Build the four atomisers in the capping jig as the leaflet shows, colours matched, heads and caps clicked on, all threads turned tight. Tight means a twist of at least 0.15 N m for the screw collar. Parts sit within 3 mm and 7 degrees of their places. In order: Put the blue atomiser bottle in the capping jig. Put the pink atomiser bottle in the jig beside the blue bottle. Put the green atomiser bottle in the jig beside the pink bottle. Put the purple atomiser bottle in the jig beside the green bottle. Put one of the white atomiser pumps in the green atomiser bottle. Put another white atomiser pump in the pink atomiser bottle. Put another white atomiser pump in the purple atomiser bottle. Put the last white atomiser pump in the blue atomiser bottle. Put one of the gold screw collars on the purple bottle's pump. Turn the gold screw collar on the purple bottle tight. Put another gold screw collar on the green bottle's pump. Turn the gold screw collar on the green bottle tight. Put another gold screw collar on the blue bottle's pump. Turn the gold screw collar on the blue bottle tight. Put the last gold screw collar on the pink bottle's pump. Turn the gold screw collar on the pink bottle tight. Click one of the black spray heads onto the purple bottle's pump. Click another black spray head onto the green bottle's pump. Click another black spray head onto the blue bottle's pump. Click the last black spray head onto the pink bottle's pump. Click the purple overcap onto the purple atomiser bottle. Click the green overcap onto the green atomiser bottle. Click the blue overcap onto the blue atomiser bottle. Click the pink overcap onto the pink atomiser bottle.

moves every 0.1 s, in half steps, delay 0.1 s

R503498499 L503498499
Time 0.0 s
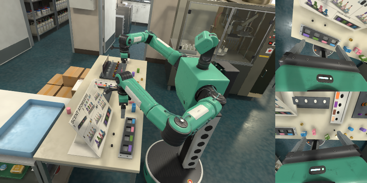C535 R485654554501600500486500599110e532614633 L492669443501600500486500599110e550624372

R506504494 L501498491
R512512484500500500492 L499496478
R523524469 L496492456
R532536454500502500493 L493490433
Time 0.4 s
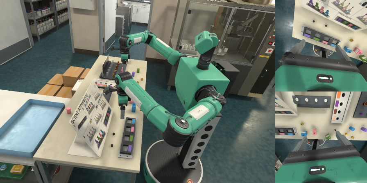C535 R487657550501600500486500599102e531614632 L491668438501600500486500599110e553625370

R542546441 L490488415
R547554433499502502493 L488486402
R549558429e468506460 L487486397
R549558429500502500492e463508453 L487486397
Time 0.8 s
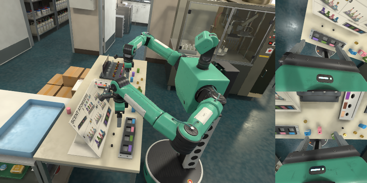C535 R495667538500600500487500599088e527616628 L488666421501600500486500599110e559626365

R548558431e462510447 L487488397499500502500
R547562433498500499494 L486488399
R547562437497500501500 L486492401e522498487
R543562444499502502494 L487496404
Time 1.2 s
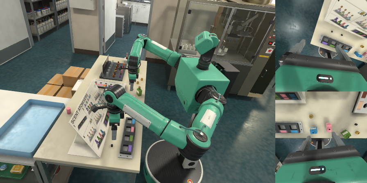C535 R505681523500600500488500599074e518618617 L484664398501600501486500599110e566626359

R536560451 L488504411
R527556462 L489512424
R519550476498502499500 L491520444
R512542488 L495526462
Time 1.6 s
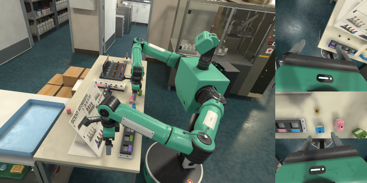C535 R512695512500600501490499599068e511625605 L481667378501600501486499599110e570628357

R507532497e494514487 L499524478499500502500
R504524500499500502497 L501520491
R503516502499500502497 L503512499
R502508504
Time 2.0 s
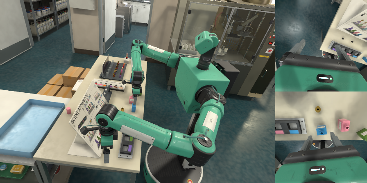C535 R512701511500600500490500600065e510627603 L480672375500600500486500599110e571629356

R501504503
hold
hold
hold
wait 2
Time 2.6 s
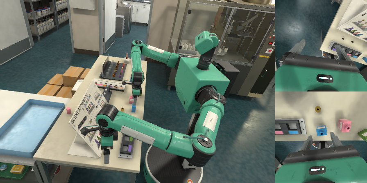C535 R512702511500600500490500599065e510628603 L480672375500600500486500599110e571630356

R502496504 L504496505
R504496505
L502496504
hold
hold
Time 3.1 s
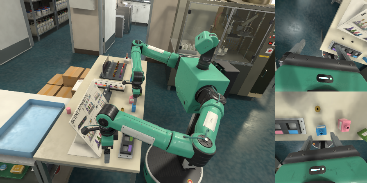C535 R513702512499600500490500600065e510627604 L481672375500600500486500599110e571630356

R501510503501502498500
R502524504501504498500
R504538505500506500500
R504546505500506500500
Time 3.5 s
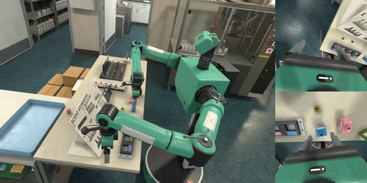C535 R513705512500600500492500600065e510629603 L481672375500600500486500599110e571630356

R502544504
R501538503
R501526503
R503516502
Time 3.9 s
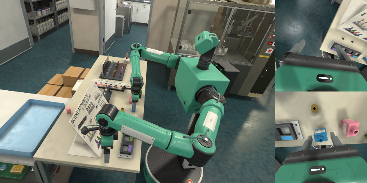C535 R513715512501600501494500600065e509635602 L481672375500600500486500599110e571630356

R503510502
R502508501
hold
hold
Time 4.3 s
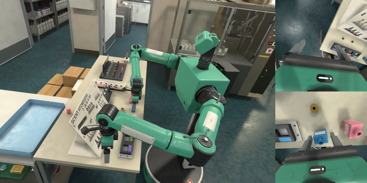C535 R513717512501600500494500600065e509636602 L481672375500600500486500599110e571630356

R502498504500500500460
R502498504500500500460
R501498503500500500460
R502498501500500500490
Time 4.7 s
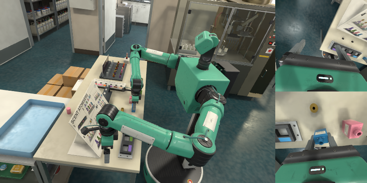C535 R513717512501600501494499600044e509637602 L481672375500600500486500599110e571630356

R502498501500500500490
R502498501499500502490
hold
hold
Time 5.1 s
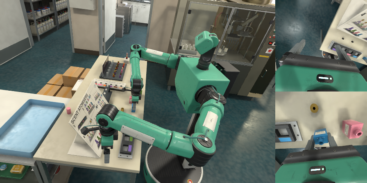C535 R513717512500600500494500600044e509637602 L481672375500600500486500599110e571630356

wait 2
R502486504
R501468503e502480501
R501448498e502468501
R501436494501502498500e501466498
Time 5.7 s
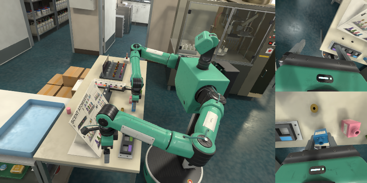C535 R513714512500600500494500600044e509634603 L481672375500600500486500599110e571630356

R498432480501504498500e497466482
R495438462500506500500e492470467
R491446441500506500500e486474445
R488454423500506500500e482480424
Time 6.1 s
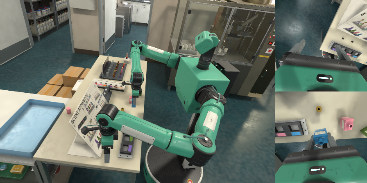C535 R512700508500600501497499600044e508627599 L481671375500600500486500599110e571630356

R488464414500506500500e483484415
R488474414497506501500
R488484426497506501500
R488492437499506502500
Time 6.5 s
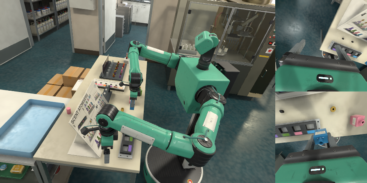C535 R509693489501600501501499600044e505623582 L481672375500600500486500599110e571630356

R492502451499504502500
R496514463500504500500
R500528481
R500540496
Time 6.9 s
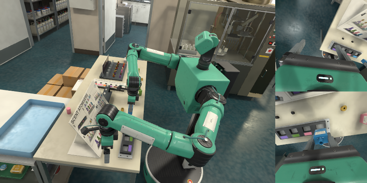C535 R506694477501600501505499600044e503624570 L481672375500600500486500599110e571630356

R502544501
R501540503
R501530503
R501520503
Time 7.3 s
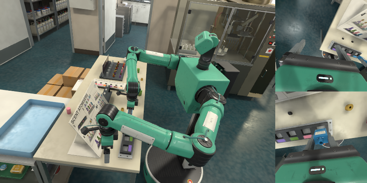C535 R506703476501600501506499600044e503630568 L481672375500600500486500599110e571630356

R503512502
R503506502
hold
hold
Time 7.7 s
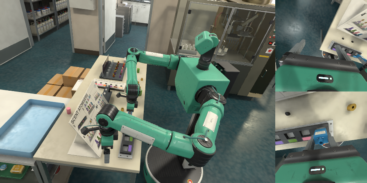C535 R506706476501600501506499600044e502632568 L481672375500600500486500599110e571630356

hold
R502500504
R505504503499500502500
R507506504
R507506504499502502500e500498500
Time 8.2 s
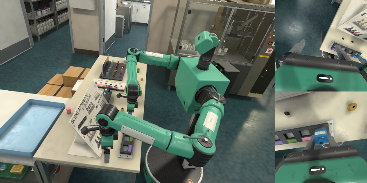C535 R507707476500600500506500600044e502632568 L481672375500600500486500599110e571630356

R504508505
R503510502
R502512501
R501512503
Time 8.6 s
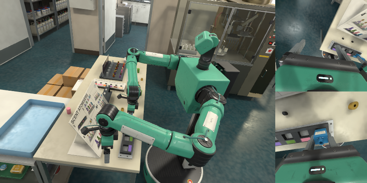C535 R507710477500600500507500600044e502632568 L481672375500600500486500599110e571630356

R501514503
R502516504
R503516502
R503514502
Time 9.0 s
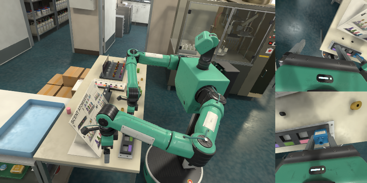C535 R507714477500600500507500600044e502634568 L481672375500600500486500599110e571630356

hold
hold
R503500502500500500516
R503498502
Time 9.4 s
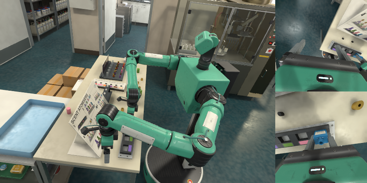C535 R507715477500600500507500600044e502635567 L481672375500600500486500599110e571630356

hold
R501496503498500499500
hold
hold
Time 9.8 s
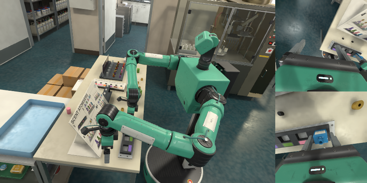C535 R507715477500600500506500600060e502635567 L481672375500600500486500599110e571630356

hold
hold
R502484501
R502470501
R501456503
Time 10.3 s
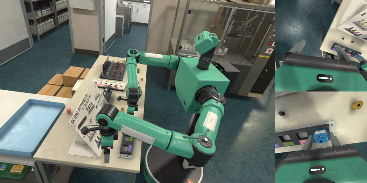C535 R507713476500600500506500600060e502635568 L481672375500600500486500599110e571630356

R502450504
R503454502
R502466504500502500500
R501472505500510500500
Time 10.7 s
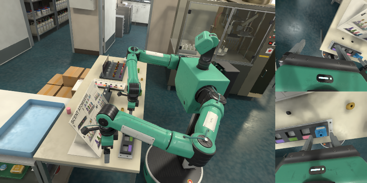C535 R507704477500600500507500600060e503630569 L481672375500600500486500599110e571630356

R501472510500518500500
R501470522500524500500
R503468534500530500500
R504470544500534500500
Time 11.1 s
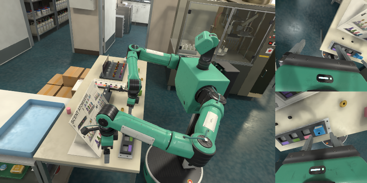C535 R507698480500600500521500598060e503626571 L481672375500600500486500599110e571630356

R503476550500536500500e507478544
R502480555500536500500
R503482558500536500503
R504486560500536500500
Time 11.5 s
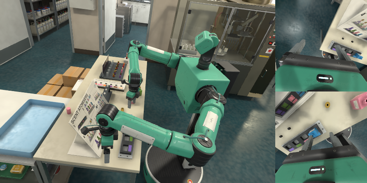C535 R508693491500600500547500588060e505621582 L481672375500600500486500599110e571629356

R502488564500536500500
R502490567500536500500
R502490567500536500500
R502492567500536500500
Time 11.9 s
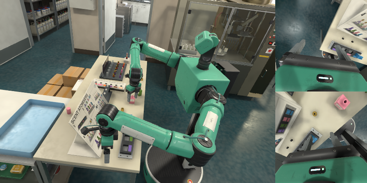C535 R508690504499600500569500572063e508620595 L481672375500600500486500599110e571630356

R503494565501536498500e524492558
R503496565501536498500
R503496565500536500503
R503500562500536500500
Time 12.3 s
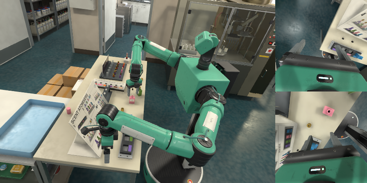C535 R508689518500600500586500550063e514618609 L481672375500600500486500599110e571630356

R503504558500536500500
R502506555500536500500
R503510550500534500500
R502514540500530500500
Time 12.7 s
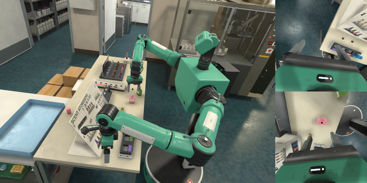C535 R509691530500600500597500525066e520620621 L481671375500600500486500599110e571630356

R502516532500526500500e515504523
R503518523500524500500
R502518515500520500500
R502520508500514500500
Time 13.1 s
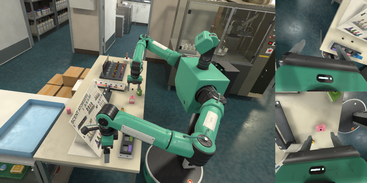C535 R509695536500600500600500505066e524621627 L481671375500600500486500599110e571630356

R502520504502508501500
R503518502
R502516501
R502512501
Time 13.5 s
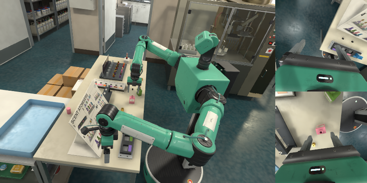C535 R509699537500600501600500500066e524624627 L481672375500600500486500599110e571630356

R502508501
hold
hold
hold
R501510503498498499500
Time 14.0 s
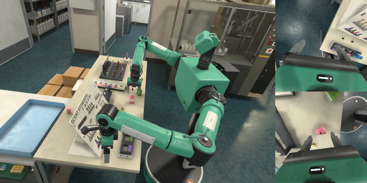C535 R509701537500600501600500500066e524625627 L481672375500600500486500599110e571630356

R501526503498496499500
R501540503498494499500
R500548500
R502548501500498500500e490520489
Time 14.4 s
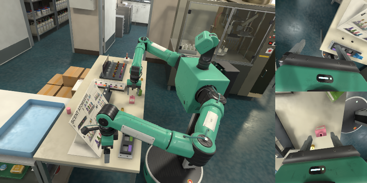C535 R509706537500600500600500503066e523628627 L481671375500600500486500599110e571630356

R502540501
R503528502
R502518501
R502512501
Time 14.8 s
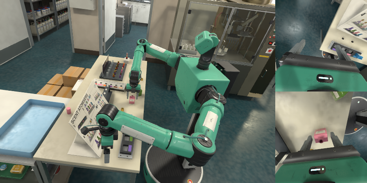C535 R508715537500600500600500504066e522632626 L481672375500600500486500599110e571630356

R502508501
hold
hold
R502498501500498500460
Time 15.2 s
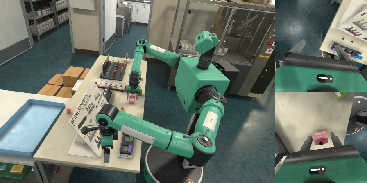C535 R508717537500600500600500504066e522633625 L481672375500600500486500599110e571630356

R502498501500498500460
R502498501499500502460
R502498501499500502490
R502498501500500500490
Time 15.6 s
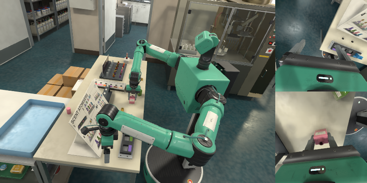C535 R508717537500600500600500504044e522633625 L481672375500600500486500599110e571630356

R502498501500500500490
hold
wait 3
R502484501
R502468501
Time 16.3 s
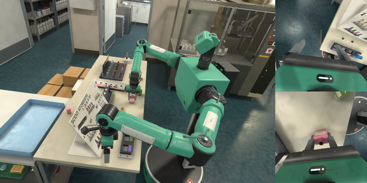C535 R508717537500600500600500504044e522633625 L481672375500600500486500599110e571630356

R502460501
R503456499500496500500
R501452494500488500500
R502450485500478500500e495470485
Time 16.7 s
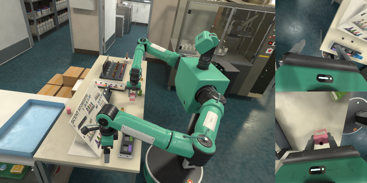C535 R508708537500600500600500507044e523629626 L481671375500600500486500599110e571630356

R501450468500470500500
R500450453500464500500
R500456442500464500500
R499462432500464500500
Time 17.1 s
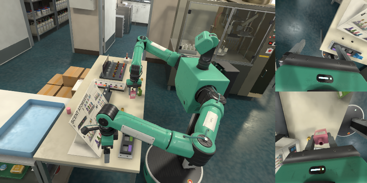C535 R508697529500600500595500530044e520623621 L481671375500600500486500599110e571630356

R500468426500462500500
R500474421500462500500
R498478417500462500500e468488413
R497480415500464500500e471490415
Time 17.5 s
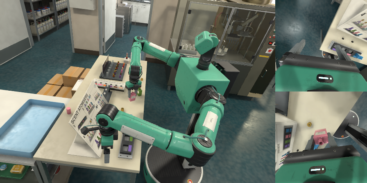C535 R508691512501600500583499556044e512620606 L481672375500600500486500599110e571630356

R499482411497464501500e475496413
R500486409497462501500e479500411
R497488410499462502500
R499490411499464502500
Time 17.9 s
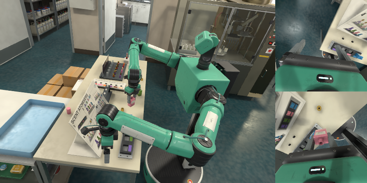C535 R507688492501600500564499577044e507618587 L481672375500600500486500599110e571630356

R500492414500464500500
R500496418500462500500
R499500423499462502500
R499506427499464502500
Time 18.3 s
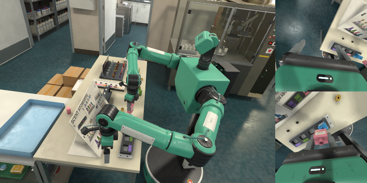C535 R506687472501600501539499592044e504620567 L481672375500600500486500599110e571630356

R499512439499466502500
R499516451497470501500
R499520467498474499500
R501526479500480500500
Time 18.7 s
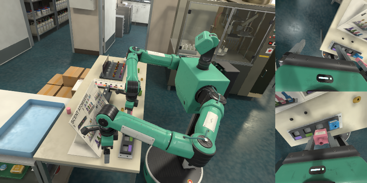C535 R505691459501600500516500599044e504624554 L481672375500600500486500599110e571630356

R502530492499486502500
R504534498499492502500
R502540501
R502544504e500518493
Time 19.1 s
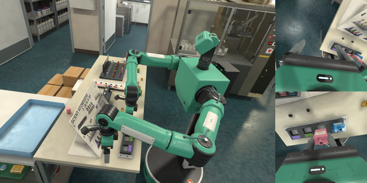C535 R505698457501600500507500600044e504628550 L481672375500600500486500599110e571630356

R501534503500500500500e500518493
R501522503e499518497
R502512504e499514497
R502506504e500506496
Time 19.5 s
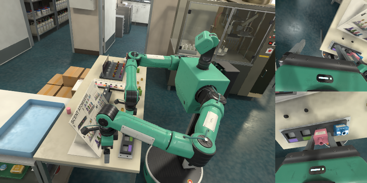C535 R505706457501600500507500600044e504632549 L481672375500600500486500599110e571629356

hold
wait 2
R503500502
R505504503499498502500
R505506503
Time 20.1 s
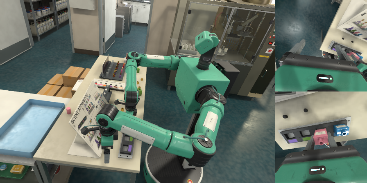C535 R505706457501600500507500600044e504632549 L481672375500600500486500599110e571629356

R504506505
R502508504
R502512504
R503514502
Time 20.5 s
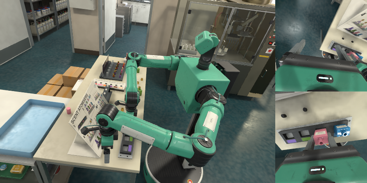C535 R506708457500600500506500600044e504633549 L481672375500600500486500599110e571629356

R503514502
R501514503
R501514503
R502514501
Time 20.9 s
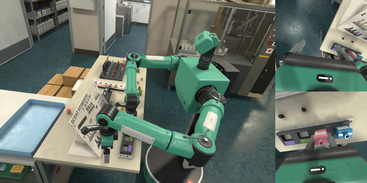C535 R506712457500600500506500600044e504635549 L481672375500600500486500599110e571629356

R502512501
hold
R502500504
hold
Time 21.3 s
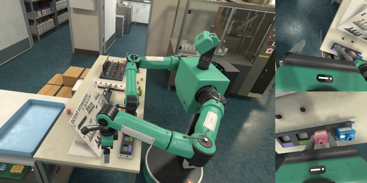C535 R506715457500600500506500600044e504637548 L481672375500600500486500599110e571629356

hold
R503498502500500500516
hold
hold
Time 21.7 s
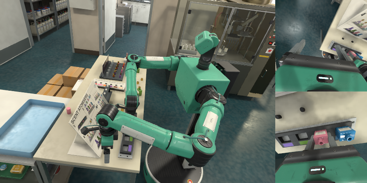C535 R506715457500600500506500600060e504637548 L481672375500600500486500599110e571629356

R501498503
hold
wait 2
R502482501
R502466501
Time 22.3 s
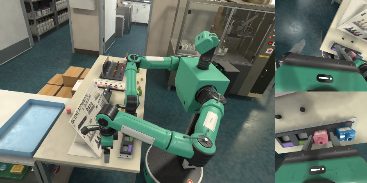C535 R506715457500600500506500600060e504637548 L481672375500600500486500599110e571629356

R503450502
R502440504
R501442510500498500500
R503448518501494498500
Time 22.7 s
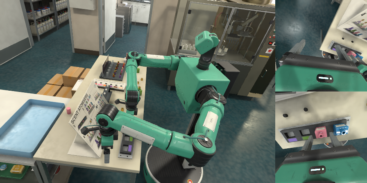C535 R506704457500600500506500600060e504632549 L481672375500600500486500599110e571629356

R508454542502490497500
R511458567500488496500
R514464590501486494500
R516472602503484495500
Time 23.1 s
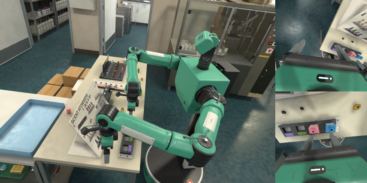C535 R507694468503600501498499600060e503626559 L481672375500600500486500599110e571629356

R517478605503484495500e503486593
R517482605503486495503e508486596
R516486607503486495500
R516490610503486495500
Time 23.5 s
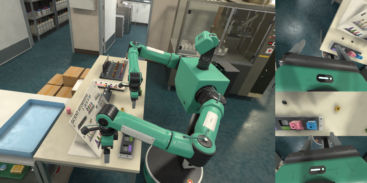C535 R511690490506600503486498599063e504623580 L481672375500600500486500599110e571630356

R516492610501486494500
R516492610501486494500
R516494610504486493500e535502598
R516496607503486495500e542502594
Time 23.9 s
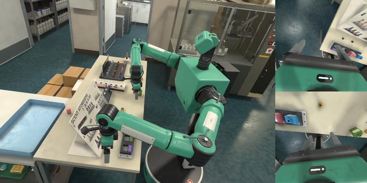C535 R514688514509599504475498597063e510624602 L481672375500600500486500599110e571630356

R516496607503486495500e548508596
R516498610503486495503e555510595
R516502610501486494500e562514592
R516506610501486494500e568516589
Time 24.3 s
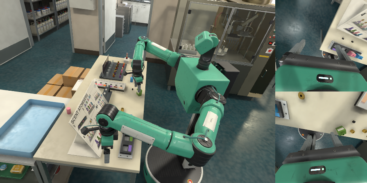C535 R517688537512599507465498594066e521625624 L481671375500600500486500599110e571630356

R516510602501486494500
R514512594501486494500
R512520582503488495500
R510526566503488495500
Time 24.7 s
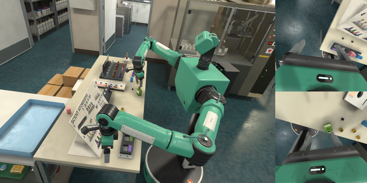C535 R520690559516598508456500590066e537629642 L481671375500600500486500599110e571630356

R508532542502490497500
R506534522501494498500
R504530509
R501522503
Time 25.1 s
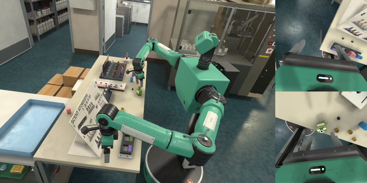C535 R522698567518598510450500587066e545633648 L481671375500600500486500599110e571630356

R502512501500500500500
R502506501
R502504501
R503500499
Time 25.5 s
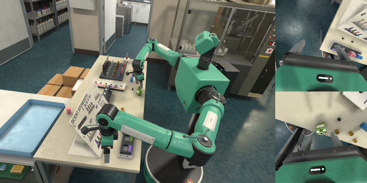C535 R521700567518598510450500587066e545635648 L481671375500600500486500599110e571630356

R503498499
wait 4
R503500499
hold
hold
hold
R503510502500496500500e494496494
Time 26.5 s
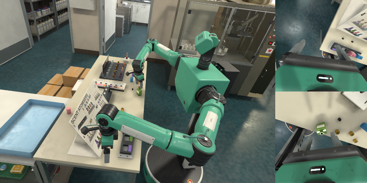C535 R522701566518598510450500587066e545635648 L481671375500600500486500599110e571630356

R503522502500492500500
R507538504502490501500
R508550507503492499500
R508546507
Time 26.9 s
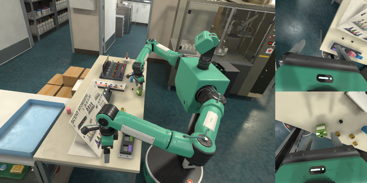C535 R522707567517598512445500584066e544636648 L481672375500600500486500599110e571630356

R509538505500498500500
R509528505
R507518504
R505512503
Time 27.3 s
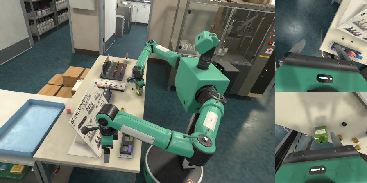C535 R524715568518598512444500583066e543639647 L481671375500600500486500599110e571630356

R502506501
R502502501
hold
R503498499499500502460
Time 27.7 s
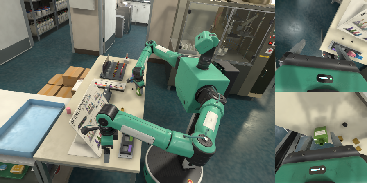C535 R524717568518598512444500583066e544640648 L481671375500600500486500599110e571630356

R503498499499500502460
R502498501500500500460
R502500501500500500490
R502500501500500500490
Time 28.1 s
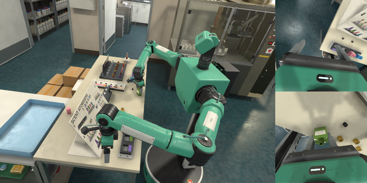C535 R524717568517598512444500583044e544640648 L481671375500600500486500599110e571630356

R502500501500500500490
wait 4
R502486501
R502472501
R500456500499500502500
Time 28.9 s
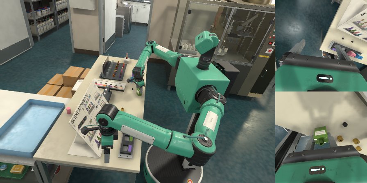C535 R524716568517598512444500583044e544640648 L481672375500600500486500599110e571630356

R497442498498500503500
R482430494496500507500e505474503
R467424490494500510500e502468501
R456428488491500511500
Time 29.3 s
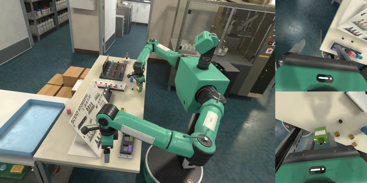C535 R522704568514598510444500583044e546636649 L481671375500600500486500599110e571630356

R452434488492500509500
R453444489494500510500
R459454490494500510500
R466466491495500509500
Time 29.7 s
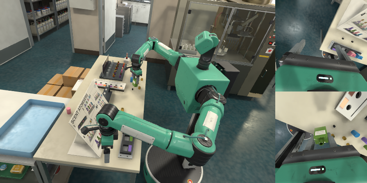C535 R512690565507600505444500583044e545631648 L481671375500600500486500599110e571630356

R472476493495500509500
R481490496496500507500
R489500498
R497502501499500502500
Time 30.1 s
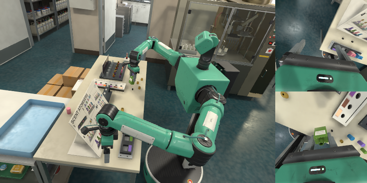C535 R505685563501600501444500583044e545630648 L481671375500600500486500599110e571630356

R502500501499500502500
hold
hold
hold
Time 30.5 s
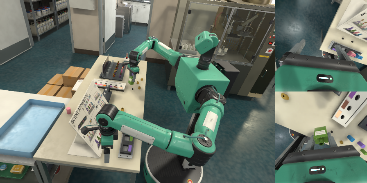C535 R505685563500600500444500583044e545630648 L481671375500600500486500599110e571630356

B503506497
B509516491
R500498496 B516527485
B522536481
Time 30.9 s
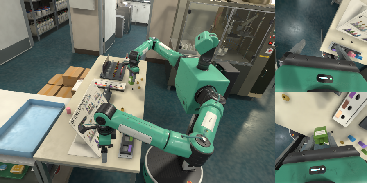C535 R504685562500600500446500584044e545630646 L477670374500600500488500599110e568630353

B527544477
B530550473
B532553471
B533553470
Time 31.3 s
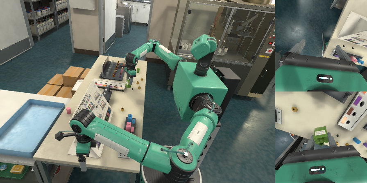C535 R498686549500600500452500588044e546630631 L457672363500600500495500600110e548630338

B532552471
B529548473
B525542477
B520534482
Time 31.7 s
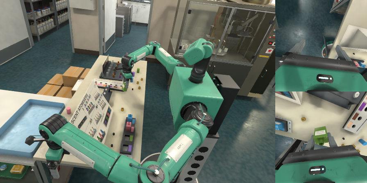C535 R492685536500600501460500591044e547630614 L435672355500600500504500600110e523630322

B514524487
B507513493
hold
hold
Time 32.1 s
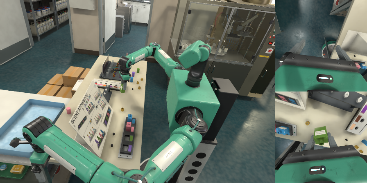C535 R489685531500600501463500593044e547630606 L426672352500600500507500600110e511630314

hold
hold
hold
R504498486500502500500 L501498498
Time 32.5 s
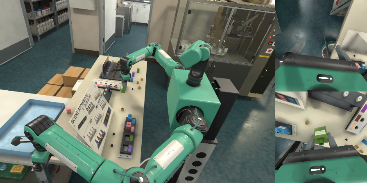C535 R489685531500600500463500593044e546630606 L427671352500600500507500600110e511630314

R508496470500504500500
R513496447499506497500
R515496428499508495500
R515496411499510495500e425486453
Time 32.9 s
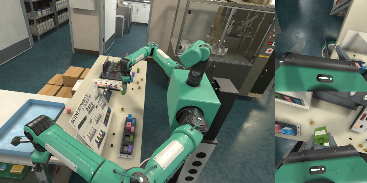C535 R491685523502600500466501594044e541629603 L427671352500600500507500600110e511630314

R517496401499512495500e416480438
R519496397500512496500e414482433
R522496397500512496500e416488427
R521496398499514495500e421488421
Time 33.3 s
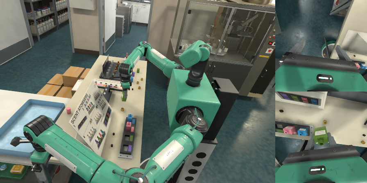C535 R494685501506600500475501597044e524625591 L426671352500600500507500600110e511630314

R519496397500514493500e424486416 L503498502
R518496399500512493500e430492414
R518496399499512495500e437492409
R520500400499512495500e444492406
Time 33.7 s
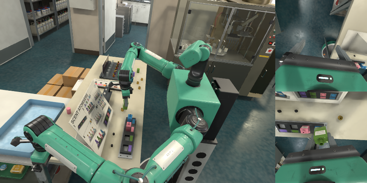C535 R497684479511599500484502599044e507622573 L427671352500600500507500600110e511630314

R520502400499514495500
R520504400500514496500
R520508403501514494500
R518514411500514493500
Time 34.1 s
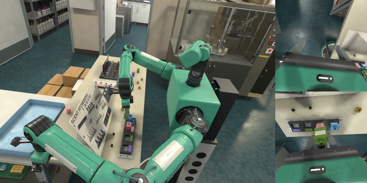C535 R501685456515599500495501600044e495621552 L427671352500600500507500600110e511630314

R516520421499512495500
R513528438500510496500e483514431
R510534455500510496500
R505540475499508497500
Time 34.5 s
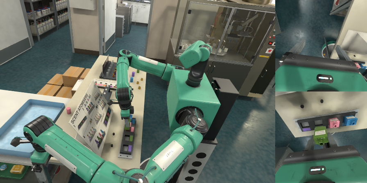C535 R504691440520598499504500600044e489624534 L427671352500600500507500600110e511630314

R502546492
R504546500500502500500
R503542502
R503532502
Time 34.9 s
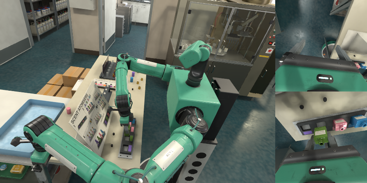C535 R504701437521598498507500600044e487630530 L427671352500600500507500600110e511630314

R501520503
R501512503
R502506504
R503502502
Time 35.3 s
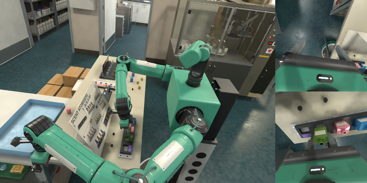C535 R504706437521598499507500600044e487633530 L427671352500600500507500600110e511630314

hold
R502498501
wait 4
R502498504
hold
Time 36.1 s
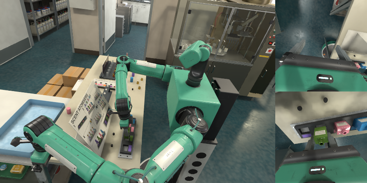C535 R504706437521598498507500600044e487634530 L427671352500600500507500600110e511630314

hold
hold
R503500502
R503502502
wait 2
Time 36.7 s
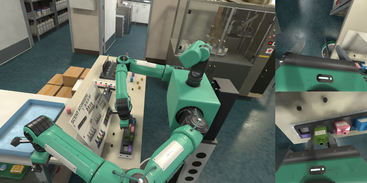C535 R504707437521598498507500600044e487634530 L427671352500600500507500600110e511630314

R502498501
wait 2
R504502505
R506506506500498500500
R505508503
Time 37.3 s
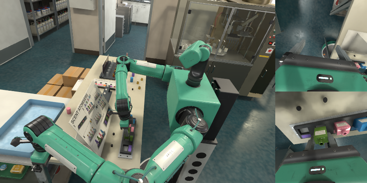C535 R505707438521598499507500600044e487634530 L427671352500600500507500600110e511630314

R503510502
R502512501
R501514503
R502516504
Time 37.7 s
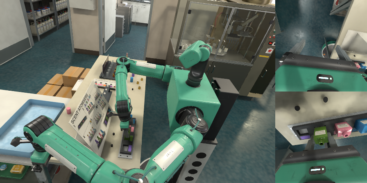C535 R505710438521598499506500600044e487636530 L427671352500600500507500600110e511630314

R502516504
R502516501
R502514501
hold
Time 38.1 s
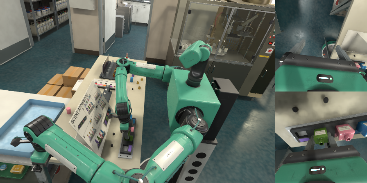C535 R505714438521598499506500600044e487638530 L427671352500600500507500600110e511630314

hold
R502500501500500500516
R502498501
hold
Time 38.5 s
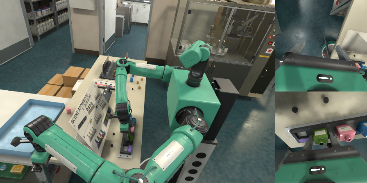C535 R505715438521598499506500600060e486639529 L427671352500600500507500600110e511630314

hold
hold
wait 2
R502484504
R503466502
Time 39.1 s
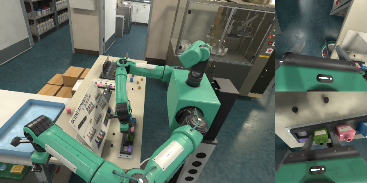C535 R505714438521598499506500600060e486639529 L427671352500600500507500600110e511630314

R502454501e501470498
R503450502
R503454502500502500500
R503464502500506500500
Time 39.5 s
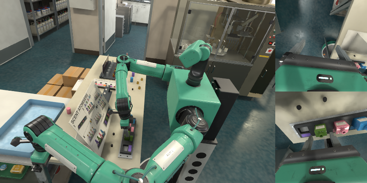C535 R505704438521598499506500600060e487633530 L427671352500600500507500600110e511629314

R501466503502512501500
R500462504504520500500
R499454506506528501500
R499448509506534501500
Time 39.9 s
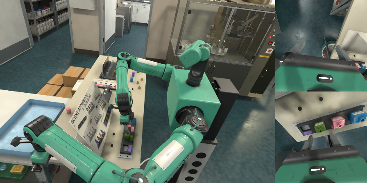C535 R505697438520598499518497598060e487628531 L427671352500600500507500600110e511629314

R499448513506536501500
R497450517506536501500
R495454520508536502500e512458514
R494456522509536501500e513460517
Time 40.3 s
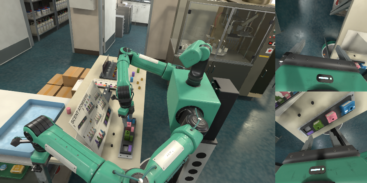C535 R504686441519598499544493590060e489620534 L427671352500600500507500600110e511629314

R495460525507538500500e513468524
R494462526506538501500e514470527
R493466531506536501500e516472528
R491468534506536501500
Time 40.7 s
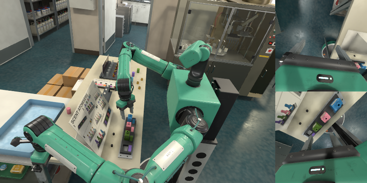C535 R502677446518598499567488573060e493611539 L427671352500600500507500600110e511630314

R490470536506536501500
R491474539506536501500
R489478542506536501500
R488478544506536501503
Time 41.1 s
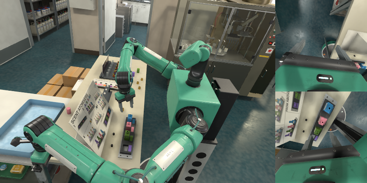C535 R499672454516599499585486551060e497606546 L427671352500600500507500600110e511630314

R487480546506536501500
R486484547505538503500e525482540
R488486548505538503500e527482541
R488486551504536500500e527488541
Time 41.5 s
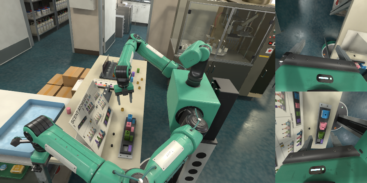C535 R496668464514599499596486524063e502602555 L427671352500600500507500600110e511630314

R486488555504536500500
R482492557506536501500
R482494557506536501500
R484496558505536503500
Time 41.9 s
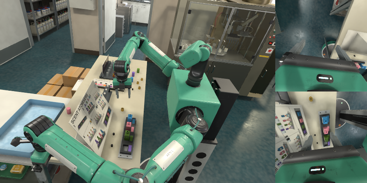C535 R492666475514599499599486497063e509599565 L427671352500600500507500600110e511630314

R482496561505536503500
R482496561504538500500e530498539
R482500561504538500500e531498537
R480500560505536503500
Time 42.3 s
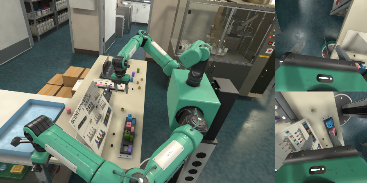C535 R488666488513599499594488468063e516599574 L427671352500600500507500600110e511630314

R480498558505536503500
R478498557503536502500
R476498556503536502500
R476500553504538500500
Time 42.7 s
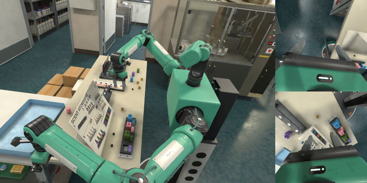C535 R483666501511599499582490443063e523600582 L427671352500600500507500600110e511630314

R475500550506538501500e517500515
R473498549505536503500e516498512
R472498546503536502500e513502513
R471498545503536502500e510502511
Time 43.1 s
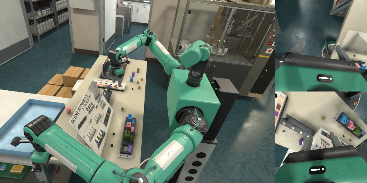C535 R477666512509600499563493422063e528600586 L427671352500600500507500600110e511630314

R470498543503536502500
R468500539503538502500
R464500537503538502500
R463498534503536502500
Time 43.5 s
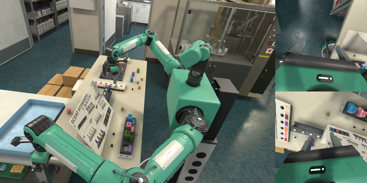C535 R470666521508600499538496408063e530601588 L427671352500600500507500600110e511630314

R462498529503536502500
R458498524503536502500
R454498519503536502500e480492479
R450500514502538504500e476492474
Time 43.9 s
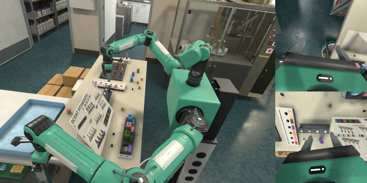C535 R460666527507600499511498401063e529601587 L427671352500600500507500600110e511630314

R447498508502538504500e471494471
R445500502503536502503
R446504501503536502500
R449508500501536503500
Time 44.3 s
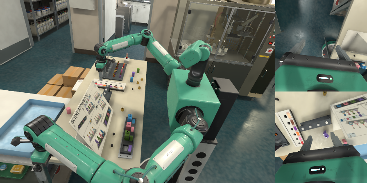C535 R448666528506600500483501402066e523600582 L427671352500600500507500600110e511630314

R452512499501536503500
R459518499502536504500
R466522498502538504500
R468526499502538504500
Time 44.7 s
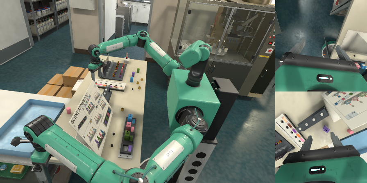C535 R437670527504600500456501410066e517601576 L427671352500600500507500600110e511630314

R472532500501536503500
R477532500501532503500
R487518502501520503500e485502482
Re493498489
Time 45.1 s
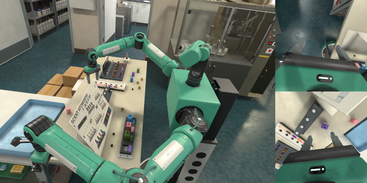C535 R431676527503600500435502424066e512603572 L427671352500600500507500600110e511630314

hold
R504498500
R500502500500502500500
R493518500500516500500
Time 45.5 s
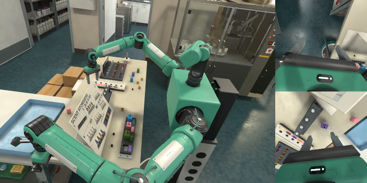C535 R431676527502600500434501425066e512603571 L427671352500600500507500600110e511630314

R488536500499530502500e481528493
R488544500501536503500e480540498
R489546503501536503500
R493546503501532503500
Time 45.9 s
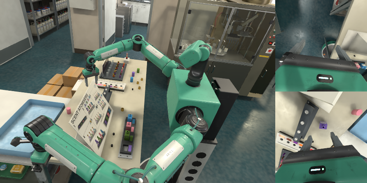C535 R428684527501600500419501442066e509607570 L427672352500600500507500600110e511630314

R497542501501528503500
R500538500499526502500
R500532500499522502500
R500526500500514500500
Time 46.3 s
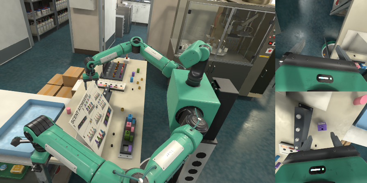C535 R427694527500600500408500460066e507611570 L427671352500600500507500600110e511630314

R503522499500510500500
R503520502
R503518502
R503512502
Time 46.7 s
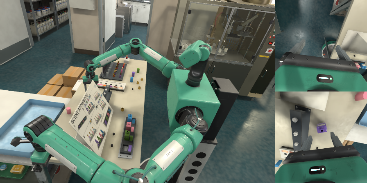C535 R427699527500600500406500466066e506614569 L427671352500600500507500600110e511630314

R502506501
R502502501
hold
hold
R501510498
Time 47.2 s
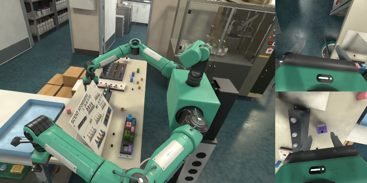C535 R427701527500600500406500466066e506615569 L427671352500600500507500600110e511630314

R500526496e488526493
R499542495e486544496
R499550495e485546494
R501548498
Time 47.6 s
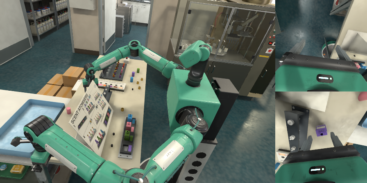C535 R426706526500600500406500466066e504619569 L427671352500600500507500600110e511630314

R503538499502498501500
R503528499
R503520499
R502512501
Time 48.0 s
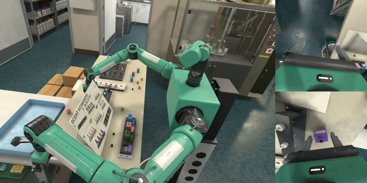C535 R426715525500600501406500465066e502625568 L427671352500600500507500600110e511630314

R503506502
R503502502
hold
R502498501500500500460
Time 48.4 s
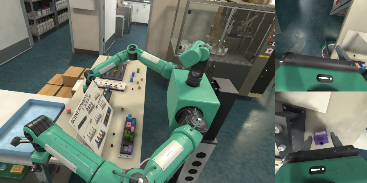C535 R426717525500600501406500465066e502626568 L427671352500600500507500600110e511630314

R502498501500500500460
R502498501499500502460
R502498501499500502460
R502498501500500500490
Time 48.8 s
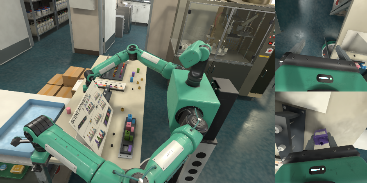C535 R426717525500600500406500465044e502626568 L427671352500600500507500600110e511630314

R502498501500500500490
R502498501500500500490
hold
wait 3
R504484500
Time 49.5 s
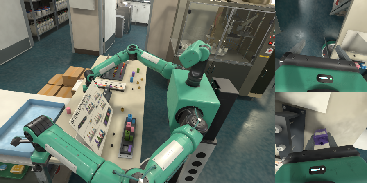C535 R426717525500600501406500465044e502626568 L427671352500600500507500600110e511630314

R504466500
R502440501500498500500
R503418502500494500500
R507400500500488500500
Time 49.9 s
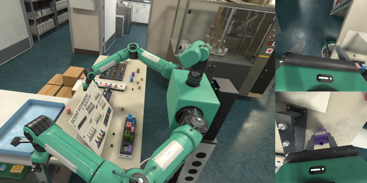C535 R426711525500600501406500465044e503622569 L427671352500600500507500600110e511630314

R512392500500484500500
R517392499498484499500
R524394498498482499500e521454508
R539398497500480500500e526450511
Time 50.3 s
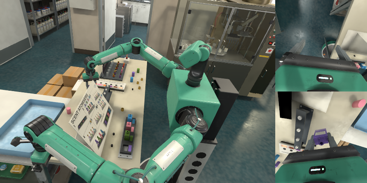C535 R428688525500600500411500455044e508612572 L427671352500600500507500600110e511630314

R551404496500480500500
R566422495500482500500
R576442494500482500500
R588466492499482497500
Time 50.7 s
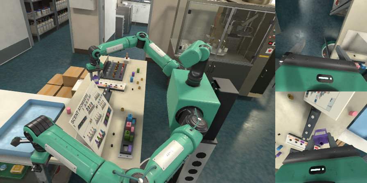C535 R438668524499600500418499442044e517602577 L427671352500600500507500600110e511630314

R599482486499482497500
R602494472498482499500e537492529
R599498454498482499500e526488515
R589500436501482498500
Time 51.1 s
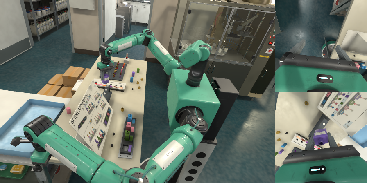C535 R458663520499600500427499431044e527599585 L427671352500600500507500600110e511630314

R576500422501482498500
R566500412498482499500
R560498407498482499500
R554498404498484499500e461474444
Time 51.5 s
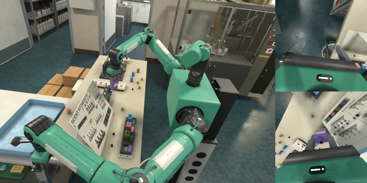C535 R475664504499600500437500422044e527596582 L427671352500600500507500600110e511630314

R548500400498484499500e458472433
R542498397500484500500
R539498395500484500500
R535500398497484501500
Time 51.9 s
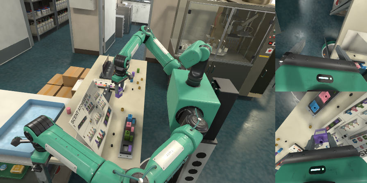C535 R485664483500600501448500415044e518589568 L427671352500600500507500600110e511630314

R532500398497484501500
R532502398498484499500
R531506397498484499500e463492401
R530512399499482502500
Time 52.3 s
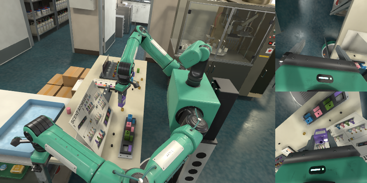C535 R492664460500600500458500409044e508586549 L427671352500600500507500600110e511630314

R531518400499482502500
R532528403498482499500
R527538407498480499500
R524552417499478502500
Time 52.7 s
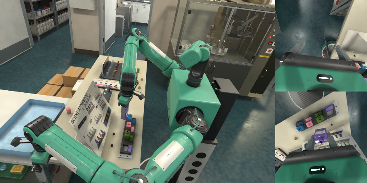C535 R498669437500600500471500404044e501586527 L427671352500600500507500600110e511630314

R522566427499480502500
R518580446499480502500
R513586463499482502500
R506582482499486502500
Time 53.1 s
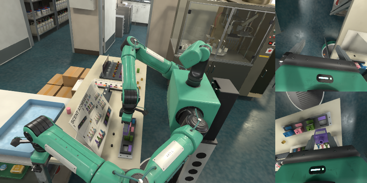C535 R502683421500600500487500401044e496594508 L427671352500600500507500600110e511630314

R502574497498490499500
R503560502
R502550504
R502534504
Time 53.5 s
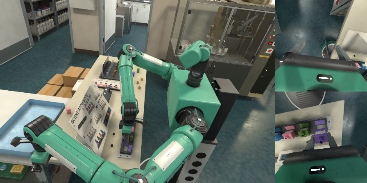C535 R503700418500600500494500400044e492604502 L427671352500600500507500600110e511630314

R503522502
R502512501
R501506503
hold
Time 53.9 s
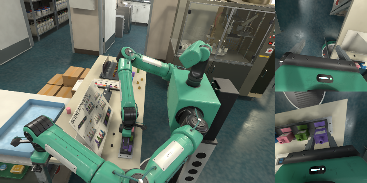C535 R503706418500600500494500400044e492607501 L427671352500600500507500600110e511630314

hold
R503498502
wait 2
R503498502501500503500
R502500504
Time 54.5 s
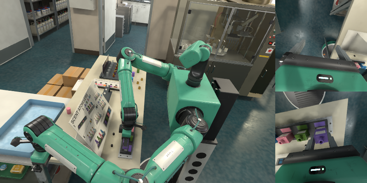C535 R503706418500600500494500400044e491607501 L427671352500600500507500600110e511630314

R502500504501502503500e503494495
R502500504
R503504502499500502500
R503510502
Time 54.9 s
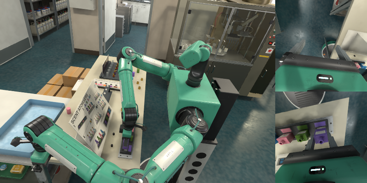C535 R503707419498600500493500400044e492606499 L427671352500600500507500600110e511630314

R502514504
R501514503
R502514501
R502516501
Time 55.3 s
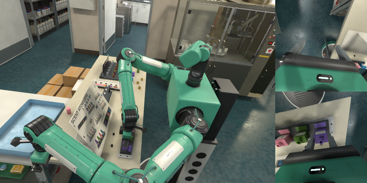C535 R503710419498600500493500400044e492608499 L427671352500600500507500600110e511630314

R502516504
R502512504
R503506502
hold
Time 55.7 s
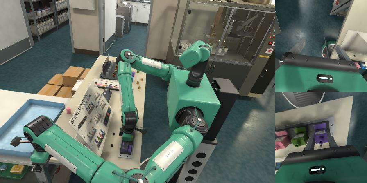C535 R503714419498600500493499400044e491610498 L427671352500600500507500600110e511630314

hold
R502498504500500500517
hold
R502500501
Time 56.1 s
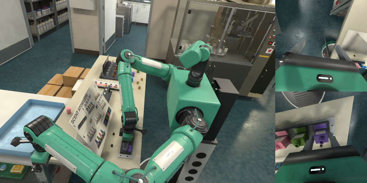C535 R503714419498600500493500400061e491610498 L427671352500600500507500600110e511630314

R502500501
hold
hold
R502482501
R502464501
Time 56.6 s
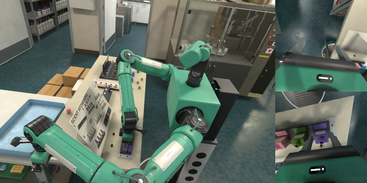C535 R503714419498600500493500400061e491610498 L427671352500600500507500600110e511630314

R503450502
R502442504
R499444509502494501500
R495450516500488500497
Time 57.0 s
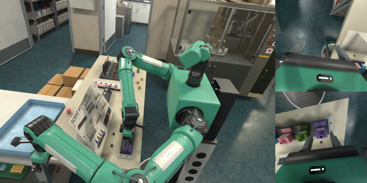C535 R503704419498600500493500400061e492605501 L427671352500600500507500600110e511630314

R485456540500480500500
R476458567500472500496
R469464588500466500500
R464468600500464500500
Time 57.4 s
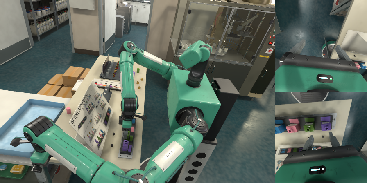C535 R500695427498600500508500400056e493600512 L427672352500600500507500600110e511630314

R462474603503466499500
R463478601503466499496e517500601
R463482601502466501500
R460482602502468501500
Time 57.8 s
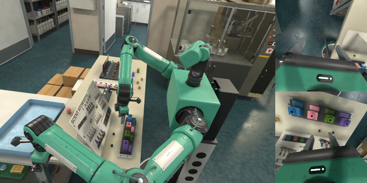C535 R492689449498600500534500406052e496600536 L427671352500600500507500600110e511630314

R462486603503468499500
R462486603501468498497
R462488603500468500500
R462488603502470501500
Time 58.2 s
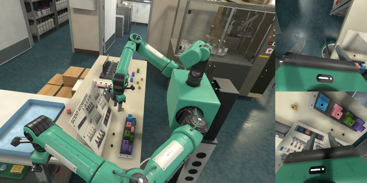C535 R483686471499600499556500417049e504603559 L427671352500600500507500600110e511630314

R461490605502470501500e545514573
R461490605502468501496
R462490603502468501500
R462492603503468499500
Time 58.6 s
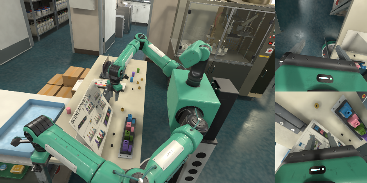C535 R474683494499600499574501433045e515606577 L427671352500600500507500600110e511630314

R459494604503468499500
R459496604500466500497
R462498603500466500500e536520538
R465502602502466501500e531516530
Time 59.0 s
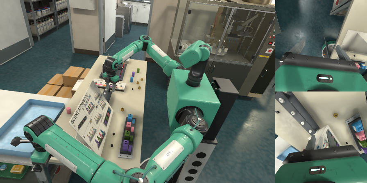C535 R465682516499600499589500453042e525613589 L427671352500600500507500600110e511630314

R463506597502466501500e523518523
R467510592503466499496
R472516574503470499500
R480520558502474501500
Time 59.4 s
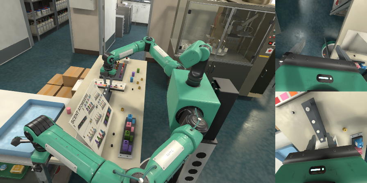C535 R457684538500600499597500478038e531616595 L427671352500600500507500600110e511630314

R487526537502480501500
R495528520500486500500
R499526506
R502522501
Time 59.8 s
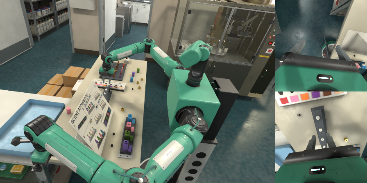C535 R454689546500600499600500493038e532620597 L427671352500600500507500600110e511630314

R502514501
R502506501
hold
hold
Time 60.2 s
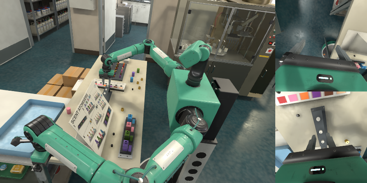C535 R453693547500600499600500494038e532622597 L427671352500600500507500600110e511630314

hold
hold
hold
R504498498
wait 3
R501508498
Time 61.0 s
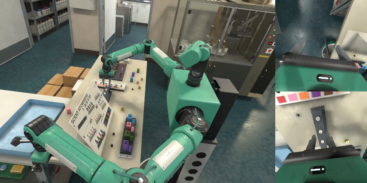C535 R453693546500600499600500494038e532622597 L427671352500600500507500600110e511630314

R501520498502498501500
R501530498
R501536498e486506492
R500536500e488506493
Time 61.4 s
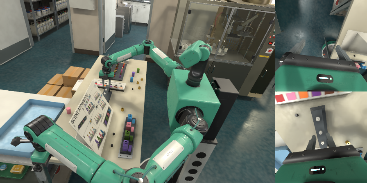C535 R453697546500600500600500494038e531623596 L427671352500600500507500600110e511630314

R501530498
R503522499
R502514501
R502508501
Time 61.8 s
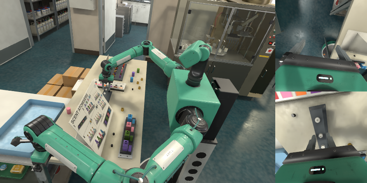C535 R453704546500600500600500494038e529625596 L427671352500600500507500600110e511630314

R503506499
hold
hold
R503500502500500500463
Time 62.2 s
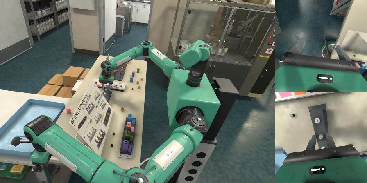C535 R453706546500600500600500494038e529625596 L427671352500600500507500600110e511630314

hold
hold
R495500501
hold
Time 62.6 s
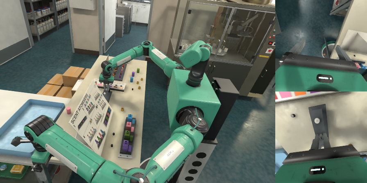C535 R453705546499600500600501494014e529625596 L427671352500600500507500600110e511630314

hold
hold
hold
hold
R503486499
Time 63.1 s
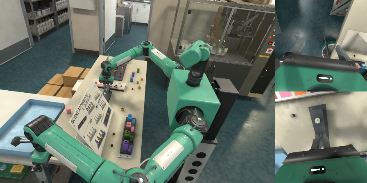C535 R453706546500600500600500494014e529625596 L427671352500600500507500600110e511630314

R503468499
R502444501
R503430499
R503430499
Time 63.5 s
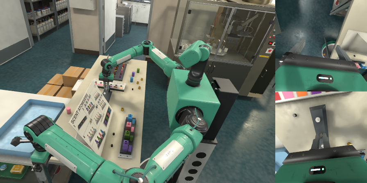C535 R453699546500600500600500494014e530624596 L427671352500600500507500600110e511630314

R503438499
R507446488500492500500
R513452475500484500500e494474490
R525456450500476500500
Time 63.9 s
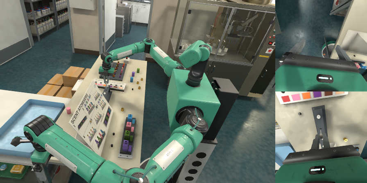C535 R453686545500600500600500497014e532619596 L427671352500600500507500600110e511630314

R537458426500470500500
R544464414500468500500
R545470408500470500500
R546476406498470499500
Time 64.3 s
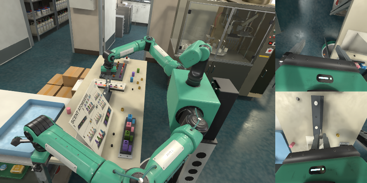C535 R460677531499600500598501518014e530614594 L427671352500600500507500600110e511630314

R549478406498470499500e468476464
R549480406500470500500e465474461
R549482406500470500500e461478456
R549486406498472499500e459480452
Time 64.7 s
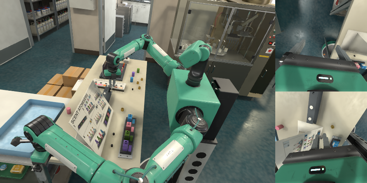C535 R470673510499600501592501540014e524609587 L427671352500600500507500600110e511630314

R547486405498472499500e457480447
R547486405498472499500e456482441
R549488406500472500500e455482434
R549490406500472500500e456482430
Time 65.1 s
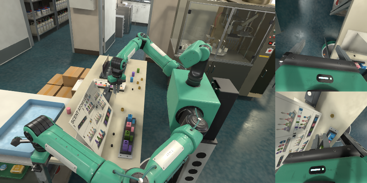C535 R480670489500600500581500559014e515604575 L427671352500600500507500600110e511630314

R549490406498470499500e458484426
R549492406498470499500
R549496406497470501500
R549500406499470502500
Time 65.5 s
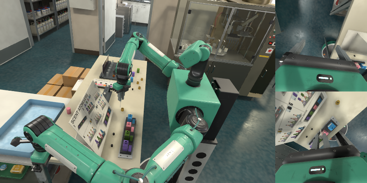C535 R490668468500600500566500575014e505600559 L427671352500600500507500600110e511630314

R547502409500470500500e468494409
R545506417498470499500e474498415
R538512427498472499500
R531520444500476500500
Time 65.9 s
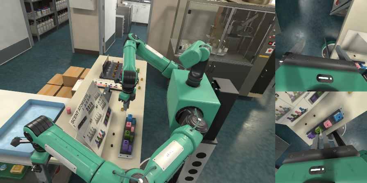C535 R500669447500600500547500588014e498598540 L427672352500600500507500600110e511630314

R523526460499480502500
R514530480497486501500
R509532493498492499500
R504528500500496500500
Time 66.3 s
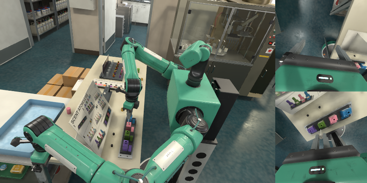C535 R504675437500600500533500594014e494601529 L427671352500600500507500600110e511630314

R502522501
R502514501
R503506502
hold
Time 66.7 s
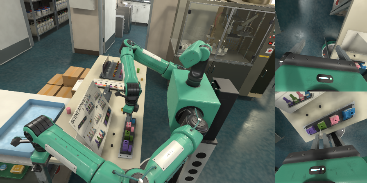C535 R504680437500600500531500595014e493604528 L427671352500600500507500600110e511630314

hold
R501498503
hold
hold
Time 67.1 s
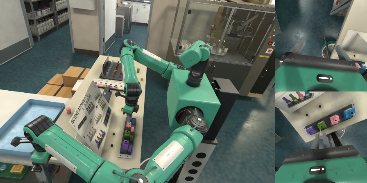C535 R504680437500600500531500595014e493604528 L427671352500600500507500600110e511630314

hold
hold
R502500504
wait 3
R503500502
R503504502
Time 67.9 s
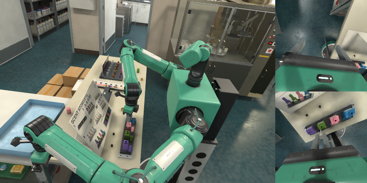C535 R504680437500600500531500595014e493604528 L427671352500600500507500600110e511630314

hold
hold
hold
R504510505503500499500
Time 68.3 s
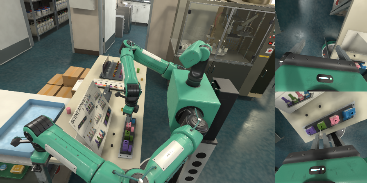C535 R504681437500600500531500595014e493605528 L427671352500600500507500600110e511630314

R506522506
R504528505503500499500
R502528504e495510492
R503526502
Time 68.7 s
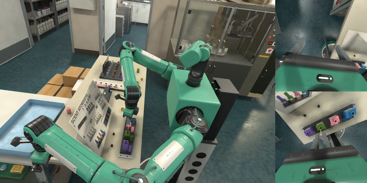C535 R505686438501600502531498595014e492607527 L427671352500600500507500600110e511630314

R503524502
R502532501
R501540503
R502544504
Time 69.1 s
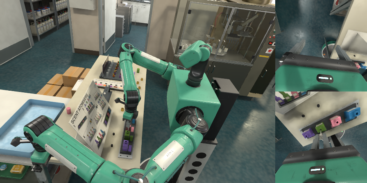C535 R505693438501600502532498595014e491609525 L427671352500600500507500600110e511630314

R503540502
R503534502
R502526501
R502520501
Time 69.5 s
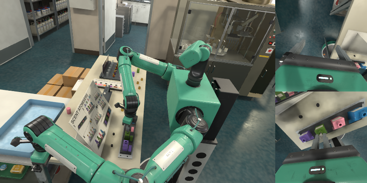C535 R505701438501600502531498595014e489615524 L427671352500600500507500600110e511630314

R503514502
R502506504
hold
hold
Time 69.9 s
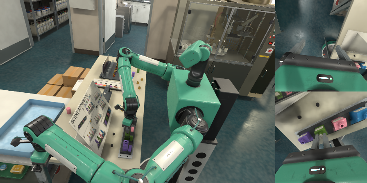C535 R505704438501600502532498595014e488617523 L427671352500600500507500600110e511630314

hold
R502498501500500500517
hold
hold
hold
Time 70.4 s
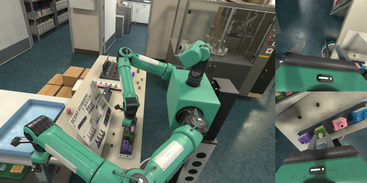C535 R505704438501600502532498595031e488617523 L427671352500600500507500600110e511630314

hold
hold
R503484502
R503468502
R501458505
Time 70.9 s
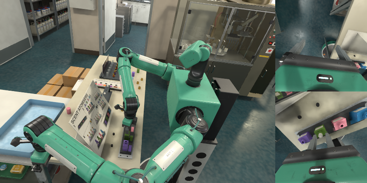C535 R505703438501600502532498595031e489616524 L427671352500600500507500600110e511630314

R498454511e509472517
R489454531
R480458553
R471464576
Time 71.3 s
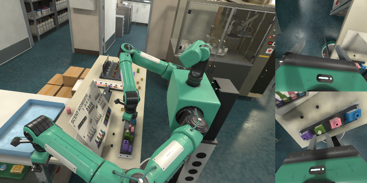C535 R504694441500600502531498595031e491610529 L427671352500600500507500600110e511629314

R465468591
R461474598
R461478598500500500503e539498600
R460482599e544498594
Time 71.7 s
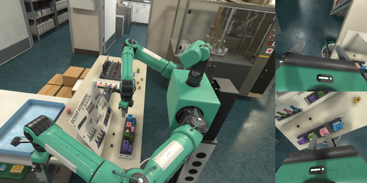C535 R496687459501600501531499595031e497609549 L427671352500600500507500600110e511629314

R461486600
R461488600
R459488601
R459490601
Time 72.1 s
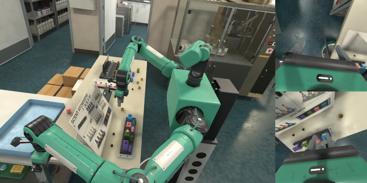C535 R487684481501600501531499595034e508610570 L427671352500600500507500600110e511630314

R461492600e552516568
R461492600499500502500e553512559
R460492599e552512554
R459494601
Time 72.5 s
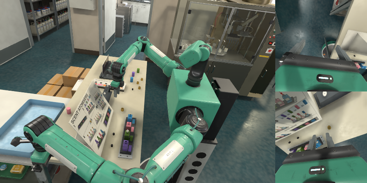C535 R478682503501600500531500595034e520613585 L427671352500600500507500600110e511630314

R461496600
R461498600
R460498599502500501503
R460500599e527510521
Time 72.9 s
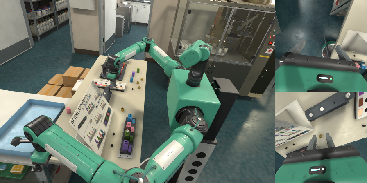C535 R469681525500600500531500595034e531618595 L427671352500600500507500600110e511630314

R461502598e523508516
R463506594e518510513
R466512589
R470518575
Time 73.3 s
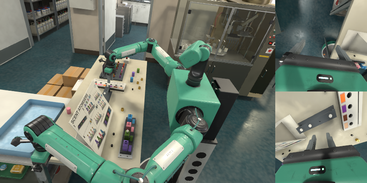C535 R460682546500600500531500595037e537620600 L427671352500600500507500600110e511630314

R476524560
R485528540
R492530521
R498526508
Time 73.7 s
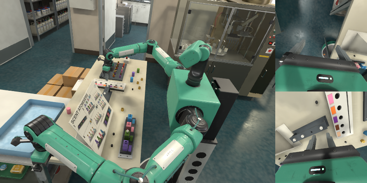C535 R454687560500600500531500595037e539624601 L427671352500600500507500600110e511630314

R502522501
R503514499
R503506499
R503502499
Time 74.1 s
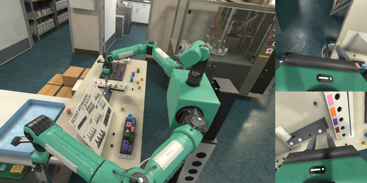C535 R454693561500600500531500595037e538625601 L427671352500600500507500600110e511630314

hold
hold
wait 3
R502498497
hold
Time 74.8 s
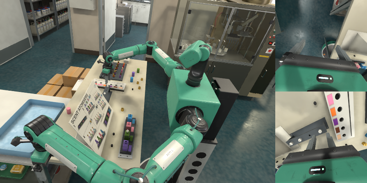C535 R454693561500600500531500595037e538626601 L427671352500600500507500600110e511630314

hold
hold
R501506498
R502518497500502500500
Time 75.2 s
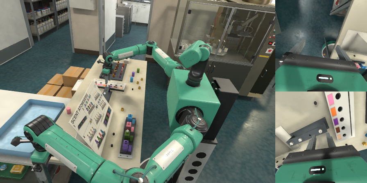C535 R454693560500600500531500595037e538626601 L427671352500600500507500600110e511630314

R500530496
R499536497
R499536497e490504494
R501530498e491502495
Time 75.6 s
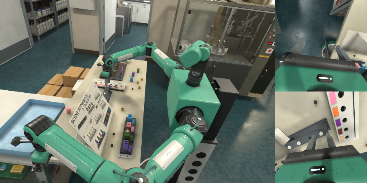C535 R453700559500600500532500595037e537628601 L427671352500600500507500600110e511630314

R503520499e492510498
R503514499e490510497
R502510501e493504496
R502506501
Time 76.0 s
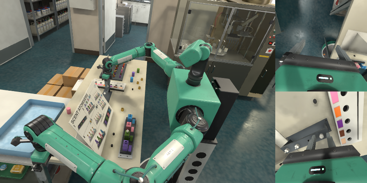C535 R453705559500600500532500595037e536629600 L427671352500600500507500600110e511629314

hold
hold
R503498499500500500463
hold
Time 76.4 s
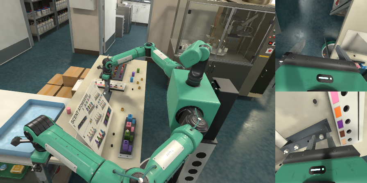C535 R453706559500600500532500595037e536629600 L427671352500600500507500600110e511630314

hold
hold
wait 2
R503484499
R503466499
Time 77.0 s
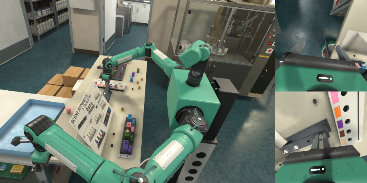C535 R453706559500600500532500595014e536629600 L427671352500600500507500600110e511630314

R501442498
R503428499
R503428499
R504438498
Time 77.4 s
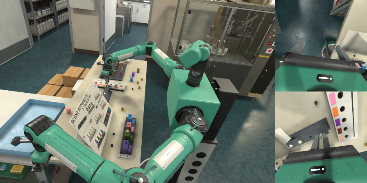C535 R453695559500600500532500595014e537626601 L427671352500600500507500600110e511630314

R509446485e499476495
R517450468
R532454442500500500500
R542458421
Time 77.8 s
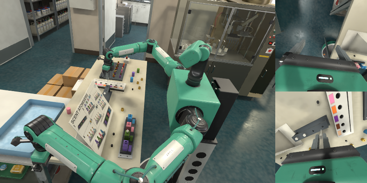C535 R455683556500600500532500595014e538621600 L427671352500600500507500600110e511630314

R549464410
R552470405e481474482
R551476402
R551480402
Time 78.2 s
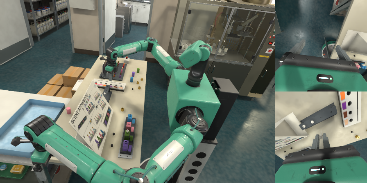C535 R465675537500600501532499595014e536617598 L427671352500600500507500600110e511630314

R553482403
R553482403497500501500e466474468
R553484403e462470461
R553486403498500499500e456472453
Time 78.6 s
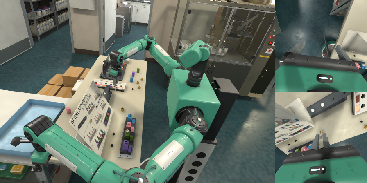C535 R475671516499600501532500595014e530611592 L427671352500600500507500600110e511630314

R553488403e453472446
R553490403e451472441
R554492402e450472435
R554492402e450474428
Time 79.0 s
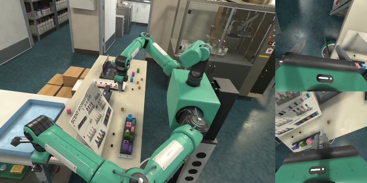C535 R486669494500600501532500595014e520604581 L427671352500600500507500600110e511630314

R553494403e453472423
R552500405e454474417
R548504412e458480417
R544510422e464488423
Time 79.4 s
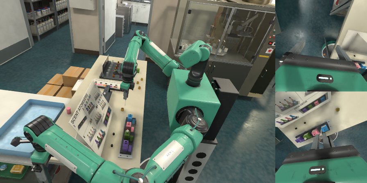C535 R497668473500600501532499595014e510598564 L427671352500600500507500600110e511630314

R537520438e469498435
R528526454e473504447
R518532473e479512469
R508534491e484518484
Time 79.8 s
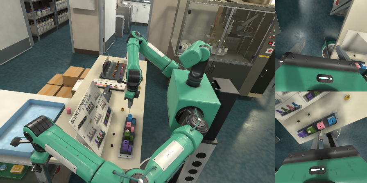C535 R505672458500600501532499595014e503596549 L427671352500600500507500600110e511630314

R503530499e488518493
R503522502e491514495
R503514502e495510497
R503508502e497506501
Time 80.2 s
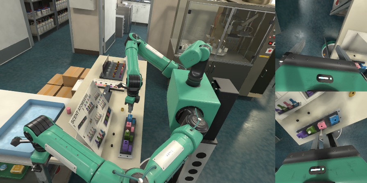C535 R506679457500600500532500595014e500598546 L427671352500600500507500600110e511630314

hold
hold
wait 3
R501498503
hold
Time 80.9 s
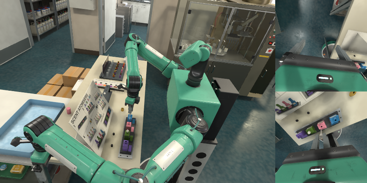C535 R506680457500600500532500595014e500599546 L427671352500600500507500600110e511630314

hold
hold
R503502502
R503504502
R503504502
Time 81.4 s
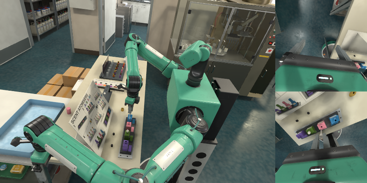C535 R506680457500600500532500595014e500599546 L427671352500600500507500600110e511630314

hold
hold
hold
R502510504
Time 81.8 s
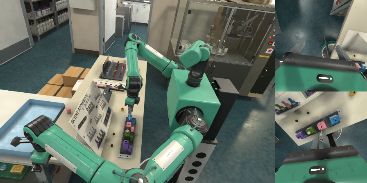C535 R506681457500600500532500595014e500599546 L427671352500600500507500600110e511630314

R503522507501500498500
R503528507
R502528504
R503526502
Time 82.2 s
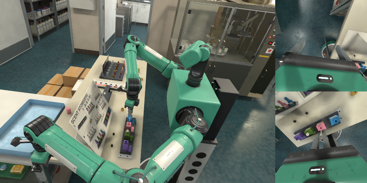C535 R506686458501600501532499595014e498602546 L427671352500600500507500600110e511630314

R503524502
R502532504
R502542504e489520491
R502544501
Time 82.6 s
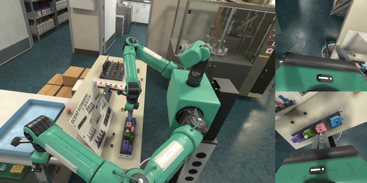C535 R506693458501600501532499595014e496606545 L427671352500600500507500600110e511630314

R502540501
R503534502
R503526502
R503520502
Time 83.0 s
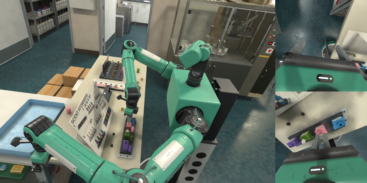C535 R506702458501600501532499595014e494610543 L427672352500600500507500600110e511630314

R502516504
R501508503
hold
hold
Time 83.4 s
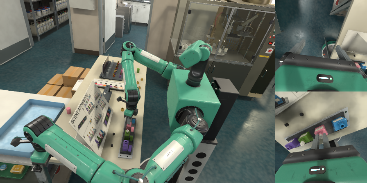C535 R506705458501600501532499595014e493612542 L427671352500600500507500600110e511630314

hold
R503498502500500500518
hold
hold
hold
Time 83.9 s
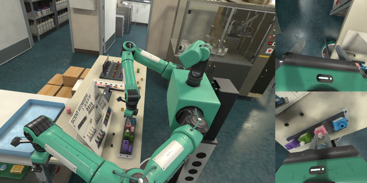C535 R506705458501600501532499595032e493612542 L427671352500600500507500600110e511629314

hold
hold
R502484501
R501470503
R500458504
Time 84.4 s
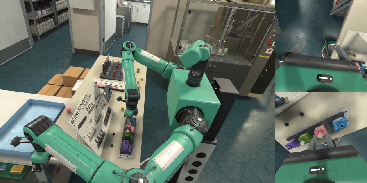C535 R506703458501600501532499595032e493612543 L427671352500600500507500600110e511630314

R498450508500504500500e516470516
R486450524500508500500
R472452544500512500500
R458458563499514502500
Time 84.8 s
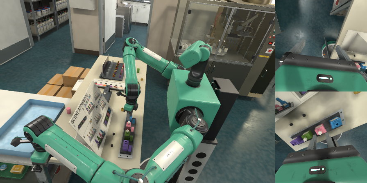C535 R503692461501600501536499593032e499605551 L427671352500600500507500600110e511630314

R447466578500516500500
R444472583500516500500e542500578
R443478585500514500503e543502572
R441482584500514500500
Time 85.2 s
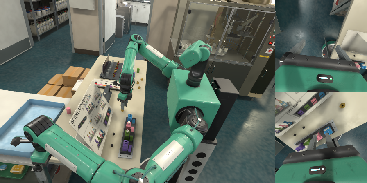C535 R493686475501600500546500589032e506604564 L427671352500600500507500600110e511630314

R440484585502514501500
R442486586502514501500
R442490586502514501500
R442492586499514502500e532514540
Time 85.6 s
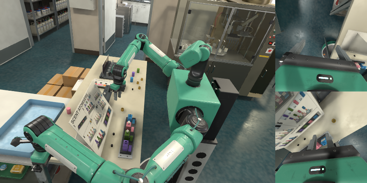C535 R480682494501600500555500584032e516607578 L427671352500600500507500600110e511630314

R440494585499514502500e529510533
R440496585502514501500
R443500585502514501500
R445504581502514501500
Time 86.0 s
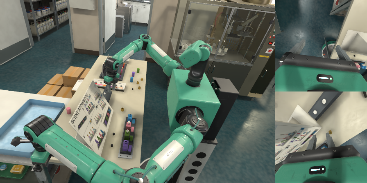C535 R467681512500600500563500578035e523610586 L427671352500600500507500600110e511630314

R449510574500514500503
R457518561500514500500
R469526549502512501500e496510500
R480530530501510503500
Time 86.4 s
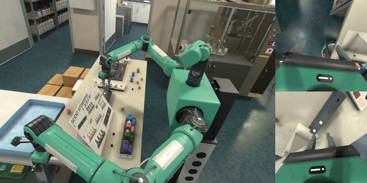C535 R455684528501600499571500570038e525614590 L427671352500600500507500600110e511630314

R491532515501506503500
R499528506
R502522501
R503512499
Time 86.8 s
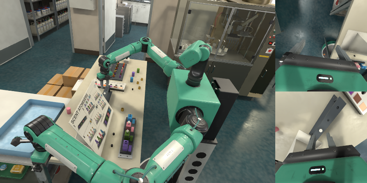C535 R452691533500600500574500567038e525617590 L427671352500600500507500600110e511630314

R503506499
R502502501
hold
hold
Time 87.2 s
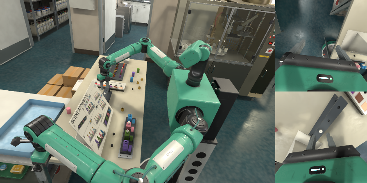C535 R452693533500600500574500567038e524617590 L427671352500600500507500600110e511630314

hold
R503508499500502500500
R503520499
R501532498
R501536498
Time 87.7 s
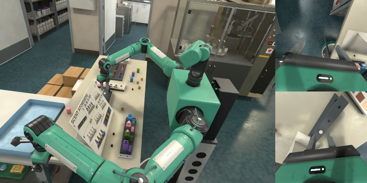C535 R452695533500600500575500566038e524618590 L427671352500600500507500600110e511630314

R502536501
R502530501
R504522500
R504514500
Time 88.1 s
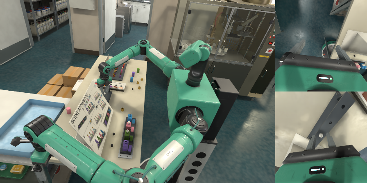C535 R452703532500600500575500566038e522622590 L427671352500600500507500600110e511630314

R502508501
R502506501
R502502501
hold
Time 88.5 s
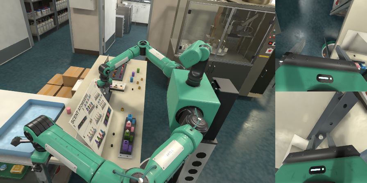C535 R452706532500600500575500566038e522623590 L427671352500600500507500600110e511630314

R502500501500500500463
hold
hold
hold
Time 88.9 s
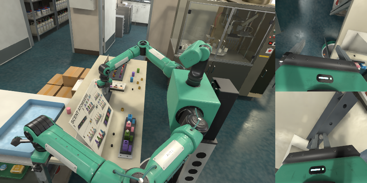C535 R452706533500600500575500566014e522623590 L427671352500600500507500600110e511630314

hold
hold
R503484499e499490497
R503466499e500482496
R502444501e504476498
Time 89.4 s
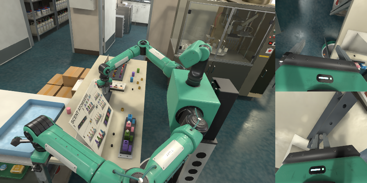C535 R452704532500600500575500566014e522622589 L427671352500600500507500600110e511630314

R502430501
R503430499
R504440498
R508448486500496500500
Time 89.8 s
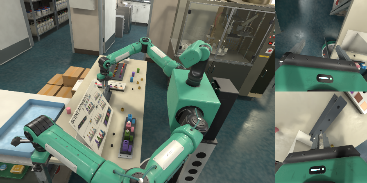C535 R452690532500600500575500566014e524617590 L427671352500600500507500600110e511630314

R515450471500494500500
R527456446500490500500
R537458422500488500500e481472473
R543464407500488500500e475468464
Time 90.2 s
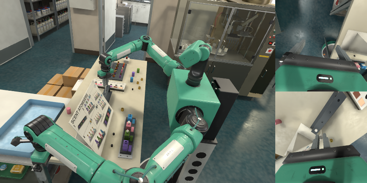C535 R456680524500600500571500570014e524612589 L427671352500600500507500600110e511630314

R545470404498488499500e471472459
R546478402498488499500e467478457
R546480402498488499500e464478451
R546482402500488500500e463476445
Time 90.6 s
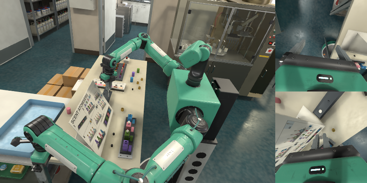C535 R465674502500600500564500577014e519606581 L427671352500600500507500600110e511630314

R548482403500488500500e463478441
R548484403498488499500e464480439
R548486403498488499500e464480432
R546488402500490500500e462482426
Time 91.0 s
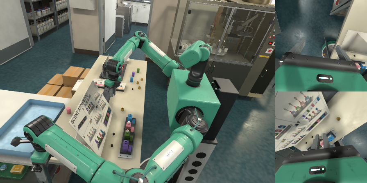C535 R475671481500600500557500582014e511600568 L427671352500600500507500600110e511630314

R546488402500490500500e465482421
R549490401498488499500e469484419
R549490401497488501500e471488415
R548492403497488501500e475490413
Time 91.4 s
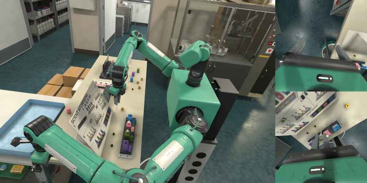C535 R485669458500600501550499587014e503595551 L427672352500600500507500600110e511630314

R547494405498488499500e477492410
R547498405500488500500e480496404
R547502405499488502500e484500405
R543506412497488501500e489504410
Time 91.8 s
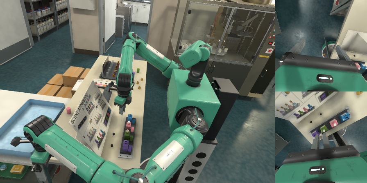C535 R495668437500600501542499591014e498592531 L427671352500600500507500600110e511630314

R540510421498488499500
R532518438500490500500
R525526454499492502500
R515532474497494501500
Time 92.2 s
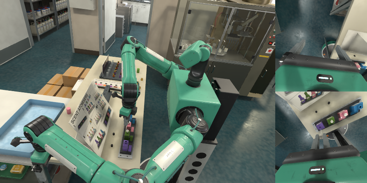C535 R502672420500600501534499594014e496593513 L427671352500600500507500600110e511630314

R508534491498496499500
R504528500
R502520501
R502514501
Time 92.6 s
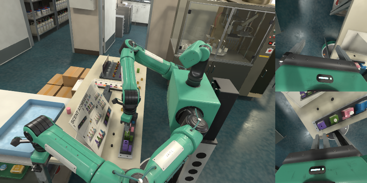C535 R503679418501600500532500595014e495597508 L427671352500600500507500600110e511630314

R503508502
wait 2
R501498503
hold
R502500504
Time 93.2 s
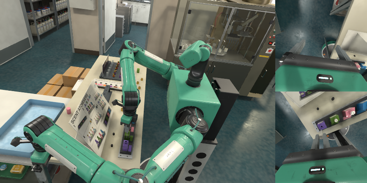C535 R503680418501600500532500595014e494599507 L427671352500600500507500600110e511630314

R504510505501500503500
R505522508501500505500
R503528507e499504490
R502530504
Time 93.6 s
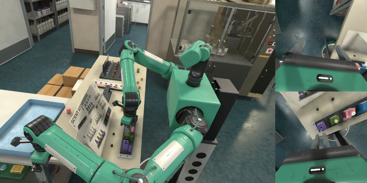C535 R503683418499600501532500595014e494599507 L427671352500600500507500600110e511630314

R502528504
R503526502
R503532502
R503540502
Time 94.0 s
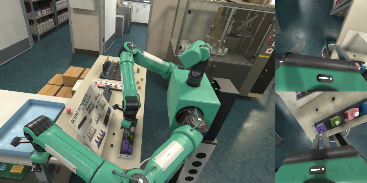C535 R503690419498600501532500595014e493601505 L427671352500600500507500600110e511630314

R502542501
R501542503
R502536504
R503528502
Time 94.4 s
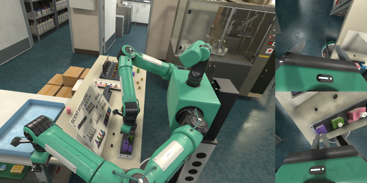C535 R503699419498600501532500595014e492606503 L427671352500600500507500600110e511630314

R503520502
R503514502
R501508503
R501502503
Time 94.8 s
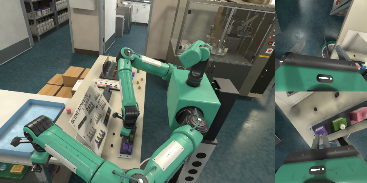C535 R504704419498600500532500595014e491609502 L427671352500600500507500600110e511629314

hold
hold
R503498502502500501518
hold
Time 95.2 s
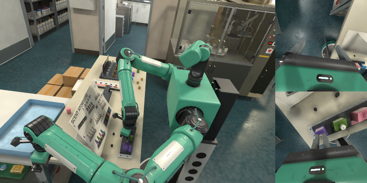C535 R503705419498600501532500595014e491609502 L427671352500600500507500600110e511629314

hold
hold
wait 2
R502482501
R502466501e505482508
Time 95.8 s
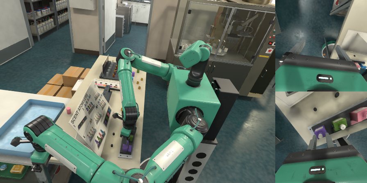C535 R503705419498600501532499595032e491609502 L427671352500600500507500600110e511629314

R501454505498504499500e508474514
R501448514498508499500
R495448536497514501500
R487452562497520501500
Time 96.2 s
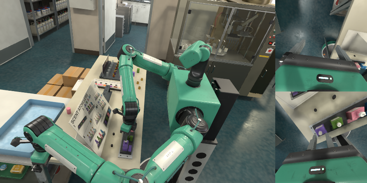C535 R503696420498600501535500594032e493603505 L427671352500600500507500600110e511630314

R481460584497524498500
R477468598497526498500
R474476606497526498500e518486611
R474480606497524498503e525490610
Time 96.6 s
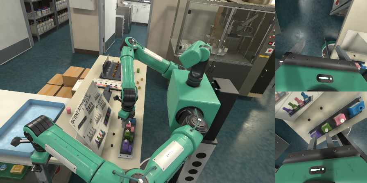C535 R499687437498600498550502586032e495598525 L427671352500600500507500600110e511630314

R474484606498522499500e529498608
R476488607498522499500e534504607
R473490607498524496500e540508605
R472490606498524496500
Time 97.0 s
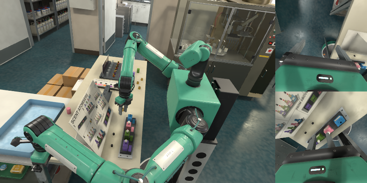C535 R493684460499600496565504576035e502596550 L427671352500600500507500600110e511630314

R470490605498522499500
R468490604498522499500
R462492603499524497500e551518579
R456492602499524497500e549516566
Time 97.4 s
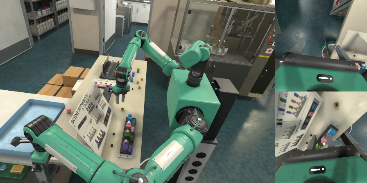C535 R486682483500600494577504563035e514600572 L427671352500600500507500600110e511630314

R452490597499524497500e543518556
R443490592499524497500e535520546
R433492581498524499500e520518528
R426494570498524499503e506516513
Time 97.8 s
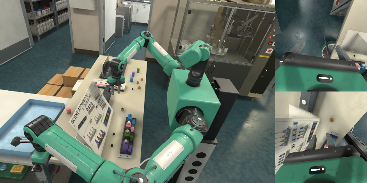C535 R475680504501600492588503548035e524604585 L427671352500600500507500600110e511630314

R421498555499522497500e489512496
R422508545499522497500
R437524535499520497500
R455536525498518499500
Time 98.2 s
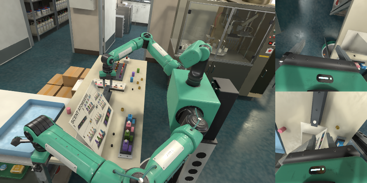C535 R458680517502599490595501532038e524607586 L427671352500600500507500600110e511630314

R475542515498516499500
R489542507500512500500
R499532502
R503522499
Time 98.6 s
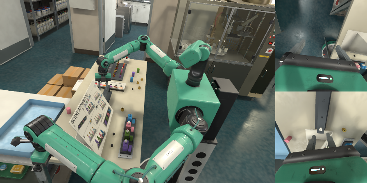C535 R451689520503599489598500520038e520612585 L427671352500600500507500600110e511630314

R503514499
R502508501
hold
hold
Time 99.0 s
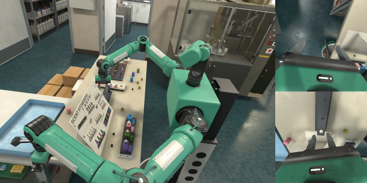C535 R451693520502599489598500520038e520613585 L427671352500600500507500600110e511630314

hold
R503508499498500499500
R504520498e491504492
R504530498
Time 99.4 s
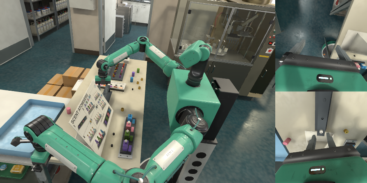C535 R451694520503599488598500520038e520614585 L427671352500600500507500600110e511630314

R503536495
R503536495
R502530497
R504522498
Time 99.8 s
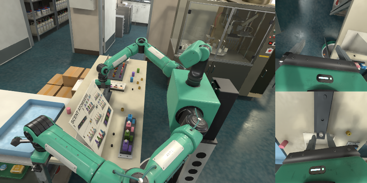C535 R451702519503599488598500520038e518616584 L427671352500600500507500600110e511630314

R503514499
R503508499
R503506499
hold
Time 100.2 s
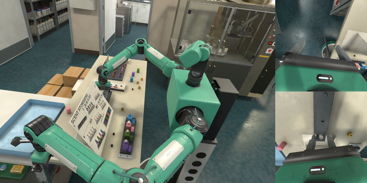C535 R451705519503599488598500520038e517618583 L427671352500600500507500600110e511630314

hold
R503500502498500499463
hold
R499500502499500502500
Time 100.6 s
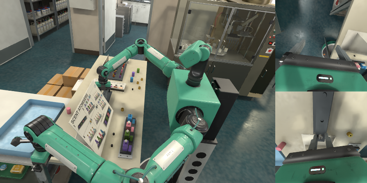C535 R452705519503599488598500520016e517618583 L427671352500600500507500600110e511630314

R502500501
hold
hold
R502486501
R502470501
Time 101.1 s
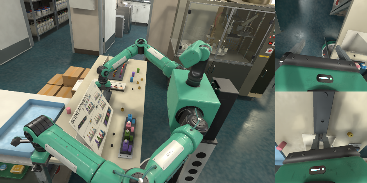C535 R451705519503599488598500520014e517618584 L427671352500600500507500600110e511630314

R503448499
R503432499e508470498
R503426499
R505430499500498500500
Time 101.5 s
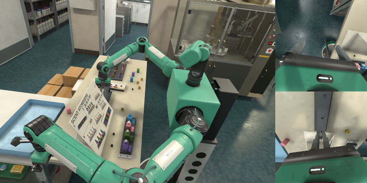C535 R451696519502599488598500520014e519614584 L427671352500600500507500600110e511630314

R513438494500490500500
R524444484500484500500
R544446468500478500500
R564450454501472498500e507472492
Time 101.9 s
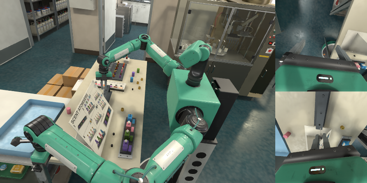C535 R454682517503599488596501527014e522609585 L427671352500600500507500600110e511630314

R574456446500472500500e506470490
R579462442500472500500
R581468441500472500500
R582474440501474498500
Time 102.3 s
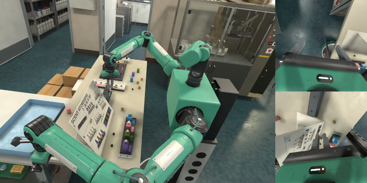C535 R469672505505599489589501546014e524602584 L427671352500600500507500600110e511630314

R582478440501474498500e490478478
R582480437498474499500e489476475
R583486438498474499500e484480472
R581490441498474499500e481482470
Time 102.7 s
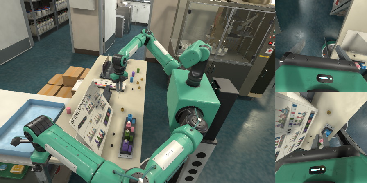C535 R486668492507599491578500563014e523597580 L427671352500600500507500600110e511630314

R573500448498472499500e477488468
R564510454498474499500e475494467
R548520466498478499500e475502471
R534528478498482499500
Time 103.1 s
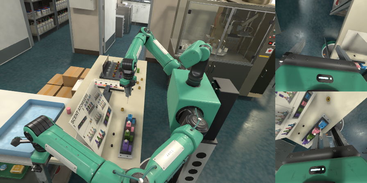C535 R502668480509599493564500577014e519594573 L427671352500600500507500600110e511630314

R520532491498488499500
R508532498498492499500
R504528500
R503520502500500500500
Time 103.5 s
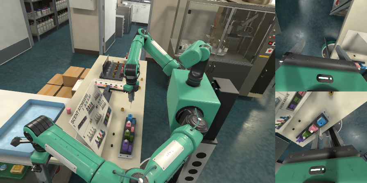C535 R506674477510599493555500583014e515596570 L427671352500600500507500600110e511630314

R502512501
R502506501
hold
hold
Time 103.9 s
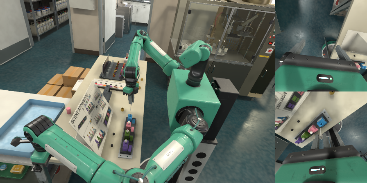C535 R506678477511599493555500583014e513598570 L427671352500600500507500600110e511630314

hold
R504514505503500499500
R506528506e490508489
R505536503503500499500
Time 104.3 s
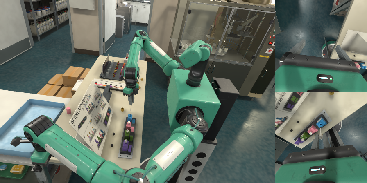C535 R506680477511599494555499583014e513598569 L427671352500600500507500600110e511630314

R505538503
R505534503
R503528502500500500500
R503532502
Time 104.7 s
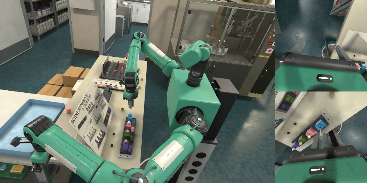C535 R507688477511599495555498583014e510601568 L427671352500600500507500600110e511630314

R503538502
R503544502e486520489
R502546501e484520488
R501540503e486522489
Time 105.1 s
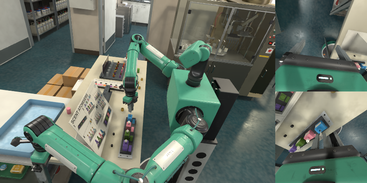C535 R507697477512599495555498583014e507605566 L427671352500600500507500600110e511630314

R502532504
R503524502
R503516502
R503508502
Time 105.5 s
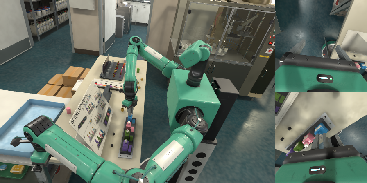C535 R507704477511599495555498583014e505609565 L427671352500600500507500600110e511630314

hold
hold
R502498504500500500518
hold
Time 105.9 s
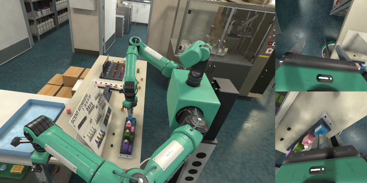C535 R507704477511599495555498583014e504610564 L427671352500600500507500600110e511630314

R502500501
R502500501
hold
hold
R502484501
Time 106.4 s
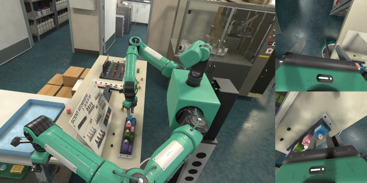C535 R507705477511599495555498583032e504610565 L427671352500600500507500600110e511630314

R502468501
R502460504
R499460509501500503503
R490470524502500504500
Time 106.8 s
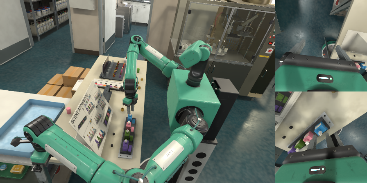C535 R507698478511599495555498583032e506607566 L427671352500600500507500600110e511630314

R482484543502500504503e528490535
R469500568501500505500e538502553
R460512583502500508503
R459524589504500509500
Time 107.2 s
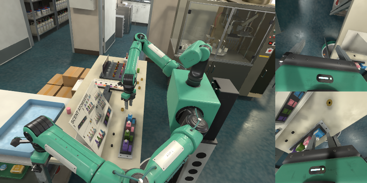C535 R501696488507600497555499583041e513605574 L427671352500600500507500600110e511630314

R461530586505498508503
R468534574503500507500
R474536559503500507500e523520528
R484538539e507518511
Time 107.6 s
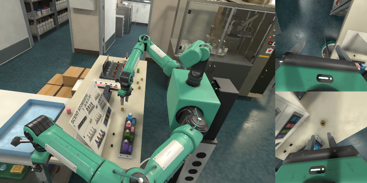C535 R493703506502600498555500583044e522611586 L427671352500600500507500600110e511630314

R490536520502500504500e498532508
R497530510e494536506
R501522503e494530506
R502512501e495518501
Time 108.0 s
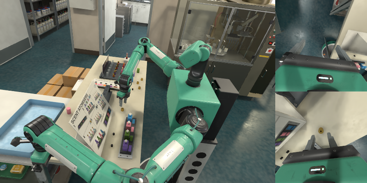C535 R491710510500600500555500584044e523617589 L427671352500600500507500600110e511630314

R502508501
hold
R503500499
hold
hold
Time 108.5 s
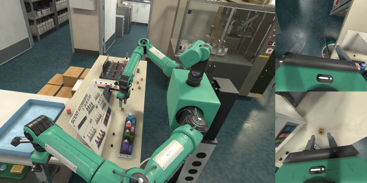C535 R491712510500600500555500584044e523619590 L427671352500600500507500600110e511630314

R503514502
R502530501
R502542501
R503544499
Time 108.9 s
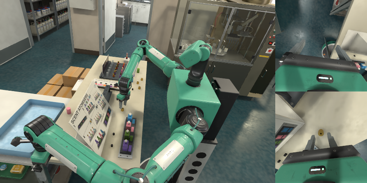C535 R491716510500600500555500583044e522621589 L427671352500600500507500600110e511630314

R503536499
R502524501
R502512501
R503506502e498514499
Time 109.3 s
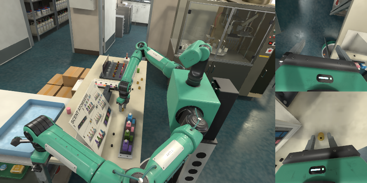C535 R491724510500600500555500583044e520626588 L427671352500600500507500600110e511630314

R502502501e501514503
R502500501
hold
R503498499500500500460
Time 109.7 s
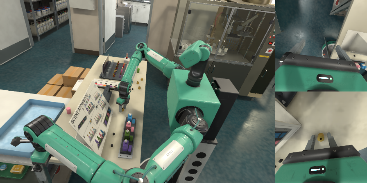C535 R491724510500600500555500583044e520628589 L427671352500600500507500600110e511630314

R503498499500500500460
R502500501500500500471
hold
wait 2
R502484501
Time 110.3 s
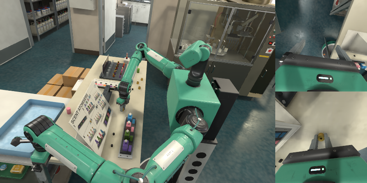C535 R491724510500600500555500583022e520628589 L427671352500600500507500600110e511630314

R502468501
R504450498500498500500
R504438493500494500500
R504428474500488500500e495460488
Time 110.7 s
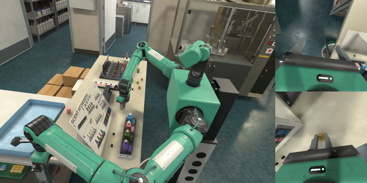C535 R491718509500600500555500584022e521625589 L427671352500600500507500600110e511630314

R508426456500482500500e481456470
R509430433500478500500e465458454
R513438419500478500500
R514444413500478500500
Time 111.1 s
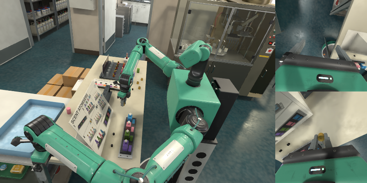C535 R492703500500600500544500590022e518616584 L427671352500600500507500600110e511630314

R516452410500480500500
R516456407500480500500e452470420
R516458407498480499500e457470416
R517460405498480499500e461474417
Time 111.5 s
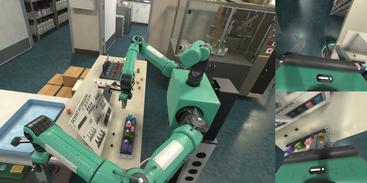C535 R495692480500600501529499596022e507608568 L427671352500600500507500600110e511630314

R517464405499482502500e463480413
R517466405499482502500e467484411
R515466404497480501500e471486411
R516470403498480499500e474490406
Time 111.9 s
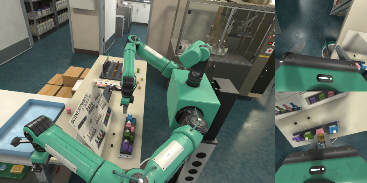C535 R498684459500600501515499599022e499603549 L427671352500600500507500600110e511630314

R516472403500480500500e479494406
R517476405499480502500e483498406
R516480410497480501500e488502411
R514488418498480499500e491506418
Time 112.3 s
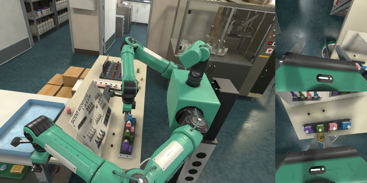C535 R500678437500600501499499600022e494600528 L427672352500600500507500600110e511630314

R512498428500480500500
R509510445499484502500
R509518461499486502500
R505526480499490502500
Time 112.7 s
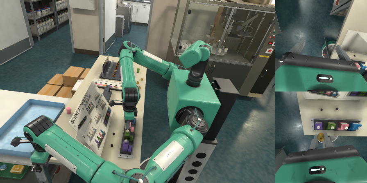C535 R503678421500600501485500599022e492602512 L427672352500600500507500600110e511630314

R504532493
R503528502498498499500
R502520504
R501512503
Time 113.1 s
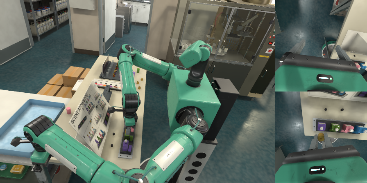C535 R503684418500600500480500598022e491606508 L427671352500600500507500600110e511629314

R502506501
R503502502
R503500502
hold
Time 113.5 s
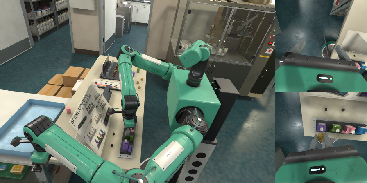C535 R503687418500600500480500598022e491607508 L427671352500600500507500600110e511629314

hold
R502510504
R502526504
R504540505
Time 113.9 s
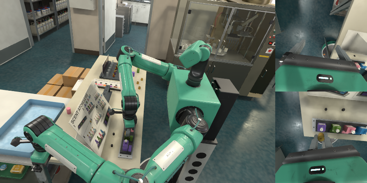C535 R503688418500600500480500598022e491608508 L427671352500600500507500600110e511629314

R504546505502500501500
R504542505
R502534504e497514493
R503526502
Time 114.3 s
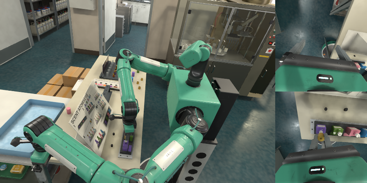C535 R503699419500600501480499598022e489613506 L427671352500600500507500600110e511630314

R503520502
R503518502
R501518503
R501518503
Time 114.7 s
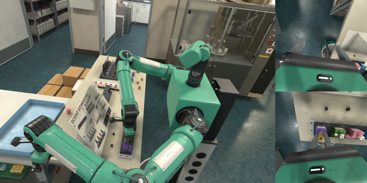C535 R504702419500600500480500598022e489614505 L427671352500600500507500600110e511630314

R502518501
R502508501
hold
hold
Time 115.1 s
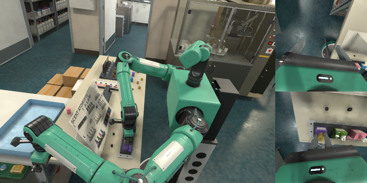C535 R503705419500600500480500598022e488616505 L427671352500600500507500600110e511630314

R502502504499530502500
R502502504500564500500
R503500502500586500500e504484493
R503500502500598500500
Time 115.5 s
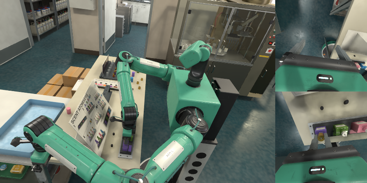C535 R503705418500600500511500599022e489616504 L427671352500600500507500600110e511630314

R503500502500604500500
R503500502498604499500e507482488
R503500502498604499500
R503500502500606500500
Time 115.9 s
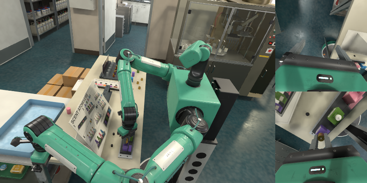C535 R503705418500600500578500563022e490611502 L427671352500600500507500600110e511630314

R503498502500606500500
R502498504498604499500e510480487
R502498504498604499500
R503498502498604499500
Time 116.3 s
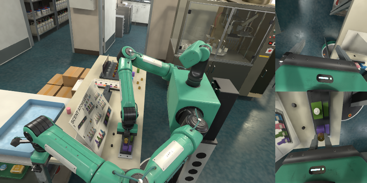C535 R503705418500600500599500488022e492606500 L427672352500600500507500600110e511630314

R503498502500604500500e515470483
R503498502500604500500
R502498501498604499500
R502496501498604499500e518470481
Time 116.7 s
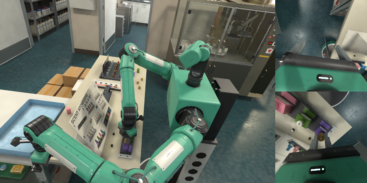C535 R503706419500600500561500421022e496599496 L427671352500600500507500600110e511630314

R502496504498604499500
R502496504498604499500e509488489
R503498502498604499500e502500497
R502498501499602497500e497506501
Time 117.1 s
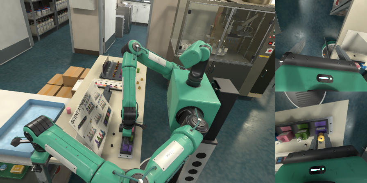C535 R503706419500600499487499401022e499592493 L427671352500600500507500600110e511629314

R502496501499592497500
R503496502500576500500e509490489
R503496502500544500500
hold
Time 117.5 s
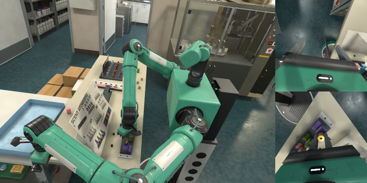C535 R503706419500600500432500427022e501591491 L427671352500600500507500600110e511630314

hold
hold
R502498501500500500511
R502498501
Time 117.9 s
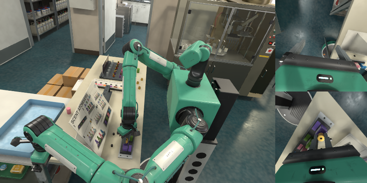C535 R503705419501600500430500429025e501590491 L427671352500600500507500600110e511630314

hold
hold
R502500504499482502500
R502500504499452502500
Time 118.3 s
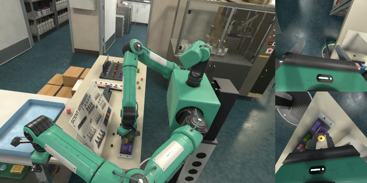C535 R503705419501600500431500428033e501591491 L427671352500600500507500600110e511630314

R503498502500426500500
R502498501502406501500
R502500501502396501500
R503500502500394500500
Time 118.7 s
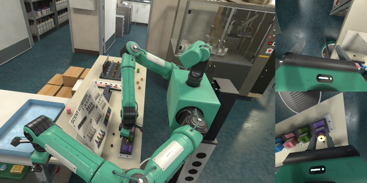C535 R503705419501600500484500401033e497596495 L427671352500600500507500600110e511630314

R502498504500394500500
R503498502499392502500
R503500502499392502500e487530511
R503500502502394501500
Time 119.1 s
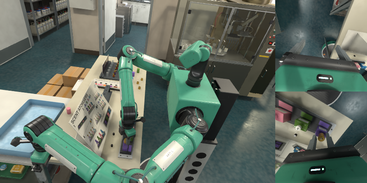C535 R503705419501600500561499421033e493604500 L427671352500600500507500600110e511630314

R503498502502394501500
R502498501500394500500
R502500504500392500500
R501500503499392502500
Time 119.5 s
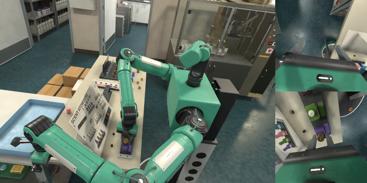C535 R503705419501600501599499489033e491610502 L427671352500600500507500600110e511630314

R503500502500394500500e493522503
R504498500502394501500
R504498500502392501500
R502498501500392500500
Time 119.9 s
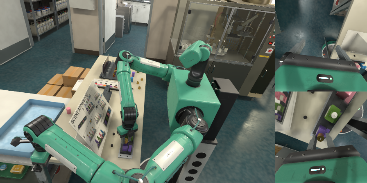C535 R503705419500600501576499565033e489614504 L427671352500600500507500600110e511630314

R501498503500394500500
R501498503500394500500
R502498501500392500500e496514507
R503500502500392500500
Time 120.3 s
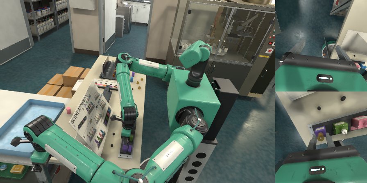C535 R503705419500600500505500600033e488619506 L427671352500600500507500600110e511630314

R503500502502392501500
R503498502501394503500
R502498501499394502500
R502500501500392500500
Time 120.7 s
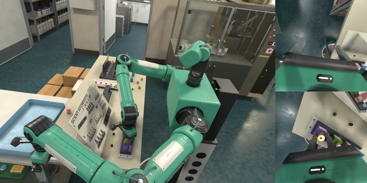C535 R503705419499600500431500572033e487622506 L427671352500600500507500600110e511630314

R502500501502400501500e498510499
R502498501502414501500
R503498502500440500500
R503498502500472500500
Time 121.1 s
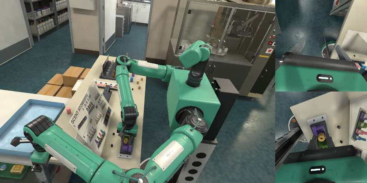C535 R503705418500600500401500511033e487624507 L427671352500600500507500600110e511630314

hold
hold
R501498503500500500467
hold
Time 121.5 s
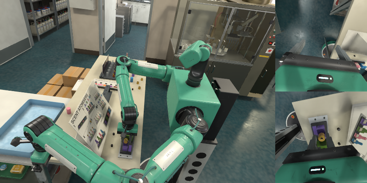C535 R503705419500600500400500504030e487625507 L427671352500600500507500600110e511630314

hold
R503498502
R503498502500518500500
R503498502500548500500
R502498501499576502500
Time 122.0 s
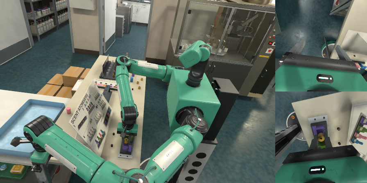C535 R503705419500600500400500509022e487625507 L427671352500600500507500600110e511630314

R503498502500594500500e502488497
R502498504498604499500
R502498504498606499500
R502498504500606500500e503488490
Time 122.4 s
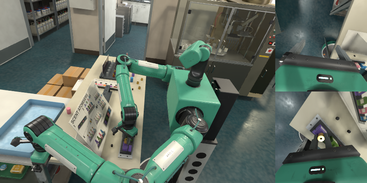C535 R503706418500600500428500569022e487622507 L427671352500600500507500600110e511630314

R501498503500608500500
R501498503500608500500
R501498503500606500500e504486489
R502498504500606500500
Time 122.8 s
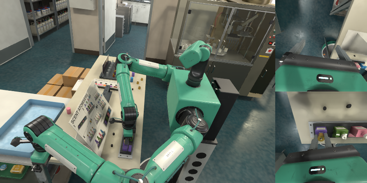C535 R503706418500600500500500600022e488620506 L427671352500600500507500600110e511630314

R502498504500608500500
R502498504500608500500
R502498504500608500500e506480490
R502498504500608500500
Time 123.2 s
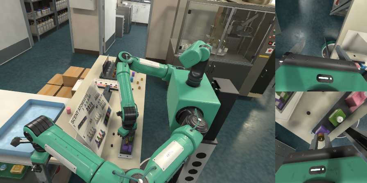C535 R503706418500600500573500569022e488616505 L427671352500600500507500600110e511630314

R503498502500606500500
R503498502500606500500e506482490
R503498502498608499500
R503498502498608499500e509478489
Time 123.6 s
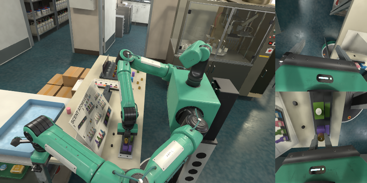C535 R503706419500600501600500495022e490611502 L427671352500600500507500600110e511630314

R503498502498608499500
R502498501500606500500
R502498501501606498500e512474484
R502496501498608499500
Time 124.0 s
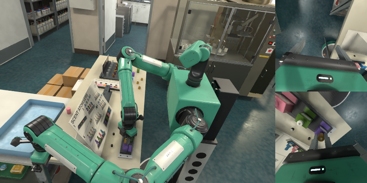C535 R503706419500600500565500424022e492606500 L427671352500600500507500600110e511630314

R503496502498608499500
R503496502500606500500
R502498504500606500500
R502498501498600499500
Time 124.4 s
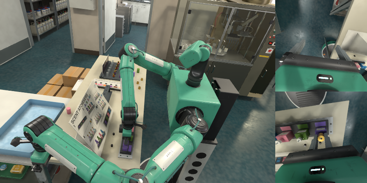C535 R503706419500600500489500401022e496598496 L427671352500600500507500600110e511630314

R502496501498588499500
R502496501500560500500
R502498504500528500500
hold
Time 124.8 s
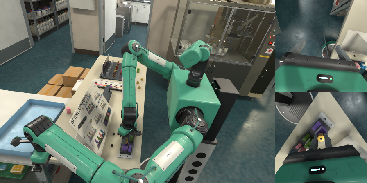C535 R503706419500600499432500426022e500593492 L427671352500600500507500600110e511630314

hold
hold
R502498501500500500511
hold
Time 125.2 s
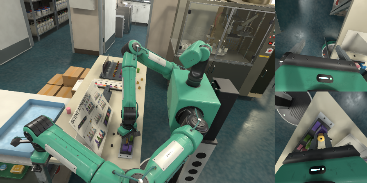C535 R503706419500600499430499429022e500592493 L427671352500600500507500600110e511630314

hold
hold
R503498502500482500500
R503498502502452501500
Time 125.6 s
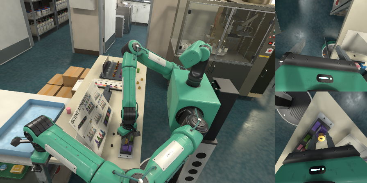C535 R503706419500600499431500428033e499593493 L427671352500600500507500600110e511630314

R502498504502426501500
R501500503500406500500
R503500502500396500500
R502500504502394501500e482534515
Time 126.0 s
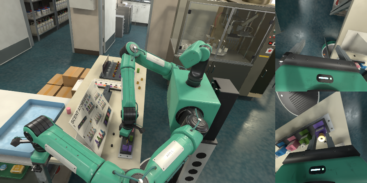C535 R503706419501600500474500403033e496598496 L427671352500600500507500600110e511630314

R503498502501392503500
R502498501499392502500
R503500502500394500500
R502500504500394500500
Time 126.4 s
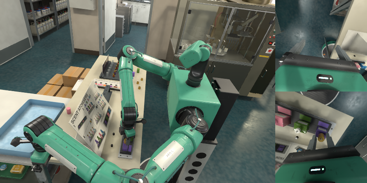C535 R503706419500600500553500415033e493605500 L427671352500600500507500600110e511630314

R502498501500394500500
R502498501502392501500e491524507
R502498501501392503500
R503500502500394500500
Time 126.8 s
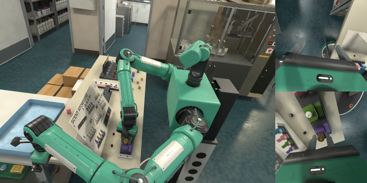C535 R503706419501600501598500480033e490611502 L427671352500600500507500600110e511630314

R502500504500394500500
R503500502500392500500
R502498501502392501500e494518506
R502498501502392501500
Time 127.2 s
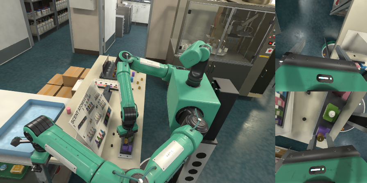C535 R503706419500600500582500557033e489616504 L427671352500600500507500600110e511630314

R503498502500394500500
R503498502500394500500
R501500503500394500500e497512505
R501500503500392500500
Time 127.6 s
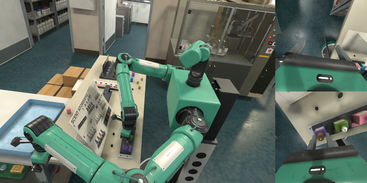C535 R503706419500600500515500599033e488620506 L427671352500600500507500600110e511630314

R502498501502392501500
R503498502502392501500
R503498502500392500500
R503498502500394500500
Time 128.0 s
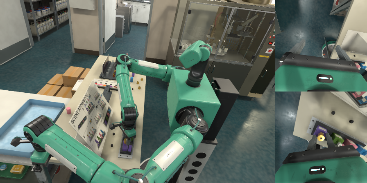C535 R503706419500600500438500579033e487622506 L427671352500600500507500600110e511630314

R502498501499402502500
R502500501499414502500
R502500501500438500500
R503498502500472500500
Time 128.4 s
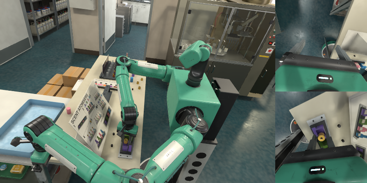C535 R503706419500600499401500517033e486625508 L427671352500600500507500600110e511630314

hold
hold
R501498503502500501467
Re501494494
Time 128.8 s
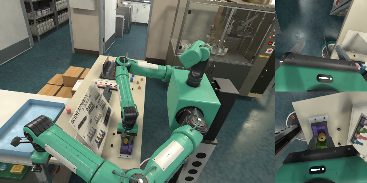C535 R503706419500600499400500504033e486626508 L427671352500600500507500600110e511630314

hold
hold
R502498501498518499500
R502498501498548499500
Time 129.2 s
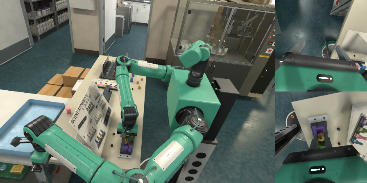C535 R503706419500600500400500504022e487625507 L427671352500600500507500600110e511630314

R503498502500574500500
R503498502499594502500
R503498502499604502500e502488497
R502498501500606500500
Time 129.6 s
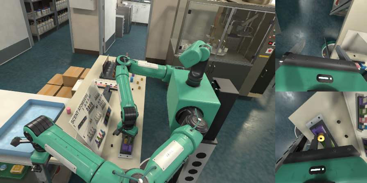C535 R503706419500600500415500553022e487624507 L427671352500600500507500600110e511630314

R501498503498606499500e503488495
R501498503498608499500
R502498504500608500500
R502498504500608500500e503486490
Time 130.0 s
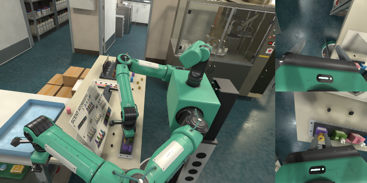C535 R503706419500600500480500598022e487621506 L427671352500600500507500600110e511630314

R502498504500608500500
R502498504500608500500
R502498504500606500500e505484491
R502498504500606500500
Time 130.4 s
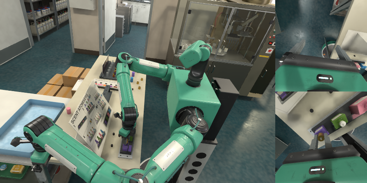C535 R503706419500600500558500582022e488618505 L427671352500600500507500600110e511629314

R502498504500608500500
R503498502500608500500e505482491
R503498502500606500500
R503498502500606500500e507480488
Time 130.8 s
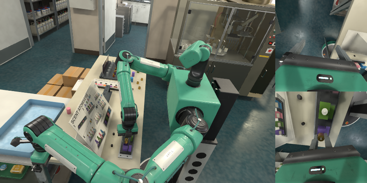C535 R503706419500600500599500514022e489613503 L427671352500600500507500600110e511630314

R502498504498606499500
R502498504498608499500e509478489
R503498502501608498500
R503498502501608498500
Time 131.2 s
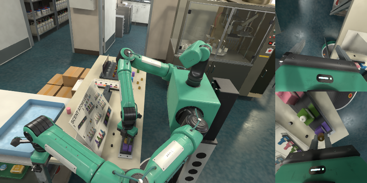C535 R503706419500600500579499438022e491608501 L427671352500600500507500600110e511630314

R503498502500606500500
R503496502500606500500e516470481
R503496502498608499500
R502496501498608499500
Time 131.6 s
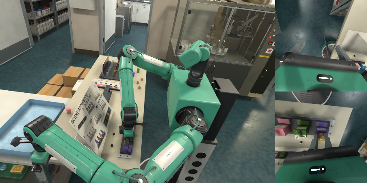C535 R503706419500600500510500400022e494602498 L427672352500600500507500600110e511630314

R502496501501600498500
R502498501501586498500
R503498502500560500500
R503496502500528500500
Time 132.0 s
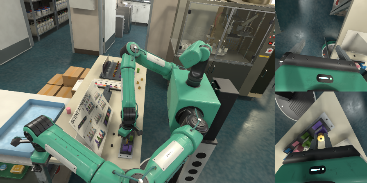C535 R503706418501600500439500420022e498595494 L427671352500600500507500600110e511630314

hold
hold
R502498504498500499511
hold
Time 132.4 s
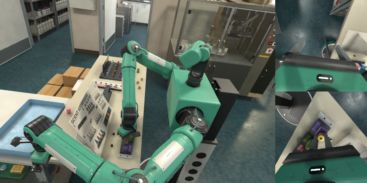C535 R503706418500600500430500429022e499594493 L427671352500600500507500600110e511630314

hold
hold
R502498501502494501500
R502498501502468501500
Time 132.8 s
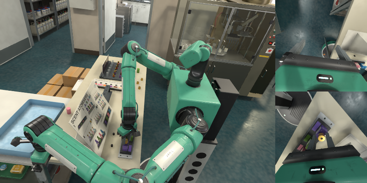C535 R503706419501600499430500429033e498594494 L427671352500600500507500600110e511630314

R502500501500438500500
R502500504500414500500
R502498504499400502500
R503498502499394502500
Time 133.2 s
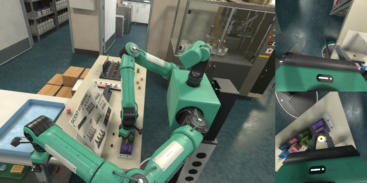C535 R503706419501600500465500406033e496598496 L427671352500600500507500600110e511630314

R504500500500392500500e484532511
R502500501502392501500
R501498503501394503500
R502500504500394500500
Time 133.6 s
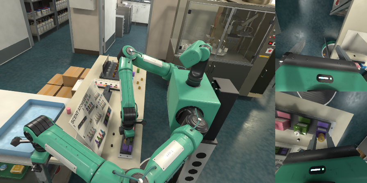C535 R503706419501600500544500410033e493605499 L427671352500600500507500600110e511629314

R503500502500394500500
R503498502500394500500
R502498501500392500500
R502498501500392500500
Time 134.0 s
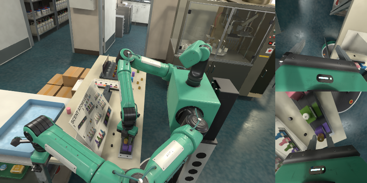C535 R503706419501600501595500470033e490611502 L427671352500600500507500600110e511629314

R502500504501394503500
R503500502499394502500e496516502
R502498501500392500500
R502498501502392501500
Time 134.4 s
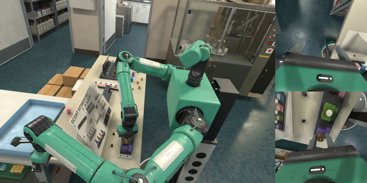C535 R503706419500600500588500548033e489615504 L427671352500600500507500600110e511630314

R503500502502392501500
R502498504500394500500
R502498501500394500500
R502498501502392501500
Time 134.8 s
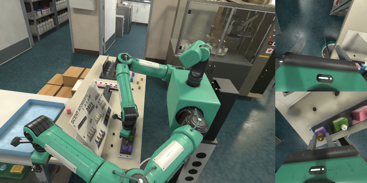C535 R503706419500600500525500597033e488620505 L427671352500600500507500600110e511630314

R502498501502392501500
R503498502500394500500e498510503
R503500502500394500500
R502500501500394500500
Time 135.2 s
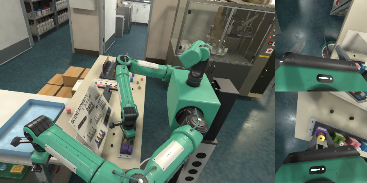C535 R503706419500600500447500585033e487622506 L427671352500600500507500600110e511630314

R502498501500394500500
R501498503502406501500
R502498504501424503500
R503498502499456502500
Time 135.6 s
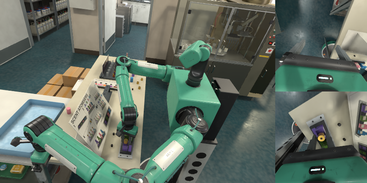C535 R503706419500600500403500524033e487625507 L427671352500600500507500600110e511630314

R503498502500486500500
R502498501500498500500
R502498501500500500467
hold
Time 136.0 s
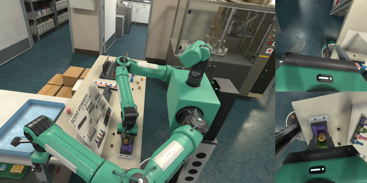C535 R503706419500600500400500504033e486626507 L427671352500600500507500600110e511630314

hold
hold
R503498502500506500500
R503498502500532500500
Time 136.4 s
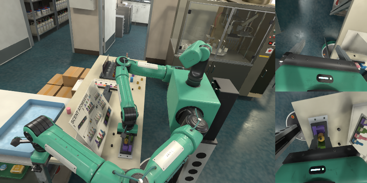C535 R503706419500600500400500504022e486626507 L427671352500600500507500600110e511630314

R501498503500562500500e501494498
R501498503500586500500
R503498502500600500500
R503498502500606500500e502486497
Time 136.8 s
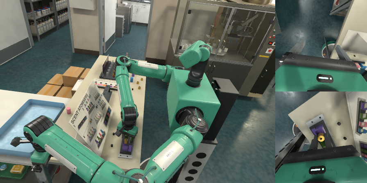C535 R503706419500600500410500545022e487624507 L427671352500600500507500600110e511630314

R502498504498606499500
R502498504498606499500
R502498504500608500500
R501498503500608500500e503486490
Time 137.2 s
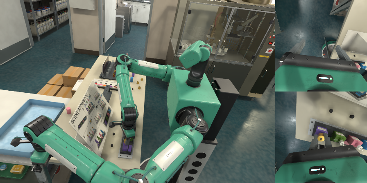C535 R503706419500600500470500595022e487622507 L427671352500600500507500600110e511630314

R501498503500606500500
R502498504500608500500
R502498504500608500500e505484491
R502498504500606500500
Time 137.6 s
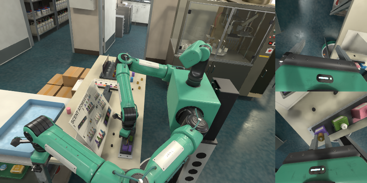C535 R503706418500600500549500587022e488619505 L427671352500600500507500600110e511629314

R502498504501606498500
R502498504501608498500
R502498504500608500500e506480490
R503498502500606500500
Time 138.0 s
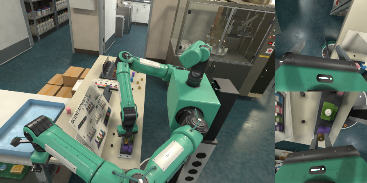C535 R503707419501600500597499525022e489615504 L427671352500600500507500600110e511630314

R503498502500606500500
R503498502500608500500e508478486
R503498502498608499500
R502498501498606499500
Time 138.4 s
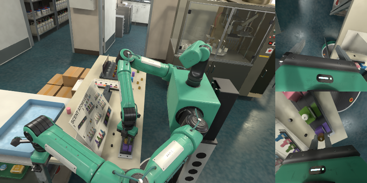C535 R503707419500600500585500447022e490610502 L427671352500600500507500600110e511630314

R502498501500604500500e511476486
R502498501500594500500
R502498501500578500500
R503498502500546500500
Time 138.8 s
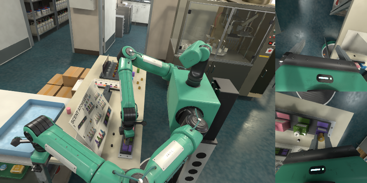C535 R503707419501600500525500403022e493604499 L427671352500600500507500600110e511630314

hold
R501496503500504500500
hold
R502498501500504500500
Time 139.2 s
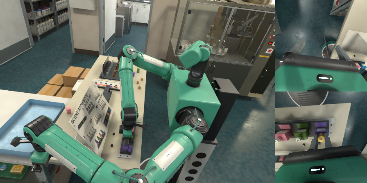C535 R503707419501600500505500400022e493603498 L427671352500600500507500600110e511630314

R502498501499522502500
R503498502499542502500
R503496502500550500500
R502496501500548500500
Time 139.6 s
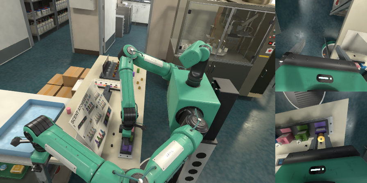C535 R503707419500600500489500401023e494602498 L427671352500600500507500600110e511630314

R501498503500530500500
hold
hold
R503498502500502500517
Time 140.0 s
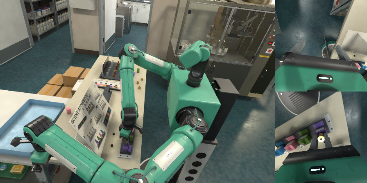C535 R503707419500600500467500405022e495600497 L427671352500600500507500600110e511630314

hold
hold
hold
hold
hold
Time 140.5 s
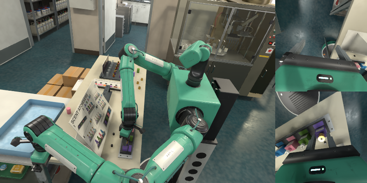C535 R503707419500600500467500406039e495600497 L427671352500600500507500600110e511630314

R501482503
R501466503
R502454504500496500500
R502448508500494500500
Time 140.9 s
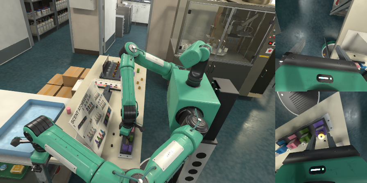C535 R503702419500600500467500406039e496598498 L427671352500600500507500600110e511630314

R499450525500486500500
R497458547500478500500
R495466576500472500500
R491476597500468500500e503488597
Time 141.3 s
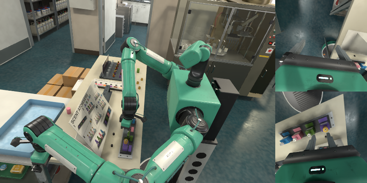C535 R503692426500600500479500402039e497593506 L427671352500600500507500600110e511630314

R490486608500468500500
R491492609500468500500
R490496608500470500500
R490500608503470499500
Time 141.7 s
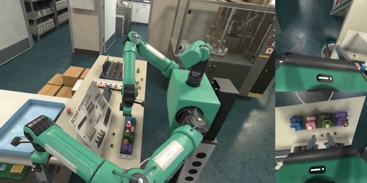C535 R500690449500600499504499400039e499591530 L427671352500600500507500600110e511630314

R490502610502470501500
R493504610500472500503e534516607
R495504611500472500500
R496504609502472501500
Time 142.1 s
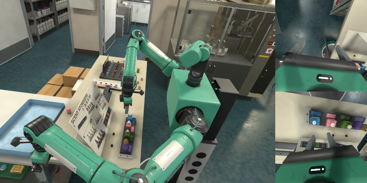C535 R498690472501600499526499403042e505594554 L427671352500600500507500600110e511630314

R500504609502472501500
R503506609502472501500e563526598
R507506609503472499500e570526593
R510504608503470499500e579532594
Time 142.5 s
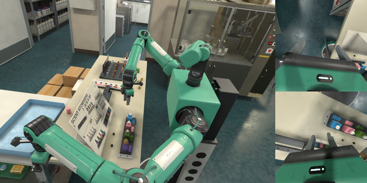C535 R498692496500600500546499411042e519600577 L427671352500600500507500600110e511630314

R515504609500470500500e590552595
R515504609500472500500e597566592
R519506609502472501500e603570582
R522506608502470501500e606574568
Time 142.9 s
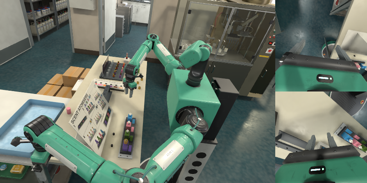C535 R501693520501600499565499424042e539611598 L427671352500600500507500600110e511630314

R526506606503472499500e611570559
R528506605503472499500
R531504604502472501500
R534504604502472501500
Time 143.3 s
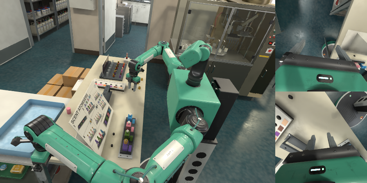C535 R506694543501600500580499440042e565626611 L427671352500600500507500600110e511630314

R536506605503472499500
R536506605503470499503
R535510602503470499500
R535514602502470501500
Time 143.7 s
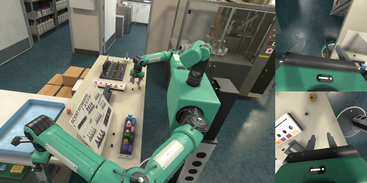C535 R514696565500600500591500459042e592642614 L427671352500600500507500600110e511630314

R534518599502470501500
R531522593503470499500
R526528578503472499500
R520534561503476499500e537520489
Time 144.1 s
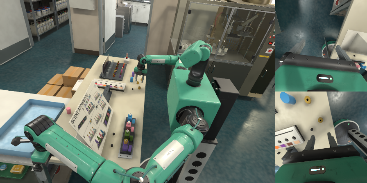C535 R521701586500600500598500481045e610651610 L427671352500600500507500600110e511630315

R514536539503480499500
R509536520500486500500
R505530508500494500500
R502522501
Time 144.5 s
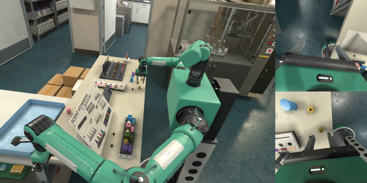C535 R524710593501600500600499494045e617654608 L427671352500600500507500600110e511630315

R501512498
R501506498
R503502499
R503500499
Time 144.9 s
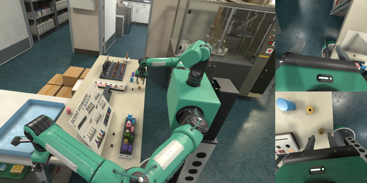C535 R524712593501600500600499494045e616654608 L427671352500600500507500600110e511630315

hold
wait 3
R502498497
hold
hold
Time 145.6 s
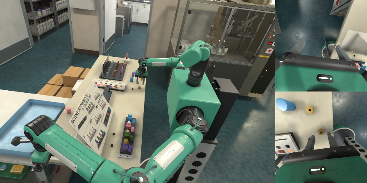C535 R524712593500600500600500494045e616654608 L427671352500600500507500600110e511630315

hold
R501512498500498500500
R501528498
R503540499
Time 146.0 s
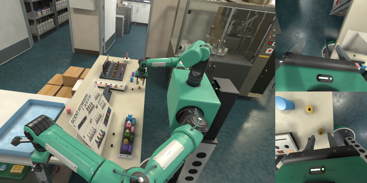C535 R524714593501600500600499494045e616653608 L427671352500600500507500600110e511630315

R502544501501500503500e491486504
R502536501e492482505
R503524499e491488504
R501512498e491492504
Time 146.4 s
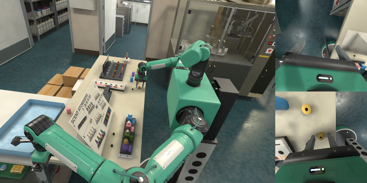C535 R524723593500600500600500494045e615650609 L427671352500600500507500600110e511630315

R501506498e491490504
hold
hold
hold
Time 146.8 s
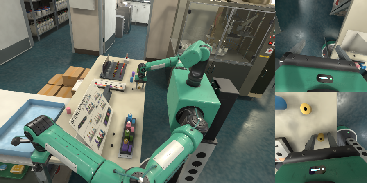C535 R524724593500600500600500494045e614649609 L427671352500600500507500600110e511630315

R503498499500500500460
R503498499500500500460
R503498499500500500463
hold
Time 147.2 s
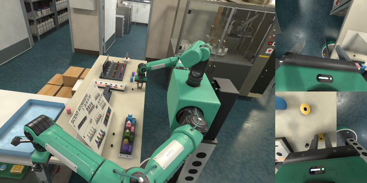C535 R524724593500600500600500494022e614649609 L427671352500600500507500600110e511630315

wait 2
R500484500
R500466500500498500500
R500446496500494500500
R499434490500490500500
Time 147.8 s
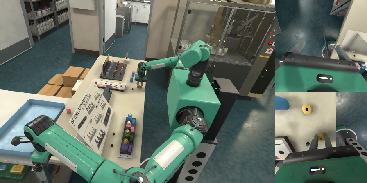C535 R524721593500600500600500495022e615649609 L427671352500600500507500600110e511630315

R491428472500480500500e486502503
R483430450500472500500e467500508
R474438431500468500500
R468448416498466499500
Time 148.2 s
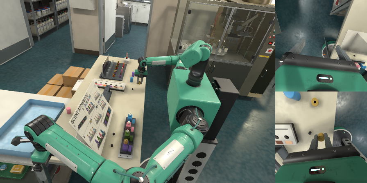C535 R521706587499600500600501509022e613649610 L427671352500600500507500600110e511630315

R467456406498466499500
R467464403500466500500
R465470402500468500500
R463474401498470499500
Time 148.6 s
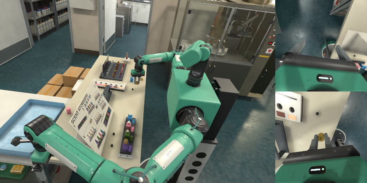C535 R514697567500600501594500535022e596642613 L427671352500600500507500600110e511630315

R465476398497470501500
R468476397499470502500e384450484
R472476398499470502500e383446475
R474476399499470502500e387448468
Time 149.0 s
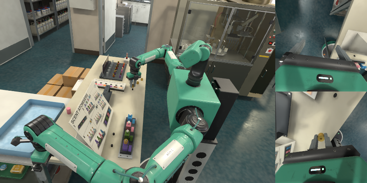C535 R506692546500600500583500555022e571632613 L427671352500600500507500600110e511630315

R478478396498468499500
R481478395498468499500
R485478396499470502500
R491476394499470502500e399460435
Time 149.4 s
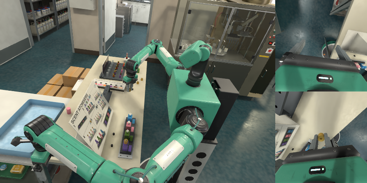C535 R500687523500600500568499573022e546622604 L427671352500600500507500600110e511630314

R495476395497470501500e406460428
R498478394498470499500e410464421
R502478394500470500500e412470413
R507478395499470502500e422474412
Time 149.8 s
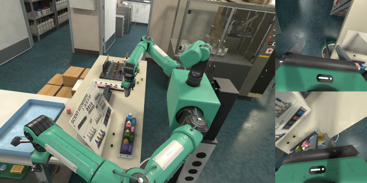C535 R498682500500600500549500587022e524613589 L427671352500600500507500600110e511630314

R508478396497470501500e430476410
R513478396497470501500e437480407
R516480395500470500500e441480400
R517482396500468500500
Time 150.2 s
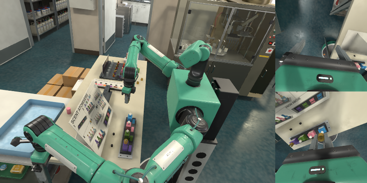C535 R499678476500600500528500596022e508607568 L427671352500600500507500600110e511630314

R516486395499468502500
R516492398497468501500
R516498407498468499500e468502404
R514506418500470500500
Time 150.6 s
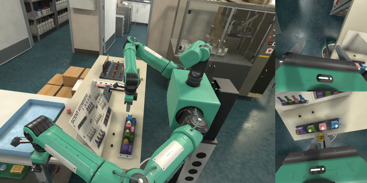C535 R502675453500600500504500600022e497605545 L427671352500600500507500600110e511630314

R512518437499472502500
R508526458497476501500
R505532480497486501500
R503534495499492502500
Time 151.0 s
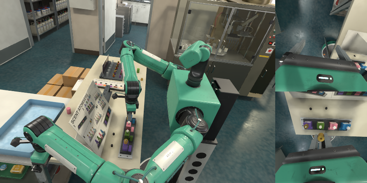C535 R504679438500600500483500599022e492607530 L427671352500600500507500600110e511630314

R503528502500496500500
R503522502
R502514501
R502508501
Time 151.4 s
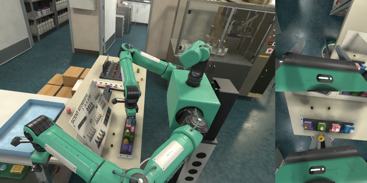C535 R504685437500600500480500598022e490611528 L427671352500600500507500600110e511630314

hold
hold
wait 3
R502498504
R503498507
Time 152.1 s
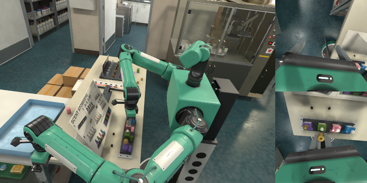C535 R504686437500600500480500598022e490612528 L427671352500600500507500600110e511630314

hold
hold
hold
R502502501
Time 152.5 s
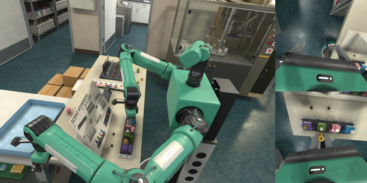C535 R504686438500600500480500598022e490612528 L427671352500600500507500600110e511630314

R502504501
hold
R503500502
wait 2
R502512504
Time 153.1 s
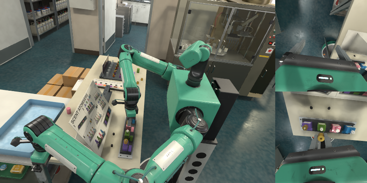C535 R504687438500600500480500598022e490612528 L427671352500600500507500600110e511630314

R502526504
R502538504e494516494
R502544504
R504540505
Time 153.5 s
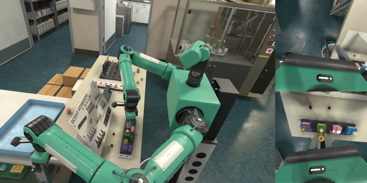C535 R504693438500600500480500598022e489615528 L427671352500600500507500600110e511630314

R502532504
R501524503
R503520502
R503518502
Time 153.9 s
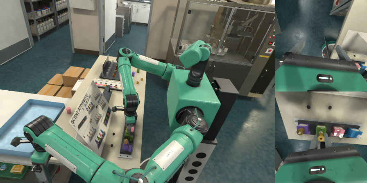C535 R504700438500600500480500598022e488619527 L427671352500600500507500600110e511629314

R502518501
R503518502
R502516501
R501508503
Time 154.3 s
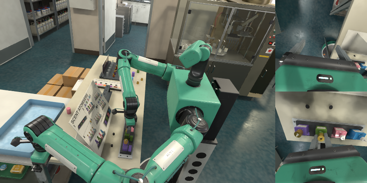C535 R505704438500600500480500598022e488621526 L427671352500600500507500600110e511629314

hold
hold
R503502502502530501500
R503502502500562500500
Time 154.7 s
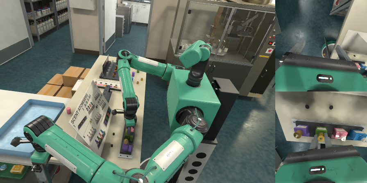C535 R504705438500600500480500598022e488622526 L427671352500600500507500600110e511629314

R503502502500582500500e501492494
R503502502500596500500
R503502502500602500500
R503502502500602500500
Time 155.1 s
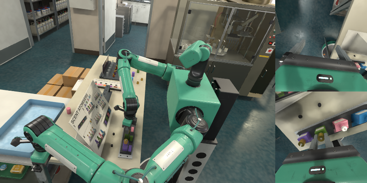C535 R504705438500600500537500593022e488620525 L427671352500600500507500600110e511630314

R502502501500602500500e500494496
R502500501498602499500
R502500501498604499500
R502500501500604500500e500492496
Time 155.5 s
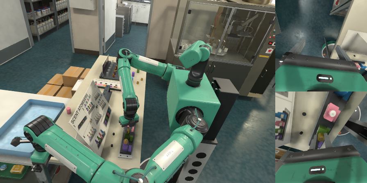C535 R504705438500600500591500542022e488619524 L427671352500600500507500600110e511630314

R502500501500602500500
R502500501500602500500
R503500502498602499500e503492495
R502500504497602501500
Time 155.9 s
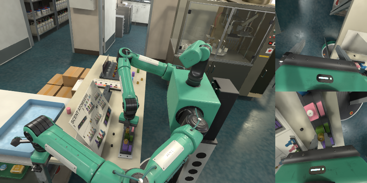C535 R504705438500600501594500466022e488617523 L427671352500600500507500600110e511629314

R501500503500602500500
R501500503500602500500
R502500504500602500500e503486495
R502498504498602499500
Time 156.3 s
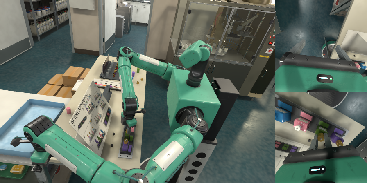C535 R504706438500600500543500410022e489615523 L427671352500600500507500600110e511630314

R502498504500602500500
R503498502500602500500
R503498502500602500500e504482493
R502498504500598500500
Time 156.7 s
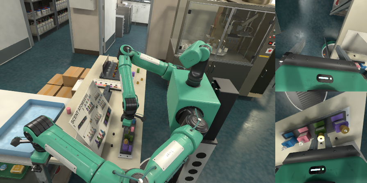C535 R504706438500600500468500405022e490611522 L427671352500600500507500600110e511630314

R503498502500588500500
R503498502500572500500
R502498504500542500500
hold
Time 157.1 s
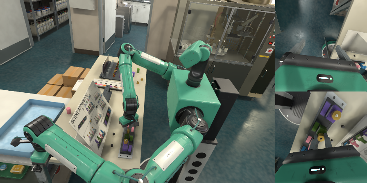C535 R504706438500600500417500444022e491608520 L427671352500600500507500600110e511630314

hold
hold
R502498501500502500511
hold
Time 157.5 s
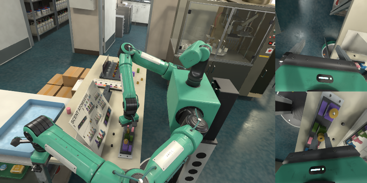C535 R504706438500600500414500450022e491608521 L427671352500600500507500600110e511630314

hold
hold
R503498502500478500500
R503498502500438500500
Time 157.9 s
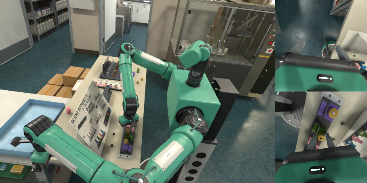C535 R504706438500600500414500449033e491608521 L427671352500600500507500600110e511630314

R501500503500408500500e496514502
R501500503500396500500
R503498502501392503500
R503498502501390503500
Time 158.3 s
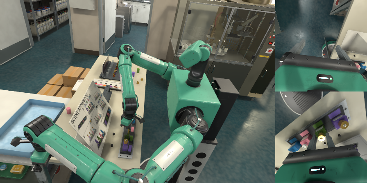C535 R504706438501600500466500406033e490610522 L427671352500600500507500600110e511630314

R503498502500390500500
R502500501500390500500
R502500501500390500500
R502498501500390500500e497512505
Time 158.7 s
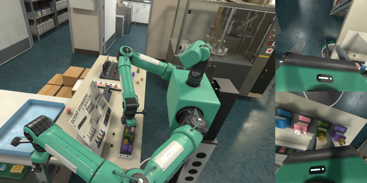C535 R504706438500600500547500412033e489614523 L427671352500600500507500600110e511630314

R503498502500390500500
R503498502499392502500
R503500502499392502500
R501500503502390501500
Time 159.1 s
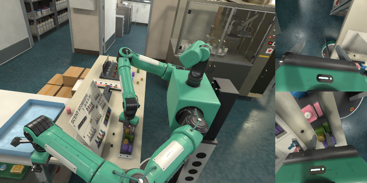C535 R504706438500600500597500475033e488617524 L427671352500600500507500600110e511630314

R502498501502390501500e497508501
R502498501500390500500
R503498502500390500500
R503500502500390500500
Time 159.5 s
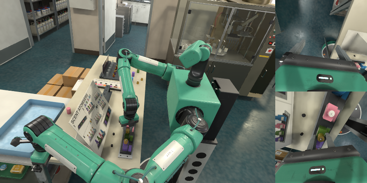C535 R504706438500600500583500555033e488619525 L427671352500600500507500600110e511629314

R502498501500392500500e499506502
R502498501500392500500
R502498501500390500500
R503500502500390500500
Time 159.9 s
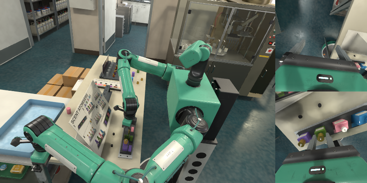C535 R504706438500600500516500599033e488621525 L427671352500600500507500600110e511630314

R503500502501390503500
R502498501501390503500e499502502
R502498501500392500500
R502498501500390500500
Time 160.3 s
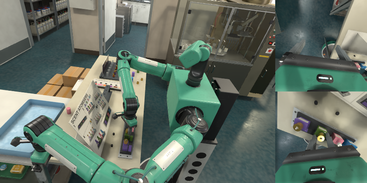C535 R504706438500600500438500578033e487623526 L427671352500600500507500600110e511630314

R503498502500392500500
R503498502502398501500
R503500502502424501500
R502500501500464500500e500498500
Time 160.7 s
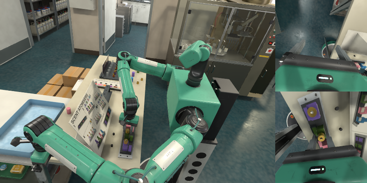C535 R504706438500600500401500512033e487624526 L427671352500600500507500600110e511630314

hold
hold
R503498502500500500467
hold
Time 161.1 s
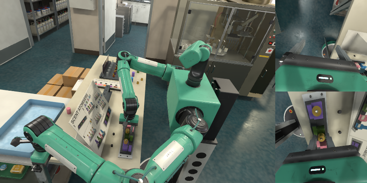C535 R504706438500600500400500503033e487624526 L427671352500600500507500600110e511630314

hold
hold
R501498503499524502500
R501498503499562502500
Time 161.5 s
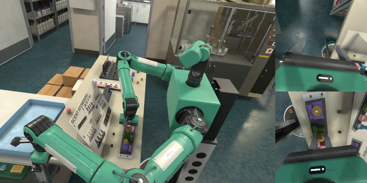C535 R504706438500600500400500506022e487624526 L427671352500600500507500600110e511630314

R502498501500590500500
R502498501500604500500
R503498502500608500500e500492500
R502498504498610499500
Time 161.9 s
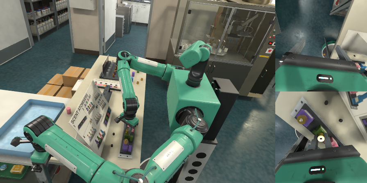C535 R504706438500600500427500568022e487624526 L427671352500600500507500600110e511630314

R502498504500610500500
R501498503500610500500e501490494
R501498503500610500500
R502498504500610500500
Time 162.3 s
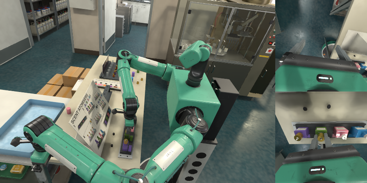C535 R504706438500600500501500600022e488622526 L427671352500600500507500600110e511630314

R503498502500610500500
R503498502500610500500e500492496
R502498504500608500500
R502498504500608500500
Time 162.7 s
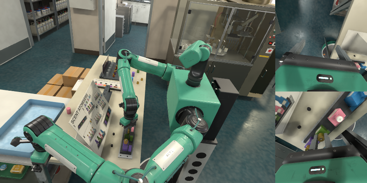C535 R504706438500600500574500567022e488620525 L427671352500600500507500600110e511630314

R502498504500610500500e502490497
R502498501500610500500
R502498501500610500500
R503498502500610500500e501488498
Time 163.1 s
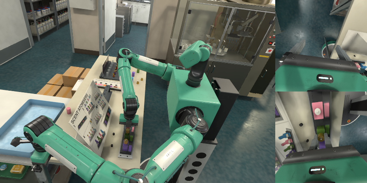C535 R504706438500600501600500491022e488618524 L427671352500600500507500600110e511630314

R503498502498610499500
R503498502498610499500
R503498502500610500500e502488497
R503498502500610500500
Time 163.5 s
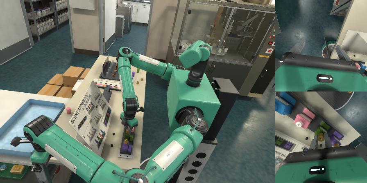C535 R504706438500600500560500420022e489616524 L427671352500600500507500600110e511630314

R503498502500610500500
R502498501498608499500e503486495
R502498501498608499500
R502498501501610498500
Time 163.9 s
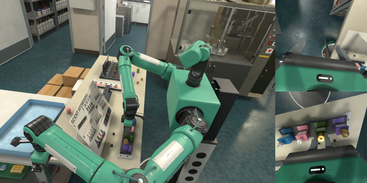C535 R504706438500600500482500402022e489613522 L427671352500600500507500600110e511630314

R503498502500608500500
R502498504500602500500e505482491
R502498504498576499500
R502498501500536500500
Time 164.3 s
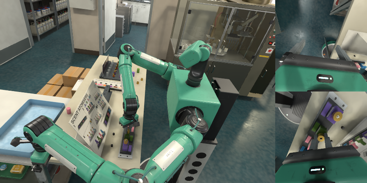C535 R504706438500600500418500443022e490609521 L427671352500600500507500600110e511630314

R502498501500510500500
hold
hold
R503498502500500500511
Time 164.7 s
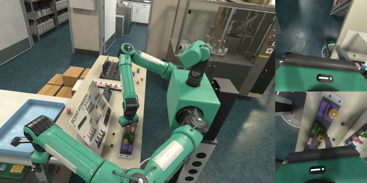C535 R504706438500600500413500451022e490608520 L427671352500600500507500600110e511630314

hold
hold
hold
R501498503500476500500
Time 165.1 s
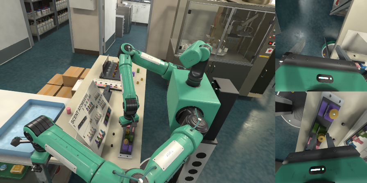C535 R504706438500600500413500451033e490608520 L427671352500600500507500600110e511630314

R501498503500438500500
R502498501500410500500
R503498502500396500500
R503500502499392502500
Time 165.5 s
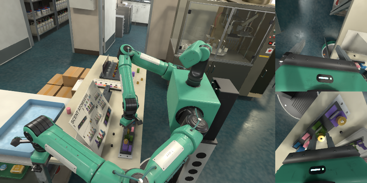C535 R504706438501600500448500415033e490611521 L427671352500600500507500600110e511630314

R503500502501390503500
R503498502502390501500e497512501
R502498501500390500500
R501498503500390500500
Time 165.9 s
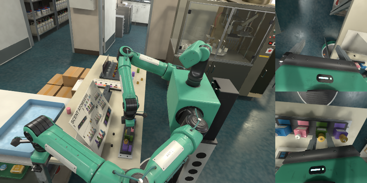C535 R504706438501600500528500404033e489614522 L427671352500600500507500600110e511630314

R502500504500392500500
R503500502499392502500e498510503
R502498501499390502500
R502498501500390500500
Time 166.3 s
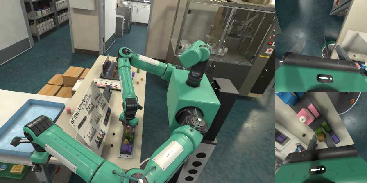C535 R504706438500600500590500456033e488617524 L427671352500600500507500600110e511630314

R502498501502390501500
R501498503500390500500
R503500502500390500500e498508503
R503500502500392500500
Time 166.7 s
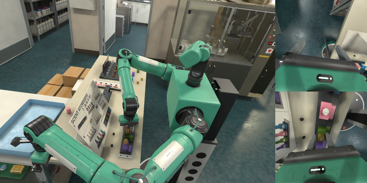C535 R504706438500600500593499537033e488620525 L427671352500600500507500600110e511630314

R503498502500392500500
R502498501500390500500
R502498501499390502500
R502498501499390502500e500502500
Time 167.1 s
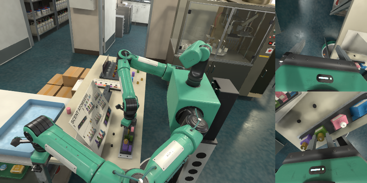C535 R504706438500600500536500593033e488621525 L427671352500600500507500600110e511630314

R502498504502390501500
R503500502502392501500
R502500501500390500500
R501498503500390500500
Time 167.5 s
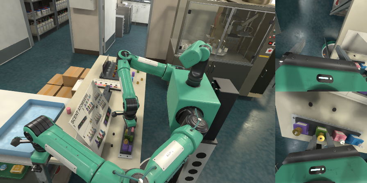C535 R504706438500600500455500589033e487622525 L427671352500600500507500600110e511630314

R501498503500392500500
R503498502500394500500e500502500
R504498500501398503500
R504498500501422503500
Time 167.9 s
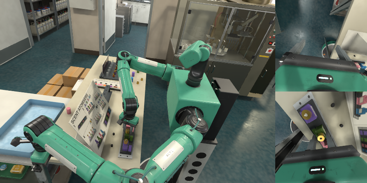C535 R504706438500600500404501529033e487624526 L427671352500600500507500600110e511630314

R502498501500464500500
R501500503500492500500
hold
R503498502500500500467
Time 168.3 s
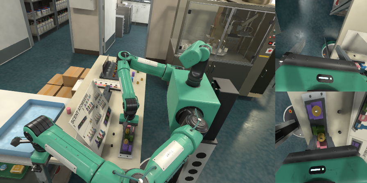C535 R504706438500600500400500504033e487624526 L427671352500600500507500600110e511630314

hold
hold
hold
R502498501500522500500
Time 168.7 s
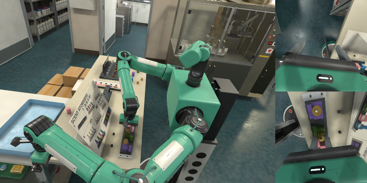C535 R504706438500600500400500503022e487624526 L427671352500600500507500600110e511630314

R502498501500562500500
R502498501498592499500
R501498503497604501500e501494503
R502498504500608500500
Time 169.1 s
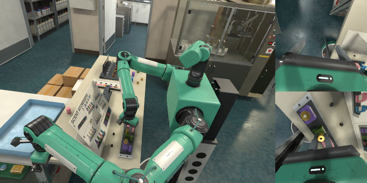C535 R504706438500600500414501552022e487624526 L427671352500600500507500600110e511630314

R503498502500610500500
R502500501500610500500e500494496
R501498503500610500500
R502498504500610500500
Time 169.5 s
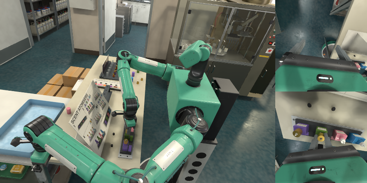C535 R504706438500600500480500598022e487622525 L427671352500600500507500600110e511629314

R502498504500608500500
R502498504500610500500e501492498
R501498503500610500500
R503498502500610500500
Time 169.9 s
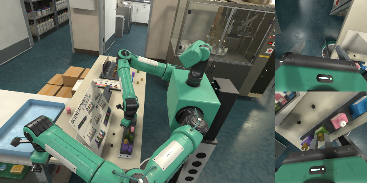C535 R504706438500600500559500581022e488621525 L427672352500600500507500600110e511630314

R503498502500610500500e501490494
R502498504500610500500
R502498504500610500500
R502498504500610500500e501492498
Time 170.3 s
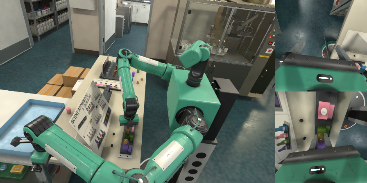C535 R504706438500600500599500511022e488619524 L427671352500600500507500600110e511630314

R503500502500610500500
R502500501500610500500e501490494
R502500501500608500500
R502498501500608500500
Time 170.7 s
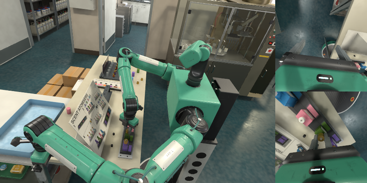C535 R504706438500600500575500434022e488617524 L427671352500600500507500600110e511630314

R503498502498610499500e503490495
R503498502498610499500
R503498502500610500500
R503498502500610500500
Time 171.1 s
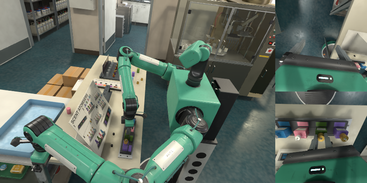C535 R504706438500600500502500400022e489614523 L427671352500600500507500600110e511630314

R503498502500610500500e503484495
R503498502500606500500
R502498501500602500500
R501498503498578499500
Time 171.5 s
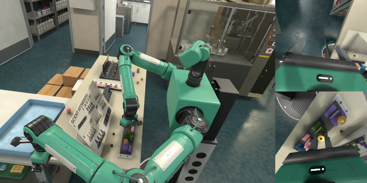C535 R504707438500600500429500430022e490611521 L427671352500600500507500600110e511630314

R501498503498538499500
hold
hold
hold
R503498502500500500511
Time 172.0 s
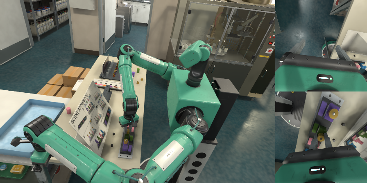C535 R504707438500600499413500450022e490610521 L427671352500600500507500600110e511630314

hold
hold
hold
R502498501502478501500e499500497
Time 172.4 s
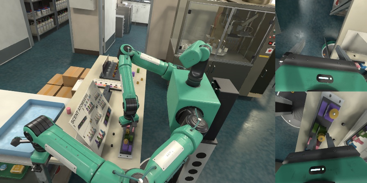C535 R504707438500600499413500451033e490610521 L427671352500600500507500600110e511630314

R502498501502438501500
R503500502500408500500
R502500504500396500500
R501498503500392500500
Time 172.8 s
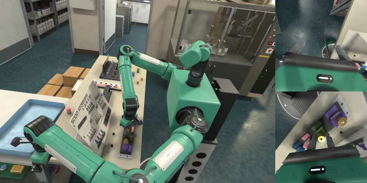C535 R504707438501600500448500415033e489612522 L427671352500600500507500600110e511630314

R502498501500390500500e497512501
R502498501499390502500
R503498502499390502500
R503500502501392503500
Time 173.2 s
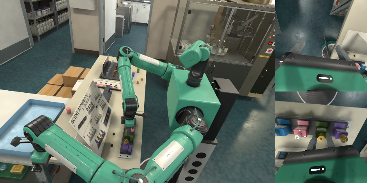C535 R504706438501600500528500404033e489615523 L427671352500600500507500600110e511630314

R502500504502392501500
R502498501500390500500
R502498501500390500500e498510503
R503498502500390500500
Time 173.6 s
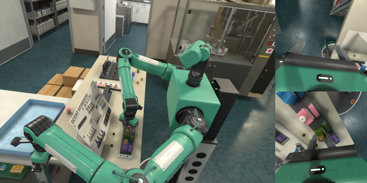C535 R504706438500600500590500456033e488618524 L427671352500600500507500600110e511630314

R503498502500390500500
R501500503500390500500
R501500503500392500500e499508502
R502498501499392502500
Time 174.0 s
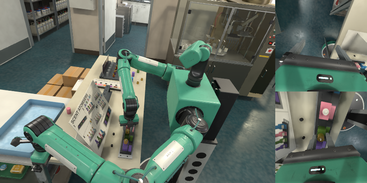C535 R504707438500600500593499537033e488620525 L427671352500600500507500600110e511630314

R503498502499390502500
R503498502502390501500
R502498501502390501500
R502500501500390500500e499506502
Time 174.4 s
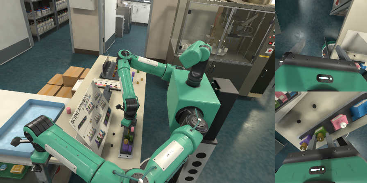C535 R504706438500600500536500593033e488621525 L427671352500600500507500600110e511630314

R502500501500390500500
R503498502500392500500
R503498502502392501500
R501498503502390501500
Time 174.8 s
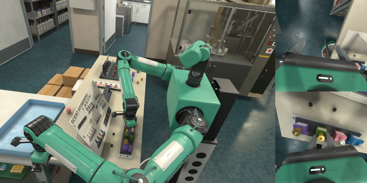C535 R504707438500600500455500590033e487623526 L427671352500600500507500600110e511630314

R502498501500390500500e499506502
R502498501500394500500
R503500502500398500500
R503500502500422500500
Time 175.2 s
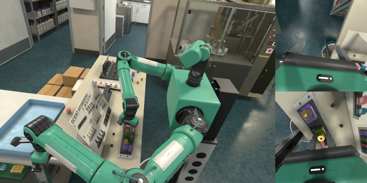C535 R504706438500600500404500529033e487624526 L427671352500600500507500600110e511629314

R502498501499464502500
hold
hold
R502498504500500500467
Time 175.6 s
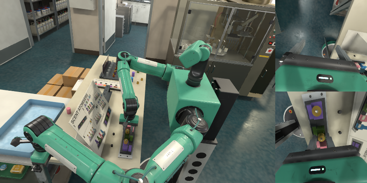C535 R504707438500600499400500504033e487625526 L427671352500600500507500600110e511630314

hold
hold
hold
R502500501500518500500
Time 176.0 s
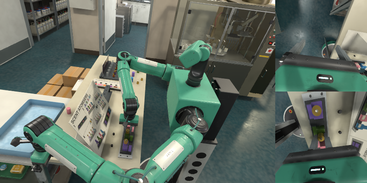C535 R504706438500600500400500503022e487625527 L427671352500600500507500600110e511629314

R502500501500548500500e500496496
R502500501500574500500
R502500501500594500500
R502500501500604500500
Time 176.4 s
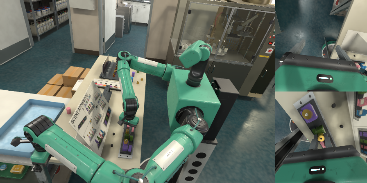C535 R504707438500600500410500544022e487624526 L427671352500600500507500600110e511630314

R503500502500606500500e500494500
R503498502500606500500
R503498502500606500500
R501498503500606500500e500496500
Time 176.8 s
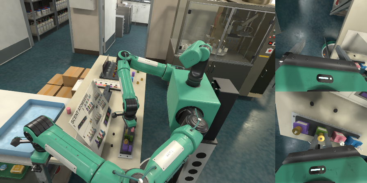C535 R504707438500600500469500595022e487623526 L427671352500600500507500600110e511630314

R502498504500606500500
R502498504500606500500e501492498
R502500504500606500500
R501500503500606500500
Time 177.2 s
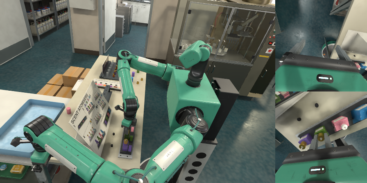C535 R504707438500600500547500588022e488622525 L427671352500600500507500600110e511630314

R501500503500606500500e501490494
R502500504500608500500
R502500504500608500500
R502500504500606500500
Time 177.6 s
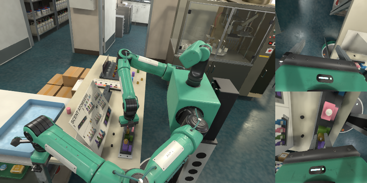C535 R504707438500600500596500527022e488620525 L427671352500600500507500600110e511630314

R502500504500606500500
R503500502500598500500e501492494
R503500502500586500500
R503498502500562500500
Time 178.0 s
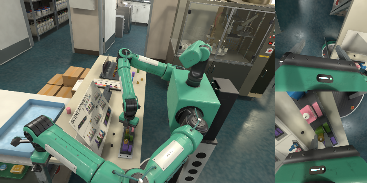C535 R504707438500600500589500454022e488618524 L427671352500600500507500600110e511630314

R503498502500530500500
R502498501
hold
hold
R502498501499522502500
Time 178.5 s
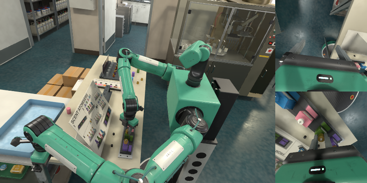C535 R504707438500600501578500437022e488618524 L427671352500600500507500600110e511630314

R502498501499544502500
R502498501500552500500
R502498501500548500500e500494500
R503498502500530500500
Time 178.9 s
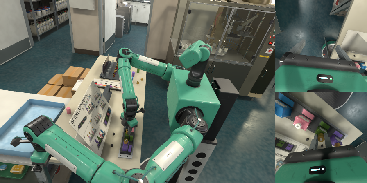C535 R504707438500600500560500420023e488617523 L427671352500600500507500600110e511630314

hold
hold
R502498504500500500517
hold
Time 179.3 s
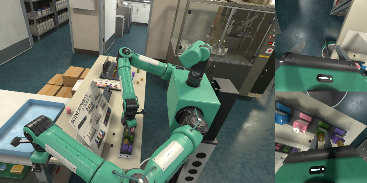C535 R504707438500600501549500413022e488616523 L427671352500600500507500600110e511630314

hold
R502498501
hold
hold
hold
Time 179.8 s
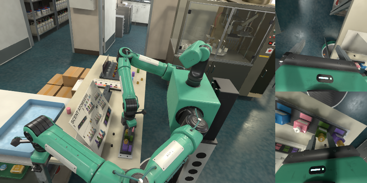C535 R504707438500600501549500413039e488616523 L427671352500600500507500600110e511630314

R503484502
R502468501
R502454504498498499500
R501448510500496500500
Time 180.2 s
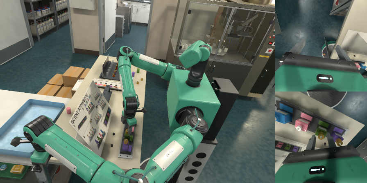C535 R504702438500600500549500413039e489615524 L427671352500600500507500600110e511630314

R498450527500488500500
R496458546500482500500
R491466574500478500500
R488476598500474500500e528490602
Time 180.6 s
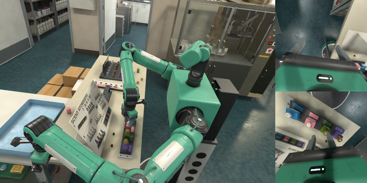C535 R503692445500600500557500418039e492610532 L427671352500600500507500600110e511630314

R487484608500472500500
R487490608500474500500
R487498608500476500500
R487502608502476501500
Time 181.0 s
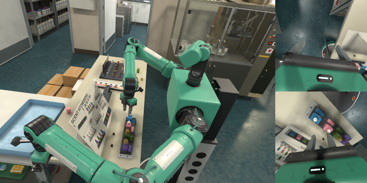C535 R500689468500600499573499431039e500609556 L427671352500600500507500600110e511630314

R489502609502476501500e562516600
R489502609500476500503e572514598
R490504610500476500500
R495506611503476499500
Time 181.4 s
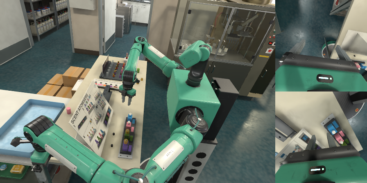C535 R497690492500600499584499446042e514613579 L427671352500600500507500600110e511630314

R497506610503476499500
R498504608502476501500
R502504610502476501500e596528569
R506504611502476501500e598526558
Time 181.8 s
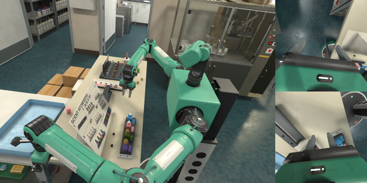C535 R496692516500600500593500462042e534620597 L427671352500600500507500600110e511630314

R510504608502476501500e601532553
R513506608502476501500e600534543
R515506609501476498500
R517504608501476498500
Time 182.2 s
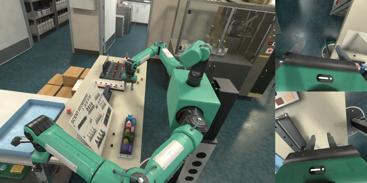C535 R499693540500600500598500480042e558627609 L427671352500600500507500600110e511630314

R523504607502476501500
R526504606502478501500
R527504607503478499500
R530504606503476499500
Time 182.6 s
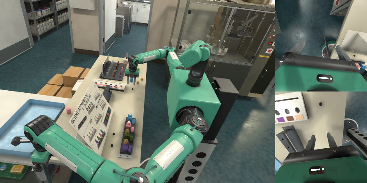C535 R504694563500600499600500497042e580636614 L427671352500600500507500600110e511630314

R532506603502476501500
R534508604502476501503
R534510604503474499500e563530491
R532512603501474498500e554532490
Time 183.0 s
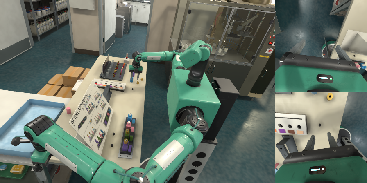C535 R511696586500600500599500516045e599644613 L427671352500600500507500600110e511630315

R530518599500476500500e546524490
R529524592502476501500e534518490
R526528578503476499500
R522532562503478499500
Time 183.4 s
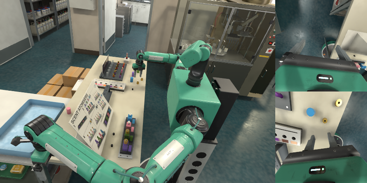C535 R517701607500600499594500534045e611650610 L427671352500600500507500600110e511630315

R514538539502484501500
R507538520502488501500
R505530508
R502520501
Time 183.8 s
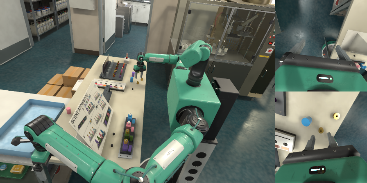C535 R520709615500600500590500545045e614650609 L427671352500600500507500600110e511630315

R501512498
R501506498
hold
hold
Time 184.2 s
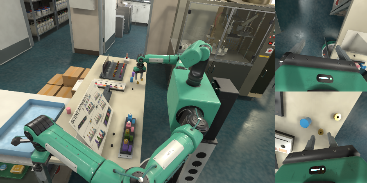C535 R520712615500600500590500544045e613650609 L427671352500600500507500600110e511630315

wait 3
R502498497
R501498494
R502498497
hold
hold
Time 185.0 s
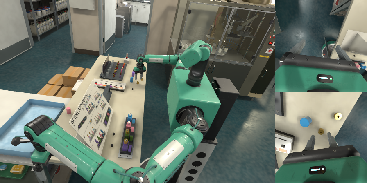C535 R520712615500600500590500544045e613650609 L427671352500600500507500600110e511630315

R501512498500498500500e495502501
R500528500e492502502
R502538501e489498503
R503542499e486496503
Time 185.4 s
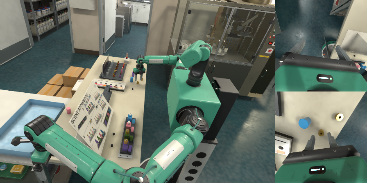C535 R519716615500600500589500545045e613650610 L427671352500600500507500600110e511630315

R503534499
R503522499500500500500
R503512499
R501506498
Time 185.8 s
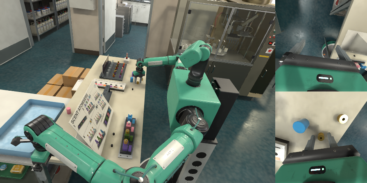C535 R519723615500600500589500545045e611649610 L427671352500600500507500600110e511630315

R501502498
hold
hold
R501498498500500500460
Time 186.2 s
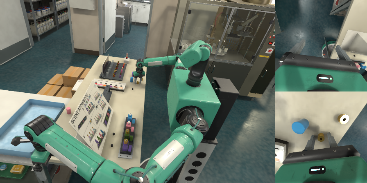C535 R519724615500600500589500545045e611649610 L427671352500600500507500600110e511630315

R501498498500500500460
R503498499500500500467
hold
hold
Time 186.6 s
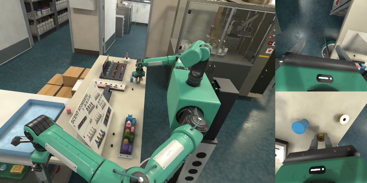C535 R519724615500600500589500545022e611649610 L427671352500600500507500600110e511630315

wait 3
R501482498
R501464498
R500450496500496500500
R500442488500492500500e505506499
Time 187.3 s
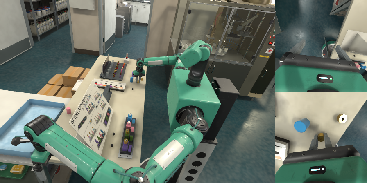C535 R519721615500600500589500545022e612649610 L427671352500600500507500600110e511630315

R501436468500486500500e501510498
R496434444500478500500
R493438421500474500500
R495446406500472500500
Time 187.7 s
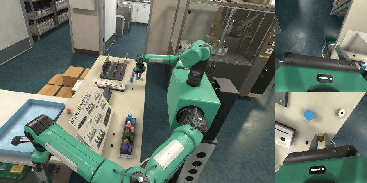C535 R519707608500600500584500555022e613651609 L427671353500600500507500600110e511630315

R495452399498472499500e472490509
R493458398498472499500e457490509
R491462397498474499500
R492464395498474499500
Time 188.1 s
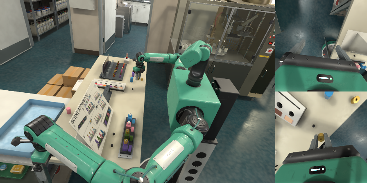C535 R517697587500600501570499571022e607649611 L427671352500600500507500600110e511630315

R493468391498474499500
R493468391499474502500
R493470391499474502500
R493472391497476501500
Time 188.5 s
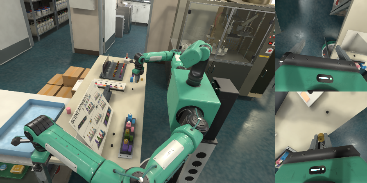C535 R515690564500600501555499584022e594642614 L427671352500600500507500600110e511630315

R493474391498476499500
R490474392498476499500e389440488
R491476390497476501500e382434472
R491476390497476501500
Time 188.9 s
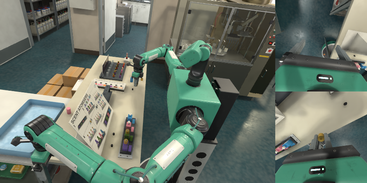C535 R513684541500600501538499592022e572631613 L427671352500600500507500600110e511630315

R493478391498474499500
R493478391498474499500
R492480388497474501500e382442428
R492482388497474501500e388442418
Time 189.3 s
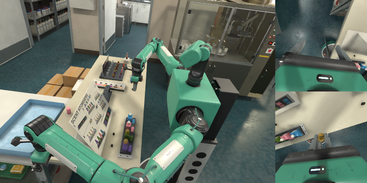C535 R510680518501600501520499598022e546618603 L427671352500600500507500600110e511630314

R491484390499474502500
R492488393497474501500
R493494403497474501500
R494502413498474499500e429484416
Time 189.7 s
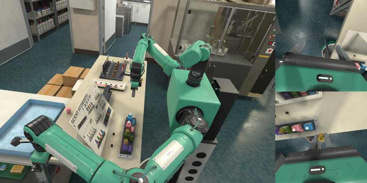C535 R508677494500600501500499600022e522608585 L427671352500600500507500600110e511630314

R495510430498478499500
R497516447499482502500
R500526469499488502500
R500532488499492502500
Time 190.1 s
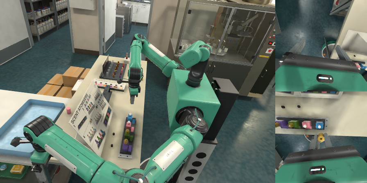C535 R507679478500600501483499599022e509606569 L427671352500600500507500600110e511630314

R501528498
R503522502
R503514502
R502506501
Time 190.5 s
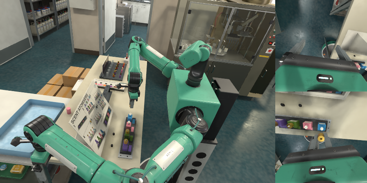C535 R506685476500600501479499598022e506609567 L427671352500600500507500600110e511630314

R502502501
hold
hold
hold
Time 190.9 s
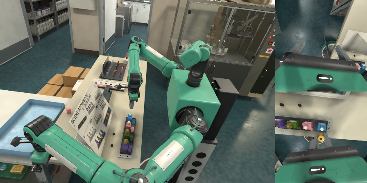C535 R506686476500600501480499598022e506610567 L427671352500600500507500600110e511630314

hold
hold
R502500504
R501500505
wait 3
R503502502
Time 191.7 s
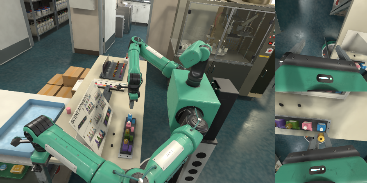C535 R506686477500600500480499598022e506610567 L427671352500600500507500600110e511630314

R503504502
hold
hold
hold
R503512502e497504498
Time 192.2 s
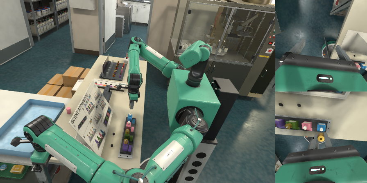C535 R506687477500600500480499598022e506610567 L427671352500600500507500600110e511630314

R502526504498500499500e496512500
R502538504
R501544505
R502542504
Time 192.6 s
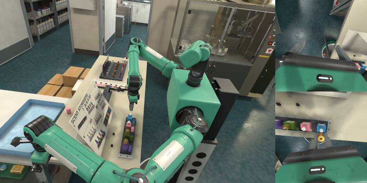C535 R506692477500600500480500598022e505613567 L427671352500600500507500600110e511630314

R503532502
R503526502
R503520502
R502518501
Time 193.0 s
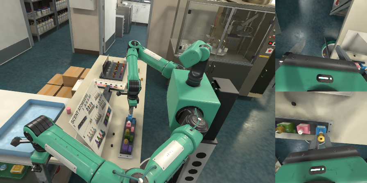C535 R506700477500600500480500598022e503618567 L427671352500600500507500600110e511630314

R502518501
R502518504
R502514504
R502508501
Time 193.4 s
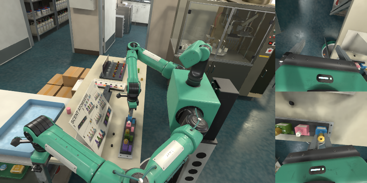C535 R506705477500600500480500598022e502621566 L427671352500600500507500600110e511630314

hold
hold
hold
R502502504498530499500e502500501
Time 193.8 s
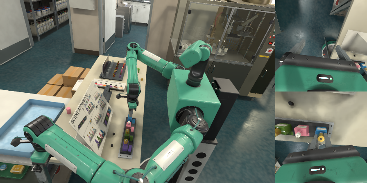C535 R506705477500600500480500598022e502621566 L427671352500600500507500600110e511630314

R502502504498564499500
R503502502500586500500
R503502502500600500500e498504499
R503502502498606499500
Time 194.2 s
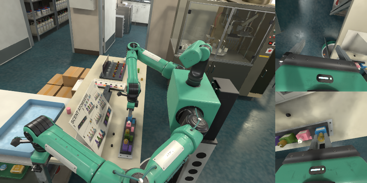C535 R506705477500600500520500598022e502621566 L427671352500600500507500600110e511630314

R503502502498606499500e501504503
R503502502498606499500
R503502502498606499500
R503502502500606500500e498504499
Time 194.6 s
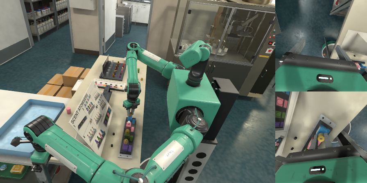C535 R506705477500600500584500555022e502622566 L427671352500600500507500600110e511630314

R502502501500606500500
R502502501500606500500
R501502503498606499500e501504503
R501502503498608499500
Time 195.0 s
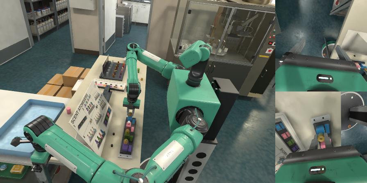C535 R506705477500600500598500479022e502623566 L427671352500600500507500600110e511630314

R502500504500608500500
R502500504500606500500e500504500
R502500504500606500500
R502500504500606500500
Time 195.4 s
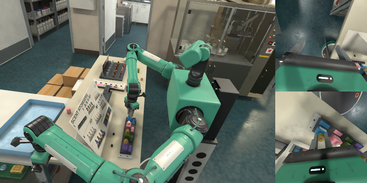C535 R506705477500600500553500415022e502623567 L427672352500600500507500600110e511630314

R502500504500604500500e499504497
R502500504500604500500
R502500504501606498500e499502495
R502500504501606498500
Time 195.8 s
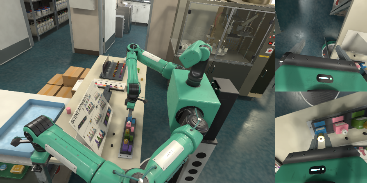C535 R506705477500600500476499403022e502624567 L427671352500600500507500600110e511630314

R502500504503602499500
R502500504502592501500e498504496
R502500504500576500500
R502500504500544500500
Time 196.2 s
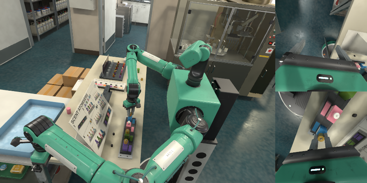C535 R506705477500600500416500446022e502625567 L427671352500600500507500600110e511630314

hold
R502500501
hold
R502500501500500500511
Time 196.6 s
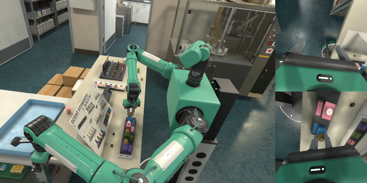C535 R506705477500600500407500463022e502625567 L427671352500600500507500600110e511630314

hold
hold
hold
R503498502500492500500
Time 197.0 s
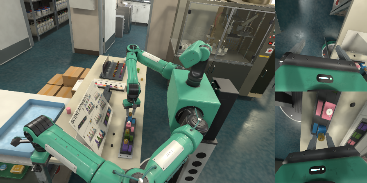C535 R506706477500600500407500463033e502625567 L427671352500600500507500600110e511630314

R503498502500458500500
R502498501500422500500e499494497
R501500503500402500500
R502500501500394500500
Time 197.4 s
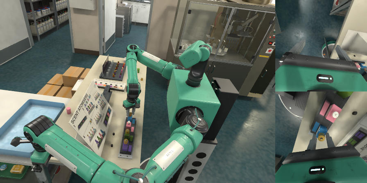C535 R506705477500600501423501437033e502625567 L427671352500600500507500600110e511630314

R503498502500390500500e500496496
R502498501499390502500
R502498501499390502500
R503498502500390500500e501496503
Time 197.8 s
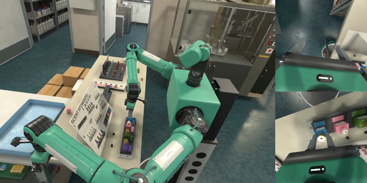C535 R506706477500600500493500400033e502624566 L427671352500600500507500600110e511630314

R502500504502390501500
R502500501499390502500
R502498501499390502500e502496501
R502498501500392500500
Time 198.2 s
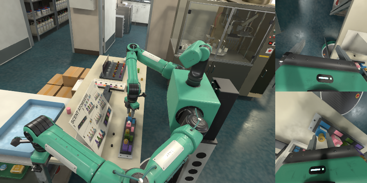C535 R506706477500600500570500428033e502624566 L427671352500600500507500600110e511630314

R502500501500390500500
R502500501500390500500e501498503
R503498502500392500500
R503498502499392502500
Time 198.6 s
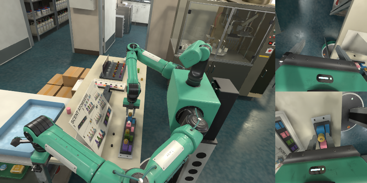C535 R506706477500600500600500503033e502622566 L427672352500600500507500600110e511630314

R503498502499390502500e502496501
R501498503502390501500
R502498501502390501500
R502500501500390500500e500500500
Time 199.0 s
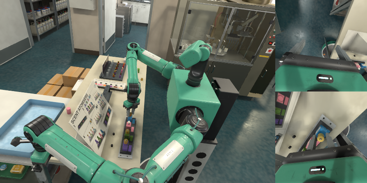C535 R506705477500600500566500576033e502621566 L427671352500600500507500600110e511630314

R503500502500390500500
R503498502500392500500
R503498502500390500500e500498496
R502498501500390500500
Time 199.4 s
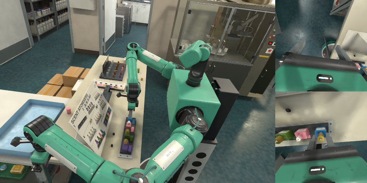C535 R506706477501600500489500599033e502621566 L427671352500600500507500600110e511630314

R502498501500390500500
R501500503499392502500e500498496
R501500503501396503500
R503498502502406501500
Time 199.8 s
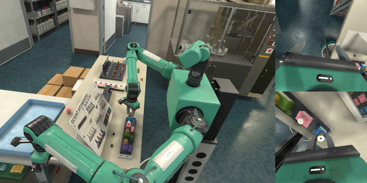C535 R506706477501600500419501559033e502621566 L427671352500600500507500600110e511630314

R503498502500442500500
hold
hold
R502500501500500500467
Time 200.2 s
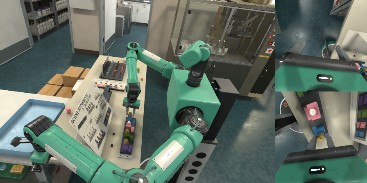C535 R506705477501600500402501517033e502621566 L427671352500600500507500600110e511630314

hold
hold
hold
R503498502500508500500
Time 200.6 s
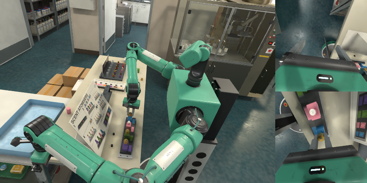C535 R506706477501600500402501517022e502621565 L427671352500600500507500600110e511630314

R503498502500542500500
R503498502500578500500e500498500
R503498502500598500500
R503498502500606500500
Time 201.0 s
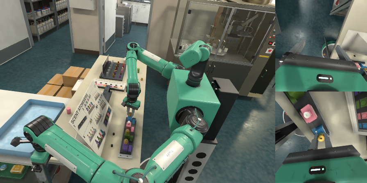C535 R506706477500600500411500546022e502620565 L427671352500600500507500600110e511630314

R502500501498610499500e501504505
R502500501498610499500
R502498501500610500500e500502504
R501498503500610500500
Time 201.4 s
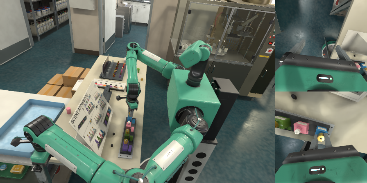C535 R506706477501600500473500596022e502621566 L427671352500600500507500600110e511630314

R501500503500610500500e501502503
R502500504500610500500
R502500504500610500500e500502500
R502500504500610500500
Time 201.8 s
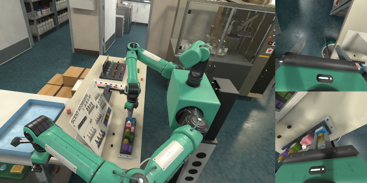C535 R506706477500600500553500585022e502622566 L427671352500600500507500600110e511630314

R502500504500610500500
R503500502500610500500e499502502
R502500501500608500500
R502500501500608500500
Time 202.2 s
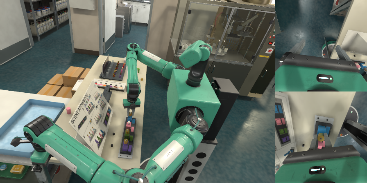C535 R506706477500600499598500517022e502622567 L427671352500600500507500600110e511630314

R502500501500610500500e498504499
R502500504500610500500
R502500504500610500500e500502500
R502500504500610500500
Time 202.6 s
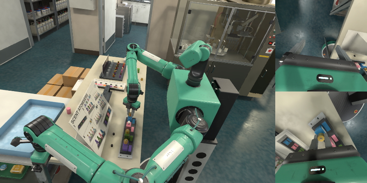C535 R506706477500600500580500439022e502623566 L427671352500600500507500600110e511630314

R502500504500610500500
R502500504500610500500e499504495
R501500503502610501500
R501500503503610499500
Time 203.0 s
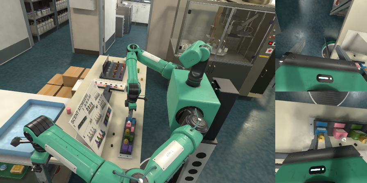C535 R506706477500600499509499400022e502624567 L427671352500600500507500600110e511630314

R502500504501610498500e499504495
R502500504500608500500
R502500504502604501500
R502500504503594499500e497504498
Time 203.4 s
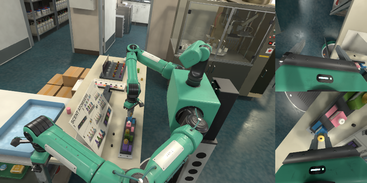C535 R506706477500600500433500426022e502625567 L427672352500600500507500600110e511630314

R503498502501558498500
R503498502
hold
hold
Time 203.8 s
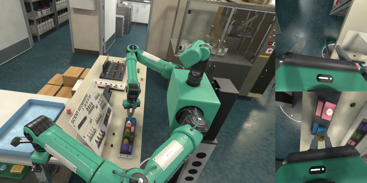C535 R506706477500600500407501463022e501626567 L427671352500600500507500600110e511629314

R503498502500500500511
hold
hold
hold
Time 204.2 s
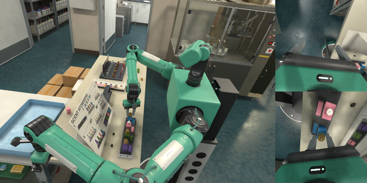C535 R506706477500600500407501463033e502626567 L427671352500600500507500600110e511629314

R502500501500478500500
R502500501500438500500
R501498503502408501500e499494497
R501498503501396503500
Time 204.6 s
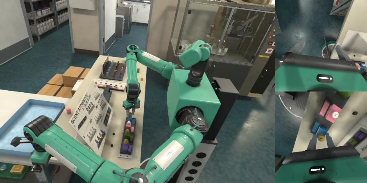C535 R506706477501600501423501436033e501626567 L427671352500600500507500600110e511629314

R502498501499392502500e502494501
R503498502500390500500
R503498502500390500500
R502500501500392500500e500496500
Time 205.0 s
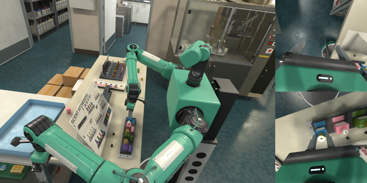C535 R506706477500600501494501400033e501624566 L427671352500600500507500600110e511630314

R502500501500392500500
R502498501500390500500
R502498501499390502500e502496501
R501500503499390502500
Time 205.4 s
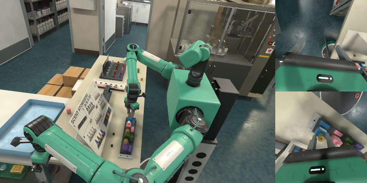C535 R506706477500600500569500428033e501624566 L427671352500600500507500600110e511630314

R503500502500390500500
R503498502500390500500e502496501
R502498501500390500500
R502498501500390500500
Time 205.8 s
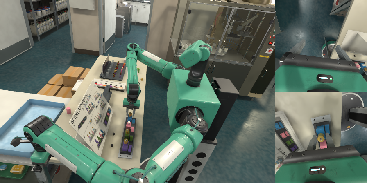C535 R506706477500600500600500503033e502623566 L427672352500600500507500600110e511630314

R502498501499390502500e501496498
R502498504499392502500
R503498502502392501500
R502500501502390501500e498498496
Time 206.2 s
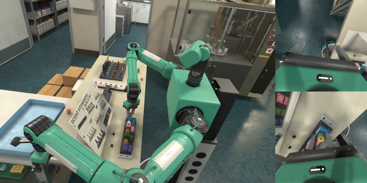C535 R506706477500600499566500575033e502622566 L427671352500600500507500600110e511630314

R502500501500390500500
R503498502500390500500
R503498502500390500500e500496500
R502500501500392500500
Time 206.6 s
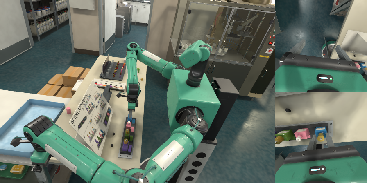C535 R506706477500600500488500599033e502622566 L427671352500600500507500600110e511630314

R502500501500392500500
R502498504500390500500e500498496
R502498504500392500500
R502498501499398502500
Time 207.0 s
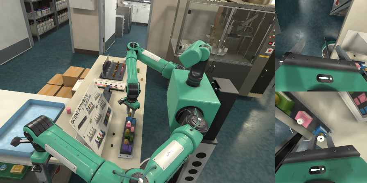C535 R506706477501600500419501559033e502621565 L427671352500600500507500600110e511630314

R502500501501424503500
R503500502502464501500
R503498502500490500500
hold
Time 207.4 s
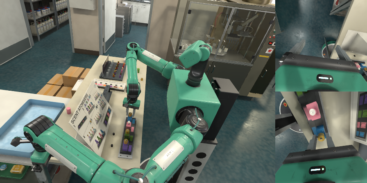C535 R506706477501600501402500517033e501621565 L427671352500600500507500600110e511630314

R501498503500502500467
R502500501e499494497
R502500501500500500500
hold
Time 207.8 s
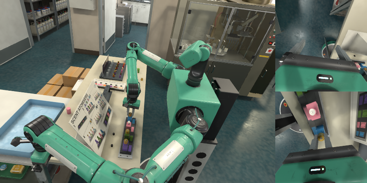C535 R506706477501600501402500518022e501620565 L427671352500600500507500600110e511630314

R503500502500522500500
R503500502500562500500
R502500501500592500500e499504502
R502500501498604499500
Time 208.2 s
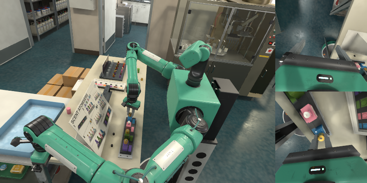C535 R506706477501600501412500547022e502620565 L427671352500600500507500600110e511630314

R503500502498608499500e502504501
R503500502500608500500
R502500501500610500500
R501500503500610500500e500506500
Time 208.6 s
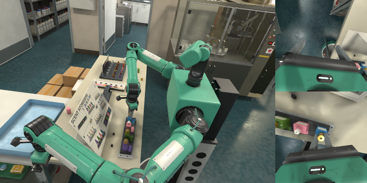C535 R506706477501600500473500596022e502621565 L427671352500600500507500600110e511630314

R501500503498610499500
R501500503499610502500e501504503
R502500504500610500500
R502500504500610500500e500502500
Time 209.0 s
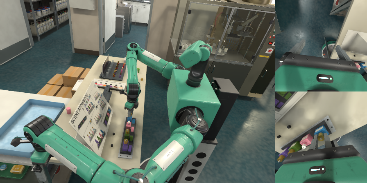C535 R506706477500600499553500585022e502622566 L427671352500600500507500600110e511630314

R502500504500610500500
R501500503500608500500
R501500503500610500500e499502495
R502500504502610501500
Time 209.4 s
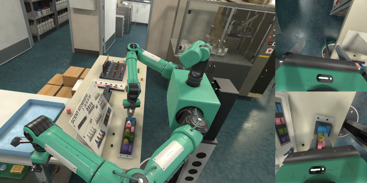C535 R506706477500600499598500518022e502623567 L427671352500600500507500600110e511630314

R502500504502610501500
R502502504500610500500e498506499
R502502504501610498500
R502502504501610498500
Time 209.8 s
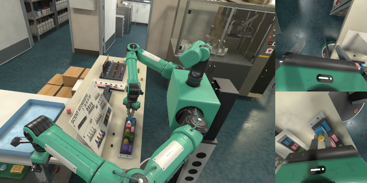C535 R506706477499600499579500439022e502623567 L427671352500600500507500600110e511630314

R502500504500608500500e499504502
R502500504500608500500
R502502504500610500500e499504495
R502502504501610498500
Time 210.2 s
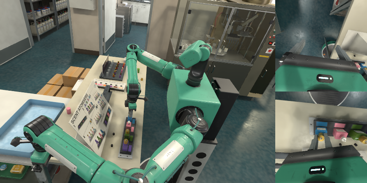C535 R506706477500600500509500400022e502625567 L427671352500600500507500600110e511629314

R503500502501610498500
R503500502501610498500e498504496
R503500502500606500500
R503500502500602500500
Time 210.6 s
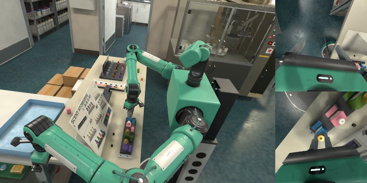C535 R506706477500600500433500426022e502626567 L427671352500600500507500600110e511630314

R503500502500578500500
R503500502501538498500e498500499
hold
hold
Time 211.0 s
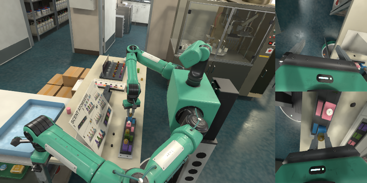C535 R506706477500600500407500463022e501626567 L427671352500600500507500600110e511630314

hold
R503500502500498500511
hold
R502500501500500500500
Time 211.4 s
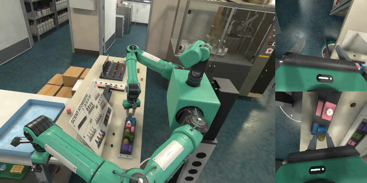C535 R506706477500600500407500463033e501626567 L427671352500600500507500600110e511630314

hold
R501498503500478500500
R502498504500438500500
R503498502500410500500e500494500
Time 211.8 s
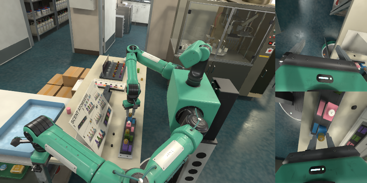C535 R506706477500600501413501451033e501626567 L427671352500600500507500600110e511630314

R502500501500396500500
R502498501501392503500
R502498501499390502500e501494498
R502498501500390500500
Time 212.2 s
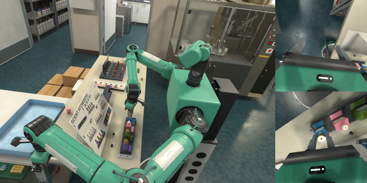C535 R506706477500600501473501404033e501626566 L427671352500600500507500600110e511630314

R501498503500390500500
R502500501500392500500e500496500
R503500502499392502500
R503498502499390502500
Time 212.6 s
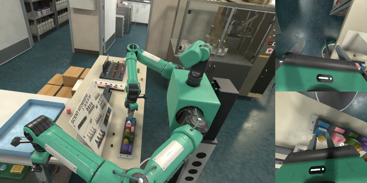C535 R506707477500600500553500415033e501624566 L427671352500600500507500600110e511630314

R502498501500390500500e501494503
R502500501500390500500
R502500501500390500500
R502498501499390502500e502494501
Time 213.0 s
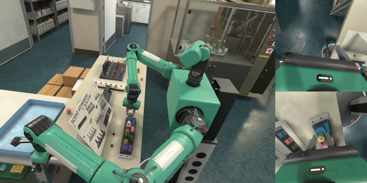C535 R506707477500600500598500482033e502623566 L427671352500600500507500600110e511630314

R501498503499390502500
R503498502502390501500
R503498502502392501500e498496499
R502498501500392500500
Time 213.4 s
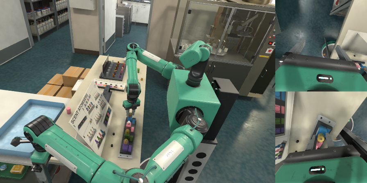C535 R506706477500600500580500561033e502622566 L427671352500600500507500600110e511630314

R502498501500390500500
R503500502500390500500e500496500
R502500504500390500500
R502498501500390500500
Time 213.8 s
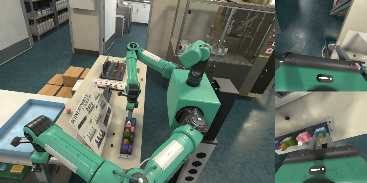C535 R506706477501600500509500600033e502621566 L427671352500600500507500600110e511630314

R502498501500390500500e499498497
R503500502500392500500
R503500502499392502500
R503498502499392502500e500496496
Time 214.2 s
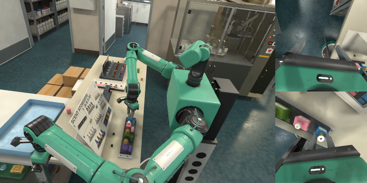C535 R506707477501600500433501574033e502621565 L427671352500600500507500600110e511630314

R501498503502398501500
R501498503502424501500
R502498501500464500500
hold
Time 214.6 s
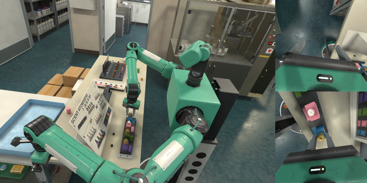C535 R506706477501600501402500519033e501620565 L427671352500600500507500600110e511630314

hold
R503500502500500500467
hold
hold
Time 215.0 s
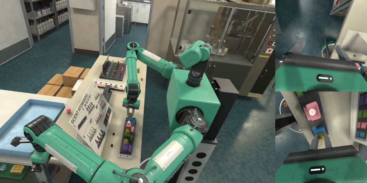C535 R506706477501600501402501517022e501620565 L427671352500600500507500600110e511630314

hold
R502500501500516500500
R502500501500546500500
R502500501499572502500e500500500
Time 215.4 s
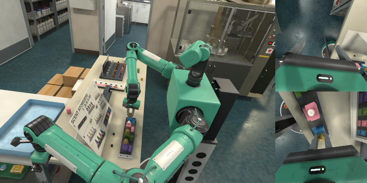C535 R506706477501600501404501527022e501620565 L427671352500600500507500600110e511630314

R503500502499590502500
R502500504500598500500e501502503
R501500503498602499500
R501500503498604499500
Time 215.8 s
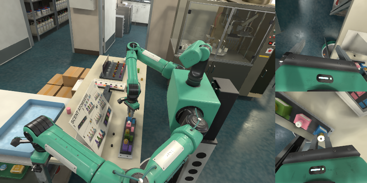C535 R506706477500600500442500582022e501620565 L427671352500600500507500600110e511630314

R501500503500604500500e500502500
R501500503500602500500
R502500504500602500500
R502500504500602500500e500502500
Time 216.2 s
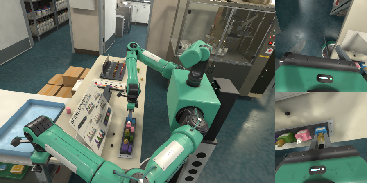C535 R506706477501600499516501599022e502621566 L427671352500600500507500600110e511630314

R502500504500602500500
R501500503500602500500
R501500503500602500500e499504502
R502500504501602498500
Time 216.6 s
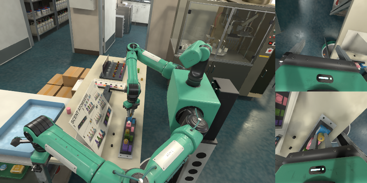C535 R506707477500600499581501559022e502623566 L427671352500600500507500600110e511630314

R502500504503602499500
R502500504502602501500e498502496
R502500504500604500500
R502500504500596500500e499502502
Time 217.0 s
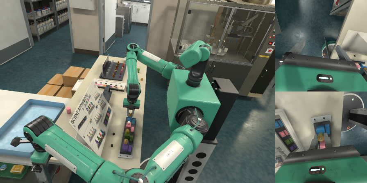C535 R506707477499600499599501486022e502623566 L427672352500600500507500600110e511630314

R502500504501584498500
R503500502500560500500
R502500501500528500500
hold
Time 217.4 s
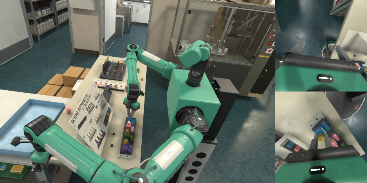C535 R506707477500600500578500438023e502624567 L427671352500600500507500600110e511630314

hold
hold
R502500501501522503500
R502500501499544502500e500498500
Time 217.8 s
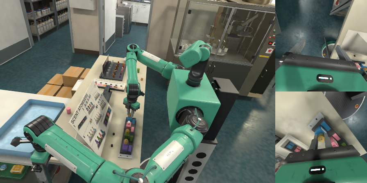C535 R506707477500600500576500435022e502624566 L427671352500600500507500600110e511630314

R502500504500550500500
R502500504500546500500
R501500503500530500500
R501498503500512500500
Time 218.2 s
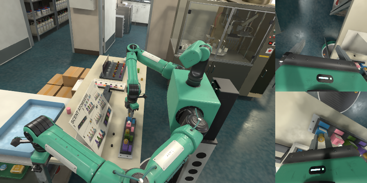C535 R506707477500600500551500414023e502624566 L427671352500600500507500600110e511630314

hold
hold
R501500503502502501517
hold
R502498501
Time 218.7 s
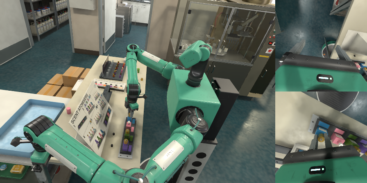C535 R506707477500600500548500412030e501625566 L427671352500600500507500600110e511630314

hold
hold
hold
R503484502
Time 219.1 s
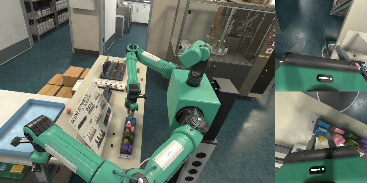C535 R506707477500600501548501412039e501624566 L427671352500600500507500600110e511630314

R503468502
R501456503499498502500
R500448507499494502500
R500450523500490500500
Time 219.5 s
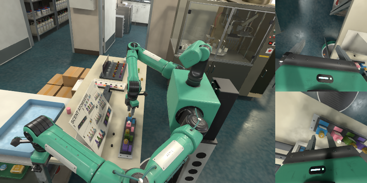C535 R506699477499600500549501413039e503621567 L427671352500600500507500600110e511630314

R498456543500484500500e539478549
R496468570498480499500e559488570
R493476591500478500500
R492484604500476500500
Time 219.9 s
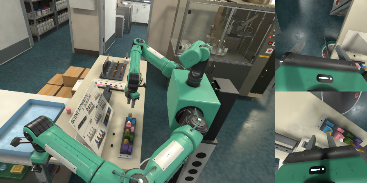C535 R505691489499600500560500420039e512616577 L427671352500600500507500600110e511630314

R491492606500476500500
R491498606502478501500
R491502606502478501500e598526570
R492504607503478499500e597528560
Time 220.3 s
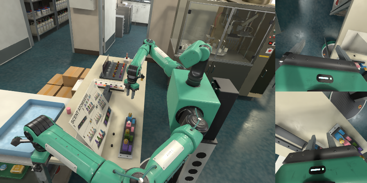C535 R503690512499600499573500432039e533621597 L427671352500600500507500600110e511630314

R492504607503480499503e597530553
R495506606502480501500e597530544
R500506607502478501500e597530537
R505506605500478500500
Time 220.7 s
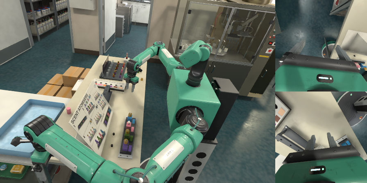C535 R501691535499600499583500444042e556628609 L427671352500600500507500600110e511630314

R508506605500478500500
R511506607502480501500
R514504606503480499500
R519504602503478499500
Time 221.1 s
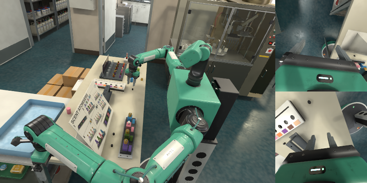C535 R503692558499600499591500458042e578636614 L427671352500600500507500600110e511630314

R523504602502478501500
R528506602502478501500
R530506602502478501500e563530491
R534504599503478499500
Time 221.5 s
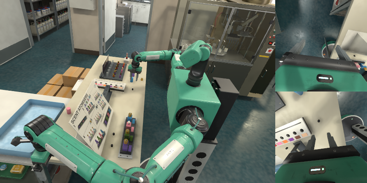C535 R509694581499600499597500474042e595641613 L427671352500600500507500600110e511630314

R537504599503480499500
R540506598500480500500
R541508596500478500500e547520488
R541510596503478499500e539520488
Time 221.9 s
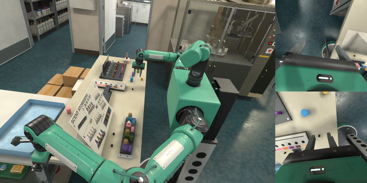C535 R517695603499600499599500489042e609647611 L427671352500600500507500600110e511630315

R541512596503478499503e534512490
R539518591503478499500e526506492
R537524582502478501500e518510492
R531530569500478500500
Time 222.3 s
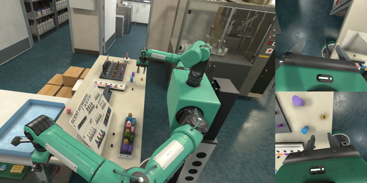C535 R525699623500600499600500506045e617651608 L427671352500600500507500600110e511630315

R524534554501482498500
R516538533503486499500
R507536516502490501500
R504530505
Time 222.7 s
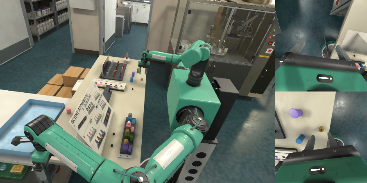C535 R530707633500600499598500519045e620651607 L427671353500600500507500600110e511630315

R503520499
R501510498
R501506498e497504501
Re497504501
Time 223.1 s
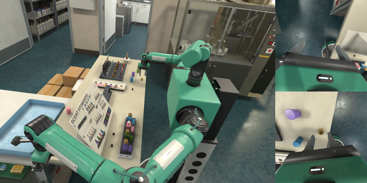C535 R530712634500600499598500520045e620650607 L427671352500600500507500600110e511630315

hold
hold
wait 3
R503496495
hold
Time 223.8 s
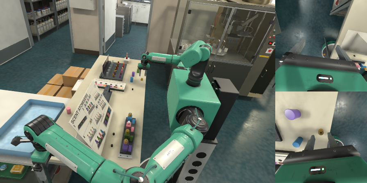C535 R530712634500600499598500520045e620651607 L427671352500600500507500600110e511630315

R502498497
hold
hold
R501512498
R501528498503498499500
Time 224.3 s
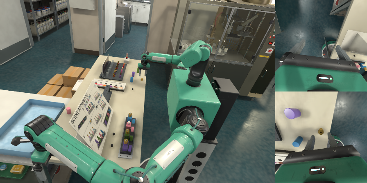C535 R530712633500600499598500520045e620651607 L427671352500600500507500600110e511630315

R500538500
R501542498e489504503
R501534498e492504502
R503522499
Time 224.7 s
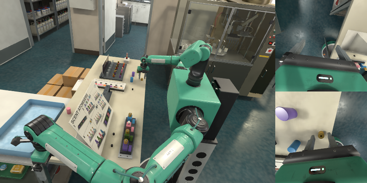C535 R529721633500600500598500520045e619651608 L427671352500600500507500600110e511630315

R503512499
R501506498
hold
hold
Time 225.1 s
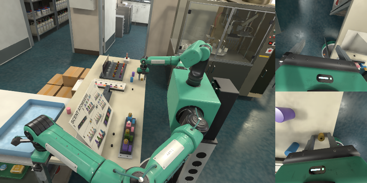C535 R529724633500600500598500520045e618650608 L427671352500600500507500600110e511630315

R503498499500500500460
R503498499500500500460
R501498498500500500460
R501498498500500500475
hold
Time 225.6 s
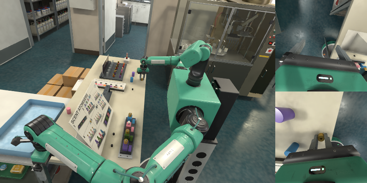C535 R529724633500600500598500520023e618650608 L427671352500600500507500600110e511630315

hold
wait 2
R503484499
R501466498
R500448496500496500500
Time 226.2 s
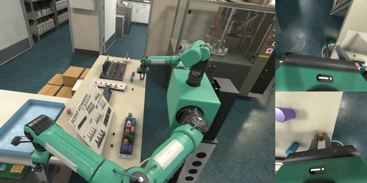C535 R529722633500600500598500520022e618650608 L427671353500600500507500600110e511630315

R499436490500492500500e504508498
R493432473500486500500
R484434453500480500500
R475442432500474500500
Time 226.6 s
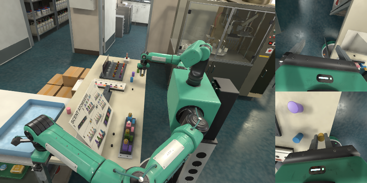C535 R528709629500600500596500528023e620651607 L427671353500600500507500600110e511630315

R469448414500472500500e479494508
R467456406500474500500e471494510
R467464403498476499500e462490513
R468470402497476501500e455482513
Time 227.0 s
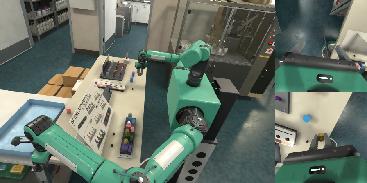C535 R521698611500600501588499547022e616650609 L427671352500600500507500600110e511630315

R466474401497476501500e452484514
R466478401500476500500
R466478401500478500500
R470480398497478501500
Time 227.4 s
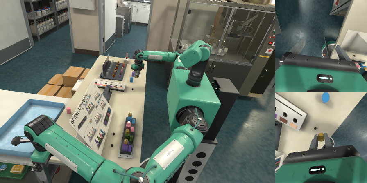C535 R513693590500600501578499562022e606646612 L427671352500600500507500600110e511630315

R472480398497476501500
R474480399499476502500
R475480397499478502500
R480480397498478499500
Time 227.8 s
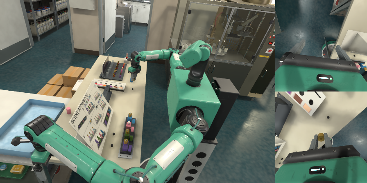C535 R506689568500600501566500575022e590640614 L427671352500600500507500600110e511630315

R482478397498476499500e406460491
R485478396499476502500
R489478393499478502500
R493482394498478499500
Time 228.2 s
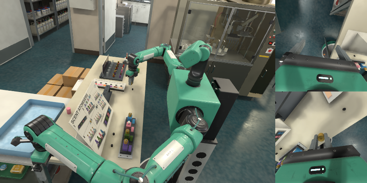C535 R502685545499600501552500585022e570632613 L427671352500600500507500600110e511630315

R495480395498476499500
R497480396499476502500e400456457
R499480395499476502500e401454448
R505480394498478499500e401456439
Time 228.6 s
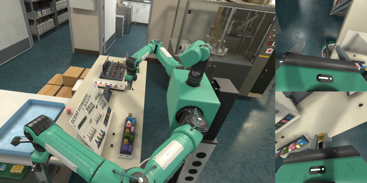C535 R501681522499600501536499593022e548623605 L427671352500600500507500600110e511630314

R507480395498478499500
R508480396499476502500
R510482397499476502500
R513484396498478499500e418470412
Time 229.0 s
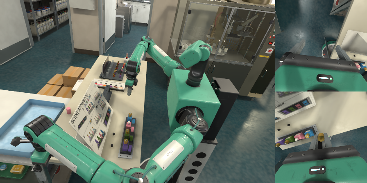C535 R502677499499600501519499598022e527614591 L427671352500600500507500600110e511630314

R513486396498478499500e425468407
R511488395497476501500
R512494398499474502500
R510502408500474500500
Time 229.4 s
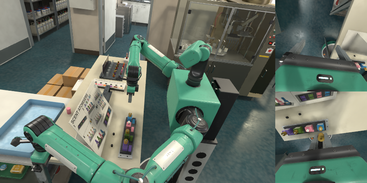C535 R503675476500600500501500600022e509608571 L427671352500600500507500600110e511630314

R510508420498476499500e456500418
R509518438497480501500
R508526456499482502500
R505532475499488502500
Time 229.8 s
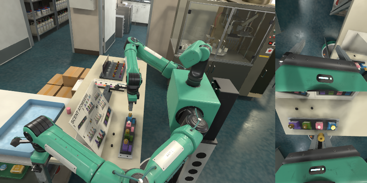C535 R505678459500600500484500599022e499607552 L427671352500600500507500600110e511630314

R502534492500494500500
R502528501
R503520502
R503514502
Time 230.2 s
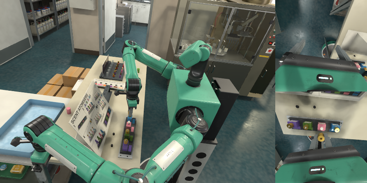C535 R505685457500600501480499598022e495611548 L427671352500600500507500600110e511630314

R502508501
hold
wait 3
R502500504
R503500507
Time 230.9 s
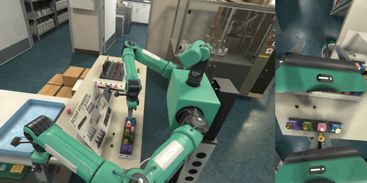C535 R505686457500600500480499598022e495612547 L427671352500600500507500600110e511630314

hold
hold
hold
R502502501
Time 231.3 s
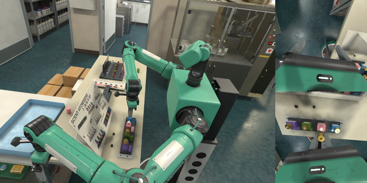C535 R505687457500600500480499598022e495613548 L427671352500600500507500600110e511630314

R503504502
hold
hold
hold
R501512503
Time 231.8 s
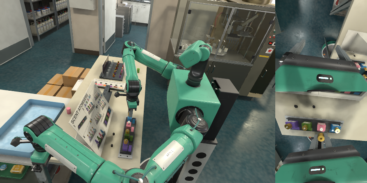C535 R505687457500600500480499598022e495613548 L427671352500600500507500600110e511630314

R501526503
R502538504498498499500e495520501
R504544505
R504540505
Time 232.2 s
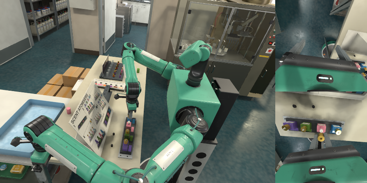C535 R505693457500600500480500598022e494616548 L427671352500600500507500600110e511630314

R502532504
R502524501
R503520502
R502518501
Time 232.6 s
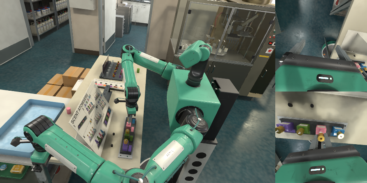C535 R505700458500600500479500598022e493620547 L427671352500600500507500600110e511630314

R502518501
R502518504
R502514504
R503508502
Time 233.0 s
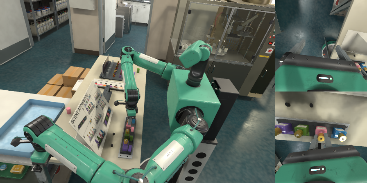C535 R505704458500600500479500598022e492623547 L427671352500600500507500600110e511630314

hold
R502504504
hold
R502504504499506502500
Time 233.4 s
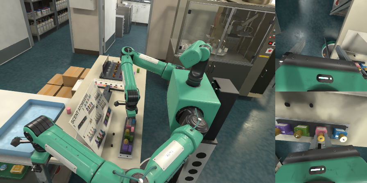C535 R505705457500600500479500598022e492623546 L427671352500600500507500600110e511630314

R502504504500530500500
R502504504500558500500e499500497
R503504502500582500500
R503504502500598500500
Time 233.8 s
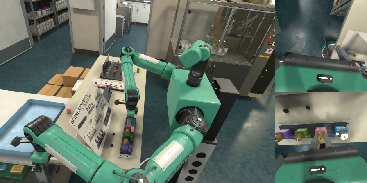C535 R505705458500600500501500600022e492623547 L427671352500600500507500600110e511630314

R502502504498602499500e501502498
R502502504498602499500
R502502504500604500500
R503502502500604500500e498502499
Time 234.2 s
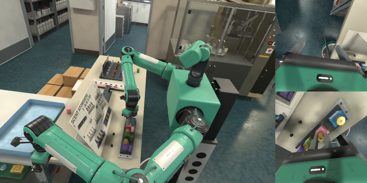C535 R505705457500600500569500573022e492623546 L427672352500600500507500600110e511630314

R502502504500602500500
R501502503500602500500
R501502503500604500500e499500497
R502502504500604500500
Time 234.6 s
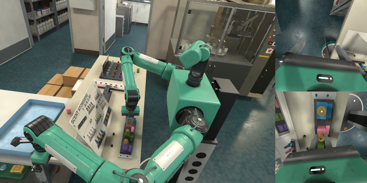C535 R505705457500600500600500504022e492624546 L427671352500600500507500600110e511630314

R502500504499604502500
R502500504499602502500e500500500
R501500503500602500500
R501500503500604500500
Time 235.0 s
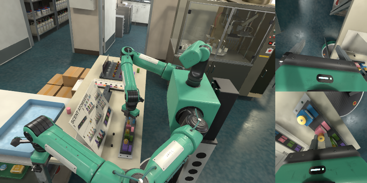C535 R505705457500600500575500433022e492623546 L427671352500600500507500600110e511630314

R502500504500604500500e500498500
R502500504500602500500
R502500504500602500500
R502500504500602500500
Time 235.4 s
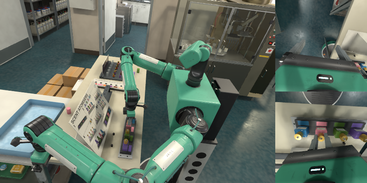C535 R505705457500600500506500400022e492623546 L427671352500600500507500600110e511630314

R502500504500602500500e500496500
R502498504500600500500
R502498504501588498500
R502498504501572498500
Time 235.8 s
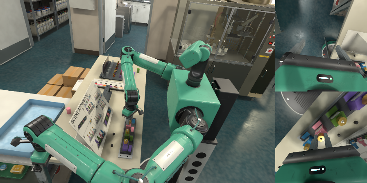C535 R505705458500600500435500424022e492623546 L427671352500600500507500600110e511630314

R502498504500542500500
R503498502502514501500
hold
hold
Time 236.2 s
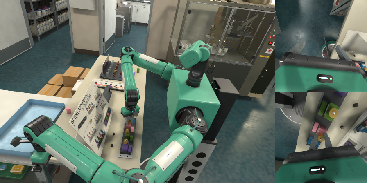C535 R505705458500600500413500450022e492623547 L427671352500600500507500600110e511630314

R501498503500500500511
hold
hold
R503500502
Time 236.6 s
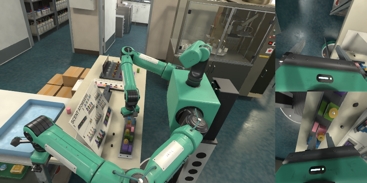C535 R505705458500600500413500450033e492623546 L427671352500600500507500600110e511630314

R503500502500494500500
R502498501500462500500e500496500
R502498501500428500500
R503498502500406500500
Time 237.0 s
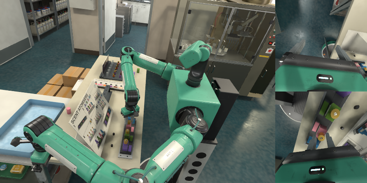C535 R505705458500600500420501440033e492623546 L427671352500600500507500600110e511630314

R503500502500396500500
R502500501500392500500e499498497
R502498501500390500500
R502498501499390502500
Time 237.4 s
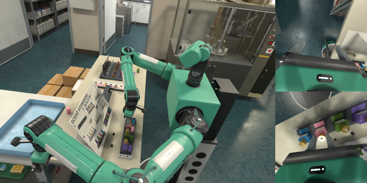C535 R505706458501600501483501402033e492623546 L427671352500600500507500600110e511630314

R503500502499390502500
R502498504502390501500
R501498503502390501500e499500497
R502498501500390500500
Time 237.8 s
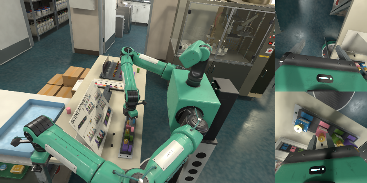C535 R505705458500600501561501421033e492623546 L427671352500600500507500600110e511630314

R502498501500390500500
R502498501500392500500e501496503
R502500501500390500500
R503500502500390500500
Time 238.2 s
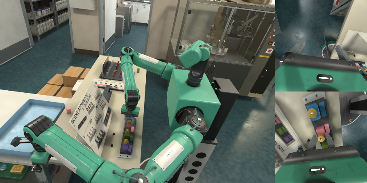C535 R505705458500600501600500492033e492623546 L427671352500600500507500600110e511630314

R503498502500390500500
R502498501499392502500e501500503
R502498501500392500500
R502498501500390500500
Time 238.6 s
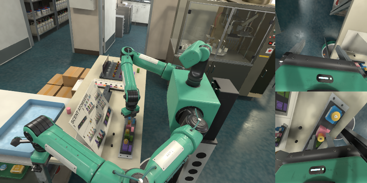C535 R505705458499600500573501568033e492623546 L427671352500600500507500600110e511630314

R502500501500390500500
R503500502500390500500e500498500
R503498502502390501500
R503498502501390503500
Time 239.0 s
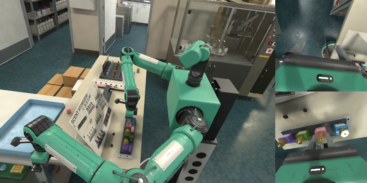C535 R505705458500600499499501600033e492624547 L427671352500600500507500600110e511630314

R502498501500390500500
R501498503500392500500
R501500503500392500500e500500500
R503500502500400500500
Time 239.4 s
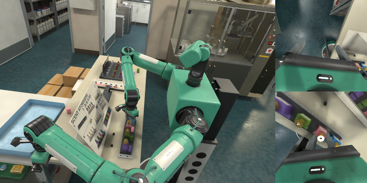C535 R505705458500600499425501567033e492624547 L427671352500600500507500600110e511630314

R503498502502414501500
R503498502500448500500
R502498501500482500500
hold
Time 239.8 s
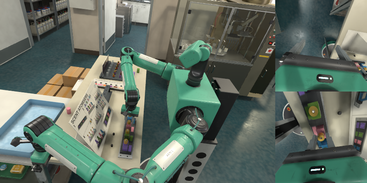C535 R505705458501600500401501512033e492624547 L427671352500600500507500600110e511630314

R503500502499500502467
hold
hold
R502498501
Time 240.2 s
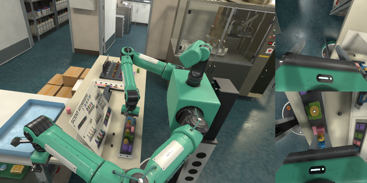C535 R505705458500600500401500511022e492624547 L427671352500600500507500600110e511630314

R502498501500506500500
R502498501500538500500
R502498501500572500500e500496500
R502498501500594500500
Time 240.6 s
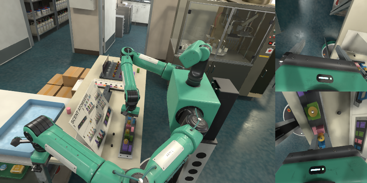C535 R505705458500600500403500523022e492624547 L427671352500600500507500600110e511630314

R501498503500606500500
R501498503498610499500e502498501
R502498504498608499500
R502498504500608500500
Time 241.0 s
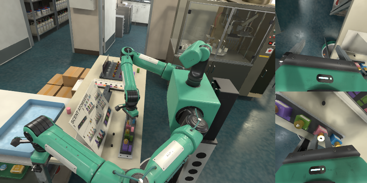C535 R505706458501600499445501584022e492623547 L427671352500600500507500600110e511630314

R502498501500610500500
R502498501500610500500e499498497
R501498503500610500500
R502498504500610500500
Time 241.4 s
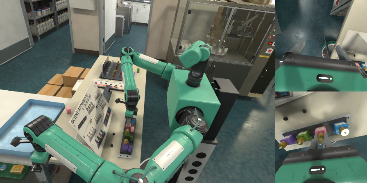C535 R505706457500600499525501597022e492624547 L427671352500600500507500600110e511630314

R502500504500610500500e499500497
R502500504500610500500
R502500504500610500500
R502500504500610500500e499502497
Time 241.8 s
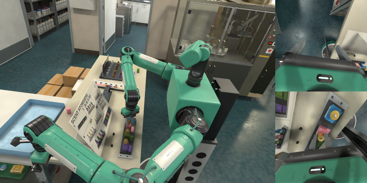C535 R505706458500600499588501547022e492623547 L427671352500600500507500600110e511629314

R501500503500608500500
R502500501500610500500e499500495
R503500502500610500500
R502500504500608500500e500502496
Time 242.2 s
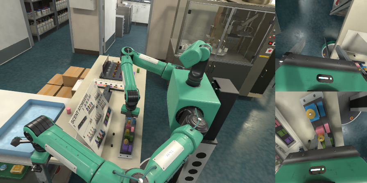C535 R505706458500600500594500466022e492624546 L427671352500600500507500600110e511630314

R501500503500610500500
R501500503500610500500e499502497
R502500504500610500500
R502500504502610501500e499498497
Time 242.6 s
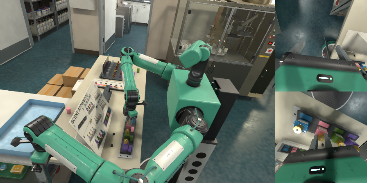C535 R505706458500600500539500408022e492624546 L427671352500600500507500600110e511630314

R502500504502610501500
R502500504500610500500e500500496
R502500504500608500500
R502500504501600498500
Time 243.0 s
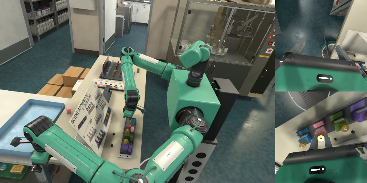C535 R505706458500600500458500409022e492624546 L427671352500600500507500600110e511630314

R502498504501586498500e500496496
R503498502502552501500
R503498502502518501500
hold
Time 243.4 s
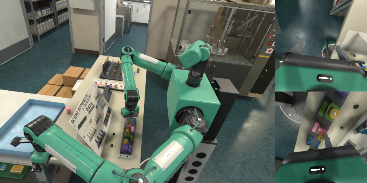C535 R505706458500600500414500449022e492623546 L427672352500600500507500600110e511630314

hold
R502498501500500500511
hold
hold
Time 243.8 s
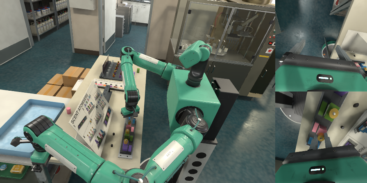C535 R505706458500600500413500450030e492623546 L427671352500600500507500600110e511630314

hold
R503498502500494500500
R502500504500462500500
R501500503500428500500
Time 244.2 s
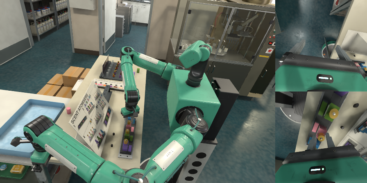C535 R505706458500600500414500449033e492623546 L427671352500600500507500600110e511630314

R502498501500406500500
R503498502500396500500
R503498502500392500500e500498500
R502498501500390500500
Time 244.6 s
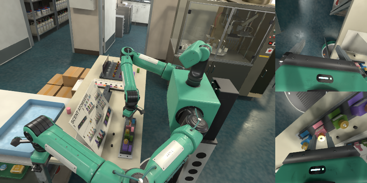C535 R505706458501600500463501407033e492624546 L427671352500600500507500600110e511630314

R502498501499390502500
R502500501499390502500
R502500504502390501500e499500502
R501498503502392501500
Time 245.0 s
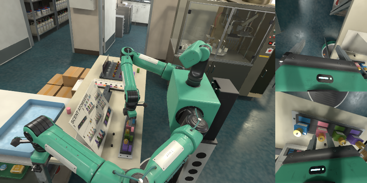C535 R505706458500600500544500410033e492624546 L427671352500600500507500600110e511630314

R502498501500392500500e500500500
R502498501500390500500
R502498501499390502500
R503498502499390502500e502498501
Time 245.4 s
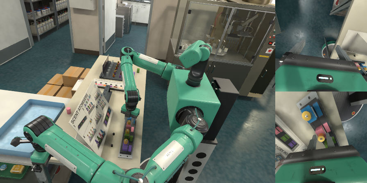C535 R505706458500600501596500472033e492624546 L427671352500600500507500600110e511629314

R502500504500390500500
R502500501500390500500
R502498501500390500500
R502498501502392501500e499498502
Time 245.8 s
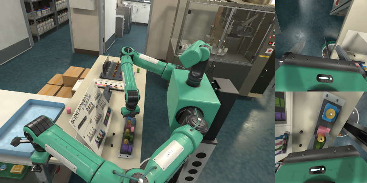C535 R505706458500600500585501552033e492624546 L427671352500600500507500600110e511630314

R502498501502390501500
R502498501500390500500
R503498502500390500500e501500503
R503500502500392500500
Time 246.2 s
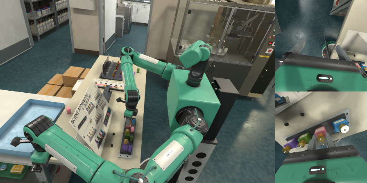C535 R505706458500600500519500598033e492624546 L427671352500600500507500600110e511630314

R503500502500392500500
R502498501500390500500
R502498501501390503500e499496497
R503500502501392503500
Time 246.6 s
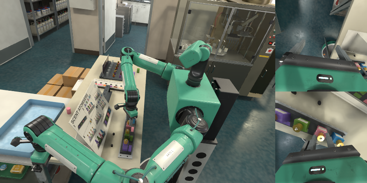C535 R505706458501600499441501581033e492624547 L427671352500600500507500600110e511630314

R503498502500400500500
R501498503500414500500
R501498503500448500500
R503500502500482500500
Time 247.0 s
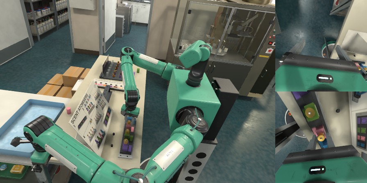C535 R505706458501600499402501519033e492624547 L427671352500600500507500600110e511630314

hold
R502498501500500500467
R502498501
hold
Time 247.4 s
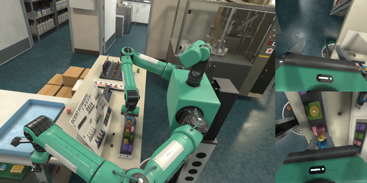C535 R505706458501600500401501511032e492624547 L427671352500600500507500600110e511630314

hold
R503498502500506500500
R503500502500538500500e500498500
R503500502500572500500
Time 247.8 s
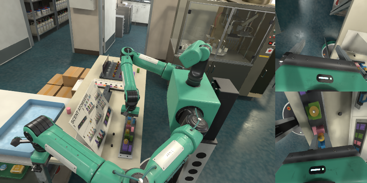C535 R505706458501600500401501512022e492624547 L427671352500600500507500600110e511629314

R502500501500594500500
R501500503500604500500e500500500
R501500503498608499500
R502500504498610499500
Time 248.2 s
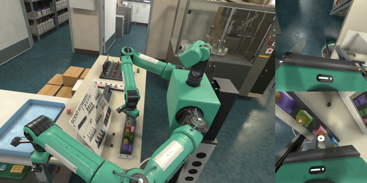C535 R505706458500600500429500570022e492624546 L427671352500600500507500600110e511630314

R502500504500610500500e500496496
R501500503500610500500
R501500503500610500500
R501500503500610500500
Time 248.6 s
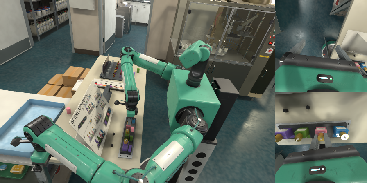C535 R505706457500600499504501600022e492623546 L427671352500600500507500600110e511630314

R501500503500610500500e498502499
R502500504500610500500
R502500504500610500500e499500497
R502500504500610500500
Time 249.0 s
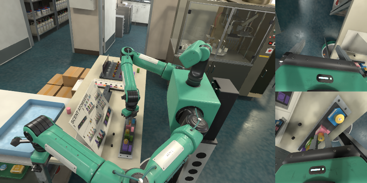C535 R505706457500600499577501564022e492624546 L427671352500600500507500600110e511629314

R502500504500610500500e500496496
R502500504500610500500
R502500504501610498500
R502500504501610498500
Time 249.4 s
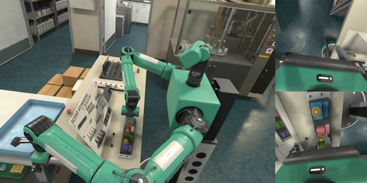C535 R505706457499600499599500487022e492623546 L427672352500600500507500600110e511630314

R502500504502608501500e498498496
R502500504502608501500
R502500504500610500500e499502497
R502500504500610500500
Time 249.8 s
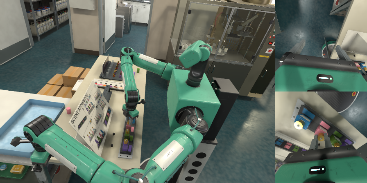C535 R505706457500600500558500418022e492624546 L427671352500600500507500600110e511630314

R502500504501610498500e499500497
R502500504501610498500
R502500504500610500500
R502500504502608501500e499500497
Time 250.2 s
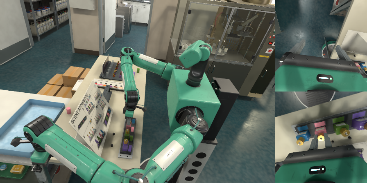C535 R505706458501600500478500402022e492624546 L427672352500600500507500600110e511630314

R502500504501600498500
R502500504501586498500
R502500504502552501500
R502500504502518501500
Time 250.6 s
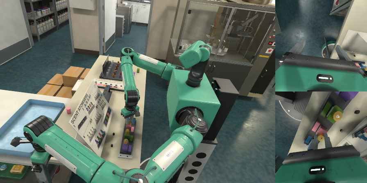C535 R505706458501600499418500443022e492625547 L427671352500600500507500600110e511630314

hold
hold
R502500504501500498511
hold
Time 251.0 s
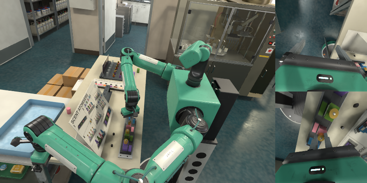C535 R505706458500600500413500450022e492625547 L427671352500600500507500600110e511630314

hold
R502498501
R503498499501480503500e499492495
R503498499501444503500
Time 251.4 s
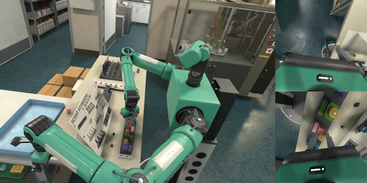C535 R505706458501600500414501449033e492625547 L427671352500600500507500600110e511630314

R502498501500414500500
R501498503500400500500
R502498504500392500500e500500500
R503498502500390500500
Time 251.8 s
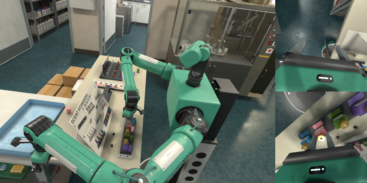C535 R505706458500600500463501407033e492625546 L427671352500600500507500600110e511630314

R502498501500390500500
R502500501499390502500e501498498
R502500501499390502500
R502498501502392501500
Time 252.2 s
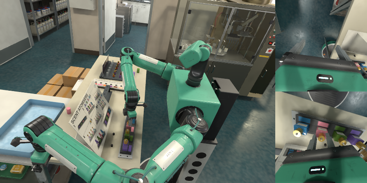C535 R505706458500600500544500410033e492624546 L427672352500600500507500600110e511630314

R501498503502392501500
R502498504500390500500
R503498502500390500500e501498503
R502498501500390500500
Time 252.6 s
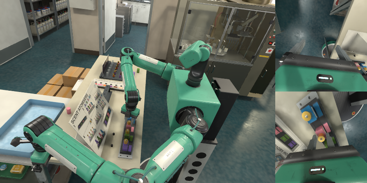C535 R505706458500600501596500472033e492624546 L427671352500600500507500600110e511630314

R502498501500390500500
R502498501500390500500e500502504
R502500501500390500500
R502500501500390500500e500498500
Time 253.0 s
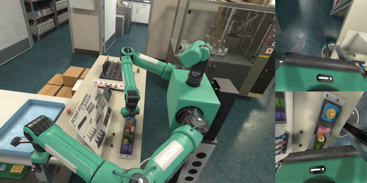C535 R505706458500600500585500552033e492624546 L427671352500600500507500600110e511630314

R503500502500392500500
R503498502499392502500
R502498501500390500500
R502498501500390500500e500500500
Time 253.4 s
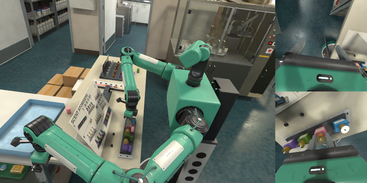C535 R505706458500600499519501598033e492624546 L427671352500600500507500600110e511630314

R503498502500390500500
R503498502502390501500
R502498501502392501500e499496497
R502500501500392500500
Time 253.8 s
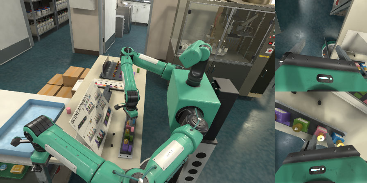C535 R505706458500600500441500580033e492624546 L427671352500600500507500600110e511629314

R502498504500394500500
R502498504500402500500
R502498501499430502500
R502500501499468502500
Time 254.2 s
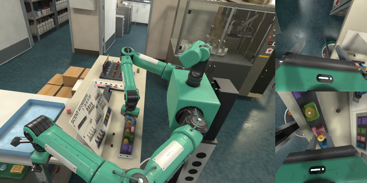C535 R505706458501600500402501518033e492624546 L427671352500600500507500600110e511630314

hold
hold
R503498502500500500467
Re500492496
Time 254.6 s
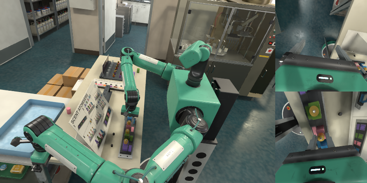C535 R505706458500600500401500511031e492624547 L427671352500600500507500600110e511630314

R502498501
hold
R502498501500516500500
R502498504500544500500
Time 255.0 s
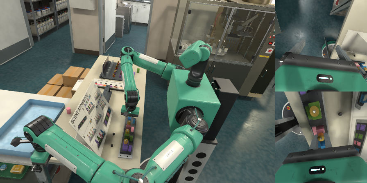C535 R505706458500600500401500512022e492623546 L427671352500600500507500600110e511630314

R503498502500570500500
R503498502500588500500
R502498501500596500500e499502502
R501498503498600499500
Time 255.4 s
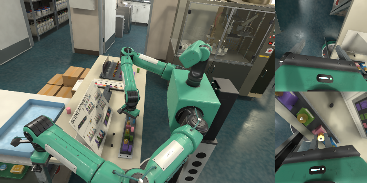C535 R505706458500600500422500563022e492624546 L427671352500600500507500600110e511630314

R501498503498600499500e502496501
R501498503500600500500
R501498503502600501500
R501500503500600500500
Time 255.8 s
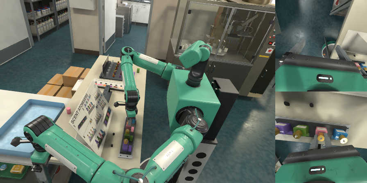C535 R505706458500600499487501599022e492623546 L427671352500600500507500600110e511630314

R502500504500600500500e500498500
R502498504500598500500
R502500504500598500500
R502500504500600500500
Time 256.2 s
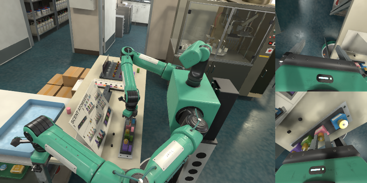C535 R505706457500600499558501582022e492623546 L427671352500600500507500600110e511630314

R502500504502600501500e498500496
R502500504502600501500
R502500504500600500500
R502500504500600500500e499500497
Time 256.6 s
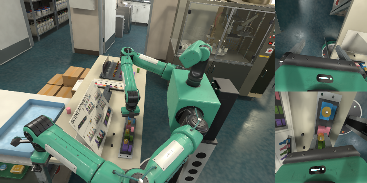C535 R505706457499600500598501519022e492624546 L427671352500600500507500600110e511630314

R502500504500600500500
R502500504500600500500
R502500504500594500500e499500497
R502500504500582500500
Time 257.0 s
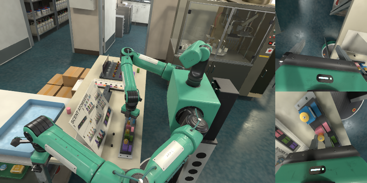C535 R505706458500600500585500448022e492625546 L427671352500600500507500600110e511630314

R502500501500558500500
R502500501502526501500
hold
R501498503
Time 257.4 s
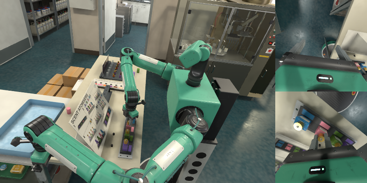C535 R505707458500600501563501422022e492625546 L427671352500600500507500600110e511630314

hold
R501498503499512502500
R501498503499532502500
R501498503500546500500
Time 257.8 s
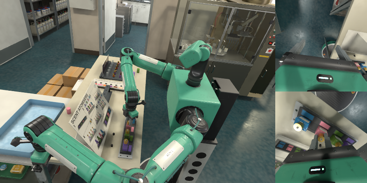C535 R505707458500600500558500418022e492625546 L427671352500600500507500600110e511630314

R501498503500552500500e501494498
R501498503502542501500
R501498503502522501500
hold
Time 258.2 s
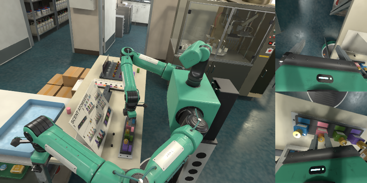C535 R505707458501600501530500405023e492624546 L427671352500600500507500600110e511630314

hold
R501498503499522502500
R501498503499542502500
R502498504500550500500
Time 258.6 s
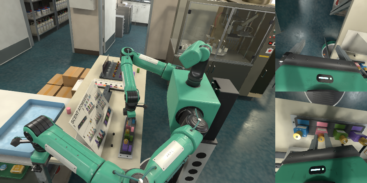C535 R505707458500600500518500402023e492624546 L427671352500600500507500600110e511630314

R502500504502548501500
R501500503502530501500
hold
hold
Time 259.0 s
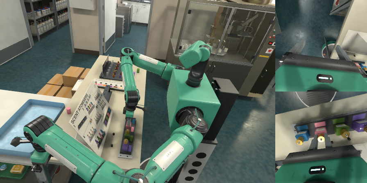C535 R505707457500600500492500400023e492625546 L427671352500600500507500600110e511630314

R502500504500502500517
hold
hold
hold
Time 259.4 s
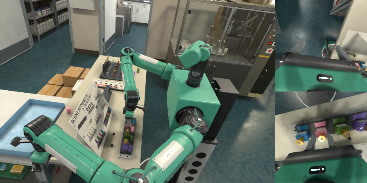C535 R505707458500600500491500400039e492625547 L427671352500600500507500600110e511630314

hold
R502498501
hold
hold
R503484502
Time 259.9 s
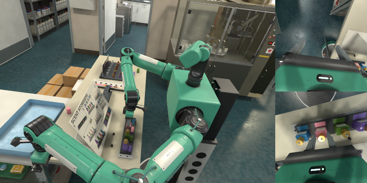C535 R505707458500600500491500400039e492625546 L427671352500600500507500600110e511630314

R503468502
R502458501500502500500
R499454497500504500500
R493460489500508500500
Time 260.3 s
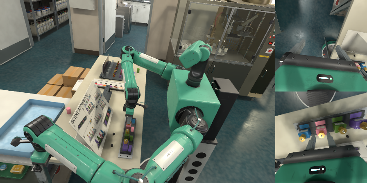C535 R505700458500600500490500400039e493622547 L427671352500600500507500600110e511630314

R484472476500514500500
R471486455500522500500e489488452
R457498435500526500497e483498434
R450510424500526500500
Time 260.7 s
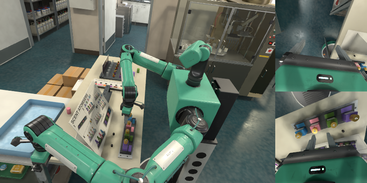C535 R500695450500600500477501403039e492618542 L427671352500600500507500600110e511630314

R447520420500526500500
R449524425499526502500
R453528430499524502500
R462534443499522502500
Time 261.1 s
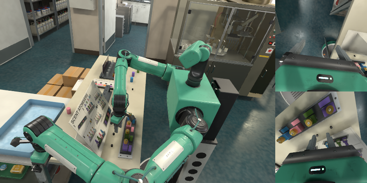C535 R488699433501600501459501409036e488621525 L427672352500600500507500600110e511630314

R471536455499520502500
R481536473499516502500
R491536488499510502500
R497530498499506502500
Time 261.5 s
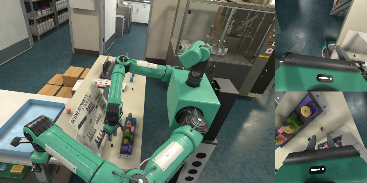C535 R482708424501600501447502415036e486627514 L427671352500600500507500600110e511630314

R502522501
R503512502
R503506502
hold
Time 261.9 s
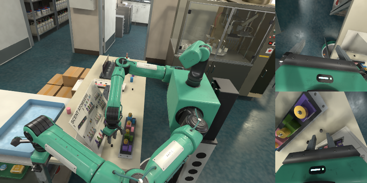C535 R482712424501600501445501416036e486630513 L427671352500600500507500600110e511630314

hold
hold
R502514501499500502500
R504530500
R504542500
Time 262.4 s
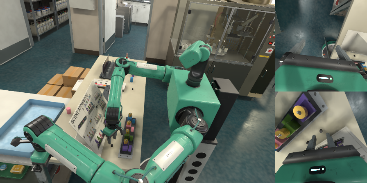C535 R482713423500600501445501416036e486631513 L427671352500600500507500600110e511630314

R504542500
R503536502499500502500
R503524502
R501512503
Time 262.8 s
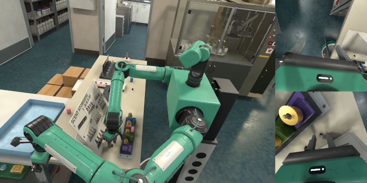C535 R482723423500600500445500416036e485636512 L427671352500600500507500600110e511630314

R501506503
hold
R503500502
R503500502500500500464
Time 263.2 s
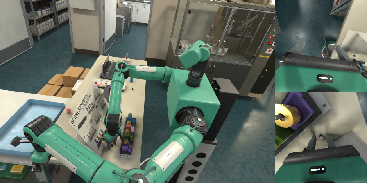C535 R482725423500600500445500416036e485638512 L427671352500600500507500600110e511630314

hold
hold
hold
hold
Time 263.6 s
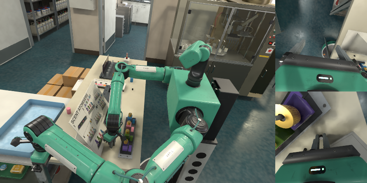C535 R482725423500600500445500416013e485638512 L427671352500600500507500600110e511630314

hold
R502484501
R502468501
R503452502500502500500
R507438500500504500500
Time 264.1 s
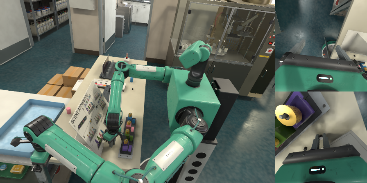C535 R482722423500600500445500416013e485636512 L427671352500600500507500600110e511630314

R521424496498510499500e503452502
R535414493498514499500e505446499
R546414490500516500500
R551416488500516500500
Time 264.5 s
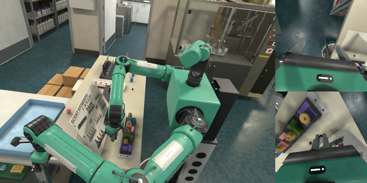C535 R486706422500600499440499420013e486626513 L427671352500600500507500600110e511629314

R550424490500514500500
R547434491501512498500
R542446492501510498500
R535458495500510500500
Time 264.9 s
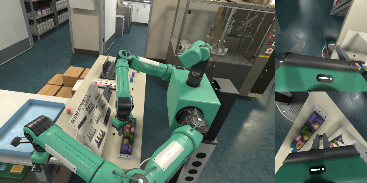C535 R496690420500600500431500427013e488616511 L427671352500600500507500600110e511630314

R528472496498510499500
R523484497498508499500
R515502498500506500500
R507518500
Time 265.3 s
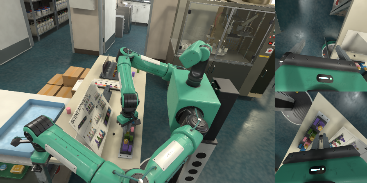C535 R502684418500600500426500432013e489611510 L427671352500600500507500600110e511630314

R503522502
R503518502
R503512502
R502506501
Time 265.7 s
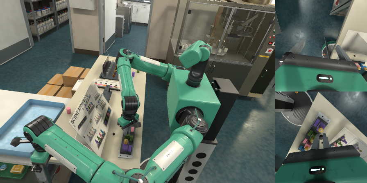C535 R503688418500600500425500433013e489613509 L427671352500600500507500600110e511630314

R501502503
hold
hold
hold
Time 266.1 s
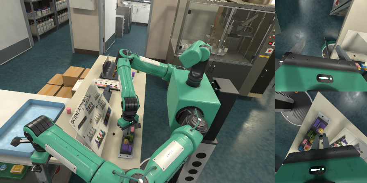C535 R503689418500600500425500433013e489614509 L427671352500600500507500600110e511630314

R503510502
R504522505
R504532505
R502538504
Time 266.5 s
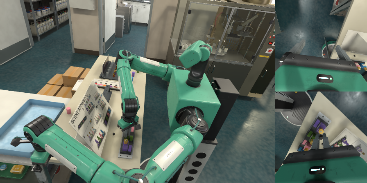C535 R503692418500600500425500433013e488615508 L427671352500600500507500600110e511630314

R502532504
R502524504
R503520502
R502518501
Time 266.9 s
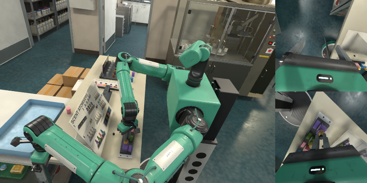C535 R503699419500600500425500433013e488619508 L427671352500600500507500600110e511630314

R501516503
R501518505
R501516505
R502512504
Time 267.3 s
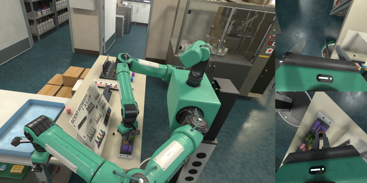C535 R503702418500600499425499433013e487620507 L427671352500600500507500600110e511630314

hold
hold
R502496504
R502484504
R501482503
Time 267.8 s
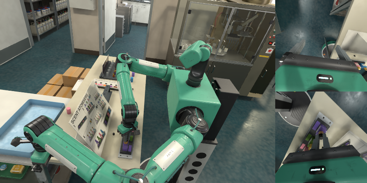C535 R503701418500600500425500433013e487620507 L427672352500600500507500600110e511630314

R502486504
hold
R502496501
hold
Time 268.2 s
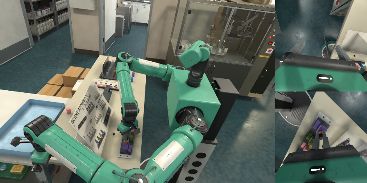C535 R503699419500600500425500433013e488619508 L427671352500600500507500600110e511630314

hold
hold
hold
R503504502
R503512502
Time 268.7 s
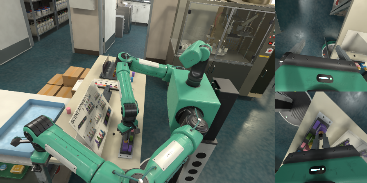C535 R503699419500600500425500433013e488619508 L427671352500600500507500600110e511630314

R503512502
R501506503500500500517
hold
hold
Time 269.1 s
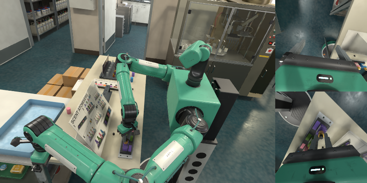C535 R503702419500600500425500433030e487620507 L427671352500600500507500600110e511630314

hold
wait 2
R503484502
R503470502
R500464504
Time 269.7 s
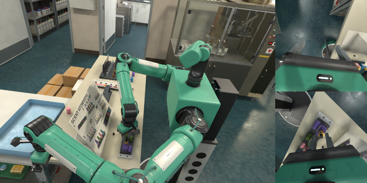C535 R503699419500600500425500433030e487620507 L427671352500600500507500600110e511630314

R494466510500500500503
R482476527
R471490545
R456506562
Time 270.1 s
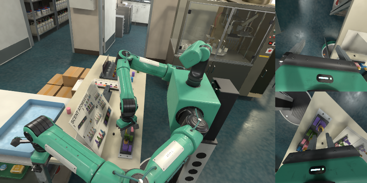C535 R500694422500600500425500433033e488616511 L427671352500600500507500600110e511630314

R447520573
R446530575
R448534572500500500503
R457538561
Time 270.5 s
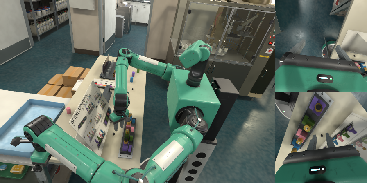C535 R489699438500600500425500433033e488619527 L427671352500600500507500600110e511630314

R467538548
R480538530
R490536517
R498530508
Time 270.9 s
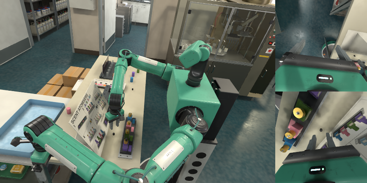C535 R482708446500600500425500433036e489624536 L427671352500600500507500600110e511630314

R502520504
R502512504
R502508504
hold
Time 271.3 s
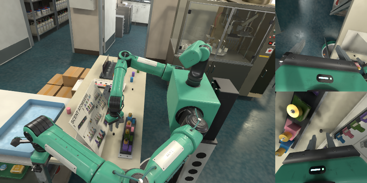C535 R482712447500600500425500433036e489627536 L427671352500600500507500600110e511630314

hold
hold
R503512499
R503530499
R503542502e496520491
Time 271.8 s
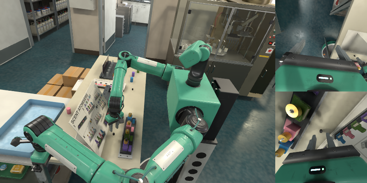C535 R482713447500600500425500433036e488628536 L427671352500600500507500600110e511630314

R502542504
R503534502
R502524501
R501514503
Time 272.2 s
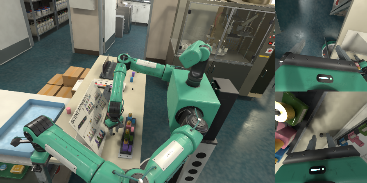C535 R482722447500600500425500433036e488633534 L427671352500600500507500600110e511630314

R503508502
R503502502
hold
R502498501500500500464
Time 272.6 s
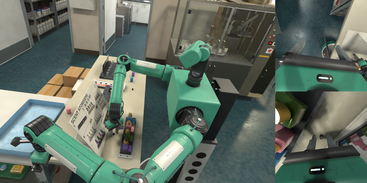C535 R482725447500600500425500433036e487634534 L427671352500600500507500600110e511630314

R502498501
hold
hold
hold
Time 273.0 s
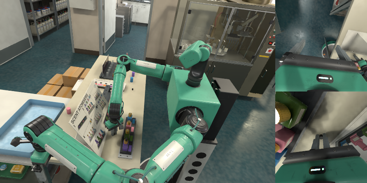C535 R482725447500600500425500433013e487634534 L427671352500600500507500600110e511630314

hold
R502484501
R502468501
R504448500
R509432501
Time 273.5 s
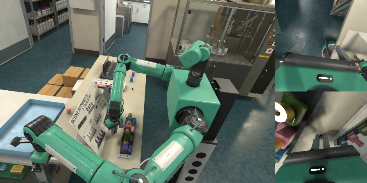C535 R482720447500600500425500433013e488633534 L427671352500600500507500600110e511630314

R523418493
R539412486
R549412480
R554418479500502500500
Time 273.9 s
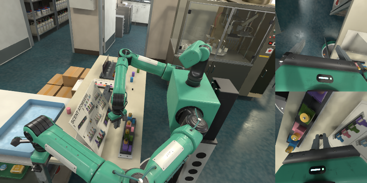C535 R489700444500600500425500433013e489620534 L427671352500600500507500600110e511630314

R553428481e507452483
R548436482
R541448485
R538460487
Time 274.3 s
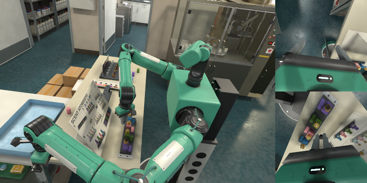C535 R498687440499600500425500434013e491612531 L427671352500600500507500600110e511630314

R529474490
R523486493
R515504498
R509518501
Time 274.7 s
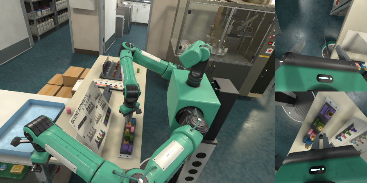C535 R504683437500600500425500434013e491608528 L427671352500600500507500600110e511630314

R504524500
R502520501
R502512501
R503506502
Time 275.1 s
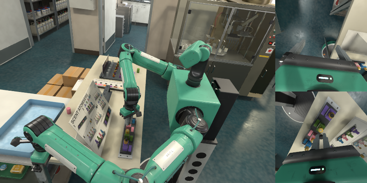C535 R504688437500600500425500434013e490611527 L427671352500600500507500600110e511630314

R503502502
hold
hold
R502512504
R503524507
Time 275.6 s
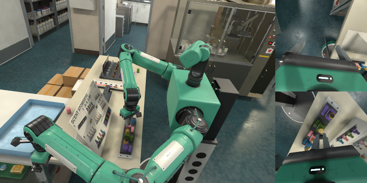C535 R504688437500600500425500434013e490611527 L427671352500600500507500600110e511630314

R503534507
R501538505
R502532504
R503524502
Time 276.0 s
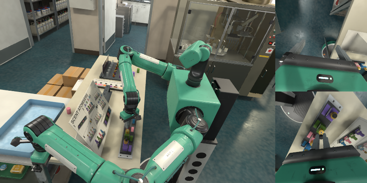C535 R504696438500600500425500434013e489615527 L427671352500600500507500600110e511630314

R503520502
R503518502
R502516501
R502518504
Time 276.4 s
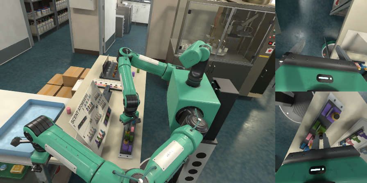C535 R504700438500600500425500434013e488618526 L427671352500600500507500600110e511630314

R502516504
R505514503
R505510503
hold
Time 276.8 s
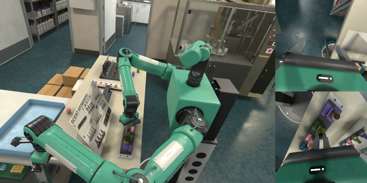C535 R504702438499600500425499434013e488619526 L427671352500600500507500600110e511630314

hold
R505496503
R505484503
R503482502
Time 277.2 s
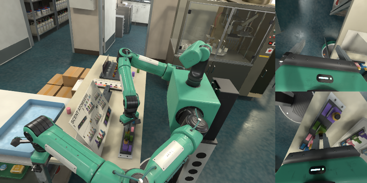C535 R504701438500600500425500434013e488618526 L427672352500600500507500600110e511630314

hold
R502494501
hold
hold
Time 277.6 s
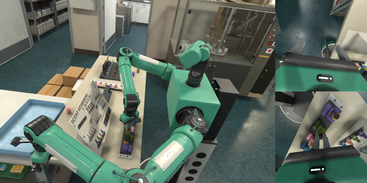C535 R504699438500600500425500434013e489617526 L427671352500600500507500600110e511630314

hold
R502506504
R502512504
R503510502
R502506501500498500517
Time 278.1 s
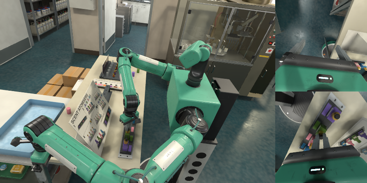C535 R504701438500600500425500434013e488618526 L427671352500600500507500600110e511630314

hold
hold
hold
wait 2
R503484502
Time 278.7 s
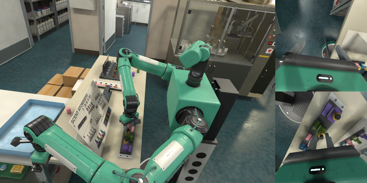C535 R504702438500600500425500433030e488619526 L427671352500600500507500600110e511630314

R503468502
R502462508500496500500
R501462517500490500500
R502464543500482500500
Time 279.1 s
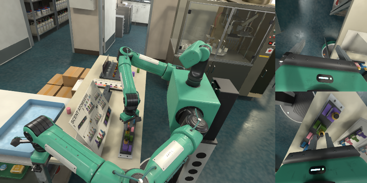C535 R504696438500600500426500433030e489616527 L427671352500600500507500600110e511630314

R505470570500474500500
R503478593500470500500e524492596
R503484604500466500503e533496608
R505492610500466500500e542504613
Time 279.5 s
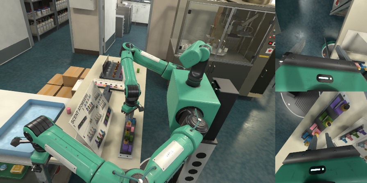C535 R505690452500600500439500420030e493613542 L427671352500600500507500600110e511630314

R505496610500468500500
R505500610500470500500
R505502610500470500500
R504504611503470499500
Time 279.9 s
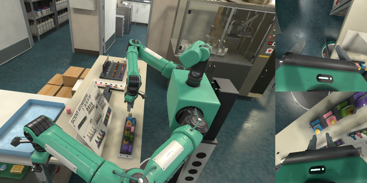C535 R505689476500600499461499408033e505615568 L427671352500600500507500600110e511630314

R504504611503470499500e583518598
R503506609502470501500e593518595
R503506609502472501500
R505506610500472500500
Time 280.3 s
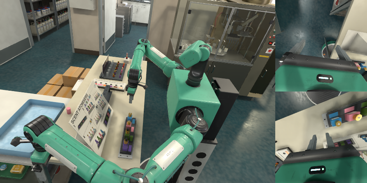C535 R506690500500600499483499401033e524619590 L427671352500600500507500600110e511630314

R503508609500470500500
R503510609502470501500
R503510609502470501500e608530545
R503510609502470501500e607528535
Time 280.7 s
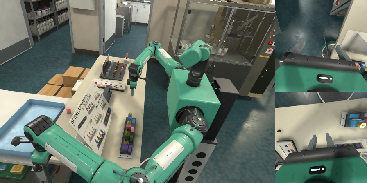C535 R506692524500600499505499400033e550628607 L427671352500600500507500600110e511630314

R503510609502470501500e605532530
R503512609503470499500
R501514608502470501503
R501518608502470501500
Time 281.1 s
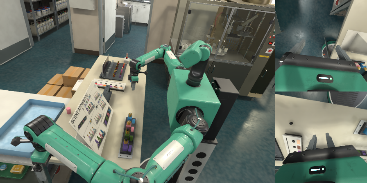C535 R507695547500600499527499404033e574635613 L427671352500600500507500600110e511630314

R502520606502468501500
R503522602502468501500
R504526595503470499500
R503528581503472499500
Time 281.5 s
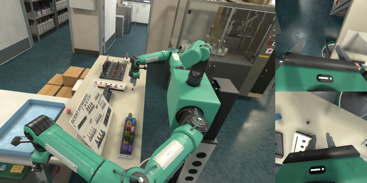C535 R507700570500600499549499413036e591640614 L427671352500600500507500600110e511630314

R502530564502476501500
R502532540502480501500
R503534523500486500500
R501528510500492500500
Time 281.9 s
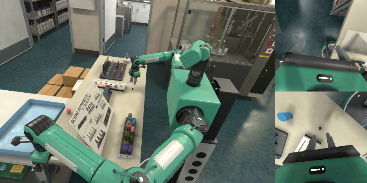C535 R508707585500600500564499423036e597642613 L427671352500600500507500600110e511630315

R502522501
R501512498
R503506499
R503502499
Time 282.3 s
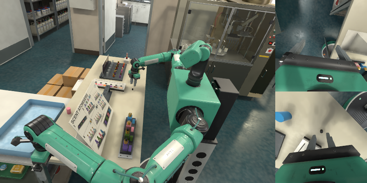C535 R508712586501600499567499426036e596642613 L427671352500600500507500600110e511630315

hold
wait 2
R501498498
R502498497
R502498497
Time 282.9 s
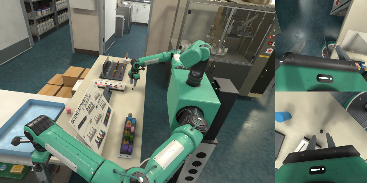C535 R508712586501600499567499426036e596642613 L427671352500600500507500600110e511630315

hold
hold
R502512497
R502528497502502501500
R502540497
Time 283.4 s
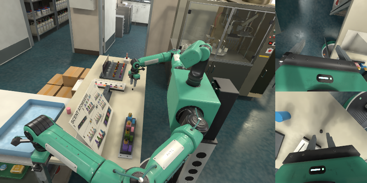C535 R508714585501600499567499426036e596642613 L427671352500600500507500600110e511630315

R502542497
R503534499
R503522499
R503512499
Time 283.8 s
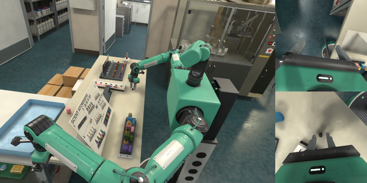C535 R508722585500600500566500425036e593641614 L427671352500600500507500600110e511630315

R503506499
hold
R501500498
R501498498500500500464
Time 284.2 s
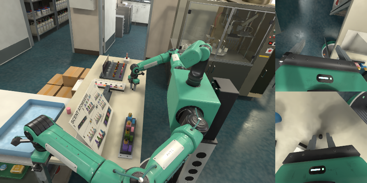C535 R508724585500600500566500425036e593641614 L427671352500600500507500600110e511630315

hold
hold
hold
hold
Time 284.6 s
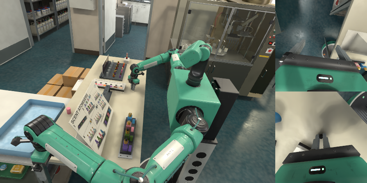C535 R508724585500600500566500425013e593641614 L427671352500600500507500600110e511630315

hold
R503484499
R503468499
R502450497500496500500
R501438491500490500500e508504498
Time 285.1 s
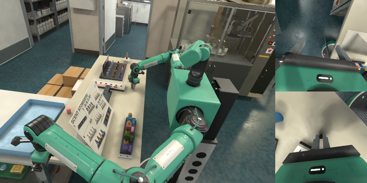C535 R508721585500600500566500425013e594641614 L427671352500600500507500600110e511630315

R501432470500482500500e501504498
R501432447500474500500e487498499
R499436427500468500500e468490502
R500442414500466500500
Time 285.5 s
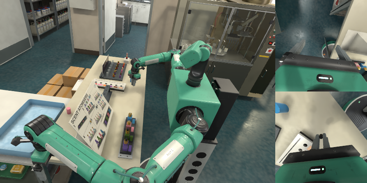C535 R508707579500600500575500434013e595642614 L427671352500600500507500600110e511630315

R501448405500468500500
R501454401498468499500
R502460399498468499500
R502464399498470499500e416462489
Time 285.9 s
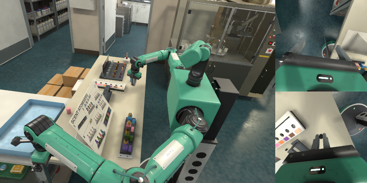C535 R507696559500600501589501455013e583638614 L427671352500600500507500600110e511630315

R502466399500472500500e405456483
R500464398500472500500
R501468396498470499500
R501472396497470501500
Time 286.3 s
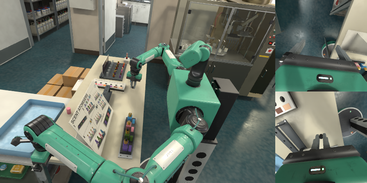C535 R507688537500600501597500476013e564630611 L427671352500600500507500600110e511630315

R502474394497470501500
R501474396498470499500e390456439
R501474396500470500500e394452432
R500476393499470502500e398458425
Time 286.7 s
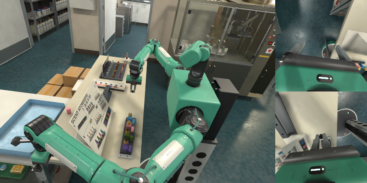C535 R507683514500600501600500499013e540621601 L427671352500600500507500600110e511630314

R502482394497468501500e404466415
R502486399498468499500e412472413
R501494408498470499500e423482415
R501502419497472501500
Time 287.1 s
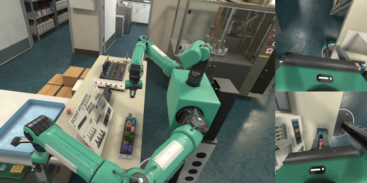C535 R507679491500600501597500523013e518612583 L427671352500600500507500600110e511630314

R501510440499474502500
R502518462499480502500
R502526480500486500500
R501530494500492500500
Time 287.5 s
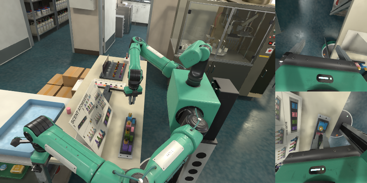C535 R506681477500600500591500541013e507611569 L427672352500600500507500600110e511630314

R503528499
R502522501
R502514501
R503508502
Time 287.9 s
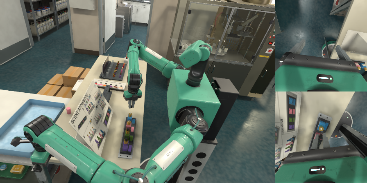C535 R506687476500600500590500544013e504615568 L427671352500600500507500600110e511630314

hold
hold
R501498503
hold
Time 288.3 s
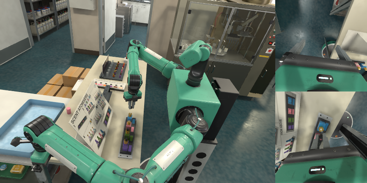C535 R506688476500600500590500544013e504616567 L427671352500600500507500600110e511630314

hold
hold
R502500504
hold
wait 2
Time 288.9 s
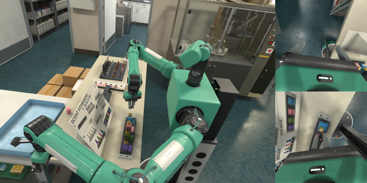C535 R506689476500600500590500544013e504616568 L427671352500600500507500600110e511630314

R503502502
R503504502
hold
hold
hold
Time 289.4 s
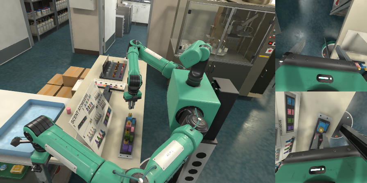C535 R506689476500600500590500544013e504616568 L427671352500600500507500600110e511630314

R502510504
R502522504
R502532504497500501500e498516503
R502536504
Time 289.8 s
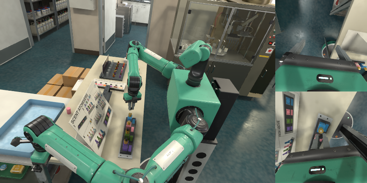C535 R506693477500600500590500544013e504618568 L427671352500600500507500600110e511630314

R502530504
R503522502
R503520502
R503518502
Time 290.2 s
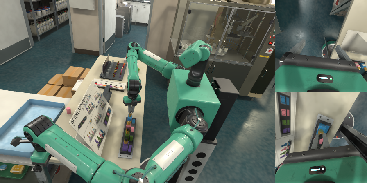C535 R506699477500600499590501544013e503621568 L427671352500600500507500600110e511630314

R502516504
R502520504
R502518504
hold
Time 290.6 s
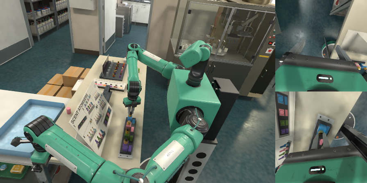C535 R506701477499600499590501544013e503623568 L427671352500600500507500600110e511630314

hold
R502496504
R502484504
R502482501
hold
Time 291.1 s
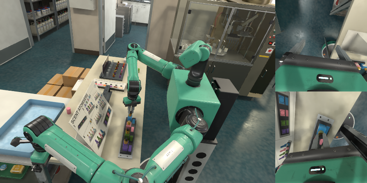C535 R506700477500600499590501544013e503623568 L426672352500600500507500600110e511630314

R503494502
hold
R502496501
hold
R502498501
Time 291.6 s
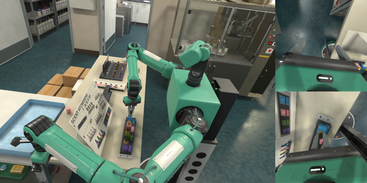C535 R506699477500600499590501544013e503622568 L427671352500600500507500600110e511630314

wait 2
R503506502
R503512502
R502512501
R502506501500500500517
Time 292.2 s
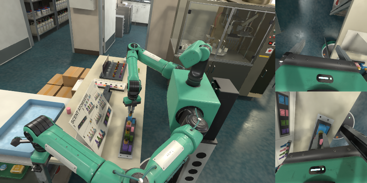C535 R507700477500600499590501544013e503623568 L427671352500600500507500600110e511630314

hold
hold
hold
hold
hold
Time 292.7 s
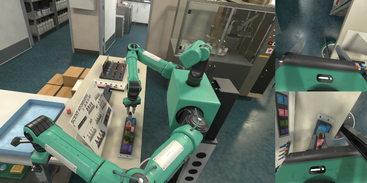C535 R506701477500600499590501544030e502624568 L427671352500600500507500600110e511630314

R501484503
R501470503
R499462506e511474509
R493460512500502500500
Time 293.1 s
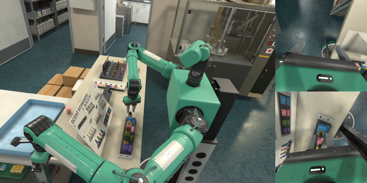C535 R506697477500600499590501544030e503622568 L427671352500600500507500600110e511630314

R477464531500504500500
R460470548500504500500
R444478567500506500500
R435486578500506500503
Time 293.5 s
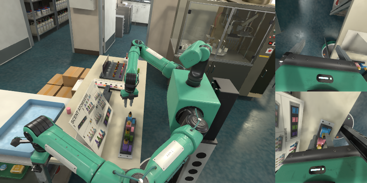C535 R499690485500600499591500542030e509618575 L427671352500600500507500600110e511630314

R432494583500506500500
R431500580500506500500e542510546
R431502580502506501500
R431504580502506501500
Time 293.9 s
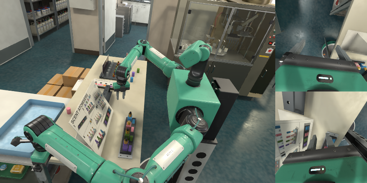C535 R482689504500600499593500537033e522621589 L427671352500600500507500600110e511630314

R431506580502506501500
R430508582502506501500
R431510580502506501500
R432510579501506503500e508508507
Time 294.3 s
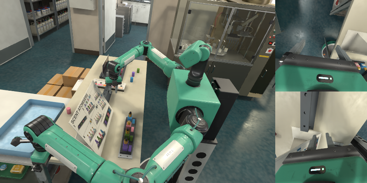C535 R469691520501600499594500533033e526624593 L427671352500600500507500600110e511630314

R431510580501506503500e506506506
R431510580502506501500e499512502
R431514580502506501500e490510494
R432516579502504501503
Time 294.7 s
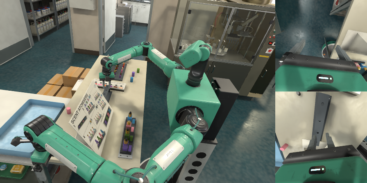C535 R454693537500600499596500529033e528626595 L427671352500600500507500600110e511630314

R432518579502504501500
R434520577501506503500
R436522573501506503500
R441526568502506501500
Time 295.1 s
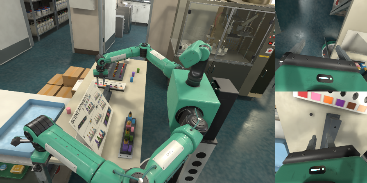C535 R439698555500600499597500525036e525629593 L427671352500600500507500600110e511630314

R450530557502506501500
R460534544
R475536527501504503500
R487536513
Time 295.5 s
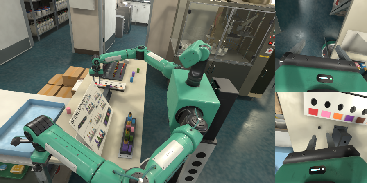C535 R428705567500600499598500522036e519633589 L427671352500600500507500600110e511630314

R497530505
R500520500500500500500
R501512498
R501508498
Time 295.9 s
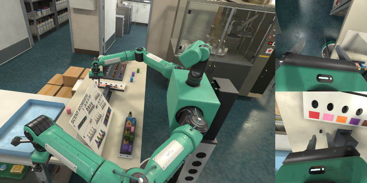C535 R427712568500600499598500521036e518637588 L427671352500600500507500600110e511630314

R502502501
hold
hold
R503498499
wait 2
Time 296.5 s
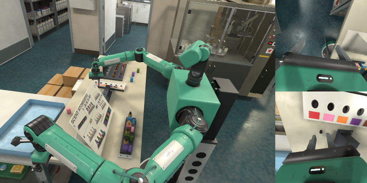C535 R427712568500600499598500521036e517637587 L427671352500600500507500600110e511630314

R503498499
R504498498
hold
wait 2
R501506498
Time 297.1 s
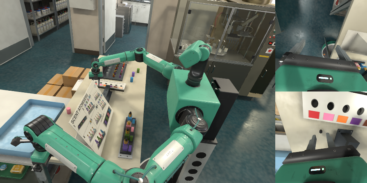C535 R427712567500600499598500521036e517637587 L427671352500600500507500600110e511630314

R501518498
R501530498
R502538497503500499500
R502536497e488512486
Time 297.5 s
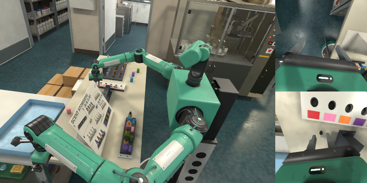C535 R427718567500600499598500520036e517639587 L427671352500600500507500600110e511630314

R503530499
R503520499
R503514499
R502508501
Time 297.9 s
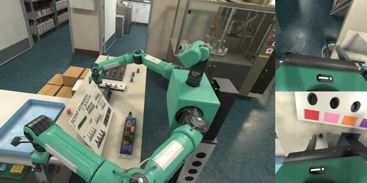C535 R427724567500600500598499520036e515641585 L427671352500600500507500600110e511630314

R502504501
hold
R503500499
R503498499500500500464
hold
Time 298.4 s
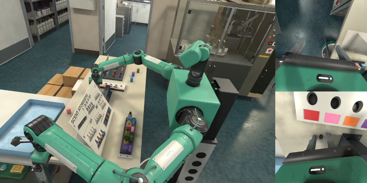C535 R427725567500600500598500520036e515642585 L427671352500600500507500600110e511630314

hold
hold
hold
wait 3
R502484501
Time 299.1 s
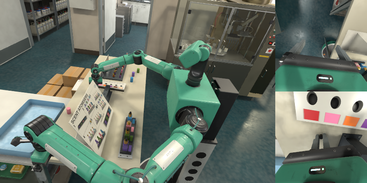C535 R427725567500600500598500520013e515642585 L427671352500600500507500600110e511630314

R503468499
R504450498499498502500
R509440493500496500500
R520436477500488500500
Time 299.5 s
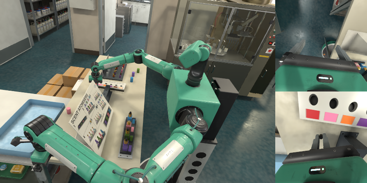C535 R427719567500600500598500521013e516640586 L427671352500600500507500600110e511630314

R533436457500482500500
R545440440498478499500
R555444428498478499500e513470510
R559452421500478500500e514468508
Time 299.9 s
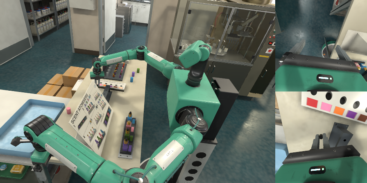C535 R433706558499600500594500533013e521633590 L427671352500600500507500600110e511630314

R561458417501478498500
R562464418499478497500
R562466416498478499500
R563470417498480499500
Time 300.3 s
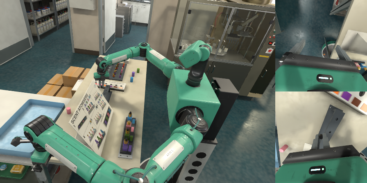C535 R445696541499600501588500548013e524627592 L427671352500600500507500600110e511630314

R564470415498480499500
R564472412498480499500
R564474412499480497500e480478479
R564474415499480497500
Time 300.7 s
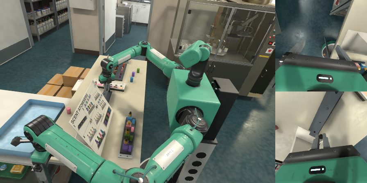C535 R459690522499600500579501561013e523624591 L427671352500600500507500600110e511630314

R564474415498480499500
R564476415500480500500
R564478415500480500500
R563480414498480499500e464480455
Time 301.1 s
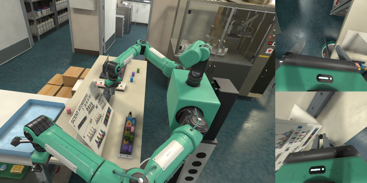C535 R472685503500600501569500572013e518620585 L427671352500600500507500600110e511630314

R564480415498480499500e462478450
R565480413498480499500e459480443
R565482413498478499500e459480436
R563488417500478500500
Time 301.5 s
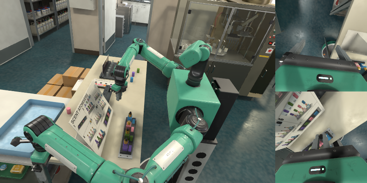C535 R486681484500600500557500582013e509615574 L427671352500600500507500600110e511630314

R562490418500478500500
R558496425498480499500
R552502436498480499500
R542512448498482499500
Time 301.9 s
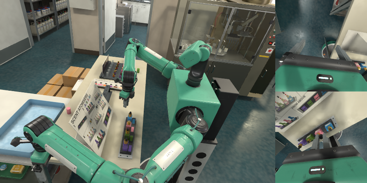C535 R499679466500600501543500590013e500611559 L427671352500600500507500600110e511630314

R532520461498486499500
R519526479500490500500e485510470
R509530493500494500500e491510483
R504528500
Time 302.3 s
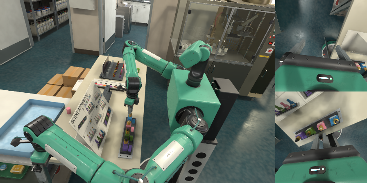C535 R505683457500600501533499594013e496612549 L427671352500600500507500600110e511630314

R503520502
R503512502499500502500
R502508501
hold
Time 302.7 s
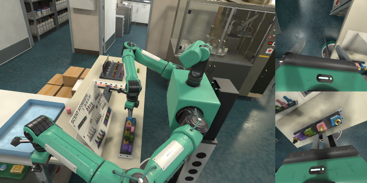C535 R506688457500600500532500595013e495614548 L427671352500600500507500600110e511630314

hold
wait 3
R501498505
hold
hold
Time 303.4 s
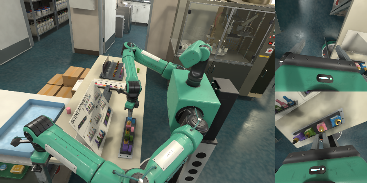C535 R505688457500600500532500595013e494615548 L427671352500600500507500600110e511630314

hold
R502502501
R502504501
hold
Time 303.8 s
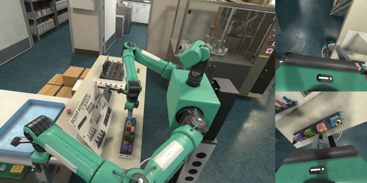C535 R505689457500600500532500595013e494615548 L427671352500600500507500600110e511630314

R503500502
hold
hold
R502510504
R502522504
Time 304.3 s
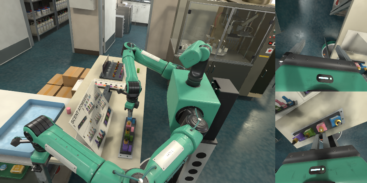C535 R506689457500600500532500595013e494615548 L427671352500600500507500600110e511630314

R502532504
R502536504
R503530502
R503524502
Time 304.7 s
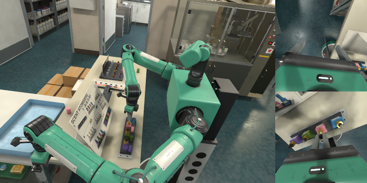C535 R505697457500600500532500595013e493619547 L427671352500600500507500600110e511630314

R503520502
R503518502
R503516502
R502516504
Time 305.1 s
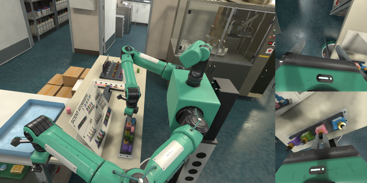C535 R505700457499600500532500595013e492622547 L427671352500600500507500600110e511630314

R502516504
hold
hold
R505496503
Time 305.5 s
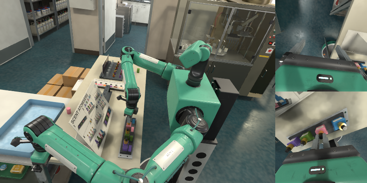C535 R505702457499600500532500595013e492623547 L427671352500600500507500600110e511630314

R505484503
R502482501
R502488501
hold
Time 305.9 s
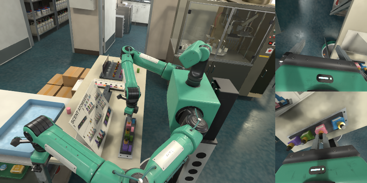C535 R506700457500600500532500595013e493622547 L427671352500600500507500600110e511630314

hold
hold
R503504502
R503512502
R503512502
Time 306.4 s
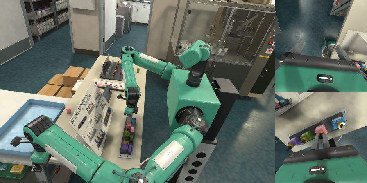C535 R506700457500600500532500595013e493622547 L427671352500600500507500600110e511630314

R502506501500500500517
hold
hold
hold
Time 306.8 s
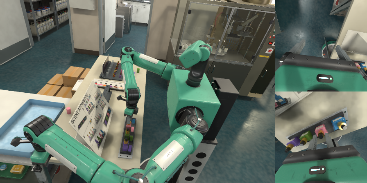C535 R506702457500600500532500595030e492623547 L427671352500600500507500600110e511630314

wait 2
R502484504e503486502
R502470504
R503464507
R502464515500502500503
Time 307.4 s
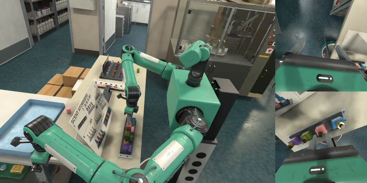C535 R506698458500600500532500595030e493621547 L427671352500600500507500600110e511630314

R502466540500504500500
R501470566498506499500
R501474589498508499500
R502480603500508500500e561494601
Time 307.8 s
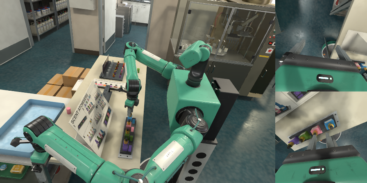C535 R505691468500600499535500594033e498617557 L427672352500600500507500600110e511630314

R503486609503508499500e569498606
R504490607501510498503e579506603
R504494607500510500500
R502496610502508501500
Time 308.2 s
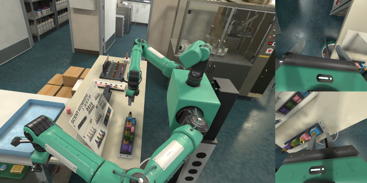C535 R506688491500600499542500591036e514617580 L427671352500600500507500600110e511630314

R500496609502508501500
R500498609501508498500
R500500609501508498500e610526570
R500500609502508501504e611526559
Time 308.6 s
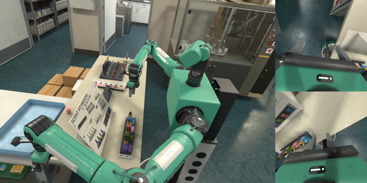C535 R506688515501600499547500588036e537623600 L427671352500600500507500600110e511630314

R501500608502508501500e609530548
R502502610503506499505
R500502609503506499500
R498502608502508501506
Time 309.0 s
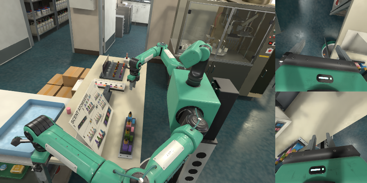C535 R506688539500600499551500586036e562630611 L427671352500600500507500600110e511630314

R500502609502508501500
R500504609502508501500
R501504608503508499500
R500504609503508499500
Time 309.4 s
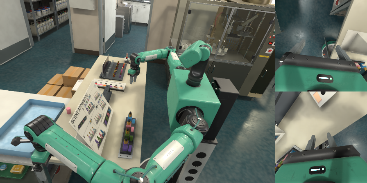C535 R506689562500600499556501583042e583637614 L427671352500600500507500600110e511630314

R498504608502508501500
R500504609502508501504
R501504608503508499500
R501506608503508499504e521512496
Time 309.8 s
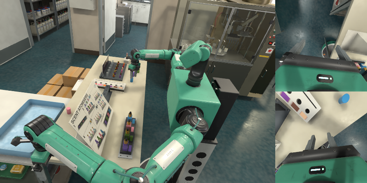C535 R506690586500600499561500579046e595641613 L427671352500600500507500600110e511630315

R500508607502508501500e514510497
R500506607500508500500e508508498
R500508607502508501500
R501510608503508499503
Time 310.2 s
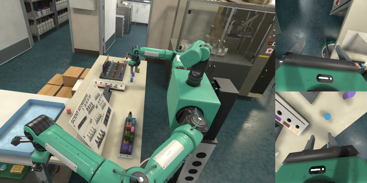C535 R507692609500600499566501575047e600644613 L427671352500600500507500600110e511630315

R501512608503508499500
R498512606502508501500
R499516599502508501500
R500518591503508499500
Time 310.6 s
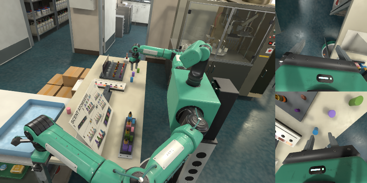C535 R507695633500600499570501571050e599643613 L427671352500600500507500600110e511630315

R501520577503506499500
R498522562502506501503
R499526541
R501530522502504501500
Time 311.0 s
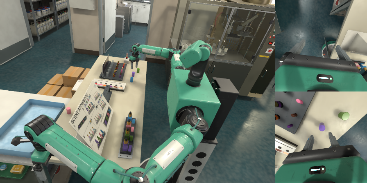C535 R507701649500600499574500568053e594641614 L427671353500600500507500600110e511630315

R500526507
R500518500
R501510498
R501506498
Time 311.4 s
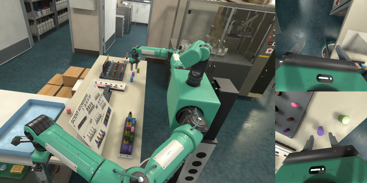C535 R507706651500600499575500567053e592641614 L427671353500600500507500600110e511630315

hold
hold
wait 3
R503496495
R503494495
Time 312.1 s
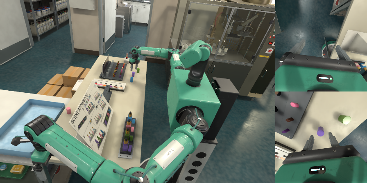C535 R506707651500600499575500567053e592641614 L427671352500600500507500600110e511630315

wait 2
R501498498
hold
R501506498
R502516497502500501500
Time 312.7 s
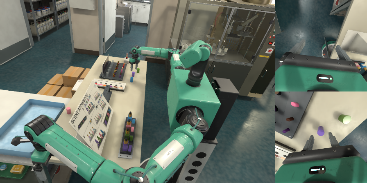C535 R506707650500600499575500567053e593641614 L427671353500600500507500600110e511630315

R502530497
R501540498
R501540498
R501534498
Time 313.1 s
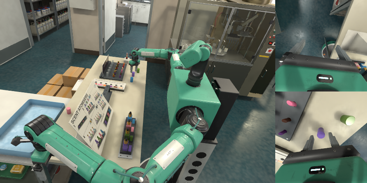C535 R506713650500600500575500567053e592641614 L427671352500600500507500600110e511630315

R501522498
R504514498
R504508498
R501506498
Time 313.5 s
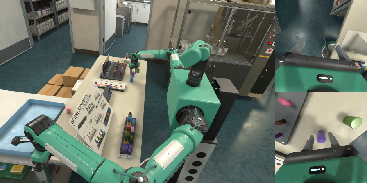C535 R506720650500600500575500566053e590641614 L427671353500600500507500600110e511630315

hold
hold
R503496499501500498460
R503496499501500498460
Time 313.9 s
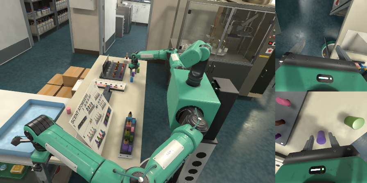C535 R506721650500600500575500566053e590641614 L427671353500600500507500600110e511630314

R502498497502500501460
hold
hold
hold
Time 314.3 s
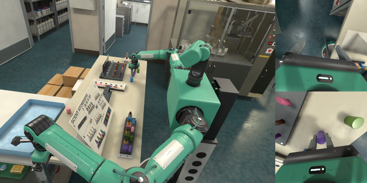C535 R506721650500600501575500567029e590641614 L427671352500600500507500600110e511630315

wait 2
R503484499
R501468498
R502454497
R501446491500498500500
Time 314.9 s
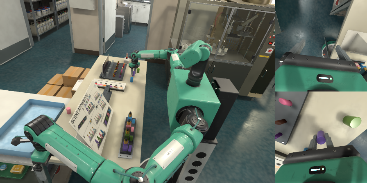C535 R506718650500600501575499566028e591641614 L427671353500600500507500600110e511630315

R501444470498496499500
R501446447498494499500e519510500 Le495500501
R499448423500494500500
R500452407500494500500
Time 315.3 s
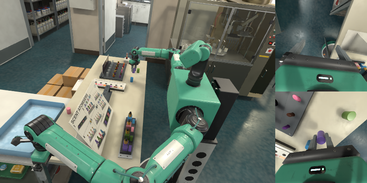C535 R506705642500600501572500569028e597643613 L427671353500600500507500600110e511630315

R501460396498492499500
R500466393497492501500
R500470393497494501500
R500472393498494499500
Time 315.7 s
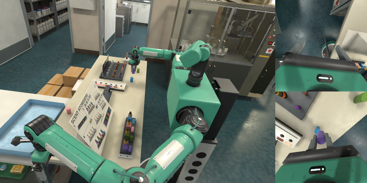C535 R506698623500600501569499572028e600643613 L427671352500600500507500600110e511630315

R500474391500492500500
R500474391498492499500
R500476391498494499500
R500478391498494499500
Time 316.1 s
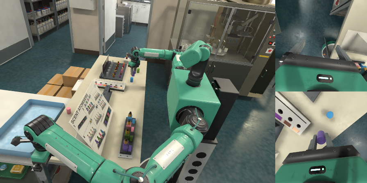C535 R505692600500600501565499576028e599642613 L427671352500600500507500600110e511630315

R500480391497494501500
R501480389497494501500
R503482390498492499500
R502482392498492499500
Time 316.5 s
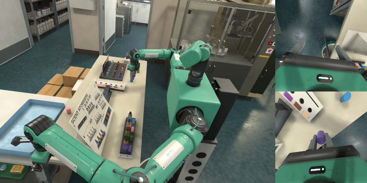C535 R505687573500600501561499579028e588639614 L427671352500600500507500600110e511630315

R500482391497494501500e428468497 Le498500503
R500482391497494501500e420458490
R501482389498494499500e409458485
R501484389498494499500
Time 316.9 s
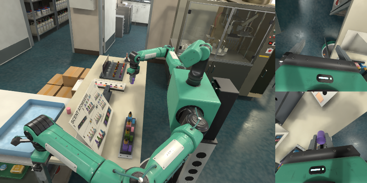C535 R505684553500600501557499582028e576634613 L427671352500600500507500600110e511630314

R500482391498494499500
R502482392497494501500
R503484390497494501500
R503484390500494500500
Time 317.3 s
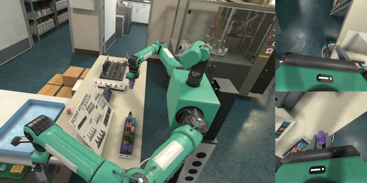C535 R504681529500600501554499584028e555625608 L427671352500600500507500600110e511630315

R500484391498492499500e391454433
R500484391497492501500e398454425
R500484391497494501500e401460416
R502484392497494501500e409466411
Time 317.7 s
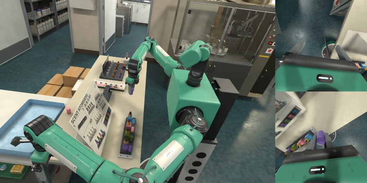C535 R504677506500600501549499587028e531615594 L427671352500600500507500600110e511630314

R502484392498494499500e414468405
R500486391498494499500e421470397
R500488391497494501500
R502488392499494502500
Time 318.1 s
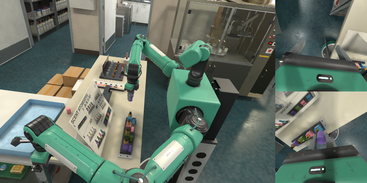C535 R504674482501600501545499589028e512607574 L427671352500600500507500600110e511630314

R502488392499492502500
R500488393497492501500e455486392
R502490394497494501500e464488392
R502492394500494500500e468494393
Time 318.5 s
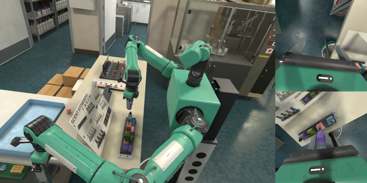C535 R503672458500600501540499591028e499603550 L427671352500600500507500600110e511630314

R501496396500492500500e474502391
R500498398497492501500e481502398
R501502408497494501500
R501504419497494501500
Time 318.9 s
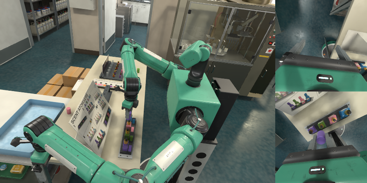C535 R503671435500600501536499593028e493602526 L427671352500600500507500600110e511630314

R501512436499494502500
R501518452499496502500
R500524472
R502528489
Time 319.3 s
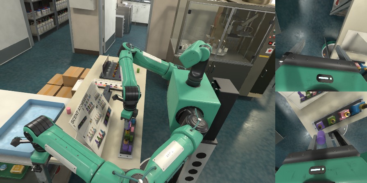C535 R503674419500600501532499595028e492604511 L427671352500600500507500600110e511630314

R503526499498498499500
R502522504500498500500
R502514504
R503506502
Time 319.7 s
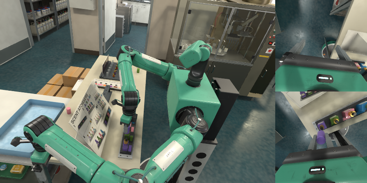C535 R503680418500600501531499595028e491607509 L427671352500600500507500600110e511630314

R502502501
hold
hold
hold
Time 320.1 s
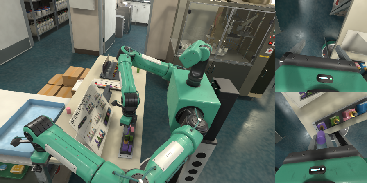C535 R503681418500600501531499595028e490608509 L427671352500600500507500600110e511630314

hold
hold
R504500505
R503500507
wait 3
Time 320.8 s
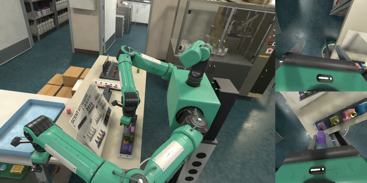C535 R503681418500600501531499595028e490608509 L427671352500600500507500600110e511630314

R502502501
R502504501
hold
hold
hold
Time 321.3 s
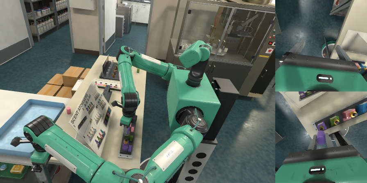C535 R502682418500600501531499595028e490608509 L427671352500600500507500600110e511630314

R505512503
R504526505
R504540505497500501500
R507546504e494522499
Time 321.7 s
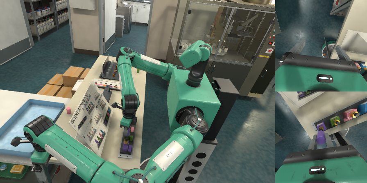C535 R503686418500600501531499595028e490610509 L427671352500600500507500600110e511630314

R505544503e495522492
R503538502e495522492
R502530504e496518495
R502524504e496516500
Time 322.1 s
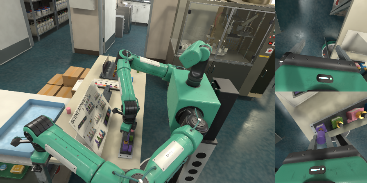C535 R503696419500600500531500595028e489614508 L427671352500600500507500600110e511630314

R503526502e496518495
R502528501e497516493
R502524501
R502520501
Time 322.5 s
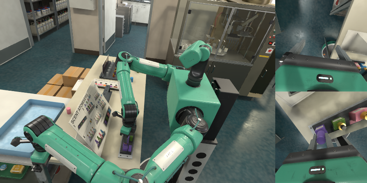C535 R503702419500600500531500595028e488617507 L427671352500600500507500600110e511630314

R503518502
R502514504
R502512504
hold
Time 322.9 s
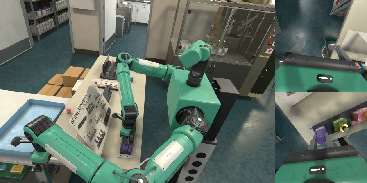C535 R503704419500600499532501595028e488619506 L427671352500600500507500600110e511630314

hold
R504498505
R505486503
R503482502
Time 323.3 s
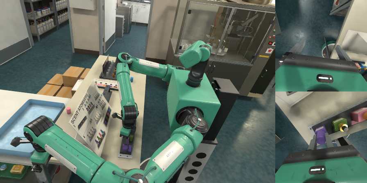C535 R503704419500600499531501595028e488619506 L427672352500600500507500600110e511630315

R503486502
hold
R503496502
hold
hold
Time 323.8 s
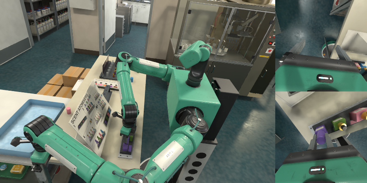C535 R503702419499600499531501595028e488618507 L427671352500600500507500600110e511630314

R502504504
R502510504
R503510502
R503506502501500498518
hold
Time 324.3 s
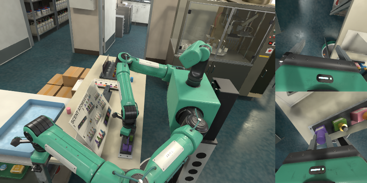C535 R503704419499600499531501595028e488619507 L427671352500600500507500600110e511630314

hold
hold
hold
hold
R502484501
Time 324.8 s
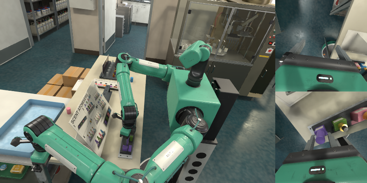C535 R503704419500600500531500595046e488619506 L427671352500600500507500600110e511630314

R502468501
R502456504
R502452504
R502454513500502500500
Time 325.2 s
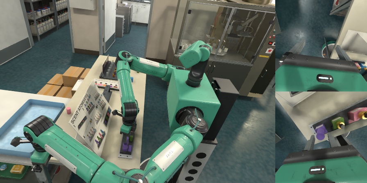C535 R503697419500600500531500595046e488616508 L427671352500600500507500600110e511630314

R503462527500504500500
R506468552500506500500
R507474579500508500500
R507480597500510500500e510480592
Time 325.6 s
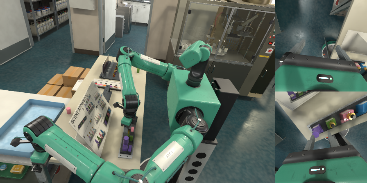C535 R504689427500600500535500594046e489611515 L427672352500600500507500600110e511630314

R508484605500510500500e516482602
R508488607500510500500e521488606
R507492609501510498500e527496607
R507494609501510498500e534500611
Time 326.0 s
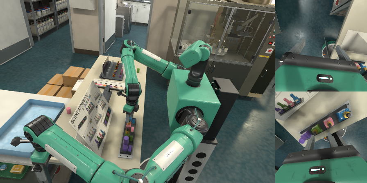C535 R505686449500600499542501591046e493607537 L427671352500600500507500600110e511630314

R509496610500510500500e542504609
R509496610502510501500e549506610
R509498610503508499500e557508608
R507500609501508498500
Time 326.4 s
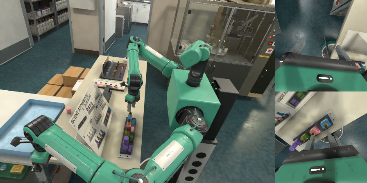C535 R507686473500600499548501588046e503607561 L427671352500600500507500600110e511630314

R507500609500510500500
R507500609502510501500
R506502611503508499500e592528596
R506502611501508498500e604528592
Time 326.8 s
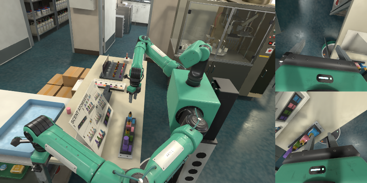C535 R508686497500600499554501584046e520612585 L427671352500600500507500600110e511630314

R507502609500510500500e612534585
R507502609502510501500e614540575
R507502609503508499503e614546563
R507502609503508499500e616548552
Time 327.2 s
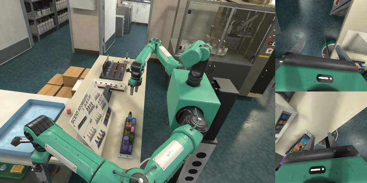C535 R510687520500600499560501580046e546620604 L427671352500600500507500600110e511630314

R506504611502510501500e617552542
R505504610502510501500e612552531
R506504611503508499500e601546518
R506502608503508499500
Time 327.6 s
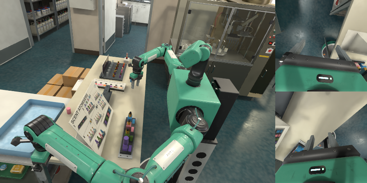C535 R511688544500600499565501576049e572631613 L427671352500600500507500600110e511630314

R506502608502510501500
R506504611503510499500
R506502611503508499500
R505502610503508499500
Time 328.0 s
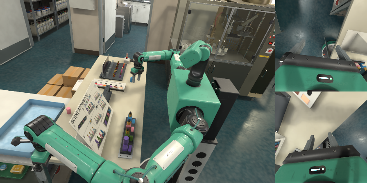C535 R513688567500600499570501572049e593642614 L427671352500600500507500600110e511630315

R505502610502510501500
R506504611502510501500e537522492
R506504611503508499500e529520494
R507504609503508499500e519512495
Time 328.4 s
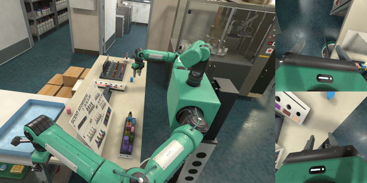C535 R514689591500600499575501567049e605648612 L427671352500600500507500600110e511630315

R506504611503510499500e514508497
R506504611503510499500e505504499
R505504610503510499500e497498501
R506506608502508501500e492496502
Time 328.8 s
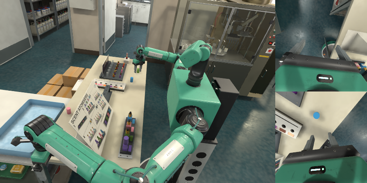C535 R516691615500600499579501561049e609650611 L427671352500600500507500600110e511630315

R505506610502508501500e489494503
R506508611503510499500
R506508608503510499503
R506510608503510499500
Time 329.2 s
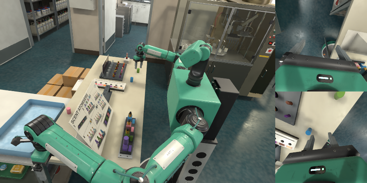C535 R517693638500600499583501556051e607650611 L427671352500600500507500600110e511630315

R506510608503510499500
R507514602503510499500
R506516592503508502500
R504518579503508502500
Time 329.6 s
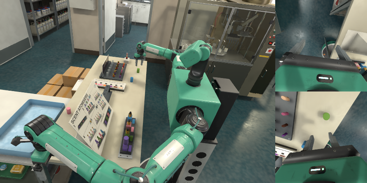C535 R519697660500600499587501549052e601645613 L427671353500600500507500600110e511630315

R503520565503508499500
R501524542
R500526523503504499500
R501524510
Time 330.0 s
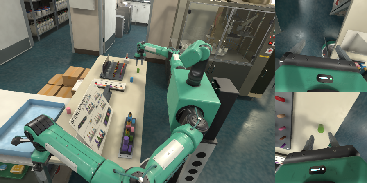C535 R519703673500600499589500545052e593641614 L427671353500600500507500600110e511630315

R502518501502500501500
R501510498
R501504498
R501500498
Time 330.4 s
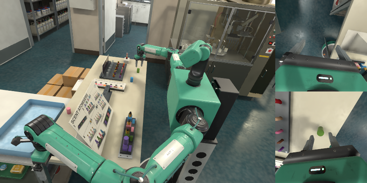C535 R519707673500600499589500545052e591641614 L427671353500600500507500600110e511630314

R501498498
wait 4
R502496497
R501494494
hold
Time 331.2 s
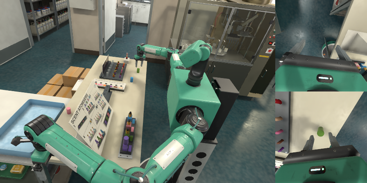C535 R519707673500600500589500545052e591641614 L427671353500600500507500600110e511630314

hold
hold
R502508497
R502520497
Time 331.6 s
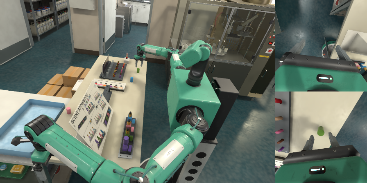C535 R519707673500600500589500545052e591641614 L427671353500600500507500600110e511630314

R500532496502500501500
R500538496
R502536497
R501528498
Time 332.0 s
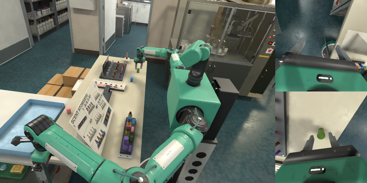C535 R519715672500600500589500545052e591641614 L427671353500600500507500600110e511630314

R501520498
R502514497
R504508498
R504504498
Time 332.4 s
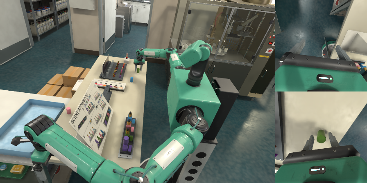C535 R519720672500600500589500545052e589641614 L427671353500600500507500600110e511630314

hold
R501498498
R501498498500500500460
R501496498500500500460
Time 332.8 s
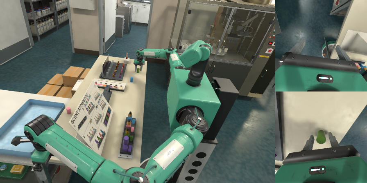C535 R519721672500600500589500545038e589641614 L427671353500600500507500600110e511630314

R501496498500500500462
hold
hold
hold
R502482497
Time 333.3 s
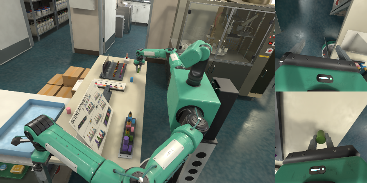C535 R519721673500600500589500545029e588641614 L427671353500600500507500600110e511630314

R502466497
R503454495
R503448490500498500500
R500444469500494500500
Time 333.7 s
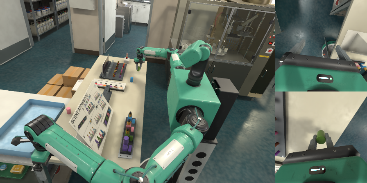C535 R519714672499600500589500545029e591641614 L427671353500600500507500600110e511630314

R498446445500492500500
R496450421500490500500e544520493
R496454405500490500500e540522496
R495460395498490499500e536516494
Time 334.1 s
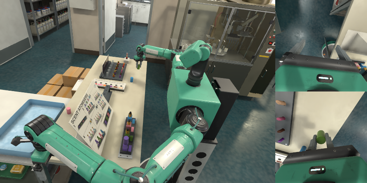C535 R518702659499600501586500551029e599644613 L427671352500600500507500600110e511630314

R497466391498490499500e529512494
R494468392497490501500e522514494
R495470390497490501500
R495474390498490499500
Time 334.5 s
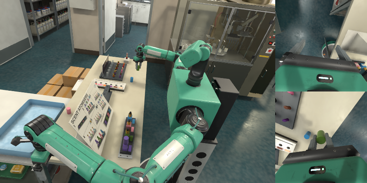C535 R517695636499600501582500557029e607648611 L427671352500600500507500600110e511630315

R495476388498490499500
R495478388497490501500
R496480389497490501500e487502502
R495480390498490499500
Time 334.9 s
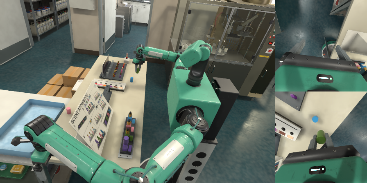C535 R515690613499600502578500563029e609647611 L427671352500600500507500600110e511630315

R496480389498490499500
R495482388496490500500
R495482388496490500500
R496482389498490499500
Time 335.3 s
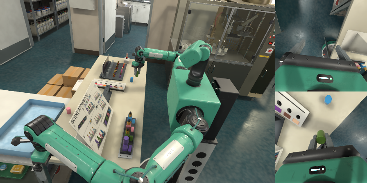C535 R514686589499600501573500569029e605646612 L427671352500600500507500600110e511630315

R496484389498490499500
R495484388497490501500
R495484388497490501500
R496484389498490499500
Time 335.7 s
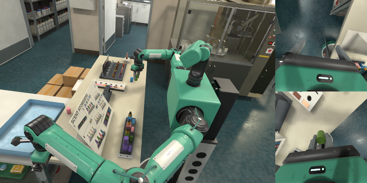C535 R512683565499600501567500574029e594641614 L427671352500600500507500600110e511630315

R495482388498490499500e404456494
R496484386497490498500e397450490
R496482389498490499500e389444479
R496484389498490499500e384442468
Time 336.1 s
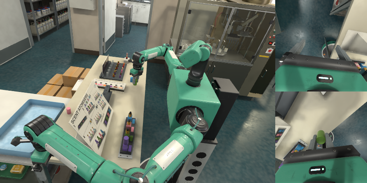C535 R511679541500600501562499579029e574632613 L427671352500600500507500600110e511630315

R495484388497492501500
R496484386497492501500
R497486387498490499500
R497486387498490499500e385446427
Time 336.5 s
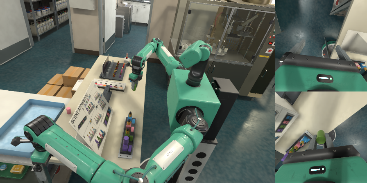C535 R509676518499600501556499583029e549620605 L427671352500600500507500600110e511630314

R496486389497490498500e393452418
R496486389498490499500e398458409
R496488389498490499500e403464401
R496490386497490501500e412468397
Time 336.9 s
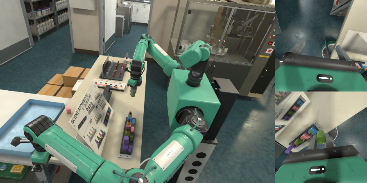C535 R508673494500600501550499587029e525609588 L427671352500600500507500600110e511630314

R496490386497490501500e422474393
R496492389498490499500e431480389
R496492389498490499500e438484389
R495494390497490501500e447490389
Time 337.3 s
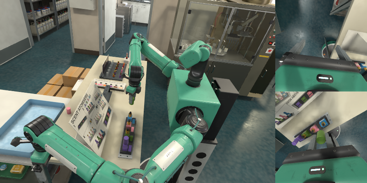C535 R506672470500600501543499590029e507602564 L427671352500600500507500600110e511630314

R498498394497490501500e457496393
R499504404498490499500e466502401
R497508415498490499500
R499512432499492502500
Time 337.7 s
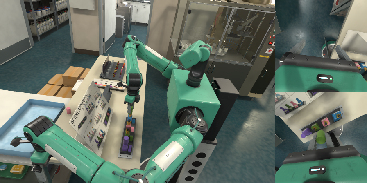C535 R505672447500600501536499593029e497600541 L427672352500600500507500600110e511630314

R500518449499494502500
R501526470
R500530488498496499500
R501526498
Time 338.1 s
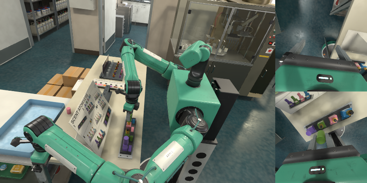C535 R504677437500600501532499595029e494603529 L427671352500600500507500600110e511630314

R502520501
R503514502
R503508502
hold
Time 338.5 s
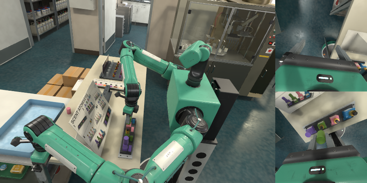C535 R504681437500600500531500595029e492606528 L427671352500600500507500600110e511630314

hold
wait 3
R502500504
R501502505
hold
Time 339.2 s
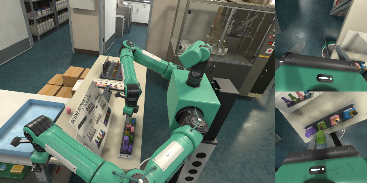C535 R504681437500600500531500595029e492606528 L427671352500600500507500600110e511630314

R503498502
hold
R503498502
R503502502
R501504503
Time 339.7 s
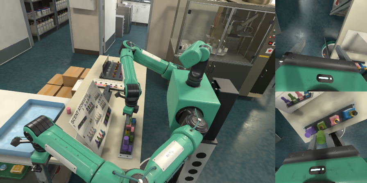C535 R504682437500600500531500595029e492606528 L427671352500600500507500600110e511630314

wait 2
R503498502
hold
R503500502
R503510502
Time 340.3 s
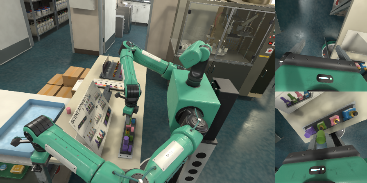C535 R504682438500600500531500595029e492607528 L427671352500600500507500600110e511630314

R503522502e496506495
R504536505
R504548505
R504548505
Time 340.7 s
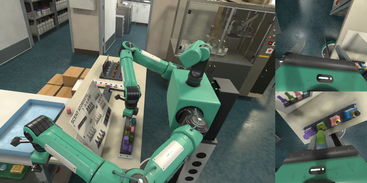C535 R505687438500600500531500595029e491608527 L427671352500600500507500600110e511630314

R502538504
R501530503
R503526502
R503526502
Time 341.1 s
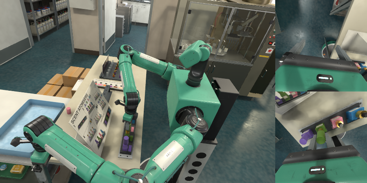C535 R505696438500600500531500595029e489613526 L427671352500600500507500600110e511630314

R502526501
R502526501
R501522503
R502518504
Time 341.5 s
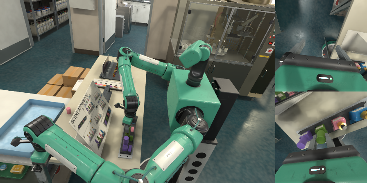C535 R505702438500600500532500595029e488617525 L427671352500600500507500600110e511630314

R503514502
R503514502
hold
hold
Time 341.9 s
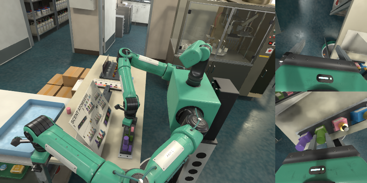C535 R505704438500600500532500595029e488618525 L427671352500600500507500600110e511630314

R504498505
R504484505
R503482502
R503486502
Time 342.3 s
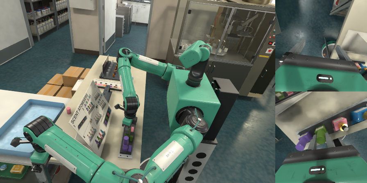C535 R505703438500600500532500595029e488618525 L426672352500600500507500600110e511630314

hold
hold
hold
R503504502
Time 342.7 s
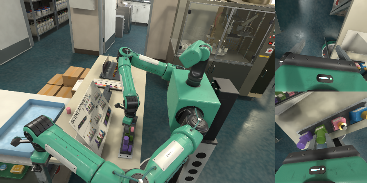C535 R505702438500600500532500595029e488617525 L427671352500600500507500600110e511630314

R503512502e499506495
R503510502e499500497
R502504504500500500517e499504502
Re499506502
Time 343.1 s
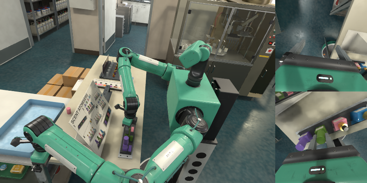C535 R505704438500600500532500595029e488617525 L427671352500600500507500600110e511630314

R503500502
hold
hold
hold
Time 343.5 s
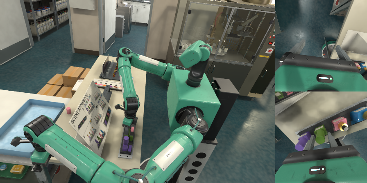C535 R505704438500600500532500595046e488617525 L427671352500600500507500600110e511630314

R501484503
R501468503
R503456502
R505452503
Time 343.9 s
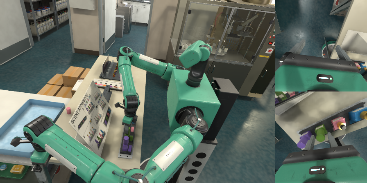C535 R505700438500600500532500595046e489616525 L427671352500600500507500600110e511630314

R503454511
R501460526500502500500
R501468554500504500500
R500474579500504500500e522482580
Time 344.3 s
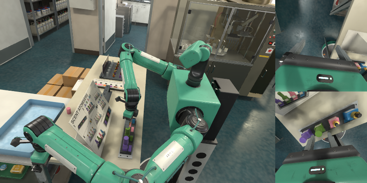C535 R505691442500600500532500595046e491611530 L427671352500600500507500600110e511630314

R503480597500504500500e530486599
R502486606500504500500e536496608
R501490608500504500500e544504610
R501494608501504498500e551508610
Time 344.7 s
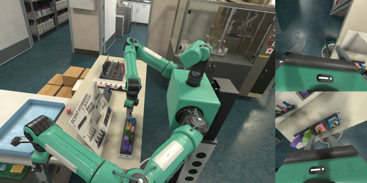C535 R505687463499600499535501594046e498608550 L427671352500600500507500600110e511630314

R501496608501504498500e560512607
R500496609502506501503e568514608
R500498609e576518603
R500500609501504498500e583524598
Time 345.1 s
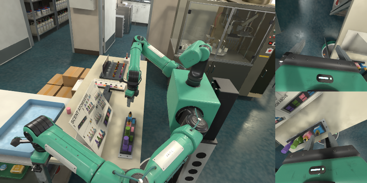C535 R504686486499600499539501592049e512610575 L427671352500600500507500600110e511630314

R500502609501504498500e591528594
R500502609502504501500e596532585
R500502609502504501500e600536575
R500502609502504501500e603536566
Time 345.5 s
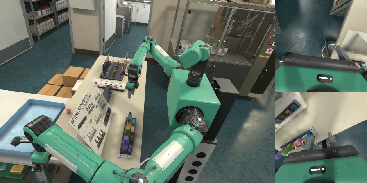C535 R504687510500600499541501591049e533616596 L427671352500600500507500600110e511630314

R500504607502504501500
R498504608503504499500
R498504608503504499500
R498506608502504501500
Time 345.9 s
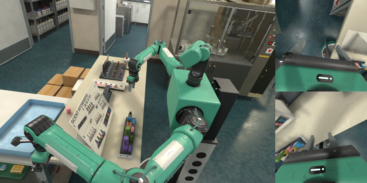C535 R504688534500600500544500590049e556625609 L427671352500600500507500600110e511630314

R498506608502504501500
R498506608502504501500
R498506608503506499500
R498506608
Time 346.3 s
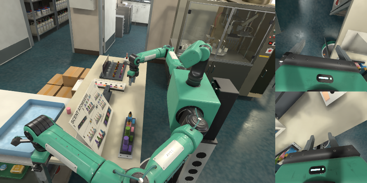C535 R504689557499600499546501589049e578635614 L427671352500600500507500600110e511630314

R498508608502504501500
R498510608502504501503
R500510609503504499500
R498510608503504499500
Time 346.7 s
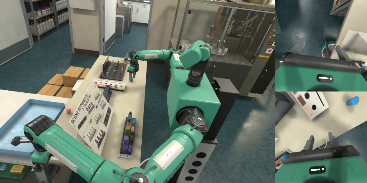C535 R504691581500600499549501587052e591641614 L427671352500600500507500600110e511630315

R498512606502506501500e521514496
R499516604e514514497
R498518601502504501500e505506499
R499520592502504501500
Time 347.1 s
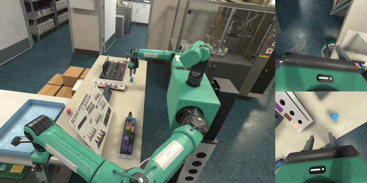C535 R504695604500600499552501585052e598644613 L427671352500600500507500600110e511630315

R501522577503504499500
R500524563503504499500
R499528541
R500530523
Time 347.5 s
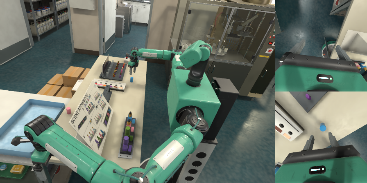C535 R504701620500600500555500584052e598644613 L427671352500600500507500600110e511630315

R501526510
R502520501
R501512498
R501506498
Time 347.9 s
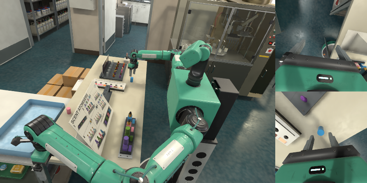C535 R504706622500600500555500584052e597643613 L427671352500600500507500600110e511630315

hold
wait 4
R502496497
R503496495
hold
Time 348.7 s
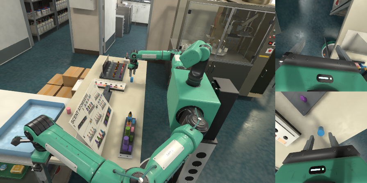C535 R504707622500600500555500584052e597643613 L427671352500600500507500600110e511630315

hold
hold
R503508499
R503520499500502500500
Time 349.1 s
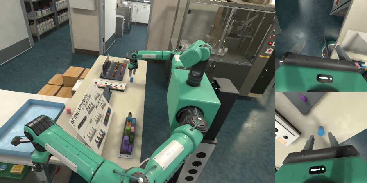C535 R504707621500600500555500584052e597643613 L427671352500600500507500600110e511630315

R501534498
R501540498
R503538499
R503532499
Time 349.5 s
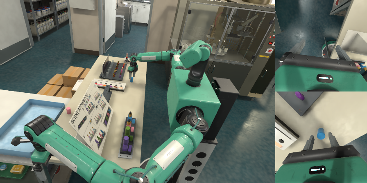C535 R504715621500600500555500583052e596643613 L427671352500600500507500600110e511630315

R503524499
R501514498
R501508498
R503506499
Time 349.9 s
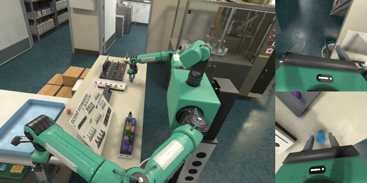C535 R504720621500600500555500583052e595642613 L427671352500600500507500600110e511630315

hold
hold
R501496498500500500460
R501498498500500500460
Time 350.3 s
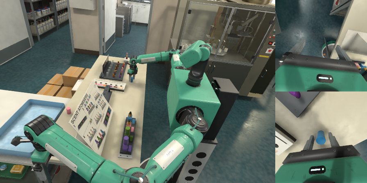C535 R504721621500600500555500583052e595642614 L427671352500600500507500600110e511630315

R501498498500500500460
R503498499500500500471
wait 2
R501484498
R501470498
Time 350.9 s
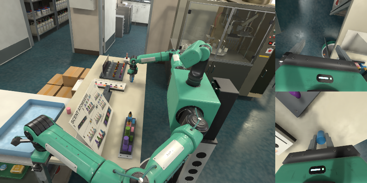C535 R504721621500600500555500583029e595642614 L427671352500600500507500600110e511630315

R504454498e508506498
R506444501e511508497
R512432507e515510498
R521422512e520508498
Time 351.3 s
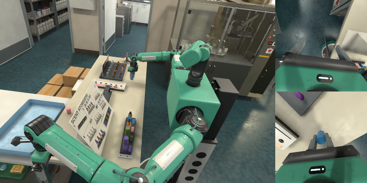C535 R504712622500600500555500583029e597644613 L427671352500600500507500600110e511630315

R528420516e521514496
R528424519e515510498
R525434517
R522448513
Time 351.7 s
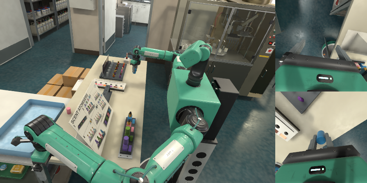C535 R509695625499600500555500583029e603647612 L427671352500600500507500600110e511630315

R519458511
R515468509
R512482507
R507492504
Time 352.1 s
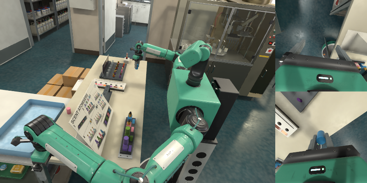C535 R513686628500600500555500583029e605647612 L427671352500600500507500600110e511630315

hold
R503498499
hold
hold
B500497503
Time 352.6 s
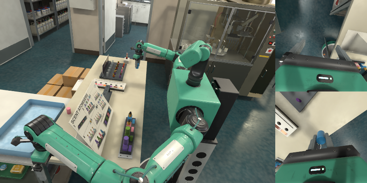C535 R514685629500600500555500583029e605647612 L427671352500600500507500600110e511630315

B501488511
B503475522
B505463534
B506452543
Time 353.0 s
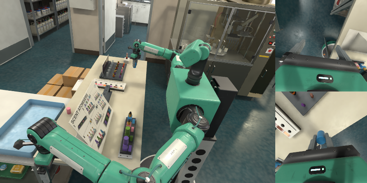C535 R505684631500600501551500586029e599647617 L431672350500600501502499600110e515630317

B507445550
B508440554
B508439556
B508440555
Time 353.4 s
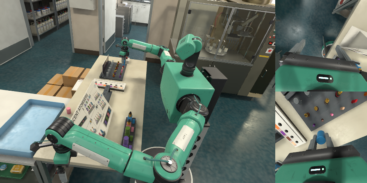C535 R476685640500600500537500593029e573647639 L446671352500600500487500599110e533630330

B508445551
B506453544
B504462535
B503474524
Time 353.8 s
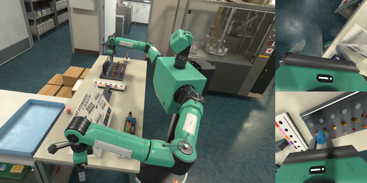C535 R447686643500600500523500597029e542647657 L460671354500600500472500596110e550630345

B502487512
hold
hold
hold
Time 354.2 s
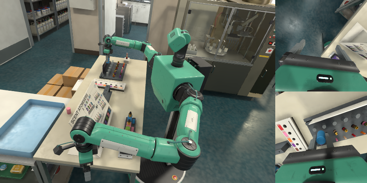C535 R441685643500600500520500598029e532647661 L463671354500600500469500595110e555630350

hold
hold
hold
hold
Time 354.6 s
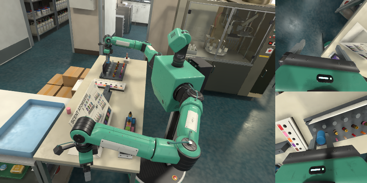C535 R441686643500600500520500598029e532647661 L463671354500600500469500595110e555630350

hold
R509496485
R514494469
R523490449
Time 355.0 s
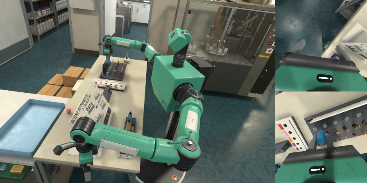C535 R442685641500600500520500598029e533647661 L463671354500600500469500595110e555630350

R531488428500502500500
R537486410
R539486402498502499500e488498497
R542486402e483498497
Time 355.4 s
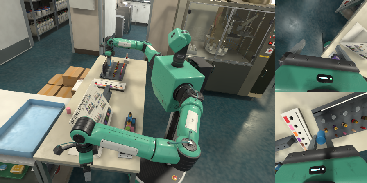C535 R449683625500600501521499598029e533647661 L463671354500600500469500595110e555630350

R542484402497502501500e480496495
R541486399
R541484399498502499500
R543486400
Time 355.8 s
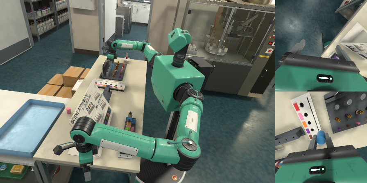C535 R457681603499600501523499597029e530646661 L463671354500600500469500595110e555630350

R541486399
R541486399497502501500
R541484399
R541484399498502499500
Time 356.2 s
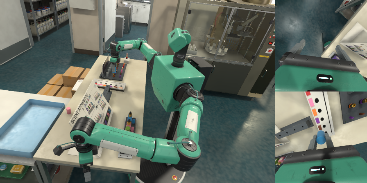C535 R466678581499600501524499597029e520640658 L463671354500600500469500595110e555630350

R541484399
R541486399498502499500e415448452
R541486399e412440441
R541484399e411438431
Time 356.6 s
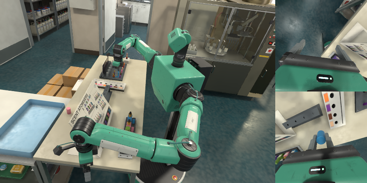C535 R474675560500600501526499597029e502631650 L463671354500600500469500595110e555630350

R541486399498502499500e411438419
R541488399e414440410
R541488399e419440398
R541488399497502501500e425444391
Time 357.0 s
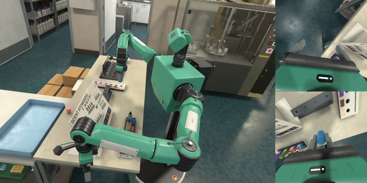C535 R483673538500600501527499596029e483617634 L463671354500600500469500595110e555630350

R542488397e432448383
R542490397498502499500e442452375
R541490399498502499500e453456372
R541492399e462462373
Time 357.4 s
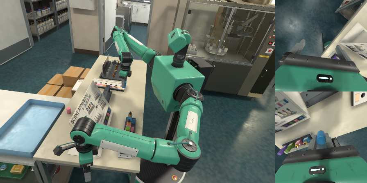C535 R491671516500600501528499596029e468605608 L463671354500600500469500595110e555630350

R541494399498502499500e470468370
R541498399e478476373
R541500403497502501500e487482376
R536504412497502501500e495488390
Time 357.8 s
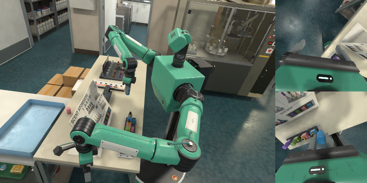C535 R500671494500600501530499596029e461597580 L463671354500600500469500595110e555630350

R532508423e499496404
R527516439e500504421
R520520454498502499500e499508439
R511526474
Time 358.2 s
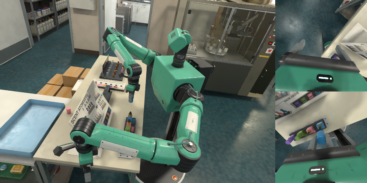C535 R506674479500600501530499595029e461595559 L463671354500600500469500595110e555630350

R504530489
R503528499
R502520504
R502512504
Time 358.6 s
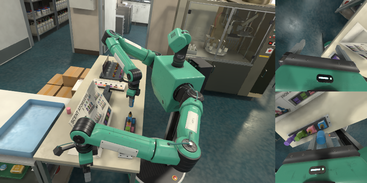C535 R507680476501600500531499595029e460598552 L463671354500600500469500595110e555630350

R502506501
R502502501
R501500503
hold
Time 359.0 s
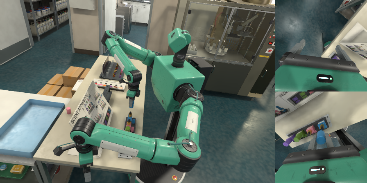C535 R507681476500600500531500595029e459599552 L463671354500600500469500595110e555630350

hold
hold
hold
R501500503
R500500504
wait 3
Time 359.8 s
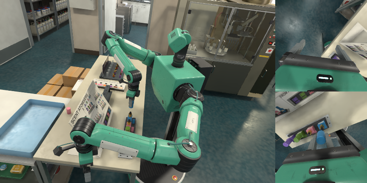C535 R506681476500600500531500595029e459599552 L463671354500600500469500595110e555630350

R502502504
R502504504
hold
R501500503
hold
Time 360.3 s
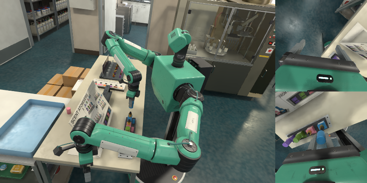C535 R506682476500600500531500595029e459600552 L463671354500600500469500595110e555630350

hold
R502512504
R503526507499500502500
R502540508
R504548509e492524490
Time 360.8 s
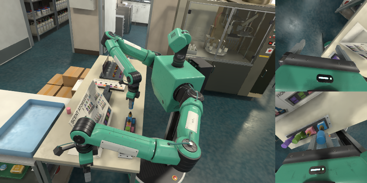C535 R507685477500600500531500595029e459601551 L463671354500600500469500595110e555630350

R502546508e494522490
R501538505e493520491
R502530504e493520491
R502526504e495516492
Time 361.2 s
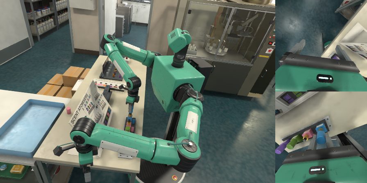C535 R507695478500600500531500595029e457606549 L463671354500600500469500595110e555630350

R501526503
R501528503
R501536503
R501534503
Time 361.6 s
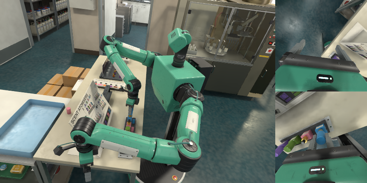C535 R507700478499600499531501595030e457608548 L463671354500600500469500595110e555630350

R501520503
R502512504
R502506504
R501502503
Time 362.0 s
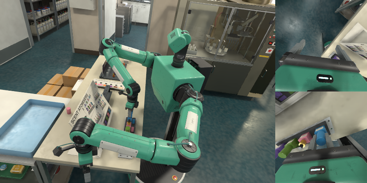C535 R507706477500600500531500595029e456612546 L463672354500600500469500595110e555630350

hold
hold
R501508503
R502512504
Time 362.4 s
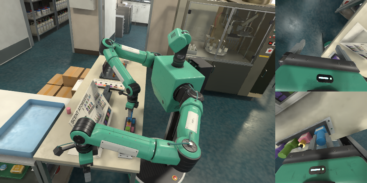C535 R507706477500600500531500595029e456612546 L463671354500600500469500595110e555630350

R502512504
hold
hold
R501496505
R501484505
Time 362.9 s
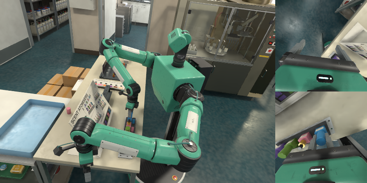C535 R507706477500600500531500595029e456613545 L463671354500600500469500595110e555630350

R501482503
R502488504
hold
R501496503
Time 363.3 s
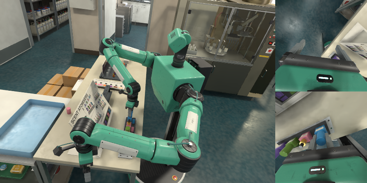C535 R507704477500600500531500595029e456611546 L463671354500600500469500595110e555630350

hold
hold
hold
R502506504
R502512504
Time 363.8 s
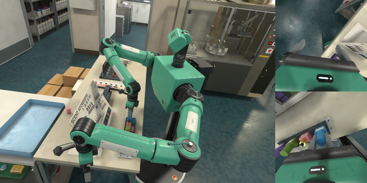C535 R507704477500600500531500595029e456611547 L463671354500600500469500595110e555630350

R502510504
R501506503500500500517
hold
hold
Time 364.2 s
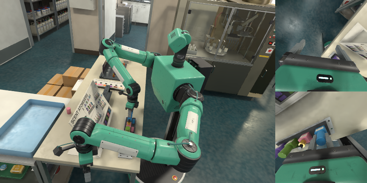C535 R507706477500600499531501595035e456613546 L463671354500600500469500595110e555630350

hold
hold
hold
R502484504
R502466504e506476510
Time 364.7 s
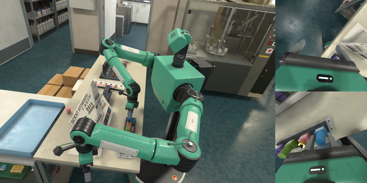C535 R507706478500600500531500595046e456613546 L463671354500600500469500595110e555630350

R501442503
R502422501
R502406501
R501398503
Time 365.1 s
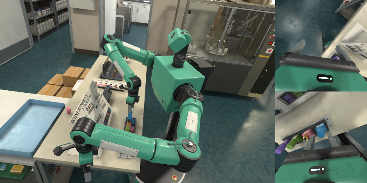C535 R507692478500600499531501595046e457605550 L463671354500600500469500595110e555630350

R501392503e518448532
R499394502e519450530
R489400503e516462533
R476410505e511474537
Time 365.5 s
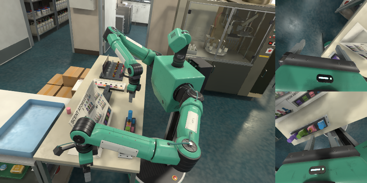C535 R506669478500600499531501595046e462594557 L463671354500600500469500595110e555630350

R458426508
R441444509
R419464510
R405480511500500500503
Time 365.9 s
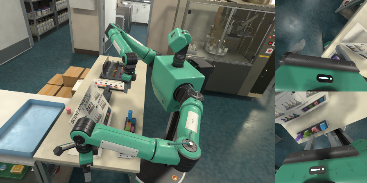C535 R496654479500600499531501595046e463590566 L463671354500600500469500595110e555630350

R397492513e490524536
R396498515e493522531
R396500515501502503500e490526524
R396500515e490526517
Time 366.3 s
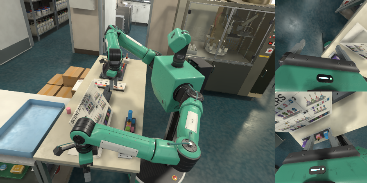C535 R473652481501600500531500595049e461595574 L463672354500600500469500595110e555630350

R396498515e491522511
R396500515e491522507
R394500514e491520499
R394500514
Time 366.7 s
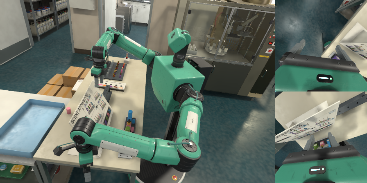C535 R450653484500600500532500595049e460600578 L463671354500600500469500595110e555630350

R397498513
R397498513
R395498512501500503500
R397500513
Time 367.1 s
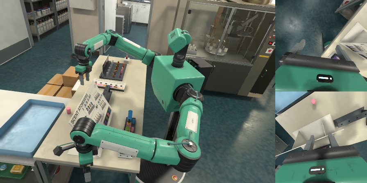C535 R426652487501600499532500595049e458604576 L463671354500600500469500595110e555630350

R399504514e491514460
R401512514e492516455
R415526510
R432544509501500503503
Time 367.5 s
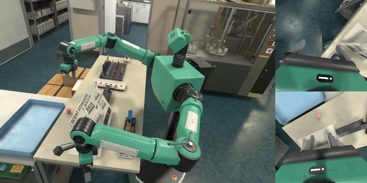C535 R404654489501600500532500595049e456608569 L463671354500600500469500595110e555630350

R452566506
R467582504
R485596502
R496602502
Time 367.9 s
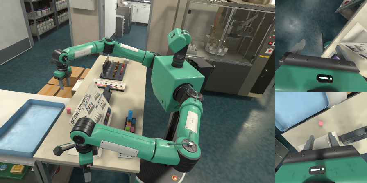C535 R394670490500600500532500595052e453616564 L463671354500600500469500595110e555630350

R501600503
R502594504
R503584502
R503572502e495534488
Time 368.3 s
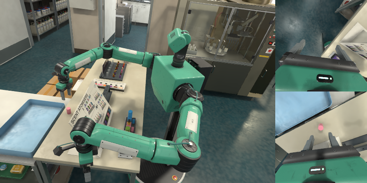C535 R394692490500600500532500595052e451627565 L463671354500600500469500595110e555630350

R502556501
R502542501
R502532504
R502522504
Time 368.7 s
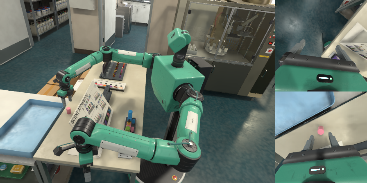C535 R394704490500600500532500595052e451632564 L463671354500600500469500595110e555630350

R502512504
R501506503
R501502503
hold
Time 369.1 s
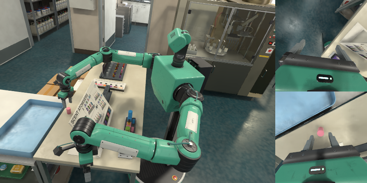C535 R394707490500600500532500595052e451634564 L463671354500600500469500595110e555630350

hold
R504508500
R504522498500498500500
R504536498
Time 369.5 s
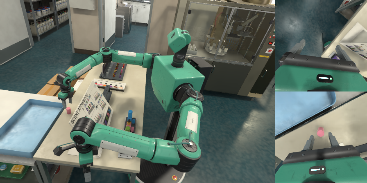C535 R394709490500600500532500595052e451635564 L463671354500600500469500595110e555630350

R503542499
R503542502
R503534502
R502524501
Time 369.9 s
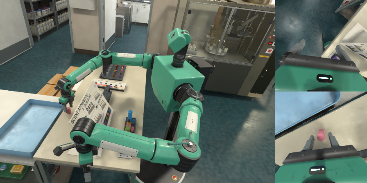C535 R394718489500600500531500595052e450640562 L463671354500600500469500595110e555630350

R501516503
R501510503
R503506502
R503502502
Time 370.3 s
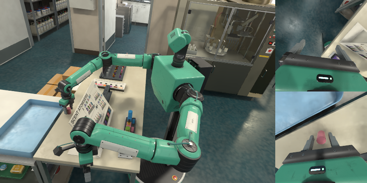C535 R394721489500600500531500595052e450642562 L463671354500600500469500595110e555630350

hold
R501498503500500500460
R501498503500500500460
R503498502500500500460
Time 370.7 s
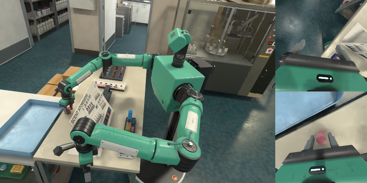C535 R394722489500600500531500595038e450643562 L463671354500600500469500595110e555630350

R503498502500500500471
hold
hold
R501484503
R501464503
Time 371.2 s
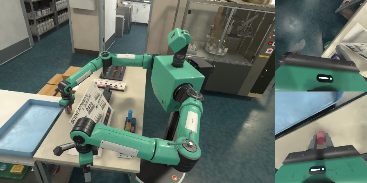C535 R395722489500600500531500595029e450643561 L463671354500600500469500595110e555630350

R503440502
R503422502
R506406501
R509396501
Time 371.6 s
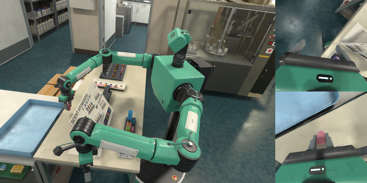C535 R395710489500600500531500595029e450637563 L463671354500600500469500595110e555630350

R514392499e504446498
R520394498e507444497
R528396496
R535398493
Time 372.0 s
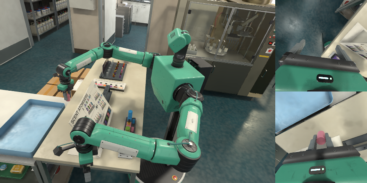C535 R397687488500600500531500595029e452624565 L463671354500600500469500595110e555630350

R543402491
R551406488
R562414486
R570422484
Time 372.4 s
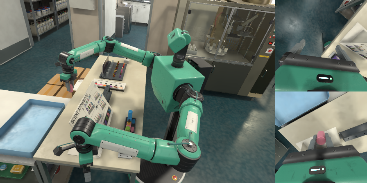C535 R406666486499600500531500595029e454613567 L463671354500600500469500595110e555630350

R580432482
R588442480498500499500e513460501
R595456477
R599466475
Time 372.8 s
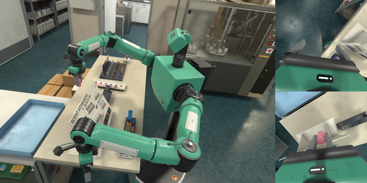C535 R423651481499600500531500595029e457604569 L463671354500600500469500595110e555630350

R601476474
R601482474
R603492475
R606498474e509480477
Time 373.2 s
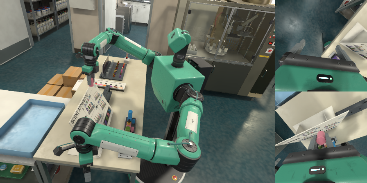C535 R445646475499600500531500595029e459598568 L463671354500600500469500595110e555630350

R606502474e509480473
R604506473e508484467
R603512475e508488463
R603518475e507490460
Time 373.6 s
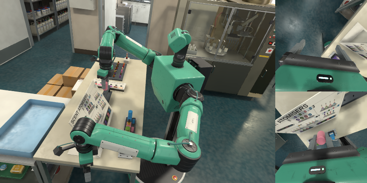C535 R467646469499600501531500595029e461594562 L463671354500600500469500595110e555630350

R602526477e508492456
R598532477499500497500e508494451
R592546478
R582558479498500499500
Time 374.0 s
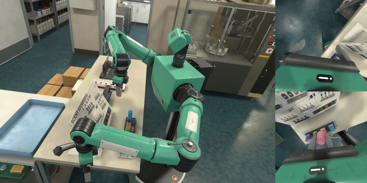C535 R489652463499600501531499595029e464591552 L463671354500600500469500595110e555630350

R565566485
R549570492
R531566495
R517560499e494526475
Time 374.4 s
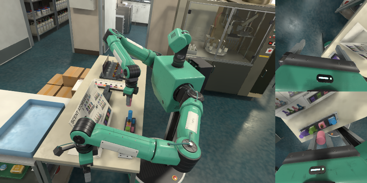C535 R503666459500600501531500595029e464594542 L463671354500600500469500595110e555630350

R508548502e496518484
R505538503
R501528503
R501522503
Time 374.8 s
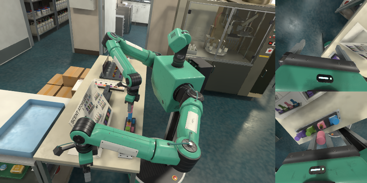C535 R506678458500600500531500595029e463598537 L463671354500600500469500595110e555630350

R501512503
R501506503
R502502504
hold
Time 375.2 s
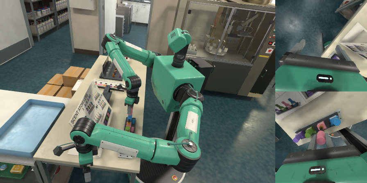C535 R505681458500600500531500595029e462600537 L463671354500600500469500595110e555630350

hold
hold
R501512503
R502528504
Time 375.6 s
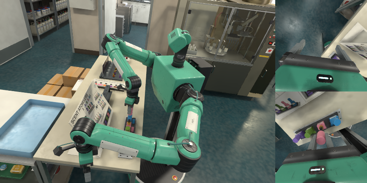C535 R505682458500600500531500595029e462600537 L463671354500600500469500595110e555630350

R502542504
R502550504
R502550504
R502540504
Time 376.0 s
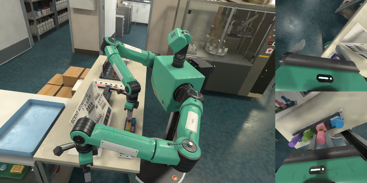C535 R506692458500600500531500595029e461605534 L463671354500600500469500595110e555630350

R502530504
R502526504e498514492
R501526503e501510491
R502528501
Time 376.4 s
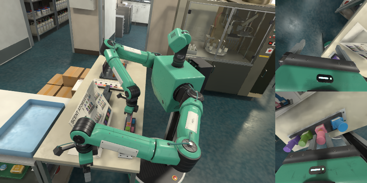C535 R506699458500600500531500595029e460609532 L463671354500600500469500595110e555630350

R501534503
R499538502
R498538503
R501528503
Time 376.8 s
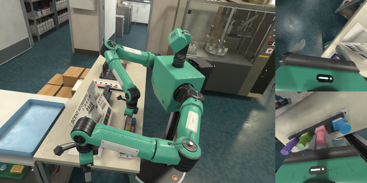C535 R506704458500600500531500595028e460610531 L463672354500600500469500595110e555630350

R502508504
hold
hold
hold
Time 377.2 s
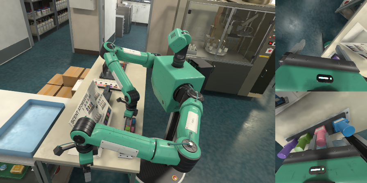C535 R506706458500600500531500595028e460613530 L463671354500600500469500595110e555630350

hold
hold
hold
R502506504
R502512504
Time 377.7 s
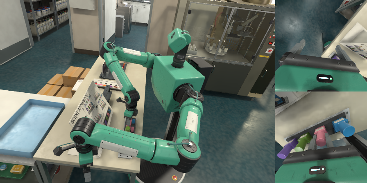C535 R506706458500600500531500595028e460613530 L463671354500600500469500595110e555630350

R501512505
R501512505
hold
hold
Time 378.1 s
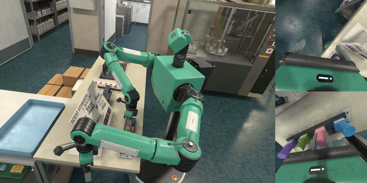C535 R506706458500600500531500595028e460613530 L463671354500600500469500595110e555630350

R501498505
R501484505
R501482505
R501486505
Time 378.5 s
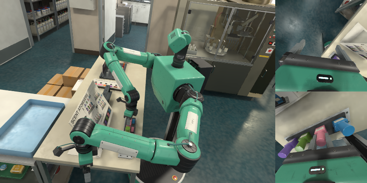C535 R506705458500600500531500595028e460613530 L463672353500600500469500595110e555630350

hold
hold
hold
R501504505
R501510505
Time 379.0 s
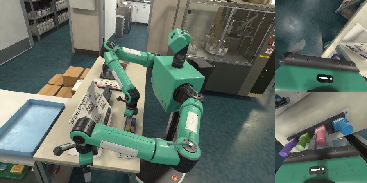C535 R506704458500600499531501595028e460612531 L463671354500600500469500595110e555630350

R501510505
R500506504502500501518
hold
hold
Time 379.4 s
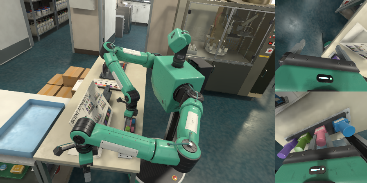C535 R506706458500600499531501595038e460613530 L463671354500600500469500595110e555630350

hold
hold
hold
R503486502
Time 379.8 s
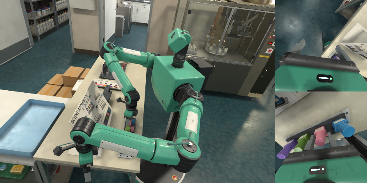C535 R506707458499600500531500595046e460613530 L463671354500600500469500595110e555630350

R503472502
R501452503
R501436503
R501424503e507460520
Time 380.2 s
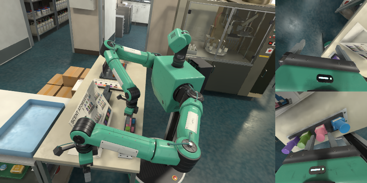C535 R506699458499600500531500595046e460610532 L463671354500600500469500595110e555630350

R502422501e508460518
R502426501e508464518
R502436504
R501448503
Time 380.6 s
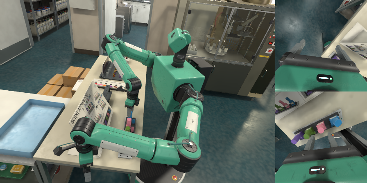C535 R506681458499600500531500595046e463599537 L463671354500600500469500595110e555630350

R501458503
R501470503
R502480504
R502490501
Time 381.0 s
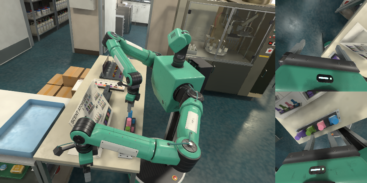C535 R506675458499600500531500595046e463597538 L463671354500600500469500595110e555630350

R502496501
hold
hold
hold
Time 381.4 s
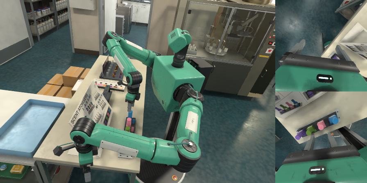C535 R506674458499600500531500595046e463597538 L463671354500600500469500595110e555630350

hold
hold
hold
hold
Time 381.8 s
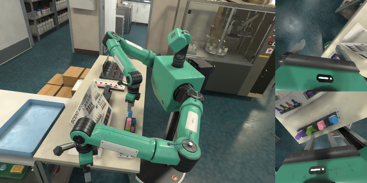C535 R506674458499600500531500595046e463597538 L463671354500600500469500595110e555630350

hold
hold
hold
hold
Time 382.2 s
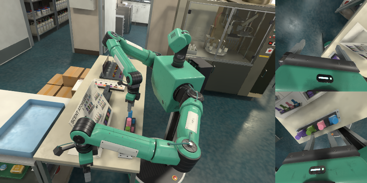C535 R506674458499600500531500595046e463597538 L463671354500600500469500595110e555630350

done
